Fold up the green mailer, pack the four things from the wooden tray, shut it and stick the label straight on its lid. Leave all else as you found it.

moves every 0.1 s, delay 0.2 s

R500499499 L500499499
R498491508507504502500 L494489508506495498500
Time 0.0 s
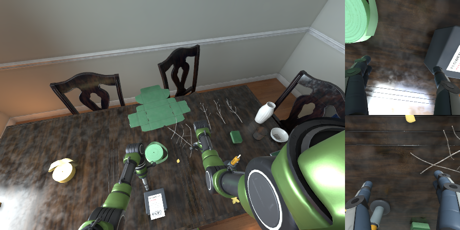C553 R549741353500600500468500595126t500425646i512574647m488574647e548654289 L459741317500600500531500405126t500575645i512426647m488426647e447654253 E481552

R495478521517510505500 L484474522516487496500
R492466530525518508500 L471459531523477493500
R491459531527524511500 L460451531524471492500
R491456526524528513500 L452449524522467490500
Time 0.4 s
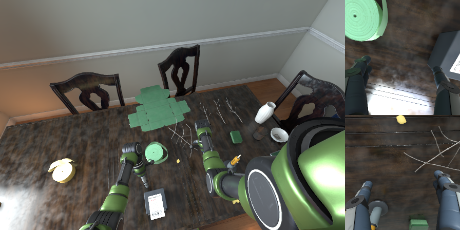C553 R548737357497599510474489596126t500425646i512574647m488574647e548655286 L457736321502600509539508408126t500575645i512426647m488426647e446655250 E481552

R491455523521530516500 L447449518519466490500
R491454519517531518500 L445449511517466489500
R492452515515532520500 L444449506515467489500
R493450510512531522500 L444449499515467488500
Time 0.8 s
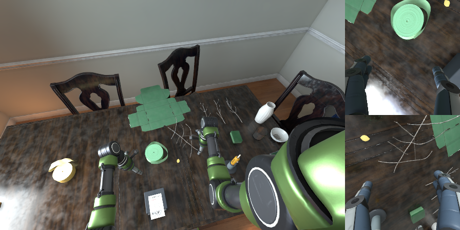C553 R545723368491592539509462592126t500425646i512574647m488574647e550657277 L441719332505593535571522433126t500575645i512426647m488426647e443657240 E481552

R493448506510531523500 L444449494514468488500
R492447502507530525500 L444449488514469488500
R491446498504529527500 L445448484514470488500
R490444494502527529500 L447449479513471488500
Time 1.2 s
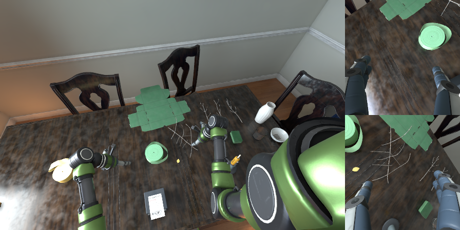C553 R542706372487582555550457575126t500425646i512574647m488574647e550658269 L422702332501586551593518468126t500575645i512426647m488426647e442658232 E481552

R489442490500525531500 L450448476513471488500
R489440487498523532500 L452448472513472488500
R488439484496522534500 L454448469514473488500
R489451485496516528500 L464459473511479490500
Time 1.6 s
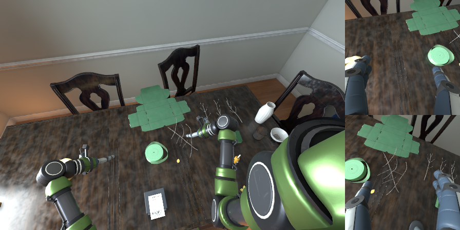C553 R539687370479576562582479553126t500425646i512574647m488574647e550659263 L404685326493577563600506503126t500575645i512426647m488426647e444659226 E481552

R493470490 L479475483507487494500
R497488495499503507500 L492490493
hold
hold
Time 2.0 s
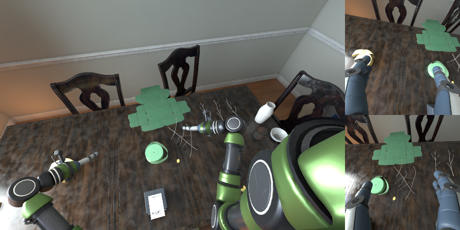C553 R535672367469571564592506538126t500425646i512574647m488574647e549659258 L393672319487571569597493525126t500575645i512426647m488426647e447659224 E481552

hold
hold
hold
R501499497 L501499497
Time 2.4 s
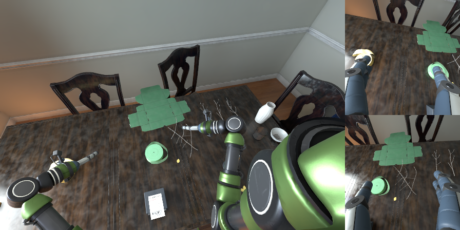C553 R535672366469571564592506538126t500425646i512574647m488574647e549659257 L393672319486571569596493526126t500575645i512426647m488426647e448659223 E481552

L501499497
hold
hold
hold
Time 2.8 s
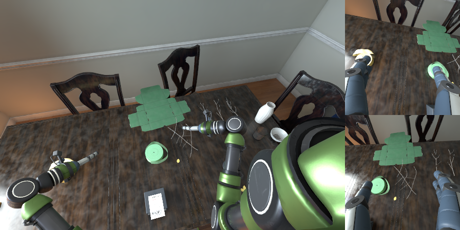C553 R535672366469571564592506538126t500425646i512574647m488574647e549659257 L393672318486571569596494526126t500575645i512426647m488426647e448659223 E481552

E510506
E533519
E560533
L500499499 E574541
E565536
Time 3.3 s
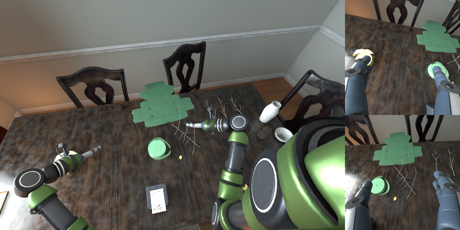C555 R544671364473571566595506532126t500425646i512574647m488574647e550658255 L399671326491571570598494520126t500575645i512426647m488426647e447658227 E485555

hold
hold
hold
hold
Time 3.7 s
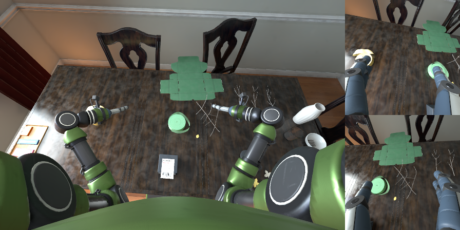C563 R575669352490571570600506507126t500425646i512574647m488574647e555656244 L425669350508571570600494495126t500575645i512426647m488426647e448656243 E499562

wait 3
R500500499 L500500499
R500503499e500504499 L500503499e500504499
R500508499e500509499 L500509499e500509499
R500515499e500516499 L500515499e500516500
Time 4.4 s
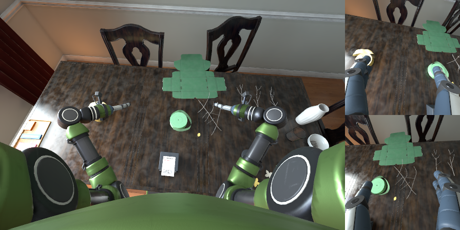C563 R577669351491571570600506506126t500425646i512574647m488574647e555655243 L427668351509571570600494493126t500575645i512426647m488426647e448655244 E500563

R500520499e500522500 L500521499e500522500
R500526499e499526499 L500526499e500526499
R500531499e499527498 L500531499e501527498
R500531499e499527498 L500531499e501527498
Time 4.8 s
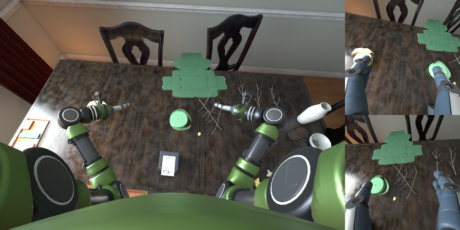C563 R577669351491571570600506506126t500425646i512574647m488574647e555654243 L427669351509571570600494493126t500575645i512426647m488426647e448654244 E500563

R500529499e499527499 L500529499e501527499
R500526499e500527499 L500526499e500527500
R500526499e500527500 L500526499e500527500
R500526499e500527499 L500526499e500527499
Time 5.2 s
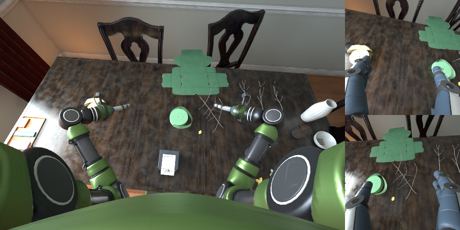C563 R577670351491571570600506506126t500425646i512574647m488574647e554654243 L427670351509571570600494493126t500575645i512426647m488426647e448654243 E500563

R500526499e500527500 L500526499e500527500
R500526499e500527499 L500526499e500527499
R500526499e500527500 L500525499e500527500
R500526499e500527499 L500526499e500527499
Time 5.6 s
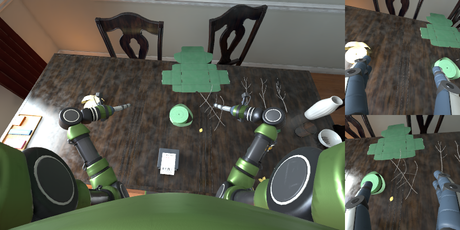C563 R577670351491571570600506506126t500425646i512574647m488574647e554654243 L427670351509571570600494493126t500575645i512426647m488426647e448654243 E500563

R500526499e500527500 L500526499e500527500
R500526499e500527499 L500527499e500527499
R500525499e500527500 L500525499e500527500
R500525499e500527500 L500525499e500527500
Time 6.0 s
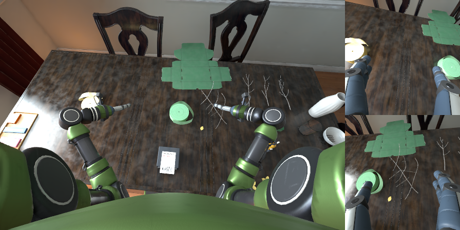C563 R577670351491571570600506506126t500425646i512574647m488574647e554654243 L427670351509571570600494493126t500575645i512426647m488426647e448654243 E500563

R500526499e500527500 L500525499e500527500
R500526499e500527500 L500526499e500527500
R500527499e500527499 L500527499e500527499
R500526499e500527499 L500527499e500527499
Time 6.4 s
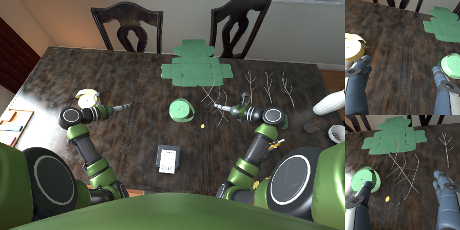C563 R577670351491571570600506506126t500425646i512574647m488574647e554654243 L427670351509571570600494493126t500575645i512426647m488426647e448654243 E500563

R500525499e500527500 L500526499e500527500
R500525499e500527500 L500525499e500527500
R500525499e500527500 L500525499e500527500
R500524499e500527500 L500523499e500527500
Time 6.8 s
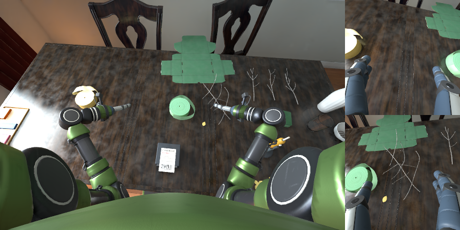C563 R577670351491571570600506506126t500425646i512574647m488574647e554654243 L427670351509571570600494493126t500575645i512426647m488426647e448654243 E500563

R500520499e501526501 L500519499e499526501
R500513499e501520501 L500513499e499520501
R500507499 L500507499
hold
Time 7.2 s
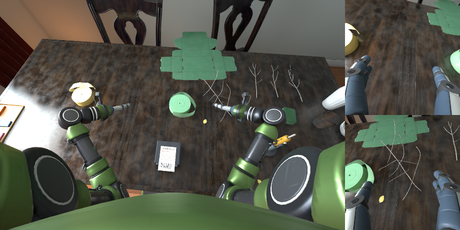C563 R577669351491571570600506506126t500425646i512574647m488574647e554654243 L427669351509571570600494493126t500575645i512426647m488426647e448654243 E500563

R500501499
hold
hold
B500499496
B500496483
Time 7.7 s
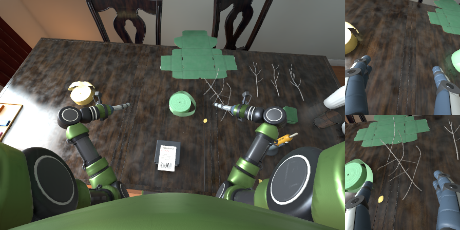C563 R577668351491571570600506506126t500425646i512574647m488574647e555655243 L427668351509571570600494493126t500575645i512426647m488426647e448655244 E500563

B500491465
B500488452
B500487452
B500490464
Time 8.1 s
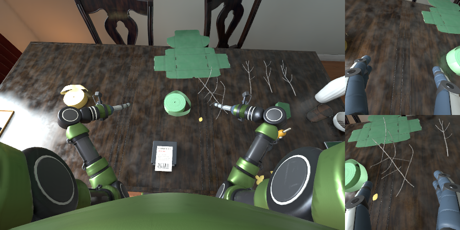C563 R577668351492571570600506506126t500425646i512574647m488574647e555655244 L427669351510571570600493493126t500575645i512426647m488426647e448655243 E500563

B500495483
hold
hold
hold
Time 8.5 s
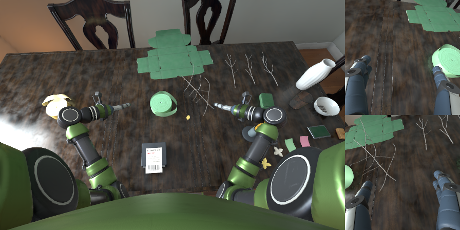C563 R576669351491571570600507506126t500425646i512574647m488574647e553655243 L426668351509571570600494494126t500575645i512426647m488426647e446655244 E500563

hold
hold
Lt500507497i500493497m500493497
Lt500515492i500482490m500484492
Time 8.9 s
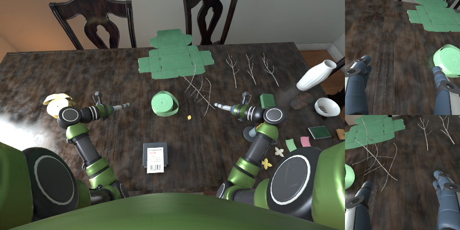C563 R577669351491571570600506506126t500425646i512574647m488574647e555655243 L427669351509571570600493493126t500575645i512426647m488426647e448655244 E500563

Li500481489
Li500481488
Li500486490m500497498
Li500489492
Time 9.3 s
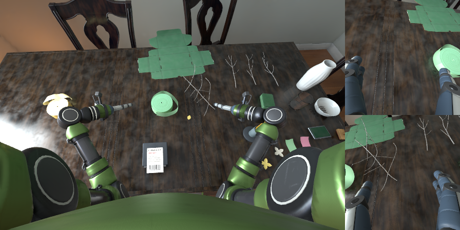C563 R577669351491571570600506506126t500425646i512574647m488574647e555655243 L427669351509571570600494493126t500588639i512410638m488412640e448655244 E500563

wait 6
L500500500
hold
hold
hold
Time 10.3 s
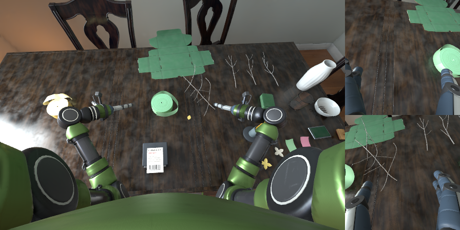C563 R577669351491571570600506506126t500425646i512574647m488574647e555655243 L427669351509571570600494493126t500590638i512396628m488411639e448655244 E500563

L515501517500499501500
L530502535499498502500
L542504550499497502500
L546504553499496502500
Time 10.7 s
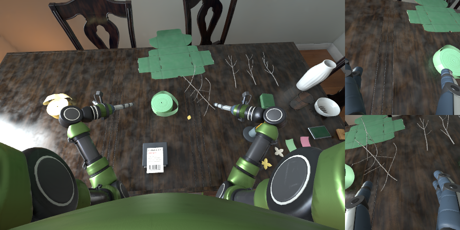C563 R577669351491571570600506506126t500425646i512574647m488574647e555655243 L429669354508571570600494494126t500590638i512396628m488411639e448655244 E500563

L547504554500496502500
L548504554500496502500
L548504554499496502500
L548504554499496502500
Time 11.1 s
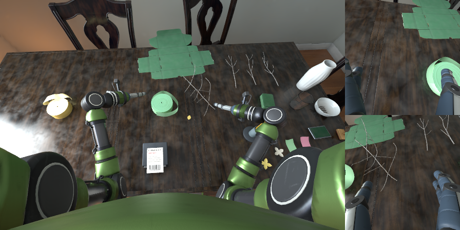C563 R577669351491571570600506506126t500425646i512574647m488574647e555655243 L444671372503572569600497498126t500590638i512396628m488411639e445655252 E500563

L547504554499497502500
L547505555500497502500
L547505555500497502500
L547505555499496502500
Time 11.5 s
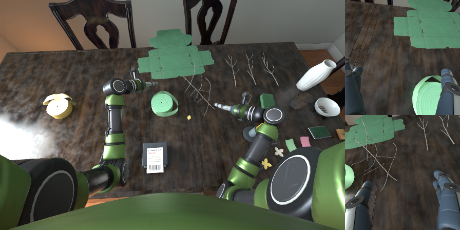C563 R577669351491571570600506506126t500425646i512574647m488574647e555655243 L459672390499573568600500503126t500590638i512396628m488411639e445653266 E500563

L547504554499496502500
L547504554499496502500
L545508551499497502500
L541513547500497502500
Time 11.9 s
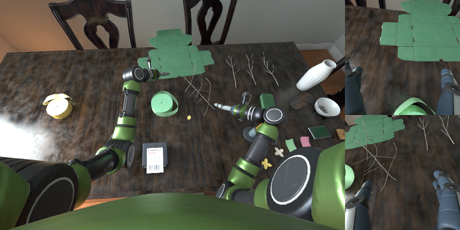C563 R577669351491571570600506506126t500425646i512574647m488574647e554655243 L475674408494574567600502507126t500590638i512396628m488411639e450648283 E500563

L534525539
L527536531500499501500
L521545525
L517546520
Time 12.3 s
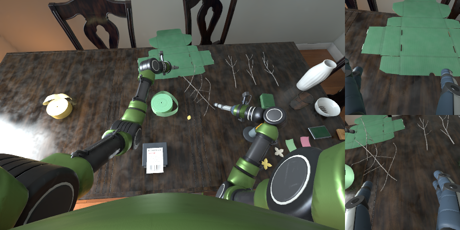C563 R577669350491571570600506506126t500425646i512574647m488574647e554655243 L488680424490574566599505510126t500590638i512396628m488411639e457639299 E500563

L510534513
hold
L501505500
hold
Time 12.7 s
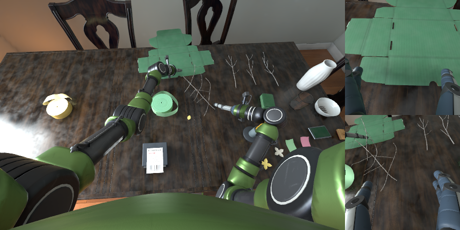C563 R577669350491571570600506506126t500425646i512574647m488574647e554655242 L494694430489574566599505510126t500590638i512396628m488411639e462629310 E500563

hold
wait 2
L499499499
L499501497
L499503496
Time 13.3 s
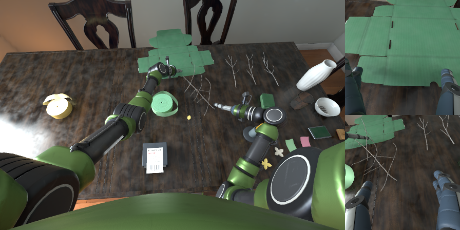C563 R577669350491571570600506506126t500425646i512574647m488574647e554655243 L494694430490574566599505510126t500590638i512396628m488411639e462627311 E500563

L499505496
L499505497
L499506498
L500506499
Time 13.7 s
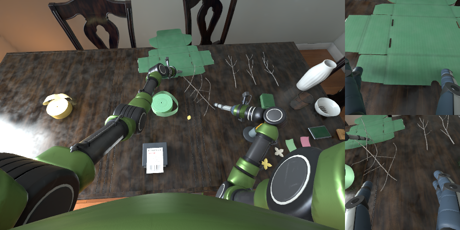C563 R577669350491571570600506506126t500425646i512574647m488574647e554655243 L494696430490574566599505510126t500590638i512396628m488411639e462628311 E500563

L500506499
L500506499
L499506498
L499506499
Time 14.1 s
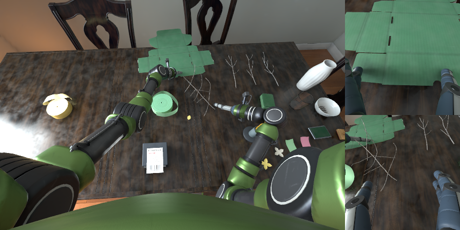C563 R577669350491571570600506506126t500425646i512574647m488574647e554655243 L494698430490574566599505510126t500590638i512396628m488411639e462627312 E500563

L499507498t500501500
L499499499
L499498498
Lm500502502
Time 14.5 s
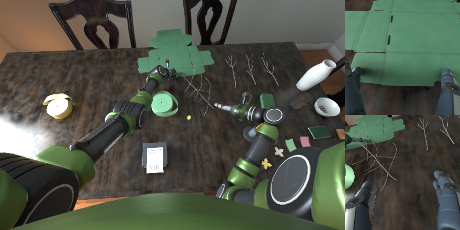C563 R577669351491571570600506506126t500425646i512574647m488574647e554655243 L494699431490574566599505510126t500591637i512396628m488410638e463625314 E500563

hold
hold
hold
L499503498
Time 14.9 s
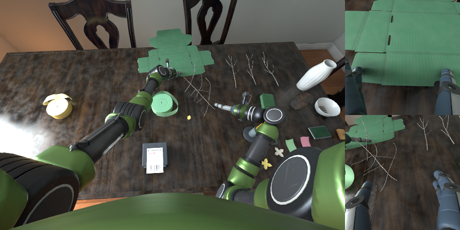C563 R577669350491571570600506506126t500425646i512574647m488574647e554655243 L494699430490574566599505510126t500591637i512396628m488410639e462626312 E500563

L498505496500500499500m500498498
L493506487497499499500m500494495
L486505476494498498500m500493494
L480505467491497498500m500494495
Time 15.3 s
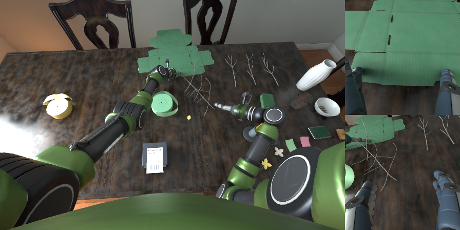C563 R577669350491571570600506506126t500425646i512574647m488574647e554655243 L494699430490574566599505510126t500591637i512396628m488410639e462626313 E500563

L477504463490497498500m500499498
L476503463490495499500m500505503
L477503463490494499500
L479503463490492498500
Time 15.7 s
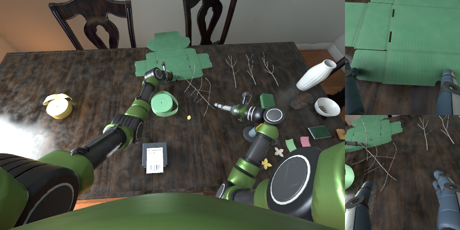C563 R577669350491571570600506506126t500425646i512574647m488574647e554655243 L488700421490580559599503513126t500593636i512396628m488405634e459635304 E500563

L480503464490491498500m500503502
L485503474
L491503485496495499500t500498501m500502501
L496503493498498500500
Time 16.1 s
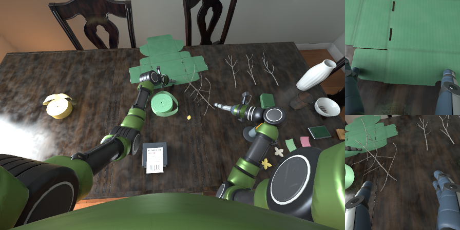C563 R577669351491571570600506506126t500425646i512574647m488574647e554655243 L482700409487586549598503521126t500593635i512396628m488407635e455642295 E500563

Lt500498501m500501501
hold
hold
L490503487497495499500
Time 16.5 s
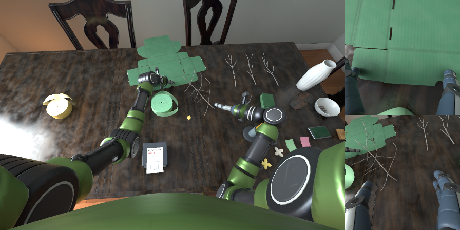C563 R577669351491571570600506506126t500425646i512574647m488574647e554655243 L481700407486587547597503523126t500594635i512396628m488407635e455643292 E500563

L481503476495491498500
L472504470494488498500
L468504470494489497500
L464503474495491498500
L461504477496494498500
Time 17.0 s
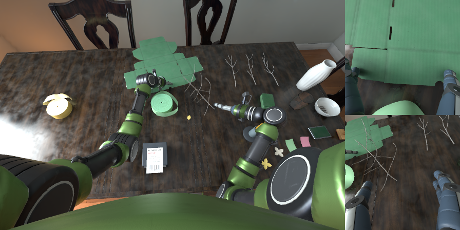C563 R577669351491571570600506506126t500425646i512574647m488574647e554655243 L476700402484589542595503530126t500594635i512396628m488407636e453646288 E500563

L459504479497497499500
L458503480
L457503480498499499500
L457503480
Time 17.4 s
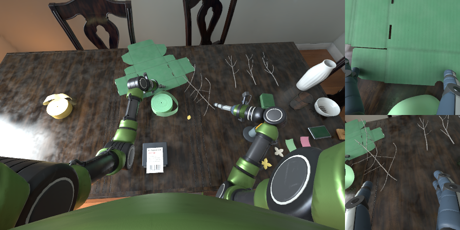C563 R577669351491571570600506506126t500425646i512574647m488574647e554655243 L465700394483591537593502537126t500594635i512396628m488407635e449649281 E500563

L457503481498499499500
L458503481
L458503482
L458503482
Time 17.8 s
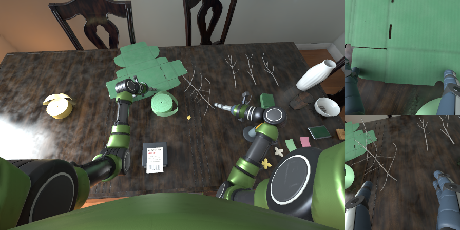C563 R577669351491571570600506506126t500425646i512574647m488574647e554655243 L451700388484592535593502537126t500594634i512396628m488407636e445651276 E500563

L457504482499500500500
L457503482
L457503483
L459503484500500500500
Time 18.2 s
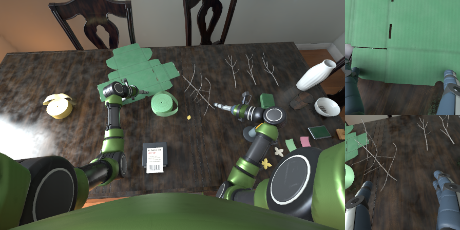C563 R577669351491571570600506506126t500425646i512574647m488574647e554655243 L438700383484592534593503537126t500594634i512396628m488407636e442652272 E500563

L470503488
L483503492
hold
hold
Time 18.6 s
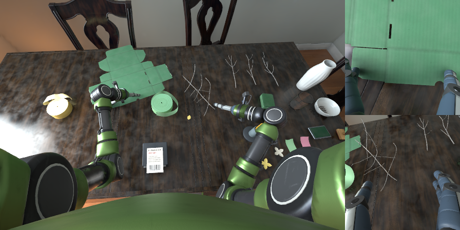C563 R577669351491571570600506506126t500425646i512574647m488574647e554655243 L425700379484593534593502536126t500594634i512396628m488407636e440652270 E500563

hold
L499495498t500499501
L500488497t500499500m500499500
L503485497t500499500m500499500
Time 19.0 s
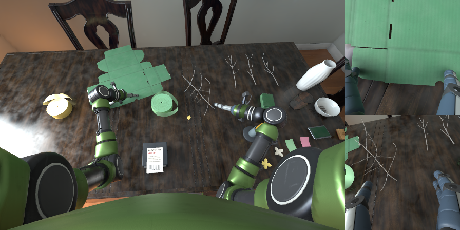C563 R577669351491571570600506506126t500425646i512574647m488574647e554655243 L424700378484593534593503536126t500595634i512396628m488407636e439652269 E500563

L510485497501501500500t500495503i500508507m500505503
L528485495503502500500t500489507i500518513m500512507
L546483492505504501500t500486508i500521514m500515508
L560481490507505501500t500488507i500519511m500513507
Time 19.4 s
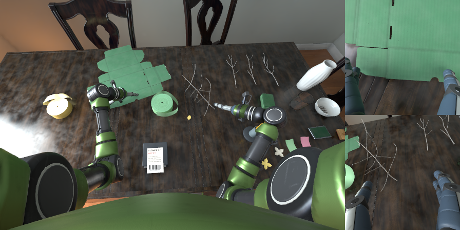C563 R577668351491571570600506506126t500425646i512574647m488574647e555655243 L426696377484593535593502536126t500591636i512400631m488409637e440653268 E500563

L565480489507505501500t500492505i500513507m500509505
L567480489508505501500t500495503i500509504
L567480489508505501500
L567480488508505501500i500503501m500502501
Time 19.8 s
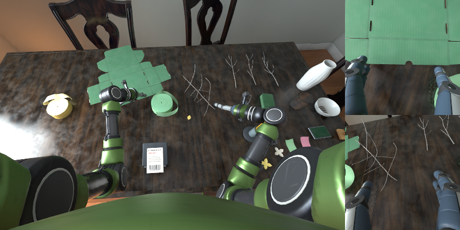C563 R577669351491571570600506506126t500425646i512574647m488574647e554655243 L445690374485590542595502531126t500578644i512421645m488423645e444654262 E500563

L563481489507505500500
L545486492505504500500t500499500
L524493495
hold
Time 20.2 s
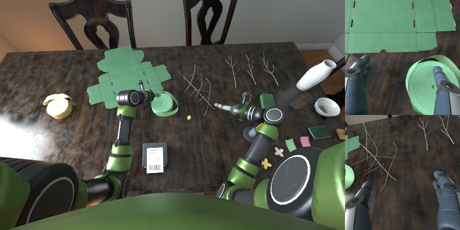C563 R577669351491571570600506506126t500425646i512574647m488574647e554655243 L467684371486585550596500526126t500576645i512425646m488425647e447655255 E500563

Li500501500
hold
hold
R500497499 L500497499
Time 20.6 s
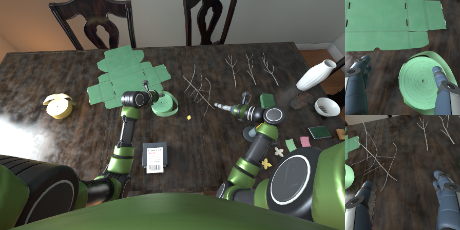C563 R577669351491571570600506506126t500425646i512574647m488574647e554655243 L470683370487585552597500525126t500575645i512426646m488426647e447655254 E500563

R500490499e500491500 L500490499e500491501
R500481499e500482500 L500481500e500482501
R500473499e500474500 L500473500e500474501
R499470499e500472501 L499470499e500472501
R499473499e500472500 L499472499e500472501
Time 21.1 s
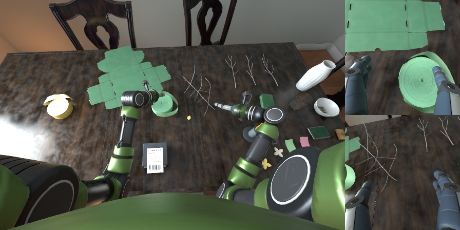C563 R577668351491571570600506506126t500425646i512574647m488574647e555655243 L470682370487585552597500525126t500575645i512426646m488426647e447655254 E500563

R499479499e500477500 L499479499e500477500
hold
R500496499
L500499499
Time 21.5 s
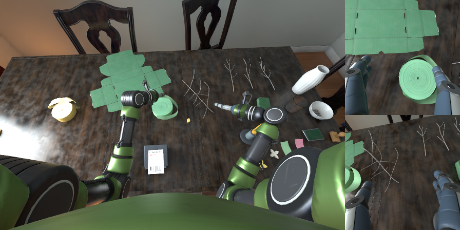C563 R577668351491571570600506506126t500425646i512574647m488574647e555655243 L470682371487585552597500525126t500575645i512426646m488426647e447655254 E500563

hold
hold
B500501500
B500506500
B499514501
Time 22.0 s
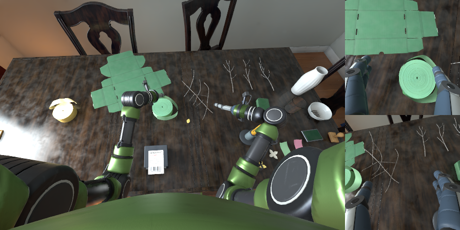C563 R577669351491571570600506506126t500425646i512574647m488574647e554655243 L470683370487585552597500525126t500575645i512426646m488426647e447655254 E500563

B498524502
B498532502
B498540502
B497547503
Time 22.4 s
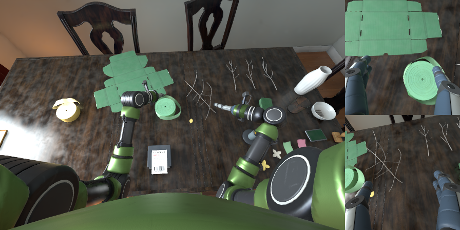C563 R576669351491571570600507506126t500425646i512574647m488574647e554655243 L469682370487585552597500525126t500575645i512426646m488426647e447655254 E500563

B497554503
B497559504
B496564504
B495568504
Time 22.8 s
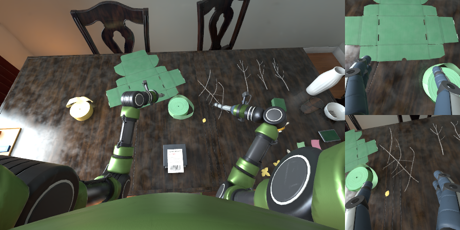C563 R576669351491571570600506506126t500425646i512574647m488574647e557655243 L470682370487585552597500525126t500575645i512426646m488426647e450655254 E500563

B496571504
B496573505
B495574505
B495574504
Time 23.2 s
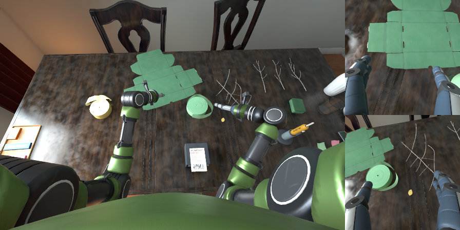C563 R577669351491571570600506506126t500425646i512574647m488574647e558655243 L470682371487585552597500525126t500575645i512426646m488426647e451655255 E500563

B496572504
B496570504
B496567504
B496563504
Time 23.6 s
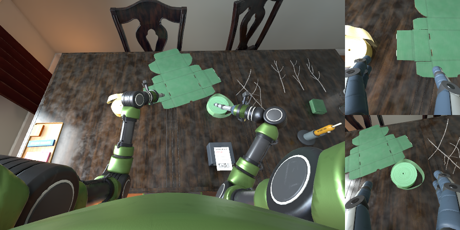C563 R577669351491571570600506506126t500425646i512574647m488574647e559655243 L471682371487585552597500525126t500575645i512426646m488426647e451655255 E500563

B496557504
B497551503
B498544503
B498536502
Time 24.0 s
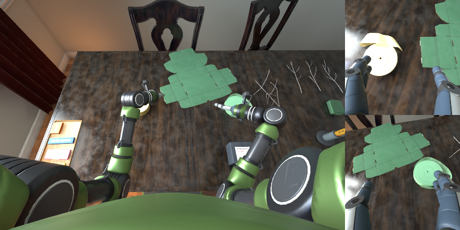C563 R577668351492571570600506506126t500425646i512574647m488574647e558655243 L471683370487585552597500525126t500575645i512426646m488426647e451655254 E500563

B498528502
B499520501
B499511501
hold
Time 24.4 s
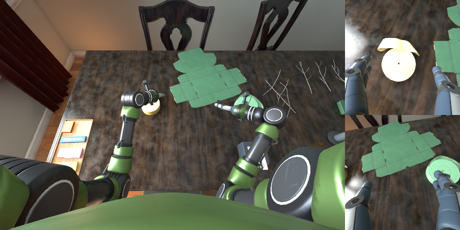C563 R577668351492571570600506506126t500425646i512574647m488574647e557655243 L471683371487585552597500525126t500575645i512426646m488426647e449655254 E500563

hold
hold
hold
hold
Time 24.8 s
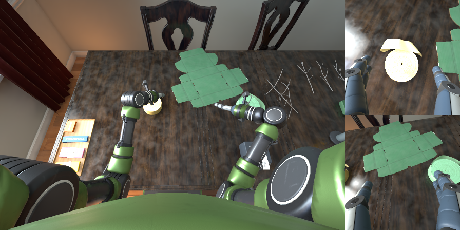C563 R577669351491571570600506506126t500425646i512574647m488574647e554655243 L470682371487585552597500525126t500575645i512426646m488426647e447655254 E500563

hold
Rt500488494i500512494m500512494
Rt500484492i500520490m500516492
Ri500519489
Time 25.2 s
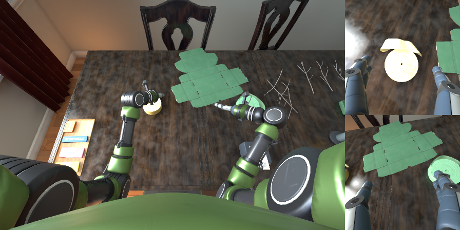C563 R577669351491571570600506506126t500425645i512574647m488574647e555655243 L470683370487585552597500525126t500575645i512426646m488426647e447655254 E500563

Ri500518487
Ri500513489
hold
Ri500505496
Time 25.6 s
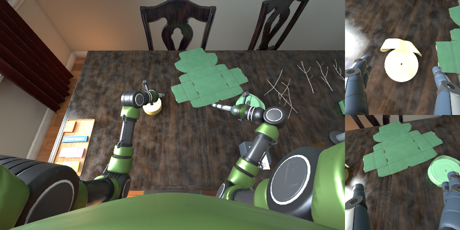C563 R577669351491571570600506506126t500410638i512596634m488589639e554655243 L470682370487585552597500525126t500575645i512426646m488426647e447655254 E500563

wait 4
R500499500
hold
hold
hold
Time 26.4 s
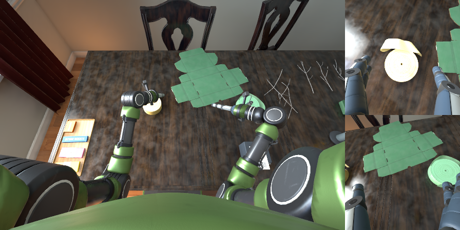C563 R577669351491571570600506506126t500409637i512604628m488589639e554655243 L470682371487585552597500525126t500575645i512426646m488426647e447655254 E500563

R501511516499496498500 L499514500500499500500
R503522533497491496500 L499529501500498500500
R504531547496487495500 L499541502500497500500
R505533551495486495500 L499543503500497500500
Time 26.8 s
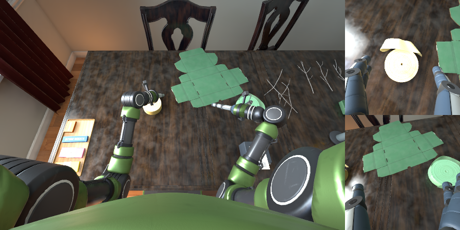C563 R577670353491571570600505508126t500409637i512604628m488589639e555655244 L470684371487585552597500525126t500575645i512426646m488426647e447655254 E500563

R505533551495486495500 L499535501
R505533550495487494500 L499526499
R504533549496487494500 L499520498
R503535546496488495500 L499517498
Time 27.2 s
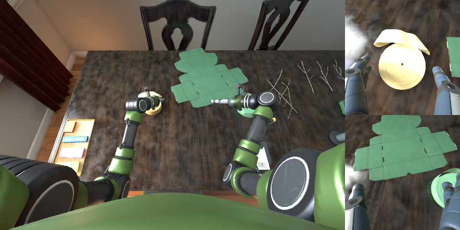C563 R579682370484576563597501524126t500409637i512604628m488589639e564654260 L470698371485585551596500528126t500575645i512426646m488426647e447655253 E500563

R501538540497490496500 L499517499
R499541532498494497500 L500516500
R496544523499497498500 L500512499
R495543516
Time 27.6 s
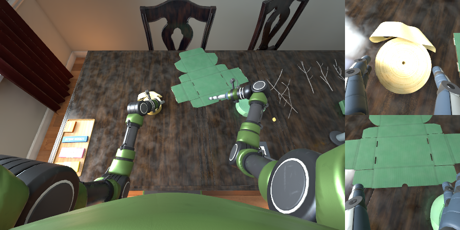C563 R580694385480579558593497537126t500409637i512604628m488589639e571648279 L470704371485585551596500528126t500575645i512426646m488426647e447655252 E500563

R496530509
L499499499
hold
R499500499
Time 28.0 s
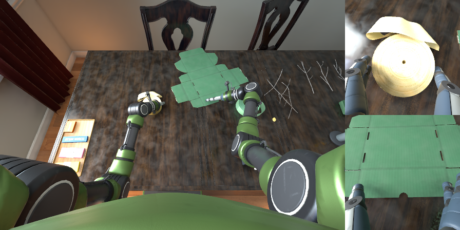C563 R578707391480580557592496538126t500409637i512604628m488589639e574644287 L470706371485585551596500528126t500575645i512426646m488426647e447655252 E500563

hold
hold
R500503500t500499499 L500499500t500491500i500509500m500509500
R500507501 L499499501t500487500i500513500m500512500
R500509501 L499499502t500490500i500512500m500511500
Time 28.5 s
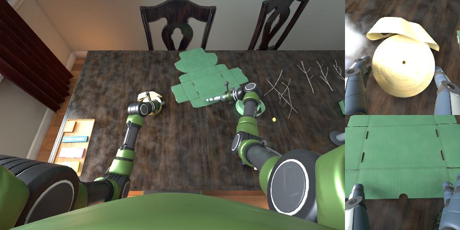C563 R578708391480580557592496538126t500409637i512604628m488589639e574644288 L470706371485585551596500528126t500575645i512427646m488426647e447655252 E500563

R499509500t500501500 L499500502t500501500i500499500m500499500
R499507499 L499499501t500498502i500503502m500498501
R499505499 Lt500494503i500505503m500502502
R500504499t500501501 Lt500491503i500507502m500505502
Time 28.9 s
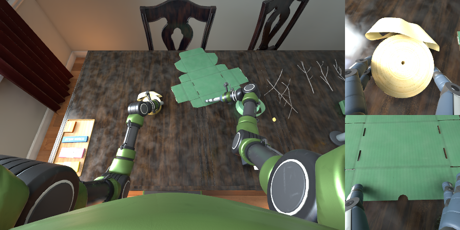C563 R578711392480580557592496538126t500409637i512604628m488589639e574643289 L470706372485585551596500528116t500568645i512434646m488435647e447655253 E500563

R500504499t500502502
R500505499 Li500508501m500504500
Rm500499501 Lt500494501
Rt500503502m500498501 L500500500
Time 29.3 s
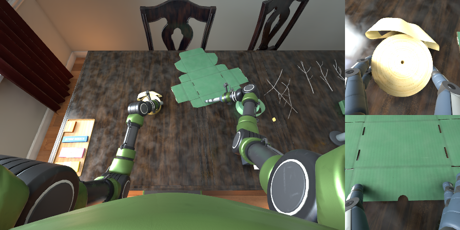C563 R579712392480580557592496538126t500409637i512604628m488590638e575643290 L470706372485585551596500528112t500564647i512434647m488436648e447655254 E500563

Rt500504502 Li500508502m500504501
hold
hold
hold
hold
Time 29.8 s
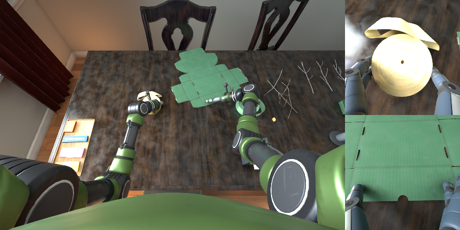C563 R579712392480580557592496538126t500409637i512604628m488590638e575642291 L470706373485585551596500528110t500564647i512435647m488437648e447655254 E500563

L501500500
hold
hold
L500500500
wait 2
L491499502
L481498504
L467498507
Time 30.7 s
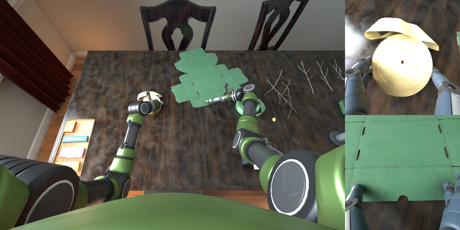C563 R579712392480580557592496538126t500409637i512604628m488590638e575642291 L470706373485585551596500528110t500564647i512436647m488438648e447655254 E500563

L457498509
L448499511
L443499512500499500500
L440499513
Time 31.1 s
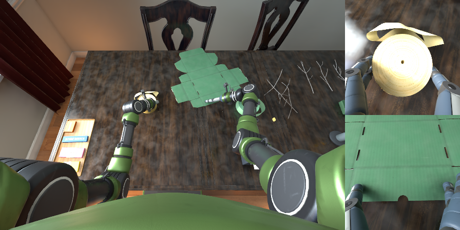C563 R579712392480580557592496538126t500409637i512604628m488590638e575642291 L461706375485585551596500528110t500564647i512436647m488438648e447655255 E500563

L440499513
L440499513m500504501
L440500512
L442499512
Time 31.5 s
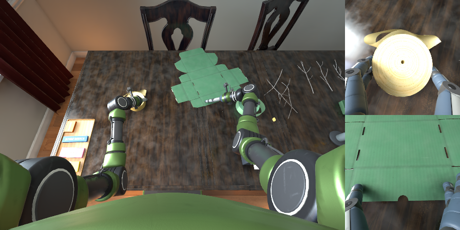C563 R579712392480580557592496538126t500409637i512604628m488590638e575642291 L442706379485585551596499529110t500564647i512436647m488438648e444655260 E500563

L446499511
L455500509
L465500507
L479500504
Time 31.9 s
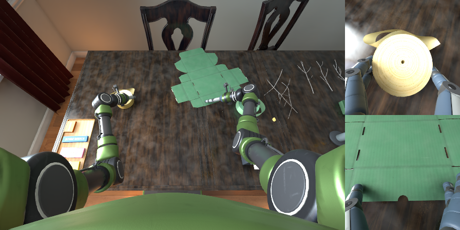C563 R579712392480580557592496538126t500409637i512604628m488590638e575642291 L423706383485585551596499529110t500564647i512436647m488438648e440653267 E500563

hold
hold
hold
hold
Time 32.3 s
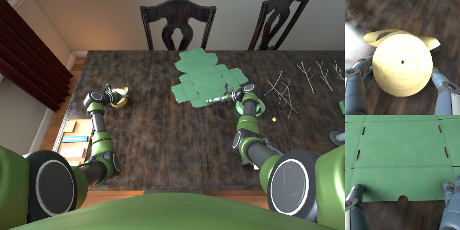C563 R579712392480580557592496538126t500409637i512604628m488590638e575642291 L413706385485585551596500529110t500564647i512436648m488438648e436652271 E500563

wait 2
R487504494 Lt500497500i500503500m500502500
R475504488498501499500 Lt500499500i500500501m500500501
R464505484 L500499500t500502500i500498500m500498500
R460505481497502498500t500502502m500497502 Lt500503500i500497500m500497500
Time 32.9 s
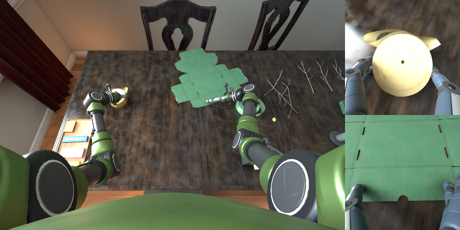C563 R578712392480580557592496538126t500410637i512604628m488591638e575643290 L413706385485585551596500529110t500564647i512436647m488438648e436652271 E500563

R459504481498502498500t500502502m500498502 Lt500504501i500497500m500496500
R459504481497502498500 L500497499t500507500i500494500m500494500
R459505481498502498500t500500501m500497502 L501488498t500506500i500494500m500493499
R459505481498502498500m500494503 L501477497t500505499m500495499
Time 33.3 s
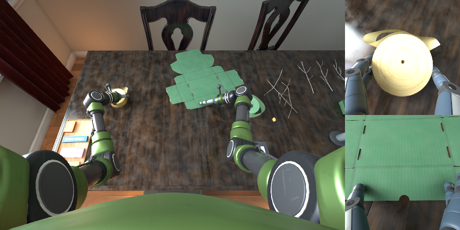C563 R567712387481581555593497537126t500411638i512604628m488592637e568647283 L413706385485585551596500529117t500567647i512433647m488435648e436652271 E500563

R459505481498502498500m500495503 L501464497500501500500m500496499
R460505481497502498500 L500455497500502500500i500500499
R460505481 L500448498500503500500t500501499
R460505481497501498500 L500448499500503500500i500499499
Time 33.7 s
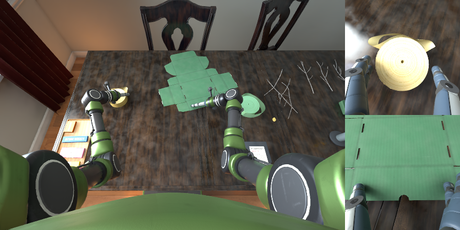C563 R554712382483583553594497534126t500410638i512604628m488591638e562651275 L413700384485585551596500529126t500574646i512426647m488428648e437652271 E500563

R460505481497501498500 L500462499i500499500
R462504482497502498500 L500480499
R472504486
L500498500
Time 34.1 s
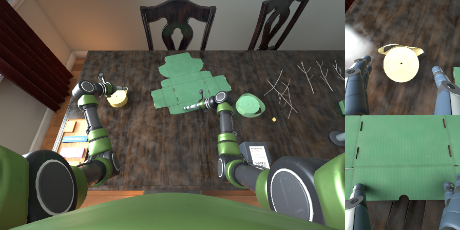C563 R541712377485585551594497533126t500410638i512604628m488591638e559653269 L413684384486585551597500526126t500575645i512426646m488426647e436651272 E500563

hold
hold
hold
B497501500
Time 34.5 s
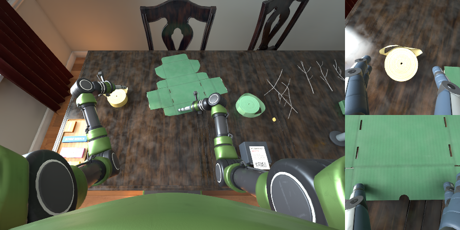C563 R534712374486586550595497531126t500411638i512604628m488591638e557653266 L413682384487585551597500526126t500575645i512426647m488426647e436651272 E500563

B488504500
B476509500
Rm500497501 B463515500
R498504491m500496502 B452519500
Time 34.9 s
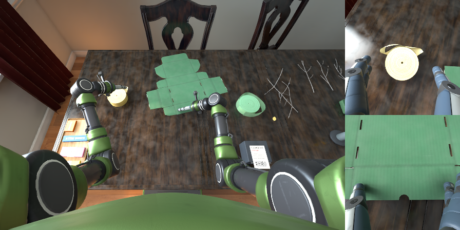C563 R534712373486586550595497531126t500411638i512604628m488591638e557653265 L413683383486585551597500526126t500575645i512426647m488426647e435651272 E500563

Rm500494503 B444522500
Rm500497502 B440524500
B440524500
B442523500
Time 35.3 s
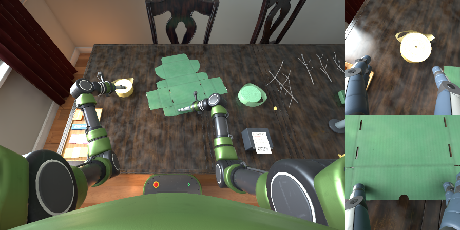C563 R534712373486586550595497531126t500410638i512604628m488590638e558654268 L413682384487585551597500526126t500575645i512426647m488426647e437651275 E500563

B448521500
B456518500
B467513500
B479508500
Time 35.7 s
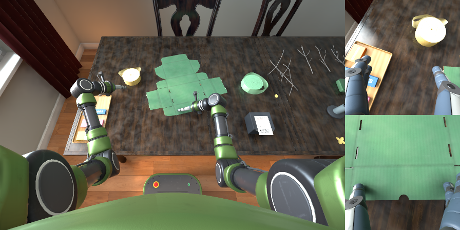C563 R534712374486586550595497531126t500410638i512604628m488591638e558653269 L414682385487585551597500526126t500575645i512426647m488426647e437651276 E500563

hold
hold
hold
Rm500499501
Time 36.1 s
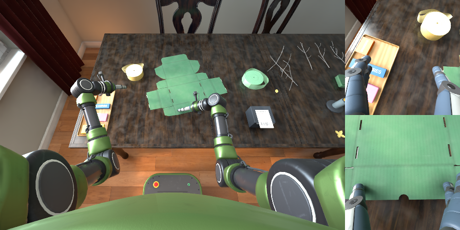C563 R534712375486586550595497531126t500410638i512604628m488590638e558653267 L414682385487585552597499526126t500575645i512426647m488426647e436651274 E500563

Rt500502502m500498502
hold
Rt500502501
Rm500496502
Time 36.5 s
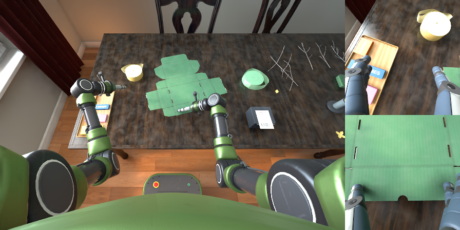C563 R534712373487586550595497531126t500408637i512604628m488591638e557653265 L414682384487585551597500526126t500575645i512426647m488426647e436651273 E500563

hold
hold
R500500499500500500500
R500502499
R499504496
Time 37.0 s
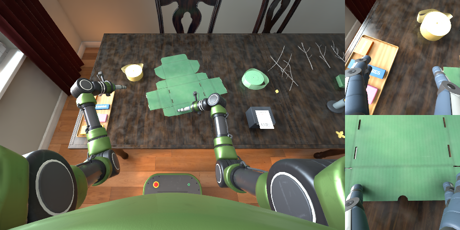C563 R534712374487586550595496531126t500408636i512604628m488590638e557653266 L414682384487585551597500526126t500575645i512426647m488426647e436651272 E500563

R490505481497502500500m500498501
R480505463494505499500m500498502
R471505448492507498500
R468504442491507498500m500498502
R467504440491507498500m500495503
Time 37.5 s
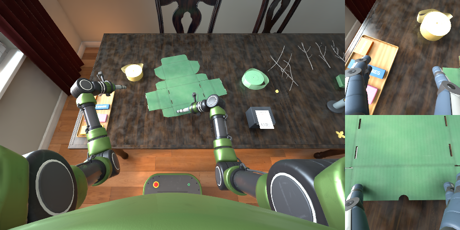C563 R531712369488587548596497529126t500409637i512604628m488592637e556654262 L413682384487585551597500526126t500575645i512426647m488426647e436651272 E500563

R467505440490507498500
R467505440491508498500
R467505441491508499500
R467504440491507499500
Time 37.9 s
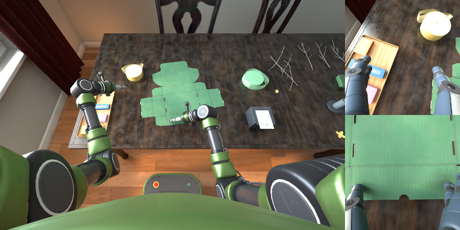C563 R521712351493591540598498521126t500409637i512604628m488592638e557655248 L414682384487585551597500526126t500575645i512426647m488426647e436651272 E500563

R468504440491507499500
R468505440491507499500
R470505444492507500500
R478504459494505500500
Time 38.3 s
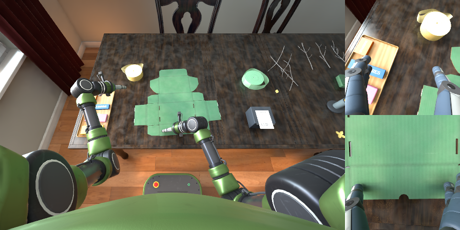C563 R510712333498595532599498513126t500409637i512604628m488591638e560655237 L414682384487585551597500526126t500575645i512426647m488426647e436651272 E500563

R489504476
hold
hold
hold
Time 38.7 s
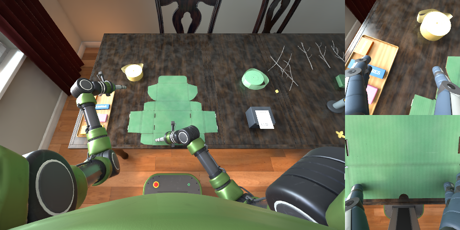C563 R501712319500597525600499506126t500409637i512604628m488592637e565654233 L413682384487585551597500526126t500575645i512426647m488426647e436651273 E500563

Lt500508496i500499499m500497498
Lt500510496i500507503m500507503
Lt500509495
Lt500509495i500507503m500507503
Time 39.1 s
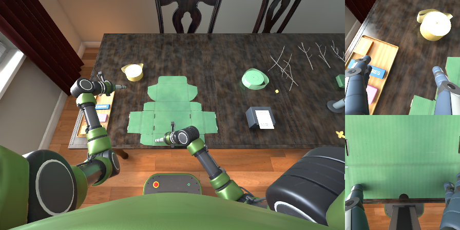C563 R501712318500597525600499506126t500409637i512604628m488592637e565654232 L413682384487585551597500526126t500576645i512426647m488426647e436651272 E500563

Lt500509494i500507502m500507502
Lt500506496i500507502m500507502
Lt500504498i500507502m500507502
Lt500502499i500507502m500507502
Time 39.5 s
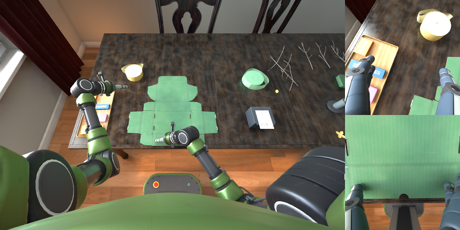C563 R501712318500597525600499506126t500409637i512604628m488592637e565654232 L414682384487585551597500526126t500588638i512434650m488433650e436651272 E500563

Lt500502499i500507502m500507502
Lt500503498i500507502m500507502
Li500508501m500508501
Li500508501m500508501
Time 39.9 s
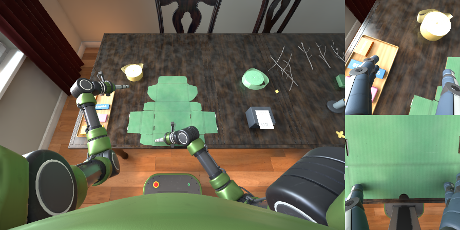C563 R501712318500597525600499506126t500409637i512604628m488592637e565654232 L414682384487585551597500526126t500593636i512442652m488441652e436651272 E500563

Li500508501m500508501
Li500508501m500508501
R500504491499500500500 L510499503500503498500i500508501m500508501
R501504480497500500500 L526499511501509493500i500508501m500508501
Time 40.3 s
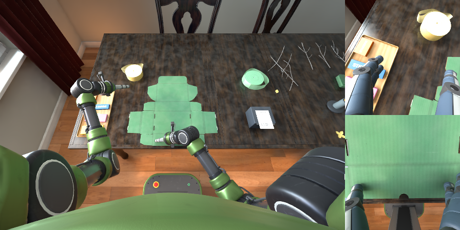C563 R501712318500597525600499506126t500409637i512604628m488592637e565654232 L414682384487585551597500526126t500595634i512451653m488450654e436651272 E500563

R501504471496500499500 L542499519502514489500i500508500m500508500
R502505467495500499500 L552499523502517486500i500508500m500508500
R501505467495500500500 L555499524502517486500i500508500m500508500
R502506468496500500500 L555498524502518486500i500508500m500508500
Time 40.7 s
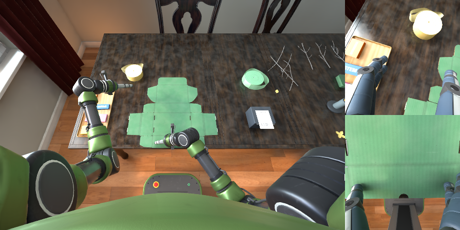C563 R501713314500597523600499506126t500409637i512604628m488591638e567654231 L420682387496585552598494518119t500595634i512460655m488459655e436650275 E500563

R502507469496500500500 L554499524502518486500i500508500m500508500
R502508470496500500500m500496502 L554499525502518485500i500507499m500508499
R502508472496500500500m500495503 L555499525502518485500i500507499m500507499
R501507473496500500500 L555499525502518485500i500507499m500507499
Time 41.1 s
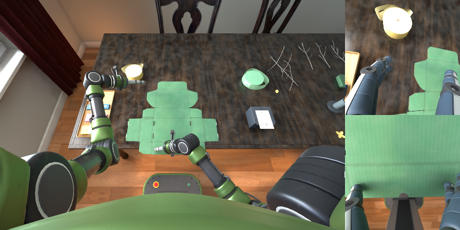C563 R501713304500598519600499506126t500408636i512604628m488592637e572652227 L439682396520583553598478498110t500595634i512469654m488469655e435647284 E500563

R501505478m500497502 L545499520502515488500i500507499m500507499
R501504485 L528499512i500507499m500507499
R501504491 Li500507499m500507499
R500505495 Li500506499m500506499
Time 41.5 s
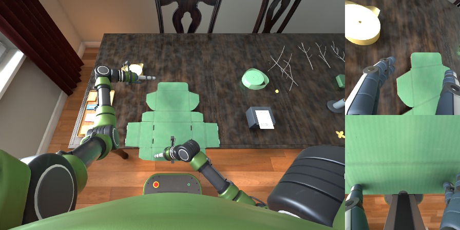C563 R501715296500599515600499506126t500408636i512604628m488591638e576651224 L457682404543577548590462478101t500595634i512477653m488477653e435640297 E500563

R500504497 Li500504499m500504499
hold
L500499499i500502499
Lm500501499
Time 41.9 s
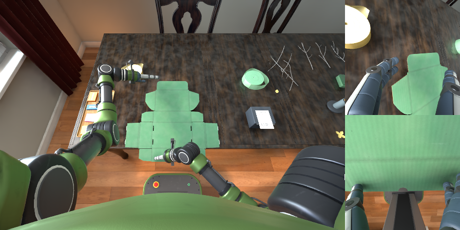C563 R501716294500599514600499506126t500409637i512604628m488590638e577651224 L461682405547575547588460475094t500595634i512484652m488484652e436639299 E500563

Lm500501499
Li500502499m500502499
L502503499m500502499
L508522502m500502499
L516543506i500502499m500502499
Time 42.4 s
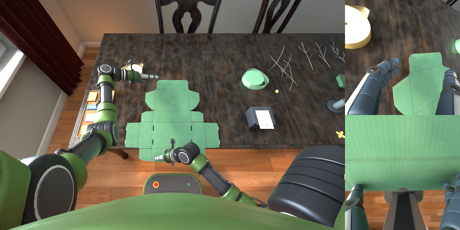C563 R501716294500599514600499506126t500409637i512604628m488590638e577651224 L460682405547575547588460475092t500595634i512486651m488486651e436639299 E500563

L520555508m500502499
L521553508m500502499
L519538504i500501499m500502499
L519522501i500501499m500502499
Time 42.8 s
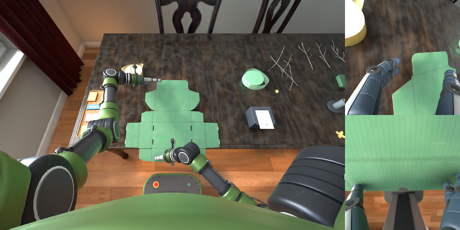C563 R501716294500599514600499506126t500409637i512604628m488590638e577651224 L464693407547575546588460475090t500595634i512488650m488488650e437636303 E500563

L524509499i500501499
L532502499i500502499m500501499
L539500499i500502499m500501499
L539499500i500502499m500501499
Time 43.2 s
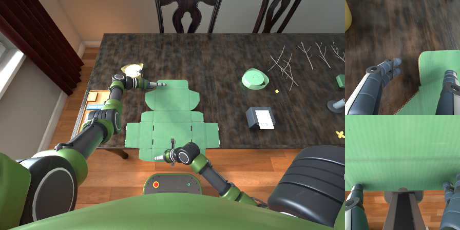C563 R501716294500599514600499506126t500409637i512604628m488590638e577651224 L471703408547575547588460475089t500595634i512490649m488490649e439632308 E500563

R500497503 L528499501m500502499
R499492507 L515500502i500501499m500502499
R499488507 L504500502i500501499m500502499
R498486504m500499501 Li500501499m500501499
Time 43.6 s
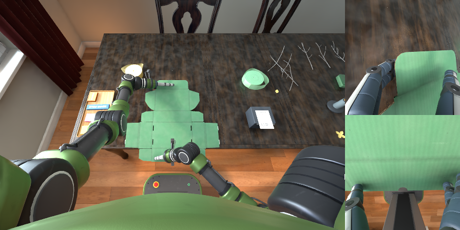C563 R501716294500599514600499506126t500409637i512604628m488590638e577651224 L483704408547575546588460475087t500595634i512491648m488491648e444632308 E500563

R500486501m500499501 L500499500i500501499m500501499
R500486499 Li500502499m500501499
Rm500501500 Li500502499m500501499
R500495499 Li500502499m500501499
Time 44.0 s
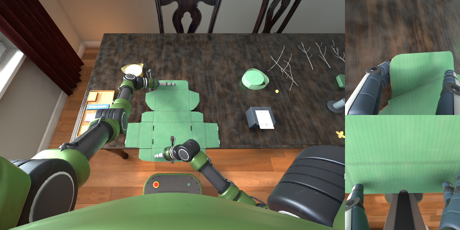C563 R501712296500599514600499506126t500410637i512604628m488589639e576651224 L484704409547575547588460475085t500595634i512493647m488493647e445631309 E500563

Lm500501499
Rm500501499 Li500501499m500501499
R500499499m500502498 Lm500501499
R501495499 Li500501499
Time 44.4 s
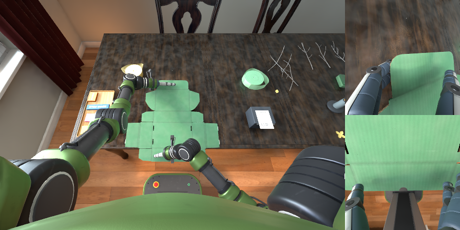C563 R501710296500599514600499506126t500410637i512604628m488590639e576651224 L484704409547575547588460475084t500595634i512494646m488495645e444631310 E500563

R502492500m500499500 Li500501499
R503492501501499500500
R508495506501497499500
R520498516503492498500 Li500501499
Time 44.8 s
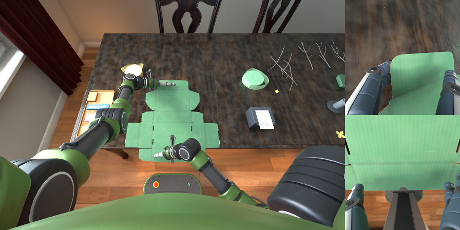C563 R501709296500599514600499506126t500410637i512604628m488591638e576651224 L484704409547575547588460475083t500595634i512495645m488496644e444631310 E500563

R534500528505487498500
R546502536508482500500
R553503540511478503500
R558504541515475508500 Li500499500
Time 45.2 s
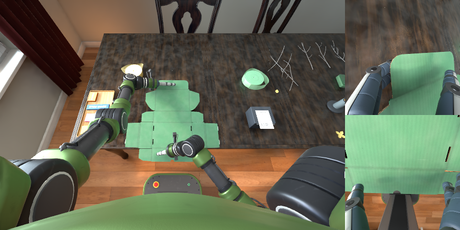C563 R507708300500599517599497514126t500410637i512604628m488589639e573651222 L484704409547575547588460475082t500595634i512496644m488496644e444631310 E500563

R559503539521473513500
R556500534528474519500 Li500499501
R552497529534477522500
R549492522539482523500m500499501 Li500501500
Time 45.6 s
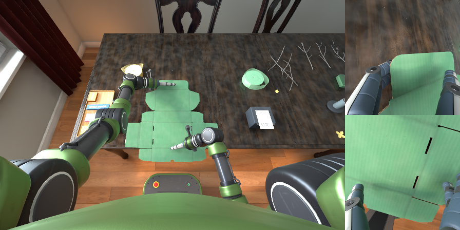C563 R525709314486594530592501540126t500410637i512604628m488589639e560651219 L484704409547575547588460475083t500595634i512496644m488496644e444631310 E500563

R545489515540486522500m500498502
R537489509536491518500m500499501 Li500503499
R528492505529495513500m500501500
R517496502518498507500m500501499
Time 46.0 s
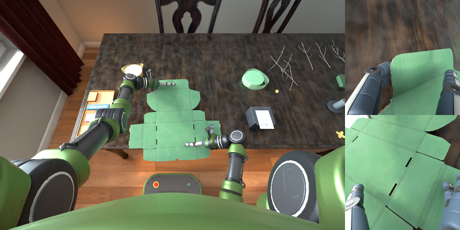C563 R541706323454568557579502561126t500410638i512604628m488589639e547652224 L484704409547575547588460475083t500595634i512495645m488496644e444631310 E500563

R510500500510499503500
R504505500m500501499 Li500499500
R501510499502500501500m500500499 Li500498500
R500515499 Li500497500
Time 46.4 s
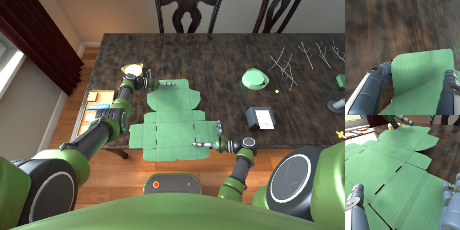C563 R548704325445545570577495564126t500410638i512604628m488589639e545653229 L484704409547575547588460475082t500595634i512497644m488496644e444631309 E500563

R500518499 L500497499i500498500
R501519500m500500501 L501491498i500500501
R501516499m500499501 L501481495500501500500i500501500
R500511499m500498502 L501464490498501501500i500502500
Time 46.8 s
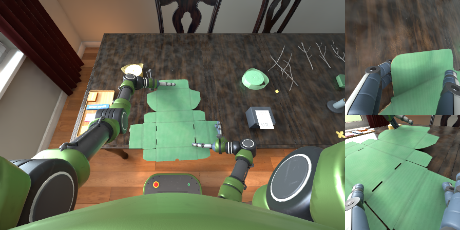C563 R548708325444543571577494564126t500410638i512604628m488589638e546654231 L484704409547575547588460475083t500595634i512495644m488496644e444631309 E500563

Rm500499501 L501447483495500501500i500504499
Rm500498501 L501434473493499502500i500505499
L501429463491499502500i500505498
Rm500499501 L501428454490499503500
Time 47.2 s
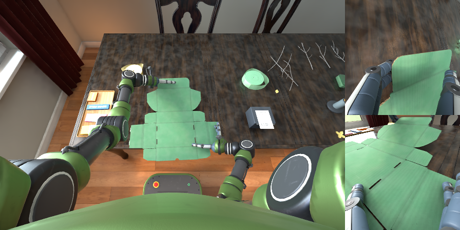C563 R549711325444543571577494564126t500409637i512604628m488589639e547654232 L485694407547576545588460475083t500595634i512495645m488496644e445637302 E500563

L501433447490499503500i500501499
Rm500498501 L501439440490499503500i500498501m500502499
L501446435490499503500i500497501
L501453430490499503500i500497501m500503498
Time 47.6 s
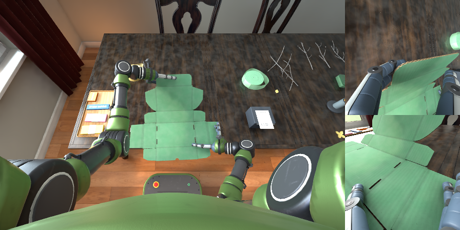C563 R549711326444543571577495564126t500409637i512604628m488590639e547654233 L485671393543582537590461481081t500595634i512499643m488495645e446645290 E500563

L501460427489499503500m500504498
L501469423489499503500
L501477421489500503500
L500486418489500503500
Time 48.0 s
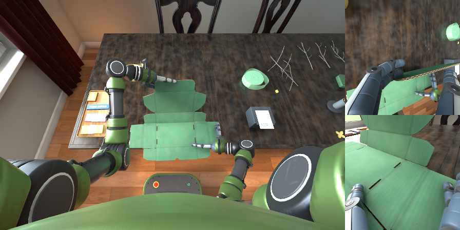C563 R549711326444543571577495564126t500409637i512604628m488589639e547654233 L484655371540587528592462487082t500595634i512496644m488496644e446650279 E500563

L501494425485500502500m500501500
L503501449474500501500m500499501
L506509475467500499500m500498502
L510522493472500499500m500497502
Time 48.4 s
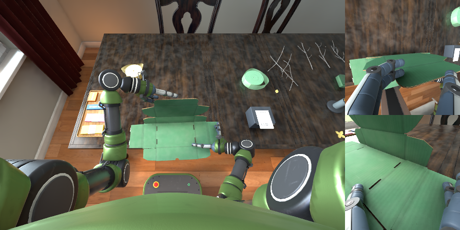C563 R549711326444543571577495564126t500409637i512604628m488589639e547654233 L484650344537591517593464492082t500596634i512496644m488498643e447654265 E500563

L513535499483500499500m500497501
L515545500493500500500m500497501
L515550500497500500500m500497500
L515552500
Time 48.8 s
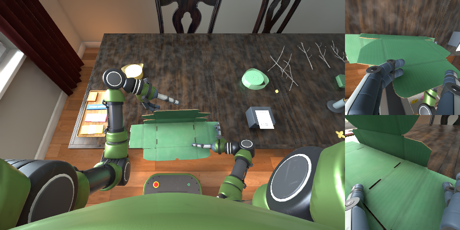C563 R549711326444543571577495564126t500409637i512604628m488589639e547654232 L487655337537592489593463504083t500596634i512496644m488495645e447653268 E500563

L516552499m500499499
L515551497501500500500m500501499
L515548496503500500500m500502499
L512544496504500500500m500502500
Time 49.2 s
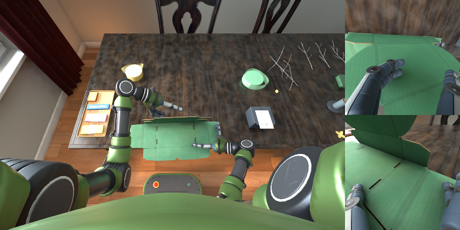C563 R549711326444543571577495564126t500409637i512604628m488589639e547654233 L492672338537592486593463505084t500596634i512496644m488494644e448654263 E500563

L510540497506500500500m500503500
L508536497506500500500m500503500
L507531497507500500500m500501501
L505524497506500500500m500497502
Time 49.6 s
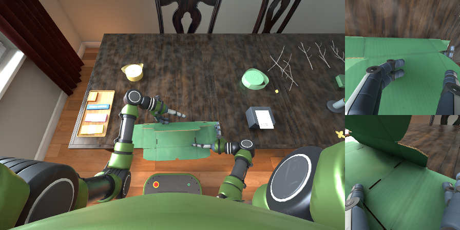C563 R549711326444543571577495564126t500409637i512604628m488589639e547654233 L496688337537592489593463503082t500596634i512496644m488498642e448655258 E500563

L503516497505500500500m500494503
hold
L499500500500500500500m500494503
L494488506496500500500m500494503
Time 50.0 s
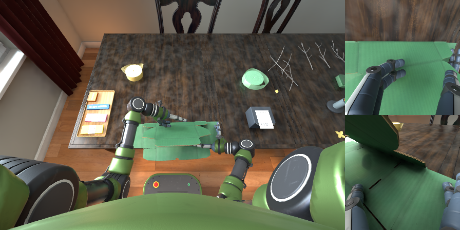C563 R549711326444543571577495564126t500409637i512604628m488589639e547654233 L498696336537593495593463501080t500596634i512496644m488500642e447655254 E500563

L488478513492500500500m500494503
L481471520489500500500m500494502
L471470526487500501500m500495502
L456474529485500501500m500496501
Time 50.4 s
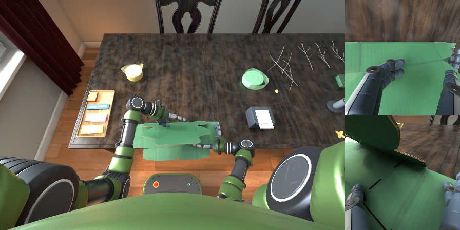C563 R549711326444543571577495564126t500409637i512604628m488589639e547654233 L496694337538592493593462502083t500596634i512496644m488496644e447655256 E500563

L441480529486500503500m500499500
L430489524493501508500m500502498
L425495518502502514500m500503498
L424501511512503520500m500504498
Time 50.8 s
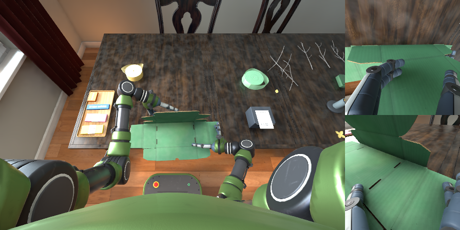C563 R549711326444543571577494564126t500409637i512604628m488589639e547654233 L483685346537590478593464508084t500596634i512496644m488493646e446652271 E500563

R500504498 L424503506519503522500m500504499
R500499498 L424504501524503523500m500503500
R500494498 L424502498528501521500m500500501
R499488498 L423500495531500519500
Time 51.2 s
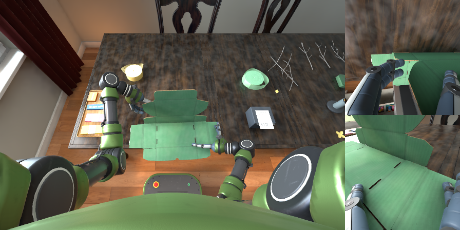C563 R549711326444543571577495564126t500409637i512604628m488589639e547654233 L458685351520597485598481503082t500596634i512496644m488496643e442651275 E500563

R499486499 L430498493531499516500m500498501
R499489499 L452498494522500511500
R500494499 Lm500499500
L494499499504500503500
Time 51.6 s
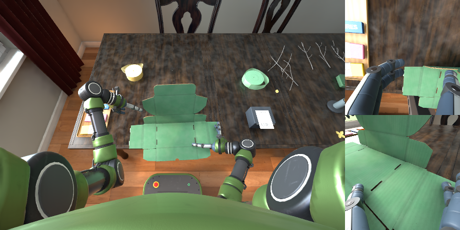C563 R548708325444544571577494564126t500410637i512604628m488588639e546654231 L432685351499598518600501500082t500596634i512496644m488497644e441654262 E500563

hold
hold
hold
hold
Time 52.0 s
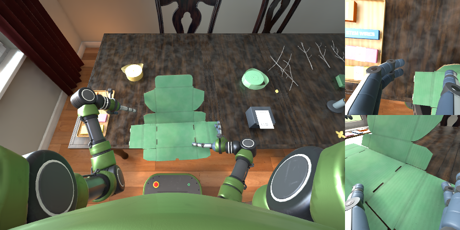C563 R548707325444544571577494564126t500410637i512604628m488588640e546654231 L426685351493596528600507501083t500596634i512496644m488496644e442655258 E500563

R500500499
L500500499
hold
hold
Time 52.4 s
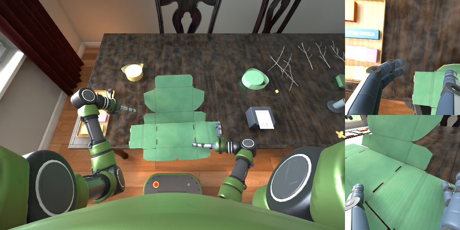C563 R548707325444544571577494564126t500410637i512604628m488588640e546654231 L426685351493596528600507501083t500596634i512496644m488496644e442655258 E500563

hold
R500497499 L500497499
R500490499e500491500 L500490499e500491500
R500481499e500482500 L500481499e500482500
R500472499e500474500 L500472499e500474501
R500468499e500472499 L500468499e499472501
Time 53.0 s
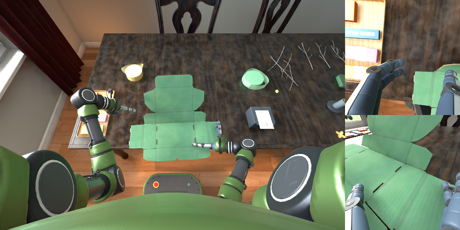C563 R548707325444544571577494564126t500410637i512604628m488588640e546654231 L426685351493596528600507501083t500596634i512496644m488496644e442655258 E500563

R500468499e500472499 L500468499e499472502
R500470499e500473500 L500469499e499472501
R500472499e500473500 L500472499e500473501
R500474499e501473501 L500473499e500473500
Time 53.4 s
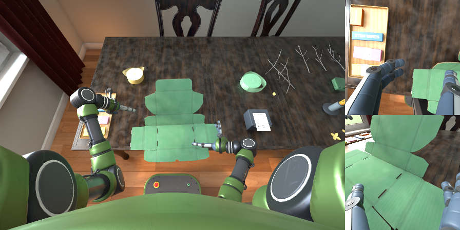C563 R548706325444544571577494564126t500410637i512604628m488588640e545653230 L426684351493596528600507501083t500596634i512496644m488496644e442655258 E500563

R501474499e501473501 L500474499e500473500
R501477499e501473502 L500476499e500473499
R501483500e502477502 L501483499e501477498
R500491500
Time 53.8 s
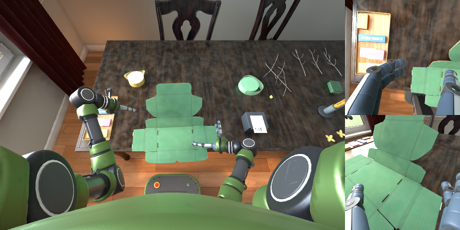C563 R548706325444544571577494564126t500410637i512604628m488588640e545653230 L426684351493596528600507501083t500596634i512496644m488496644e442655258 E500563

hold
L500499499
hold
hold
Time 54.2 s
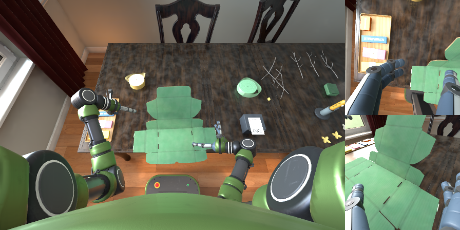C563 R548708325444544571577494564126t500410637i512604628m488588640e546654231 L426686351493596528600507501083t500596634i512496644m488496644e442655258 E500563

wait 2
B492498500
B478496500
B462493500
B451491501
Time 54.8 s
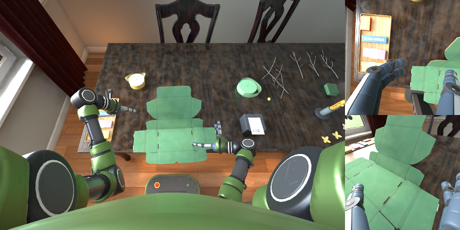C563 R549707325444544571577494564126t500410637i512604628m488588640e546654230 L426686351493596527600507501083t500596634i512496644m488496644e442655257 E500563

R501497493 B446489501
B450490500
B461492500
B477496500
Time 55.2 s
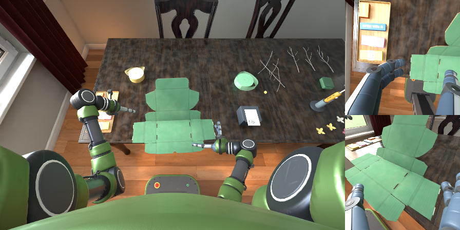C563 R549707324444543571577494564126t500410637i512604628m488588640e545653230 L426685350493596528600507501083t500596634i512496644m488496644e442655257 E500563

hold
hold
hold
hold
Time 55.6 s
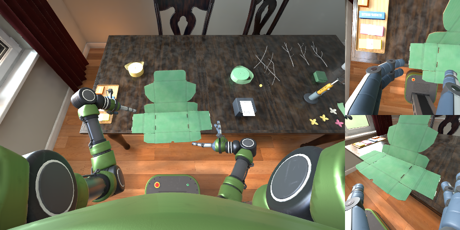C563 R548707327444543571577494564126t500410637i512604628m488588640e545654234 L425685353493596528600507501083t500596634i512496644m488496644e441655261 E500563

hold
hold
hold
hold
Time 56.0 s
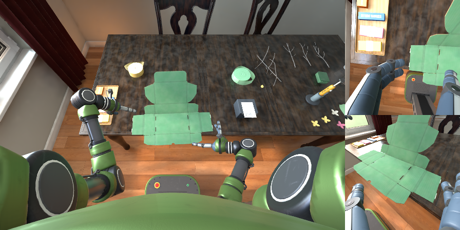C563 R549707325444544571577494564126t500410637i512604628m488588640e546653230 L426685350493596527600507501083t500596634i512496644m488496644e442655257 E500563

hold
hold
hold
hold
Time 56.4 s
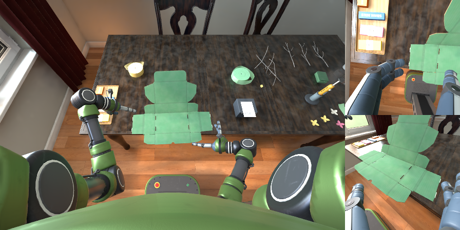C563 R548707325444544571577494564126t500410637i512604628m488588640e546654231 L426685351493596528600507501083t500596634i512496644m488496644e442655258 E500563

R498504502489501490500t500515508i500477516m500486507 L522508500501500500500t500490506i500484503m500484503
R495509506477501479500i500478515 L543517503502501499500t500464512i500457503m500457503
R493513510468502470500i500481513 L562524506t500471510i500446502m500446502
R493513511466503468500i500485507 L566525506502502498500t500487505i500451500m500451500
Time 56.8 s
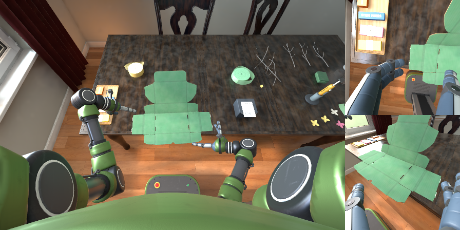C563 R548708326445546570577494564126t500412639i512600631m488585641e546654231 L427686351493596528600507501083t500594635i512493645m488493645e442655258 E500563

R493513509466504468500i500490505 L568526506503502498500t500506501i500467499m500467499
R492514506467506470500 L567526505503502498500t500508500
R491514500472509475500 L567527505503502498500i500490498m500490498
R490514491478513482500 L566526506503502498500
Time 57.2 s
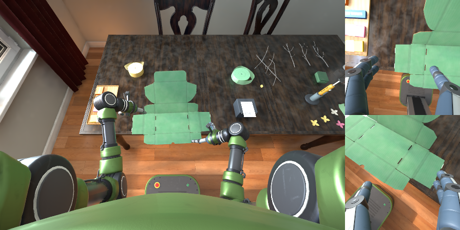C563 R546713329470584545576492565126t500424645i512577645m488574646e552654232 L448694354495595530600506499118t500571646i512436648m488436648e445655253 E500563

R488514473489521492500 L561527506503502498500i500497499m500497499
R485515456499529500500 L553529506503501498500
R483516443508535507500 L537535506
R483518440513537510500 L523542507
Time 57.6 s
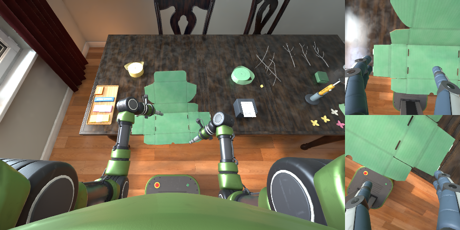C563 R544719326496597522582491556126t500425645i512574647m488574646e556655237 L470703355497595532600504498126t500575645i512427647m488427647e447655251 E500563

R487524449517532510500 L510550509
R491531463520524509500 L504553510
R496541477525516508500 L500547509
R498549485528511507500 L500538506
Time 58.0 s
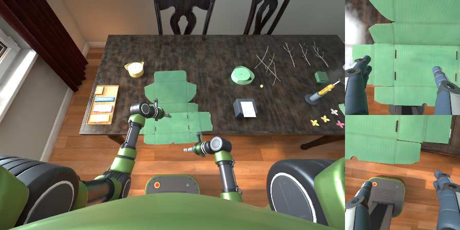C563 R538725309499594533598495519126t500425645i512574647m488574646e557648211 L480717358498594534600503497126t500575645i512426646m488426646e448655256 E500563

R502547489526509504500 L499529504
R504532492 L500525501
L500519496500501500500
L500512488500502500500
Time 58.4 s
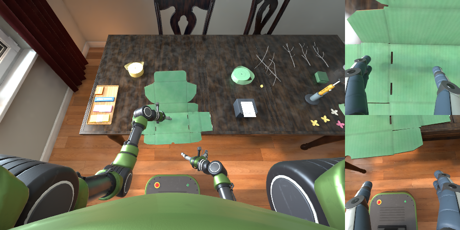C563 R536739303498581559600500503126t500425645i512574647m488574646e560644200 L480731361498594534600503497126t500575645i512426646m488426646e449654260 E500563

R500501499501500500500 L500507479500503500500
L500507472499504500500
L500506469499505500500t500499501m500503501
L500506469499505500500m500504502
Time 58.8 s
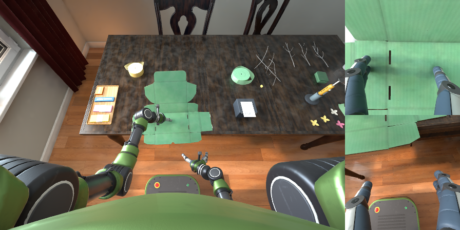C563 R537743302500577564600500500126t500425645i512574647m488574646e560644201 L480735360499594535600503496126t500576645i512426646m488424646e448655260 E500563

L500506474499504500500m500505502
L500506484t500498501m500506502
L500506492t500497501m500506503
Lm500507503
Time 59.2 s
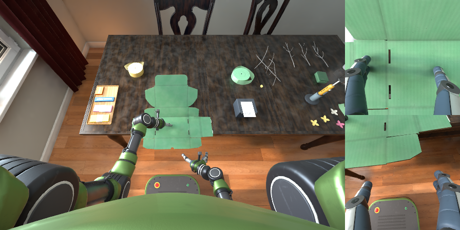C563 R537743302500576565600500500126t500425645i512574647m488574646e560644201 L480735351501594535600503491126t500577645i512426646m488423645e447655253 E500563

Lm500508503
Lm500509503
Lt500497502m500510504
L499506496t500496502
Lm500511504
hold
R500500501 Lt500495502m500512505
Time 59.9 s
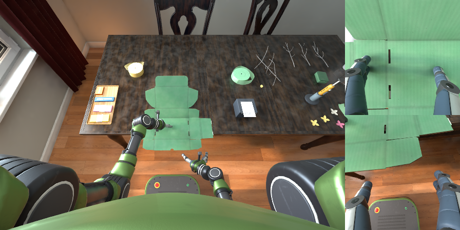C563 R537743302500576565600500500126t500425645i512574647m488574646e560644201 L480735350501594535600503490126t500577645i512426646m488423645e447655252 E500563

Lm500513505
hold
Lm500514505
Lt500494502
Lm500515505
Lm500516505
hold
L499506494m500517505
R499500501 L499506491t500493503
R500500508 L500506490m500517506
R500500517 L500507491t500493503m500517505
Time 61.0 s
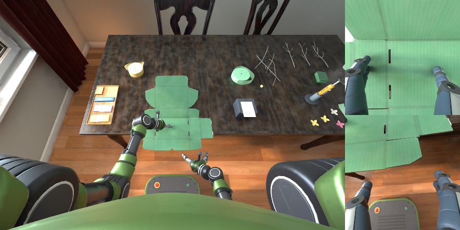C563 R537743303500576565600500500126t500425645i512574647m488574646e560644202 L480735350501594535599503490126t500576645i512426646m488424646e447655252 E500563

R500500523 Lm500516505
R500499525
R500494518
R500487509 Lt500495502
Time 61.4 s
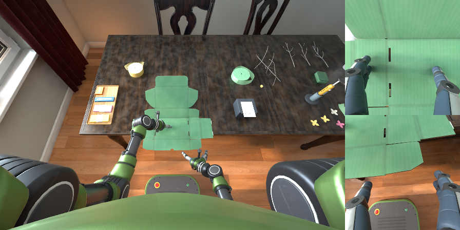C563 R537743307500576565600500500126t500425645i512574647m488574646e559645205 L480734350501593536599503490126t500574646i512426646m488426647e447655251 E500563

R500478503498500500500
R500471503496500500500
R499465509491500500500
R499462515487500500500 Lt500496502m500515505
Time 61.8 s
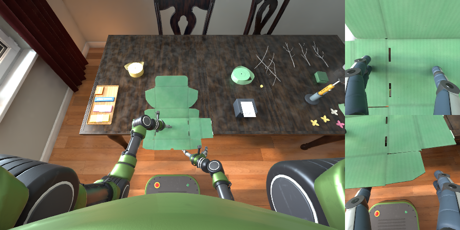C563 R537740311500577564600500501126t500425645i512574647m488574646e558646206 L480734349500593536599503490126t500574646i512426646m488426647e447655251 E500563

R499464524482501500500
R500468533479501500500
R500476540477502500500 Lt500496501
R501484544476502500500
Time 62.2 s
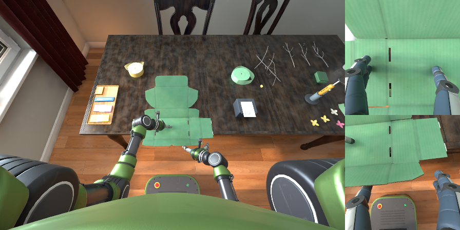C563 R537729314500584554600500502126t500426646i512574647m488574646e558646206 L480734350500593536599503490126t500574646i512426646m488426647e447655251 E500563

R501494542478502500500 Lt500497501
R501502539481501500500 Lm500514504
R500507531486501500500
R500509524 Lt500497501
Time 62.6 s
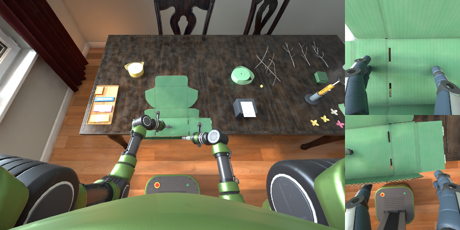C563 R537723326500595530600500501126t500424645i512574647m488574646e557653226 L480734350500593536599503490126t500574646i512426646m488427647e447655251 E500563

R500507515496501500500
hold
R500498498500502500500 Lt500497501m500513504
R500493490502502499500
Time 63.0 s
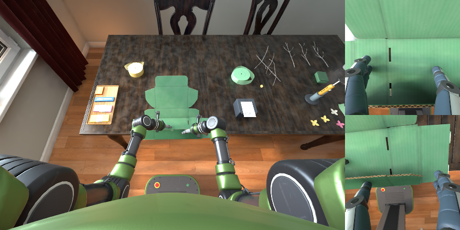C563 R537726334499598518600500501126t500424645i512574647m488574646e557655240 L480734349500593536599504490126t500575646i512426646m488427647e447655250 E500563

R500490478505502499500t500502501
R501490469507500499500
R507497461506497498500
R514505459504494496500t500502501 Lt500498501
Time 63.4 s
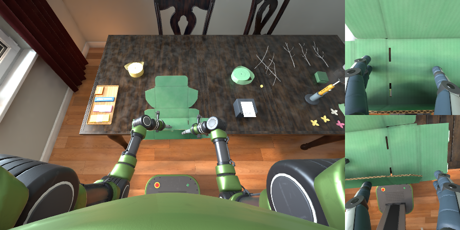C563 R537725332500598519600500501126t500424645i512574647m488574646e557655237 L480734349500593535599504490126t500575645i512426646m488427647e447655250 E500563

R517509467501494495500
R517509478499494495500 Lm500512503
R523509491497495496500t500499500
R533511498496494495500
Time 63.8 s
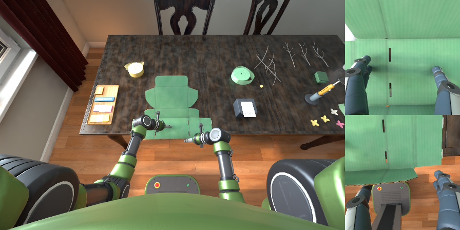C563 R541725320502597525600497505126t500426646i512574647m488574646e556652223 L480734349500593536599504490126t500575645i512426646m488427647e447655251 E500563

R546513503494492494500 Lm500512504
R553514506492491494500
R545508521493495496500 Lm500511504
R529500538496500498500
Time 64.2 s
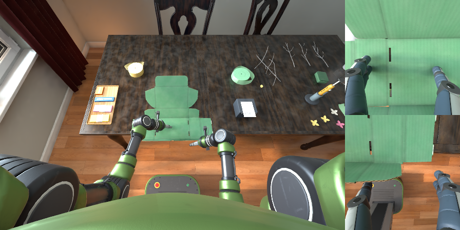C563 R551728318505598521599492513126t500425646i512574647m488574646e553653225 L480734349500593536599503490126t500575645i512426646m488427646e447655251 E500563

R509493546498506499500
R496491543500509500500 Lm500511504
R484491533502509501500
R476491526504508501500t500501499 Lt500499501
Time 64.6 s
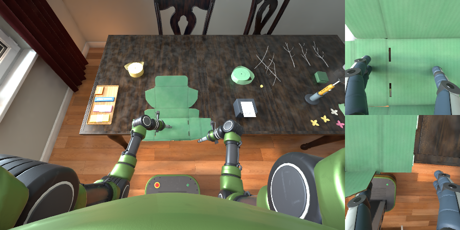C563 R563730327508598516598490516126t500424646i512574647m488574646e555655239 L480734349500593535599503490126t500575646i512426646m488426647e447655250 E500563

R469491520504504501500
R464491516504499500500
R461492513500490499500
R458494510496482497500t500498499
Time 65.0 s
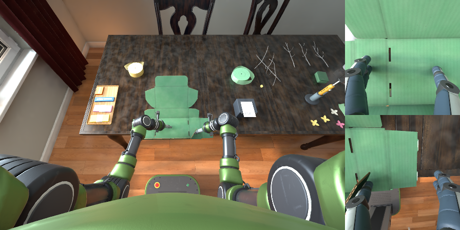C563 R556727337509598517599490507126t500426646i512574647m488574646e556656245 L480734349500594535599503490126t500575646i512426646m488427647e447655250 E500563

R459498507491476497500t500497499
R460503501486474498500 Lt500499500
R466508495484476499500 Lm500510503
R471511490484479500500t500498500
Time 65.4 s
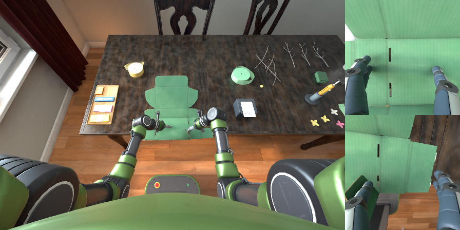C563 R543725341509598516596487523126t500426645i512574647m488574646e556655251 L480734349500593535599503490126t500575646i512426646m488427647e447655250 E500563

R480510489488484500500t500498500
R487507491492489500500
R494504494496494500500 Lt500499501
R498502497499498500500 Lm500509504
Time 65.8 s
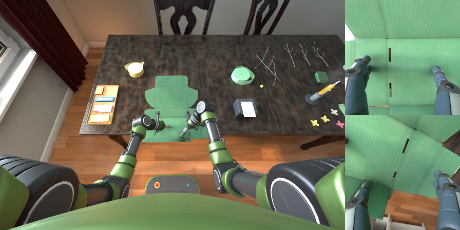C563 R533728339508600501587493548126t500424645i512574647m488574646e554654263 L480734349500594535599503490126t500575646i512426646m488427647e447655250 E500563

R507503508505505500500
R516504519512511501500
R527503522516517501500 Lm500509503
R534501516516520501500 Lt500500499
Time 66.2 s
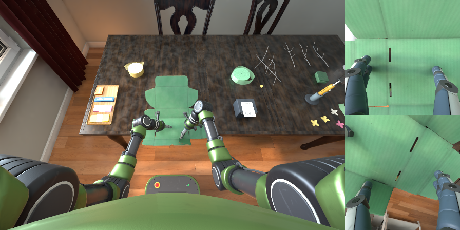C563 R531729338508600499585494552126t500424645i512574647m488574646e554654264 L480734349500594535599503490126t500575646i512426646m488427647e447655250 E500563

R543499509512523501500t500501500
R551499505507524502500 Lm500508502
R555498510502523502500
R555497517498522501500
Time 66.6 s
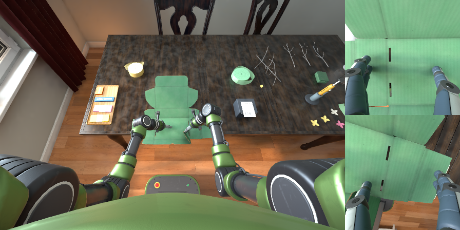C563 R542730344508599514594488531126t500424645i512574647m488574646e556655258 L480734349500594535599504490126t500575645i512426646m488427647e447655250 E500563

R553496525494520500500
R550495530493519499500 Lt500500501
R541496530493516499500 Lm500508503
R529497528495513499500
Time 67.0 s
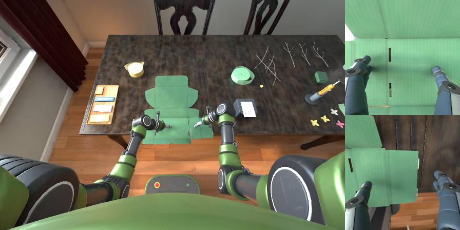C563 R560729349509599511599490506126t500424645i512574647m488574646e559654261 L480734349500593535599504490126t500575645i512426646m488427647e447655250 E500563

R515499532497512500500
R504500539499512499500
R497500543500512499500 Lm500507503
R494500542500511499500
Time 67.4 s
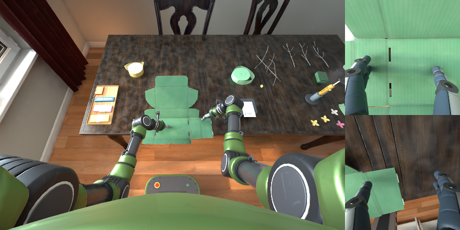C563 R571729359510599503599490490126t500424645i512574647m488574646e563651274 L480734349500594535599503490126t500575646i512426646m488426647e447655250 E500563

R492500531500509499500
R490500519500506499500
R483501506499503498500 Lt500500499
R475501498498501496500 Lm500507502
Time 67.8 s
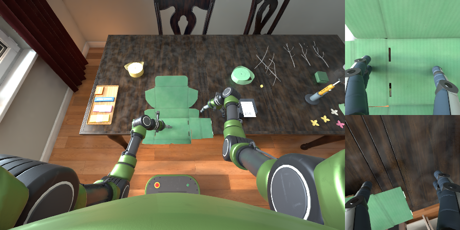C563 R571729373512599500597489477126t500424645i512574647m488574646e565646287 L480734349500594535599503490126t500575646i512426646m488426647e447655250 E500563

R475503484497500495500
R481505472496500495500
R492502463498499499500
R499497460500498503500
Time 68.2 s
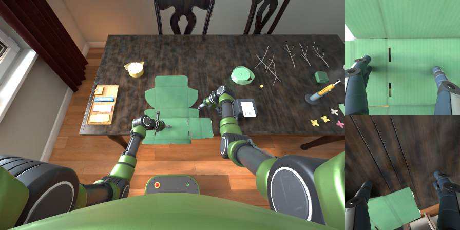C563 R564729373515599498595485474126t500424645i512574647m488574646e562645288 L480734349500594535599503490126t500575645i512426646m488426647e446655250 E500563

R499492460501496507500t500501500
R495490462502495508500 Lt500500501
R486489466501497506500
R479488470
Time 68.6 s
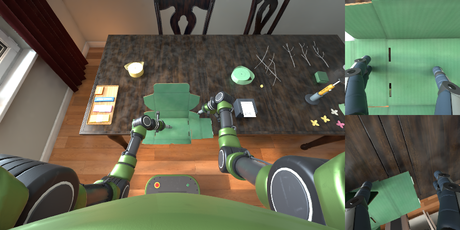C563 R562729361514599497596486476126t500425645i512574647m488574646e560651275 L480734349500594535599504490126t500575645i512426646m488426647e447655250 E500563

R481491480500501501500t500499500
R488494489
hold
R499499499 Lm500506503
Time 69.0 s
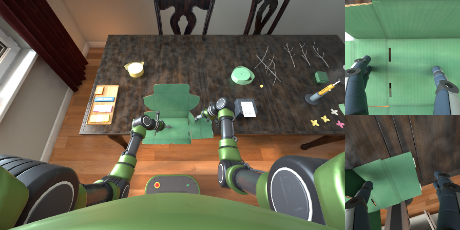C563 R557726351509600499597491478126t500426645i512574647m488574646e558654264 L480734349500594535599503490126t500575646i512426646m488426647e447655250 E500563

Rt500499500
hold
R494499497500501500500 Lm500506502
R482497493501504500500 Lt500500499
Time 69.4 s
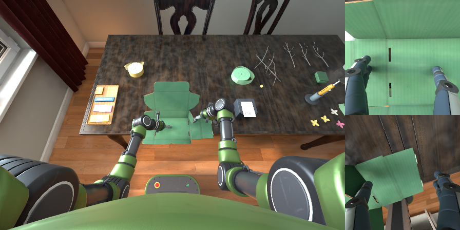C563 R556725350509600498597491477126t500425646i512574647m488574646e558654262 L480734349500594535599503490126t500575646i512426646m488426647e447655250 E500563

R468496488503510500500
R458497485504520501500
R453501487507528502500
R454506493510531503500
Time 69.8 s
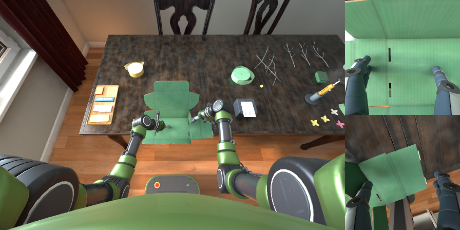C563 R551725348509600499596491473126t500425646i512574647m488574646e557655259 L480734349500594535599503490126t500575645i512426646m488426647e446655250 E500563

R458511500512528503500
R465514508511522503500 Lt500500501m500506502
R474515512508515503500
R483512512505509502500t500499499
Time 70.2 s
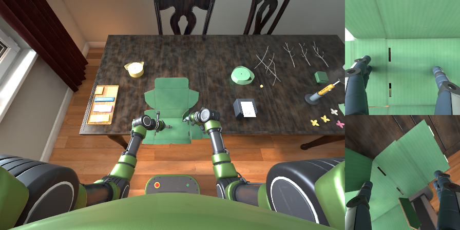C563 R536726346507600506582497443126t500425646i512574647m488574646e556655249 L480734349500593535599504490126t500575645i512426646m488426647e447655250 E500563

R491508509502505501500
hold
R501498499500498500500
R506491492500491498500
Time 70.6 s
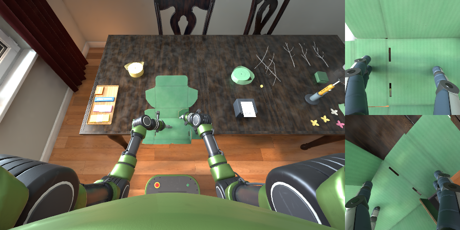C563 R529730350506599512573503432126t500425645i512574647m488574646e556655249 L480734349500594535599503490126t500575646i512426646m488426647e447655250 E500563

R508486487502483497500
R504485485506476497500 Lm500505502
R499489489509471498500
R493498496509468497500
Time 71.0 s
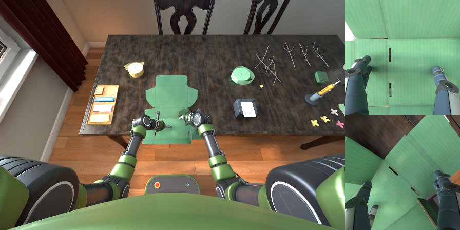C563 R530728348507599513578502438126t500424645i512574647m488574646e556655248 L480734349500594535599503490126t500575646i512426646m488426647e447655250 E500563

R491506504509466495500
R490511509509464493500t500501500
R489513510508466493500
R489516508507471495500
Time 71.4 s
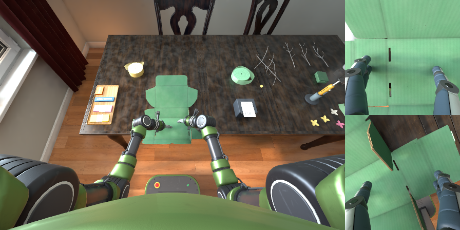C563 R529727347504597524595504469126t500424645i512574647m488574646e557655245 L480734349501594535599503490126t500575646i512426646m488426647e447655251 E500563

R489519505505480497500 Lt500500499
R491520503503489498500
R494517501
R497511500
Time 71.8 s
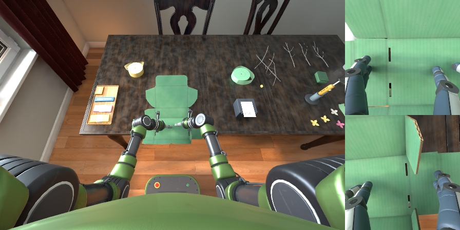C563 R526732350501594533600498504126t500425645i512574647m488574646e556655250 L480734349500594535599503490126t500575646i512426646m488426647e447655250 E500563

Rt500500501
Rm500497502
Rm500496502 Lt500499501
R500508498499500499500t500499500m500495502
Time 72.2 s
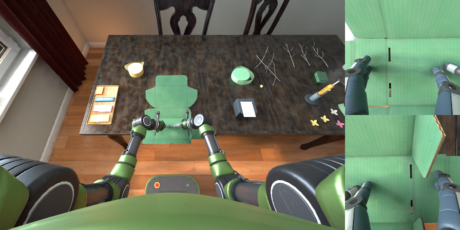C563 R524734351499594535600498507126t500426645i512574647m488577645e555655252 L480735350500593536599504490126t500575645i512426646m488426647e447655251 E500563

hold
Rm500494503
L499506495
Rt500499499m500493503 L498500495
Rm500492503 L497493494
L495489495498499500500t500499501
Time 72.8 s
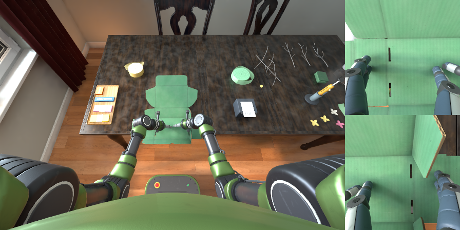C563 R524734351499594535600498507126t500425646i512574647m488577646e555655252 L480734349500593535599503490126t500575645i512426646m488426647e447655251 E500563

Rm500491503 L492487498497499500500
Rt500499500 L479488497494498502500m500498499
Rm500490503 L463488495490496504500t500500499m500496498
Rt500499500 L447487493486494505500
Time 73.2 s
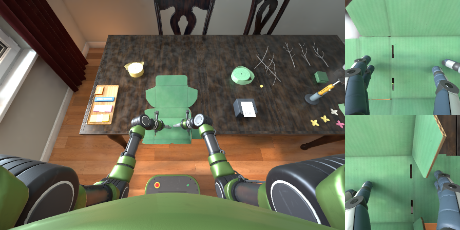C563 R524734351500594535600498507126t500425645i512574647m488577646e556655252 L478731348500594533599503490126t500575646i512426646m488431648e446656249 E500563

R499508498m500489504 L439485492484493506500m500497499
L435488489485496506500t500501500
Rm500488505 L434491487487499505500
L433496483490504504500
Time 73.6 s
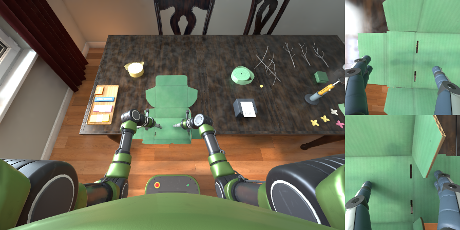C563 R524734351500594535600498507126t500425645i512574647m488577645e555655252 L462727345494598518600507496126t500574645i512426646m488427647e446655250 E500563

Rm500487505 L435499481493507503500
Rm500486505 L444502479496509502500
L457503479497508501500
Rm500485505 L473504475498507501500
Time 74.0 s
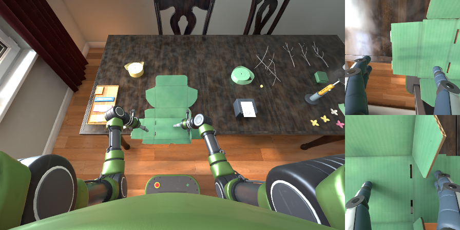C563 R524734351500594535600498507126t500425645i512574647m488577646e556655252 L440725339490599508599510490126t500575645i512426646m488426647e445655253 E500563

L486504470498507501500
Rm500484505 L496505460499507501500
L502506451499508501500
Rm500483505 L508506455500506501500
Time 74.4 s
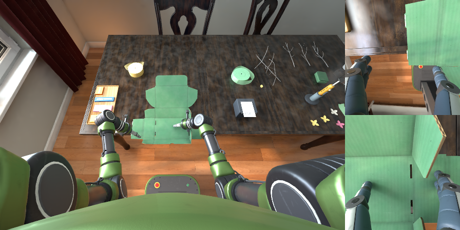C563 R524734351500594535600498507126t500424645i512574647m488577646e556655252 L431727331490599507598511482126t500575645i512426646m488426647e445655250 E500563

L512506467502503500500
Rm500482506 L521508481505498499500
Rt500501500 L530510489508495498500
Rm500482506 L526510502507495499500
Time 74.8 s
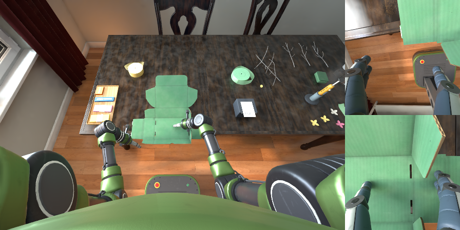C563 R524734351500594535600497507126t500424645i512574647m488576646e555655252 L433729317490599509596512476126t500575645i512426646m488426647e449655238 E500563

Rm500481506 L516508515505497499500
L502501531502497499500
Rm500480506 L496494540501496499500
Rt500502501 L498487542500493499500
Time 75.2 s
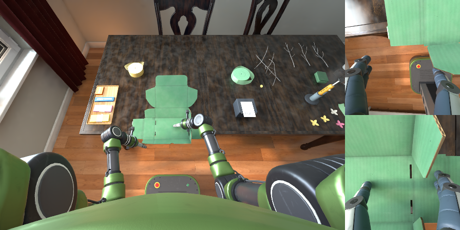C563 R524734351500594535600497507126t500424645i512574647m488576646e555655253 L441731319491598515598512482126t500575645i512426646m488426647e450654232 E500563

L505484538500491498500
Rm500479506 L514483530502491498500
L522483524504492498500
Rm500478506 L530486517505496499500
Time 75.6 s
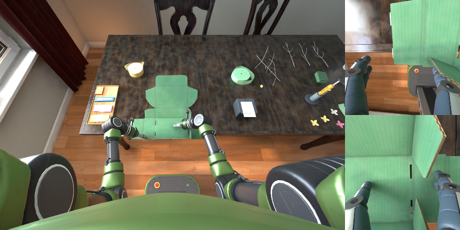C563 R524734351500594535600497507126t500424645i512574647m488576646e556655252 L441728331491598515599511489126t500575646i512426647m488426647e447655241 E500563

L535488515504501500500
Rt500503502 L539492512500510501500
Rm500478507 L541496511496518503500
Rm500478506 L541501508490524503500
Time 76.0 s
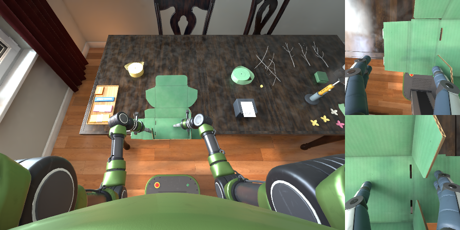C563 R524734351500594535600497507126t500424645i512574647m488575646e556655252 L451723337491598519599511493126t500574646i512426647m488426647e447655243 E500563

L539507504486526502500
Rm500478506 L534513499484525501500t500502499
Rt500503501 L528517494484521500500
Rm500478506 L520516493487516499500
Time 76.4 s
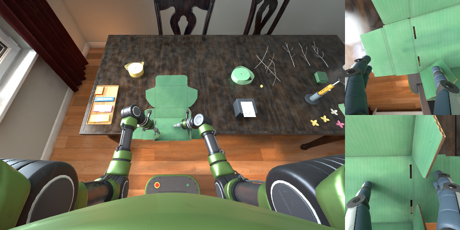C563 R524734351500594535600497507126t500424646i512574647m488575646e556655252 L464724340491599511593512466126t500574646i512426647m488426647e446655253 E500563

Rt500504501 L512512494492511499500
L506506496496506499500
L501504499499502500500
Rm500477506 L493503511505495500500
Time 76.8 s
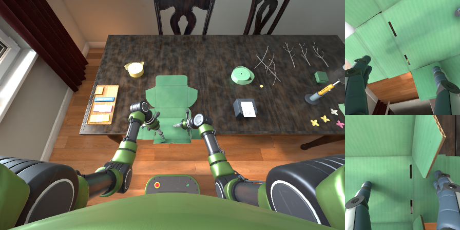C563 R524734351500594535600497507126t500424645i512574647m488575646e555655252 L471728337492600499586506449126t500575645i512426647m488426647e448654263 E500563

L484504524511489500500
L476503527515485500500
Rt500505502 L472502520514483500500
L461501510512480499500
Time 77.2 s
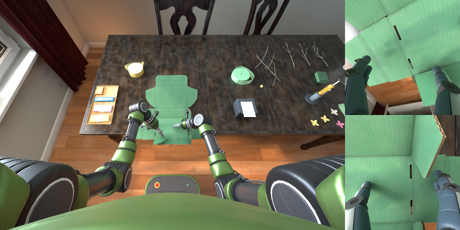C563 R524734351500594535600497507126t500424645i512574647m488574646e555655252 L468730342493600504589508454126t500576645i512426646m488426647e448654264 E500563

L450500505509476498500
L443498508504475498500t500499500
Rt500505503 L442497515499476499500
Rm500477506 L444497523495479499500
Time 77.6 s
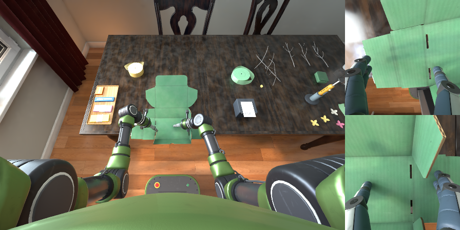C563 R524734351500594535600497507126t500424645i512574647m488574646e555655252 L455730346492599515597511478126t500576645i512426646m488426647e446655258 E500563

L446496530492480500500
Rt500505502m500477506 L456497531493483500500
L468497530494486501500
L483499534497488501500
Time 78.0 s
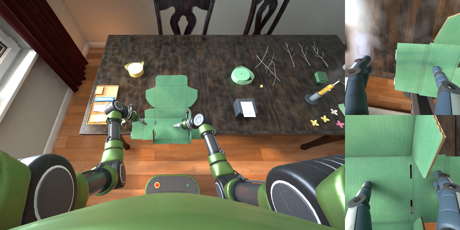C563 R524734351500594535600497508126t500425646i512574647m488574647e556655252 L436729353490599507600509502126t500575645i512426646m488426647e443654265 E500563

L493500542498488501500
L501501547499488501500
L504501547500488501500
L507501536500491501500
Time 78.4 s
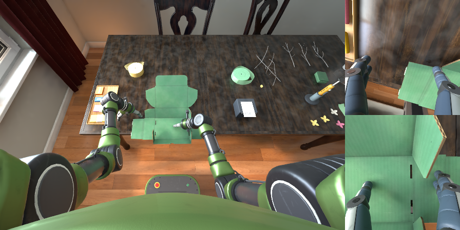C563 R524734351500594535600497508126t500425646i512574647m488574647e556655252 L430729365489599501598511517126t500575645i512426646m488426647e439650279 E500563

Rt500505501 L509500522500494501500
L517501509499497502500
L525501499498499503500
Rm500476506 L525503485497500505500
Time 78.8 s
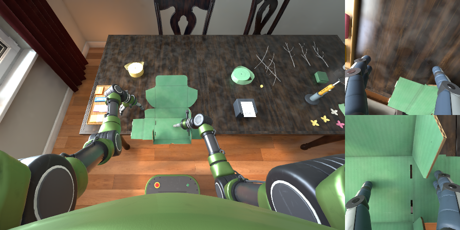C563 R524734351500594535600497508126t500425645i512574647m488574646e556655252 L433729376488599499596512526126t500575645i512426646m488426647e438644291 E500563

L519505470497500505500
L509502460498501501500
L502498457500502497500
Rt500506503 L501492459501504493500
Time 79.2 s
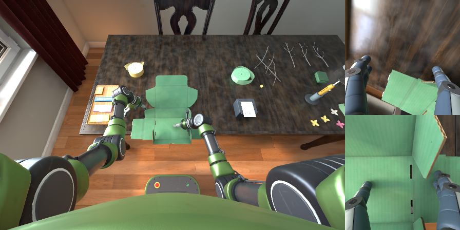C563 R524734351501594535600497508126t500424645i512574647m488574647e556655252 L440730371483598496595518527126t500575645i512426647m488426647e441646288 E500563

L505489462501505492500
L514486468501503494500
L523485472t500501501
L531486478501497499500
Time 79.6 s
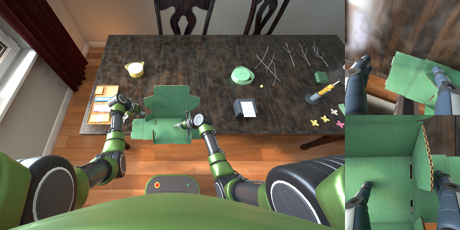C563 R524734351500594535600497508126t500425645i512574647m488574647e556655252 L441727358490599498597511523126t500575645i512426646m488426647e442652274 E500563

L537489482502493499500
L542494485503484499500
L546499487505475499500
L546506491508470498500t500501499
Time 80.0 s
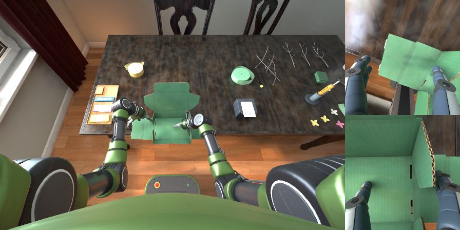C563 R524734351500594535600497508126t500425645i512574647m488574647e556655252 L451723351491600499596509528126t500575646i512426647m488426647e445654263 E500563

Rt500506503 L544512497511469497500
L538516504512475497500t500501498
L530518510510481497500
L520516512506489498500
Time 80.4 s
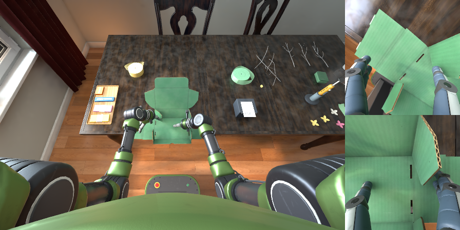C563 R524734351500594535600497508126t500425646i512574647m488574647e556655252 L466725348492600505582503558126t500575646i512426647m488426647e446655252 E500563

Rm500477507 L512512511503493498500
Rt500506502 L506507507
hold
R500509498m500477506
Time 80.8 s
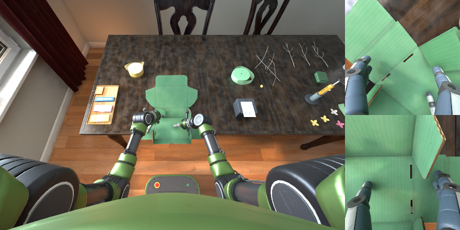C563 R524734351500594535600497508126t500425646i512574647m488574647e555655252 L473730352493599511573497569126t500575645i512426647m488426647e447655251 E500563

Lt500501500
L500500501
Rm500478505
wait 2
L498497498500503501500
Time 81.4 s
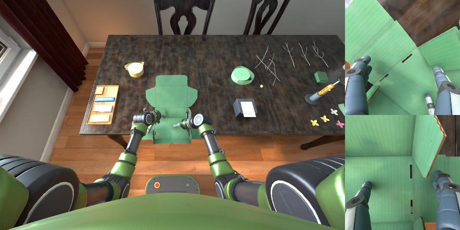C563 R524734351500594535600497508126t500425645i512574647m488573647e556655252 L473730352494599512572496569126t500576645i512426647m488426647e447655252 E500563

L494490493500509502500t500500501
L492485489502517503500
L495482488505524503500t500499501
Rt500507502 L500486494508527503500
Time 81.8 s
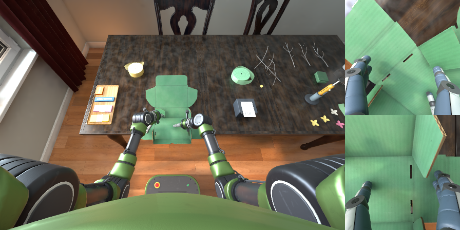C563 R524734351500594535600497508126t500425645i512574647m488573647e556655252 L472729351493599512576497565126t500576645i512426646m488426647e447655251 E500563

Rm500479505 L503494507510528503500
L504502520510527504500
L504506528510526504500
L504507530509526505500t500500499
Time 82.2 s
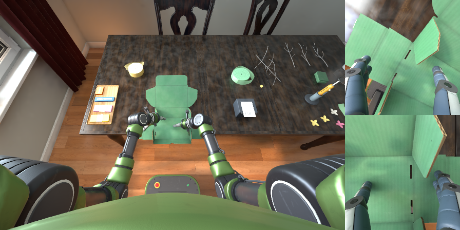C563 R524734351500594535600497508126t500425645i512574647m488574647e556655253 L472725351495597523592496539126t500575646i512426646m488426647e446656247 E500563

L503507530509525505500
Rt500507503 L503506525508522504500
L502504516505514503500
Rm500479506
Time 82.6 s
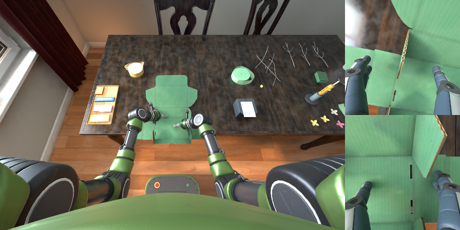C563 R524734351500594535600497508126t500425645i512574647m488574646e556655252 L473727360498594534600499510126t500575645i512426647m488426647e447655255 E500563

hold
Rt500507503
hold
hold
hold
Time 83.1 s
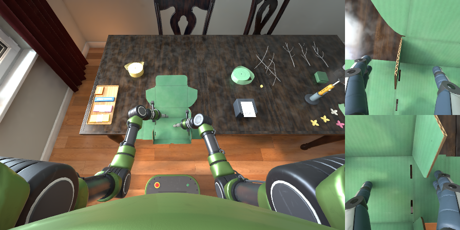C563 R524734351500594535600497508126t500425645i512574647m488574647e556655252 L474727363499593537600500501126t500575645i512426647m488426647e447655259 E500563

L499500501
hold
hold
L500501501
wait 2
L500500500
Lt500501499i500498499m500498499
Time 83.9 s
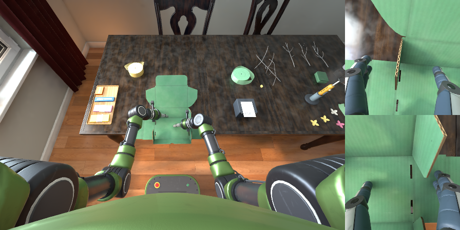C563 R524734351500594535600497508126t500425645i512574647m488574647e556655252 L474727364499593537600500501126t500575645i512426647m488426647e447655260 E500563

Lt500498501i500503501m500502501
Lt500490504i500507503m500507503
Lm500507503
Lt500490503i500507502m500507502
Rt500506503 Lt500490503i500507502m500507502
Lt500490502i500507502m500507502
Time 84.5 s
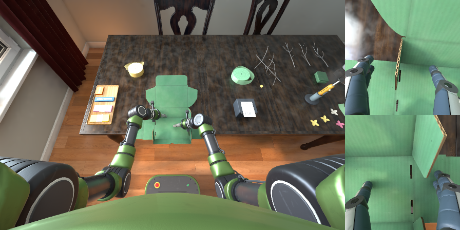C563 R524734351500594535600497508126t500425645i512574647m488574647e556655252 L474727364499593537600500501118t500567648i512431649m488431649e447655260 E500563

Lt500490502i500507502m500507502
Rm500480506 Lt500490502i500507502m500507502
Lt500490501i500507501m500507501
Lt500490501i500507501m500507501
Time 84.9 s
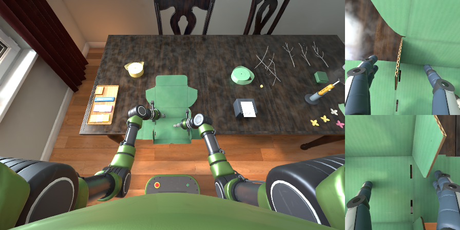C563 R524734351500594535600497508126t500425646i512574647m488574647e556655252 L474727364499593537600500501099t500555651i512439651m488439651e447655260 E500563

Lt500490501i500507501m500507501
Lt500490500i500507501m500507501
Lt500490500i500507501m500507501
Rt500506502 Lt500490500i500507501m500508501
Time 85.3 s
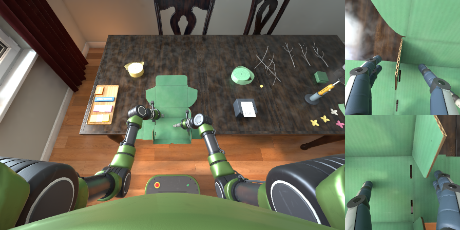C563 R524734351500594535600497508126t500425646i512574647m488574647e556655252 L474727364499593537600500501079t500543652i512447652m488447652e447655260 E500563

Lt500470494i500522500m500522500
Lt500470494i500522500m500522500
Lt500473492i500521498m500521498
Lt500482491i500521496m500521496
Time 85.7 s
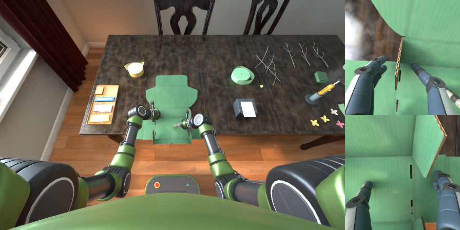C563 R524734351500594535600497508126t500425646i512574647m488574647e556655252 L474727364499593537600500501042t500522650i512462653m488462653e447655260 E500563

Rt500506502 Li500521495m500521495
Li500519494m500519494
Lt500496497i500516494m500519493
Lt500492494i500519492m500519492
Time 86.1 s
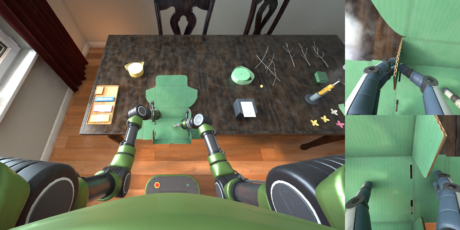C563 R524734351500594535600497508126t500425646i512574647m488574647e556655252 L474727364499593537600500501000t500501642i512485650m488484650e447655260 E500563

Lt500488492i500519492m500519492
Rm500480505 L501500500501500500500t500484489i500519492m500519492
L501500498504500499500t500480486
Rt500505502 L501501495508500499500t500478485
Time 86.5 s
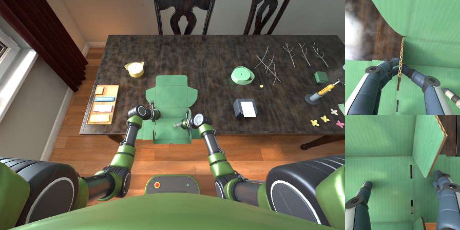C563 R524734351500594535600497508126t500425645i512574647m488574647e556655252 L474728364499593537600501501000t500502641i512488649m488488649e448655260 E500563

L502503491513501499500
L502504489517501500500
L503507487519501502500
L504509486520500504500
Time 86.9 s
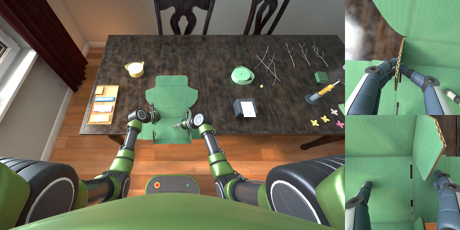C563 R524734351500594535600497508126t500425645i512574647m488574646e556655252 L474728363499589546600500501000t500500640i512487649m488487649e447655255 E500563

L505510487519501506500
L505511488517501507500
L505511490514502507500
L504511491512502506500
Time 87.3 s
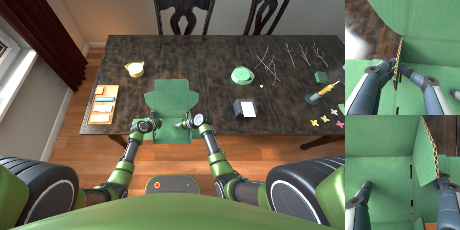C563 R524734351500594535600497508126t500425645i512574647m488574646e556655252 L474730360495575566600505501000t500500640i512486649m488486650e446656245 E500563

Rm500480506 L504510492508502505500t500498500
L503509494505501503500t500496500
Lt500494499
Lt500488495m500516493
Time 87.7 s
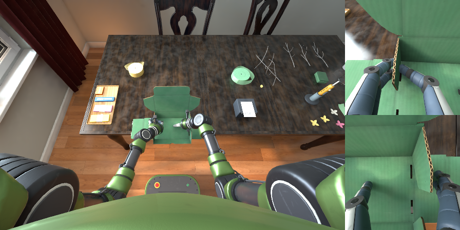C563 R524734351500594535600497508126t500425645i512574647m488574647e556655253 L475731358491564576599513502000t500501641i512486649m488488649e445655241 E500563

Lt500483490
L501504500499501500500t500479486
hold
Rt500504503 L502504500
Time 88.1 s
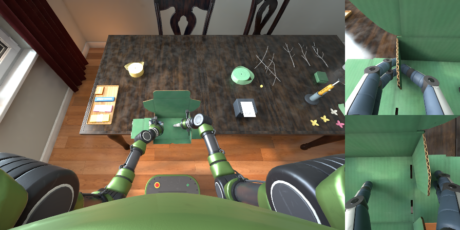C563 R524734351500594535600497508126t500425645i512574647m488574647e556655253 L475732358490563577599513502000t500502643i512486649m488490649e444655240 E500563

hold
Rt500504502 Lt500485491i500517494m500512495
R500509496 L502504498t500498500i500516494m500515494
R500509494t500504501m500481505 L502504496499502499500t500489494i500524489m500523489
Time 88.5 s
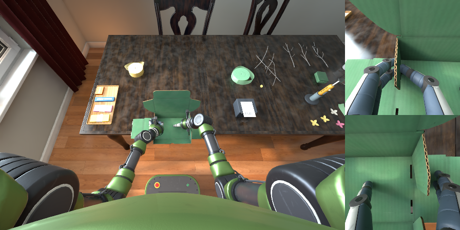C563 R524734351500594535600497508126t500425647i512574647m488574647e556655253 L475732358490563577599514502000t500501642i512486649m488488649e444655240 E500563

R500509491499501500500t500503501 L502503494t500481488i500530485m500529485
R500509488t500504501 L502503493t500479486i500528486m500526486
R501501487 L502503492
R502487487499501501500
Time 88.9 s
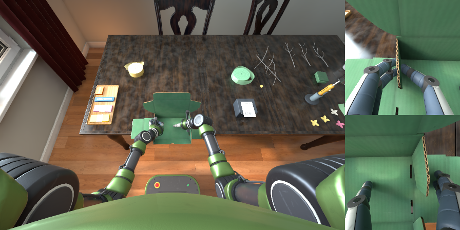C563 R524734350500594535600497507126t500425646i512574647m488573647e556655251 L475732356491563577599513501000t500503643i512487648m488490649e444655239 E500563

R508474487500502501500m500483505
R516462487501503502500t500500499m500490503 L502502497
R526458482502504502500t500497499m500510498
R532456478502505502500m500516496 L502502497500501500500t500481487i500525488
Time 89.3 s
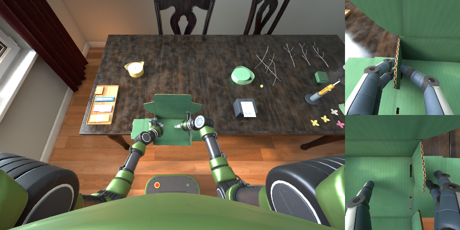C563 R525729347500594535600497506120t500429647i512574647m488557652e557656247 L475732355491563577599513501000t500502642i512488648m488490649e444655238 E500563

R529462475502505502500m500515495
R519471476502504501500 L501502498
R506483471501503501500m500504498
R494492463
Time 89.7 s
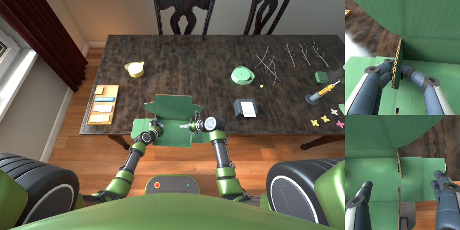C563 R535715340500593537600500501126t500425646i512574647m488571648e557655235 L475732355491563577599514500000t500502642i512489648m488490649e444655237 E500563

R485497452500503501500
R479500443500503501500
R476501437500504501500 L501502498i500523489m500527486
R475501435500503501500
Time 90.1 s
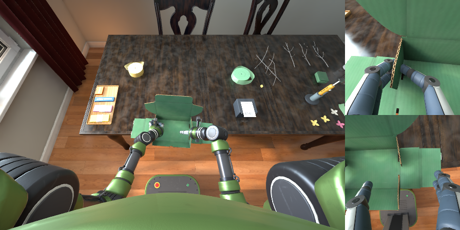C563 R533712327500593537600501498126t500425646i512574647m488574647e559652223 L475732355491563577599514500000t500502641i512489648m488490649e444655237 E500563

R477503444500503502500
R481506460
R484510478
R486515490500501501500
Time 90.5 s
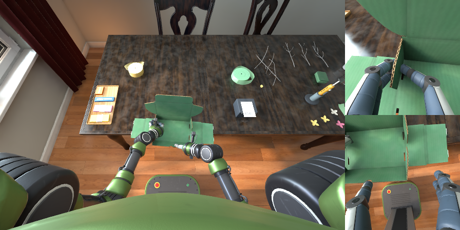C563 R524713307501593538600502494126t500425646i512574647m488574647e570646207 L475732355491563577599514500000t500502641i512489648m488490649e444655238 E500563

R483523500500502501500
R479533509500503501500
R475540515500503501500
R474544518500503501500
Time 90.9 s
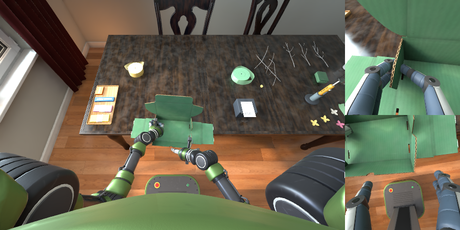C563 R519719304500593538600503492126t500425646i512574647m488574647e578645208 L475732355491563577599514500000t500502641i512489648m488490649e444655238 E500563

R479533517
R487515517500501501500 Lt500480488i500522490
R494498516
R497489518i500493503
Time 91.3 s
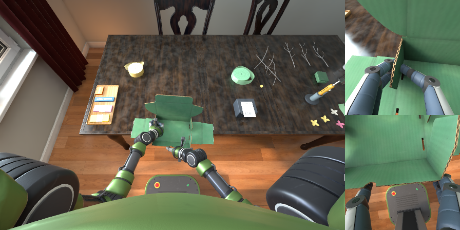C563 R512732309501593537599504489126t500425646i512578645m488574647e575650219 L475732355491563577599514500000t500502641i512489648m488490649e444655238 E500563

R498486519i500491504
R499485518i500492503
R500485517500500500500 Lt500479486m500527485
R500485516
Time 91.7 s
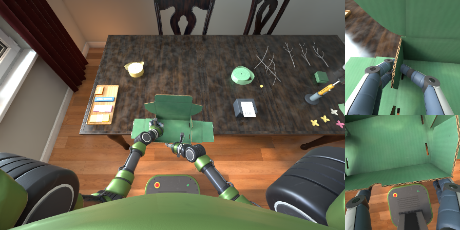C563 R511729315500593538599505488126t500426646i512574647m488574647e572651222 L475732355491563577599514500000t500502641i512489648m488490649e444655238 E500563

R500488513t500499500i500501500
R500492508t500498499i500503499
hold
hold
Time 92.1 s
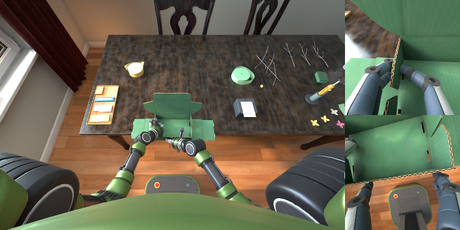C563 R511724320500593538599504489126t500426646i512572647m488574647e569652224 L475732355491563577599514500000t500502641i512489648m488491648e444655238 E500563

Rt500498499
Rt500498499
hold
L501503498502501501500
L502503497504501502500
L502504497506502503500
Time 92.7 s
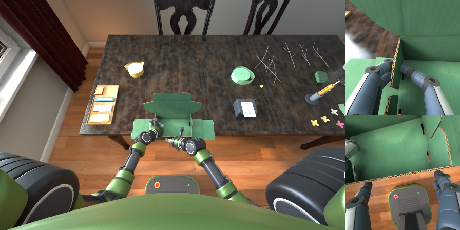C563 R511724320500593538599504489126t500425645i512574647m488574647e569652224 L475732355491563577599514500000t500502641i512489648m488491648e444655238 E500563

Rt500499499 L502504497506502503500
L501503498506502503500
L501503498505501503500
hold
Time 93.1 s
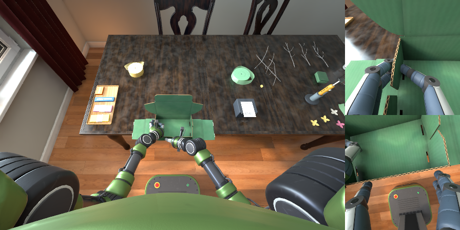C563 R511724320500593538599504489126t500425645i512574647m488574647e569652224 L475733355490557582598517500000t500502641i512489648m488491648e444655237 E500563

hold
Lt500480487m500525487
hold
Rt500498500
hold
L501502498502501499500
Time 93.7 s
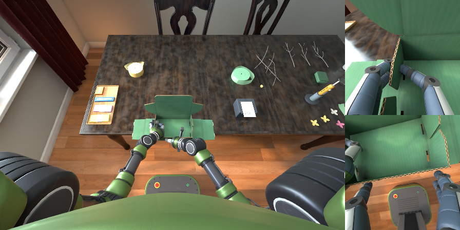C563 R511724320500593537599504489126t500425645i512574647m488574647e569652224 L475733355489554583598520500000t500502641i512488648m488491648e443655238 E500563

L501502498504502499500
hold
hold
L501502498502501500500
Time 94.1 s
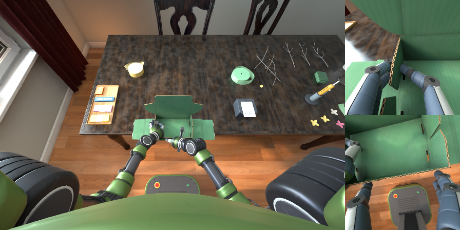C563 R511724320500593537599504490126t500425646i512574647m488574647e569652224 L475733355490553584598519500000t500502641i512488648m488491648e443655238 E500563

hold
hold
hold
L501502497504501500500
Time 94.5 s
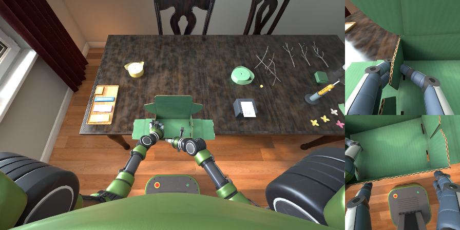C563 R511724320500593537599504490126t500425646i512574647m488574647e569652224 L475733355489553584598519500000t500502641i512488648m488491648e443655238 E500563

L501502497505502500500
Rt500499499 Lt500479486
hold
hold
Lt500481489i500527486m500526486
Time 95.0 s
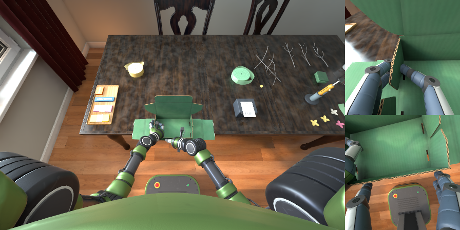C563 R511724320500593537599504490126t500425646i512574647m488574647e569652224 L475733355490551585598520500000t500502641i512488648m488491648e443655238 E500563

hold
L501502498503500497500
hold
hold
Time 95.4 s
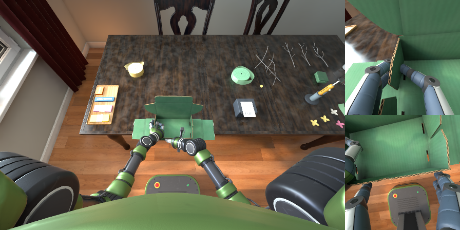C563 R511724320500593537599504490126t500424645i512574647m488574647e569652225 L475733355489551586598522499000t500502641i512488648m488491648e443655238 E500563

hold
hold
L502502498499500497500
L502502498495499498500
R504499503501503501500 L502500498492500498500
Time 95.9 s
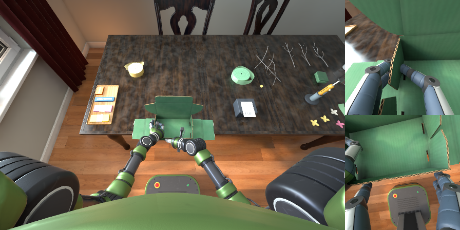C563 R511724320500593537599504490126t500425645i512574647m488574647e569652225 L475733356489550586598521500000t500502641i512489648m488491648e443655238 E500563

R508500501 L500501498491503500500
R508500501500503500500 L498501498492506500500
R505500501 L496502498495509500500
Rt500500501 L496502498497511500500
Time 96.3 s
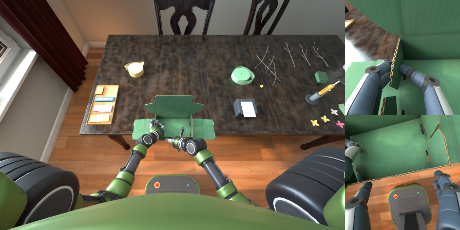C563 R512724320500593538599505488126t500425645i512574647m488574647e569652223 L476733355490557581598520499000t500502642i512489648m488491648e444655237 E500563

Rt500501501 L496502498499511499500i500525487
Rt500504502 L497502498500508499500
hold
Rt500507503
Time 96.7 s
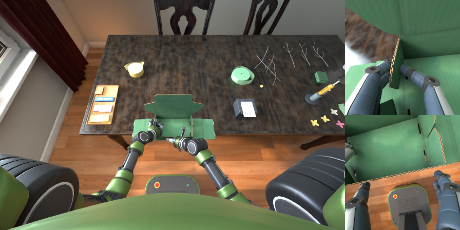C563 R513724320501593537599504488126t500420644i512574647m488574647e569652223 L474733355497561580597520489000t500502642i512489648m488491648e444655238 E500563

Rt500507503
Rt500507503
Rt500508503
hold
Rt500507503
Rt500506503 L500502497
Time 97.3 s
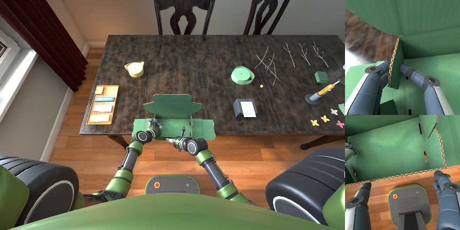C563 R513724320500593537599504488126t500424645i512574647m488574647e569652223 L474733356499560580597520487000t500502642i512489648m488491648e445655238 E500563

Rt500506502 L500503497500503501500
Rt500506502 L501503497500503502500
L501503497499503503500
R503500501499501500500
R506501498497499499500
R509501496495497498500t500503501
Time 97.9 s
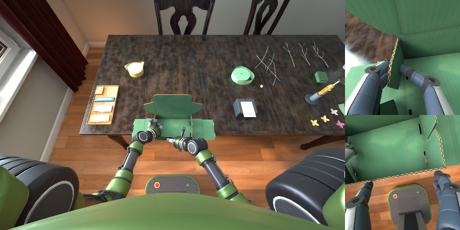C563 R513724320500593537599504488126t500427646i512574647m488574647e569652223 L474733356497560580597522487000t500502641i512488648m488491648e444655238 E500563

R510501494493495497500t500502501
R509501494494495498500t500499500 L500503497500502500500
R506500496496497499500t500497499
Rt500496499
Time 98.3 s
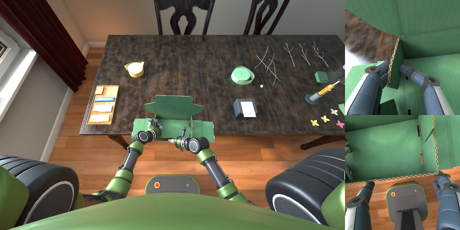C563 R515724319501594533600502491126t500429647i512574647m488574647e567652223 L474733355497560580596523486000t500502641i512489648m488491648e444655238 E500563

Rt500497499
Rt500498499
hold
R503500499499500500500
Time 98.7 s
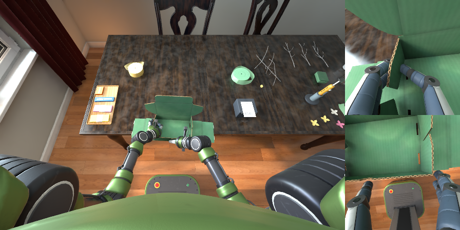C563 R517725318501595530600501494126t500425646i512574647m488574647e566652223 L474733355498560580596524485000t500502641i512489648m488491648e444655238 E500563

R519500498496499500500
R538499497493499499500
R554499496491498499500
R559499495491499499500
R561500495491500501500
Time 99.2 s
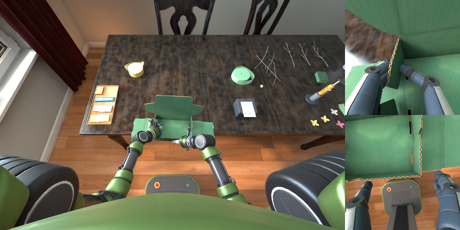C563 R524724318501597525600501495126t500425646i512574647m488574647e564652222 L474733355498560580596524485000t500502641i512489648m488491648e444655238 E500563

R561500495493503502500
R561501495494506503500
R561501495496508504500
R562501496496509505500 Lt500480488i500525488
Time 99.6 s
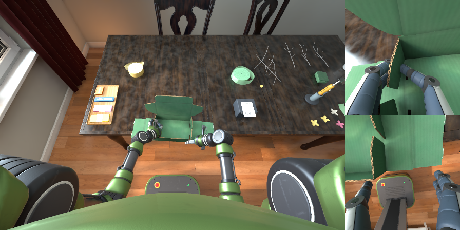C563 R544724316499599516600502494126t500425646i512574647m488574647e555652221 L474733355498560580596524485000t500502641i512489648m488491648e444655238 E500563

R563503497498510506500
R564512498501517509500
R564521500504524513500
R560527501507527516500
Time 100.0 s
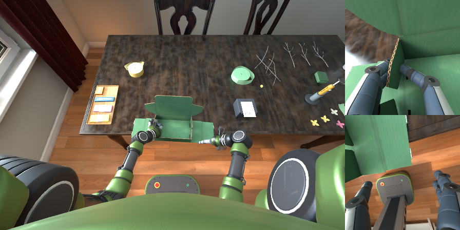C563 R565725314493599513598509484126t500425646i512574647m488574647e548653228 L474733355498560580596524485000t500502641i512489648m488491648e444655238 E500563

R554530502507525516500
R543536501507517515500
R531541501507509514500
R515543500507504511500
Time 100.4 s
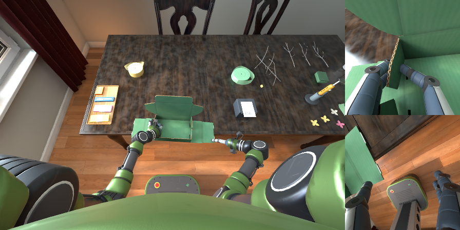C563 R584734315480595524586528458126t500425646i512574647m488574647e549655239 L474733355498560580596524485000t500502641i512489648m488491648e444655238 E500563

R503541500505502508500
R493532500503501504500
R489522500502500502500
R483512500501500502500
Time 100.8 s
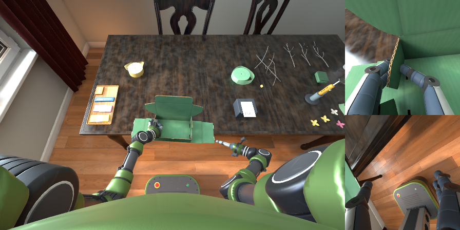C563 R589746315470590532580542456126t500425646i512574647m488574647e560655249 L474733355498560580596524485000t500502641i512489648m488491648e444655238 E500563

R480505501501500502500
R484502500
hold
hold
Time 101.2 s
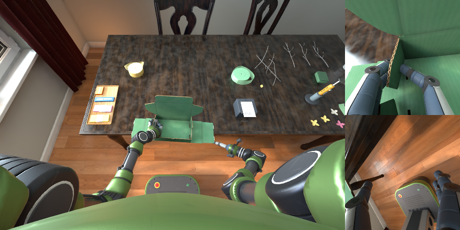C563 R583752316467588533578545457126t500425646i512574647m488574647e563655251 L474733355498560580596524485000t500502641i512489648m488491648e444655238 E500563

hold
hold
R496490500501499498500t500508500i500492500m500492500
R493479501502498496500t500512500i500488500m500488500
R491465502503495495500t500511500i500489500m500489500
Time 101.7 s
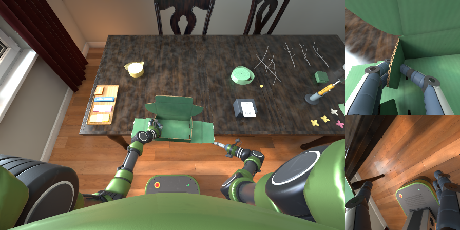C563 R582753316467588534578546457126t500425646i512574647m488574647e561655250 L474733355498560580596524485000t500502641i512489648m488491648e444655238 E500563

R491456505502492494500t500510499i500490499m500490499
R489451508501489493500t500510499i500489499m500490499
R487450511500488491500t500510500i500489500m500489500
R483452513501489491500t500511500i500488500m500488500
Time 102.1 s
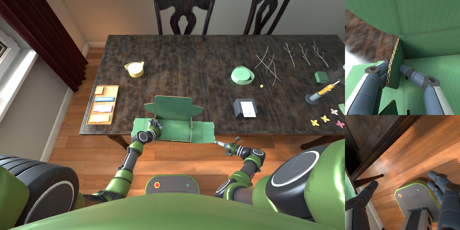C563 R580743317470589534582542462104t500439646i512561647m488560647e554655245 L474733355498559581596524485000t500502641i512489648m488491648e444655238 E500563

R479455514503491492500t500512500i500487500m500488500
R475461517506494495500t500511500i500488500m500488500
R472466522508496497500t500511500i500488500m500488500
R470472527509498500500t500512500i500488500m500488500
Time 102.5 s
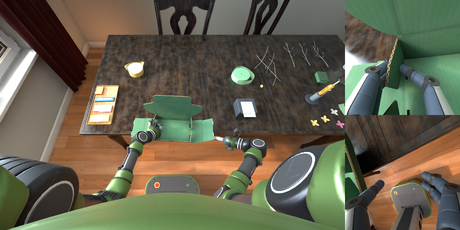C563 R575727321475592531590534473075t500454646i512546647m488546647e549655239 L474733355498559581596524485000t500502641i512488648m488491648e444655238 E500563

R468476530510499501500t500505500i500489500m500488500
R466480530511500502500t500506500i500495500m500495500
R464482529512500501500t500501500i500499500m500499500
R463485527514500500500t500507498i500497499m500497499
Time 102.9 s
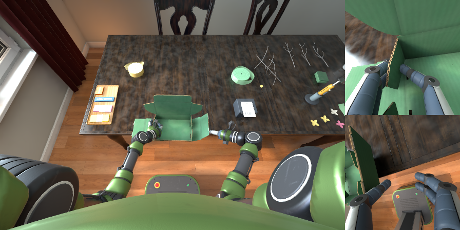C563 R566717329475589539592534480048t500468646i512532647m488533647e548654235 L474733355498559581596524485000t500502641i512488648m488491648e444655238 E500563

R462489525514499499500t500512497i500492498m500492498
R461494523514499499500t500514496i500490498m500490498
R462497522513498499500t500496501i500500501m500500501
R463500519512498500500t500490503
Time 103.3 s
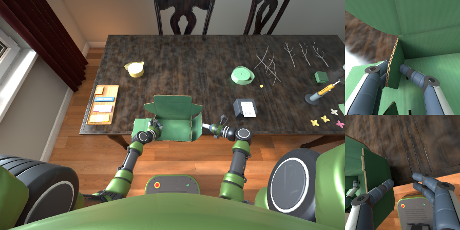C563 R554711339475582551592537485036t500475644i512528646m488528646e549654231 L474733355498559581596524485000t500502641i512488648m488491648e444655238 E500563

R465502517511499500500t500487503
R467506514509500501500t500491501 Lt500480487i500524488m500527485
R469510511508501501500t500494501
R473515508506502502500
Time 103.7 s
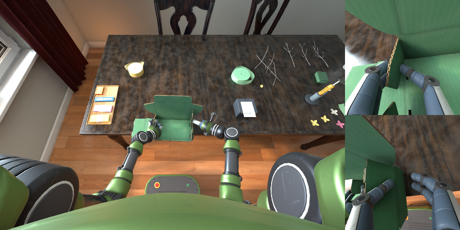C563 R541711346475575561592538492038t500472646i512527647m488527647e552654230 L474733355498559581596524485000t500502641i512488648m488491648e444655238 E500563

R476519505504502502500
R482520504502501500500
R486520503500500498500
R490520502499499495500
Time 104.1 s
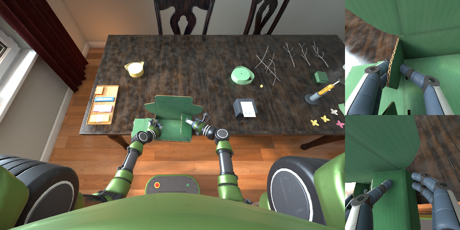C563 R532715350475569568592540494040t500470646i512528647m488528647e555654230 L474733355498559581596524485000t500501641i512488648m488490648e444655238 E500563

R493519502498499492500t500499500
R495521501496499487500i500499500
R497523501493499483500t500507498i500496499m500494499
R498526501491498480500t500509498i500495499m500493499
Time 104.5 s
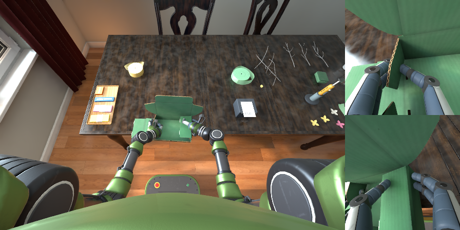C563 R529720351477570568593536494047t500466646i512528647m488531647e556654233 L474733355498559581596524485000t500502641i512488648m488490648e444655238 E500563

R499530500490499477500i500496499
R500535500490499477500t500510500
R500502503500500500500t500511501i500496499m500493499 L500502503500500500500
R501503503500500503500i500494499
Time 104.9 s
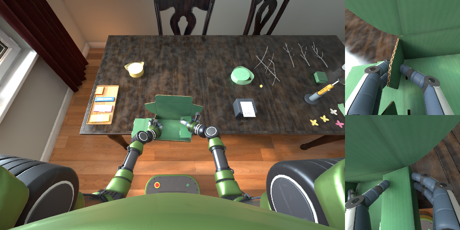C563 R528721354487575565598521494047t500464643i512527646m488530647e557655236 L474733357498559581596524485000t500502641i512488648m488491648e445655241 E500563

R501503503t500512501m500491498
Rt500512499i500493499
Rt500513498i500492498m500490498
hold
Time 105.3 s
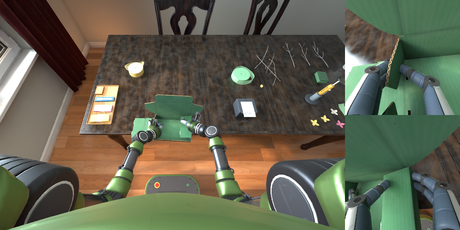C563 R528720353486575564597523494046t500466645i512527646m488530647e557655235 L474733356497559581596524486000t500501641i512488648m488490648e444655239 E500563

Rt500514498i500490498m500488498
L500500500500500500500
Rt500516497i500489497m500487497
hold
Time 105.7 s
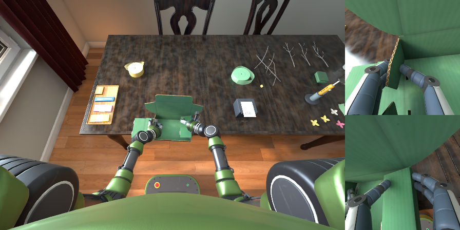C563 R528720353487576564598521494046t500467645i512528647m488531647e557655235 L474733356497559581596524486000t500501641i512488648m488490648e445655239 E500563

Rt500517496i500488497m500485496
Rt500518496i500487497 Lt500482489i500522490m500525486
Rt500519495i500486496m500484496 Lt500492496i500510497m500512495
Rm500483496 L501501500499501499500t500501500i500499500m500499500
Rt500520495i500485496 Lt500502500i500499500m500499500
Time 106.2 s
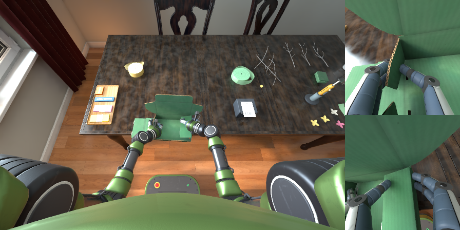C563 R528720353487576564598521494044t500468645i512527647m488531647e557655235 L474733356497559581596525486000t500502641i512488648m488490648e444655239 E500563

Rt500518496i500486496m500484496 L501501500t500503500i500498499m500498499
Rt500517496i500487496 Lt500504500i500497499m500497499
Ri500487497m500485497 Lt500513502i500492498m500490498
Rt500516497i500488497 Lt500524504i500485499m500480498
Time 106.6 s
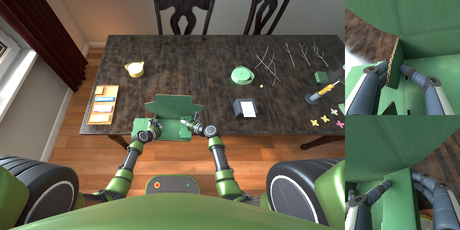C563 R528720353487575564597521494043t500469644i512527647m488530647e557655235 L474733356498559580596524485001t500504641i512485648m488488648e444655239 E500563

Rt500515497 Lt500529504i500480499m500477499
Rm500486497 Lt500531502i500476499m500475499
Lt500530501i500475500m500475500
Ri500489497 Lt500532500i500473500m500474500
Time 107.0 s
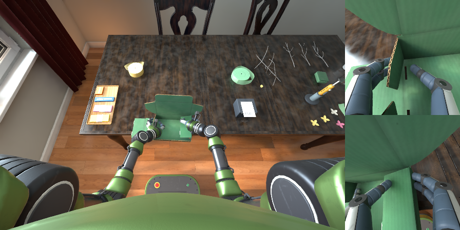C563 R528720353487575564597521494043t500469644i512527646m488530647e557655235 L474733356498559580596524485043t500529645i512469647m488468647e444655239 E500563

Lt500541497i500474500m500475500
Rt500514497 Lt500544492i500481500m500481500
Lt500537491i500487500m500488500
Lt500525490i500491499m500492499
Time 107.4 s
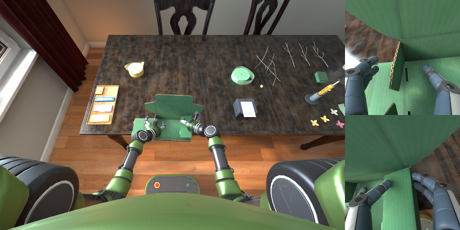C563 R528720353487575564598521494043t500469644i512527647m488530647e557655235 L474731357498558581596523486104t500559648i512438648m488437647e445655239 E500563

Li500495499
Lt500506496
L499505497t500503498
L499503497t500501500m500499500
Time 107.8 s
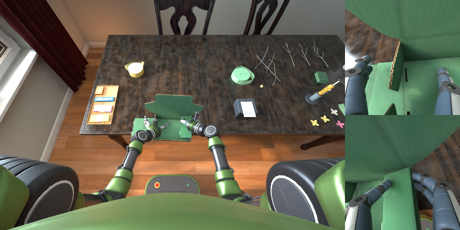C563 R528720353487575564598521494043t500469644i512527646m488530647e557655235 L474732357499559581597521486126t500585641i512426647m488427646e445655239 E500563

L498501497t500499501
L499493497t500497502
L498482497t500495502
L498469495496499498500t500493503
L497461490492496492500t500493503
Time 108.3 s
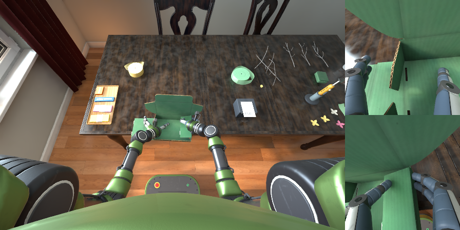C563 R528720353487575564597521494043t500469644i512527646m488530647e557655235 L474731356499559580597522486126t500584641i512426647m488426646e444655238 E500563

L495457483486493486500
L494456478483492482500t500497501
L495465481485493485500
L497480488
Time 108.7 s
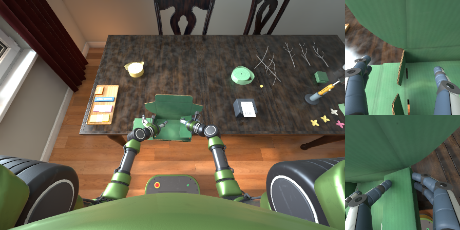C563 R528720353487575564598521494043t500469644i512527646m488530647e557655235 L473720353500565576598514487126t500577645i512426647m488426646e444654232 E500563

L499492496
hold
hold
hold
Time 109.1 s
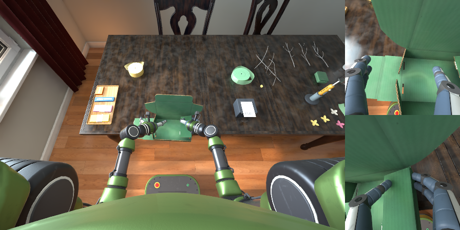C563 R528720353487575564598521494043t500469644i512527646m488530647e557655235 L472711348505575566600500493126t500575645i512426647m488426646e444654228 E500563

L508499480494499499500
L517497459488498499500
L524496442484497499500
L527496438483497499500
L530499438483497499500
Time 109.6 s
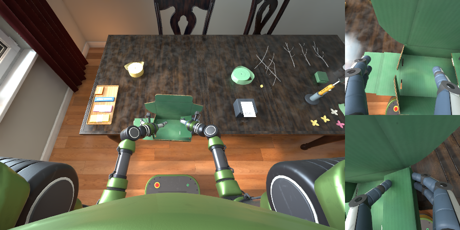C563 R528720353487576564598521494043t500469644i512527646m488530647e557655234 L474711343505578562600499494126t500575645i512426647m488426646e443653225 E500563

L533502442484496499500
L532506453486496499500
L529510465489497498500
L524517479493497498500
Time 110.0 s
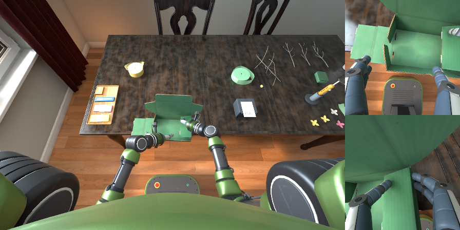C563 R528720353487575564598521494043t500469644i512527646m488530647e557655235 L484711322503589546600498498126t500575645i512426647m488426646e435650217 E500563

L522525490496498498500
L522534501498497499500
L523538507499497499500
L517529510
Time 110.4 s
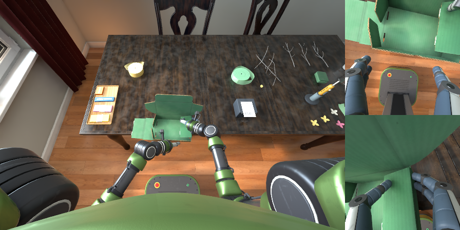C563 R528720353487575564598521494043t500469644i512527646m488530647e557655235 L492716313503593538600496502126t500575645i512426647m488426646e429650219 E500563

R501503499 L510514511500499499500
L504502511
L501496511
L500496511
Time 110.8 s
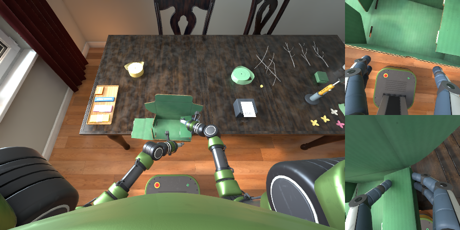C563 R528720353487576564598521494043t500469644i512527646m488530647e557655235 L498726315502593537600496505126t500575645i512426647m488426646e431652226 E500563

L500495511
R501503498
Rt500512498i500491498m500489497
Rt500511498i500492498m500490497
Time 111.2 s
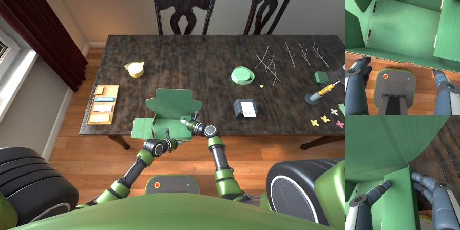C563 R528720354488575565598521494041t500469644i512526646m488529647e557655235 L499725318503593536600495504126t500575645i512426647m488426646e433653228 E500563

Rt500510498i500493498
Rt500509499i500494499m500492498
Rt500508499i500495499 Lt500501500
Rt500507499m500493498 L498496500
Ri500496499 L494493493
Rt500506499m500494498 L482486489499496497500
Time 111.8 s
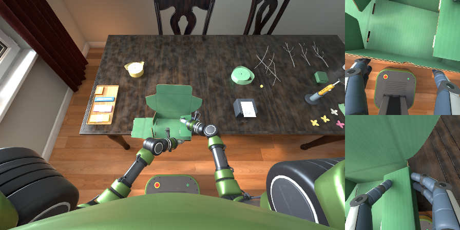C563 R528720354488575565598521494041t500469645i512526647m488529647e557655235 L499725319503593536600495503126t500575646i512426647m488426646e434653228 E500563

Rm500494499 L467478490496493492500
L453477497493490486500
L446483507491487482500
L443491515489486479500
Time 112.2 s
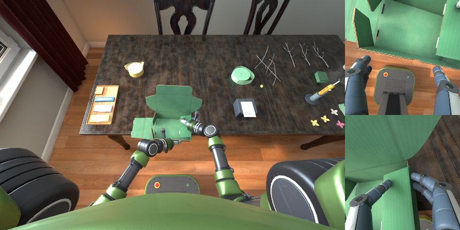C563 R528720353488575565598521494041t500469645i512526646m488529647e557655235 L492720316506594534599491508126t500576645i512426647m488426646e432651222 E500563

L441499522487484476500
L440503527484482474500
L445506527481480473500
L454508526478479472500
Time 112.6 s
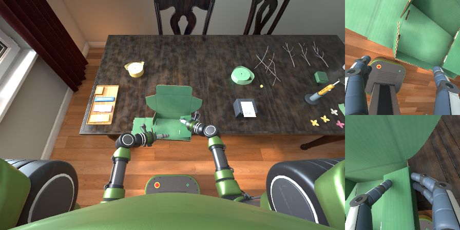C563 R528720354488575565598521494041t500469645i512525646m488528647e557655235 L474717321525594524591469526126t500576645i512426647m488426646e445651217 E500563

L464510523475479473500
L472510521473479474500
L478510521472479475500
L484510521470479477500
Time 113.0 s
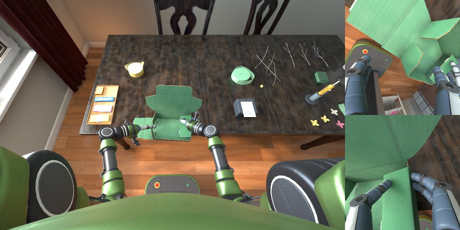C563 R528720353488575564598521494041t500469645i512525646m488528647e557655234 L460720329551586510568453556126t500576645i512426647m488426646e451655235 E500563

L491510523468480480500
L498510524465481483500
L505510526464482486500
L511510526465483487500
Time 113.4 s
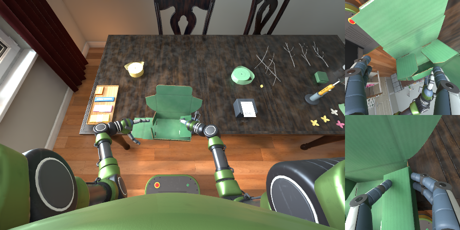C563 R528720353488575564598521494041t500469645i512525646m488528647e557655234 L455723336571570496540464584126t500576645i512426647m488426646e444655250 E500563

L516511523472483488500
L517512518480484490500
L513509510489489494500
hold
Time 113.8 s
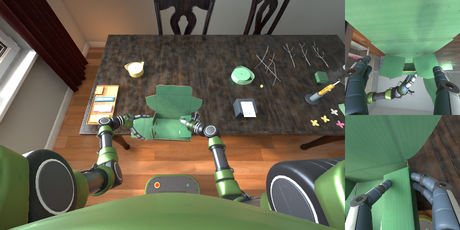C563 R528720353488576564598521494041t500469645i512525646m488528647e557655234 L459726344583555488518495598126t500576645i512426647m488426646e439654264 E500563

L502500501
hold
hold
hold
hold
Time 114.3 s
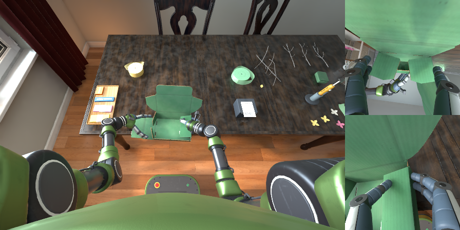C563 R528720353488575564598521494041t500469645i512525646m488528647e557655234 L461728346586551490511501599126t500576645i512426647m488426646e439653266 E500563

hold
L501499499
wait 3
Lt500505498i500497499m500497499
Lt500515492i500489495m500489495
Lt500515492m500489495
Lt500515490i500489494m500489494
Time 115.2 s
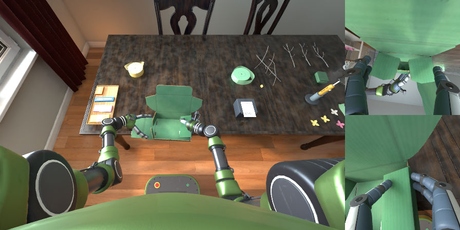C563 R528720353488575564598521494041t500469645i512525646m488528647e557655234 L462728346585551490511501599126t500576645i512426646m488426646e439653266 E500563

Lt500513490i500489494m500489494
Lt500511491i500490493m500490493
Lt500509492i500490493m500490493
Li500491493m500490492
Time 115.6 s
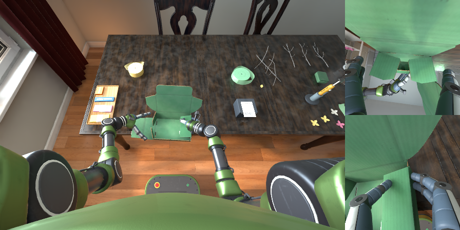C563 R528720353488575564598521494041t500469645i512525646m488528647e557655234 L462728346585551490511501599126t500595634i512412640m488412640e439653266 E500563

Lt500503497i500491493m500492493
Li500493494m500494495
hold
hold
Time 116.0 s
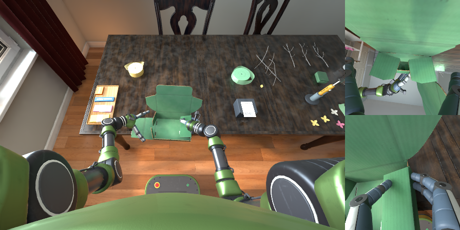C563 R528720353488575564598521494041t500469645i512525646m488528647e557655234 L462728346585551490511501599126t500603627i512401632m488401631e439653266 E500563

L509500499m500499499
L519501499
L526502499
L528502500
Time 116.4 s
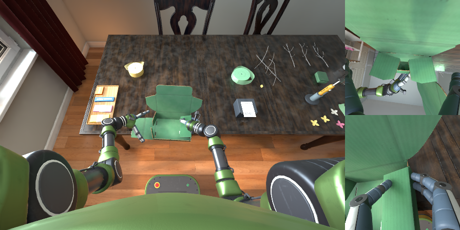C563 R528720353488575564598521494041t500469645i512525646m488528647e557655234 L462728346585551490511501599126t500604626i512397628m488397629e439653266 E500563

R501502499 L524501499
R501501499 L521501499
R501500500 L517500499
R501499500 L514499499
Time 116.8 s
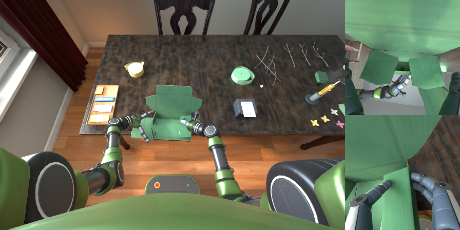C563 R528720353488576564598521494041t500469645i512525646m488528647e557655234 L471728346585551490511501599126t500604626i512396628m488397628e441654264 E500563

L510499499
hold
Lt500499502
Rt500505499i500497499m500495498 Lt500496504m500503503
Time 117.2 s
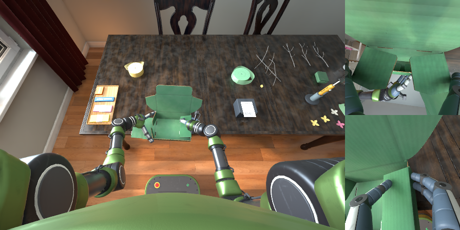C563 R528720353488576564598520494041t500469645i512525646m488528647e557655234 L476728346585551490511501599126t500604626i512396628m488397628e443654262 E500563

Rt500504500m500495499
Lt500493506
Lt500490509i500508507m500507506
Ri500497499m500495499 Lt500488510i500510508m500509508
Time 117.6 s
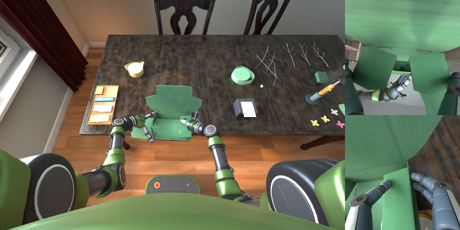C563 R528720353488576564598520494040t500470645i512526646m488529647e557655234 L476728346586551490511501599126t500603627i512396628m488397628e443654262 E500563

Lt500491507m500509507
Rt500502500i500498500m500495499 Lt499493505i500510507m499509507
Rm500495499 Lt499496503i500510507m499509507
Lt499497503i500511507m499508506
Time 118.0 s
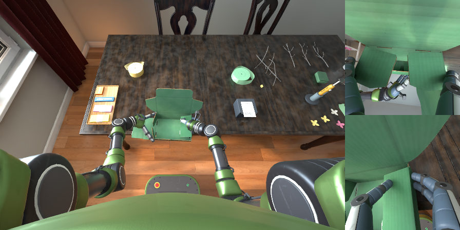C563 R528720353488576564598520494040t500471645i512527646m488530647e557655234 L476728346586551491510500599126t500597633i512405635m488399630e443654262 E500563

Rt500501500m500496499 Lt499497503i500511506m499507506
Ri500498499 Lt499496504m499506505
hold
hold
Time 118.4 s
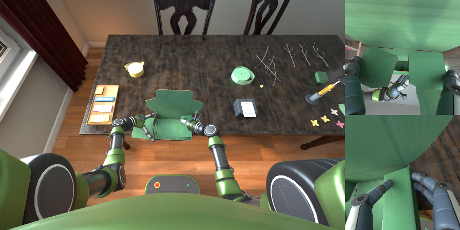C563 R528720353488576564598520494041t500471645i512527647m488530647e557655234 L476728346586551490511500599126t500597633i512411639m488401632e443654262 E500563

hold
Rt500501500i500496500m500494499
R501500499
R502500499t500502500 L502501498
Rt500501500i500497499
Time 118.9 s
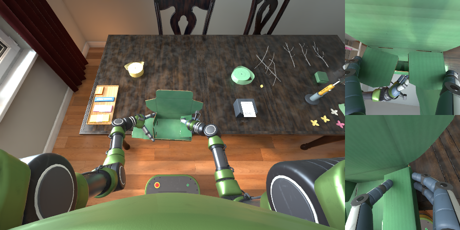C563 R528720353488576564598520494041t500471645i512527647m488530647e557655235 L476728346586551490511500599126t500597633i512412640m488401632e443654262 E500563

Rm500495499
Rt500500499i500498499m500496499 Lm500504503
Ri500499500m500497499
hold
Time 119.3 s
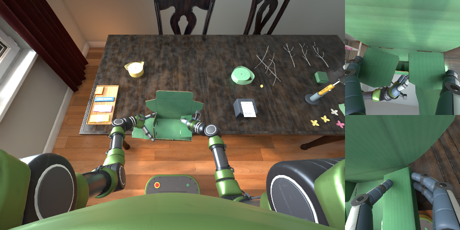C563 R529720353488576564598520494041t500470645i512527647m488530647e557655234 L476728345586551490511501599126t500596633i512413640m488402633e443654262 E500563

Rt500503500i500497499m500495499
Rt500506499i500494498m500492498 Lt500499501m500508506
Rt500507499i500493498m500491498 Lt500495503m500510507
hold
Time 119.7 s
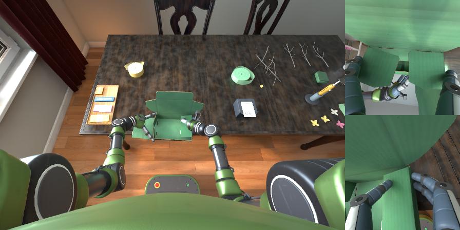C563 R529720353488576564598520494041t500470645i512527647m488530647e557655234 L476728345585551490511501599126t500596633i512413640m488402633e443654262 E500563

R500500499t500505499i500494499 Lm500509506
Rt500503500i500496499m500493499 Lt500496503
Rt500501500m500495499
Rt500500501i500498499
Rt500499500i500498500m500496499
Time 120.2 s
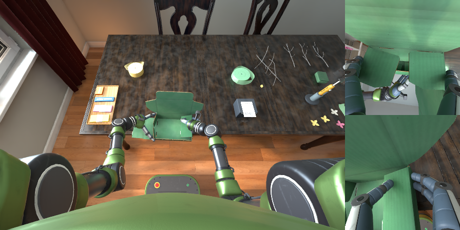C563 R529720353488576564598520494038t500472645i512526646m488529647e557655234 L476728345585551489512501599126t500596633i512414641m488404635e443654262 E500563

Ri500499500m500497499
Rt500498500
hold
Rt500500501m500496499
Rt500503500i500496499m500494499
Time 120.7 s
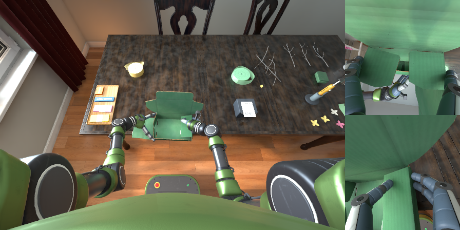C563 R529720353488576564598520494040t500471645i512527646m488530647e557655234 L476728345585551490512501599126t500596634i512415641m488406636e443654262 E500563

Rt500504499 Lt500497502m500505503
Rt500503499
Rt500501499m500495499 Lm500504503
Rt500499501i500498500
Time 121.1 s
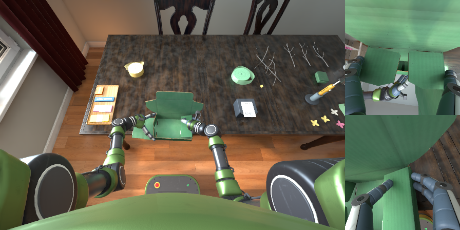C563 R529720353489576564598520494039t500472645i512526646m488529647e557655234 L476728345585551490511501599126t500595634i512415642m488407637e443654262 E500563

Rt500498501m500496500 Lt500488508i500507503m500507504
Rm500497500 Lt500480512i500513506m500514508
Ri500499500 Lt500481511i500513506m500513507
Rt500499500 Lt500486508i499513506m499510505
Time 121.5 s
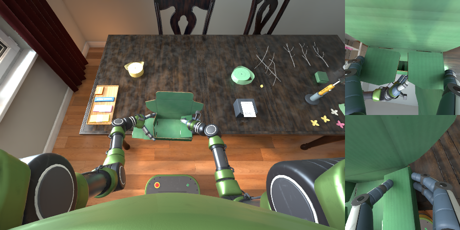C563 R529720353489576564598520494040t500471645i512527647m488530647e557655234 L476728345585551490511501599126t500592636i512417642m488409638e443654262 E500563

Li498512505m499507504
Rt500499500m500496499 Li498512505m499506504
Li499511505m499506503
Rt500501500m500495499
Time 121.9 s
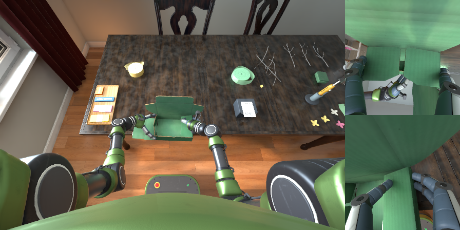C563 R529720353489576564598519494042t500471645i512528647m488531647e557655234 L476728346586551491511500599126t500586640i512419644m488414641e443654262 E500563

Rt500502499i500496499m500494499
Rt500503499m500493499
Ri500495499
hold
Rt500502500
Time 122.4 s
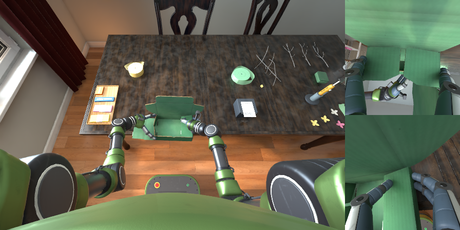C563 R529720353489576564598519494041t500471645i512527647m488531647e557655234 L476728346586551491511500599126t500586640i512420644m488414641e443654262 E500563

hold
Ri500496499
R500505499500500502500t500501500m500494499
R501512500500499505500i500497499
R502518500499498503500t500499500m500495499
R501520500498498497500i500498500
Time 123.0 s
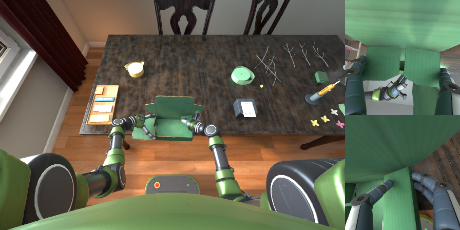C563 R529720353488576564598520494040t500472645i512527647m488530647e557655234 L475728346585551491511500599126t500586640i512420644m488414641e443654262 E500563

R500520500496499489500
R499519499494499485500m500497500
R500518499494500484500t500502500i500498500
R500516499495500486500t500503500i500497500m500497500
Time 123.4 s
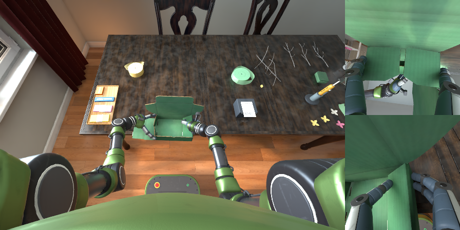C563 R530726353489577562598518496040t500471645i512526646m488529647e557655237 L476728346585551491511500599126t500586640i512420644m488414641e443654262 E500563

R501514500496500487500t500504500
R501512501496500488500t500502500
R501509501497500490500
Rm500497499
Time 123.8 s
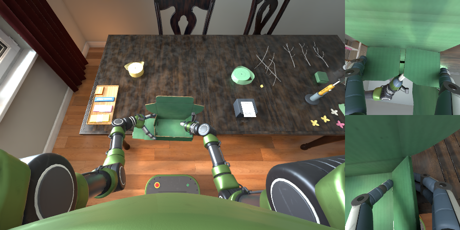C563 R530731353502582557600501495037t500473645i512526647m488527647e558655240 L476728346586551491511500599126t500586640i512420644m488414641e443654262 E500563

Rt500499501m500498500
hold
Rm500499500
hold
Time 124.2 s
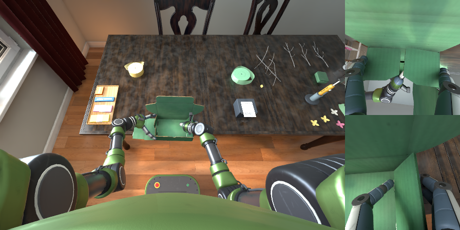C563 R530733354509583555600492495036t500473645i512526647m488526646e558655242 L476728346586551491511500599126t500586641i512421645m488414641e443654262 E500563

Rt500501499i500496499m500498499
R503501501500499503500t500509497i500489497m500491497
R505501501500499506500t500519493i500482494m500483495
R507500501500499509500t500525490i500477492m500478493
R506498500500499511500t500519492i500479493
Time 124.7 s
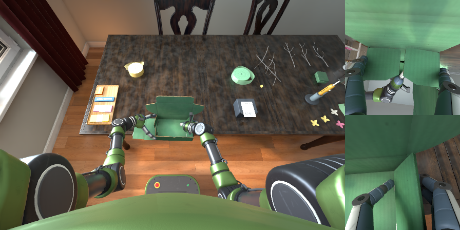C563 R531734354508583555600493496030t500476644i512524646m488523646e557655243 L476728346586551491511500599126t500585641i512421645m488414641e443654262 E500563

R505498500501500512500t500515494i500478492m500479493
R504497499501500512500
R504497499502500511500t500516494i500482494
R503497500502500509500t500517493i500484495
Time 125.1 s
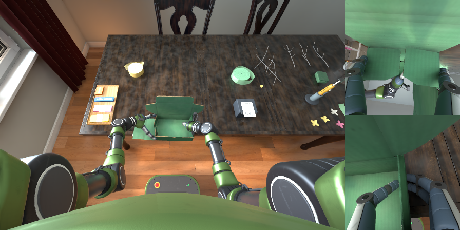C563 R533733354498583555600505496012t500486641i512514644m488515644e557655242 L476728346585551491511500599126t500585641i512421645m488414641e443654262 E500563

R503498500t500518492m500484495
R503498500t500520490m500484494
R502499500500500501500
R502499500500500499500 Li500505502
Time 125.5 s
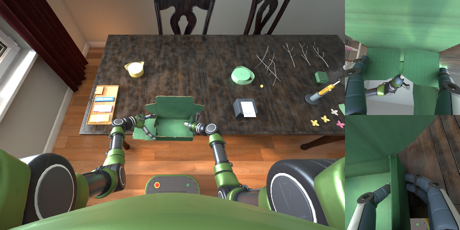C563 R534733354491582556599513497010t500485642i512511644m488513644e557655242 L476728345585551491511500599126t500585641i512423646m488414641e443654261 E500563

R501499500499500497500 Li500503501
R500499500500501496500 Lm500507503
Li500507502
Lt500494503i500506502m500507504
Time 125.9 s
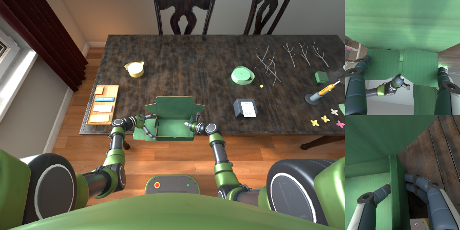C563 R534733354493583556599511497010t500485642i512511644m488513644e557655242 L476728345585551491511500599126t500583642i512427647m488414641e443654261 E500563

R500499499500500500500
hold
hold
R500499499500500501500
R501499499500499506500
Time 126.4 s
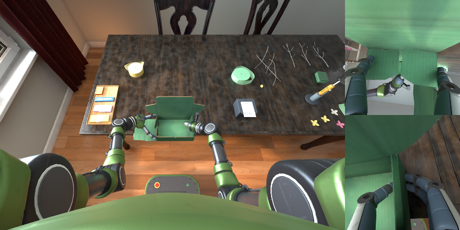C563 R534733354495583556600509497009t500486642i512511644m488513644e557655242 L476728345586551490511500599126t500582643i512432649m488414641e443654261 E500563

R502499499501497512500
R503498499501498515500
R503498499502499514500
R502498499501500510500
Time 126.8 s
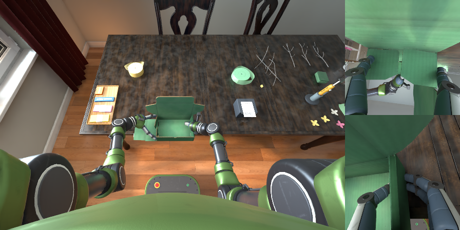C563 R534733354488582556599516499009t500486642i512511644m488513644e557655243 L476728345586551490511500599126t500581643i512433649m488414641e443654262 E500563

R501499499501500505500 L501500499
R500499499500500498500
R499500499499500492500
R498500499499500488500 Lt500494503
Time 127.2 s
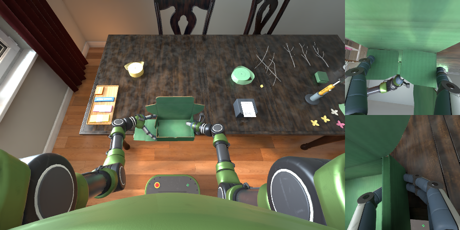C563 R535733354480580557597525500009t500485643i512510644m488513644e556655244 L476728345585551490511500599126t500580643i512433649m488415641e443654261 E500563

R498500499499500487500
R498500499499500490500 Lt500491504m500506503
Lt500490504m500506503
Lt500489504m500507503
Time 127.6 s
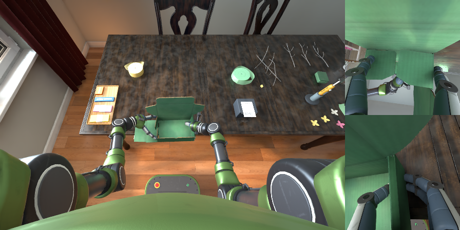C563 R535733354490582556599512500009t500486642i512510644m488513644e557655243 L476728345585551490511501599126t500575646i512433649m488418643e443654261 E500563

Lt500490503m500508503
Lm500508503
Lm500507502
Lm500507502
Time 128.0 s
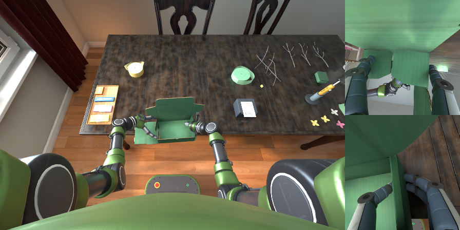C563 R535733354493583555600509500008t500487642i512510644m488513644e557655243 L476728345585551490511501599118t500564650i512433649m488425646e443654262 E500563

hold
hold
hold
hold
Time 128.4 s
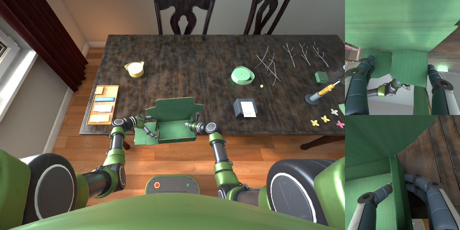C563 R535733354493583555600509500008t500487642i512510644m488513644e557655243 L476728345585551490511501599113t500562651i512433649m488432648e443654262 E500563

R501499500505496494500t500516493i500488495m500486495
R501499501510492489500t500511496i500492497m500490497
R501500501514492489500t500508498i500494498m500493498
R501500500515495494500t500506499i500495498m500495499
R501501498512498499500t500500501i500498499m500499500
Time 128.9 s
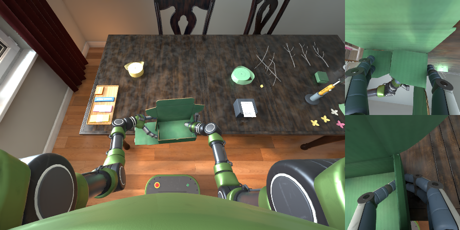C563 R535733354496580560600501506009t500486642i512511645m488512645e557655242 L476728345585551490511501599112t500562651i512433649m488433648e443654261 E500563

R501501498508500500500m500500501
R500501500498500500500
Rt500504499i500495498m500497499
Rm500496499
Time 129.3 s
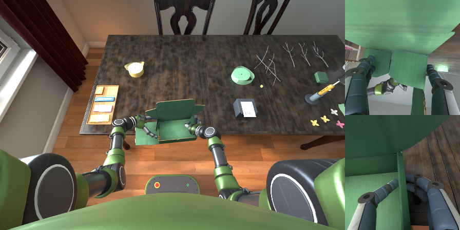C563 R535733355497572569600497508011t500485644i512513646m488513645e557655240 L476728346585551490511501599111t500561651i512433649m488433648e443654262 E500563

hold
hold
R500499498507500501500t500505499i500494498
R499500497512499503500m500496499
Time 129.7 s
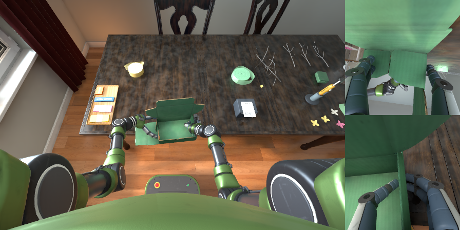C563 R535733354497576565600497508010t500485644i512513645m488513646e557655240 L476729345585551490511501599111t500561651i512433649m488433649e443654261 E500563

R499500496516499504500
R500502496517499504500i500494498m500495499
R501504497514500503500t500505499
Ri500495499m500495499
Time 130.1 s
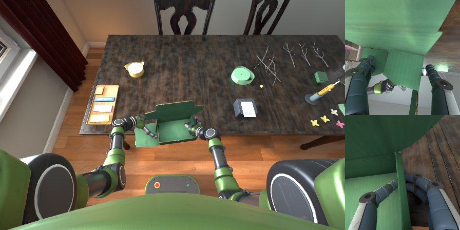C563 R535732355494568573600499509008t500487644i512512645m488512646e557655239 L476728346585551490511501599111t500561651i512433649m488433649e443654262 E500563

hold
Ri500496499
Rt500505498i500495499m500495499
hold
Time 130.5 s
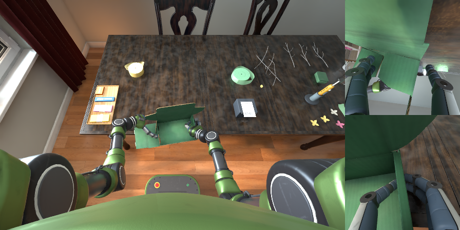C563 R535731355495563577600499508006t500487644i512510645m488511646e557655237 L476729346586551490511501599111t500561651i512433649m488433649e443654263 E500563

R501500500500500500500
hold
hold
hold
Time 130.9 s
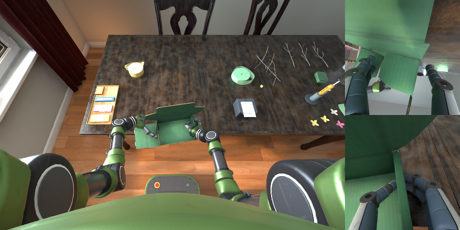C563 R535731354495565576600499507006t500487644i512509646m488510646e557655237 L476728346585551490511501599111t500561651i512433649m488433649e443654262 E500563

hold
R500499499500500500500
hold
hold
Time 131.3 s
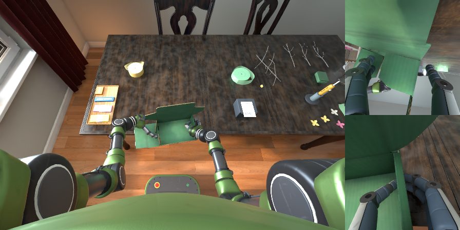C563 R535731354495565576600499507006t500487644i512509646m488510646e557655236 L476728345585551490511501599111t500561651i512433649m488433649e443654262 E500563

hold
hold
R499503499508498498500t500503499i500497499m500497499
R499506499510498493500t500501500i500499500m500499500
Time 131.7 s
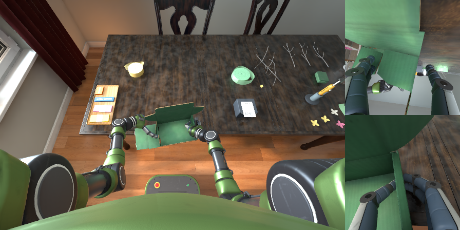C563 R535731354496566575600498507006t500487644i512509646m488510646e557655236 L476728345585551490511501599111t500561651i512433649m488433649e443654262 E500563

R498507499509498489500t500499500i500501500m500501500
R499508500506499487500t500497500i500503500m500503500
R499504500503499490500t500497500i500503500m500504500
Rt500497500
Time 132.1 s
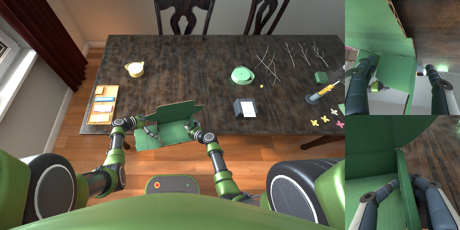C563 R534732354500560580599490508008t500486644i512511646m488511646e557655236 L476728346585551490511501599111t500561651i512433649m488433649e443654262 E500563

Ri500501500
Rt500498500
hold
hold
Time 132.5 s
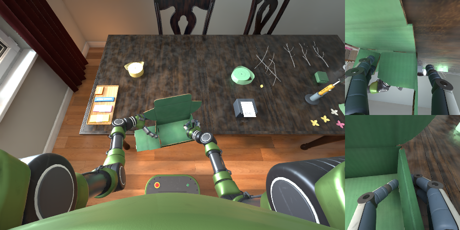C563 R534733354503560580598483509013t500484644i512513646m488514646e558655236 L476728345585551490511501599111t500561651i512433649m488433649e443654262 E500563

R501501498502501505500t500496501i500496500m500495500
R502502498502501510500
R503502498502500514500
R503502498502500514500t500497501i500496500m500495500
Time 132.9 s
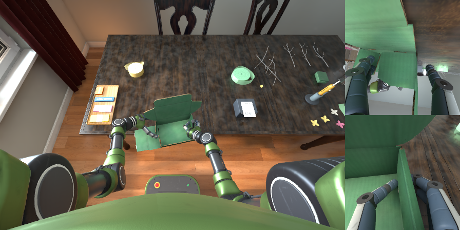C563 R534732354502559581598485509013t500482644i512511646m488513647e558655236 L476728345585551490511501599111t500561651i512433649m488433649e443654262 E500563

R502502499502500511500i500496500m500495500
Ri500501500m500495500
R501503499t500501500i500500499m500499499
Rt500504499i500497499m500497498
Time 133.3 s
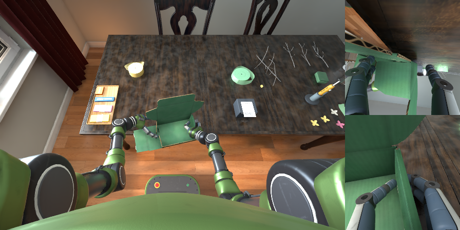C563 R535732354495559580600498508012t500480645i512508647m488508647e557655237 L476729346586551490511501599111t500561651i512433649m488433649e443654262 E500563

Rt500508498i500494498m500495497
hold
Ri500494498m500494497
Rt500504499i500494498m500493498
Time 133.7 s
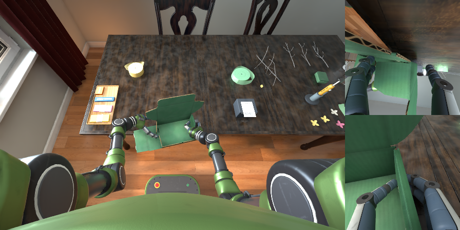C563 R535732354495559580600499507008t500483644i512507646m488508646e557655237 L476728346586551490511501599112t500561651i512432649m488433649e443654262 E500563

hold
R500503498503498502500t500504499
Ri500494498
hold
hold
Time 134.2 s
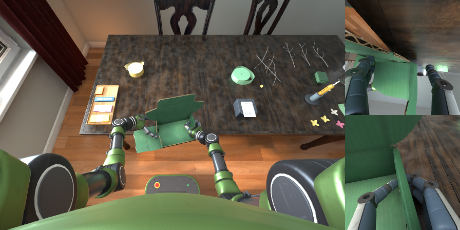C563 R535732354495559581600499507006t500484644i512506646m488507646e557655237 L476728346585551490511501599112t500561651i512432649m488433649e443654262 E500563

R501500500500500500500
hold
hold
hold
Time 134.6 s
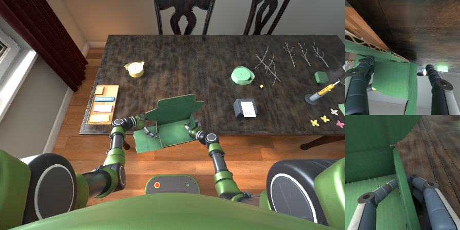C563 R535732354495560580600498507006t500483644i512506646m488507646e557655237 L476728345585551490511501599112t500561651i512432649m488433649e443654262 E500563

R500499499
R500499499500500500500
hold
hold
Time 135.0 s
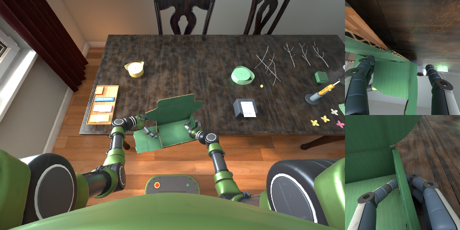C563 R535732354495560580600498507006t500483644i512506646m488506646e557655236 L476728345585551490511501599112t500561651i512433649m488433649e443654262 E500563

hold
R500502498505498497500t500504499i500497498m500496498
R499504498506498492500t500501500i500499500m500499500
R498505497507498486500t500499500i500501500m500501500
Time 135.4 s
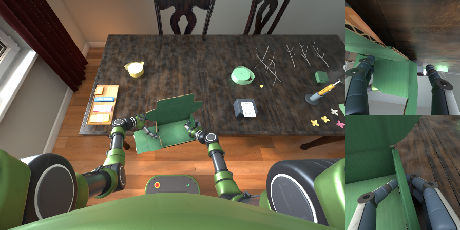C563 R535732354496560580600498507006t500483644i512505646m488507647e557655236 L476728345585551490511501599111t500561651i512433649m488433649e443654261 E500563

R498505498505499485500t500497500i500502500m500503500
R499505498504499489500t500496500i500503500m500504500
Rt500496500i500503500m500504500
Rt500496501
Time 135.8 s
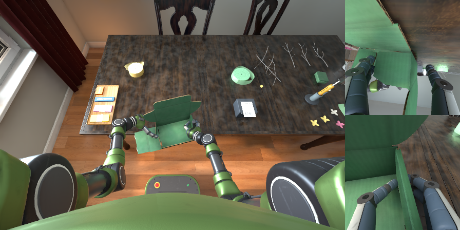C563 R535732355502556583598483509009t500482644i512507646m488508647e558655236 L476729346585551490511501599111t500561651i512433649m488433649e443654262 E500563

R499504497503501499500
Rt500496501
hold
Rt500495502
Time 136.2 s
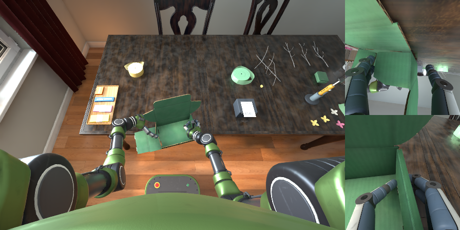C563 R535732355503556583597480510013t500481644i512510646m488511647e558655236 L476729346585551490511501599111t500561651i512433649m488433649e443654262 E500563

L491499497t500514495i500493497m500493498
Rt500494502 L473497492
L459495488
L455494486
Rt500494502 L464494486i500499500
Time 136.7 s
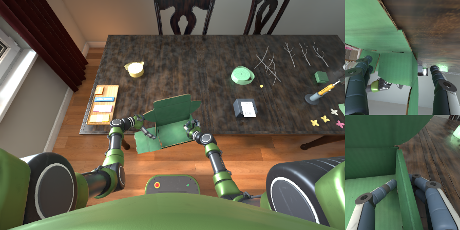C563 R535732355504556583597479510014t500480644i512510646m488512647e558655236 L471728344585551490511501599126t500573647i512427647m488427647e442654262 E500563

Rt500493502 L477495487
L492493483
L503488474
L513484465503501503500
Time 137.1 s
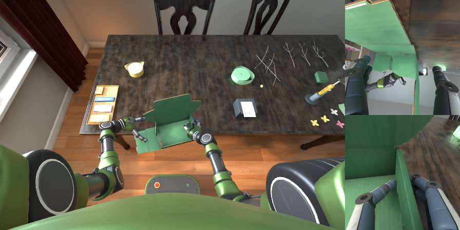C563 R535732355504556583597479510014t500479644i512510646m488512647e558655236 L460726340586551490511501599126t500575646i512426647m488426647e441654260 E500563

L522480460509502508500
Rt500494502 L529480465516504515500
L534483474523505522500
L535486485528506527500
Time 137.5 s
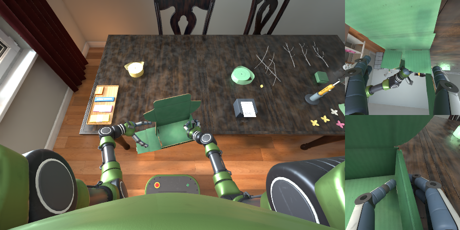C563 R535732355504556583597479510015t500479644i512510646m488512647e558655236 L464721329582556492512496599126t500575646i512426647m488426647e446656247 E500563

L535489491530508529500
Rt500494501 L534489494530510530500
L534490494528513531500
L535490493525517531500
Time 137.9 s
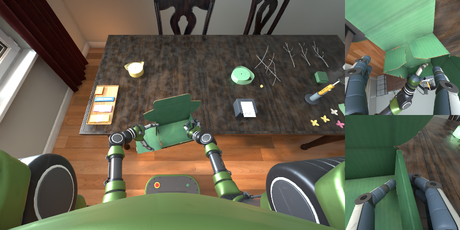C563 R535732355504556583597479509016t500478645i512510646m488512647e557655236 L475718324561579508525471592126t500575646i512426647m488426647e451653225 E500563

Rt500495501 L536490492522521532500
L537490489518524532500
L538490486515526533500
L540491477512526533500
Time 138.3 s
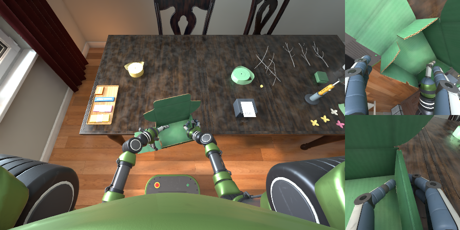C563 R535732355504556583597479509016t500478644i512510646m488512647e558655236 L486715322532592523555462574126t500575646i512426647m488426647e440650215 E500563

L541493467511526533500
L538496462509523529500
Rt500496502 L530502466506518523500
L522509475504512515500
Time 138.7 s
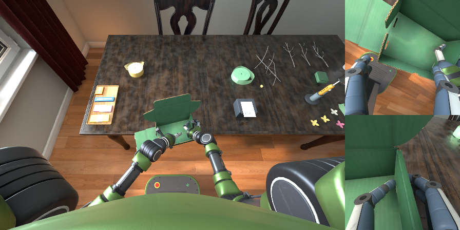C563 R535732355504556583597479509016t500478644i512510646m488512647e558655236 L499712314504595531586481548126t500575646i512426647m488426647e427650222 E500563

L515516485502506509500
Rt500496501 L510526494
L507536502
Rt500496501 L504535507500499500500
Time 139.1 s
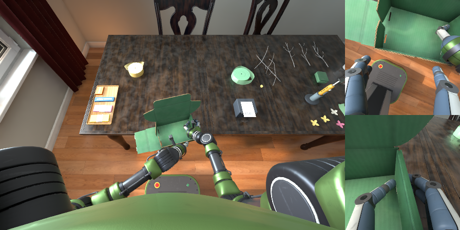C563 R535732355503556583597480510016t500478645i512510646m488512647e558655236 L506715306491593536593495535126t500575646i512426647m488426647e424651231 E500563

L500523509
L499508510
Rt500497501 L497499510
L497496510
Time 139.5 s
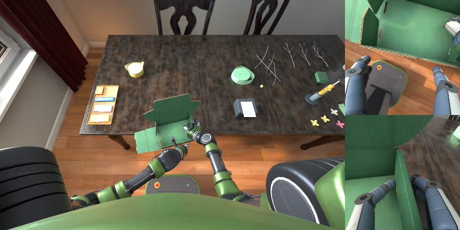C563 R535732355503556583597480510016t500478645i512510646m488512647e557655236 L507725308490593536593496536126t500575646i512426647m488426647e427653234 E500563

L497495511
L498496509
hold
L499498503
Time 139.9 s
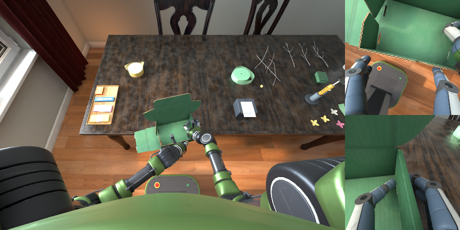C563 R535732355504556583597479509016t500478645i512510646m488512647e558655236 L506724312490593536593496536126t500575646i512426647m488426647e429653234 E500563

Rt500497500 Lt500501499
hold
Rt500498500
Lt500502499
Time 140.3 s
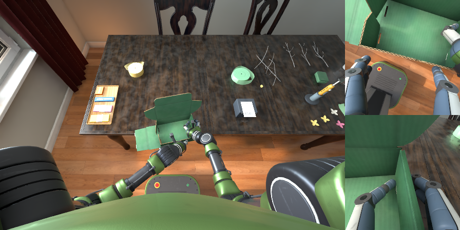C563 R535732355504556583597479509016t500477645i512510646m488512647e558655236 L506724313491593536593496535126t500574646i512426647m488426647e429653234 E500563

L500499502
L500499504501501499500
L499499507501502499500t500503499
Rt500499501 L499499509501503499500
L499498510500502500500t500504498
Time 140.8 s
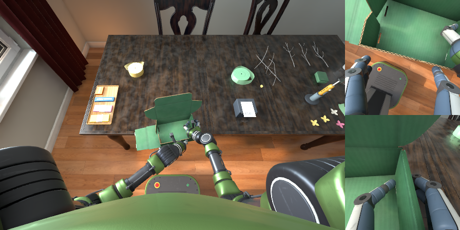C563 R535732355504556582597479509017t500477644i512511647m488512647e558655236 L506724313491593536594496534126t500574646i512426647m488426647e430653234 E500563

Rt500500501i500498499 L500499508500501500500
Rt500499500 Lt500505498
Rt500499500i500496498 L501499505
Ri500495498 Lt500506498
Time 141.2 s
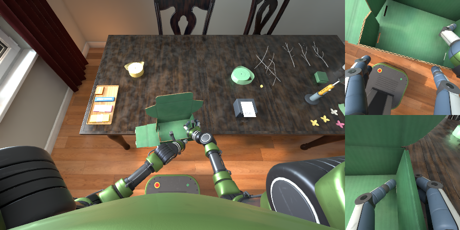C563 R535732355505556582597479509018t500478645i512514647m488512647e558655237 L506724315493593536595496530126t500573646i512426647m488426647e431653233 E500563

Rt500500499 Lt500506497
Ri500494498 Lt500507497
Ri500493497 L501499505
Rt500501500 L502498506t500507497
R498503496502500500500t500502501i500492497 L502498507t500506497
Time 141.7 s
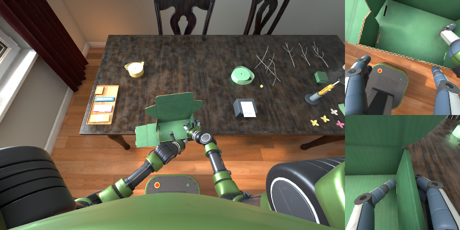C563 R535733355505557582597479509018t500478644i512514647m488512647e558655236 L505724315493593536595496530126t500573646i512426647m488426647e431653233 E500563

Rt500503501 L503498508
Rt500502500i500491496 L503498508
R498502495503499501500t500502500i500490496 L503498508t500507497
Ri500489496 L502498508
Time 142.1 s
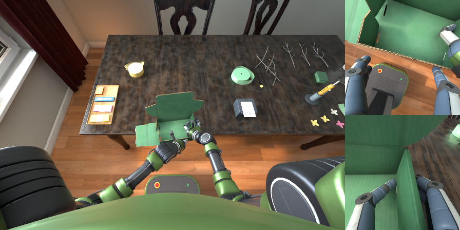C563 R535733355506557582597478508016t500480645i512514647m488512647e558655237 L506724316493593536595496530126t500574646i512426647m488426647e431653233 E500563

hold
Ri500488495m500498499 Lt500508496
Ri500487494 Lt500509496
Ri500486494
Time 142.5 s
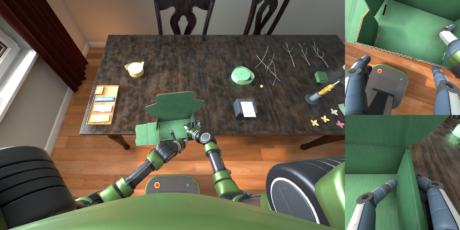C563 R535733356505557582597479508016t500481645i512515647m488513647e558655237 L506724316493593536596496529126t500573646i512426647m488426647e432653234 E500563

Ri500485494
Ri500485494 Lt500509496
R497502495500499500500i500484494 Lt500509495
R497501495496499500500t500500499i500484493
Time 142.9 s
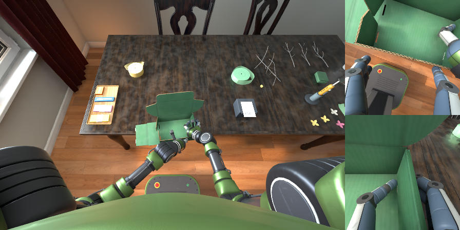C563 R535733356505557582597479508015t500481645i512514647m488512647e558655237 L506724316493593536596496529126t500574646i512426647m488426647e432653233 E500563

R497500495493499501500
R499499496491500502500i500485493m500500501 Lt500508496
R501498498491500506500m500501500 Lt500505498
R502498500491500510500 Lt500502500
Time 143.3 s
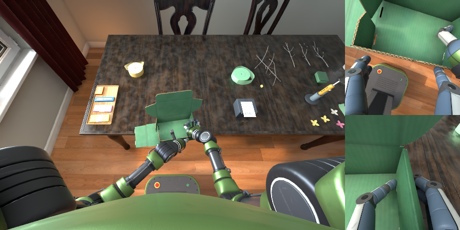C563 R535733355505562579597479510013t500480644i512509646m488511646e558655237 L506723317493593536596496529126t500578644i512426647m488426647e432653233 E500563

R503497501491500514500t500502500i500491496 Lt500499501
R503497502491499515500 Lt500496502
R503497502493499512500i500492496 Lt500494503
Lt500493503
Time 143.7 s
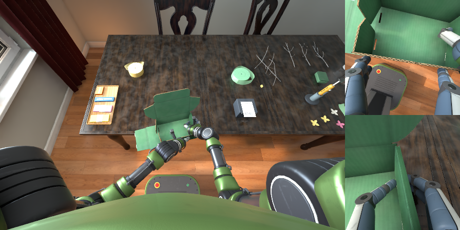C563 R535733356500569572599489511013t500479644i512507645m488512646e557655239 L507723317493593537595495531126t500584641i512426647m488426647e432654234 E500563

Rt500503499i500492496 Lt500494503
Lt500494503
Rt500504499 Lt500494503
Ri500493496
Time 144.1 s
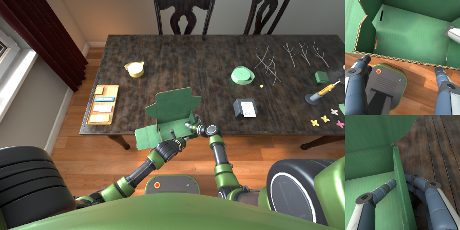C563 R536732356493573568599499511014t500480645i512508645m488512646e556655241 L506723317493593537595495531126t500579644i512426647m488426647e432654234 E500563

Ri500494497 Lt500496501
hold
hold
Ri500495498
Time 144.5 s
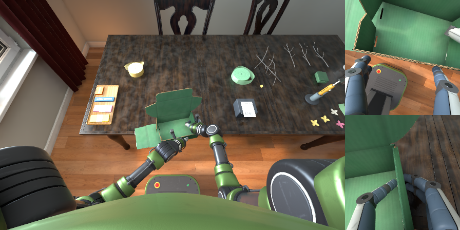C563 R536732356493573568599500511012t500481644i512508645m488512646e556655242 L506723317493593537595495531126t500574646i512426647m488426647e432654234 E500563

Ri500496498 L499499498
L499496494t500500501
Ri500496498 L498491488t500501500
L494479487500499499500
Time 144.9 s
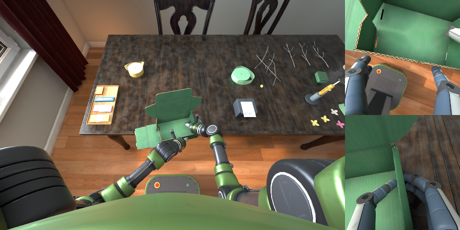C563 R536732356492573567599500511012t500481644i512508645m488512646e556655242 L506723317492593537595495531126t500573646i512426647m488426647e432654234 E500563

Ri500497499 L489469490500497499500t500501499
Ri500498499 L487468498499495496500t500501499
Rt500501500i500498500 L485476506498494494500
Ri500499500 L481487519497489487500t500501500
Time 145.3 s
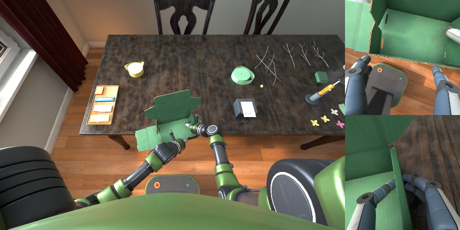C563 R536732356492573567599500512011t500482644i512508645m488512646e556655242 L505718314493593537595495532126t500574646i512426647m488426647e429653231 E500563

L474494530495484480500
Ri500499500 L468500534493479473500
Ri500499500 L465503533491476469500
Rt500501499i500500499 L465506526490475468500
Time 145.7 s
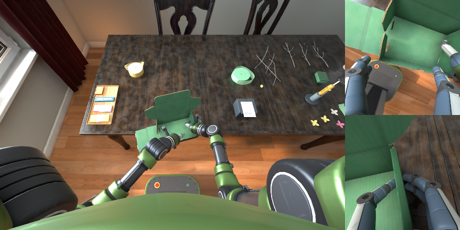C563 R536732356492573567599500512012t500482644i512508645m488512646e556655242 L499712319501595532589485543126t500575646i512426647m488426647e430652226 E500563

Ri500500499 L466507520488474467500
Rt500500499 L466508513487475466500
Ri500500501 L465509508486475466500
L464509502485476466500
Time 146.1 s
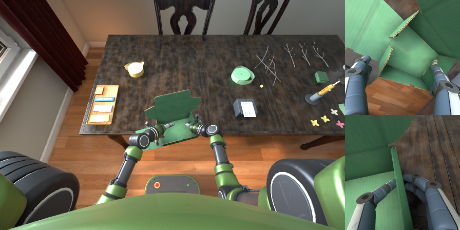C563 R536732356492573568599500512012t500481644i512509645m488512646e556655242 L488714328527593525564464568126t500575646i512426647m488426647e439652221 E500563

Rt500501500 L462510498484477466500
Rm500499501 L463510494482478467500
Ri500500499 L465511493481480468500
Rm500498500 L473510495481483473500
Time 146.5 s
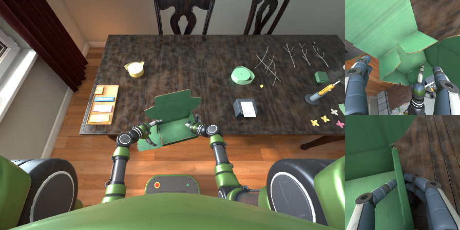C563 R536732356492573568599500512014t500480644i512510646m488512646e556655242 L477717330556580521525460588126t500575646i512426647m488426647e448652221 E500563

L481510498482487478500
Rt500502500 L490510502482489482500
Rm500498499 L496511506482490483500
L503512509485491485500
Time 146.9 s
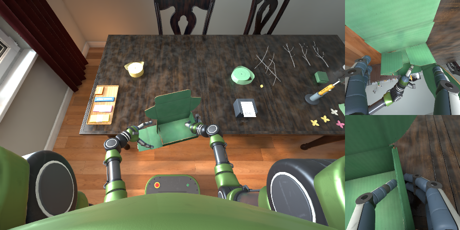C563 R536732356492573567599500512014t500480644i512511646m488512647e556655242 L467720329576562519495477597126t500575646i512426647m488426647e453653227 E500563

L508513510489491488500
L509510507494493492500
hold
Rm500497499
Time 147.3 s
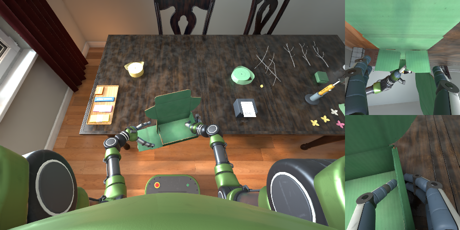C563 R536732356492573567599500512014t500481645i512511646m488512647e557655242 L468724331584551518481497598126t500575646i512426647m488426647e451654234 E500563

hold
hold
Lt500514493i500488494m500488495
Lt500525484i500480489m500480489
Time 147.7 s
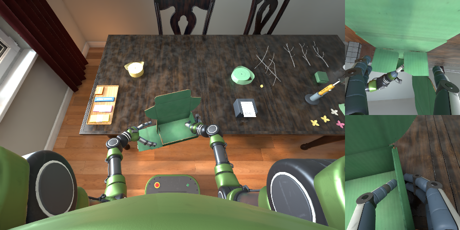C563 R536732356492573568599500512014t500481645i512511646m488512647e556655242 L469725332585548520478500597126t500575646i512426647m488426647e451655234 E500563

Lt500526482i500481489m500481489
Li500482487m500482487
Rt500502499m500497498 Li500487490m500486490
hold
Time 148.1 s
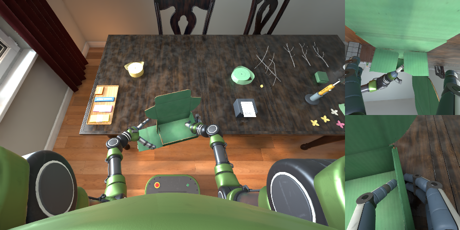C563 R536732356492573567599500512013t500481645i512511646m488512647e556655242 L469725332585548520478500597126t500599631i512408637m488408637e451655234 E500563

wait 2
Ri500500501
Rt500501500
hold
Rm500497500
hold
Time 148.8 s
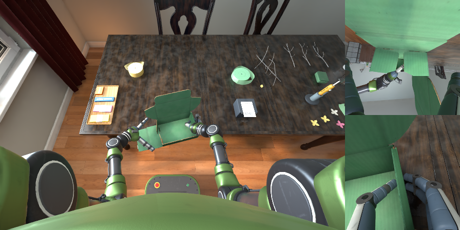C563 R536732356492573568599500512013t500481644i512511647m488512646e556655242 L469725332585548520478500597126t500604627i512397628m488397628e451655234 E500563

hold
R500499499497500499500t500501500 L511500500500499500500
R500499500495500499500 L522502500500498500500
R500499500493500498500 L531503500500497500500
R500499500493500498500m500498499 L532503499500497500500
R500499500492500498500 L527501501
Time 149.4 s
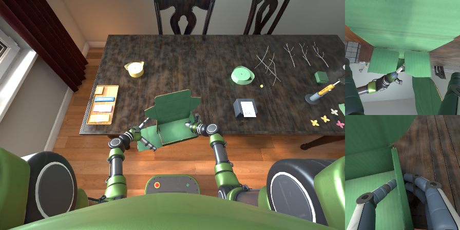C563 R536732356492576565599500512013t500481645i512511647m488511647e557655242 L473726333585548521477500597126t500604627i512397628m488397628e450654233 E500563

R500499500493500498500 L522500502
R500499500495500498500 L517500503
R500499500497500499500 L515500503
L510499502
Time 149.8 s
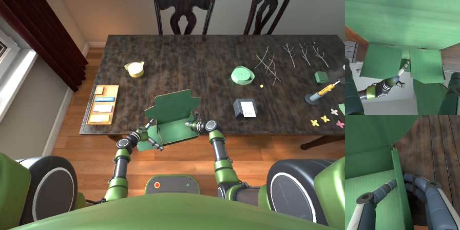C563 R536732356494581558599498512013t500481645i512511647m488511647e556655245 L482726333585548522474500597126t500604627i512397628m488397628e448654231 E500563

R500499499t500501499m500498498
hold
hold
L500500499
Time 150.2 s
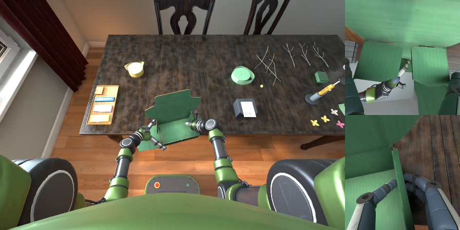C563 R536732356495582557599498512013t500481644i512511647m488512646e557655246 L485726334585548522474500597126t500604627i512397628m488396628e447654231 E500563

Rm500497499
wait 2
R500498498
hold
Rt500500501 Lm500500499
Rm500496500
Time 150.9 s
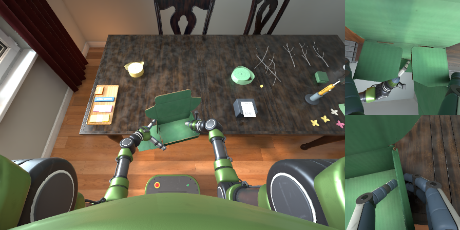C563 R536732356495582557599498512013t500481644i512511647m488512646e557655246 L485726334585548522474500597126t500604627i512397628m488396628e447654231 E500563

Ri500500499 Lm500502501
Lm500498499
Rm500497499 Lm500498499
Lt500486511i500511508m500511509
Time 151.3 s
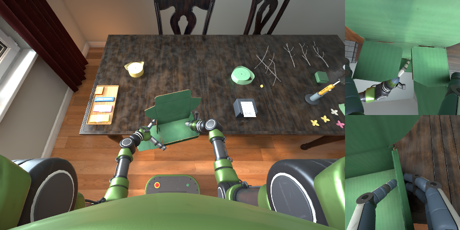C563 R536732356495582557599498512014t500480645i512510646m488511647e557655245 L485726334585548522474500597126t500604627i512397628m488398628e447654231 E500563

Rt500502499 Lt500478516i500518513m500518514
Rm500497498 Lt500473518i500518513m500518514
Ri500499500 Lt500472515i500518510m500519512
Ri500497500m500494497 Lt500471513i500512506m500515510
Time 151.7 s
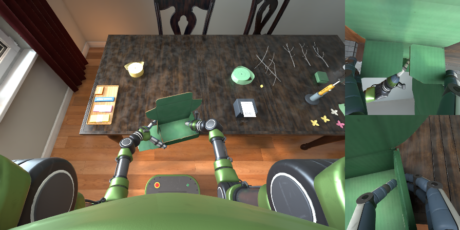C563 R536732356495582557599498512015t500481645i512512646m488514648e557655246 L485726334585548522474500597126t500592636i512408637m488405636e447654231 E500563

Rm500493497 Lt500471513i500509504
Ri500495499m500490497 Lt500470511i500515506
Ri500494498m500490496 Lt500470511i500518508
Ri500493498m500489496
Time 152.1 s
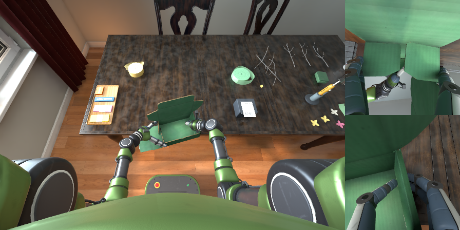C563 R536732356495582557599498512017t500481644i512514647m488516648e557655246 L485726334585548523474499597126t500584641i512415641m488408638e447654231 E500563

Rm500488495
Ri500492497m500487495
Ri500492497m500486495
Ri500492497
Ri500491497m500485494
hold
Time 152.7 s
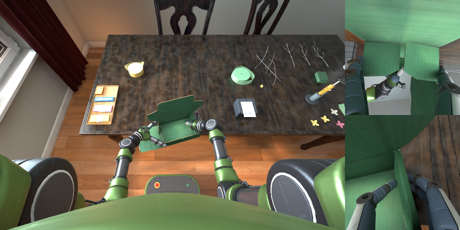C563 R536732356495582557599498512016t500481644i512513647m488515648e557655246 L485726334584548523474499597126t500583642i512415641m488408638e447654231 E500563

R499500498i500491497m500485494 L503501500499501500500
R500500499i500491496m500484493 L502501502499502500500
R501500500500500501500i500491496m500484493 L500501506499504500500
R501499502500501501500i500491496 L498502509499506500500
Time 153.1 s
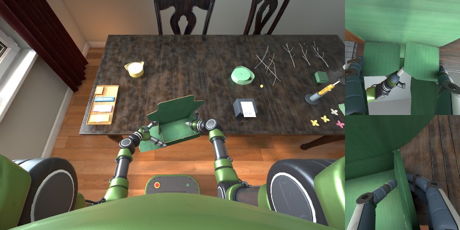C563 R537732357495582557599498512015t500481644i512512647m488514647e557655246 L484726334584548523474499597126t500583642i512414641m488408638e447654231 E500563

R500499503i500492497 L497502513499508500500
R499499503500502501500m500486494 L496502515499509500500
R497499502t500501499 L496502516499510500500
R497499502500502502500 L497502516499509500500t500515492i500508503
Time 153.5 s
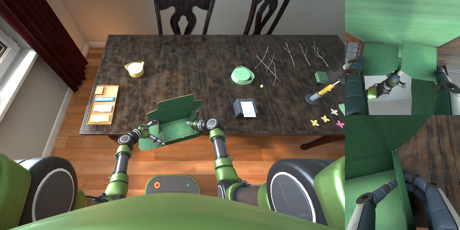C563 R538732358495582557599498511013t500481644i512509646m488511646e557655247 L483726338586548518480499598126t500575646i512421645m488408638e447655235 E500563

R498498502i500501501m500491496 L496500515499508500500t500525489m500507504
R500499502501501501500i500506503m500494497 L496499513499507500500t500521491m500506503
R500499501m500495498 L497499509500505500500t500505498m500508504
Ri500505501m500497498 L498499505500503500500m500509504
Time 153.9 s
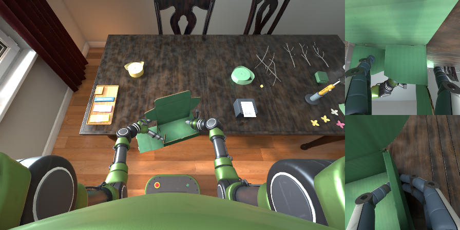C563 R537732359495582557600500509008t500480644i512504644m488505644e557655247 L482726342587548509490500599126t500580643i512433649m488422646e446655245 E500563

Rt500503500m500498499 L499499501
Rm500499499 Lm500503501
Rm500500499
Rm500500499
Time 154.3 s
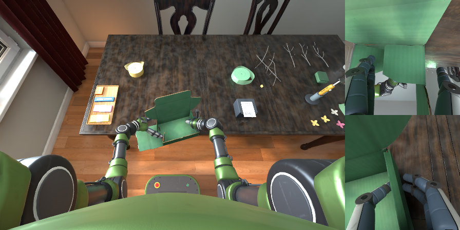C563 R537732359495581558600500509011t500480644i512510646m488506644e557655247 L481726344588548506494500600126t500582642i512433650m488431651e446655250 E500563

Rm500501500
hold
Rm500501501
hold
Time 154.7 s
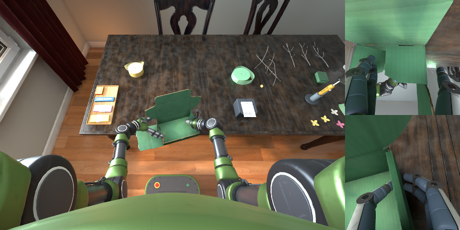C563 R537732359495581558600500509011t500482644i512511646m488509645e557655248 L481726344588548506494500600126t500582642i512433650m488435652e446655250 E500563

Rm500500501
hold
hold
Rt500501500m500499500
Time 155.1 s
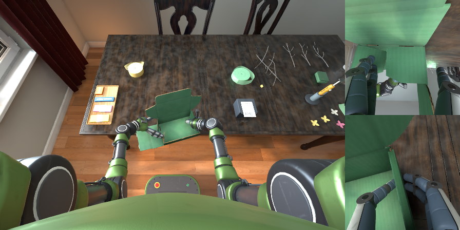C563 R537732359495581558600500509012t500481644i512511646m488511647e557655248 L481726344587548506494500600126t500582642i512433650m488435652e446655250 E500563

Rm500499499 Lt500504498i500494497m500492497
Lt500515490i500481492
Lt500521484i500480491m500492496
Rm500498499 Li500480490m500492496
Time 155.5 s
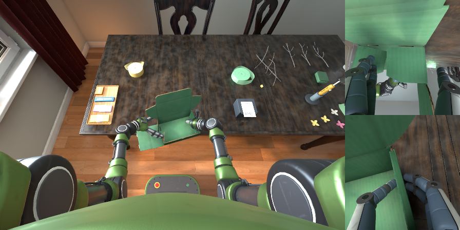C563 R537732359495581558600500509013t500481645i512511646m488512647e557655248 L481726344587548506494500600126t500584641i512431648m488433651e446655250 E500563

Rt500501499 Lt500510492i500481488m500492496
Li500483487
Lm500492496
Lm500492496
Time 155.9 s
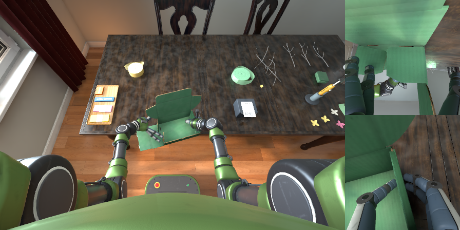C563 R537732359495581558600500509013t500481644i512511646m488512647e557655248 L481726344587548506494500600126t500604627i512405636m488427649e446655250 E500563

Lm500492496
Rm500497499 Lm500492496
Lm500492495
Lm500492495
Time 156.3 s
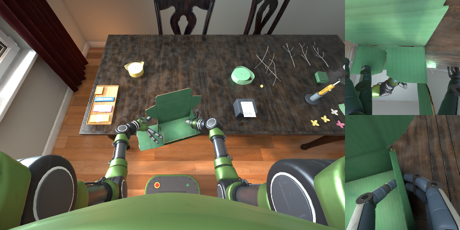C563 R537732359495581558600500509013t500481644i512511646m488512647e557655248 L481726344587548506494500600126t500604626i512397628m488421646e446655250 E500563

Lm500492495
hold
Lm500492495
Lm500493495
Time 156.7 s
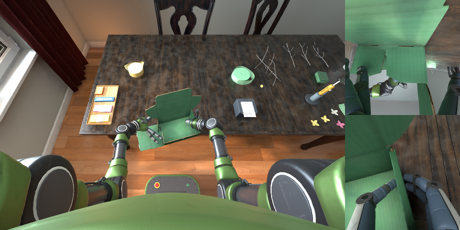C563 R537732359495581558600500509013t500481644i512511646m488512647e557655248 L481726344587548506494500600126t500604626i512397628m488415643e446655250 E500563

R500499500500498500500t500501500m500497499 L498500491500496500500m500493495
R499499501500495500500 L496500480500491500500m500493495
R498499502500493500500 L497500472500487501500m500493494
R498499502500492500500t500501500 L501499473500485500500m500493494
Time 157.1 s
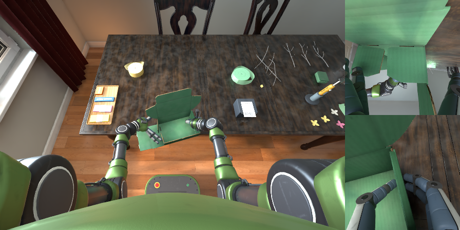C563 R537732359494581558599500510013t500481644i512511646m488512647e557655247 L481726343587548507492500600126t500604626i512397628m488409638e446655249 E500563

R498499502500492500500 L505499479500487500500m500493494
R498500503499492500500 L506499487500490500500
R498500504499492500500t500501500 L508499494500493500500m500493494
R498500504499491500500 L510500498m500493494
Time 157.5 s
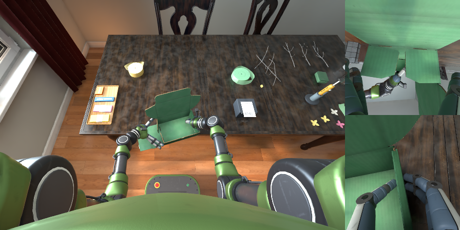C563 R536732360489581557598500519014t500481645i512511646m488512646e557655251 L481726336585549521476500597126t500604626i512397628m488404635e448655235 E500563

L512500501m500494494
R499499500500496500500 L514499502m500496496
L512499502
Lm500496497
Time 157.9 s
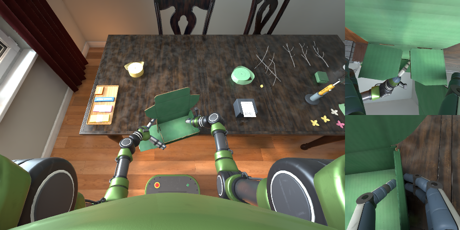C563 R535732361484582555596500528013t500481645i512511646m488511646e557655255 L484727335584549525472500596126t500604626i512397628m488398630e447654231 E500563

Ri500499500 Lm500494494
Ri500498500 Lt500499502
Rt500502499 Lt500497503m500499498
Lt500495505m500502501
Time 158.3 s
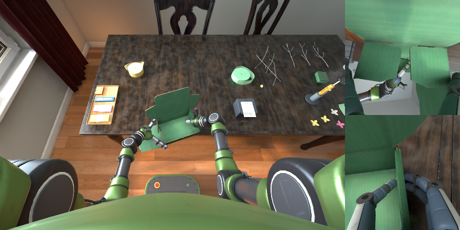C563 R535732361484582555596500528015t500480645i512512646m488512647e557655255 L487726336584549525472500596126t500604626i512397628m488395627e446654231 E500563

Ri500497500 L501499500m500502502
Rm500496499 L500499503t500497503
Ri500497499 L500500506t500501500
Ri500497499 L500500508t500503497m500501501
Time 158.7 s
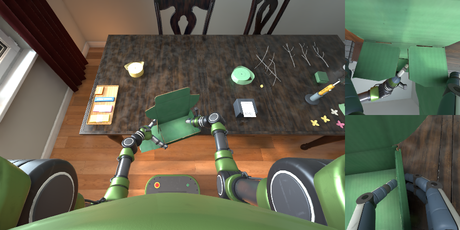C563 R535732361484582555596500528014t500481644i512512647m488512647e557655255 L487726336584549525471500596126t500602629i512397628m488396627e446654231 E500563

L500500508t500505495
Ri500496499m500496499 Lt500506493m500502502
Lt500502498m500505505
R500500499i500496498 Lt500499501m500508507
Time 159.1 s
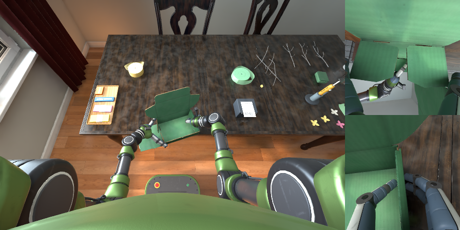C563 R535732361484582555596500528014t500481644i512511647m488512647e557655255 L487726338584548525472500596126t500605625i512397628m488394625e446655233 E500563

Lt500498502m500510509
Lm500512510
Ri500496498
Rm500496498 Lt500482514i500511509m500502502
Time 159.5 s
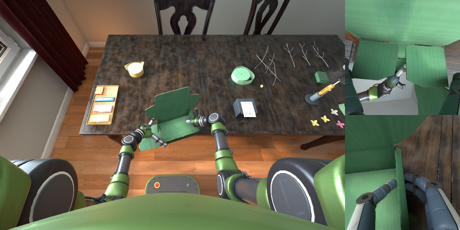C563 R535732362484582555596500528013t500481644i512511646m488512647e557655255 L486726339584548524472500596126t500605625i512397628m488397628e447655234 E500563

Lt500481515i500516512m500505504
Lt500481513i500516511m500516511
Lt500479512i500517510
Rt500501500i500495498 Lt500477511i500517509m500513509
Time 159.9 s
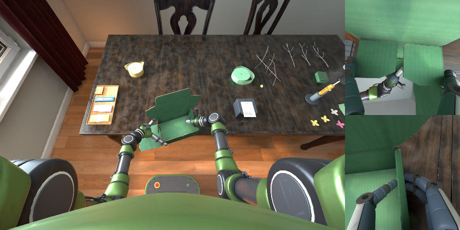C563 R535732362484582555596500528013t500481644i512511646m488512647e557655255 L486726339584548524472500596126t500592636i512406636m488399630e447655234 E500563

Lt500478510i500518509
Ri500494498 Lt500478510
Rm500495498 Lm500512508
hold
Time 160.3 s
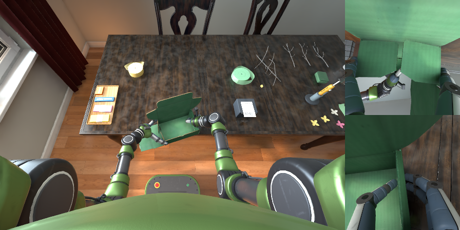C563 R536732362484582555596500528014t500481644i512512646m488512647e557655256 L486726339584548525472500596126t500585641i512408637m488402633e447655234 E500563

Rm500494498
Ri500493497
hold
Rt500500499
Rt500500499i500492497
Rt500502500i500494498
R499500498500499500500t500513496i500489495m500488495
R499500498500498501500t500522491i500482492m500481491
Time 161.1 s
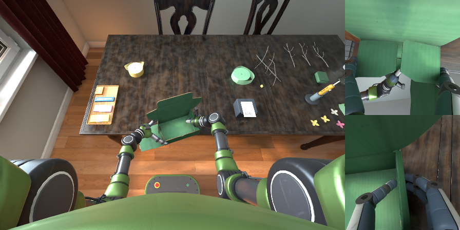C563 R536732362484582555596500528014t500481644i512512646m488512647e557655255 L486726339584548525471500596126t500584641i512408636m488402632e447655234 E500563

R500500499501498501500t500523488i500478489m500478489
R499499499501497501500t500517492i500477489m500477489
R500499499t500516492
R500499499501497500500
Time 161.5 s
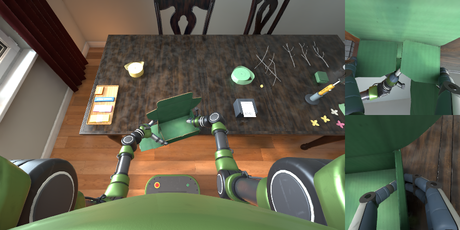C563 R536732362483581555596500530003t500490641i512510645m488510646e557655256 L486726339584548525471500596126t500584641i512407636m488402632e447655234 E500563

hold
Ri500479489
hold
hold
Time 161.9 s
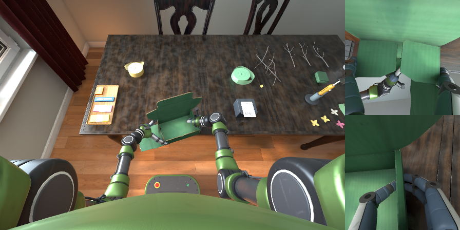C563 R536732362482581556595499532003t500489642i512509646m488509646e557655256 L486726339584548525471500596126t500584641i512408636m488402632e447655234 E500563

R499499498503499502500t500512495i500484493m500484493
R499500497505499503500t500508497i500487494m500487494
R499500497508500503500t500506498i500489495m500489495
R499501497508500503500t500504499i500490496m500490496
R499501497509500503500t500503500m500492497
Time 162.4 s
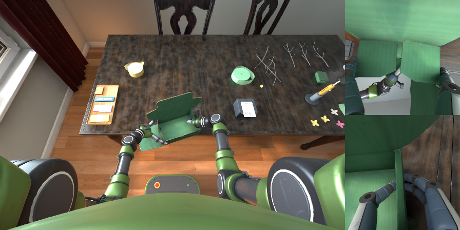C563 R536732362480579558595500533004t500488643i512509646m488509646e557655256 L486726339584548525471500596126t500584641i512408636m488402632e446655234 E500563

R499501497508500503500t500502500
R499501497506500502500t500502500i500490496
Rt500502499i500491496m500493497
Rt500501499i500492496
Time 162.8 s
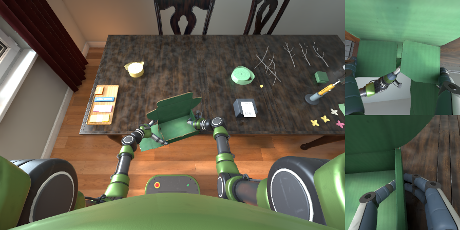C563 R536732362478572566595500532005t500487644i512509646m488509646e557655253 L486726339584548525471500596126t500584641i512408636m488402632e446655234 E500563

Rm500494498
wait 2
R498501498503499502500
R498501498505499502500
R499501497506500503500t500501500
R499502497506500502500
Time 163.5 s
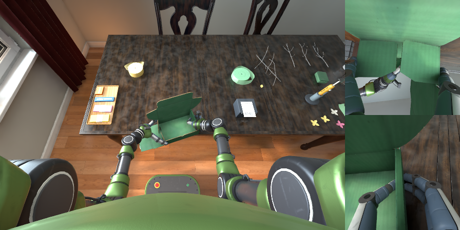C563 R536732362477571567595500532006t500486643i512509646m488509646e557655253 L486726339584548525471500596126t500584641i512408636m488402632e447655234 E500563

R499502497505500502500
Ri500493497m500495498
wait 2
R498503497506499502500
R498503497507499502500
R498503497508500503500
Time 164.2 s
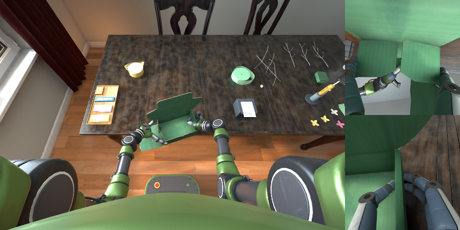C563 R537732362477569568595500532006t500486644i512509646m488509646e557655253 L486726339584548525471500596126t500584641i512408636m488402632e447655234 E500563

R499504496509500503500
hold
Rt500503498i500495498
Rt500504498i500495498m500494498
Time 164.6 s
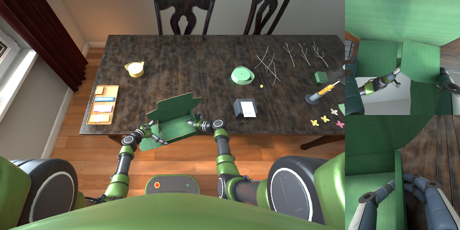C563 R536731362476567570595500532007t500486644i512509646m488509646e557655252 L486726339584548525471499596126t500584641i512408636m488402632e447655234 E500563

hold
Rt500504499
R498505496
R498506496t500507498i500492497m500492497
Rt500508497m500491497
R497507496i500491497
R497508495t500508497
hold
R497509495
Ri500491496m500491496
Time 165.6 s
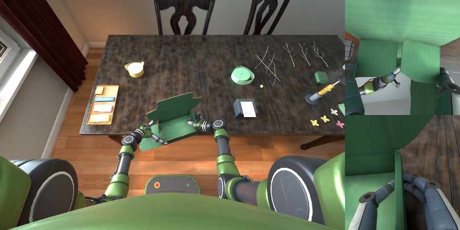C563 R537731363476567571595500532005t500487643i512508646m488508646e557655253 L486726339584548525471500596126t500584641i512408636m488402632e447655235 E500563

hold
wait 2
R497508495508500501500
R497509495508500500500
R497509495509500499500
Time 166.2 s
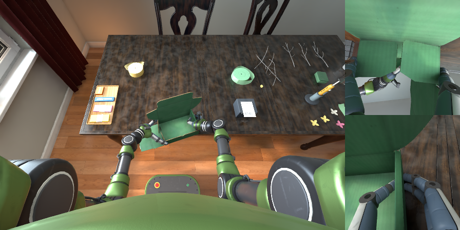C563 R537732363476567570595500532005t500487643i512508646m488508646e558655253 L486726339584548525471500596126t500584641i512408636m488402632e447655235 E500563

R497510495509500500500
R497510495510500501500
hold
hold
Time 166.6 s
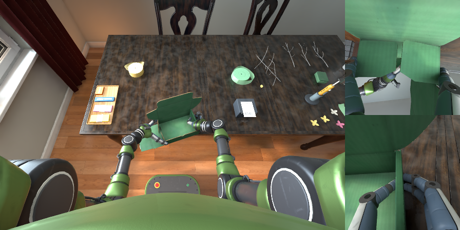C563 R537732363477567571594497533005t500486644i512508646m488508646e557655253 L486726339584548525471500596126t500584641i512408636m488402632e447655235 E500563

hold
R497509495506501503500
R497507495503501503500
R497506496501501503500t500507497i500492497m500493497
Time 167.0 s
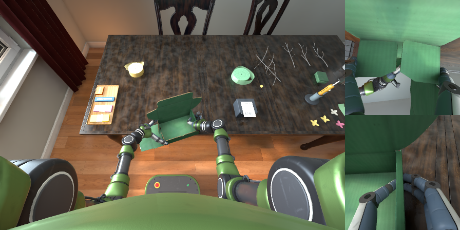C563 R537732363478567571594496534005t500486644i512508646m488507646e558655253 L486726340584548525471500596126t500584641i512408636m488402632e447655235 E500563

R497504496500501501500
R497503497498501500500
R498502497497501499500
hold
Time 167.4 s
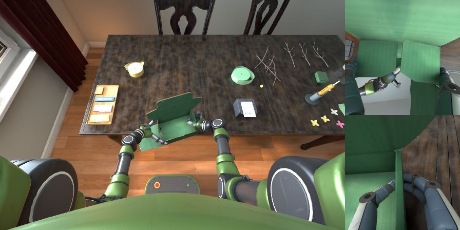C563 R536732362477569569594498533005t500487643i512509646m488508646e557655253 L486726339584548525471500596126t500584641i512408636m488402632e446655234 E500563

hold
hold
Rt500505498i500492497
R499502496499500500500
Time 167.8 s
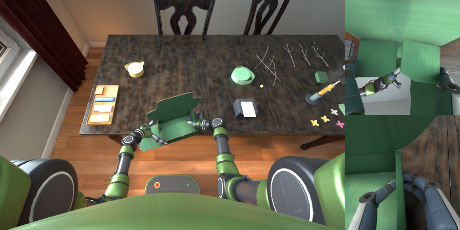C563 R536732362478571567595498532005t500487643i512509646m488509646e557655253 L486726339584548525471500596126t500584641i512408636m488402632e447655234 E500563

hold
hold
R498503497
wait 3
Lt500505497i500500501m500500501
Lt500508495i500502502
Lt500509494i500504504
Lt500506496m500506505
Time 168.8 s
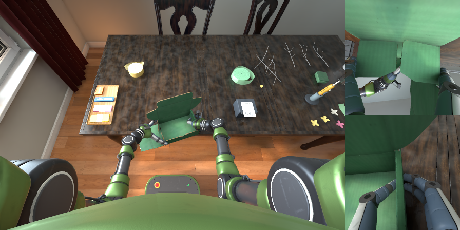C563 R536732362479571567595498532005t500487643i512509646m488509646e557655253 L486726339584548525471500596126t500586640i512406636m488399631e447655234 E500563

L501500501t500501499i500507504m500504503
Lt500496503i500502501
hold
hold
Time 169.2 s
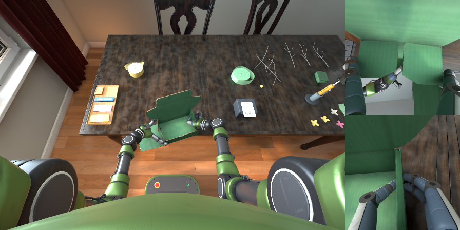C563 R536732362479571567595498532005t500487643i512509646m488509646e557655253 L486726339584549524473501596126t500593635i512407637m488400631e446655235 E500563

Lt500492505
Lt500491505i500503501m500504503
hold
Lt500496502m500506504
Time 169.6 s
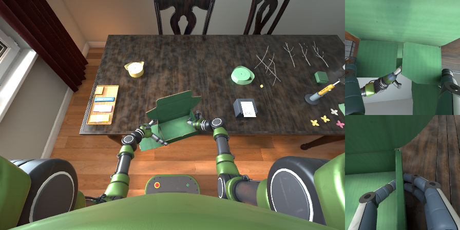C563 R536732362479571567595498532005t500487643i512509646m488509646e557655253 L486726339584549525472500596126t500589638i512406636m488400631e446655235 E500563

Li500505503m500506504
Li500506504
R499502497501499500500t500505499i500493497
R499503496503499501500t500504499
R499503496505500502500m500493497
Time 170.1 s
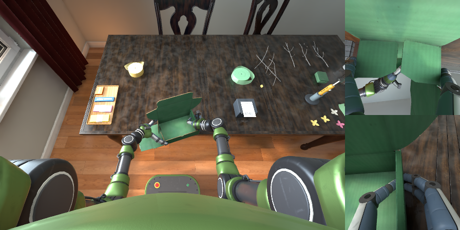C563 R536732362479571567595498532005t500487643i512509646m488509646e557655253 L486726339584548525472500596126t500587639i512407636m488402632e446655234 E500563

R499504496505500502500
R499505496505500502500i500494498
R499506496506499502500
hold
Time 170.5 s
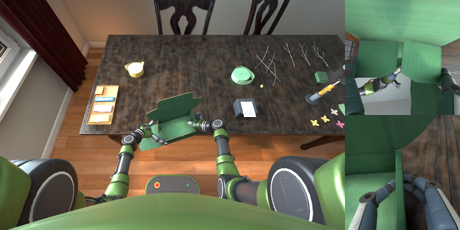C563 R536732362478568570595498532005t500486644i512509646m488508646e557655252 L486726339584548525472500596126t500587639i512407636m488402632e447655234 E500563

R498507496506500502500
R498507496506500502500
Rm500494498
hold
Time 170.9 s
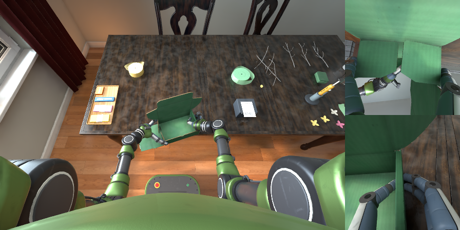C563 R537732362477567571595498532005t500486644i512509646m488508646e557655252 L487726339584548524472500596126t500587639i512407636m488402632e447655235 E500563

hold
Rt500503499i500495499m500496499
Rt500501500i500498500m500498500
Rt500499500i500501500m500501500
Rt500498500i500502500m500502500
R498507496507500503500t500497500i500503500m500503500
R499508496
hold
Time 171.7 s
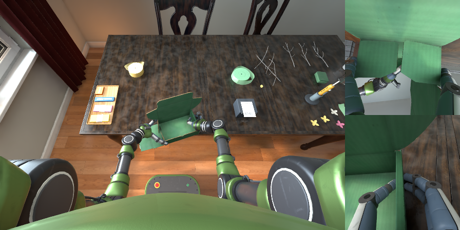C563 R536732363477567571595498533009t500484644i512511647m488510646e557655252 L487726339584548524472500596126t500587639i512407636m488402632e447655235 E500563

R499509495507500502500
Ri500500499
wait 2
R499507496504500501500t500497501i500497501m500496500 L501500500
R499506496502500500500m500495500
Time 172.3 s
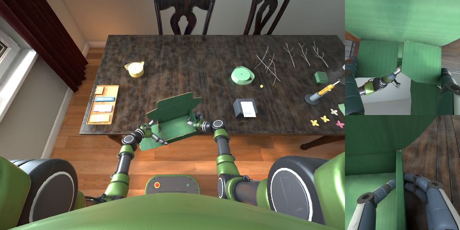C563 R537732363476566571594499533013t500482644i512512646m488512647e558655253 L487726339584548524472500596126t500587639i512407636m488402632e447655235 E500563

R499504496500500500500t500498501i500496500m500495500
R499503497500501500500i500499499m500499499
R498502498499501499500t500505498i500497498m500497498
R498501498499501499500
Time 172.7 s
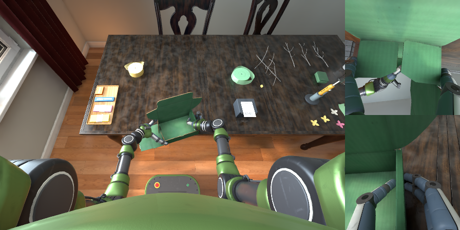C563 R536732362477569568594499533014t500479645i512511647m488510647e557655253 L486726339584549524472500596126t500587639i512407636m488402632e447655235 E500563

Rt500505499
Rt500502500i500496499m500496499
Rm500495498
hold
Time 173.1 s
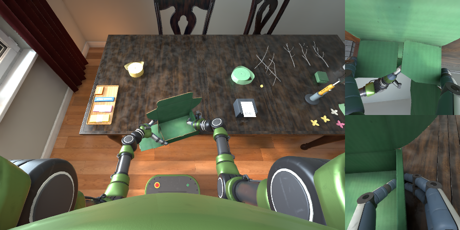C563 R536732362478571567595498533011t500483644i512511647m488510647e557655253 L486726339584549524472500596126t500587639i512407636m488402632e446655234 E500563

hold
Lt500510493i500497498m500497498
R499501498500500500500 Lt500517487i500495496m500495496
Lt500519484i500494495
Rt500502500i500496499 Lt500508493
Lt500497503i500500501m500502501
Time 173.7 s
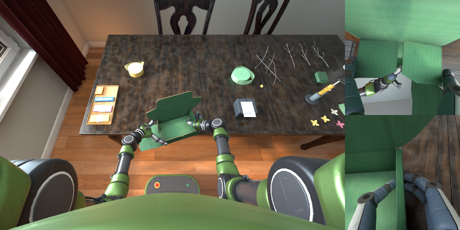C563 R536732362478571567595498533010t500483645i512510647m488510646e557655252 L486726339584549524472500596126t500595634i512405634m488399630e446655234 E500563

Rm500496499 Lt500491508i500503503m500505504
Lt500492507m500507505
Rt500501499 Lt500495504i500503502m500509506
Lt500493505i500502501m500509507
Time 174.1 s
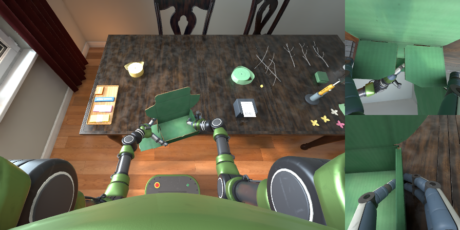C563 R536732362478571567595498533009t500483645i512510647m488509646e557655252 L486726339584549524472500596126t500600630i512402633m488399629e446655234 E500563

Lt500492506
Lt500491506i500502501m500505505
Lm500504504
Lt500497501i500501500m500503503
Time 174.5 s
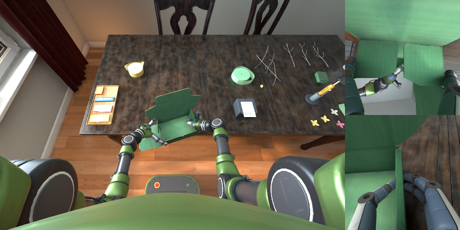C563 R536732362478571567595498533009t500483645i512510647m488509647e557655252 L486726339584548524472500596126t500594635i512405635m488402632e447655234 E500563

Lt500502498m500503503
Rt500502499i500496498m500495498 Lt500506496i500499500m500499499
Rt500505498i500493497m500493497 Lt500504498i500502502m500498498
Rt500508497i500491496m500491496 L501500499m500498497
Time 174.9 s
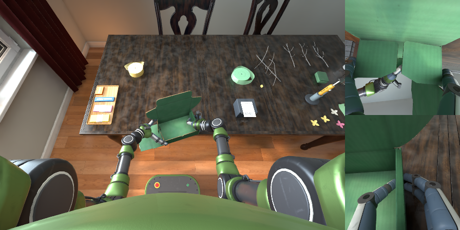C563 R536732362478571567595498532009t500483644i512510647m488509647e557655252 L486726339584548524472500596126t500590637i512406635m488400631e447655235 E500563

R499500498500500500500 L501500498t500501500m500500499
Rm500491497 Li500504503m500501501
Rt500505499 Lt500499501m500501501
R498500498 L502500498
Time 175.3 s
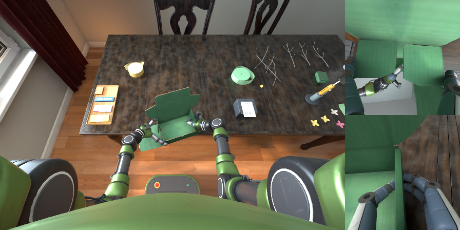C563 R536732362478571567595498532005t500486643i512508646m488508646e557655252 L486726339584548525472500596126t500596633i512405635m488399630e446655234 E500563

R498500498500500500500m500491496 Li500501500m500502502
Lm500503503
Lm500504504
Lm500505504
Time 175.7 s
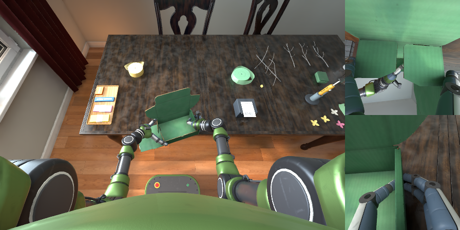C563 R536732362478571567595498532005t500486644i512508646m488508647e557655252 L486726339584549525472500596126t500597633i512405635m488399630e446655234 E500563

Li500501501m500503502
Li500503503m500501501
L501500500m500503502
Lt500496503
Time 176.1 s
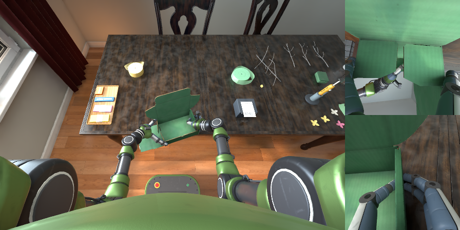C563 R536732362478571567595498532005t500486644i512508646m488508647e557655252 L486726338584548525471500596126t500597633i512405634m488400631e446655234 E500563

Lm500503502
Lt500496503m500503503
hold
hold
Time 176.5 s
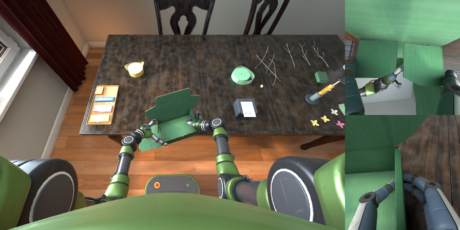C563 R536732362478571567595498532005t500486644i512508646m488508647e557655252 L486726339584548525472500596126t500595634i512405635m488400631e446655234 E500563

Lm500503503
hold
Rm500490495
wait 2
R499501498t500506497i500490496m500489495 Li500500501m500502502
Rt500510496i500488495m500486494 Lm500503502
Ri500487494m500486493 Lm500503502
Rt500511496m500485493 L501500499t500497502i500499499m500502501
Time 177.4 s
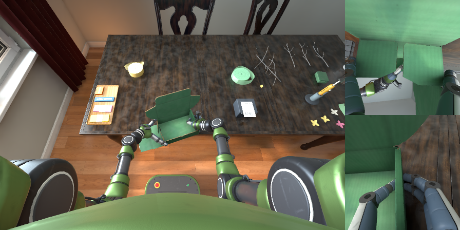C563 R536732362478571567595498532005t500486644i512508646m488508646e557655252 L486726339584548525472500596126t500595634i512404635m488398629e447655234 E500563

R499500498 Li500496496m500504503
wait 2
R500501498501500500500
R500502498502500501500t500509496i500488495m500486493
R500504498t500509497m500487494
R499505498503500501500t500508497i500489496
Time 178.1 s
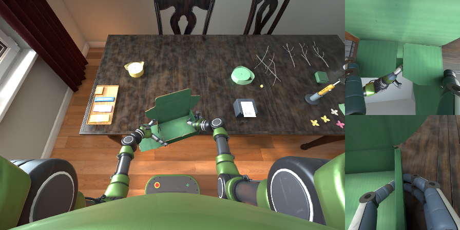C563 R536732362478571567595498533004t500486644i512508646m488507646e557655252 L486726338584549525472500596126t500594635i512403634m488400631e447655234 E500563

R499505498503500501500i500490496 Li500499499m500501502
R499506498504500501500m500488495 Lt500497502i500497497m500504504
R499507498t500508497 Li500495496m500504504
R499508498504500502500 Lt500497502m500506505
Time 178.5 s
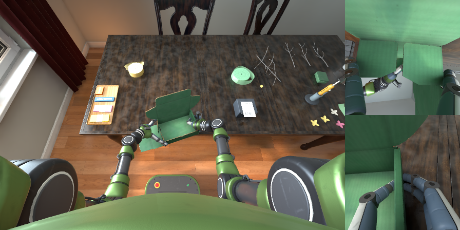C563 R536732362478570568595498533004t500486644i512507646m488507646e557655253 L486726339584548525472500596126t500593635i512403634m488400631e447655234 E500563

Rt500509496i500491496m500491496 Lt500497502m500505504
Li500498498m500501500
R499508497504500501500
hold
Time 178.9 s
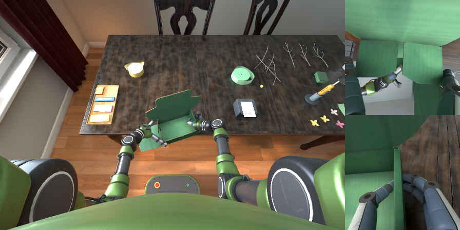C563 R536732362478570568595499532004t500486644i512507646m488507646e558655254 L486726339584548524472500596126t500592636i512399631m488400631e447655235 E500563

Lm500501501
Lt500497502m500503503
Lt500511491i500502501m500501501
Lt500515487
Lt500515487
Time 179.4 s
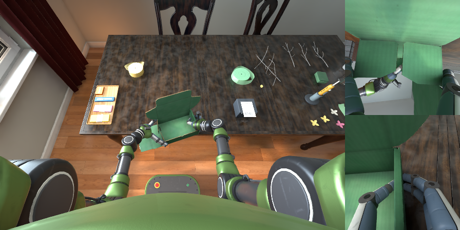C563 R536732362478570568595498532004t500486644i512507646m488507646e557655253 L486726339584548525471500596126t500592636i512399631m488399630e447655234 E500563

Lt500507493m500501500
Lt500499501m500500499
Lt500496504
Lt500496504m500499499
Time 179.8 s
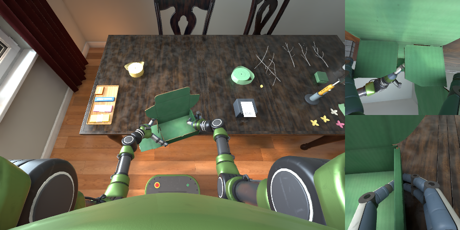C563 R536732362478570568595498532004t500486644i512507646m488507646e557655253 L487726339584548524472500596126t500606624i512401632m488400631e447655235 E500563

Lt500497503m500499500
Lt500498502
L500500500t500498502
Lt500498502
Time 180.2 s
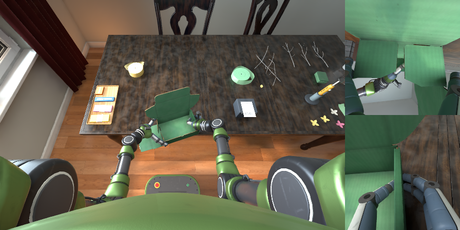C563 R536732362478570568595498532004t500486644i512507646m488507646e557655253 L487726339584549525472500596126t500602628i512401632m488399630e447655235 E500563

Lm500501501
hold
hold
Lm500502501
Lm500502502
L501500501m500502502
Lm500502502
Lm500502502
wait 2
R499506498503500501500t500506498i500493497m500493497 Li500501501m500501501
R499504498502500501500t500504499i500495498m500494498 L501500500
R499502498501500500500t500503499i500496498m500496498 L501500499
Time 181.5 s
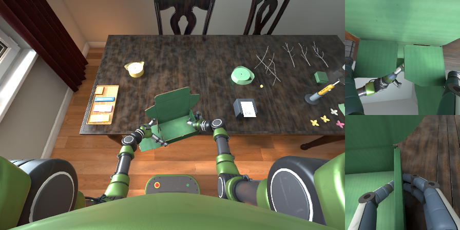C563 R536732362478570568595498532004t500486644i512507646m488507646e557655253 L487726339584548524472500596126t500600630i512401632m488398630e447655235 E500563

R499501498500500500500t500502500i500496499m500496499 L501500498
R499500498500500500500i500497499m500497499 L501500498
R499500498500500500500t500502500 L501500497t500501499
Rt500501500i500497499
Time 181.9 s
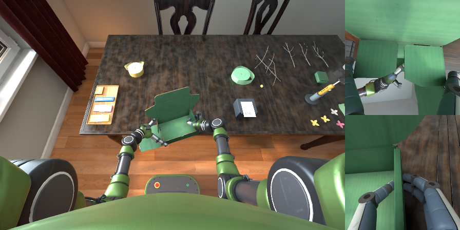C563 R536732362478571567595498532006t500485644i512508646m488507646e557655253 L486726338584549524472500596126t500600630i512402633m488398629e446655234 E500563

R499500498500500500500 L501500497
Rm500497499 Lt500499501
Lt500498502
Ri500498499 Lt500496503
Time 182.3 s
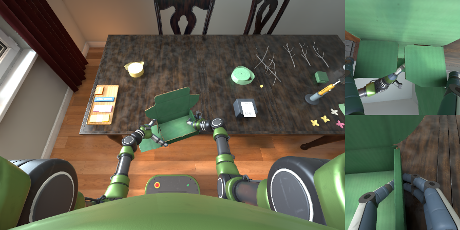C563 R536732362478571567594498533006t500484645i512508647m488508647e557655252 L487726338584549524472500596126t500601629i512402633m488398630e446655233 E500563

Lt500498502
hold
Lt500499501
R500501499501500500500t500503499i500496498m500496498 Lt500499500
R500502499502499500500 Lt500501499
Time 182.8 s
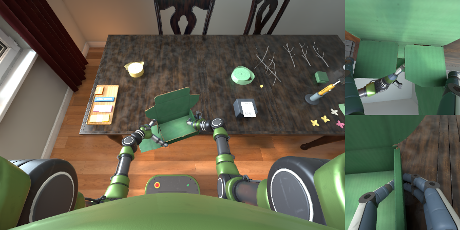C563 R536732361478571567594498533007t500484645i512508647m488508647e557655252 L487726337584549525472500596126t500600630i512402633m488398629e446654233 E500563

R500503499503499501500m500495498
R500503499503499501500t500503499i500496499
R500504498503500501500
R500505498504500501500
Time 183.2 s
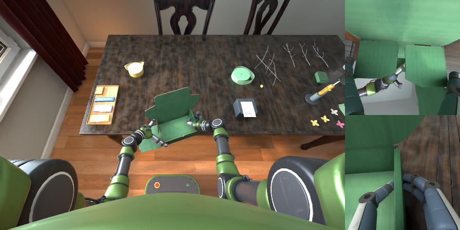C563 R536732362477570568594498534006t500485645i512508646m488507646e557655253 L487726338584548524472500596126t500601629i512402633m488398629e447655233 E500563

R500506498505500502500
R500506498505500502500
R500507498505500502500
hold
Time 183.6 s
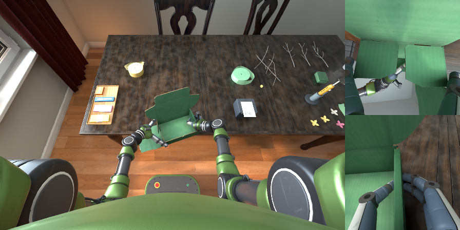C563 R536732362477569569594498534006t500485645i512508647m488507646e557655253 L487726338584548524472500596126t500601629i512402633m488398629e447655234 E500563

Lm500501501
hold
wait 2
R500500500500500500500
hold
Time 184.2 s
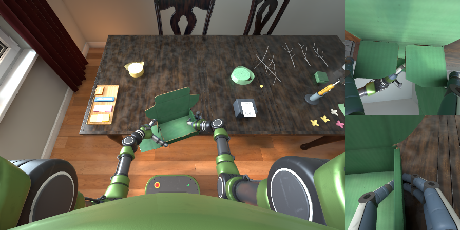C563 R536732362477569569594498533006t500484645i512508646m488507646e558655253 L487726338584548525472500596126t500601629i512402633m488397629e447655234 E500563

Lm500501501
hold
hold
R500502499503500501500
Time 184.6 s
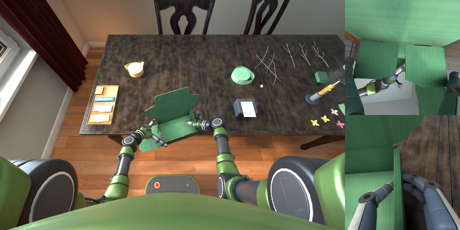C563 R536732362477570567594498534006t500484645i512507646m488507646e557655253 L487726338584549524472500596126t500601629i512402633m488396628e446654233 E500563

R499504498504500501500t500504498i500495498m500495498
R499505498505500502500
R499506498506500502500
R499507498506500502500t500504499
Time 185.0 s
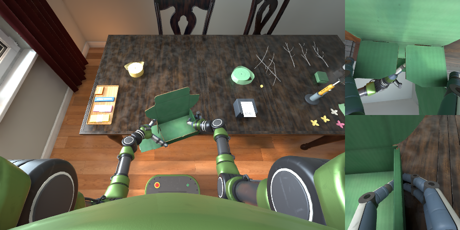C563 R536732362477569569594498534006t500484644i512507646m488507646e557655253 L487726338584549524472500596126t500601629i512402633m488396628e447655233 E500563

R499508498507500502500 Lt500500499
R499508498508500503500
R499509497
Lt500501500m500501501
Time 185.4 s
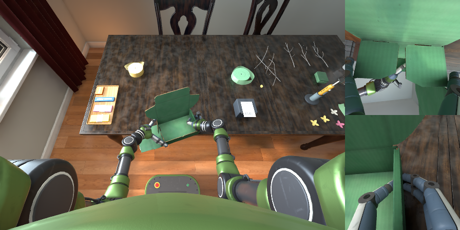C563 R536732363476568569594498534006t500484644i512507646m488507646e558655253 L487726338584548524472500596126t500601629i512402633m488397628e447655234 E500563

hold
hold
hold
R501500500500500500500
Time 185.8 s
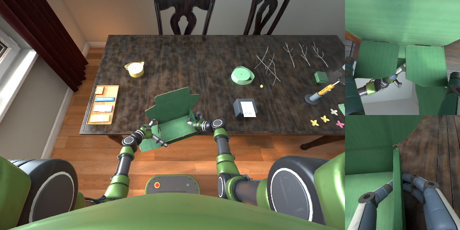C563 R537732363477568569594498533006t500484644i512507646m488507646e558655254 L487726338584548525472500596126t500602628i512402633m488397628e447655234 E500563

hold
R500500501
hold
hold
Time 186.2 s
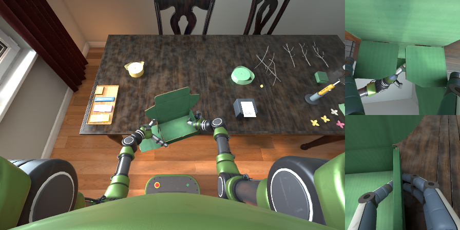C563 R536732362477571567594499534006t500484645i512507646m488506646e557655253 L487726338584549524472500596126t500602628i512402633m488396628e447654233 E500563

R499503498505500501500
R498506497507500502500
R498507497508500502500
R498508496507500502500
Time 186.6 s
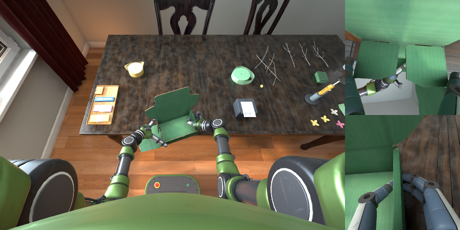C563 R536732362476569569594498534006t500484645i512507646m488507646e557655253 L487726338584549524472500596126t500602628i512402633m488396628e446655233 E500563

R498509497507501502500 Lt500501499
hold
R498509497508501503500
R498509496508500503500
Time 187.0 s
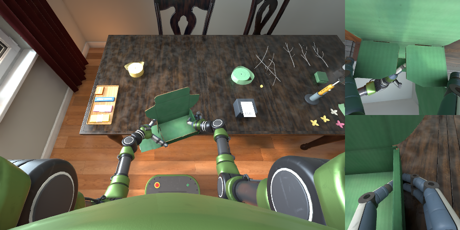C563 R536732363476568570594498534006t500484645i512507646m488506646e557655254 L487726338584548525472500596126t500603628i512402633m488397628e447655234 E500563

hold
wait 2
R500500500500500500500
hold
hold
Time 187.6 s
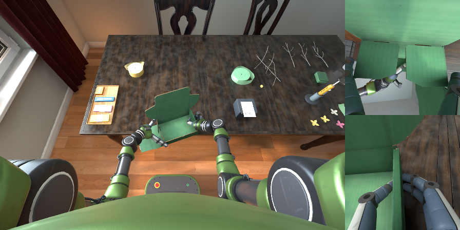C563 R536732363476568569594499534006t500484645i512507646m488506646e558655254 L487726338584548525472500596126t500603627i512402633m488397628e447655234 E500563

R500500500
hold
hold
R499503498505500501500
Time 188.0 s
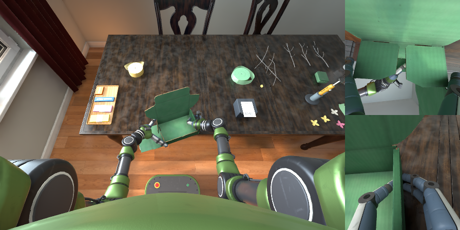C563 R536732362476570568594499534006t500484645i512507646m488506646e557655253 L487726338584549524472500596126t500603627i512402633m488396628e446655233 E500563

R498507497508501502500
R498508496509501502500
R498509496508501502500
hold
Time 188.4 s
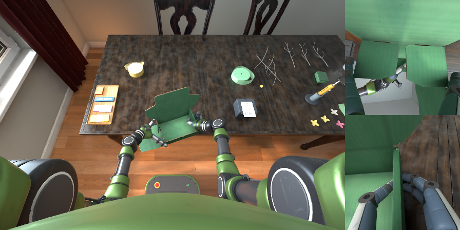C563 R536732363476567570594498534006t500484645i512507646m488506646e557655253 L487726338584549524472500596126t500603627i512402633m488396628e446655233 E500563

hold
R498509496
hold
hold
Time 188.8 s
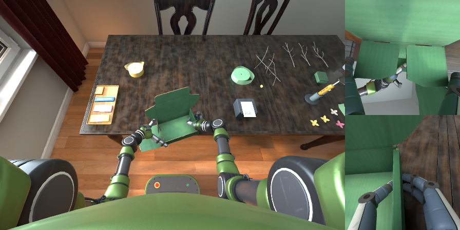C563 R536732363476568570594498534006t500484645i512507646m488506646e558655254 L487726338584548525472500596126t500603627i512402633m488397629e447655234 E500563

R498506497505501502500
R498504497502501501500
R498502497501501499500
R498501497500501497500
R498500497501501496500
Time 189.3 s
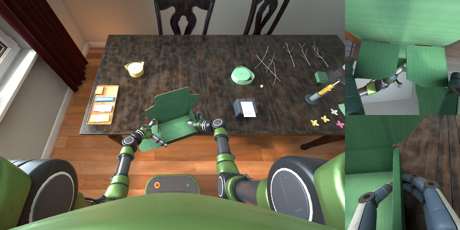C563 R536732362476569568594499534006t500484645i512507646m488506646e557655254 L487726338584549524472500596126t500603627i512402633m488397628e446654233 E500563

R498500498501501496500
hold
hold
hold
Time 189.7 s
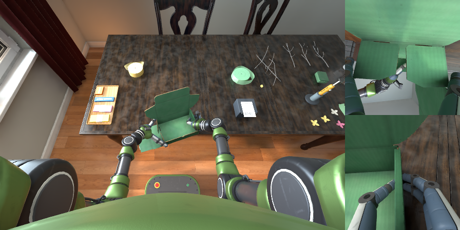C563 R536732362480571568594495533006t500484645i512507646m488507646e557655252 L487726337584549524472500596126t500603627i512402633m488396628e446655233 E500563

R499501498502500498500
R499501498503500497500
R500502498504500498500
R500503498505501499500
R500505497506501501500
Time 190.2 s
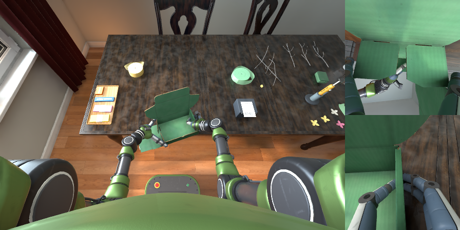C563 R536732362481570569594493534006t500484645i512507646m488507646e557655252 L487726337584548524472500596126t500603627i512402633m488396628e446654233 E500563

R500506497507501501500
R500507497507500502500
R500508497508500502500
hold
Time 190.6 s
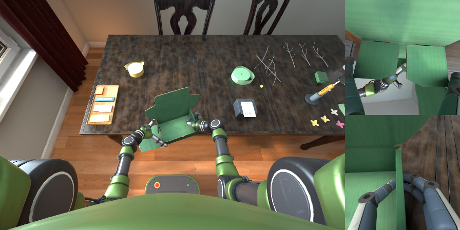C563 R536732362481568571594492533006t500484645i512507646m488506646e557655251 L487726338584548524472500596126t500603627i512402633m488396628e447655233 E500563

hold
hold
hold
hold
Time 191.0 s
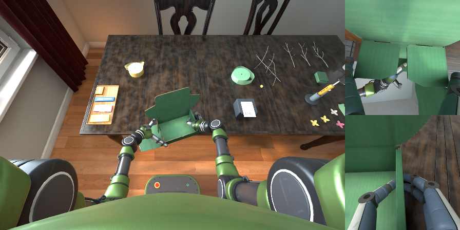C563 R537732363481568571594491533006t500484645i512507646m488506646e557655252 L487726338584548524472500596126t500603627i512402633m488397628e447655234 E500563

Lt500494505i500505503m500498498
Lm500499499
Lt500494505i500504503m500502502
Lt500493505
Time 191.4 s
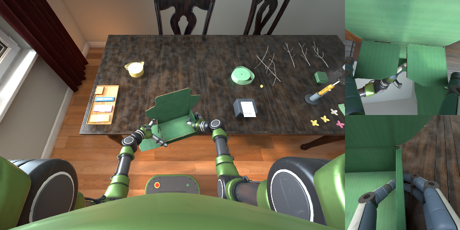C563 R537732363481568571594491533006t500484645i512507646m488506646e557655252 L487726338584548524472500596126t500602628i512403633m488396628e447655234 E500563

Lt500493505i500502501
Lt500493505i500502502
Lt500493505i500502502
Lt500493505
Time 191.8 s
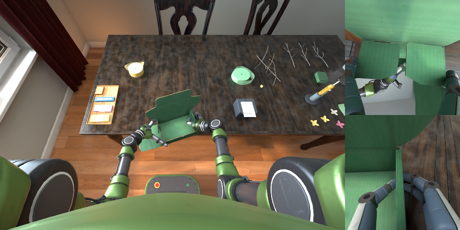C563 R537732363481568571594491533006t500484645i512507646m488506646e557655252 L487726338584548525472500596126t500595633i512407636m488397629e447655234 E500563

Lt500493504i500503502
hold
hold
R499507497506500504500 Lt500488507
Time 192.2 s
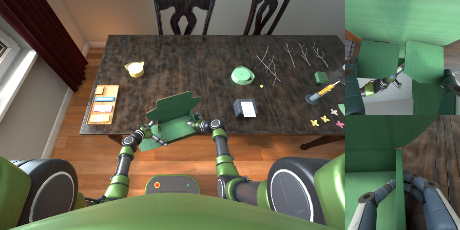C563 R537732363481568571594491533006t500484645i512507646m488506646e557655252 L487726338584548525471500596126t500592636i512407637m488397629e447655233 E500563

R499506497504501505500t500511496i500491496m500492497 Lt500492506
R499505497503501505500t500518492i500486493m500486494 Lt500494505
R498504497502500505500t500521490i500483492m500484492 L504501499t500494505
R498503497502500505500m500483491 Lt500490507
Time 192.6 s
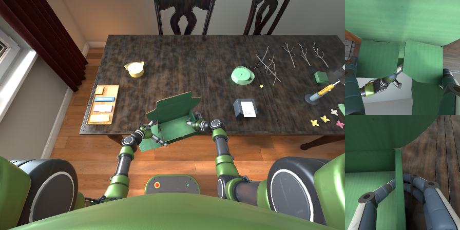C563 R537732363481569570594493533005t500484645i512507646m488506646e558655252 L486726338584548525471500596126t500588638i512408637m488397629e447655233 E500563

R499502497501500505500i500483491 Lt500485508
R499501497501500504500i500482491 L505501499
R498501498500500504500m500482491
R497500498501501503500 L504502501499504500500
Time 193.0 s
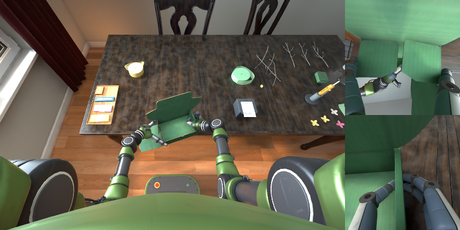C563 R536732362479570569595497532004t500486644i512507646m488507646e557655252 L486726338583548526470500595126t500588639i512407636m488397629e447654233 E500563

R497500497501502502500 L502502502499505500500
R496501495502505501500 L500501505499508500500
R495501493501507501500 L497501508500510500500
R494501490501510501500 L494501511500512500500
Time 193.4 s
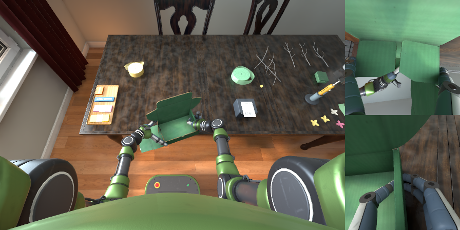C563 R536732362478570568595500531004t500486644i512507646m488507646e557655252 L486726338584549525471500596126t500584642i512405635m488397629e447655233 E500563

R493501489501511501500 L492501513500514500500
R492501488502513501500t500518491m500480490 L491501514499515500500
R492501489502513501500 L491501514499515500500
R492501489502512501500 L493501513500514500500
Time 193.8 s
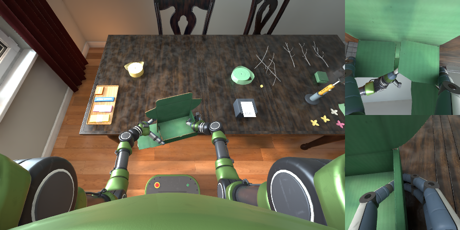C563 R535732360485570570598500522004t500487644i512507646m488507646e557655247 L483726341586548517481500598126t500583642i512405635m488397629e447655241 E500563

R492501490501511501500 L494501511500512501500
R493501492501508501500 L496501508500510501500i500506504
R494501493502506501500 L498501505500508501500
hold
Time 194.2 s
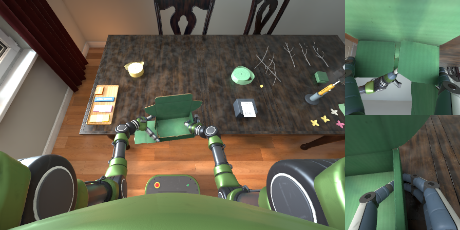C563 R534732357494570571600500508004t500487644i512507646m488507646e557655241 L480726346588548505495500600126t500582642i512404635m488397628e445655252 E500563

hold
hold
hold
Lt500513492i500491493m500496496
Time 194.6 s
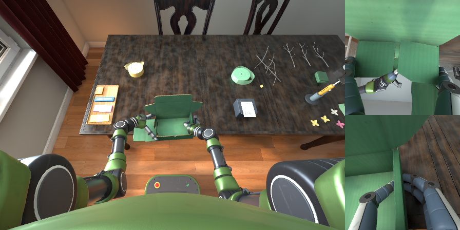C563 R533732356498570572600500503004t500486644i512507646m488507646e557655239 L479726347587549500500500600126t500582642i512404635m488397628e444655257 E500563

Lt500521485i500488490
L503500499t500521484i500488489
Lt500516486i500495495
Lt500507494i500501500
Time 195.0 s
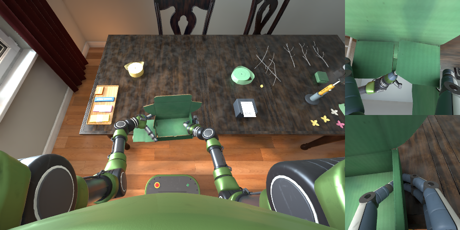C563 R533732356497570572600501503004t500486644i512506646m488507646e557655239 L479727347587549499501500600126t500596633i512396628m488393625e444655257 E500563

Lt500501499i500501501
Lt500498502
hold
hold
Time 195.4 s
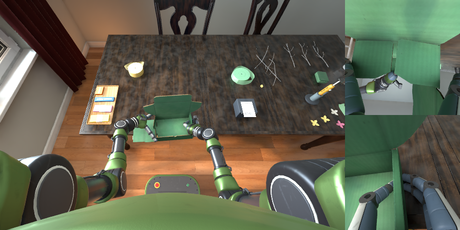C563 R533732355497570572600501504004t500486644i512506646m488507646e557655239 L480726347587549498502500600126t500605625i512397628m488392624e444655257 E500563

hold
Ri500484492
Li500499499
hold
L500499499
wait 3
R500500500499498500500t500510496i500492496m500490495 L487500496i500500499m500501501
R501499500497496500500t500501500i500499500m500499500 L474502492
R501497500494496500500t500499500i500501500m500502500 L461504486502504504500i500499499m500501501
R500496500491497499500t500498500i500503500m500503500 L456507481506509508500i500497497m500502502
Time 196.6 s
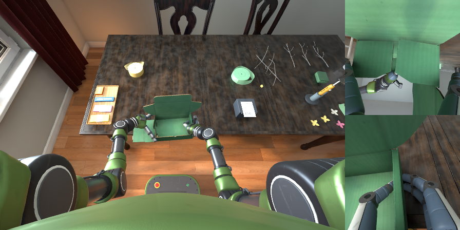C563 R533732355496571571600501505004t500485644i512506646m488507646e557655239 L478726347587549498502500600126t500604626i512397629m488393625e444655257 E500563

R499495500489499498500t500497500i500504500m500504500 L455511475511517516500m500503502
R499495499487500497500t500492500i500513500m500512500 L456514470515522521500m500503502
R498495497486500496500t500482500i500521500m500520500 L459515469517526525500m500501501
R497495497486501496500t500479500i500524500m500524500 L463514472517526526500
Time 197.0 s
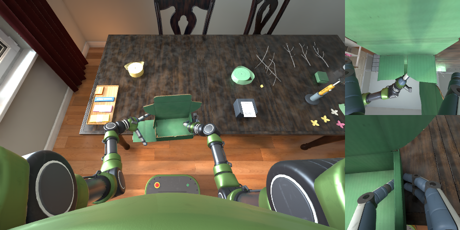C563 R533731355495578563600500508011t500482645i512510646m488510647e557655241 L463729340581558493514493599126t500604626i512398630m488396628e443655257 E500563

R497496497487501496500t500486500 L471510482517526525500
R497498496489501496500t500495500 L478507493516525524500
R497499497491500496500 L484503503517526524500
R496500497493500496500 L488501508517526526500
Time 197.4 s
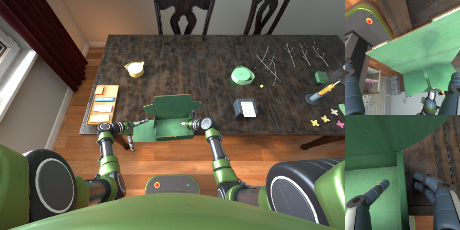C563 R532731354499587550600497507054t500462645i512534647m488534647e557655245 L451734332557581487546482587126t500604626i512398630m488396628e443655253 E500563

R496501497496500496500 L490499512518527527500
R496502497 L491499513519528527500
R496502497500500497500 L491499514519528527500
R496503497500500497500 L491499513518527525500
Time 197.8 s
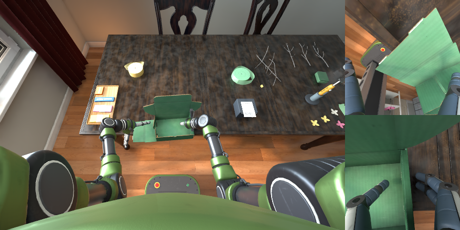C563 R531731353503590543599493508056t500463645i512536646m488536647e557655247 L446735335527596491574485565126t500604626i512398630m488396628e444655251 E500563

R496504498500500497500 L494499509513519518500
R496505499500500497500
R496506499501500497500
R497506499
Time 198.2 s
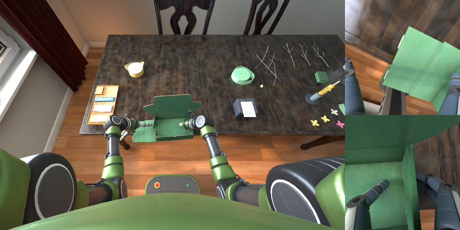C563 R529732353506590543599490508056t500463645i512536646m488536647e556655248 L442735339501600506592497539126t500604626i512398630m488396628e446655249 E500563

R499507499501500498500t500500501
R500508499 L501500499
Rt500497501 L506500497
L513500495
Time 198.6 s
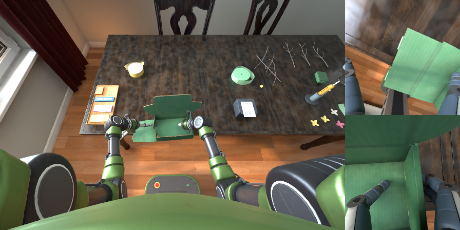C563 R528733353508589544599488507054t500465644i512536646m488536647e556656249 L442735340500600507592498538126t500604626i512398630m488396628e446656249 E500563

Rt500495502 L519500493
L522500494
Rt500494502 L522500496
L521500499
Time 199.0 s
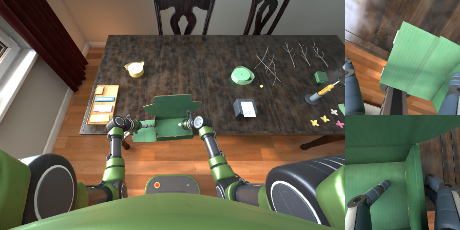C563 R528733353507589545599488508053t500466645i512536646m488536647e556655249 L446735338500600507592498538126t500604626i512398630m488396628e446656247 E500563

Rt500493502 L517500501
L512500502
Rt500492502 L507500502
L502500501
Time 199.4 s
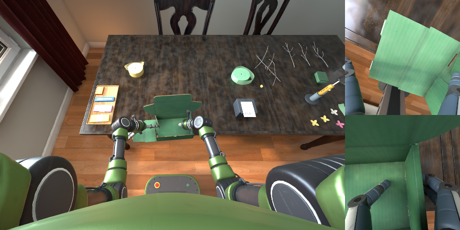C563 R528733354507589545599488508053t500466645i512536646m488536647e556656249 L453735338499600507592498538126t500604626i512398630m488396628e446656245 E500563

Rt500491502 L495500500
L486500499
Rt500491502 L477500500i500498498
Rt500490501 L469499501
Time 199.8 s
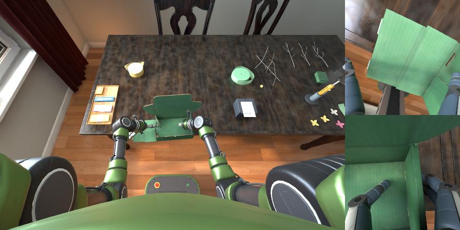C563 R528733354507589545599488508054t500465645i512536646m488536647e556656249 L453735338500600507592498538126t500604626i512398629m488396628e446656246 E500563

L464495494503500499500
Rt500490501 L464492484505500498500
L474492483505500498500
Rt500489501
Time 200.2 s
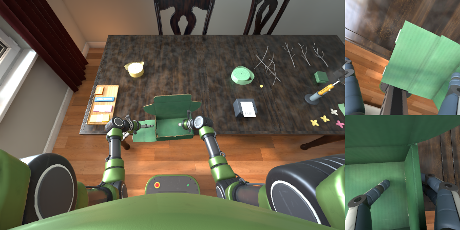C563 R528733353507589545599488508054t500465645i512536646m488536647e556655249 L443735337501600509592496538126t500604626i512398630m488396628e446656246 E500563

hold
Rt500489501
Rt500489501
Rt500488501
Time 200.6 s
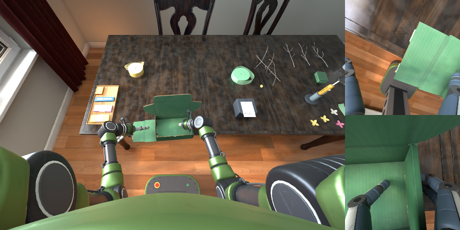C563 R528733354507589545599488508055t500464645i512536646m488536647e556656249 L438733334502599513592493538126t500604626i512398630m488396628e448655242 E500563

hold
hold
L499501501
Rt500488501
Rt500487501
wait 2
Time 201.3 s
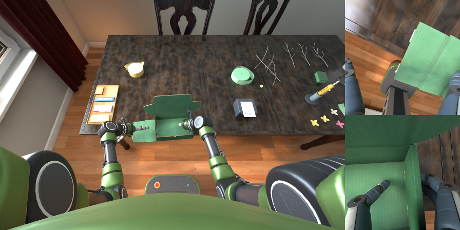C563 R528733354507589545599488508055t500464645i512536646m488536647e556656249 L438733334502599512592493538126t500604626i512398630m488396628e448655242 E500563

L483502482503497494500t500471519i500524516m500529519
L467503465506493489500
L456504452509490485500i500520512m500525515
Rt500487501 L457504453510490486500i500507503
L467506465508493489500i500499499
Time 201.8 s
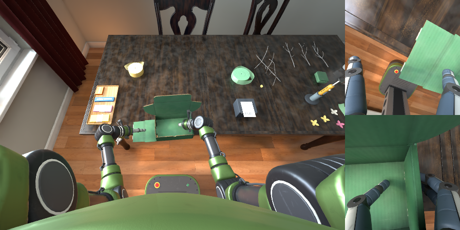C563 R528733353507589545599488508055t500464645i512536646m488536647e556655249 L433734329507599515591488541126t500585641i512415643m488415641e449655240 E500563

Rt500486501 L477510478506495492500
L482521491505498492500m500501500
L484532496506499490500i500495497
Rt500486502 L490539499505500491500i500495497
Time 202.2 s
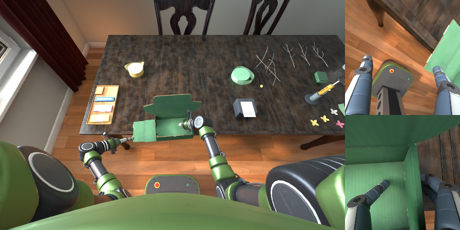C563 R528733354507589545599488508055t500464645i512536646m488536647e556656249 L422735317519595526583470546126t500575645i512427649m488425647e454655240 E500563

L498540501504500492500i500495497
L506532502503500495500i500495497
L510522502
Rt500485501 L516513502501499498500
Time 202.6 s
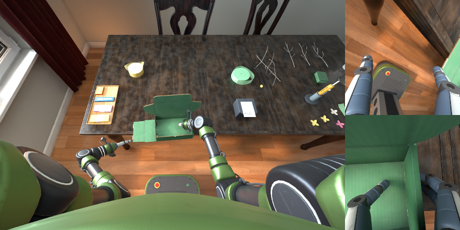C563 R528733354507589545599488508055t500464646i512536646m488536647e556656249 L419746316529590532579459545126t500575645i512427649m488426647e446656248 E500563

L520506502
L516503501501500499500
L509501501
Rt500485500
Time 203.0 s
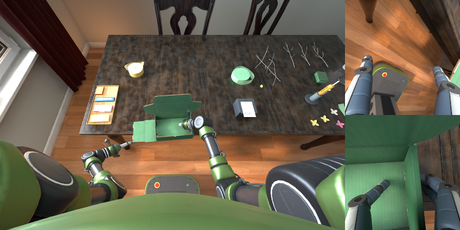C563 R528733354507589545599488508055t500464646i512536646m488536647e556656249 L423752317532588534577455545126t500575645i512427649m488426647e444655249 E500563

hold
Rt500485500
hold
Rt500492501
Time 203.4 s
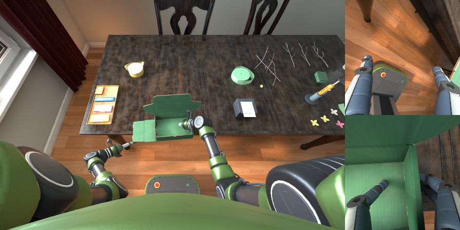C563 R528733354507589545599488508059t500460646i512536646m488536647e556655249 L425753317532588535578455544126t500575645i512427649m488426647e445656249 E500563

Rt500495501
Rt500498501
Rt500500501
Rt500502501
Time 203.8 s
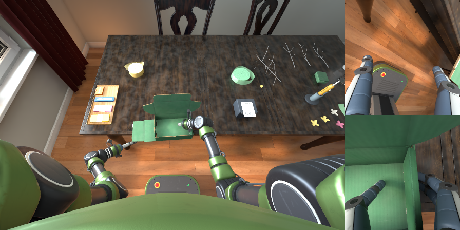C563 R528733354507589545599489507065t500454646i512536646m488536647e556655249 L425753317532588535578454544126t500575645i512427649m488426647e445655248 E500563

Rt500504501
Rt500505501
Rt500506500
Rt500507500
Rt500508500 L500496502t500493500i500505498m500507500
Rt500509500 L500487505501502502500t500488500i500511498m500512500
Rt500510500 L500475508502505504500t500488500m500512500
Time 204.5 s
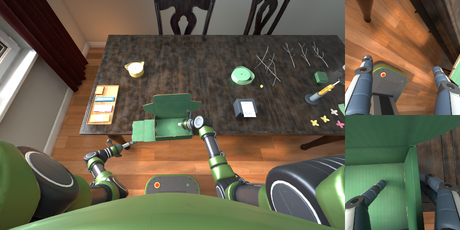C563 R528733354506589545599489507063t500456646i512536646m488536647e557655249 L426753317532588535577454544126t500575645i512427649m488426647e445656248 E500563

Rt500511500 L503463509502508506500t500489499m500511499
Rt500512500 L506455510501510507500t500489500i500507499m500511500
Rt500512500 L510451510500511508500t500489500i500510499m500511500
Rt500511500 L514450512500512508500t500488500i500510499m500512500
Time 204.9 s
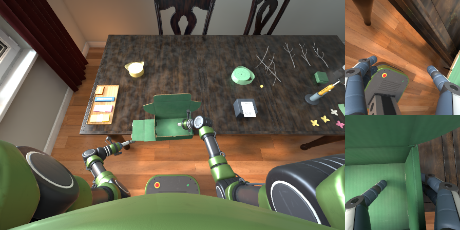C563 R528733354506589545599489507061t500458645i512536646m488536647e557655249 L426746319531589535581457540104t500561646i512439647m488440647e448655246 E500563

L519453513502510508500t500489500i500511500m500512500
L523457516504508507500t500489500i500512500m500512500
Rt500501501 L526462519506506505500t500488500i500512500m500512500
R502507497499500498500t500497501 L529467523508504502500t500488500i500512500m500512500
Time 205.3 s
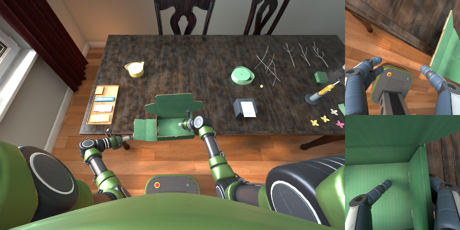C563 R528733354507589545599489507050t500469645i512537646m488536647e556655249 L429730322526591531589465529076t500545646i512450646m488454647e453655240 E500563

Rt500495501 L530472528509502499500t500495500i500512500m500511500
Rt500493502 L533477531511501498500t500497500i500511500m500505500
Rt500491502i500497500 L535481531512500498500i500505500m500505500
Rt500489502 L537485530513500499500i500501500m500501500
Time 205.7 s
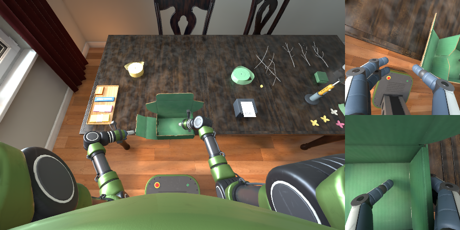C563 R528733354508589545599488507048t500472645i512538646m488536647e556655249 L438718330524590537592467521045t500528645i512464647m488467647e454654235 E500563

Rt500488502 L538488528514500500500i500503500m500502500
Rt500487501i500496500 L538491526514501501500
Rt500486501 L539495523513501501500t500503501
Rt500484501 L538498521512502501500i500501500m500501500
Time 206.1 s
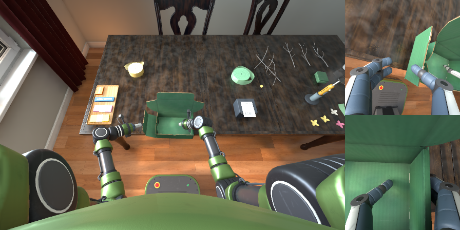C563 R528733354508589545599488506049t500471645i512537647m488536647e556655249 L449712340525584549592463516040t500527645i512469647m488471647e452654233 E500563

Rt500485501 L537501519511502501500
Rt500485501i500497500 L534503517511501500500
Rt500487502 L532508514509499499500t500502500
L529512511507498498500
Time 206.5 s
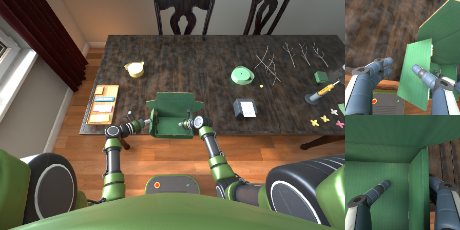C563 R528733354508589545599488507054t500465645i512536647m488536647e556655249 L462711348525576560592463509040t500529646i512472647m488472647e450654231 E500563

L525517508505498497500t500502500
Ri500498500 L520519506504499498500
Rt500503500i500496500m500497500 L515520504502500500500
Rt500510499i500493499m500493499 L512520503500500503500
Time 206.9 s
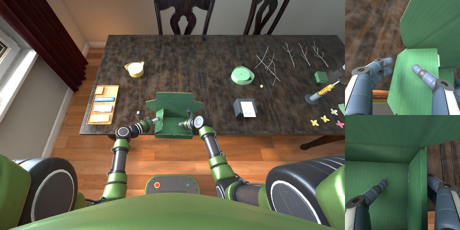C563 R528733354507589545599489507060t500459646i512535647m488536647e556655249 L472714352525570567592461506040t500529645i512472647m488472647e447654233 E500563

Rt500516497i500489498m500490498 L509519503498500507500
L507519503497501510500
Rt500511499m500493499 L504519502495501514500
Rt500503501i500492499m500497500 L502519502494502517500
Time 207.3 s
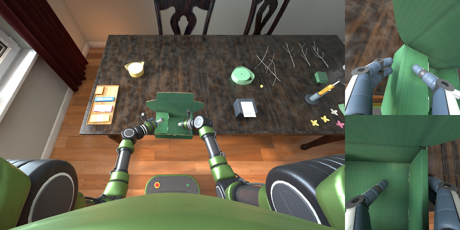C563 R528733354507589545599489507055t500462645i512535647m488532646e556655249 L477720353524570568592462506041t500530645i512472647m488472647e446655235 E500563

Rt500498502i500495500m500499501 L500519501492501520500
Rt500497502i500496500m500500501 L500519502492501520500t500499501
Rt500496501i500497500m500501500 L500517502493500519500t500498501
Rt500495501m500501500 L500514502494500516500t500497500
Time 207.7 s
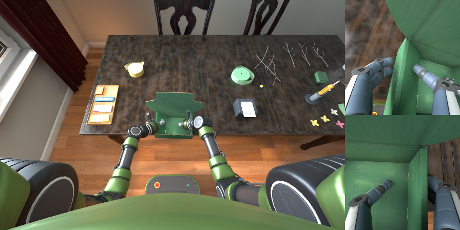C563 R528733354508589545599488507045t500470644i512533646m488530646e556656249 L477726354512577563598479506043t500532646i512472647m488472647e445655238 E500563

Ri500497500 L500512502495500513500t500496500
Rt500494501m500501500 L499509502496500510500t500496499
Ri500498500
L499503500499500503500t500497499
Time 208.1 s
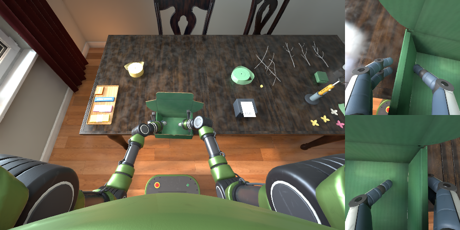C563 R528733354508589545599488507046t500470644i512534647m488531646e556655249 L477731354497582557600499507042t500531646i512472647m488472647e445655242 E500563

Rt500494502m500501500
hold
hold
L500500502500506498500t500499500i500505500m500505500
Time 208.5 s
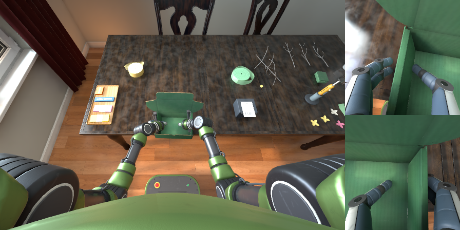C563 R528733354508589545599488507047t500470644i512534647m488532646e556655249 L477733355492583556600505507040t500529645i512472647m488472647e445655244 E500563

L500500505500511494500t500499500
L501499507500511491500t500499500i500505500m500505500
L501498507500506489500t500501500i500505500m500505500
L500498506500502488500t500499500i500505500m500505500
L499497507501500488500t500499500i500505500m500505500
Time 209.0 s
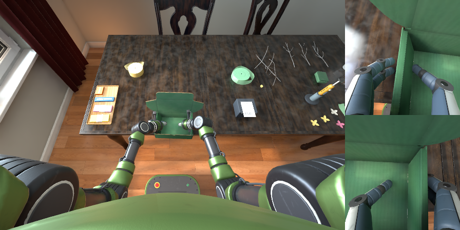C563 R528733354508589545599488507047t500470644i512534647m488533646e556655249 L477733356501583556600500498036t500529646i512476647m488476647e446655245 E500563

L497498506501500490500t500499500i500505500m500505500
L496498506501500492500i500505500m500501500
L496500505i500505500
L496500504t500494499i500503499m500505499
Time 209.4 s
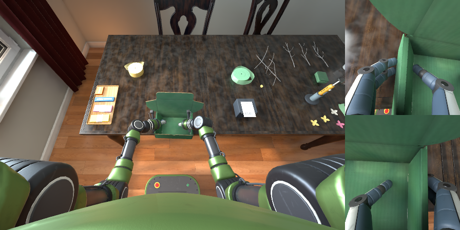C563 R528733354508589545599488507046t500470644i512534647m488533646e556655249 L477732358513582556599487496032t500530646i512481647m488480647e446655248 E500563

Lt500483495i500510496m500513496
L498500501t500473490i500517492m500520492
L498500501500500501500t500473489i500519491m500520491
L499500500500500502500t500475489i500519491m500521490
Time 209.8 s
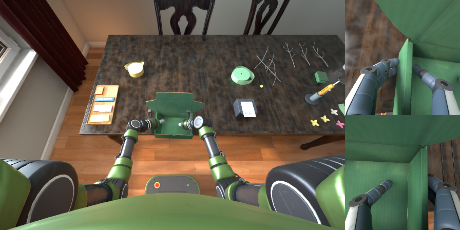C563 R528733354508589545599488507046t500470644i512534647m488533646e556655249 L476732359517581556598482496025t500527645i512486646m488484646e446655249 E500563

Lt500475490m500521491
Li500518492
Lm500520491
hold
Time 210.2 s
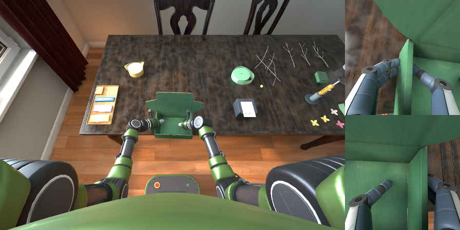C563 R528733354508589545599488507047t500470644i512534647m488533646e556655249 L476732359516581556599484496019t500523644i512489645m488487645e446655249 E500563

hold
hold
Lt500481492i500518492m500520491
Lt500481492i500520491m500522490
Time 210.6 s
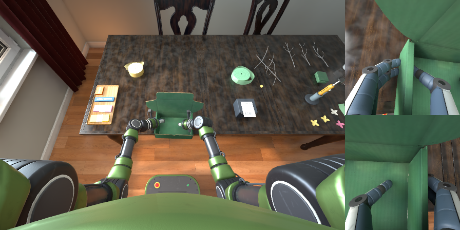C563 R528733353508589545599488507046t500470644i512534647m488533646e556655249 L476732359515581556599484496014t500519643i512490645m488488645e446655249 E500563

hold
hold
hold
hold
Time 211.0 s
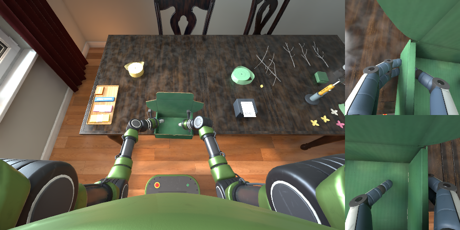C563 R528733353508589545599488507046t500470644i512534647m488533646e556655249 L476732359515581556599484496010t500517642i512492645m488489645e446655249 E500563

hold
hold
L508499499501500504500t500493497i500509496m500510495
L512499498501500509500t500499500i500501500m500501500
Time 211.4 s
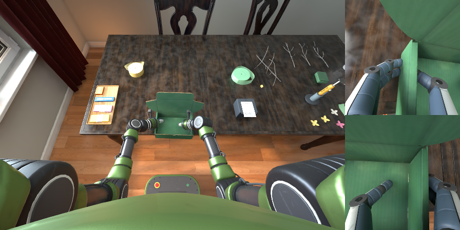C563 R529733353508589545599488507046t500470644i512534647m488533646e556655249 L476733359515581556599485496004t500514641i512493644m488491645e447655249 E500563

L514500498502500512500t500502500i500499500m500499500
L513501497503500512500t500504500i500499499m500499499
Lt500505500i500501498m500500498
L507502498501501504500t500508502i500495499m500495499
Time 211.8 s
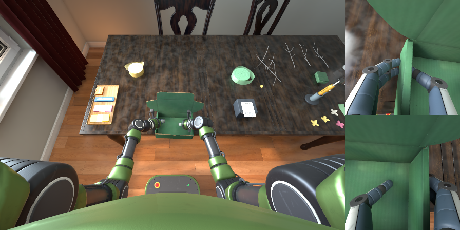C563 R529733354508589545599488507046t500471644i512535647m488533646e557655249 L478732359508582557600493497009t500513641i512488646m488486646e447656248 E500563

Lt500507503i500494499m500495499
Lt500505503i500494499m500495499
Lt500503502m500497500
L500500499500500500500t500502501i500498500m500498500
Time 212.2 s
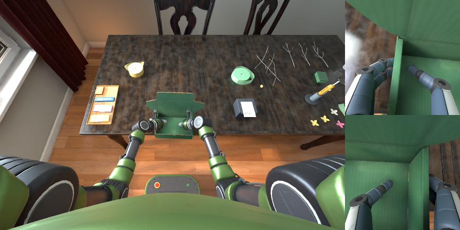C563 R528733354508589545599488507046t500471644i512535647m488533646e556655249 L479732359502581559600500496026t500521643i512478646m488477646e446656248 E500563

R501498497t500489503i500501501m500504502 Lt500497501i500498501m500498501
R501483495t500476505i500516503m500518504 L498499500502500500500
R502464489t500463503i500528502m500534502 L497499500503500500500t500496500
R504447482t500467499i500532499m500535498 L496498500504500500500t500495500
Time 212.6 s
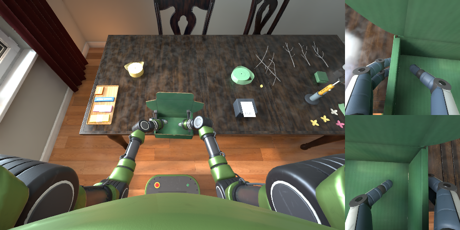C563 R528733353508589545599488507048t500469644i512535647m488534647e556655249 L479733359503581559600500496032t500524645i512474646m488474646e446655248 E500563

R509441477500501500500i500523497m500524496 L496498499504500500500t500495500
R515442478501502502500t500488497i500515497 L496498499504500500500t500495500
R524447484502505505500 L497498500504500500500t500495500
R536450491504508509500 L497498501504500500500t500495500
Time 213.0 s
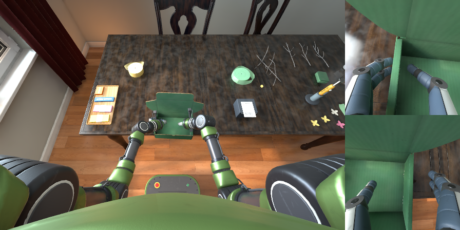C563 R530719348509589544599487507119t500432647i512566648m488570648e558655240 L478732358503579562600500496028t500518645i512473647m488473647e446655246 E500563

R545452496506511512500t500498500m500501500 L497499501503500500500t500495500
R551452498507512513500 L497499500503500500500t500495500
R553451499507513514500 L497499499503500500500t500495500
R553451499507513514500 Lt500495500
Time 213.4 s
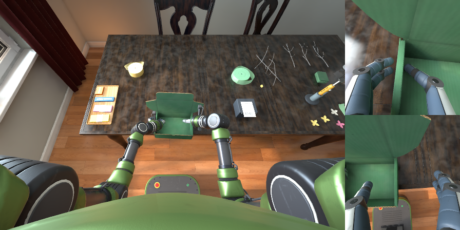C563 R540702345504588547600496499126t500425645i512574647m488573646e557654232 L477732359503576565600500496022t500512645i512473647m488473647e446655245 E500563

R553451499507513514500 L493499498t500498499i500502499m500502499
R553451499507513514500 L485499498500498500500t500496498i500506499m500506499
R553451499507513514500 L476499497500497500500t500493496i500509498m500509498
R553451498507513514500 L470499496500496500500t500491495i500509498m500509498
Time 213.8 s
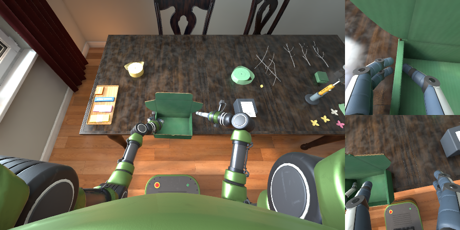C563 R557685345497584554598513485126t500425645i512574647m488574647e552654230 L476732359503574567600500496017t500507645i512473647m488473647e446655244 E500563

R543460498505511511500 L474500496t500493497
R527475498503507506500 L483499497i500505499m500505499
hold
Lt500494498
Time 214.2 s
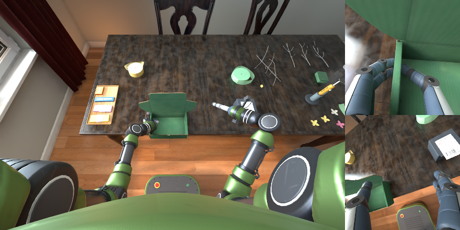C563 R574669344492579561591530473126t500425646i512574647m488574647e550655236 L468732358501574567600500499006t500503643i512480645m488480645e446655242 E500563

Li500505499m500505499
L500500499
Lt500493497i500506499m500506499
hold
hold
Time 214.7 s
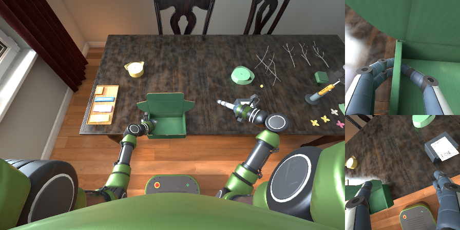C563 R577667344492578562590532471126t500425646i512574647m488574647e550655237 L466732358500574567600500500006t500502644i512480646m488480646e446655242 E500563

L500499498
hold
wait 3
Li500507498m500507498 B506505500
B516515500
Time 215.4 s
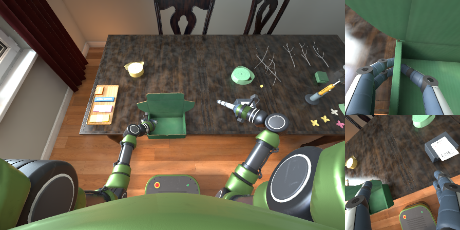C563 R577667344492578562590532471126t500425646i512574647m488574647e550655237 L466731358500574567600500500005t500502644i512480646m488480646e446655241 E500563

B527526501
R495500504 B536534501
L496503504 B543539501
R497500503500500500500 B546542501
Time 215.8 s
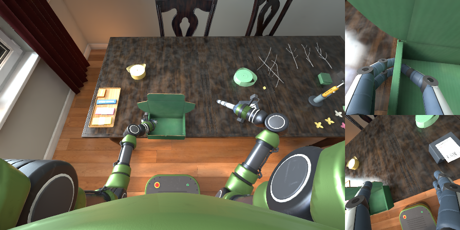C563 R576667345492578562590533471126t500425646i512574647m488574647e550655238 L464731359500574567600501500005t500502644i512480646m488480646e445655242 E500563

B545541501
B540537501
B532530500
B522521500
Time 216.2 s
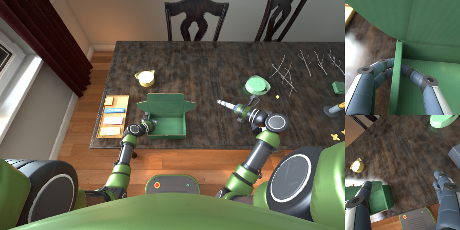C563 R578667344492578562590532471126t500425646i512574647m488574647e553655234 L467732357500574567600500500005t500502644i512480646m488480646e449655238 E500563

B512511500
hold
hold
hold
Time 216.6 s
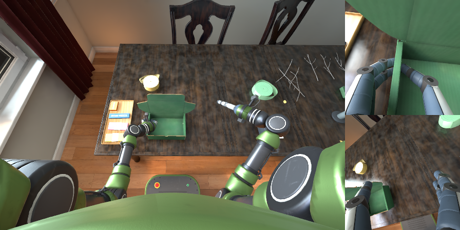C563 R578666343492578562590532471126t500425646i512574647m488574647e552655236 L467731357500574567600500499005t500502644i512480646m488480646e448655239 E500563

hold
hold
hold
hold
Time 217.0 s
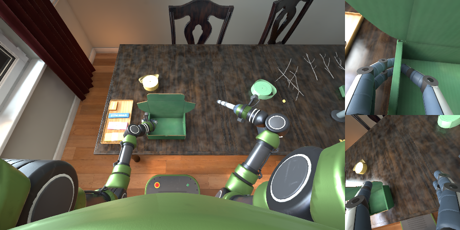C563 R577667345492578562590533471126t500425646i512574647m488574647e549655238 L466731358500574567600500500005t500502644i512480646m488480646e445655242 E500563

hold
hold
hold
hold
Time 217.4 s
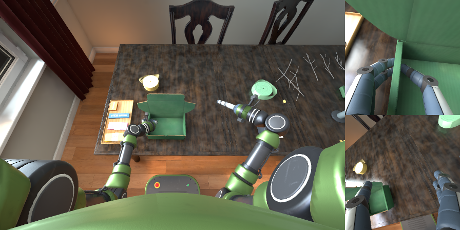C563 R577667344492578562590532471126t500425646i512574647m488574647e550655237 L466731358500574567600500500005t500502644i512480646m488480646e446655241 E500563

hold
L500498499t500495498i500504499m500504499
L500496498499501500500t500499500i500501500m500501500
L500492497497501500500t500501500i500499500m500499500
L500488496494501500500t500502500i500498500m500498500
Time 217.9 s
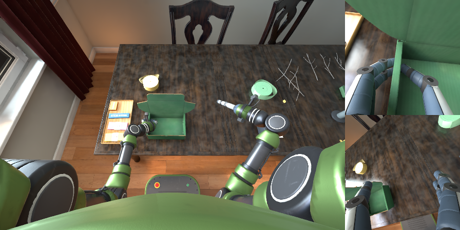C563 R577667344492578562590532471126t500425646i512574647m488574647e550655237 L466731358500574567600500500005t500502644i512480646m488480646e446655241 E500563

L499482493490500500500t500503500i500496500m500497500
L497476490486500500500t500507500i500495500m500495500
L494469484483500500500t500524500i500486500m500487500
L490463480481500500500t500527501i500479500m500479500
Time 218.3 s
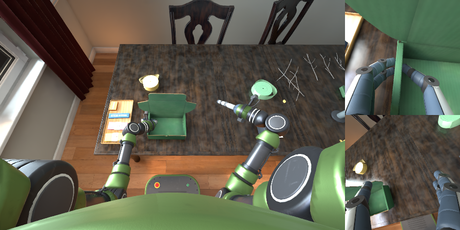C563 R577667344492578562590533471126t500425646i512574647m488574647e550655237 L466728357501578563600500498010t500505644i512478646m488478646e446655241 E500563

L485461476480499500500t500529501i500479500m500479500
L478463476480499500500i500488500m500487500
L466470480482500501500i500497500m500497500
L452477485484499500500t500504500i500503500m500503500
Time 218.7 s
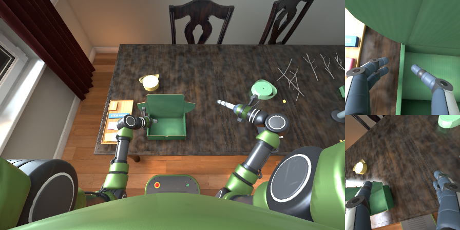C563 R577667344492578562590533471126t500425646i512574647m488574647e550655237 L463717351501589545600500499055t500531645i512459647m488460647e446655240 E500563

L441486490486493499500t500502500i500504500m500504500
L437494493487485498500
L444502498489474497500
L455509501492467496500
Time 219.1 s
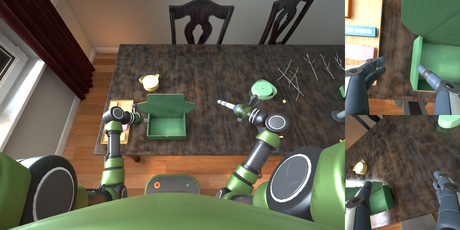C563 R577667344492578562590533471126t500425646i512574647m488574647e550655237 L450709345500596528600499501067t500541646i512457647m488457647e446655244 E500563

L465513505494461496500
L471515506495460496500
L473514507496459496500
L473514506496460496500
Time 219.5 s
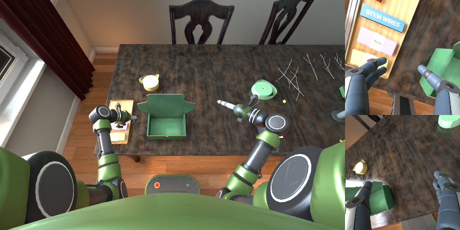C563 R577667344492578562590532471126t500425646i512574647m488574647e550655237 L433711344498599516594497534066t500542646i512459647m488458647e446655247 E500563

L472514506496460496500
L472515506496460496500
L472515507496459497500
L472515507496460497500
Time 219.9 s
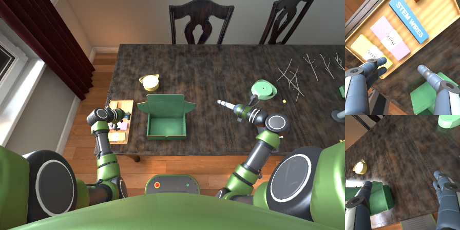C563 R577667344492578562590533471126t500425646i512574647m488574647e550655237 L424716347497600509568496573066t500542646i512459647m488459647e445655248 E500563

L473517507496461497500
L476520506497465497500
L483523504498475498500
L491524501499485499500
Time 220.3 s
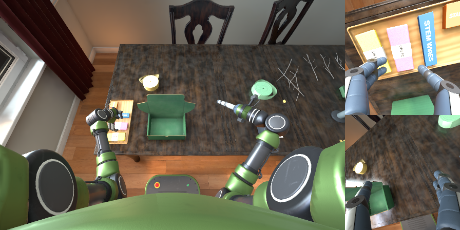C563 R577667344492578562590532471126t500425646i512574647m488574647e550655237 L414722349498600502528498596066t500542646i512459647m488459647e444655252 E500563

L497517500
L499509499
hold
hold
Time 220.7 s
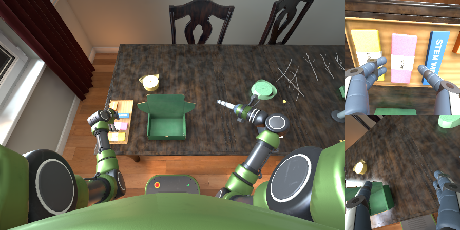C563 R577667344492578562590532471126t500425646i512574647m488574647e550655237 L410729350500600500505500600066t500542646i512459647m488459647e443655255 E500563

hold
L500504500
L501508500500501500500
L501510500
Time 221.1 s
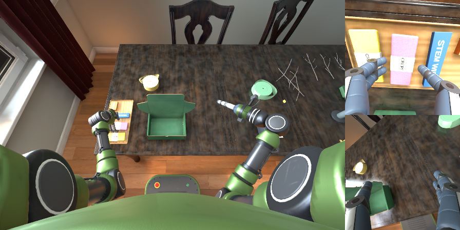C563 R577667344492578562590532471126t500425646i512574647m488574647e550655237 L410730350500600500505500600066t500542646i512459647m488459647e442655255 E500563

L501509499
L500505499
hold
hold
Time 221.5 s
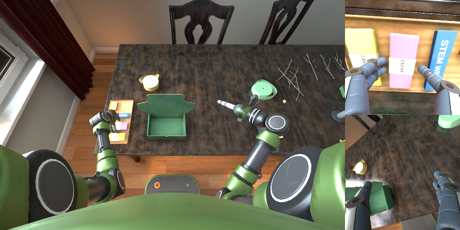C563 R577667344492578562590532471126t500425646i512574647m488574647e550655237 L410733350500600500505500600066t500542646i512459647m488459647e442655256 E500563

hold
Lt500495500i500505500m500505500
hold
Lt500495500i500505500m500505500
Lt500495500i500505500m500505500
Lt500495500i500505500m500505500
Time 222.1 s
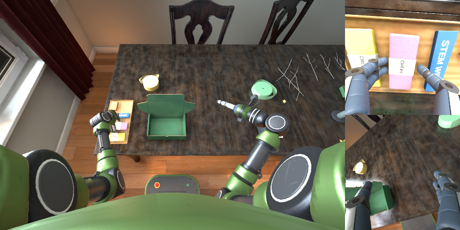C563 R577667344492578562590532471126t500425646i512574647m488574647e550655237 L410734350500600500505500600060t500539646i512462647m488462647e442655256 E500563

Lt500495500i500505500m500505500
Lt500499500i500501500m500501500
Lt500495499i500503499m500503499
Lt500492498i500505499m500505499
Lt500490498i500507499m500507499
hold
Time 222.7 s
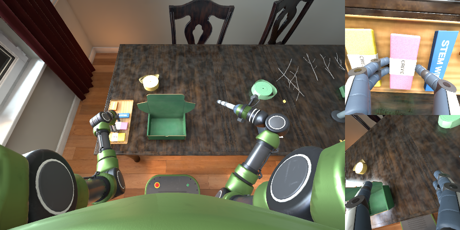C563 R577667344492578562590532471126t500425646i512574647m488574647e550655237 L410734350500600500505500600052t500535646i512466647m488466647e442655256 E500563

Li500508499m500508499
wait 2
L501487499
L503475499500501500500
L509468496500506500500
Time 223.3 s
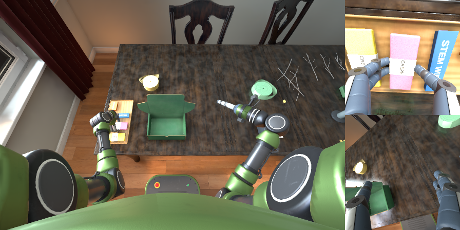C563 R577667344492578562590532471126t500425646i512574647m488574647e550655237 L410734350500600500505500600050t500533645i512466647m488466647e442655256 E500563

L519468492500512500500
L535464487500523500500
L550459483500531500500
L565460484500533500500
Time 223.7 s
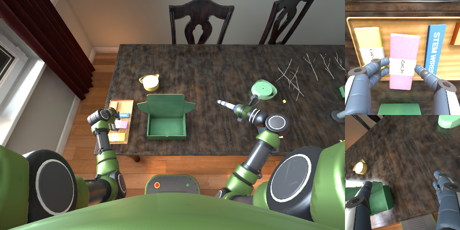C563 R577667344492578562590532471126t500425646i512574647m488574647e550655237 L414724349500600500513500599050t500533645i512466647m488466647e444655253 E500563

L574466486500530499500
L579477493500522499500
L582486499500514499500
L583494503499508499500
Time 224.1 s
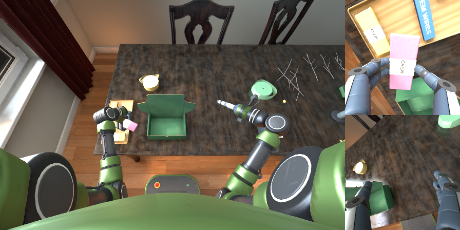C563 R577667344492578562590532471126t500425646i512574647m488574647e550655237 L435711344499600500547500588050t500533645i512466647m488466647e446655245 E500563

L584497505500505499500
L584498505500505499500
L582499505500504499500
L573501505500504499500
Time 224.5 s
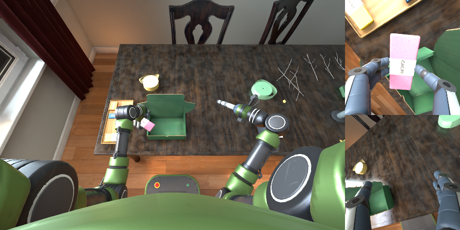C563 R577667344492578562590532471126t500425646i512574647m488574647e550655237 L462709345499600500556501583050t500533645i512466647m488466647e446655244 E500563

L559504504
L540509503
L524515501500501499500
L511528500
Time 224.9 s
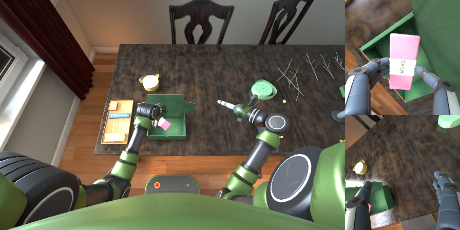C563 R577667344492578562590532471126t500425646i512574647m488574647e550655237 L485710347499600500560501580050t500533645i512466647m488466647e447655250 E500563

L504540500
L501548499
L500549499
L500540499
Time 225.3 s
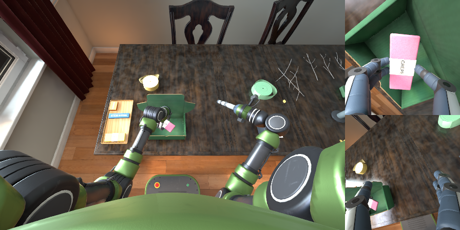C563 R577667344492578562590533471126t500425646i512574647m488574647e550655237 L490720347500600499560501580050t500533645i512466647m488466647e448655253 E500563

L499529499
L500515499
hold
hold
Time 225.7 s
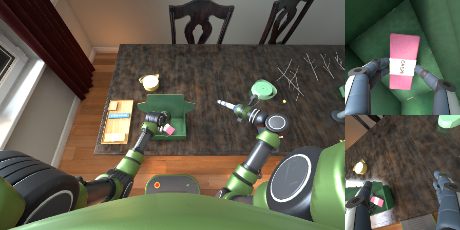C563 R577667344492578562590533471126t500425646i512574647m488574647e550655237 L490733347500600499560501580050t500533645i512466647m488466647e449655255 E500563

hold
Lt500494499i500506499m500506499
Lt500498500i500502500m500502500
L499499500t500501500i500499500m500499500
Lt500502500i500498500m500498500
Lt500503500i500496500m500496500
Lt500504500i500496500m500496500
Lt500508500i500493500m500493500
Lt500506500i500495500m500495500
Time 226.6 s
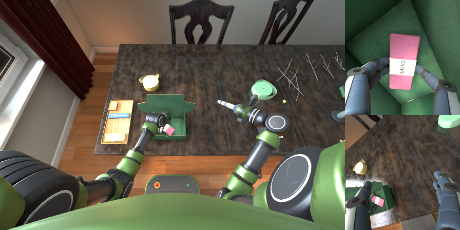C563 R577667344492578562590533471126t500425646i512574647m488574647e550655237 L490734347500600500560500580055t500536645i512464647m488464647e449655255 E500563

hold
hold
hold
L500499499
L500496499
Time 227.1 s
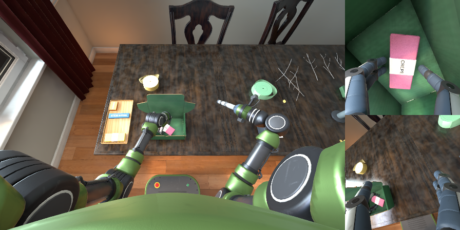C563 R577667344492578562590533471126t500425646i512574647m488574647e550655237 L490734347500600500560500580067t500543645i512458647m488458647e449655255 E500563

L500483499
L500466499
L499448499
L499438499
L495446498
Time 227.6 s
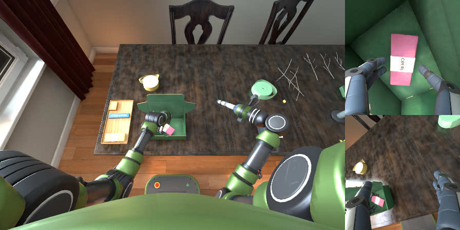C563 R577667344492578562590533471126t500425646i512574647m488574647e550655237 L490729347500600500560500580067t500543645i512458647m488458647e449655254 E500563

L491462498500499500500
L481479497
L469489497500498500500
L449495495500497500500
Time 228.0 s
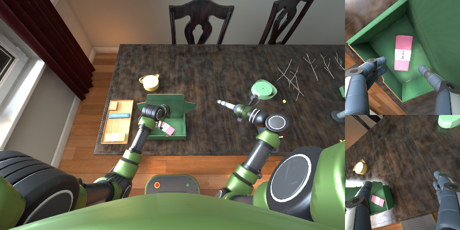C563 R577667344492578562590533471126t500425646i512574647m488574647e550655237 L489712347500600500560500580068t500543645i512458647m488458647e448655252 E500563

L430499494500495500500
L417500493500495500500
L412501492500494500500
L411502491500493501500
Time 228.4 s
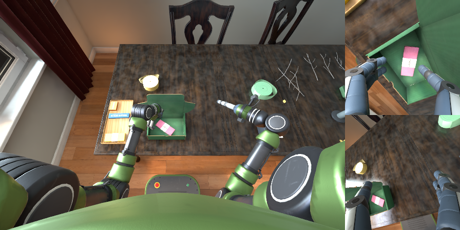C563 R577667344492578562590533471126t500425646i512574647m488574647e550655237 L474709346500600500557500582068t500543645i512458647m488458647e446655247 E500563

L412504489500491501500
L414510485500484501500
L417518479500476501500
L425526473500468501500
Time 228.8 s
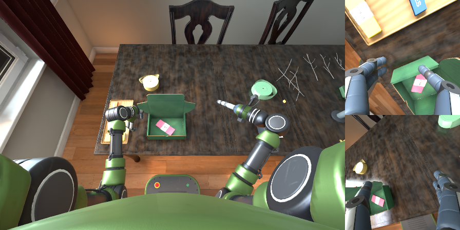C563 R577667344492578562590533471126t500425646i512574647m488574647e550655237 L445709344501600500551499586068t500543645i512458647m488458647e447655243 E500563

L433530470500464501500
L448531473500467501500
L461530479500474501500
L477531486499484501500
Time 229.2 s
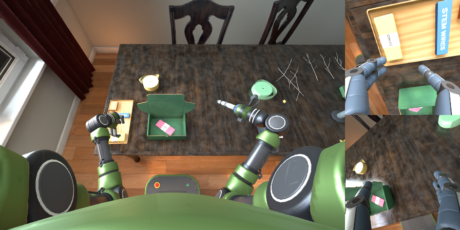C563 R577667344492578562590533471126t500425646i512574647m488574647e550655237 L419717336501600500522499598068t500543645i512458647m488458647e449655240 E500563

L488530493499491501500
L496522497
hold
hold
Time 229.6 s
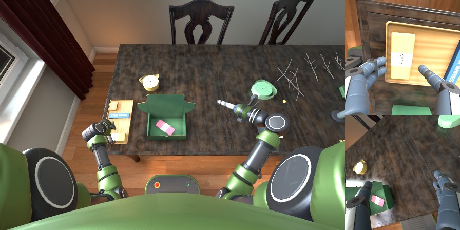C563 R577667344492578562590533471126t500425646i512574647m488574647e550655238 L409727331501600500498500600068t500543645i512458647m488458647e450655239 E500563

hold
hold
L500503499
L500506500
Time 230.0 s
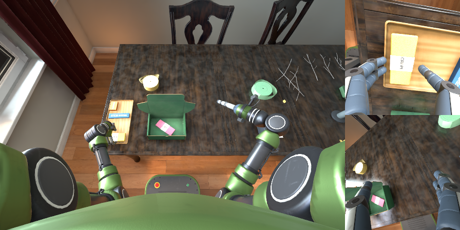C563 R577667344492578562590532471126t500425646i512574647m488574647e550655237 L409730331500600500497500600068t500543645i512458647m488458647e450655239 E500563

L500507502
L500504505
L500502506
L500500507
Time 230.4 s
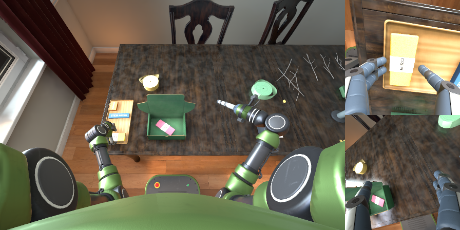C563 R577667344492578562590532471126t500425646i512574647m488574647e550655237 L409732331500600499497501600068t500543645i512458647m488458647e450655240 E500563

L499501507
L499502507
L500503504
L500504501
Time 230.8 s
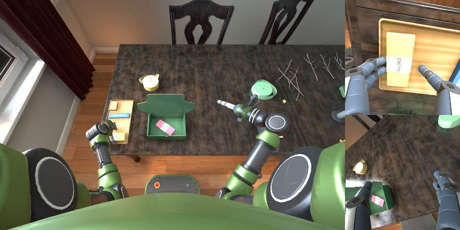C563 R577667344492578562590532471126t500425646i512574647m488574647e550655238 L409732333500600499497501600068t500543645i512457647m488458647e449655242 E500563

hold
hold
hold
Lt500496500i500504500m500504500
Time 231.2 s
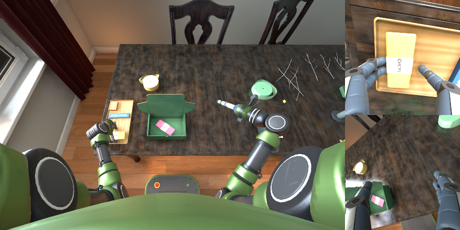C563 R577667344492578562590532471126t500425646i512574647m488574647e550655237 L409733334500600499497501600068t500543645i512457647m488458647e448655243 E500563

Lt500495500i500505500m500505500
Lt500495500i500505500m500505500
Lt500495500i500505500m500505500
Lt500495500i500505500m500505500
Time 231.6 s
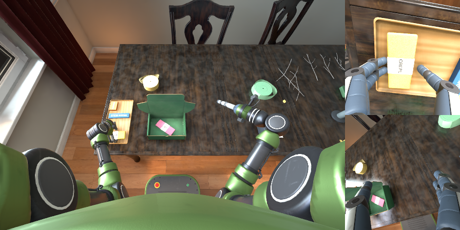C563 R577667344492578562590532471126t500425646i512574647m488574647e550655237 L409734334500600500497500600061t500539645i512461647m488461647e448655243 E500563

Lt500495500i500505500m500505500
Lt500495500i500505500m500505500
Lt500499500i500501500m500501500
Lt500495499i500503499m500503499
Lt500492498i500506499m500506499
Lt500491498i500507499m500507499
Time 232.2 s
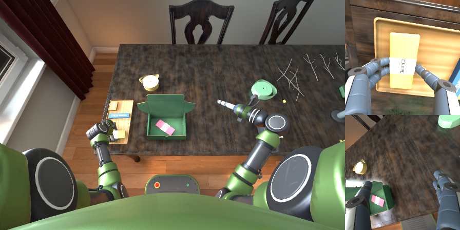C563 R577667344492578562590532471126t500425646i512574647m488574647e550655237 L409733334500600500497500600052t500535646i512465647m488466647e448655243 E500563

Lt500491498i500508499m500508499
hold
hold
L501487500
L502476500501502500500
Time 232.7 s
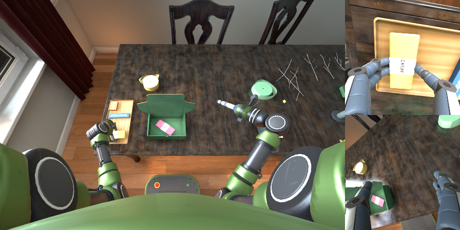C563 R577667344492578562590532471126t500425646i512574647m488574647e550655237 L409733334500600500497500600050t500533645i512466647m488466647e448655243 E500563

L508469502501506500500
L517471505500511500500
L532468511500521500500
L546464516500530500500
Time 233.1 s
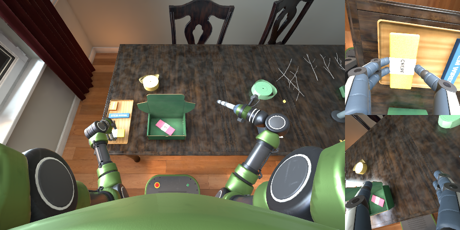C563 R577667344492578562590532471126t500425646i512574647m488574647e550655237 L410726335500600500500500600050t500533645i512466647m488466647e449655242 E500563

L560461519500536500500
L569464519500535500500
L576473516500528499500
L580483511500519499500
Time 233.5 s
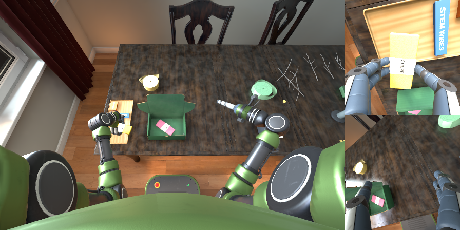C563 R577667344492578562590532471126t500425646i512574647m488574647e550655237 L425715340500600500533500595050t500533645i512466647m488467647e448655242 E500563

L582491508500512499500
L583495506500508499500
L583498506500506499500
L583499505500505499500
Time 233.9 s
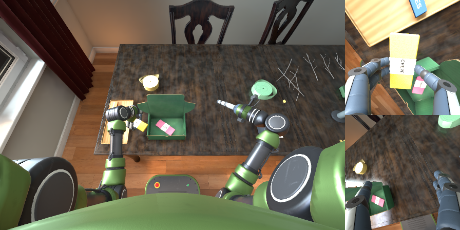C563 R577667344492578562590532471126t500425646i512574647m488574647e550655237 L451709344499600500553501585050t500533645i512466647m488467647e446655243 E500563

L578500505500505499500
L570501504501504499500
L551506503
L532511501500502499500
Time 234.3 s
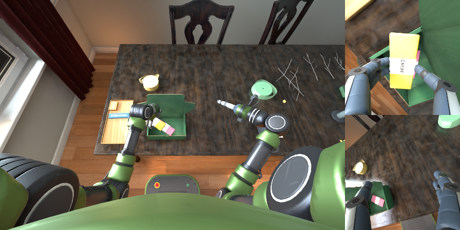C563 R577667344492578562590532471126t500425646i512574647m488574647e550655237 L478709346499600499558501581050t500533645i512466647m488467647e446655248 E500563

L516522500500501499500
L507532500
L502542500
L500546499
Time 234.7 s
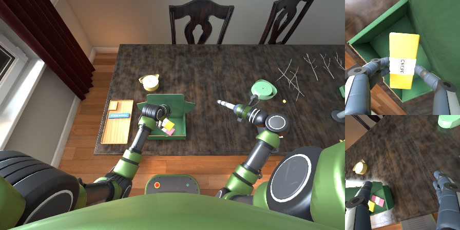C563 R577667344492578562590533471126t500425646i512574647m488574647e550655237 L489714347499600500560501580050t500533645i512466647m488467647e448655252 E500563

L500539499
L500528499
L500515499
hold
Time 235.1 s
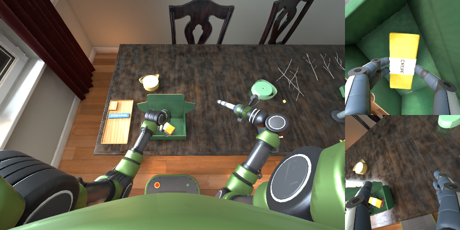C563 R577667344492578562590533471126t500425646i512574647m488574647e550655237 L490728347500600500560501580050t500533645i512466647m488467647e449655254 E500563

hold
hold
hold
Lt500496499i500504499m500504499
L499499500t500501500i500501500m500501500
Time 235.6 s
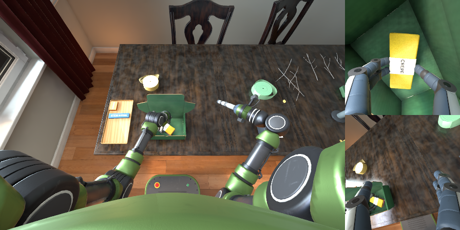C563 R577667344492578562590533471126t500425646i512574647m488574647e550655237 L490731347500600500560500580050t500533645i512466647m488466647e449655254 E500563

Lt500501500i500498500m500498500
Lt500502500i500497500m500497500
L500499499t500503500i500496500m500496500
Lt500506500i500494500m500494500
Li500496500
Lm500497500
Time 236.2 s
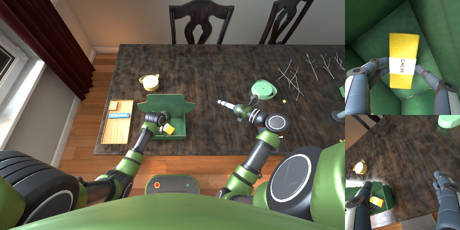C563 R577667344492578562590533471126t500425646i512574647m488574647e550655237 L490731347500600500560500580055t500536645i512463647m488464647e449655254 E500563

hold
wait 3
L499491499
L499477499
L499460499
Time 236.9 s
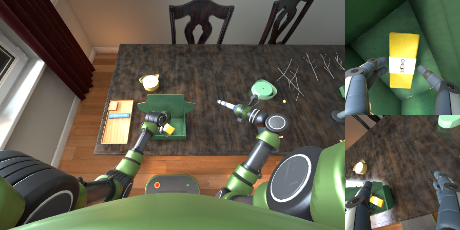C563 R577667344492578562590533471126t500425646i512574647m488574647e550655237 L490731347500600500560500580064t500541645i512460647m488460647e449655254 E500563

L499447499
L497448499
L494460499
L487475498500499500500
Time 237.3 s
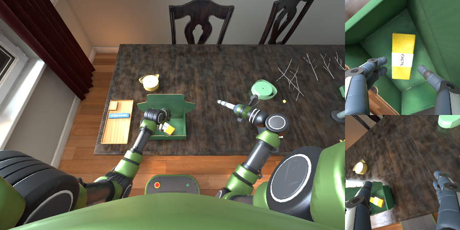C563 R577667344492578562590533471126t500425646i512574647m488574647e550655237 L490720347500600500560500580064t500541645i512460647m488460647e448655252 E500563

L478487498
L463493496500497500500
L444498495500496500500
L428500493500495500500
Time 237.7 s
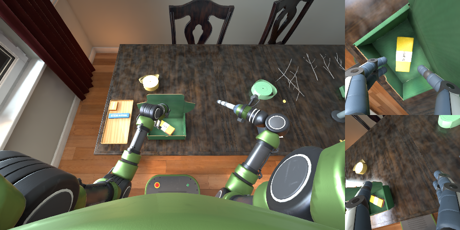C563 R577667344492578562590533471126t500425646i512574647m488574647e550655237 L486709347500600500560500580064t500541645i512460647m488460647e447655251 E500563

L420501493500495500500
L417501492500495500500
L417501493500495501500
L418504499500492501500
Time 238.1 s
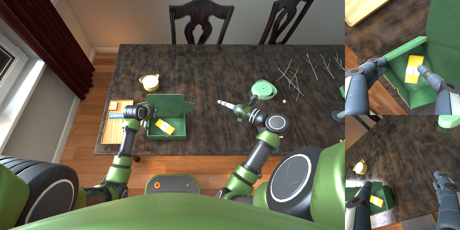C563 R577667344492578562590533471126t500425646i512574647m488574647e550655237 L465709345501600500556499583064t500541645i512460647m488460647e446655245 E500563

L421508509500487501500
L426514523500480501500
L434521538500474501500
L441525549500469501500
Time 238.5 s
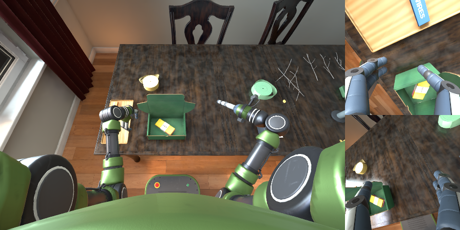C563 R577667344492578562590533471126t500425646i512574647m488574647e550655238 L438710345501600500548499588064t500541645i512460647m488460647e446655245 E500563

L447528555500467501500
L457526549500471501500
L470523536500479501500
L483522521501487501500
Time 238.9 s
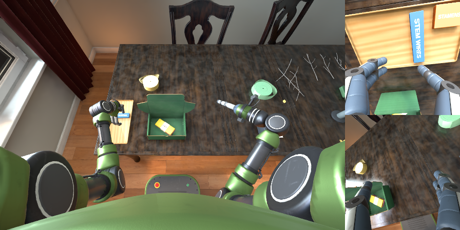C563 R577667344492578562590532471126t500425646i512574647m488574647e550655237 L417718359501600500518500598064t500541645i512460647m488460647e441654260 E500563

L493524509
L498522503
L500514501
hold
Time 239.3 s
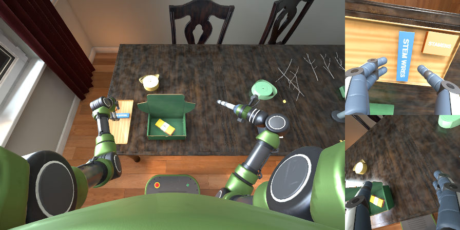C563 R577667344492578562590532471126t500425646i512574647m488574647e550655237 L409726368501600500498500600064t500541645i512460647m488460647e438652271 E500563

hold
L500500499
hold
Lt500496501i500504500m500504500
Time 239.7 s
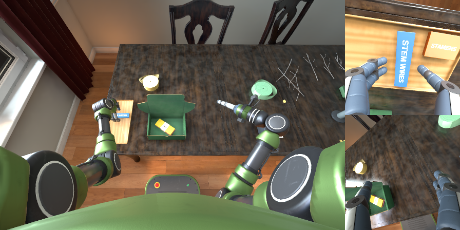C563 R577667344492578562590532471126t500425646i512574647m488574647e550655237 L409730369500600500498500600064t500541645i512460647m488460647e437651272 E500563

Lt500496500i500503500m500503500
Lt500486498i500510499m500510499
Lt500497500i500502500m500502500
L500500499t500489498i500510499m500510499
L500503499t500505501i500498500m500498500
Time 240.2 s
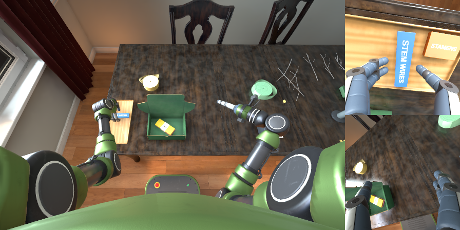C563 R577667344492578562590532471126t500425646i512574647m488574647e550655237 L409730369500600500498500600055t500536645i512463646m488463647e437651272 E500563

L500507499
L500509499
L500508500
L501505500
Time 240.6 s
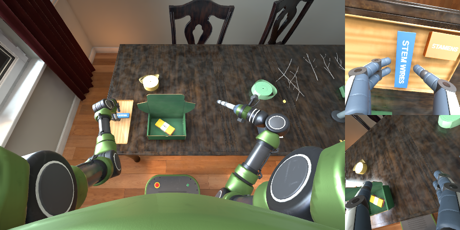C563 R577667344492578562590532471126t500425646i512574647m488574647e550655237 L409731369500600500498500600050t500534645i512467646m488467646e437651272 E500563

hold
hold
L500499499
hold
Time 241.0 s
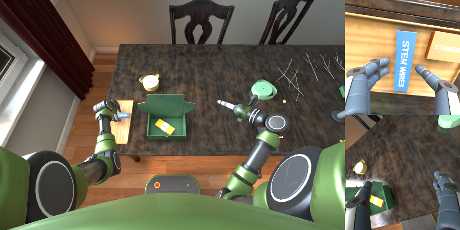C563 R577667344492578562590532471126t500425646i512574647m488574647e550655237 L409734369500600500498500600055t500536645i512464646m488465646e437651273 E500563

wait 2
Lt500496500i500504500m500504500
Lt500495500
Lt500495500i500504500m500505500
Lt500495500i500504500m500505500
Lt500495500i500504500m500505500
Lt500495500i500504500m500504500
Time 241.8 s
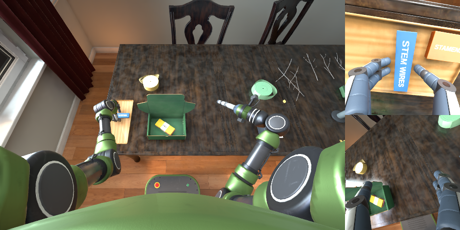C563 R577667344492578562590532471126t500425646i512574647m488574647e550655237 L409734369500600500498500600048t500532645i512468646m488468646e437651273 E500563

Lt500495500i500504500m500504500
Lt500495500i500504500m500504500
Lt500495500i500504500m500504500
Lt500495500i500504500m500504500
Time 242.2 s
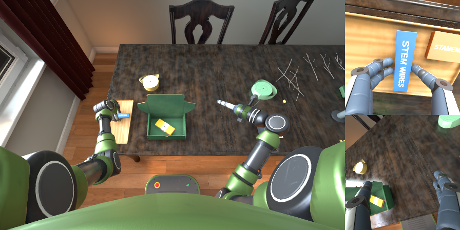C563 R577667344492578562590532471126t500425646i512574647m488574647e550655237 L409734369500600500498500600037t500527645i512472646m488473646e437651273 E500563

Lt500501500i500504500m500499500
Lt500497499i500501500m500502500
Lt500493498i500503499m500505499
Lt500490497i500505499m500507499
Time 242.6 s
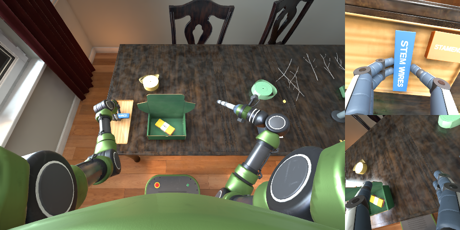C563 R577667344492578562590532471126t500425646i512574647m488574647e550655237 L409734369500600500498500600033t500525646i512475647m488474647e437651273 E500563

Lm500506498
Lt500491497i500507498m500507498
hold
Lt500492498m500508498
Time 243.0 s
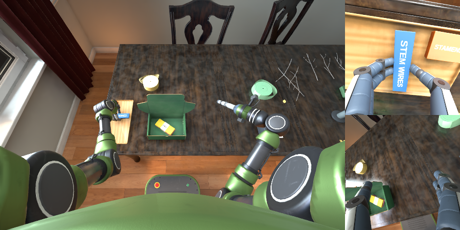C563 R577667344492578562590532471126t500425646i512574647m488574647e550655237 L409734369500600500498500600031t500522645i512475647m488475647e437651273 E500563

hold
hold
L500488499
L501477498
L503473496500502500500
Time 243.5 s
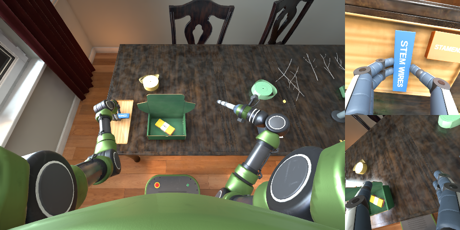C563 R577667344492578562590532471126t500425646i512574647m488574647e550655237 L409734369500600500498500600030t500523645i512475646m488475646e437651273 E500563

L508476490500505500500
L519476477500513500500
L531472463500521500500
L542468451500528500500
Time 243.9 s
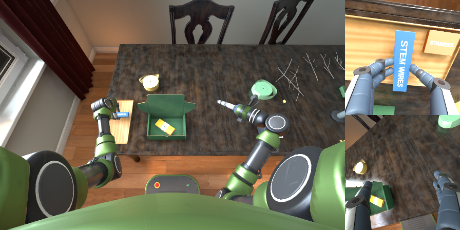C563 R577667344492578562590532471126t500425646i512574647m488574647e550655237 L411726367500600500501500600030t500523645i512475646m488475646e438652270 E500563

L548466447500531500500
L556468451499530500500
L563473460499527500500
L570481475499520499500
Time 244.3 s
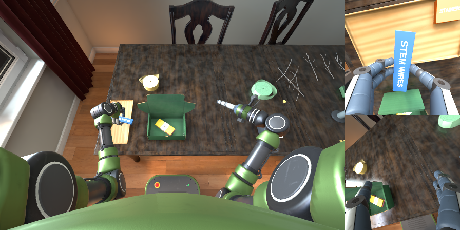C563 R577667344492578562590532471126t500425646i512574647m488574647e550655237 L424715352499600501531499595030t500523645i512475646m488475646e443655255 E500563

L574489488499514499500
L576495498500509499500
L578498503500506499500
L578498505500505499500
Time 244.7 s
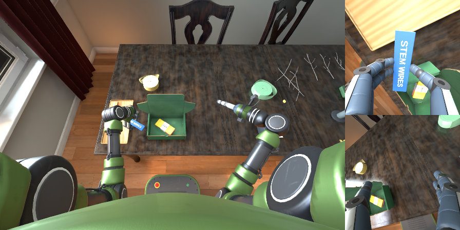C563 R577667345492578562590532471126t500425646i512574647m488574647e550655238 L447709344499600500552500586030t500523645i512475646m488475646e446655244 E500563

L578498506500505499500
L574499505500505499500
L567501504500504499500
L549505503500503499500
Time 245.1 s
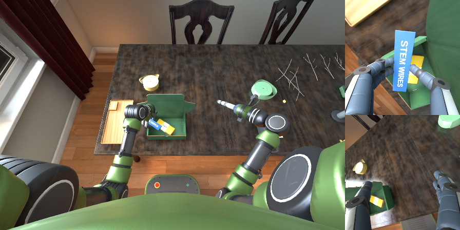C563 R577667344492578562590532471126t500425646i512574647m488574647e550655237 L472709346499600500557501582030t500523645i512475646m488475646e446655246 E500563

L531509502
L516518500
L508526500
L503535499
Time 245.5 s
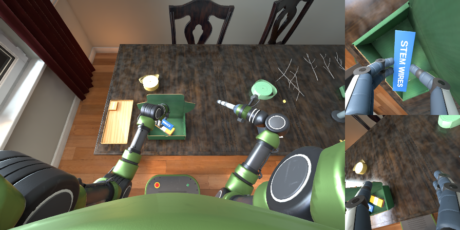C563 R577667344492578562590533471126t500425646i512574647m488574647e550655237 L488711347499600500560501580030t500523645i512475646m488475646e448655252 E500563

L501539499
L500534499
L499525499
L499514499
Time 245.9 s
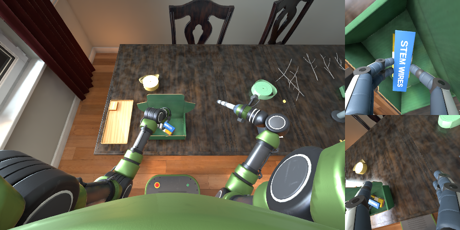C563 R577667344492578562590533471126t500425646i512574647m488574647e550655237 L490723347500600500560501580030t500523645i512475646m488475646e448655253 E500563

L499506499
hold
hold
hold
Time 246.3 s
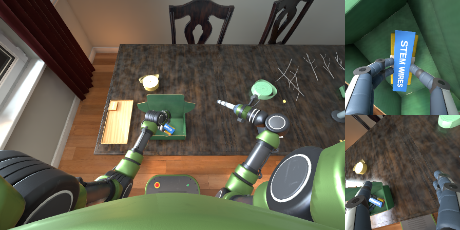C563 R577667344492578562590533471126t500425646i512574647m488574647e550655237 L490728347500600500560500580030t500523645i512475646m488475646e449655254 E500563

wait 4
Lt500496499i500503499m500504499
L500498500t500501500i500501500m500501500
Lt500502500i500498500m500498500
Lt500502500i500497500m500497500
Lt500503500i500496500m500496500
Lt500509500i500492500m500492500
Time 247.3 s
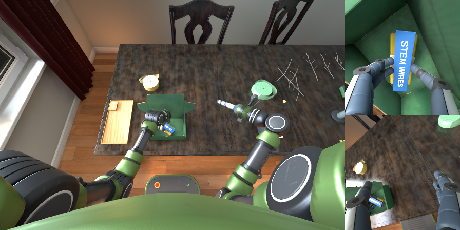C563 R577667344492578562590533471126t500425646i512574647m488574647e550655237 L490727347500600500560500580034t500525645i512474646m488474647e449655254 E500563

L499500499t500517500i500485500m500485500
Lt500522500i500479500m500480500
Li500485500
hold
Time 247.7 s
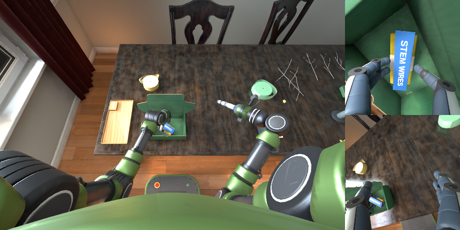C563 R577667344492578562590533471126t500425646i512574647m488574647e550655237 L490727347500600500560500580056t500537646i512463647m488463647e449655254 E500563

Li500497500
Lm500499500
L500499499
hold
L500490499
L500476499
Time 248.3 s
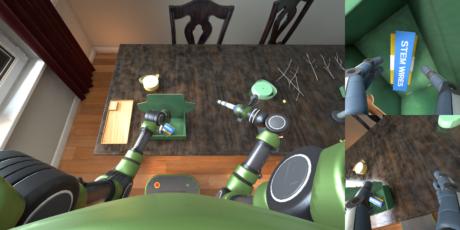C563 R577667344492578562590533471126t500425646i512574647m488574647e550655237 L490727347500600500560500580081t500550645i512451647m488451647e449655254 E500563

L499461499
L497453499
L494456498
L490468498
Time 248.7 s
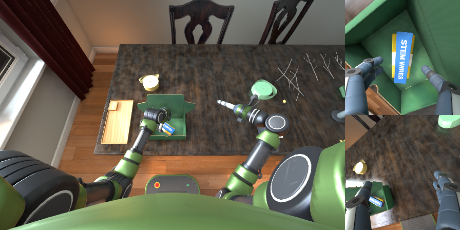C563 R577667344492578562590533471126t500425646i512574647m488574647e550655237 L490719347500600500560500580081t500550645i512451647m488451647e448655253 E500563

L480481497500499500500
L464491497500498500500
L446496495500497500500
L430499494500496500500
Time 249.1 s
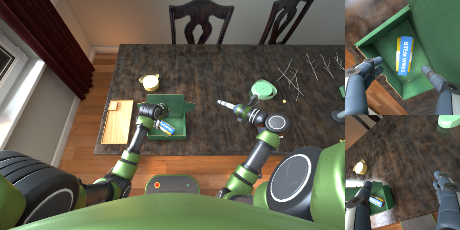C563 R577667344492578562590533471126t500425646i512574647m488574647e550655237 L485709347500600500560500580081t500550645i512451647m488451647e447655251 E500563

L420501493500496500500
L416501492500496500500
L415502494500495501500
L415503498500494501500
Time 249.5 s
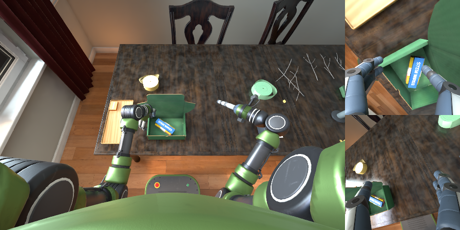C563 R577667344492578562590533471126t500425646i512574647m488574647e550655237 L463709345501600500556500583081t500550645i512451647m488451647e446655245 E500563

L418506510500491501500
L424509527500487501500
L432513543500483501500
L440515555500481501500
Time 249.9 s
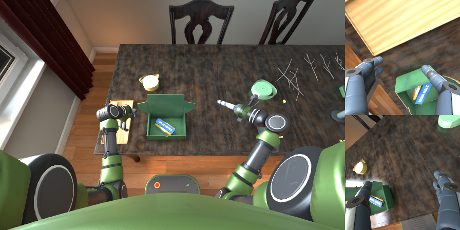C563 R577667345492578562590533471126t500425646i512574647m488574647e550655238 L435710346501600500549499587081t500550645i512451647m488451647e446655246 E500563

L445516562500479501500
L447516565500479501500
L449516565500479501500
L451516563500480501500
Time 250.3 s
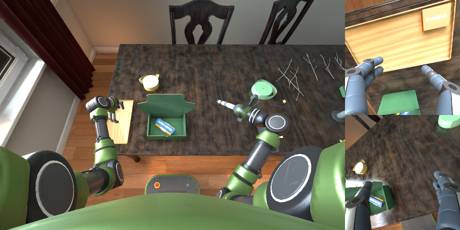C563 R577667344492578562590532471126t500425646i512574647m488574647e550655237 L415716364501600500529500596081t500550645i512451647m488451647e440654263 E500563

L460516552501483501500
L473515536501488501500
L487517520501493501500
L495521509
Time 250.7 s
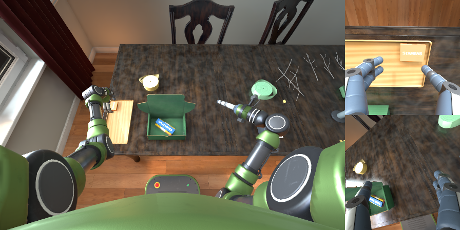C563 R577667344492578562590532471126t500425646i512574647m488574647e550655237 L399721383501600499508501600081t500550645i512451647m488451647e430645286 E500563

L499520503
L501514500
hold
L501501499
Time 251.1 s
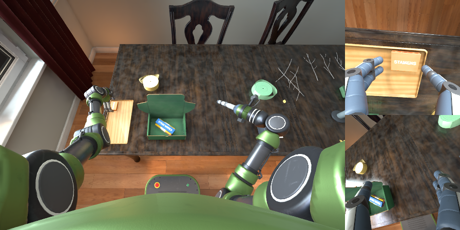C563 R577666344492578562590532471126t500425646i512574647m488574647e550655237 L397728387500600499504501600081t500550645i512451647m488451647e426639295 E500563

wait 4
L501499499
hold
hold
L501503499
L501508499
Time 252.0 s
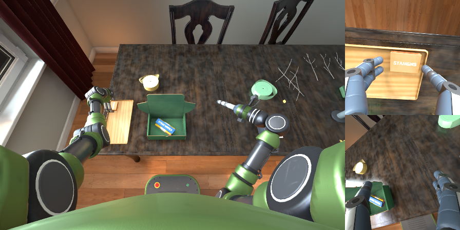C563 R577667344492578562590532471126t500425646i512574647m488574647e550655237 L397729387500600500504500600081t500550645i512451647m488451647e426639296 E500563

L501508496
L501505493
L500502492
L500502492
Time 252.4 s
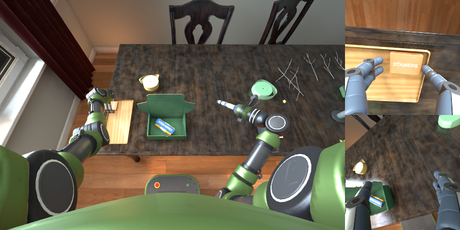C563 R577667344492578562590532471126t500425646i512574647m488574647e550655237 L397731387500600500504500600081t500550645i512451647m488451647e426638297 E500563

L500503494
L500504496
hold
hold
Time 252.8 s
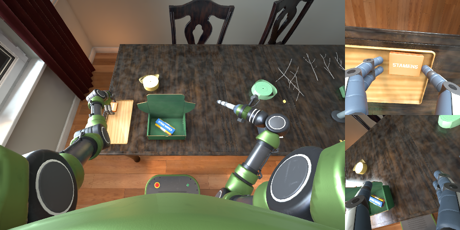C563 R577666344492578562590532471126t500425646i512574647m488574647e550655237 L397733385500600500504500600082t500550645i512451647m488451647e426640295 E500563

hold
hold
Lt500495500i500505500m500505500
hold
Lt500495500
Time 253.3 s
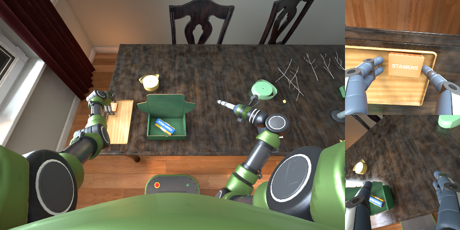C563 R577667344492578562590532471126t500425646i512574647m488574647e550655237 L397733384500600500504500600081t500550645i512451647m488451647e426639295 E500563

Lt500495500i500505500m500505500
Lt500495500i500505500m500505500
Lt500495500i500505500m500505500
Lt500501500i500501500m500500499
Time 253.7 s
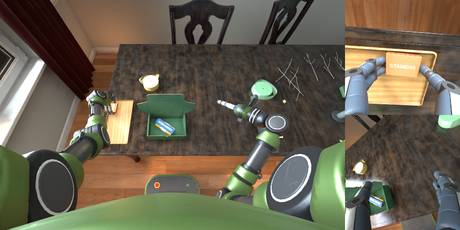C563 R577667344492578562590532471126t500425646i512574647m488574647e550655237 L397733384500600500504500600069t500544645i512457647m488457647e426639295 E500563

Lt500497500i500502500m500502500
Lt500493500i500505500m500505500
Lt500489499i500507499m500507500
hold
Li500508499m500508499
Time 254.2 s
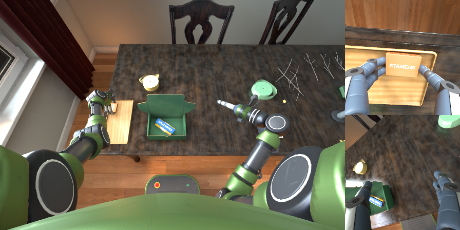C563 R577667344492578562590532471126t500425646i512574647m488574647e550655237 L397733384500600500504500600066t500542646i512459647m488458647e426639295 E500563

hold
hold
L501487499
L502477499
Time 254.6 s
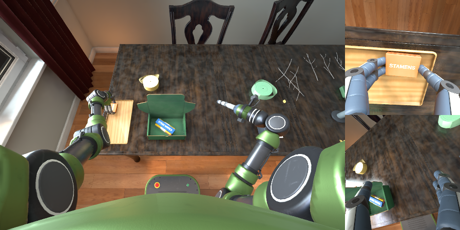C563 R577667344492578562590532471126t500425646i512574647m488574647e550655237 L397733384500600500504500600065t500541645i512459646m488459646e426639295 E500563

L503474496500501500500
L507479491500502500500
L517482478500507500500
L529482465500512500500
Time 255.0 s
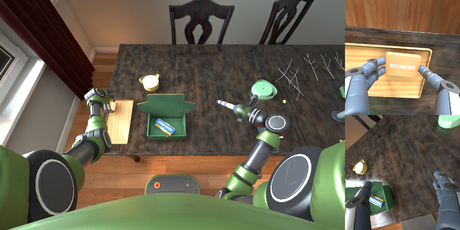C563 R577667344492578562590532471126t500425646i512574647m488574647e550655237 L398727384500600500504500600065t500541645i512459646m488459646e428642292 E500563

L540479451500517500500
L547476443500519500500
L551475438500521500500
L553475437500521500500
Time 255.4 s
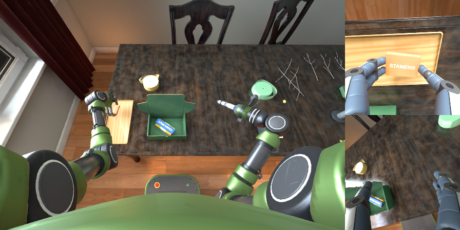C563 R577667344492578562590532471126t500425646i512574647m488574647e550655237 L407721373500600500518500598065t500541645i512459646m488459646e434649278 E500563

L555476439499521499500
L559478445499520499500
L565483458499517499500
L571488473500513500500
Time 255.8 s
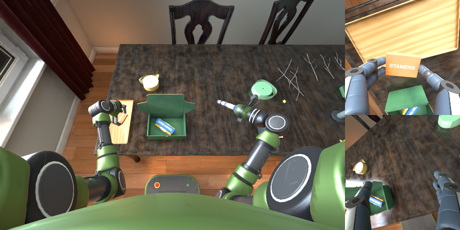C563 R577667344492578562590532471126t500425646i512574647m488574647e550655237 L424713353499600501540500592065t500541645i512459646m488459646e443655256 E500563

L576493488500509499500
L578496498500506499500
L579498504499505499500
L579499505499505499500
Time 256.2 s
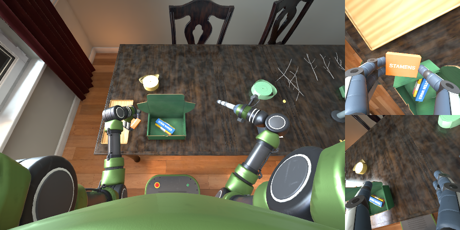C563 R577667345492578562590532471126t500425646i512574647m488574647e550655238 L448709344499600500553500585065t500541645i512459646m488459646e446655243 E500563

L579499506500505499500
L576499504500504499500
L562501504501503499500
L544505502500502499500
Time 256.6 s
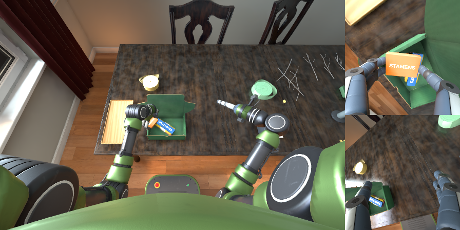C563 R577667344492578562590532471126t500425646i512574647m488574647e550655237 L474709346499600500558501581065t500541645i512459646m488459646e446655246 E500563

L526512501
L514518500500501499500
L506528500
L502535500
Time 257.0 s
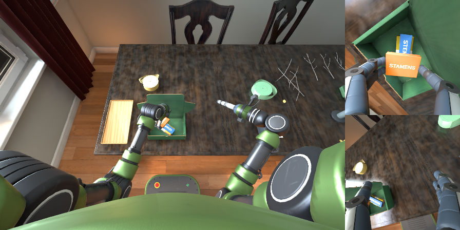C563 R577667344492578562590533471126t500425646i512574647m488574647e550655237 L489711347500600500560501580065t500541645i512459646m488459646e448655252 E500563

L500533499
L500525499
L500514499
hold
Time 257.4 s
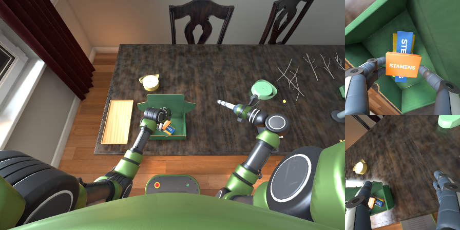C563 R577667344492578562590533471126t500425646i512574647m488574647e550655237 L490722347500600500560500580065t500541645i512459646m488459646e448655253 E500563

hold
hold
hold
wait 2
L499500500
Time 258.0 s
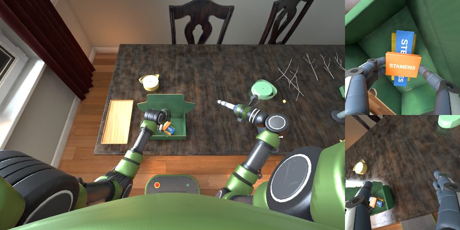C563 R577667344492578562590533471126t500425646i512574647m488574647e550655237 L490724347500600500560500580065t500541645i512459646m488459646e448655253 E500563

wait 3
R492508503490503509500 Lt500493499i500506500m500506500
R485517506480507518500 Lt500498500i500502500m500502500
R479524510471509526500 L499500499t500501500i500499500m500499500
R478527511468510528500 Lt500502500i500498500m500498500
R477527511468510529500 Lt500503500i500497500m500497500
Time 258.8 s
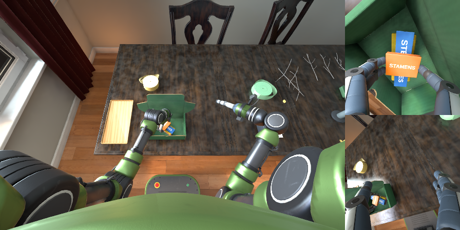C563 R575669345487582555586537465126t500425646i512574647m488574647e552655240 L490724347500600500560500580065t500541645i512459647m488459647e449655254 E500563

R477528510468510528500 Lt500504500i500496500m500496500
R477528509468510528500 Lt500511500i500489500m500489500
R477528509468510528500 L500501498i500491500m500491500
R478528510469511529500 L501507497m500494500
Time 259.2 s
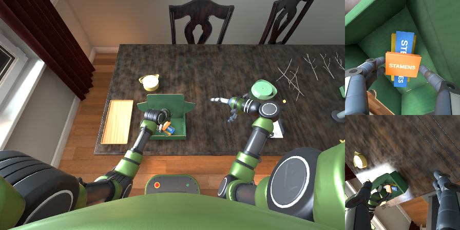C563 R567679348463589526567545441126t500425646i512574647m488574647e558655249 L489725347500600500560500580072t500545645i512456647m488456647e448655253 E500563

R478529510469511529500 L503514495
R477530510469510528500 L504519494
R475531509469510527500 L504520494
R471532507472509525500 L503517495
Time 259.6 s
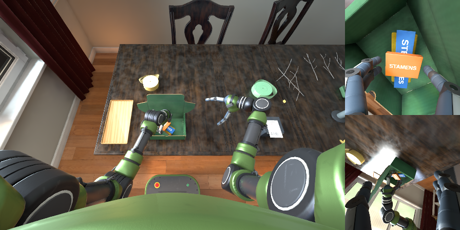C563 R559688351436577501544538418126t500425646i512574647m488574647e563654259 L490727346500600500560500580089t500554645i512448647m488447647e448655253 E500563

R468533504476508521500 L501514497
R465530500484506514500 L500512498
R465527497491503507500 L499512499
R465524495
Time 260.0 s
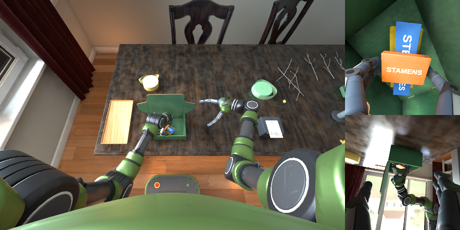C563 R550698354415552486526518405126t500425646i512574647m488574647e566652268 L491733345500600500560500580090t500554645i512447647m488447647e449655253 E500563

R467522495
R477515496500501500500
R487508498
hold
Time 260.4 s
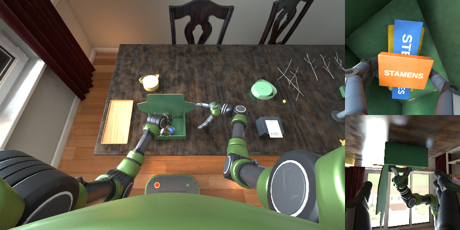C563 R538707353412545485523512403126t500425646i512574647m488574647e564652269 L491734346500600500560501580091t500554645i512446646m488446646e449655255 E500563

Lm500502501
Li500502501
hold
hold
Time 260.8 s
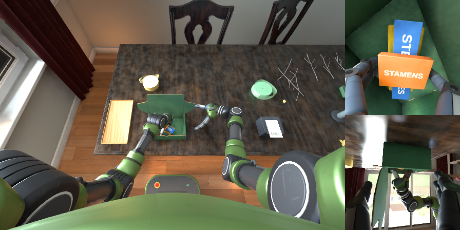C563 R535709353412545485522512403126t500425646i512574647m488574647e563653269 L491734346500600499560501580091t500554645i512446646m488446646e449655255 E500563

hold
R499499500 Lm500503501
Li500503501
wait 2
R503499493
R505500486 Lt500500501
R505500479 Li500503501
R502500477 Lm500504500
R498498475 L498507498
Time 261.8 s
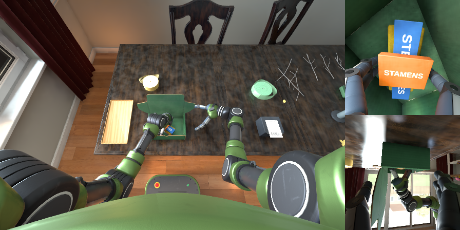C563 R536709351412545485522512403126t500425646i512574647m488574647e563653267 L491734346499600499560501580091t500554645i512446646m488446647e449655255 E500563

R493496474t500501500 Lm500502500
R486492473 Lt500496500i500504501m500503501
R479490474t500503501 Lt500493500i500507501m500505501
R472487479t500505502 Lt500494500i500506501
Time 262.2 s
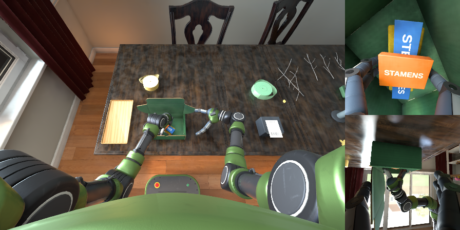C563 R536709344412545486522512403126t500422644i512574647m488574647e561655259 L491734346500600500560500580090t500554646i512446647m488447646e449655255 E500563

R468486485 Lt500495500
R466485492t500505502 Lt500497500i500505500m500504500
R466486499t500505502 Lt500498500
R470490505 Lt500499500i500504500m500503500
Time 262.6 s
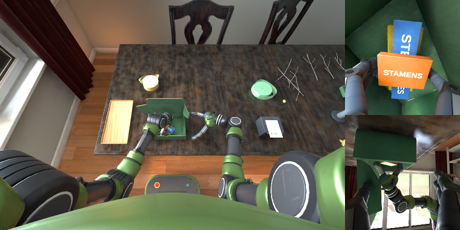C563 R528705337412545486521512403126t500423644i512574647m488574647e557655249 L491734346500600500560501580089t500552646i512445647m488446647e449655255 E500563

R476495508t500503502 Li500503501m500502501
R485498508t500501501 Lt500500501
R491500505 Li500502501m500501501
Rt500499500
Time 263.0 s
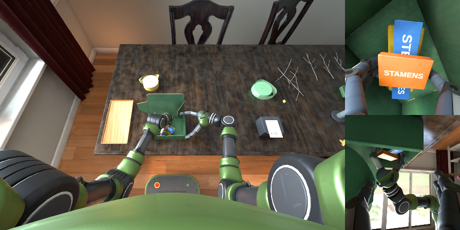C563 R519702338412545486522512403126t500428646i512574647m488574647e556656247 L491734346500600500560500580089t500553645i512446646m488447646e449655255 E500563

R499500500t500498499
R507500496t500497499
R516500491
R527500491t500497499
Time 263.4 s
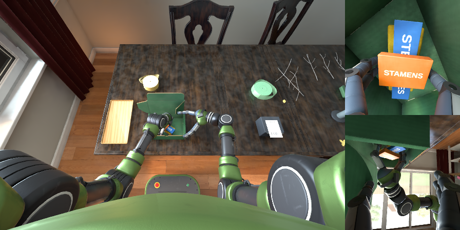C563 R517702339412545486522512403126t500428647i512574647m488574647e556656248 L491734346500600500560500580089t500552646i512446646m488447646e449655255 E500563

R535500495t500497498
R538500506
R537499513
R538495514
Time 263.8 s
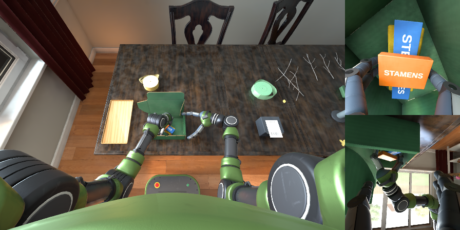C563 R525702336412545486522512403126t500425646i512574647m488574647e556656247 L491734346500600500560500580089t500553646i512446646m488447646e449655255 E500563

R538491508t500501501
R529491503
hold
hold
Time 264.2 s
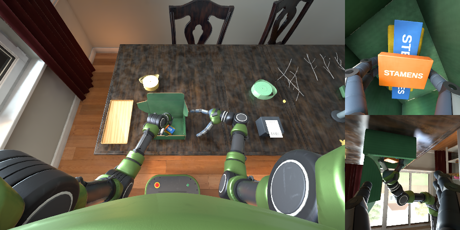C563 R537701340412544486522512403126t500424645i512574647m488574647e559655254 L491734346500600500560500580089t500552646i512446646m488447646e449655255 E500563

hold
hold
R499477506505496493500 L498491497t500503500i500500501m500499501
R499455512510492485500 L498474497t500511501i500492502m500491502
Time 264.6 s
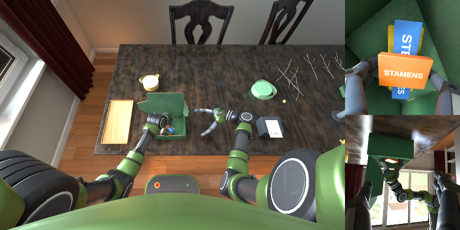C563 R542699340412545485522512403126t500425646i512574647m488574647e560655255 L491734346500600500560500580089t500553646i512446646m488447646e449655255 E500563

R498436517514489479500 L498458498t500518501i500483501m500483501
R497432516514489477500 L496448498t500518499i500482499m500482499
R497435514514489478500 L488445494501500498500t500512498
R496442513513490480500 L478443493502501494500
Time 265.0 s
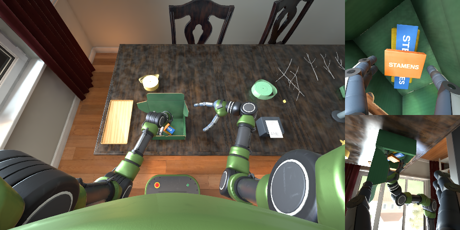C563 R542686343422560484533518407126t500425646i512574647m488574647e560655255 L491726345500600500560500580115t500567647i512434648m488435648e448655252 E500563

R492457512511491484500 L468451492505503483500m500496499
R485471511509492485500 L463460494509504471500t500501500m500498500
R470482513511491482500 L462472495512505462500
R456485517515488476500 L463479498514505459500
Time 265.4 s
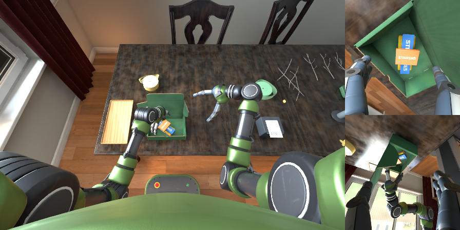C563 R540668348439578486547521415126t500425646i512574647m488574647e561654261 L484708343511599503561491579126t500575645i512427647m488426646e445655246 E500563

R443486520519486472500 L464484500515505458500
R437486523520484469500 L465486501515505457500
R434486522520485470500 L466487503515505457500
R433488519518486473500 L469487504515504459500
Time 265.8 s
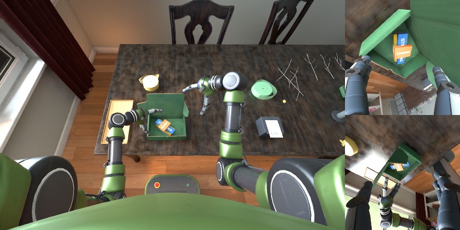C563 R527664355465593494564519426126t500425646i512574647m488574647e558653267 L473701343555583514553453571126t500575645i512427647m488426647e447655237 E500563

R435492512513491481500 L477490504512503468500
R439496505 L486493504508502479500
R455501500 L494496503504501488500
R472506498501499500500 L500498504502501494500
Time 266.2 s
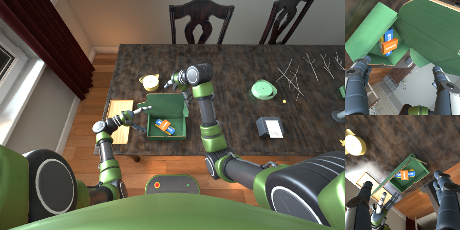C563 R506660361494599508579510439126t500425646i512574647m488574647e548651274 L465697344585549521528425559126t500575645i512427647m488426647e447655245 E500563

R487513497 L506501507
R494519497 L510504511
R498525497 L511508515
R499527497 L509511516500500500500
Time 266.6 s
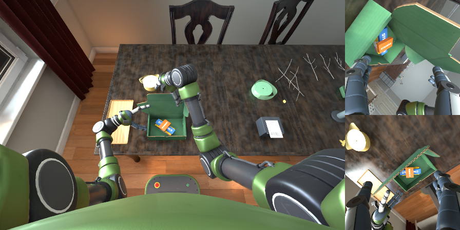C563 R496663361495599510579510440126t500425646i512574647m488574647e544650276 L465696346589541521523421557126t500575645i512427647m488426647e445655250 E500563

R500521497 L506509511
hold
hold
hold
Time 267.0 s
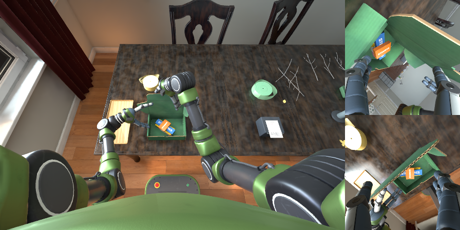C563 R495671361495599510579510440126t500425646i512574647m488574647e545651272 L467700351589541521523421557126t500575645i512427647m488426647e443655255 E500563

hold
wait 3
R502500499
L501499499
hold
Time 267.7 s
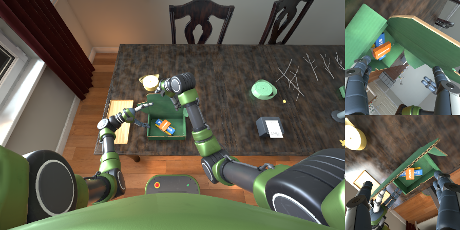C563 R495671360495599510579510440126t500425646i512574647m488574647e545651272 L467700351589541521523421557126t500575645i512427647m488426647e443655256 E500563

R501499499
L501500499
hold
hold
R500499497 L500503502506500499500
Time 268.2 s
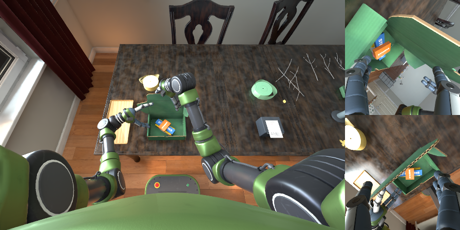C563 R495671361495599510579510440126t500425646i512574647m488574647e545651272 L467700351589541521523421557126t500575645i512427647m488426647e443655256 E500563

R500499494 L500505504510501499500
R500497488 L500505504510501499500
R500495483 L500503502
R500495478500499500500 Li500496499
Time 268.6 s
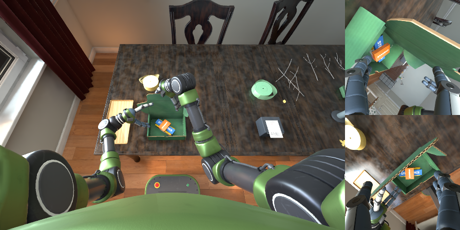C563 R495671360495599510579510440126t500425646i512574647m488574647e545651271 L467701352589539523523418552126t500575645i512429647m488426647e442655257 E500563

R501498474 Li500494498
R501502472 Li500493498
R501508470 Li500492497
R501514470 Li500491497
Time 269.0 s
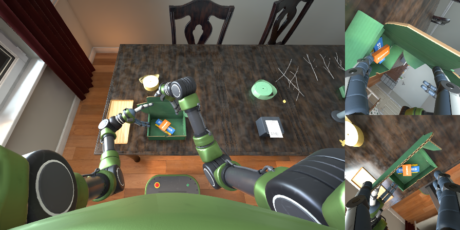C563 R495670353495599510580510440126t500424645i512574647m488574647e547652268 L467701352589538524523416549126t500575646i512431648m488426647e442655259 E500563

R501520472 Li500490497
R501526477t500504501 Li500489496
R500529482 Lt500503499i500488495
R500530489t500506502 Li500487494
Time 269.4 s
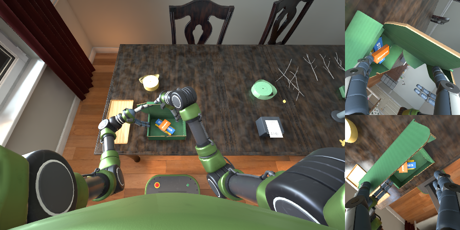C563 R495674345494599510579511440126t500421644i512574647m488574647e550654259 L467701352589538524523415548126t500573646i512431649m488426647e441655259 E500563

R500529494t500507502 Li500486494
R501524497499499499500t500507503 Lt500504499i500486494
R501519499 Li500484493
Rt500508504 Lt500509496i500482492
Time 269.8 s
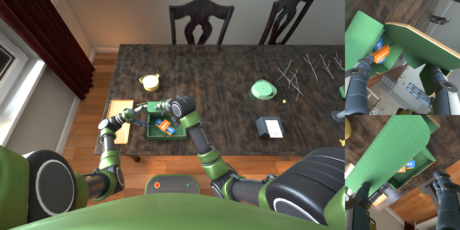C563 R495683342494599511579512440126t500422644i512574647m488574647e553655254 L467701353589538524523416549125t500570648i512432649m488426647e441655260 E500563

R501511499 Lt500510495i500481492
Rt500509504 Lt500512494i500480491
R501506498t500509504 Lt500515493i500479490
R502498497t500510504 Lt500516492i500477489
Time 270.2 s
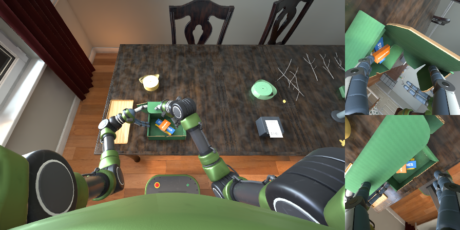C563 R495685342492599512579514440126t500422644i512574647m488574647e554655252 L467701353589538524522416550121t500567649i512432649m488426647e441654260 E500563

R502488497 Lt500517491i500476488
R501478500 Lt500518491i500475488
R501472506t500511504 Lt500517492i500474487
R501470515t500510504 Lt500515493i500474487
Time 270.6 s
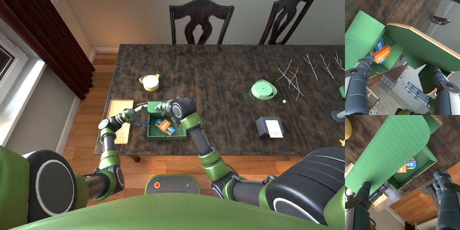C563 R495682341493599512579513440126t500423645i512574647m488574647e554655252 L467701352589538524523416550126t500571646i512432648m488426647e441655259 E500563

R501472522 Lt500512494i500474487
R501480519t500504502 Li500474487
R500489511t500501501 Lt500506497i500475486
Rt500499500 Lt500504498i500475485
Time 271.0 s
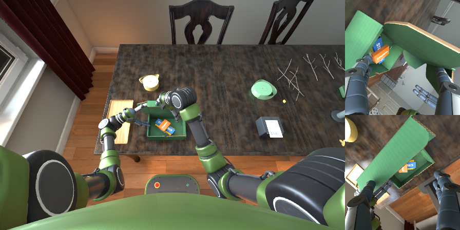C563 R495673346494599510580511440125t500432648i512574647m488574647e550654259 L467701353589539524523416550126t500581642i512428648m488426647e441655259 E500563

Rt500497499 Lt500502499
Rt500496498 Lt500501500i500474483
Rt500495498 Lt500499501i500474482
Rt500496498 Lt500498501i500473481
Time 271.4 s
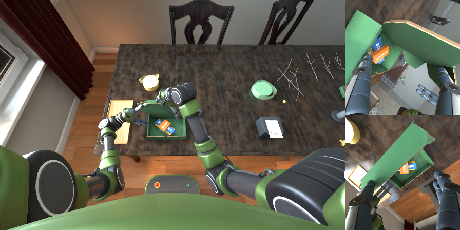C563 R495671348495599510580510440126t500430648i512574647m488574647e548654263 L467700353589538524523416550126t500582642i512428649m488426647e441655259 E500563

Lt500497502i500474481
R499500500t500498499 Lt500495503i500475484
Lt500495502
hold
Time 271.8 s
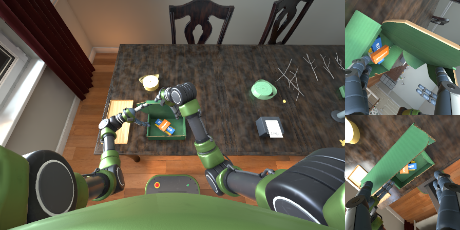C563 R495671348495599510580510440126t500426646i512574647m488574647e548654262 L467701353589538524522416549126t500580644i512426644m488426647e441655259 E500563

hold
R502492493 Li500477488
R505485486
R508485475 Li500477489
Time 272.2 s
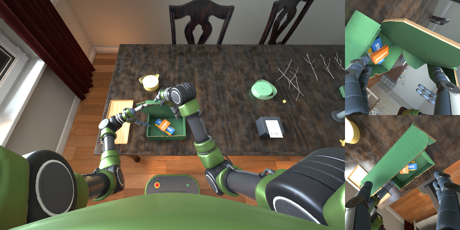C563 R495671348495599510580510440126t500425646i512574647m488574647e548654263 L467700353589538524522416549126t500575645i512425644m488426647e441654259 E500563

R509491465
R510499456 Li500477489
R510505453500499500500
R508509462500497499500 Li500477488
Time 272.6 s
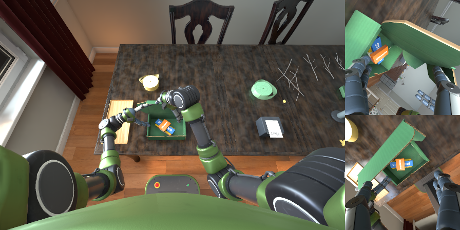C563 R497667340495599510580510440126t500425646i512574647m488574647e550654258 L467700353589538524522416549126t500575645i512426646m488426647e441655259 E500563

R504513475501494499500
R500523489501488497500
R497535498502481496500
R495550503503473494500
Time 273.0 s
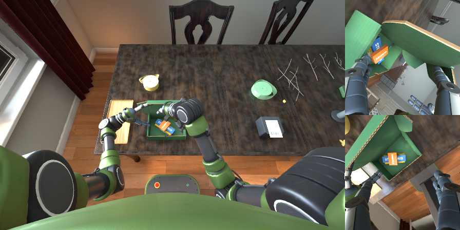C563 R500670328495599511582510444126t500425646i512574647m488574647e556656247 L467700353589538524522416549126t500575645i512426647m488426647e441655260 E500563

R494560505504467493500
R494567506505463493500
R494568507505463493500
R494565511504470495500
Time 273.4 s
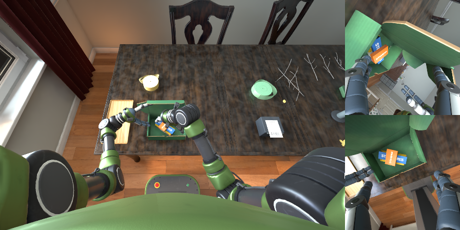C563 R498687329499599513596505472126t500425646i512574647m488574647e557655245 L467700353589538524522416549126t500575645i512426647m488426647e441655260 E500563

R495560516503478496500
R497556519502487498500
R499553521 Li500476486
R500553518
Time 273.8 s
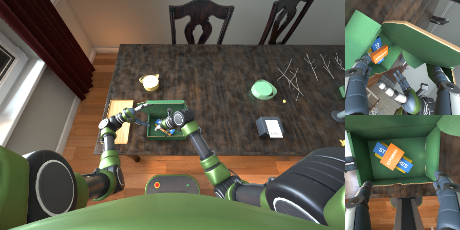C563 R496709333500599517600499505126t500425646i512574647m488574647e555655248 L467700353589538524522416549126t500575645i512426647m488426647e441655260 E500563

R500551515
R500544509
R500534505 L500504497
R500526502 L500502492
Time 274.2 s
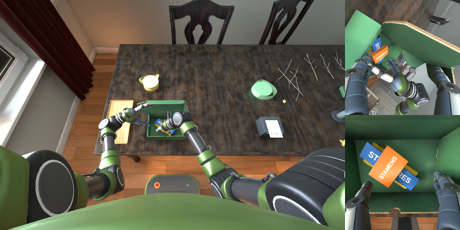C563 R496726340500599517600499509126t500425646i512574647m488574647e552655255 L467700353589538524522416549126t500575645i512426647m488426647e441655259 E500563

R500521500 L498500487
R500515499 L495498483
L489498483
L474500486
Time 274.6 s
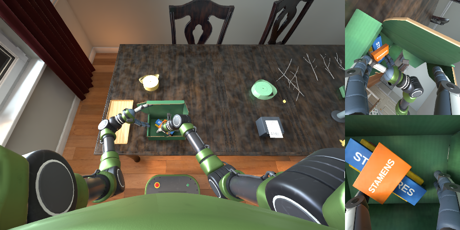C563 R496735340500598517600499509126t500425646i512574647m488576646e551655258 L467700351589538525522416549126t500575645i512424646m488426647e442655258 E500563

L458499491i500511506
Rm500497502 L443501495i500520511
Rm500496502 L436502499498500500500i500520511
L443503503490500500500
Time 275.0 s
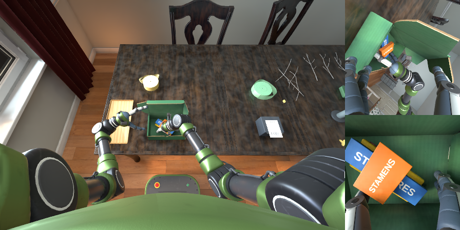C563 R496735341499598518600499509126t500425646i512574647m488576646e550655259 L458700347589538525522416549126t500575645i512410638m488426647e441655257 E500563

Rm500495502 L456502507480500500500
L474502510470500501500
Rm500494502 L486501513463500501500
Rt500499499 L495501514460499502500
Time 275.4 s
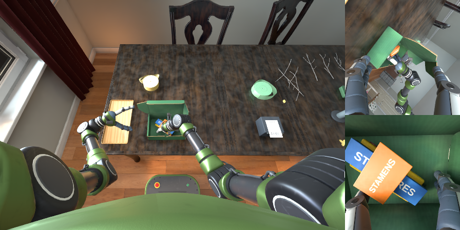C563 R496735341500598518600499509126t500425646i512574647m488576646e551655259 L440701348589540520522423559126t500575645i512425646m488426647e433653265 E500563

Rm500493503 L499501514460499501500
Rt500499500m500493503 L503503513462499501500
L506505511465499501500
Rt500499500m500492503 L514509507473499501500
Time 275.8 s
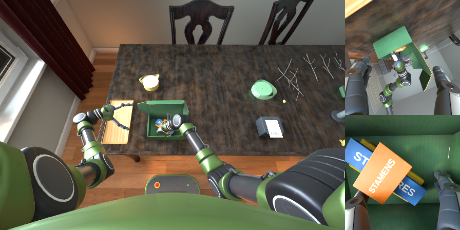C563 R496735341500598518600499509126t500425645i512574647m488576646e551655259 L437701352589546500522457587126t500575645i512426646m488426647e430651270 E500563

L521513504481499501500
L529518499489500501500
Rm500491503 L532519497
L525515496
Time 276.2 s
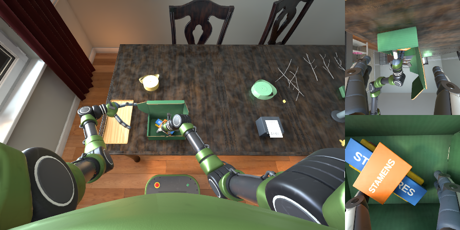C563 R496735341500598517600499509126t500425645i512574647m488576646e551655259 L442705354589545487522485596126t500575645i512426646m488426647e429650275 E500563

Rm500491504
hold
Rm500490504 L501500500
hold
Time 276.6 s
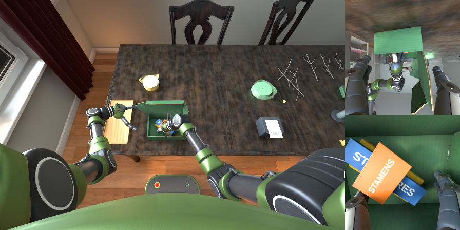C563 R496735341500598518600498508126t500424645i512574647m488575646e550655259 L449709352588545485522488597126t500575645i512426646m488426647e432650274 E500563

hold
L499500494
Rm500489504 L498500488
L498500481
Rt500500501 L499499478
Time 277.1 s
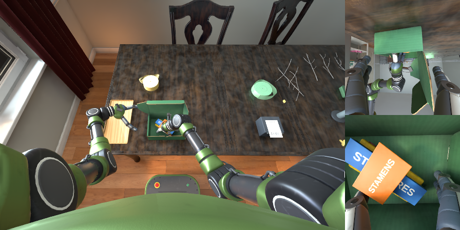C563 R496735341500598518600498508126t500424645i512574647m488575646e551655259 L449709352588545485522488597126t500575645i512426646m488426647e432651274 E500563

L503497475
L508495474
Rm500488504 L515492474
L521489476t500497501
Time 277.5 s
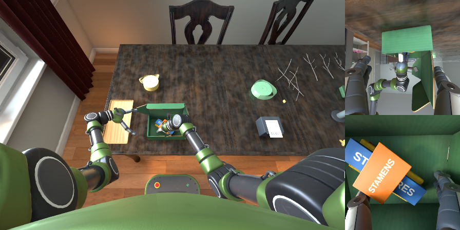C563 R496735341500598518600499509126t500424646i512574647m488575646e551655259 L449709344588545486522488597126t500577645i512426646m488426647e435653267 E500563

L527486480t500496502
Rt500501499 L531485486t500495503
Rm500487504 L534486494t500494503
L533487501
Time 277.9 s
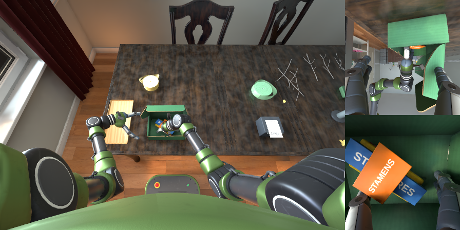C563 R496735341500598518600499509126t500425646i512574647m488575646e551655259 L455705337588545486521488597126t500578644i512426646m488426647e441655257 E500563

L530492506t500494502
Rm500486504 L524496509
Rm500486505 L515499509
Rm500486505 L508500507t500501500
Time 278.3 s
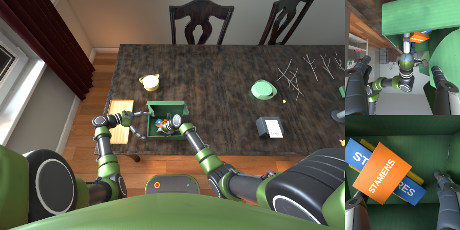C563 R496735341500598518600498508126t500424645i512574647m488575646e551655259 L465701337588545486522488597126t500572647i512426646m488426647e444655252 E500563

Rt500502501m500485505 L504500504t500503499
L500500501
L493500495t500503499
Rt500502502 L483500491t500503499
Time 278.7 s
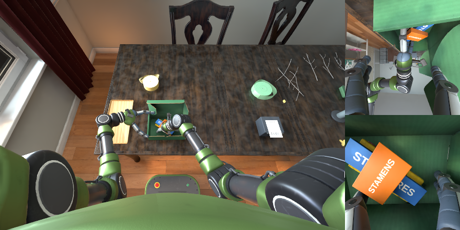C563 R496735341500598518600498508126t500424644i512574647m488575646e551655259 L468701339588545486522488597126t500572647i512426646m488426647e444655252 E500563

Rt500503502m500484505 L472500491t500504499
R501509498 L465500496t500503499
L462500506500500500500t500502499
L465500514t500501499
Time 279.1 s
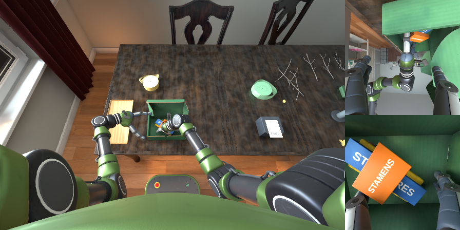C563 R496735341500598518600498508126t500424645i512574647m488575646e550655259 L462701337588545486522488597126t500575646i512426646m488426647e444655252 E500563

Rm500484506 L477494519
Rt500504502 L490488520t500499500
Rm500483506 L499488515
hold
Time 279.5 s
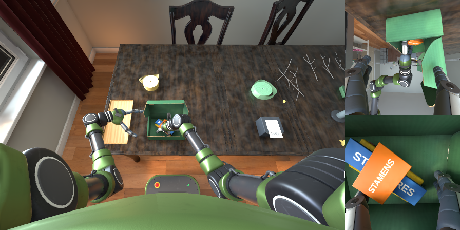C563 R496735341500598518600498508126t500424645i512574647m488575646e551655259 L452700341588545486522488597126t500576645i512426646m488426647e440655259 E500563

hold
hold
L500500500
Rt500504501m500482505
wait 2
L500501501
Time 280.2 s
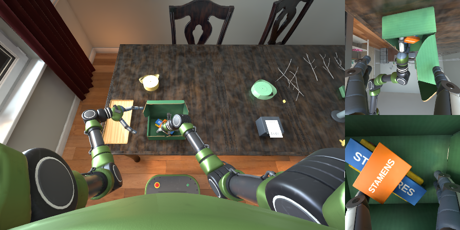C563 R496735341500598518600498508126t500424645i512574647m488575646e551655259 L452698344588545486522488597126t500575645i512426646m488426647e439654261 E500563

Rt500505502
Rm500481505
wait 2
R502494498 L502500498
R502477498 L503500496
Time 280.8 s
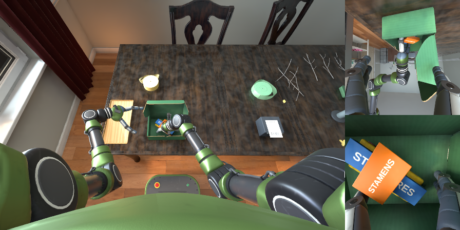C563 R496735341500598518600498508126t500424645i512574647m488575646e551655259 L452698344588545486522488597126t500575645i512426646m488426647e439654261 E500563

R502457498t500505503m500482505
R501442498t500500501m500500501
R502448496t500497499m500513497 L501498497
R501461494m500515496
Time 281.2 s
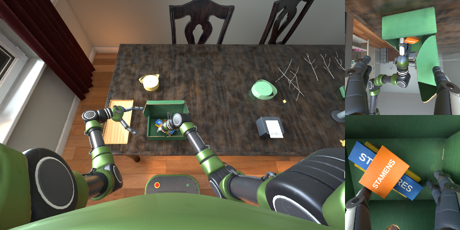C563 R497729340500598517600498509121t500428647i512574647m488558651e552655256 L452698342588545485522488597126t500575645i512426646m488426647e439654259 E500563

R501478488m500511496
R501487481
R501492469
R502493461
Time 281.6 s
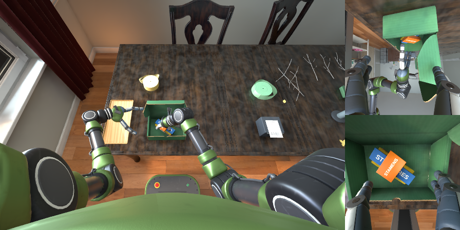C563 R497714339500598518600499509126t500426646i512574647m488571648e553655253 L452698342588545486522488597126t500575645i512426646m488426647e439654259 E500563

R503494466500500501500t500499500
R505493478500501502500
R508490493500502505500
R514483502500504509500
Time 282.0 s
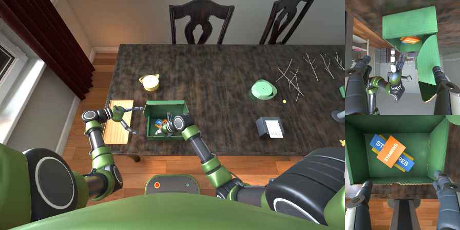C563 R497712328500598518600499509126t500425646i512574647m488574647e558655244 L452698342588545486522488597126t500575645i512426646m488426647e440654259 E500563

R524470511501507516500
R534457517501510522500
R541447521502512526500
R543445522502512527500
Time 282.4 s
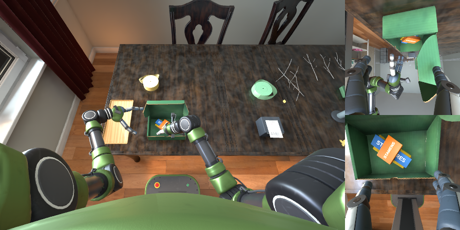C563 R501707327491598518600508505126t500424646i512574647m488574647e560655240 L453698342588545486522488597126t500575645i512426646m488426647e440654259 E500563

R538446524502511524500
R531450526501509520500
R517454532501506513500
R506460535
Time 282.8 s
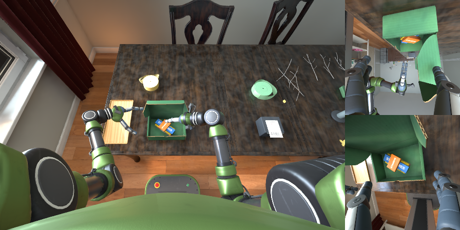C563 R514689335465591523592537492126t500425646i512574647m488574647e558655236 L452698342588545486522488597126t500575645i512426646m488426647e439654259 E500563

R498473535
R494488532
R491506536
R488518540
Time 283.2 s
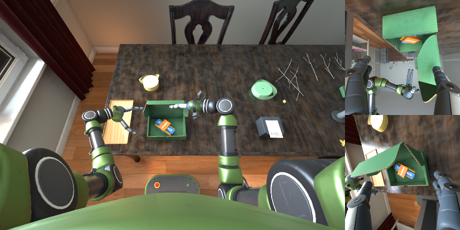C563 R517675346456586526587548488126t500425646i512574647m488574647e557655246 L452698342588545486522488597126t500575645i512426646m488426647e439654259 E500563

R486525536
R485525526
R489518513
hold
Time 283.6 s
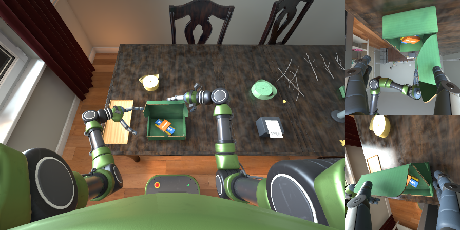C563 R514679359456586525587548488126t500425646i512574647m488574647e556655258 L452698342588545486522488597126t500575645i512426646m488426647e439654259 E500563

R499502500
hold
hold
hold
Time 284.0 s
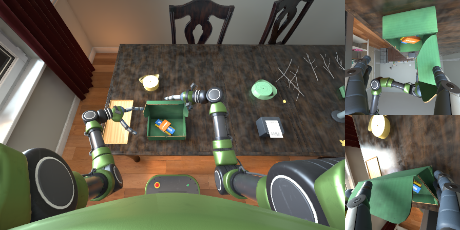C563 R511684362456586525587548488126t500425646i512574647m488574647e556654260 L452698342588545486522488597126t500575645i512426646m488426647e439654259 E500563

hold
hold
R501499499 L501499498
hold
hold
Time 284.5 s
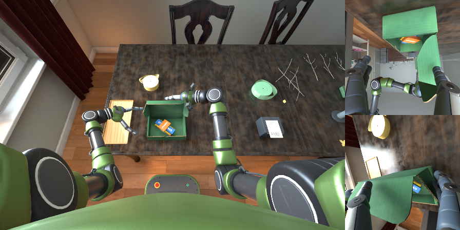C563 R511684362456586525587548488126t500425646i512574647m488574647e556654260 L452698342588545486522488597126t500575645i512426646m488426647e439654259 E500563

hold
hold
R500500497500496498500
R498502495499494495500 L502499498
R494502491499497496500 L506499493
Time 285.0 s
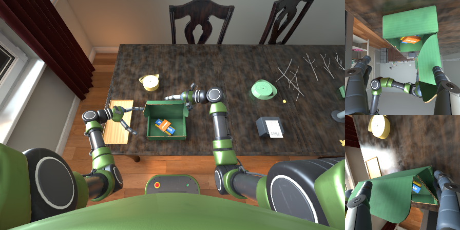C563 R511684362456586526587548488126t500425646i512574647m488574647e556654260 L453698342588545486522488597126t500575645i512426646m488426647e440654259 E500563

R490502487500502497500 L511500487
R488501484501505500500 L514501483
R487501483503505501500 L516502482
R487502483504503501500 L515502484
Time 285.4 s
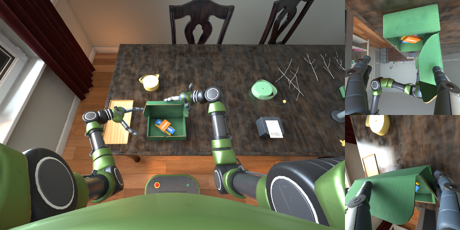C563 R510684360459588523589544490126t500424646i512574647m488574646e556654259 L454698340588545486522488597126t500575645i512426646m488426647e441655256 E500563

R488503483506501501500 L513504486
R492505480508498501500 L509506486
R496508477510496502500m500498501 L506508485
R499510474511495502500 L504510483
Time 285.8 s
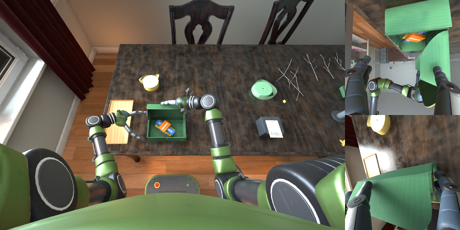C563 R505685355460587529589545488126t500424646i512574647m488575646e556655252 L459699335588545486522488597126t500576645i512426646m488426647e444655251 E500563

R500512473511494501500 L502512483t500499501
R500514474511494501500t500501499m500497501 L501513484
R500516475511494500500i500497501 L501514485t500499501
R500518476511494500500m500498501 L501514486
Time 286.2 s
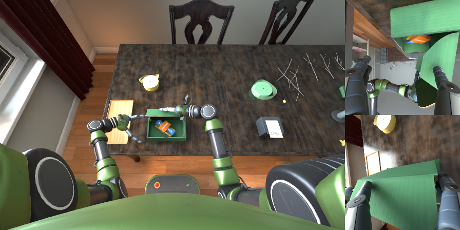C563 R504688348457583537588547498126t500424646i512576646m488575646e557655242 L460702330588545486521488597126t500576645i512426646m488426647e446655247 E500563

R500519477511494499500m500498501 L501515487t500499500
R501520479511494499500t500502501i500496502 L501516488
R501520481511494499500i500495502 L501516490
R501515487m500499501 L501511493
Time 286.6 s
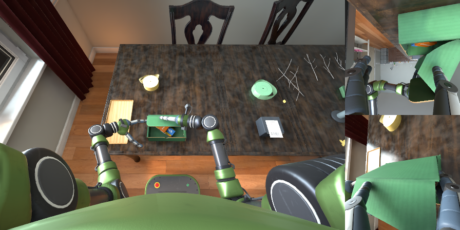C563 R504693340455578544588546510126t500424644i512576646m488574647e559654232 L460707326588545486521488597126t500574646i512426646m488426647e447655245 E500563

Rt500503502 L501506496500500500500
R500503498i500495502m500501500 Lt500501499
R500501499500499500500i500494502
Rt500504502m500501499 Lt500502499
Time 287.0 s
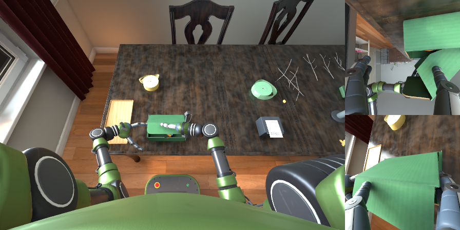C563 R504698336454574549588543518126t500423644i512576646m488573647e560653227 L460711323588545486521488597126t500574646i512426646m488426647e447655245 E500563

R500501500
Rt500504502i500494503 L500499500
Rt500504502
Ri500493503
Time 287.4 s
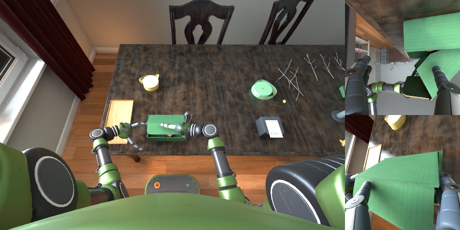C563 R504698336453574549588543519126t500424645i512575646m488574647e560653227 L460711323588544486521488597126t500574645i512426646m488426647e447655245 E500563

Rt500505502 L496499500
L489498499
L483497500t500502500
Ri500493502 L480497500
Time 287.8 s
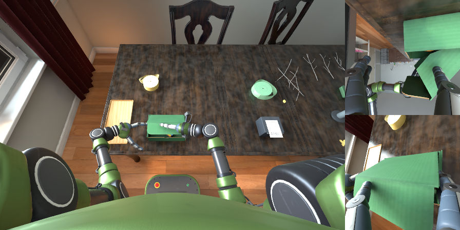C563 R504698336453574549588543519126t500424645i512575646m488574646e560653227 L460711323588545486521488597126t500575645i512426646m488426647e447655245 E500563

L483494508507507502500t500500501
Ri500493502 L489489519517516505500t500498500
L495485529525525507500
Ri500493503 L498483534529528508500t500499500
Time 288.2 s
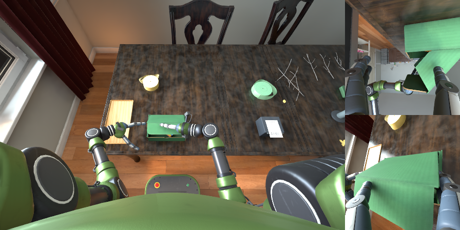C563 R504698336453574549588543519126t500425646i512574646m488574646e560653227 L454710324588545486523486596126t500577645i512426646m488426647e445655248 E500563

Rt500505501 L499483535530529508500
L499483535531529508500
L500484533530528508500
L502487530527526507500
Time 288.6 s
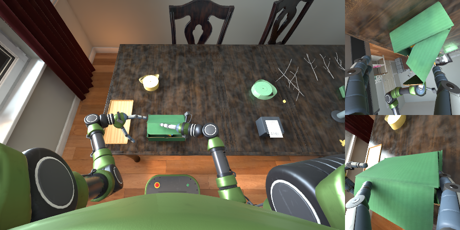C563 R504698335453574549588544519126t500425645i512574646m488574646e560653227 L452705334578558477551463577126t500575645i512426646m488426647e439654260 E500563

L506492527525524507500
Ri500492503 L512498525523522506500
L518503526525523507500
L524507528527525507500
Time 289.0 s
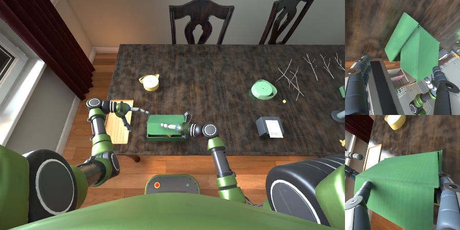C563 R504698335453574549588543519126t500425645i512574647m488574646e560653227 L453701345565572475574448542126t500575646i512426646m488426647e435651273 E500563

Rt500503502i500493502 L527509531529528508500
L529510532530529508500
L529510532531529508500
Rt500504502 L529510532531529508500
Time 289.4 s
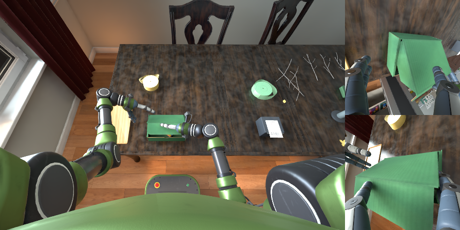C563 R504698335453574549588543519126t500425645i512573647m488574646e560653227 L459703354552584482585448503126t500575646i512426646m488426647e437648282 E500563

L522507525524522506500
Ri500495502 L514504514514513504500
L513504504505506499500
Ri500496502 L521506498500503495500
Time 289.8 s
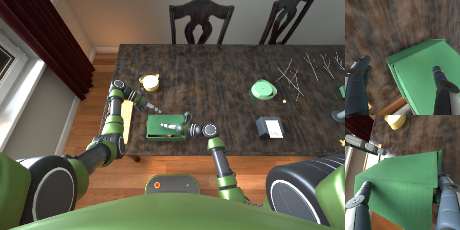C563 R504698335453574549588544519126t500424645i512572647m488574646e560653227 L468707365541591497583462459126t500575646i512426646m488426647e441645290 E500563

L531508496497503492500
L536509496497503491500
L537510496496503491500
Ri500496501 L537510496497503491500
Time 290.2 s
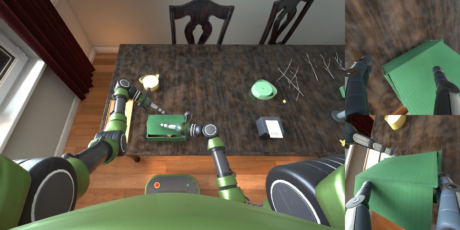C563 R504698335453574549588544519126t500425646i512573647m488574646e560653227 L475709366544590498579460453126t500575646i512426646m488426647e443644292 E500563

L530508496497503493500
L520505496498501496500
L510502496
L504501495500498501500
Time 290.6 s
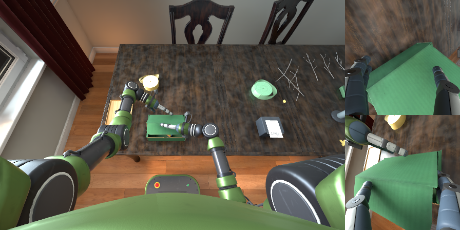C563 R504698335453574549588544519126t500425646i512573647m488574646e560653227 L487713365552585492573451452126t500575646i512426646m488426647e446640298 E500563

L500502492500495503500
Rt500505501 L497503488500492506500
L496502488500492506500
hold
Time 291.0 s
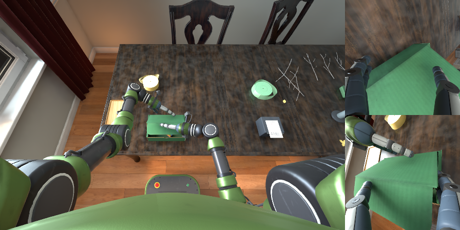C563 R504698335453574549588544519126t500425646i512574647m488574646e560653227 L489713363552585492574451454126t500575646i512426646m488426647e447641296 E500563

hold
L500500499
Rt500503502
hold
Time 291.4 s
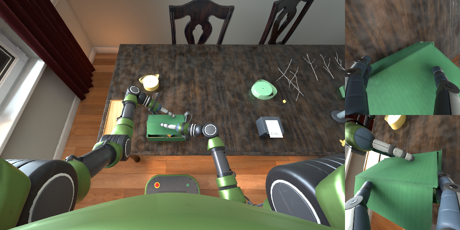C563 R504698335453574549588544519126t500426645i512574647m488574646e560653227 L488714361548588496579455459126t500575646i512426646m488426647e447646289 E500563

R501499499t500503502i500496501
R506498499
R510497498
R510497498500502499500
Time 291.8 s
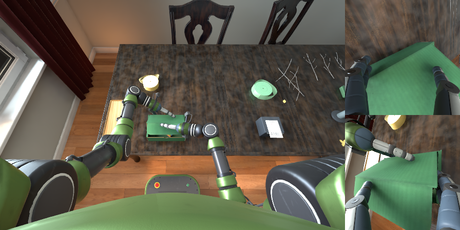C563 R504698335453574549588544519126t500425646i512574647m488574646e560653227 L488714361548588496579455459126t500575646i512426646m488426647e447646288 E500563

R507498496500503500500i500498501
R502499493500505500500i500501500
R497500486499509500500t500501500i500503499
R491500474498518500500
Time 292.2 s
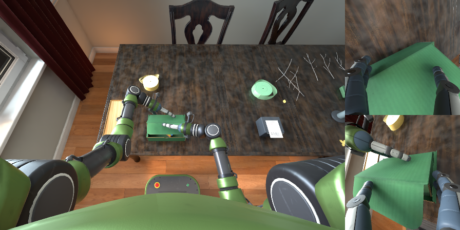C563 R507698335454574549588543517126t500427646i512571647m488574646e559653225 L489714361548588496579454459126t500575646i512426646m488426647e447646288 E500563

R487501464497525501500t500499499
R488500466497524501500
R492499475499517501500i500501500
R495499484499512501500t500499500
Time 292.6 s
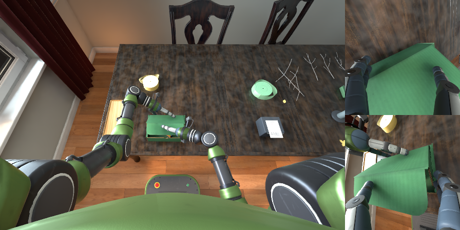C563 R505698328463575555590544501126t500427646i512573647m488575646e565650216 L489714360548588495579454459126t500575646i512426646m488426647e447646288 E500563

R496500488499509501500
R496501488499509500500t500499500
R496500488499508500500
R496500487499508500500
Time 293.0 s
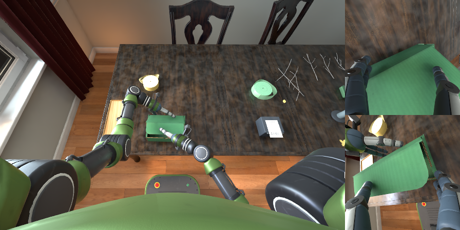C563 R503698322472576559588545484126t500425646i512574646m488575646e575647212 L488714361548588496579455459126t500575646i512426646m488426647e447645289 E500563

R496501488499508500500
R495500489499507499500
R497502491498502494500t500501500 L499500499501501501500
R500505494497497487500 L498501498502502502500
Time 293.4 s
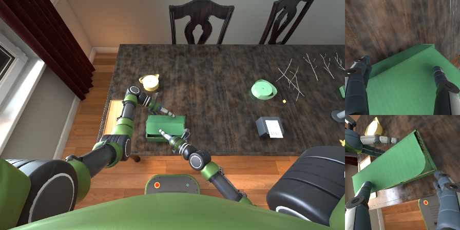C563 R502698318478577560586544475126t500424645i512574646m488575646e582646214 L488714361548588496579455459126t500575646i512426646m488426647e447646289 E500563

R502511496494494480500 L498501498503503503500
R502514498493495476500 L499501497503503502500
R501516500492499475500 L500501497503502502500
R499516503492504475500 L500501497502502502500
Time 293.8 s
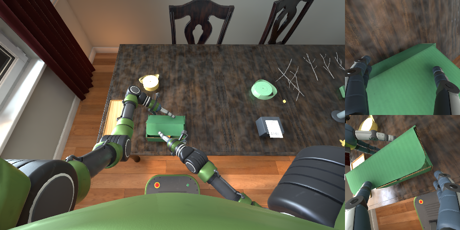C563 R502700316486581558591534474126t500424645i512574647m488575646e584647217 L488715360546588496579457457126t500575646i512426646m488426647e447646288 E500563

R498514506493509478500t500502501
R496511508494512481500 L501500498501501501500
R495508509495513487500 L501500498501501501500
R495505509495513491500 L501501498501501501500m500501500
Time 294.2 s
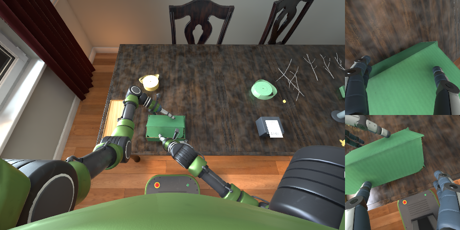C563 R502706316510586550596505471126t500424645i512574647m488575646e579651227 L488715360544590498579460454126t500575646i512426646m488426647e447646287 E500563

R496503507496511495500t500502501
R498502505497509497500 L500500498m500503501
R499502503499506498500
R500501502 Lm500503501
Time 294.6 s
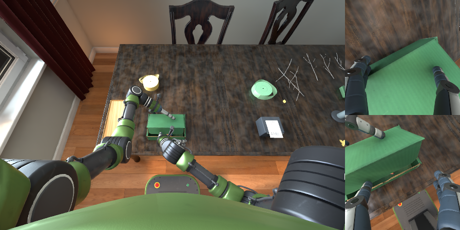C563 R501708319527586543591492458126t500425645i512574647m488574646e571654235 L488715360543590498579461452126t500575646i512426646m488424646e448646287 E500563

hold
Lm500503501
Lm500503501
Rt500500501
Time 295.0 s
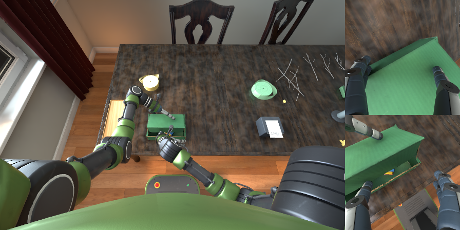C563 R501708319531586540588490454126t500426646i512574647m488574646e569654237 L488715360543590498579461452126t500575646i512426646m488425646e448646287 E500563

R501501501500500499500 L501500499501501501500m500503501
R500502502499501497500t500499500 L502501500502502502500
R500504503498501495500 L503501500502503502500m500503501
R499504502498500494500 L502502500503503503500
R500505501499498493500t500500499 L501503498503503504500
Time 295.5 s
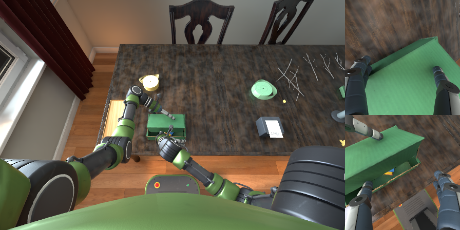C563 R501708320531586540588489454126t500425647i512574647m488574646e568654238 L488715360543590498578462451126t500575645i512426646m488426646e448646287 E500563

R500505498499497493500 L501504497504502504500t500499500
R500505497499495493500 L501504496504502504500m500499500
R501504496499494494500 L501504496503502504500
R501500493500495496500 L501503496503502504500m500498500
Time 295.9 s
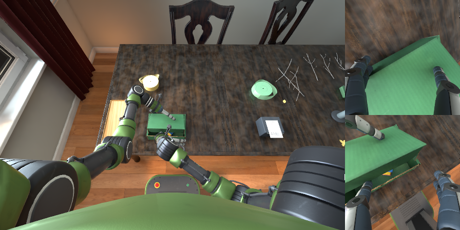C563 R501710320537584539588481456126t500425646i512574647m488574646e566655240 L489716360540592500578466447126t500576645i512426646m488428647e448646286 E500563

R501495489 Lt500497501
R501489487t500499499 L501503497502501503500
R502484488 L501503497502501503500
R504480492t500499500 L500503497502501503500
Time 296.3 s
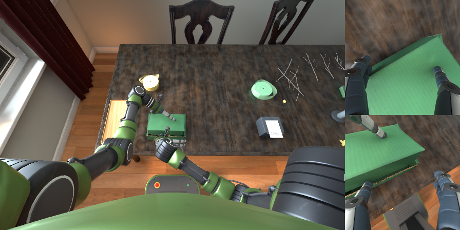C563 R501710318540582541589476461126t500426646i512574647m488574646e566655240 L489717360537593502578470445126t500576645i512426646m488426647e449647285 E500563

R505477496500500501500 L500503497502501503500t500497502
R506479500500500502500
R505485502501500503500
R504493503501499505500 Lt500496502m500501500
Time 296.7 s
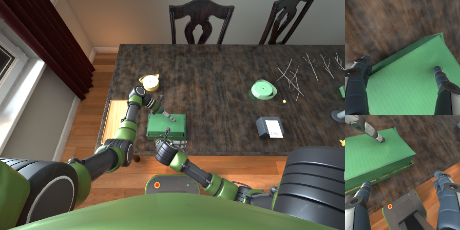C563 R502704315540582541589476461126t500424645i512574647m488574646e568654238 L489717359535593503578472444126t500576645i512426646m488425647e449648284 E500563

R504498504502499506500
R506504509503499512500
R510511517505499521500
R513516523507499528500
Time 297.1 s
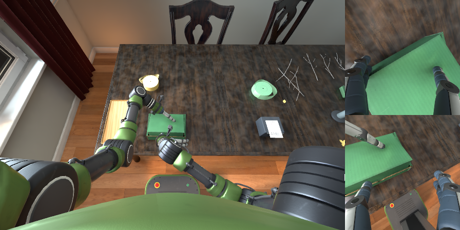C563 R504701316535584542590481462126t500424645i512574647m488574646e570654236 L489717359535594503578473444126t500576646i512426646m488426647e449648284 E500563

R515518524508498531500 Lt500496501
R514517521508499527500
R511515515506500520500
R507515508505501512500 L500502499501500501500
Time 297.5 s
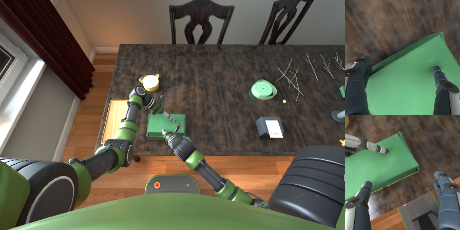C563 R506705323511587547593508463126t500424645i512574647m488574646e575652226 L489717359535594503578473444126t500575646i512426646m488426647e449648284 E500563

R503517501 Lm500501500
R502519496501500503500
R501517494
R500515494 L500501498
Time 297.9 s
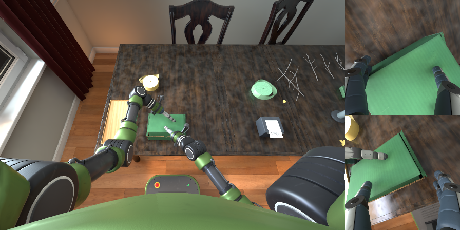C563 R509711327496585552589527464126t500424645i512574647m488574646e573650220 L489717359535594503578473444126t500575645i512426646m488426647e449648284 E500563

R500514495t500501500 L500501498502501502500
R500513496t500502501 L500501498502501502500t500500501
R500513496500500499500 L500502498503501503500t500502499
R499513496t500503501 L500502498503501503500t500503499
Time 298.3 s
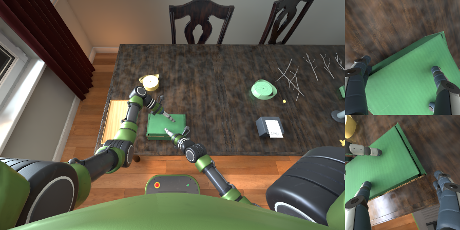C563 R509716325494585553589529464126t500423645i512574647m488574646e573650220 L489718359534594504578474443126t500572646i512426646m488426646e449648283 E500563

R499513497 L500502498503500503500
R500513498t500503501 L500502498502500502500
R500511498
R500510498
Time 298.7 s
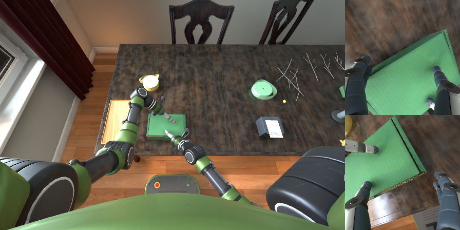C563 R509720325495585553589528464126t500424645i512574647m488574646e574650221 L489718359531595507578479442126t500575646i512426646m488426646e450649282 E500563

R500508499t500503502
R500506499 Lm500500501
Rt500504502
Rt500505502
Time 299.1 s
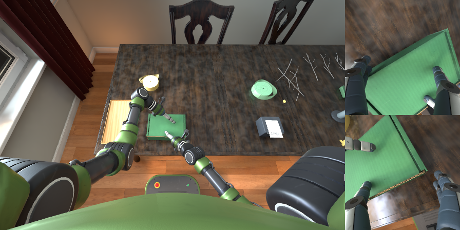C563 R509723324494585553589529464126t500423645i512574647m488574646e573651222 L489719359530595508579480441126t500575645i512426646m488426646e450649281 E500563

hold
Rt500506502 Lm500503501
hold
hold
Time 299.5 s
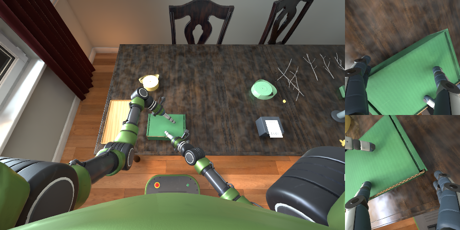C563 R509724325493584554588530464126t500424645i512574647m488574646e573651222 L489719359530595508579480441126t500575645i512426646m488425647e450649282 E500563

hold
Lm500502500
Rt500506503
L499500499
hold
L499499499m500501501
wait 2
R502492498t500508501i500496500m500496500 L499488501t500496500i500504500m500504500
R503478497t500513500i500488500m500488500 L498475503t500488500i500512500m500512500
R507459494i500488500m500488500 L494456504t500488500i500512500
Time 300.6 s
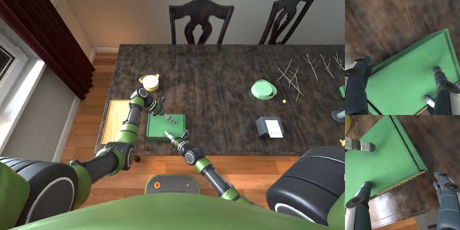C563 R508724325493584554588530464126t500424645i512574647m488574646e573651222 L489719359530595508578480441126t500575645i512426646m488426647e449649281 E500563

R512447495501499497500t500510499i500489500m500488500 L492444504501498501500t500489500i500511500m500510500
R527455510505499490500t500510500i500489500m500488500 L493445509503489503500t500489500i500511500m500511500
R543470531510497480500t500511500i500489500m500488500 L498452515505478506500t500489500i500511500m500511500
R555484548513496473500t500512500i500489500m500488500 L501460520506470508500t500489500i500511500m500511500
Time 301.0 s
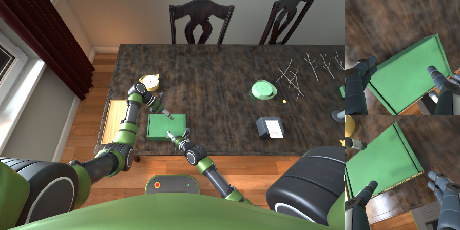C563 R511713323495585553589528464106t500438646i512561647m488561647e576649217 L487707360530595508579480442107t500563646i512439647m488439647e449649280 E500563

R561489554513495470500t500511500i500489500m500488500 L503463523507466509500t500489500i500511500m500511500
R564489553512494469500t500511500i500489500m500488500 L503464525508465509500t500489500i500511500m500511500
R567488551512493469500t500511500i500489500m500488500 L504466523508467508500t500489500i500511500m500511500
R569487546511492468500t500511500i500488500m500488500 L503474516506476505500t500489500i500512500m500511500
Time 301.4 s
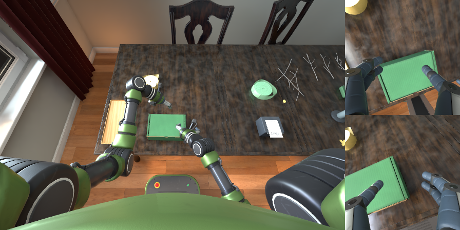C563 R527705336513577563595509470079t500451646i512548647m488547647e569650217 L487692367517596521594490466081t500549646i512452647m488452647e450651276 E500563

R572487543509490468500t500512500i500488500m500488500 Lt500489500i500512500m500512500
R573487540508489468500t500503500i500498500m500498500 Lt500488500i500512500m500512500
R575487537507488468500t500512497i500491498m500491498 Lt500488500i500512500m500512500
R578488532506487468500t500502500i500498500m500499500 Lt500492498i500506499m500506499
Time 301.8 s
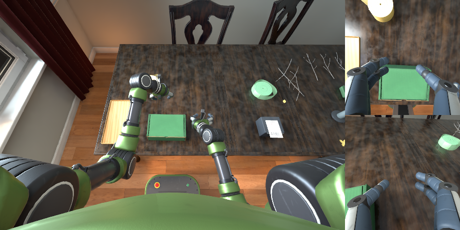C563 R550701352531560573595477478052t500464646i512535647m488533647e559652222 L487683373503595530600499495054t500536646i512465647m488465647e452651275 E500563

R580489527504486467500t500512497i500491498m500491498 Lt500496500i500503500m500503500
R583491521503485467500t500499501i500498501m500500501 Lt500493498i500505499m500505499
R585493514502483468500t500506499i500495499m500495499 Lt500486496i500511497m500512497
R586496506501482468500t500496502i500501501m500502501 Lt500497499i500503499m500503499
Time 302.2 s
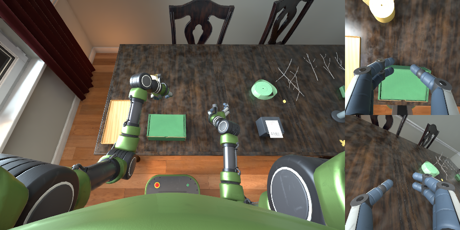C563 R576696364538542582583445489040t500472645i512529646m488528646e554654231 L487683373502595531600499496033t500525645i512475646m488475647e452651274 E500563

R586499497501480469500t500497501 Lt500505502i500498501m500498501
R585502487500479469500m500503501
R584504478500479470500 Lm500497501
R580506468500478471500
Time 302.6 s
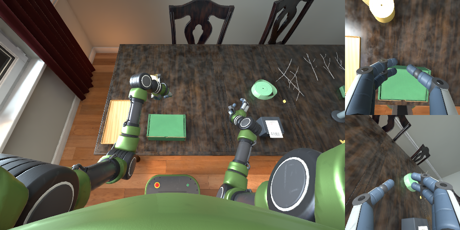C563 R604694367532527591559419503037t500473645i512527646m488526646e554655242 L487683373502595531600499496022t500519644i512480645m488480646e452651274 E500563

R576507459500478472500
R571508450499478473500
R563508447499479475500
R542506459499485482500
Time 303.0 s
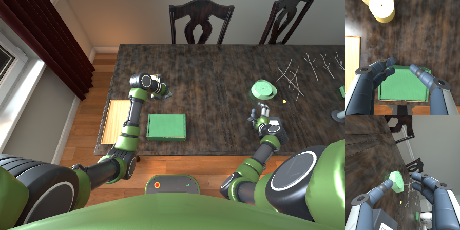C563 R631696359515518597526405514040t500471646i512527647m488528647e562655251 L487683373502595531600499496030t500524646i512477647m488477647e451651274 E500563

R521503477
hold
hold
hold
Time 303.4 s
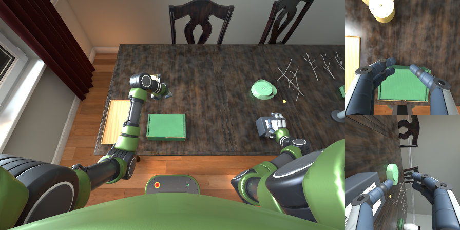C563 R647699345500517599501401517040t500471646i512527647m488528647e571654254 L487683373502595531600499496030t500524646i512477647m488477647e451651274 E500563

hold
hold
hold
hold
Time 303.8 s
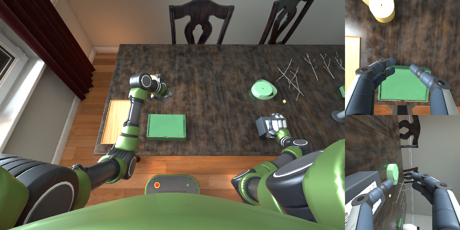C563 R647699344500518598500402518040t500471646i512527647m488528647e572654254 L487683373502595531600499496030t500524646i512477647m488477647e451651274 E500563

R498499499
hold
hold
hold
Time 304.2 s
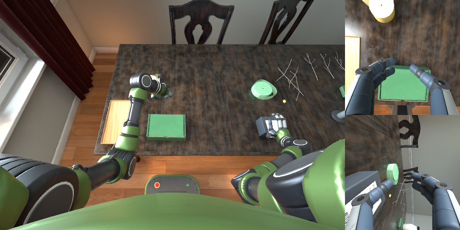C563 R647699344500518598501402518040t500471646i512527647m488528647e572654254 L487683373502595531600499496030t500524646i512477647m488477647e451651274 E500563

hold
B496499500
B486496500
B471492500
R500497496 B457488499
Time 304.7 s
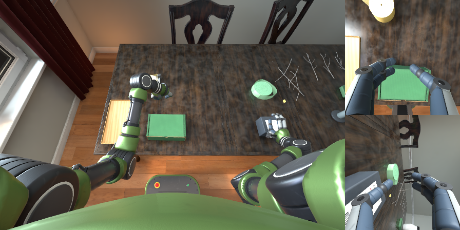C563 R647699344500518598500402518040t500471646i512527647m488528647e572654253 L487684373502595530600499496030t500524646i512477647m488477647e451651274 E500563

L501496493501500501500 B447485499
B442483499
B443483500
B450485500
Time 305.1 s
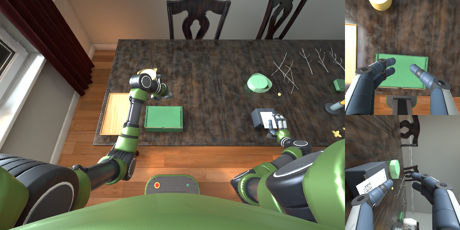C563 R647698343501517598500402517040t500471646i512527647m488528647e571654256 L487683372502595531600499496030t500524646i512477647m488477647e451651276 E500563

B461489500
B475493499
hold
hold
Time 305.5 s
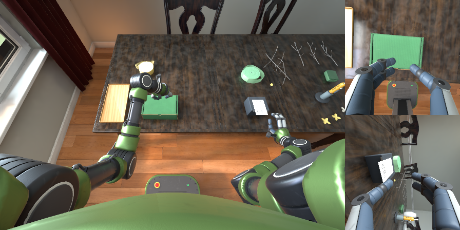C563 R646698346500517599501401517040t500471646i512527647m488528647e570654258 L486683374501595531600500496030t500524646i512477647m488477647e450651278 E500563

hold
hold
hold
hold
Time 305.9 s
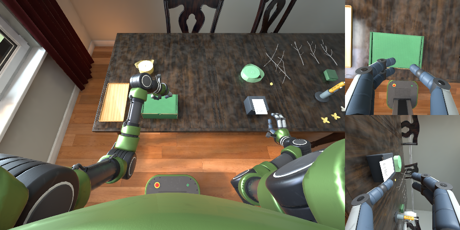C563 R647699344500518598500402518040t500471646i512527647m488528647e572654253 L487684373502595531600499496030t500524646i512477647m488477647e452651273 E500563

hold
R499499499
hold
hold
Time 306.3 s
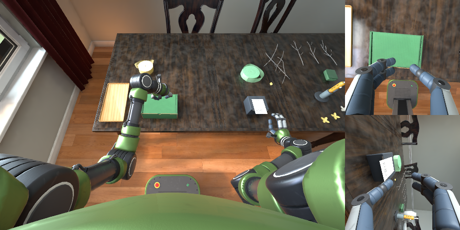C563 R647698345500517598501402517040t500471646i512527647m488528647e571654254 L487683373502595531600500496030t500524646i512477647m488477647e451651275 E500563

hold
hold
R499502499
R499520501
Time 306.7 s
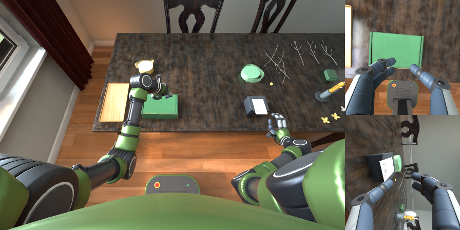C563 R647699344500518598501402518040t500471646i512527647m488528647e572654253 L487683373502595531600500496030t500524646i512477647m488477647e451651274 E500563

R499540505
R499550509
R499547513
R499535519
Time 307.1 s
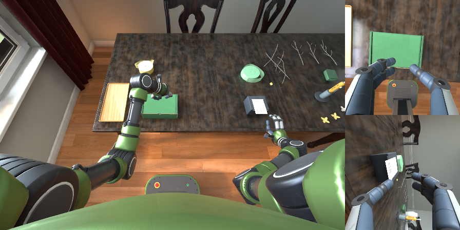C563 R647706346500517598501402517040t500471646i512527647m488528647e573653255 L487683373502595531600500496030t500524646i512477647m488477647e452651274 E500563

R499525522 L499499499
R499514517
R498506509
hold
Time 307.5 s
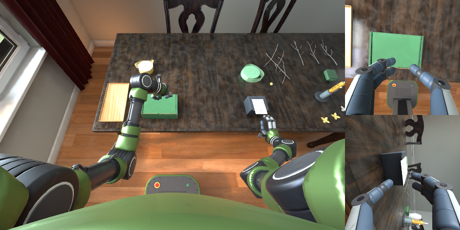C563 R647719352500517599501401517040t500471646i512527647m488528647e580651260 L487683373502595531600500496030t500524646i512477647m488477647e451651274 E500563

hold
hold
R501500510t500505500i500495500m500495500
R502502521
R502501527t500505500i500495500m500495500
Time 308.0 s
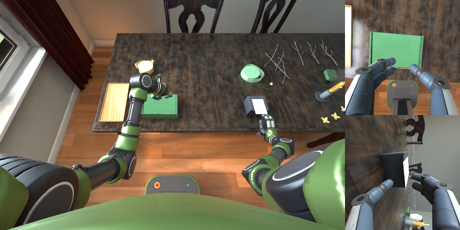C563 R647720353500518598501402517040t500471646i512527647m488528647e582650262 L487683373502595531600500496030t500524646i512477647m488477647e451651274 E500563

R500501524500499500500t500505500i500495500m500495500
R499499517t500505500i500495500m500495500
R499498512t500505500i500495500m500495500
Rt500505500i500495500m500495500
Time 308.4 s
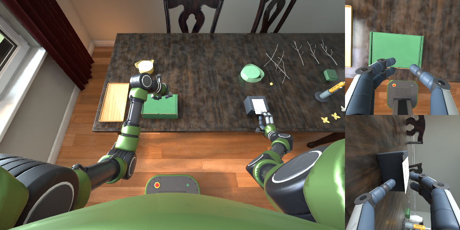C563 R648721361500517598501402517029t500477646i512522647m488522647e587648267 L487683373502595531600500496030t500524646i512477647m488477647e451651274 E500563

Rt500505500i500495500m500495500
Rt500505500i500495500m500495500
Rt500505500i500495500m500495500
Rt500505500i500495500m500495500
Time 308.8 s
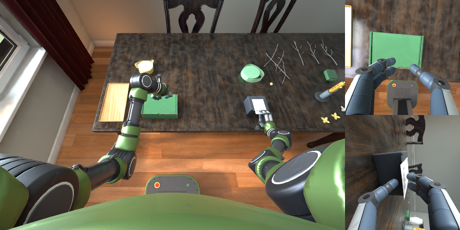C563 R648720364500517598500402517017t500483646i512516647m488517647e589646269 L487683373502595531600500496030t500524646i512477647m488477647e451651274 E500563

Rt500505500i500495500m500495500
R499499499t500505500i500494500m500494500
Rt500505500i500497500m500494500
Rt500501499i500498499m500498499
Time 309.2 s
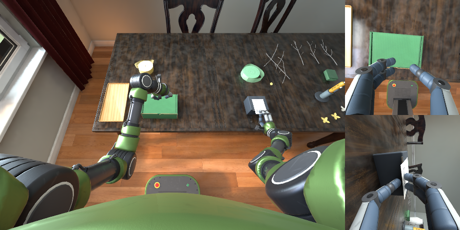C563 R648720364500517598500402517005t500489646i512511647m488511647e589646269 L487683373502595531600500496030t500524646i512477647m488477647e451651274 E500563

Rt500503498i500496498m500496498
Rt500505497i500493497m500494497
R499498499t500506497i500493497m500493497
R499496498t500506498i500492497m500492497
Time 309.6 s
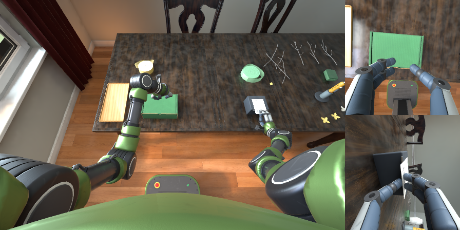C563 R648720364500517599500401517000t500493644i512509647m488510647e589646270 L487683373502595531600500496030t500524646i512477647m488477647e451651274 E500563

R499492496
R499489495498500500500m500493497
R499485494t500506497m500493497
R499481494497500499500
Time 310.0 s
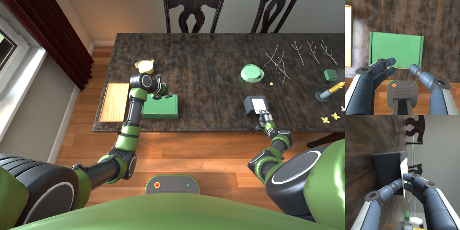C563 R648719364500517598500402517000t500494644i512508647m488508647e588647269 L487683373502595531600500496030t500524646i512477647m488477647e451651274 E500563

R499476493
R500470495500500499500
R499468496502500500500
R499467497
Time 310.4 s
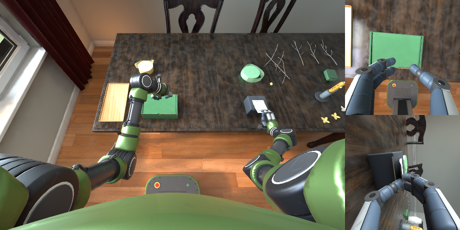C563 R648713362500521598500402521000t500494644i512507646m488507646e584649266 L487683373502595531600500496030t500524646i512477647m488477647e451651274 E500563

R499467497503500500500
R497467496
R478475496502500500500
R455485496
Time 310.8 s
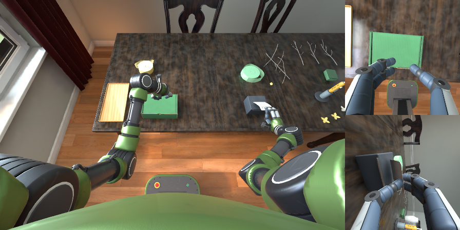C563 R648703361500518598500402518000t500494644i512507646m488507646e580651262 L487683373502595531600500496030t500524646i512477647m488477647e451651274 E500563

R434494496
R427496497502500500500
R425496497
R426497497
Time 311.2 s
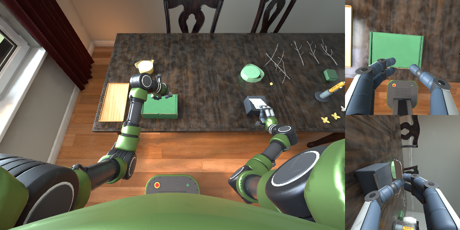C563 R633698361500518598500402518000t500494644i512507646m488507646e569654256 L487683373502595531600500496030t500524646i512477647m488477647e451651274 E500563

R426497496501500500500
R426497496
R426497496501500500500
R426497496
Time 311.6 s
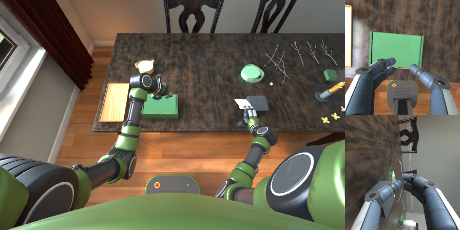C563 R609697360501517599500401517000t500494644i512507646m488507646e555655244 L487683373502595531600500496030t500524646i512477647m488477647e452651274 E500563

R426497497501500500500
R426497497
R427497497502500500500
R427498496
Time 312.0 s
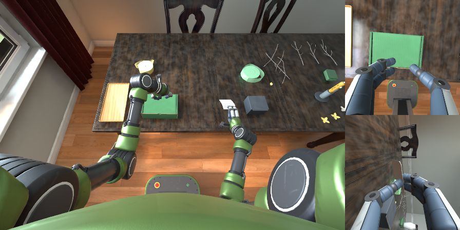C563 R584696360502516599500401516000t500494644i512507646m488507646e549654231 L487683373502595531600500496030t500524646i512477647m488477647e452651274 E500563

R427498496
R426497496
R426497497t500507497m500495498
R426497497501500500500
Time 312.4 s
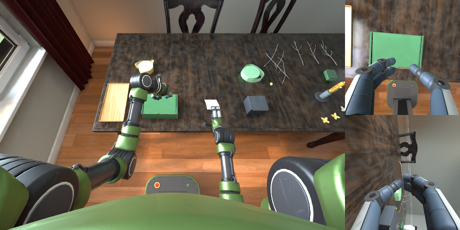C563 R560696359502515599500401515000t500494644i512507646m488507646e554652222 L487683373502595531600500496030t500524646i512477647m488477647e452651275 E500563

R426498497
R426498497
R426497497501500501500
R429497497
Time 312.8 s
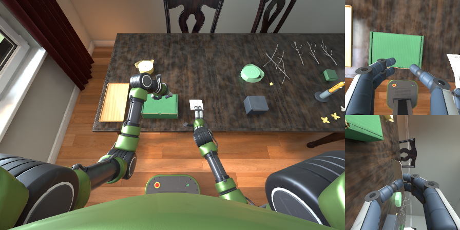C563 R535695358502514599500401515000t500494644i512507646m488507646e563653225 L487683373502595531600500496030t500524646i512477647m488477647e452651275 E500563

R448497497
R471498497
hold
hold
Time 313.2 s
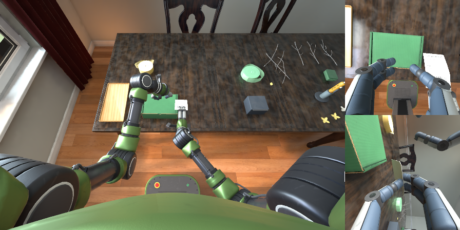C563 R514694358503513599500401513000t500494644i512507646m488507646e564655236 L487683373502595531600500496030t500524646i512477647m488477647e452651274 E500563

hold
hold
hold
hold
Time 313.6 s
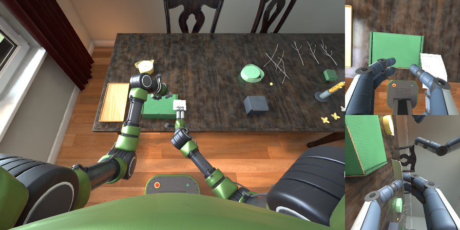C563 R513694357502514599501401514000t500494644i512507646m488507646e563655237 L487683373502595531600500496030t500524646i512477647m488477647e452651274 E500563

R501501499
hold
hold
hold
hold
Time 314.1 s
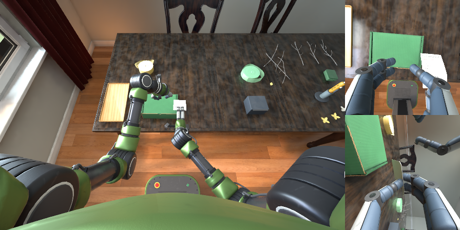C563 R513695357502514599501401514000t500494644i512507646m488507646e564655237 L487683373502595531600499496030t500524646i512477647m488477647e452651274 E500563

B502507500
B507521501
R498499500 B512537501
B515548501
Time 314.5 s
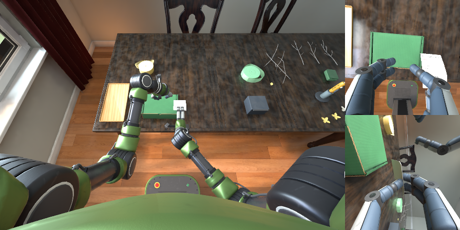C563 R512695358502514599501401514000t500494644i512507646m488507646e563655237 L486683373501595531600500496030t500524646i512477647m488477647e451651275 E500563

B516554501
B516552501
B514544501
B510530501
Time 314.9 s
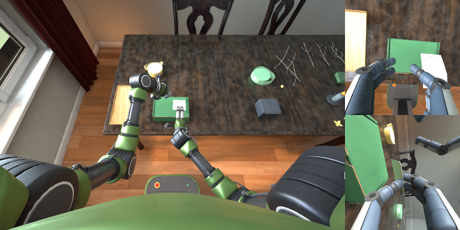C563 R513695358502514599500401514000t500494644i512507646m488507646e567655236 L487684373502595531600499496030t500524646i512477647m488477647e455651273 E500563

B504514501
hold
hold
hold
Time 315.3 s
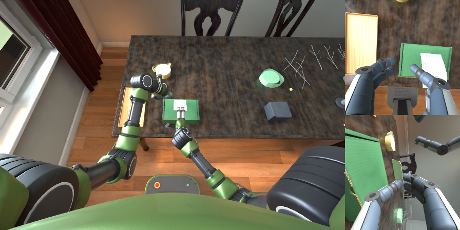C563 R515695357502514599500401514000t500494644i512507646m488507646e566655235 L489684372502595531600499496030t500524646i512477647m488477647e455651273 E500563

Rt500508496m500496499
hold
hold
hold
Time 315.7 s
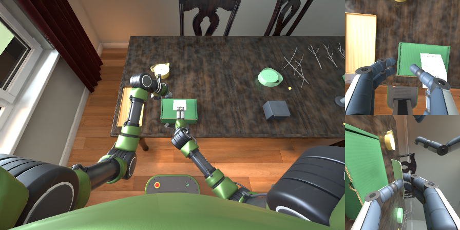C563 R513695358502514599501401514000t500494644i512507646m488508647e563655237 L487683373501595531600500496030t500524646i512477647m488477647e451651275 E500563

hold
hold
hold
Ri500495498m500494497
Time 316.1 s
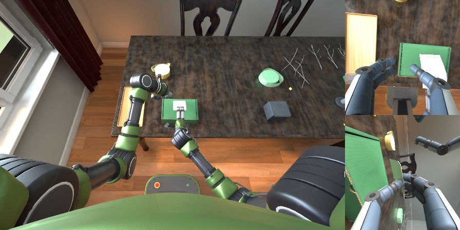C563 R513695358502514599501401514000t500494644i512507646m488508647e564655237 L487683373502595531600499496030t500524646i512477647m488477647e452651274 E500563

hold
R500502502 L506503503499500500500
R501509508 L521510510495500500500
R503515514 L535517517492499500500
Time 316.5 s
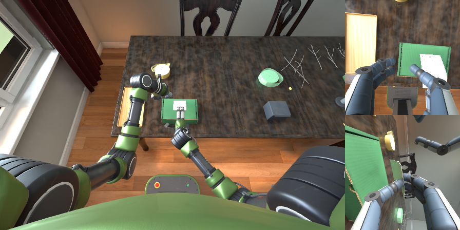C563 R513695358502514599501401514000t500494644i512507646m488508647e564655237 L487683373502595531600499496030t500524646i512477647m488477647e452651274 E500563

R504520518 L544521521490499500500
R504520517 L546523522489499500500
R502519510 L546526520488499500500
R500517503499499500500 L542529515486500500500
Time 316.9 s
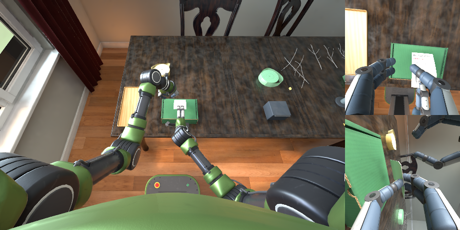C563 R514700362502514599501401514000t500494644i512507646m488508646e561655240 L498689379501598522600499497030t500524646i512477647m488477647e456648283 E500563

R500515498497499500500 L536533509484500500500
R500513498492500500500 L526530503485500500500
R500512498485500500500 L514520500
R500510498478500500500 L506515497
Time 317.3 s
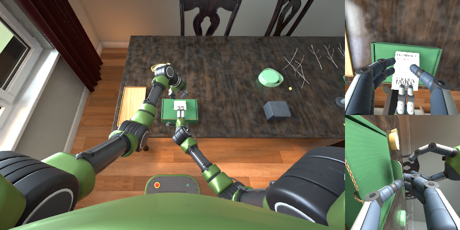C563 R514706364502515599500401515000t500494644i512507646m488508646e559655242 L512700383500600505600500497030t500524646i512477647m488477647e464638297 E500563

R499509496472500500500 L500519496
R498506496473500500500 L499527495
R498503497482500500500 L499529495
R499501499 L500526496
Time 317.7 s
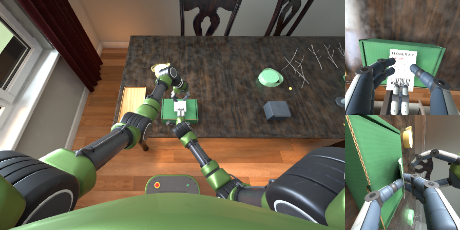C563 R514710363502539592501408539000t500494644i512507646m488508646e557655245 L514706383500600499600500498030t500524646i512477647m488477647e467633304 E500563

L500521497
L500517497
L499514498
L499512498
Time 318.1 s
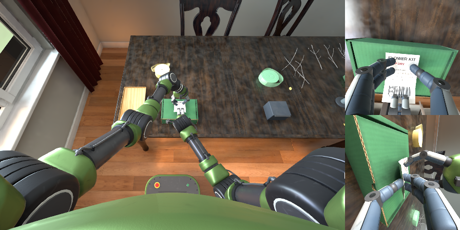C563 R514711363502550587501413550000t500494644i512507646m488508646e555655248 L514715382500600499600500498030t500524646i512477647m488477647e468631305 E500563

hold
L498512498499500500500
R500500500m500495498 Lt500501500
hold
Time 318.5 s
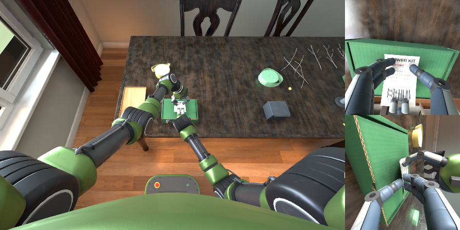C563 R514711364502549587501413549000t500494644i512507646m488508646e555655250 L515716383501600500600499498029t500523645i512477646m488477646e469629309 E500563

hold
Rt500506497i500495498m500496499 Lt500499500
Rt500502499i500498500m500499500 Lt500495499i500502500m500503499
Rt500499500i500501500m500501500 Lt500492498i500504500m500505499
Rt500498500i500502500m500502500 Lt500491498i500506500m500507499
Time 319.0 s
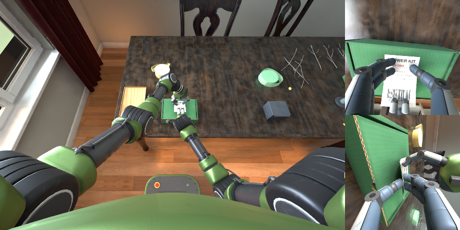C563 R514711364502550587501413550000t500494644i512507647m488508647e555655250 L515716384501600500600499498029t500524645i512477645m488478646e469629309 E500563

Rt500497500i500504500m500503500 Lt500492498i500506500
Rt500496500i500505500m500505500
Rt500492501i500507500m500506500 Lt500501500i500503501m500501500
Rt500491501 Lt500504502i500501502m500499501
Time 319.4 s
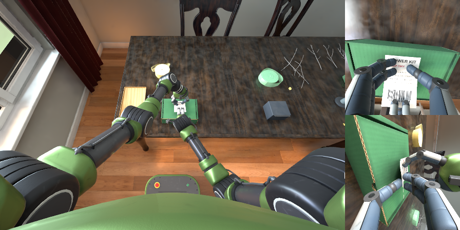C563 R514711364502550587501413550000t500492644i512509647m488510647e555655250 L514717384500600500600500498018t500516643i512480644m488482645e469629309 E500563

Rt500491501 L501509495t500505502i500499502m500498501
Rt500493501 Lt500506503m500497502
Rm500501500 Lt500507503i500498503m500496502
R500500499t500498500
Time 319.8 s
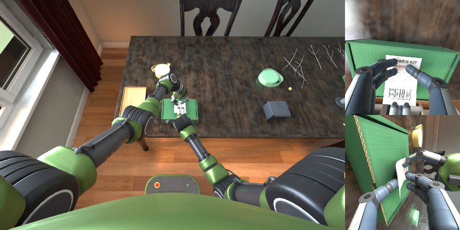C563 R514711364502550587501413550016t500483645i512516647m488515647e555655250 L514717384500600500600500498016t500515642i512481644m488483644e469628309 E500563

R500500497
R500500495t500501500 Lt500507502i500498502
R500500494t500502500
R500499493t500503500
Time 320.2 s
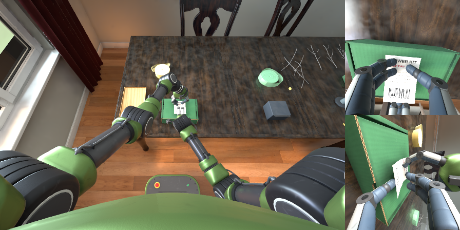C563 R514711363502549587501413549020t500479646i512516647m488516647e555655249 L514717384500600500600500498018t500516643i512480644m488481645e469629309 E500563

R501499492t500504499
R501499491 Lm500496501
R501500491t500504498
R500500490t500505498
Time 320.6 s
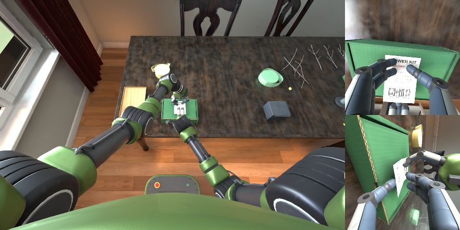C563 R514711362502549587501413549020t500480647i512516647m488516647e556655248 L515717383500600500600500498019t500517643i512480644m488481645e469629308 E500563

R500500489 Lm500497502
R500499488t500505497
R501499489 Lm500497502
R500499493499500500500t500503498 Lt500505502
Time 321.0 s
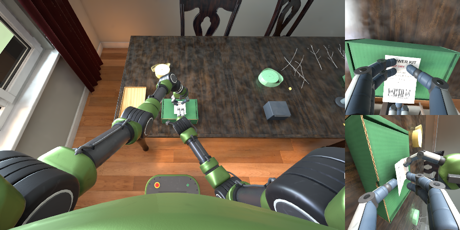C563 R514711360502549587501413549017t500482646i512516647m488516647e556656247 L515717383500600500600500498020t500518643i512480644m488481645e469629308 E500563

hold
hold
hold
Rt500499501
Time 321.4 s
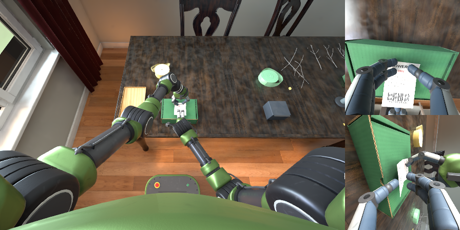C563 R514711358502550587501413549015t500484645i512516647m488516647e557656246 L515717383501600500600499498021t500520643i512482644m488481645e469629309 E500563

hold
Rt500498501
hold
hold
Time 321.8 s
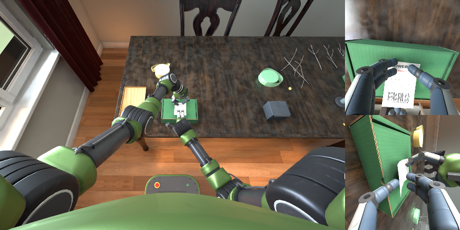C563 R514711358502550587501413550015t500484645i512516647m488516647e557656246 L515717384501600500600499498021t500520644i512482644m488482645e469628309 E500563

R500500501
hold
hold
hold
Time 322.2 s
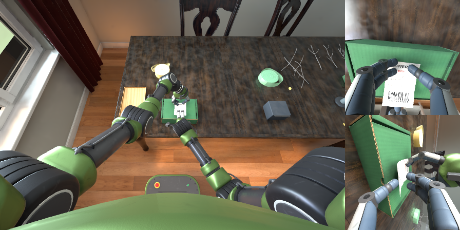C563 R514711358502550587501413550016t500483645i512516647m488516647e557656246 L515717384502600500600498498021t500520644i512482644m488482645e469628309 E500563

R500500502
R500501504
R500501505
R500501504
R499500503
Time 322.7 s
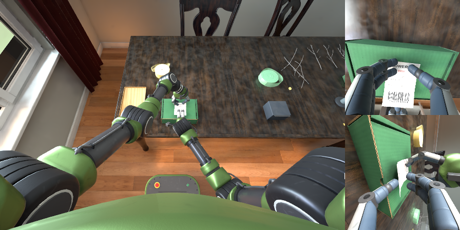C563 R514711359502550587501413550016t500483645i512516647m488516647e557656246 L515717384502600500600498498021t500520644i512482644m488482645e469628309 E500563

hold
hold
hold
Rt500503501i500495500m500495500 L497503495
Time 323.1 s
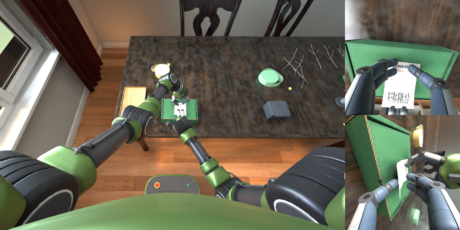C563 R514711360502550587501413550016t500483645i512516647m488516647e556656247 L515717384502600500600498498021t500520644i512482644m488482645e469628309 E500563

Rt500504501m500494500 L497497495
Rt500505500i500495500 L497493495
Rt500506500i500494500m500494500 L497491496
R500499498t500506500i500494500m500494500 L497490498
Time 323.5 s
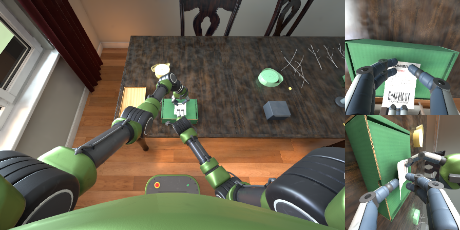C563 R514711360502550587501413550011t500485646i512513647m488513647e556655247 L515716383501600500600499498023t500521644i512481645m488481646e468629308 E500563

Rt500506500i500494500m500494500 L495492500i500498500m500499500
Rt500502499i500498499m500498499 L483495503t500501500m500499500
Rt500505497i500496498m500496498 L470496508
Rt500508496i500494497m500494497 L456497511500499500500
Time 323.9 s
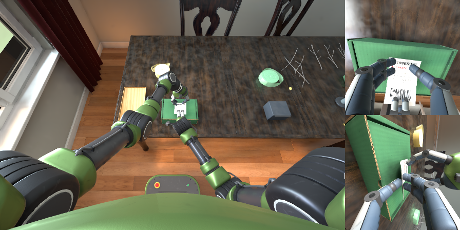C563 R514711359502550587501413550000t500491646i512508647m488507647e556655246 L514714382501600499600499498028t500523645i512478646m488478647e467632305 E500563

Rt500509496i500493497m500493497 L451498512
L455501509
L465503506
L478506502
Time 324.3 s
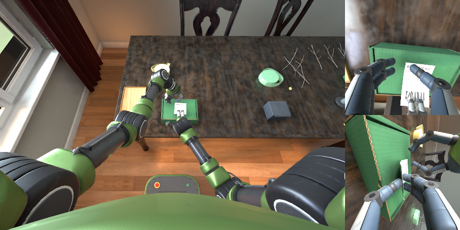C563 R514711359502550587501413550000t500492645i512507647m488506647e556655246 L502713385501600499600499498030t500524645i512477646m488477647e462632306 E500563

L488508501
L495510500
L498511499
L499508498
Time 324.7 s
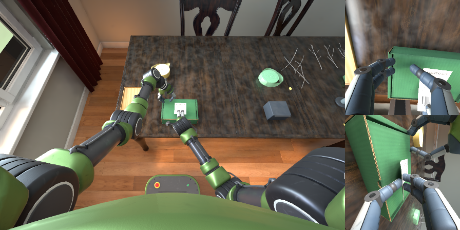C563 R514711359502550587501413550000t500493645i512507646m488506647e557655246 L493715387501600499600499498030t500524645i512477646m488477647e458632307 E500563

Li500500501
L498506498i500499501
Lt500498500i500501500m500503499
Lt500494499i500504499m500505499
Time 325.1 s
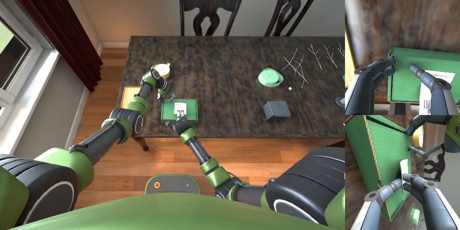C563 R514711360502550587501413550000t500493645i512506646m488506646e556656247 L492716388501600499600499498029t500523644i512477646m488478646e458631309 E500563

Li500503499
R500499500 Lt500495499
R500497500 Lt500497500m500501500
R500495500 Lt500499500i500501500
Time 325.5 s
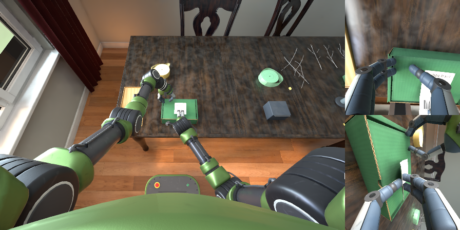C563 R514711360502550587501413550000t500493645i512506646m488506646e556656247 L492716388502600499600498498025t500522644i512479646m488481645e458631309 E500563

R500494500 Lt500500501i500500501m500499501
R499494500 Li500499501
R499494500 Lt500501501m500498501
R499494500 Lt500500501m500497501
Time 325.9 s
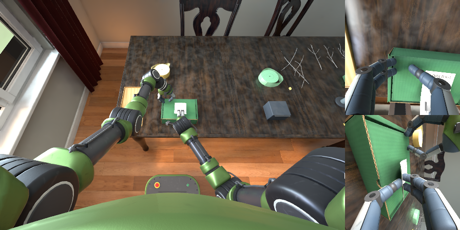C563 R514710360502550587501413550000t500493645i512506646m488506646e556655246 L492716388502600499600498498024t500521644i512479646m488482645e458631309 E500563

R500493501 Lt500501501
R500494501
hold
Lm500496501
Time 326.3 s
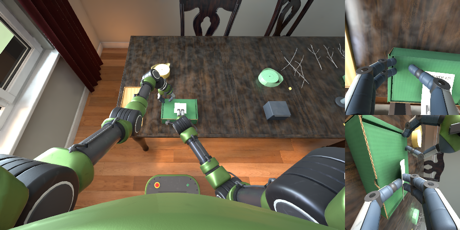C563 R514708360502550587501413550000t500493645i512506646m488506646e556655246 L492716388502600499600498498024t500521644i512479646m488481645e458631309 E500563

Lt500502501
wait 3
R500500499
hold
hold
R499493501510498500500 L498498497
R499487502520497500500 L497488497
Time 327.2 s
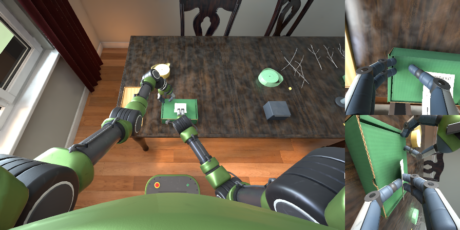C563 R514707360502550587501413550000t500493645i512506646m488506646e556655246 L492716388502600499600498498024t500521644i512479646m488481645e458631309 E500563

R499485503523496500500 L494470496i500499500
R499487504521497501500 L492455494t500501500i500498500
R499492508518498501500 L492460494t500501500
R500497507513499500500
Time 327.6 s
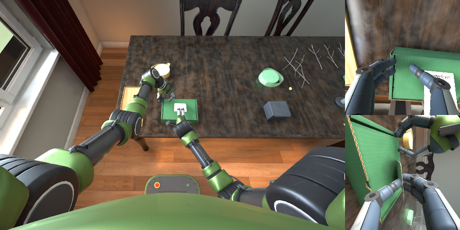C563 R514704360500536593499407536000t500493645i512506646m488506646e559655241 L491713387501600499600499498028t500523645i512479646m488478646e458633306 E500563

hold
hold
hold
hold
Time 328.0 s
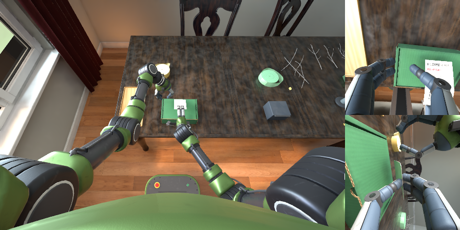C563 R514702364498520598499402520000t500493645i512506646m488506646e560655241 L489703386501600499600499498030t500524645i512477646m488478646e456636303 E500563

hold
R500501504503501500500 L511494499
R499503510506501501500 L523489500
R499507510t500506497m500493497 L533487500500501500500
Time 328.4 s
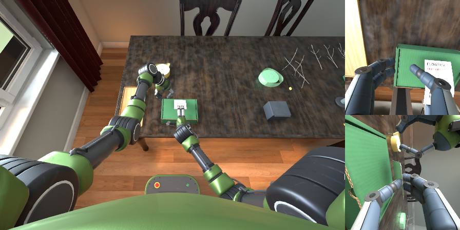C563 R514702363498519598499402519000t500493645i512506646m488506646e560655240 L489704386501600499600499498030t500524645i512477646m488478646e456636302 E500563

R499510506 L537490500
R500511501499500500500 L538496498
R500511499496500500500 L538501496
R500511497488500499500 L538504495
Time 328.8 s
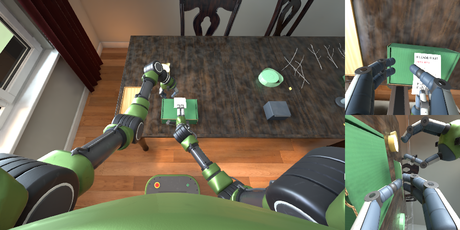C563 R514704366499514599500401514000t500493645i512506646m488506646e558655243 L498700386501600499600499498030t500524645i512477646m488478646e460634304 E500563

R500511497481500499500 L536508495
R500510496473500499500 L525516496
R499508497471500500500 L514526496
R498505498478500500500 L504532495
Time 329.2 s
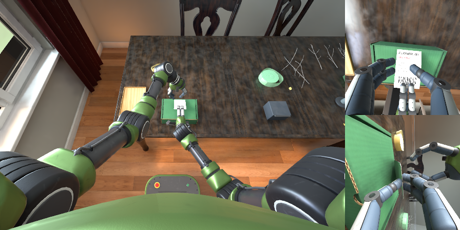C563 R514708366499525597499403525000t500492645i512506646m488505646e557655245 L511701386500600499600500498030t500524645i512477646m488478646e466632306 E500563

L500531496
L499526497
R500500499499500500500 L499520497
L500515498
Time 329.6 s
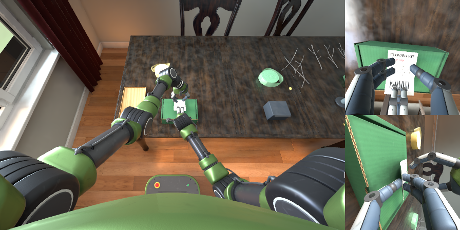C563 R513711365499549587500413549000t500492645i512506646m488505646e554655249 L514711384501600498600499498030t500524645i512477646m488478646e468629308 E500563

L500513498
L499511498m500499501
Li500500501
Lt500499500m500500501
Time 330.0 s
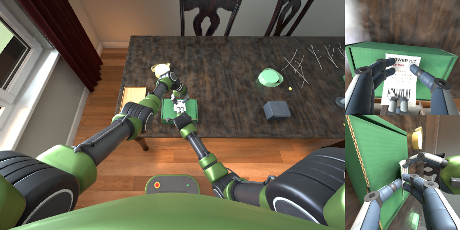C563 R514711366499550587500413550000t500492645i512506646m488505646e554655251 L514716385501600499600499498029t500524645i512477646m488478646e470625312 E500563

Lt500496499i500502500m500503500
Lt500493498i500505500m500505499
hold
R500499499t500503499i500497499m500497499
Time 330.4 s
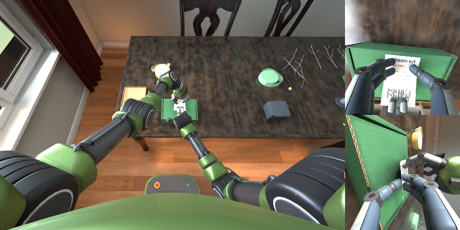C563 R514711366499550587500413550000t500492645i512506646m488505646e554655252 L515716386500600500600500498028t500523644i512477645m488478646e470623314 E500563

Rt500500501i500499500m500499500
Rt500498500i500502500m500502500 Li500502501
Rt500497500i500503500m500503500 Lt500501501i500501502m500501501
Rt500496499i500505500m500504500 Lt500503502i500500502m500500501
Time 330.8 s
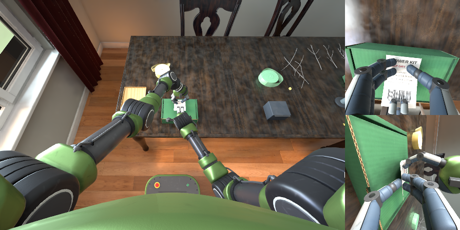C563 R514711366499550587499413550000t500492645i512506647m488506647e554655251 L514717386500600500600500498020t500517643i512479644m488481645e470624314 E500563

Rt500493499i500508500m500509500 Li500499502m500499501
Rt500492499i500507500 Lt500504502
Rt500493500 Lt500505502m500498501
Rt500496500m500503500 Li500499502
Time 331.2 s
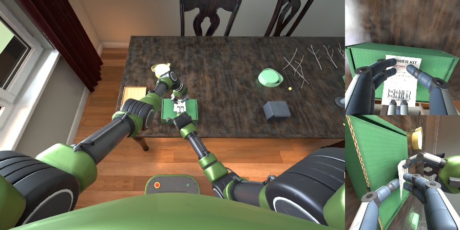C563 R514711366499550587499413550007t500486645i512511646m488510647e554655251 L514716386500600500600500498020t500517643i512479644m488480645e470624314 E500563

Lt500506502
Li500498502
Rt500501500
R501500499
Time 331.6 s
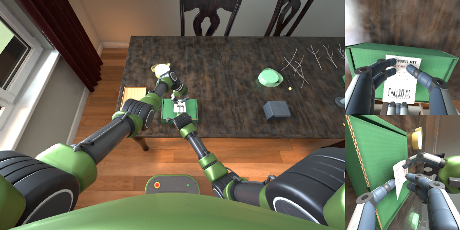C563 R514711366499550587499413550019t500479645i512515646m488516646e554655251 L514716386500600500600500498020t500517643i512479644m488480645e470624314 E500563

R501500498t500502500 Lt500506502
R501500497t500502500 Lm500497501
R500500496t500503499
R500499496t500503499
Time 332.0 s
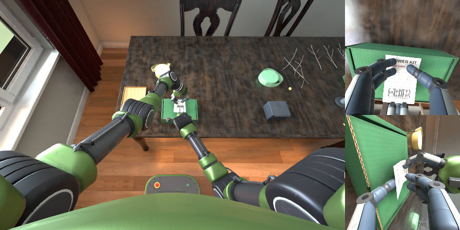C563 R514711366499550587499413550019t500480646i512516646m488516646e554655251 L514716386500600500600500498020t500517643i512479644m488480645e470624314 E500563

R500499495
R500499494t500503499
R500500494
R500500494
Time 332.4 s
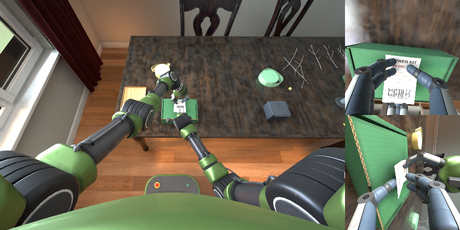C563 R514711365499549587500413549018t500481646i512516646m488516646e555655251 L514716386500600500600500498021t500517643i512479644m488480645e470624313 E500563

Rt500503499
hold
hold
hold
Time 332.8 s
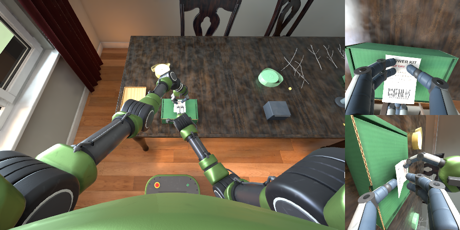C563 R514711365499549587499413549017t500481646i512516646m488516646e555655250 L514716386500600500600500498021t500517643i512479644m488480645e470624313 E500563

Rt500502498
hold
R501500496
R501500495
R501500494
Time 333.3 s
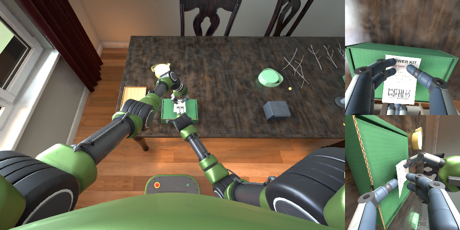C563 R513711364499549587499413549016t500482645i512516646m488516646e555655250 L514716386500600500600500498021t500517643i512479644m488480645e470624313 E500563

R500499494t500501500
R500499496t500500501 Lt500506502
R500500497t500499501
R500500496
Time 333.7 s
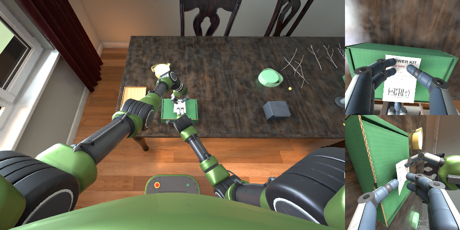C563 R514711363499550587499413550015t500484644i512516646m488516646e556655249 L514716386500600500600500498021t500517643i512479644m488480645e470624314 E500563

R500500496
hold
hold
hold
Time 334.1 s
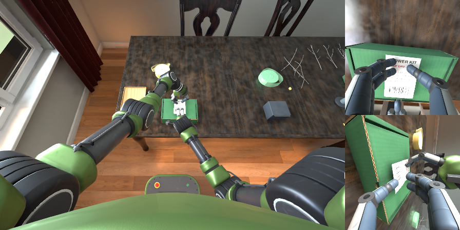C563 R513710361499550587500413550016t500483645i512516646m488516646e556656248 L514716386500600500600500498021t500517643i512479644m488480645e470624314 E500563

R501494493t500495500i500505500m500505500 L499506494
R502487487t500487500i500513500m500513500 L499504494
R506484485t500484500i500517500m500516500 L499503494
R512484488i500513500m500513500 L499502494m500498501
R527482493 L499502491m500499501
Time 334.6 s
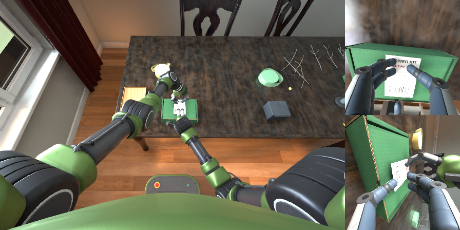C563 R514709359499550587499413550025t500478645i512520647m488520647e557656246 L514716386500600500600500498022t500518643i512479644m488480645e470625312 E500563

R543479499 L499502487500500500500
R556476504 L499502484
R563475508 L499502482501500500500
R565474512 L499502483
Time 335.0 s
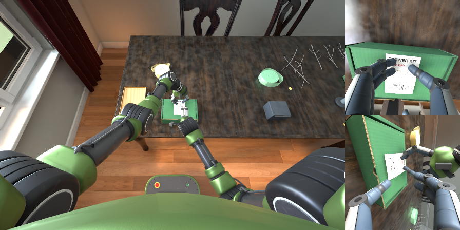C563 R521703356499550587499413550049t500466645i512532647m488533647e560655239 L514716384501600500600499498026t500521645i512479645m488478646e469628309 E500563

R565474515 L499502483
R564474517 L498502484500500500500
R560476517 L498502485501500500500
R543482512 L498503489
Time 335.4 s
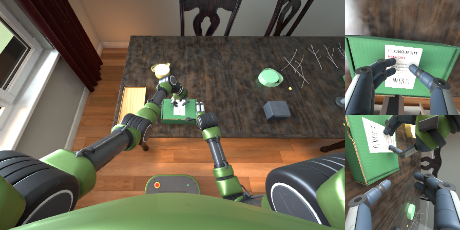C563 R542695360498550587500413550050t500466645i512533647m488533647e558655235 L514716380501600501600499498027t500523645i512478646m488479646e467634302 E500563

R523490506 L499504493
L499505495
L499506496
hold
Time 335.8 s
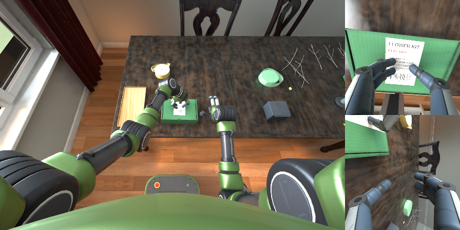C563 R558688364498550587500413550050t500466645i512533647m488533647e556655239 L514716377501600503600499498027t500523645i512478646m488478646e466638297 E500563

hold
hold
L499504496t500499500i500500501
L500502495500500500500m500501500
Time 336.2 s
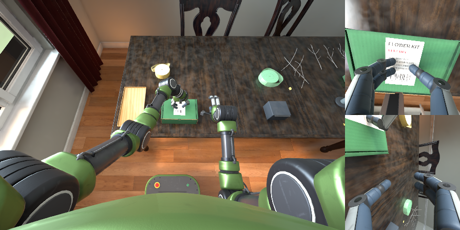C563 R559688364499550587500413550050t500466645i512533647m488533647e556655239 L514716377501600503600499498027t500522645i512478646m488478646e466638298 E500563

L500502491
L499502487
L499502483500500500500
L499502482501500500500t500501500m500499500
L499502482m500499501
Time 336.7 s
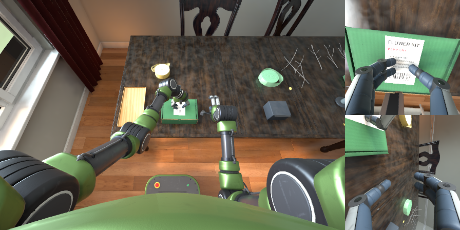C563 R558688364499550587500413550050t500466645i512533647m488533647e556655239 L514716375501600503600499498026t500522645i512479646m488479646e465639295 E500563

L499502483
L498502483501499500500
L498503484
L498504487t500502501i500498501m500497501
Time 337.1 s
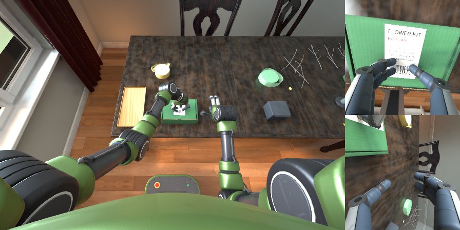C563 R558688364499550587500413550050t500466645i512533647m488533647e556655239 L514716370501600505600500498026t500522645i512479646m488479646e464643290 E500563

L499505492
Lm500496501
Li500498500m500495501
L500500500500500500500i500497500
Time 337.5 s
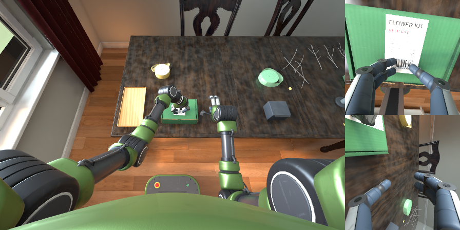C563 R558688364499550587500413550050t500466645i512533647m488533647e556655239 L514717367500600506600500499027t500523645i512478646m488480646e463645286 E500563

Lt500502501
Lt500503501i500498501m500495502
L499500499
Li500501500
Lt500502500m500496501
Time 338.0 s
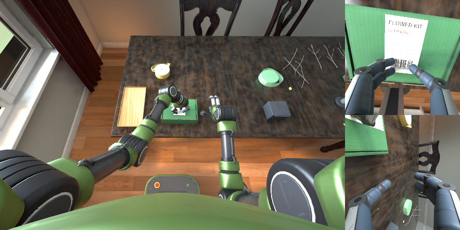C563 R558688364499550587500413550050t500466645i512533647m488533647e556655239 L514716367501600506600500499030t500523646i512476647m488477646e463645286 E500563

hold
L499503498
L499504498
L499505498
Lt500500501
hold
Lt500499500i500501500m500497502
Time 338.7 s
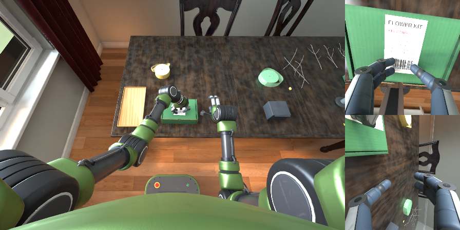C563 R558688364499550587500413550050t500466645i512533647m488533647e556655239 L514716367501600506600500499032t500525645i512476647m488477646e463645286 E500563

L498506499
hold
hold
hold
L498496498t500506500i500493500m500491502
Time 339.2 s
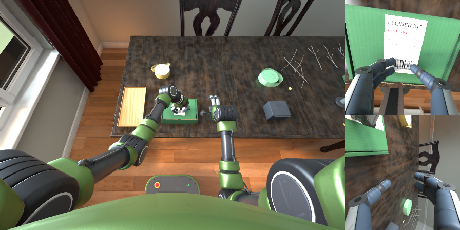C563 R558688365499550587500413550050t500466645i512533647m488533647e556655240 L514717368501600506600500499031t500525646i512477647m488476646e463645287 E500563

L497487498t500517500i500485500m500480501
L493478499t500527499i500478500m500468500
L486470500t500527499i500474500m500470498
L475464503501499500500t500525500i500472500m500476499
L462462506502499500500t500524500i500474500m500479499
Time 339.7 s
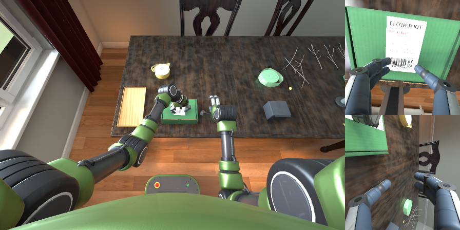C563 R558688364499550587500413550050t500466645i512533647m488533647e556655239 L514714367500600506600500498060t500539646i512465647m488460648e462645285 E500563

L450471512505497501500t500517501i500481500m500487501
L441483518509495501500t500510500i500488499m500490499
L436495523512494502500t500505500i500493500m500496500
L434501526513493502500i500496500
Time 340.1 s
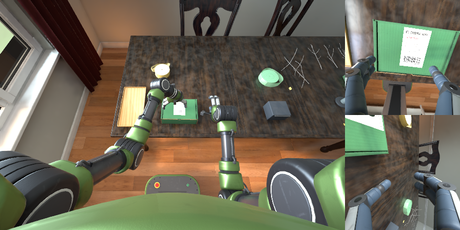C563 R558688364499550587500413550050t500466645i512533647m488533647e556655239 L503702370501600508600499500121t500570646i512433647m488430647e458647283 E500563

L433505526514493503500m500499500
L433506526514492503500
L433507526515492503500
L434507526515492502500
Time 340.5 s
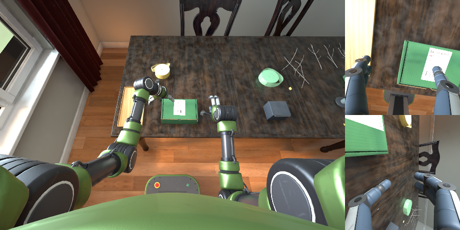C563 R559688364499550587500413550050t500466645i512533647m488533647e556655239 L482701378498598522600501507126t500575646i512425647m488426647e451649279 E500563

L434507526515492502500
L433507527514492502500
L433507527514492503500
L437506525514492503500
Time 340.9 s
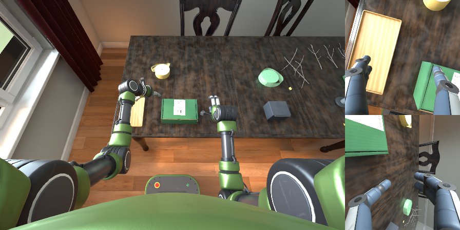C563 R559688364499550587500413550050t500466645i512533647m488533647e556655239 L460704388493592537599501516126t500575646i512425647m488426647e446650277 E500563

L455504517
L476502508506497501500
hold
hold
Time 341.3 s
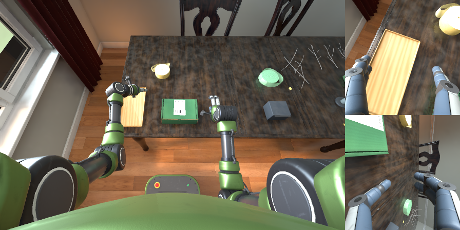C563 R559688364499550587499413550050t500466645i512533647m488533647e556655239 L439706397487586550597500525126t500575646i512425647m488426647e441649279 E500563

L501499499
hold
hold
hold
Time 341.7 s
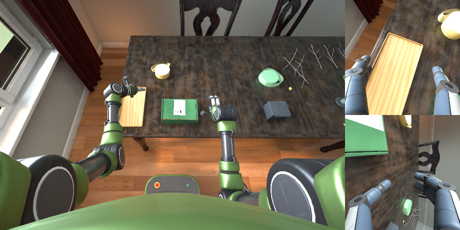C563 R559688364499550587500413550050t500466645i512533647m488533647e556655239 L437706398486585552597500526126t500575646i512425647m488426647e441649279 E500563

L501499499
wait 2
B502498500
B509494500
B519488499
L502500502 B529481499
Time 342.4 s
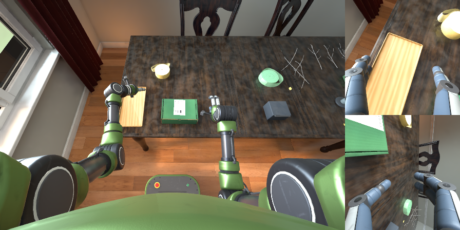C563 R559688364499550587499413550050t500466645i512533647m488533647e557655239 L437706398487585552597500526126t500575646i512425647m488426647e441649280 E500563

B538474499
B545469499
B551465498
B555463498
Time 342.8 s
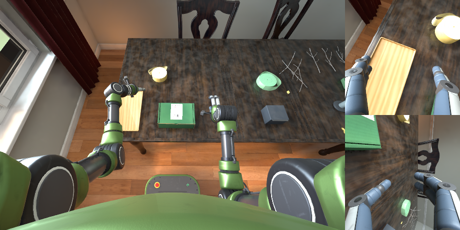C563 R559688365499550587499413550050t500466645i512533647m488533647e558655241 L438706399487585552597499526126t500575646i512425647m488426647e442649281 E500563

B557461498
B556461498
B554463498
B551466498
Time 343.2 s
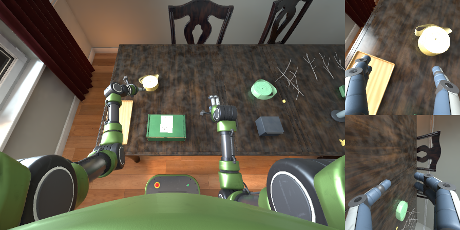C563 R559688365499550587500413550050t500466645i512533647m488533647e556655239 L437706398486585551597500526126t500575646i512425647m488426647e441649280 E500563

B546469498
B539473498
B531479499
B521486500
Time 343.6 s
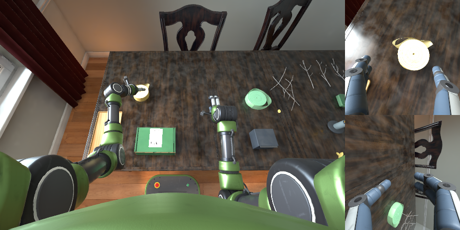C563 R558688364499550587500413550050t500466645i512533647m488533647e556655238 L437706397486585551597500526126t500575646i512425647m488426647e440649278 E500563

B511493500
hold
hold
hold
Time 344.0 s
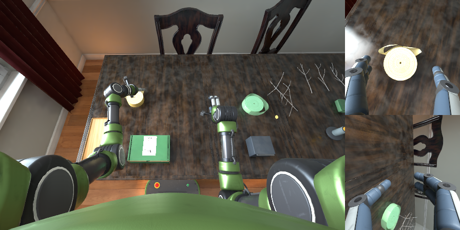C563 R558688363499550587500413550050t500466645i512533647m488533647e555655236 L436706396486585551597500526126t500575646i512425647m488426647e440649277 E500563

hold
hold
hold
hold
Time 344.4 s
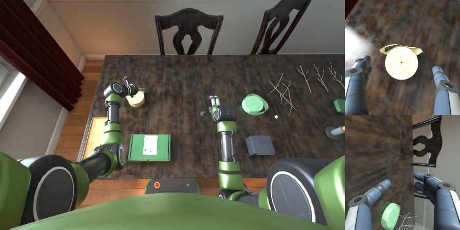C563 R559688365499550587499413550050t500466645i512533647m488533647e557655239 L437706398487585552597500526126t500575646i512425647m488426647e441649280 E500563

hold
hold
hold
hold
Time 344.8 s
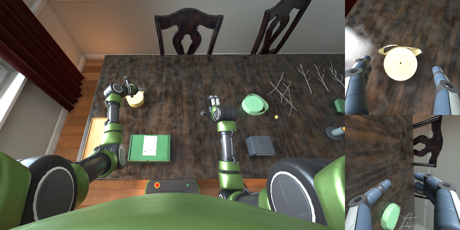C563 R558688364499550587500413550050t500466645i512533647m488533647e556655238 L437706398486585551597500526126t500575646i512425647m488426647e441649279 E500563

hold
L500515501500499500500
L499530501500498500500
L498542502500497500500
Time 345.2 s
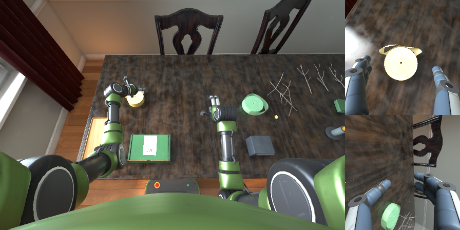C563 R559688364499550587500413550050t500466645i512533647m488533647e556655239 L437706398486585551597500526126t500575646i512425647m488426647e441649280 E500563

L498543502500497500500
L499538501500497500500
L500532500
L500526499
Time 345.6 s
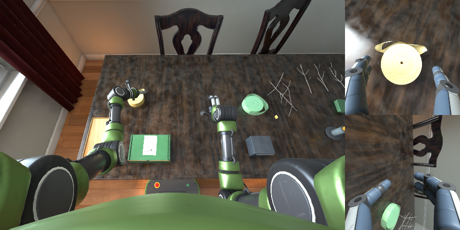C563 R559688364499550587500413550050t500466645i512533647m488533647e556655239 L437718399485585551596500528126t500575646i512425647m488426647e441648283 E500563

L500523499
L500515499
hold
hold
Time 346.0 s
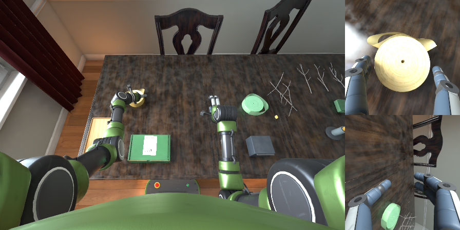C563 R559688364499550587500413550050t500466645i512533647m488533647e556655239 L436728399484585551595500530126t500575646i512425647m488426647e440646287 E500563

hold
L500499499t500496500i500505500m500504500
L500499500t500488500i500513500m500512500
hold
Lt500490499i500509499m500511499
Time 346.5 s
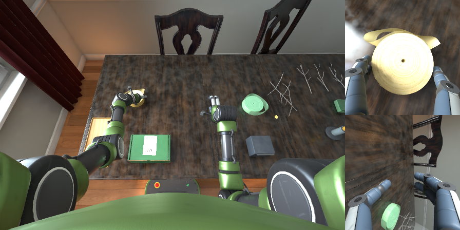C563 R559688364499550587500413550050t500466645i512533647m488533647e556655239 L436730399484585551595500530126t500573646i512429647m488429647e440645288 E500563

Lt500501500i500499500m500498500
Lt500498502i500502502m500499501
Lt500494503i500505503m500502502
L500499499m500505502
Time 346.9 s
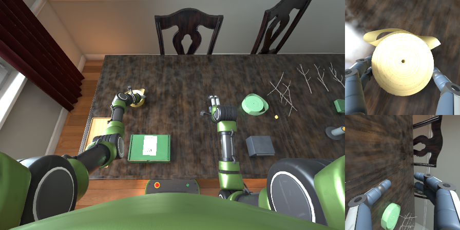C563 R559688364499550587500413550050t500466645i512533647m488533647e556655238 L436730399484585551595500530114t500566645i512434646m488436647e440645288 E500563

Lt500492501i500507501m500506501
L500500500t500493501i500507501
L499500501
L499499501i500507501
L499499501t500493501i500508501m500505501
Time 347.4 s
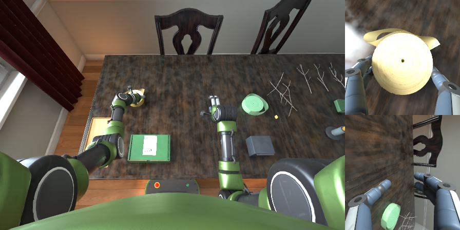C563 R559688364499550587500413550050t500466645i512533647m488533647e556655239 L436730399484585551595500530110t500564646i512435647m488438648e440645289 E500563

hold
hold
hold
hold
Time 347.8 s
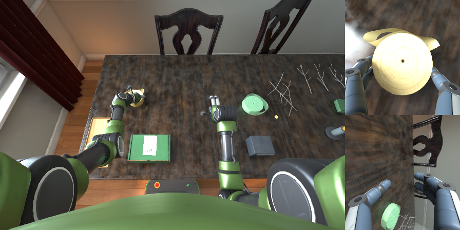C563 R559688364499550587500413550050t500466645i512533647m488533647e556655239 L436730400484585551595500530109t500563646i512436647m488439648e440645289 E500563

L510499496
L520498494
L533498491500501500500t500493501i500508501m500506500
L542498489
L548498488
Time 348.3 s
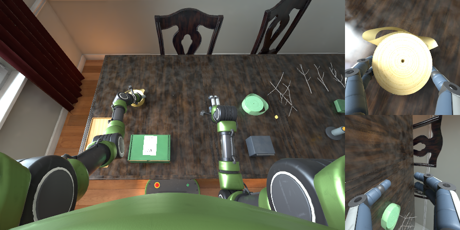C563 R559688364499550587499413550050t500466645i512533647m488533647e557655239 L439730399484585550595500530108t500563646i512436647m488439648e441645288 E500563

L550498488500501500500
L551498487500502500500
L551499487
L551499487501502499500
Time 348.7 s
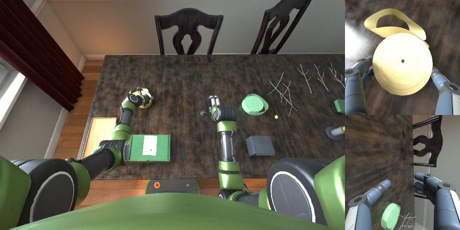C563 R559688364499550587500413550050t500466645i512533647m488533647e556655239 L453730396484585550596500529108t500563646i512437647m488440647e446648283 E500563

L551499487501502499500
L551498487
L551499487500502500500
L547499487500502500500
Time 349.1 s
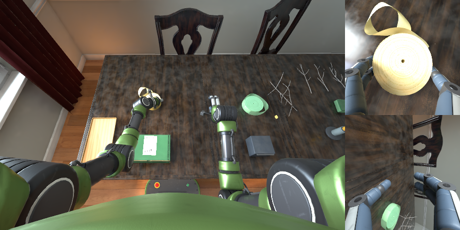C563 R559688364499550587500413550050t500466645i512533647m488533647e556655239 L470730392486585551596500527108t500563646i512437647m488440647e450649279 E500563

L542499489
L534499491
L527499493
L517499495
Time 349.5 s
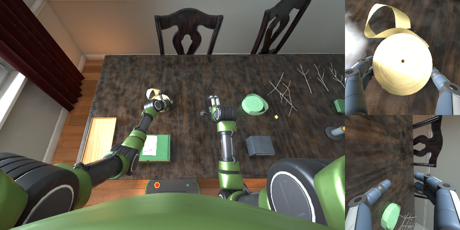C563 R558688364499550587500413550050t500466645i512533647m488533647e556655239 L486730388487585551597500525107t500563646i512437647m488440647e455650278 E500563

hold
hold
L500499499
hold
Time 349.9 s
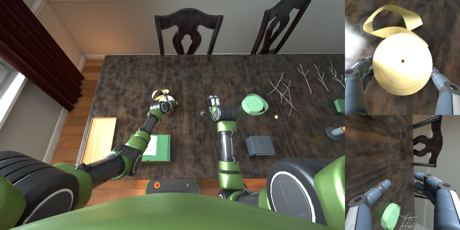C563 R558688364499550587500413550050t500466645i512533647m488533647e556655239 L493730386487585551597500525107t500563646i512437647m488440647e457649278 E500563

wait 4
L499498499
hold
hold
hold
Lt500495501i500505501m500504501
Lt500498500i500502500m500501500
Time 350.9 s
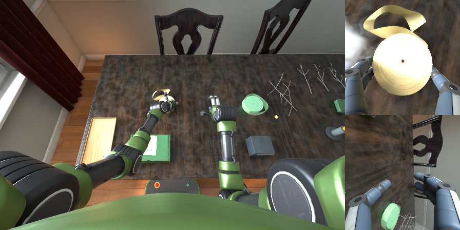C563 R558688364499550587500413550050t500466645i512533647m488533647e556655239 L493730386487585551597500525108t500563646i512437647m488440647e457649278 E500563

Lt500501500i500499500m500499500
Lt500502500i500498500m500498500
Lt500503500i500497500m500497500
Lt500504500i500496500m500496500
Lt500509500i500492500m500490500
Lm500490500
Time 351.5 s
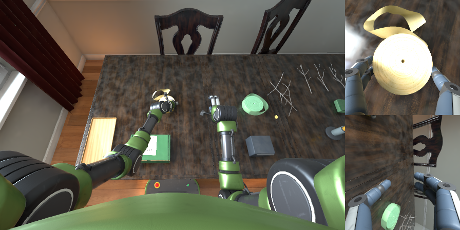C563 R558688364499550587500413550050t500466645i512533647m488533647e556655239 L493730386487585551597500525114t500566646i512434647m488437647e457649278 E500563

hold
Lt500502500
hold
hold
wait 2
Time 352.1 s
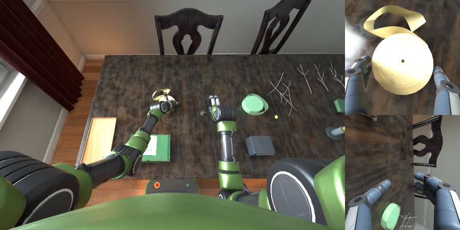C563 R558688364499550587500413550050t500466645i512533647m488533647e556655239 L493730386487585551597500525126t500575646i512426647m488426647e457649278 E500563

L500497499
L499488499
L499478499
L499469502502502500500
L500464506503503501500
L499460511505505501500
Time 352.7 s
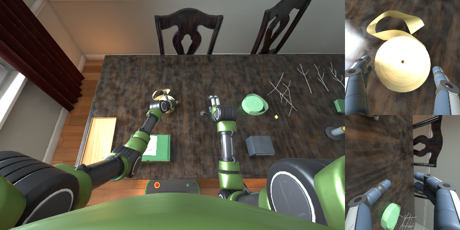C563 R558688364499550587500413550050t500466645i512533647m488533647e556655239 L493726386487585551597500525126t500575646i512426647m488426647e456650276 E500563

L499461513506506502500
L499472510
L499485505
L499494502501501500500
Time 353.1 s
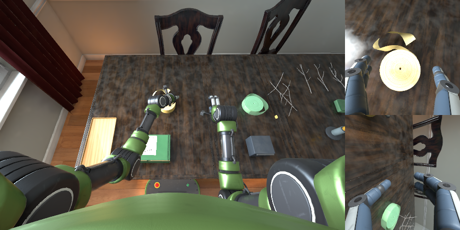C563 R558688364499550587500413550050t500466645i512533647m488533647e556655239 L493713390489582557598500519126t500575646i512426647m488426647e455651274 E500563

hold
L500499499
hold
hold
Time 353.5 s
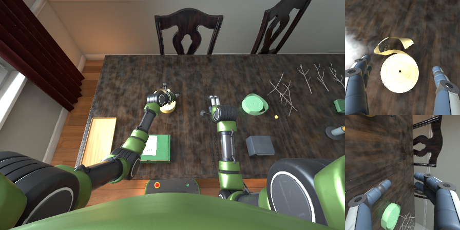C563 R558688364499550587500413550050t500466645i512533647m488533647e556655239 L493711391490581558598500518126t500575646i512426647m488426647e455651274 E500563

hold
L500500499
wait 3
L487501512497491499500
L474502525495482498500
L463503536493475497500
L461504539493474497500
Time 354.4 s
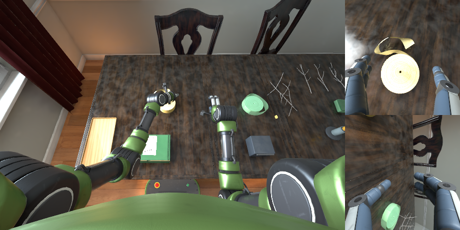C563 R558688364499550587500413550050t500466645i512533647m488533647e556655239 L491712393487582556598500522126t500575646i512426647m488426647e455650275 E500563

L465507537494480498500
L471510535497487499500
L476512533
L479512530500497500500
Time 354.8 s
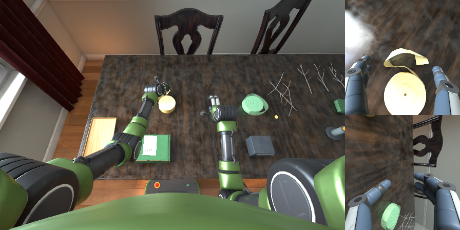C563 R558688364499550587500413550050t500466645i512533647m488533647e556655239 L479714405476586545588500547126t500575646i512426647m488426647e457645288 E500563

L486508521
L492504510
hold
hold
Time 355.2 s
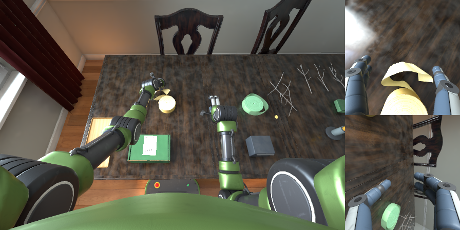C563 R558688364499550587500413550050t500466645i512533647m488533647e556655238 L473718415475587543586500551126t500575646i512426647m488426647e457636302 E500563

hold
hold
L500499499
R500500499 L500500499
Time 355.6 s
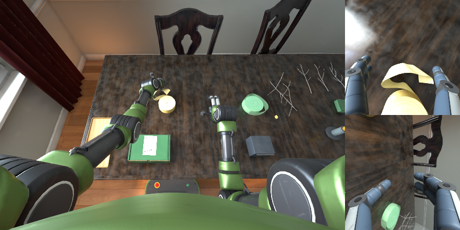C563 R558688364499550587500413550050t500466645i512533647m488533647e556655239 L472718415475587543586500551126t500575646i512426647m488426647e457635304 E500563

R500505499e500505501 L500504499e500503502
R500513499e500514501 L500512499e500512502
R500521499e500522501 L500521499e500520502
R499526499e500527501 L500526499e500524503
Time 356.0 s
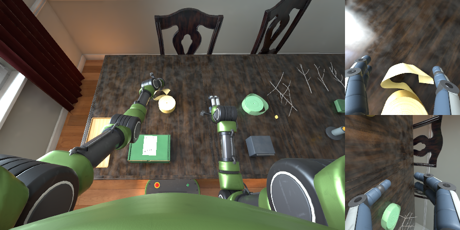C563 R559688364499550587500413550050t500466645i512533647m488533647e556655238 L472718415475587543586500551126t500575646i512426647m488426647e457634304 E500563

R499525499e500527502 L499525499e500526502
R499520499e500522502 L499519499e500521501
Re500513502 Le500513501
L500503499
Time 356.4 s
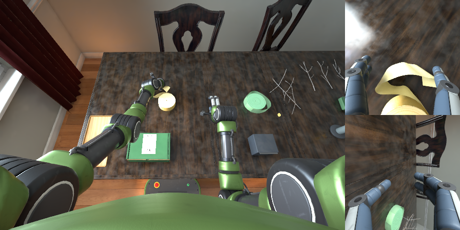C563 R558689364499550587500413550050t500466645i512533647m488533647e556654238 L472718415475587543586500551126t500575646i512426647m488426647e457633304 E500563

hold
hold
hold
L501499492
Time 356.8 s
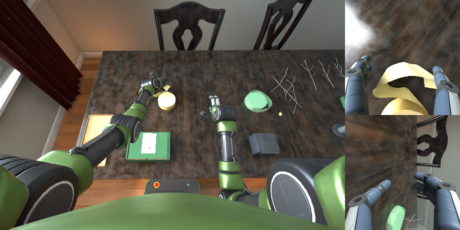C563 R558688364499550587500413550050t500466645i512533647m488533647e556655238 L472718415475587543586500551126t500575646i512426647m488426647e457635304 E500563

L503499486
L504500481
R500499499 L505499480
L505499481
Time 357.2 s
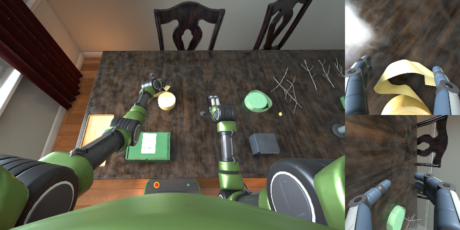C563 R558688364499550587500413550050t500466645i512533647m488533647e556655238 L473718413475587543586500551126t500575646i512426647m488426647e456637301 E500563

L505499482
L505500484
L506500486
L507500486
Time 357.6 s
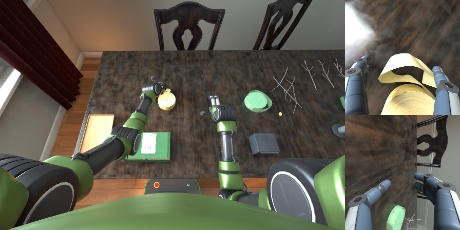C563 R558688364499550587500413550050t500466645i512533647m488533647e556655239 L475718407475587543586500551126t500575646i512426647m488426647e456642294 E500563

L507499487
L506499489
L504498492
hold
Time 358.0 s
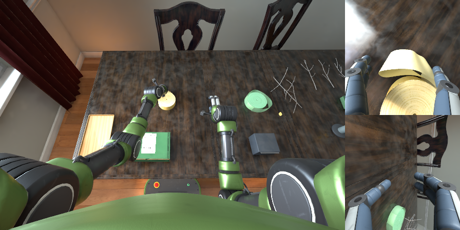C563 R558688364499550587500413550050t500466645i512533647m488533647e556655239 L477718403475587543586500551126t500575646i512426647m488426647e456644289 E500563

L501499497
hold
L500498500
L499492502
L499484504
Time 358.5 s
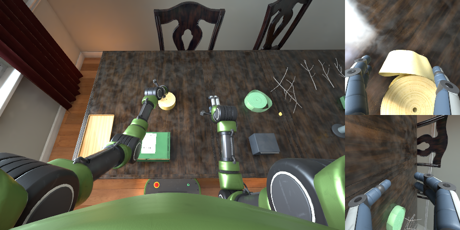C563 R558688364499550587500413550050t500466645i512533647m488533647e556655239 L478718401475587543586500551126t500575646i512426647m488426647e456645287 E500563

L497473503
L495464500
L490456494500501500500
L484452488
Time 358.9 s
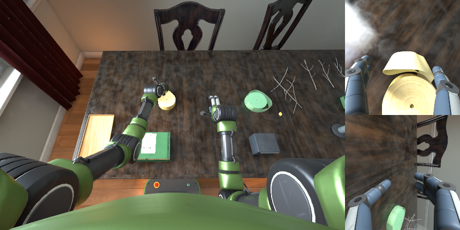C563 R558688364499550587500413550050t500466645i512533647m488533647e556655239 L477713402475587543586500551126t500575646i512426647m488426647e456645287 E500563

L473454479501503501500
L463459471502505501500
L453466464502507501500
L447469460502508501500
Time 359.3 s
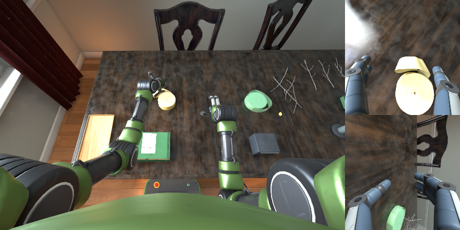C563 R558688364499550587500413550050t500466645i512533647m488533647e556655239 L471697398476586544587500549126t500575646i512426647m488426647e453648281 E500563

L444471458502509501500
L443471457503509502500
L443472457503509502500
L443472457503509502500
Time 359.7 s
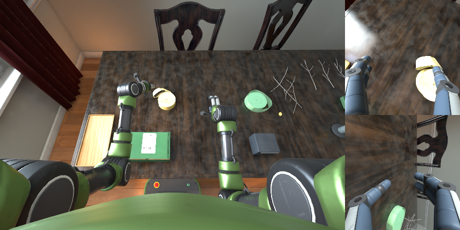C563 R559688364499550587500413550050t500466645i512533647m488533647e556655239 L454687386479585549592499540126t500575646i512426647m488426647e447653268 E500563

L443472457502509501500
L446473459502508501500
L461481470502506501500
L479490484
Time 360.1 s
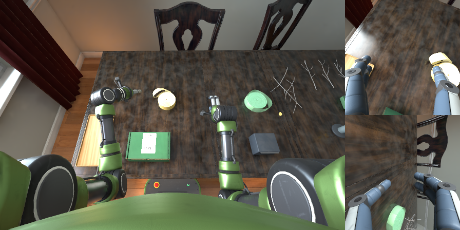C563 R559688364499550587500413550050t500466645i512533647m488533647e556655239 L435677372484583554595499530126t500575646i512426647m488426647e444655256 E500563

hold
hold
hold
hold
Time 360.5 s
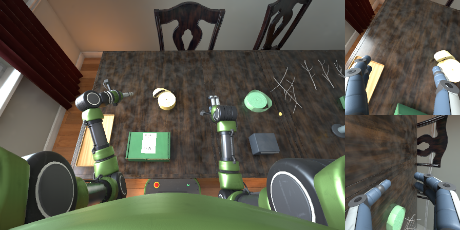C563 R559688365499550587499413550050t500466645i512533647m488533647e556655239 L428674367485582556597499526126t500575646i512426647m488426647e444655253 E500563

hold
hold
hold
hold
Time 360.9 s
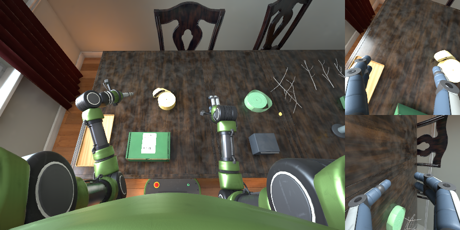C563 R559688364499550587500413550050t500466645i512533647m488533647e556655239 L428674367485582556597500526126t500575646i512426647m488426647e444655253 E500563

hold
hold
hold
hold
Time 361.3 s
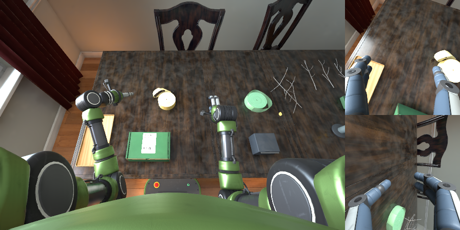C563 R559688364499550587500413550050t500466645i512533647m488533647e556655239 L428674367485582555596500526126t500575646i512426647m488426647e444655253 E500563

done
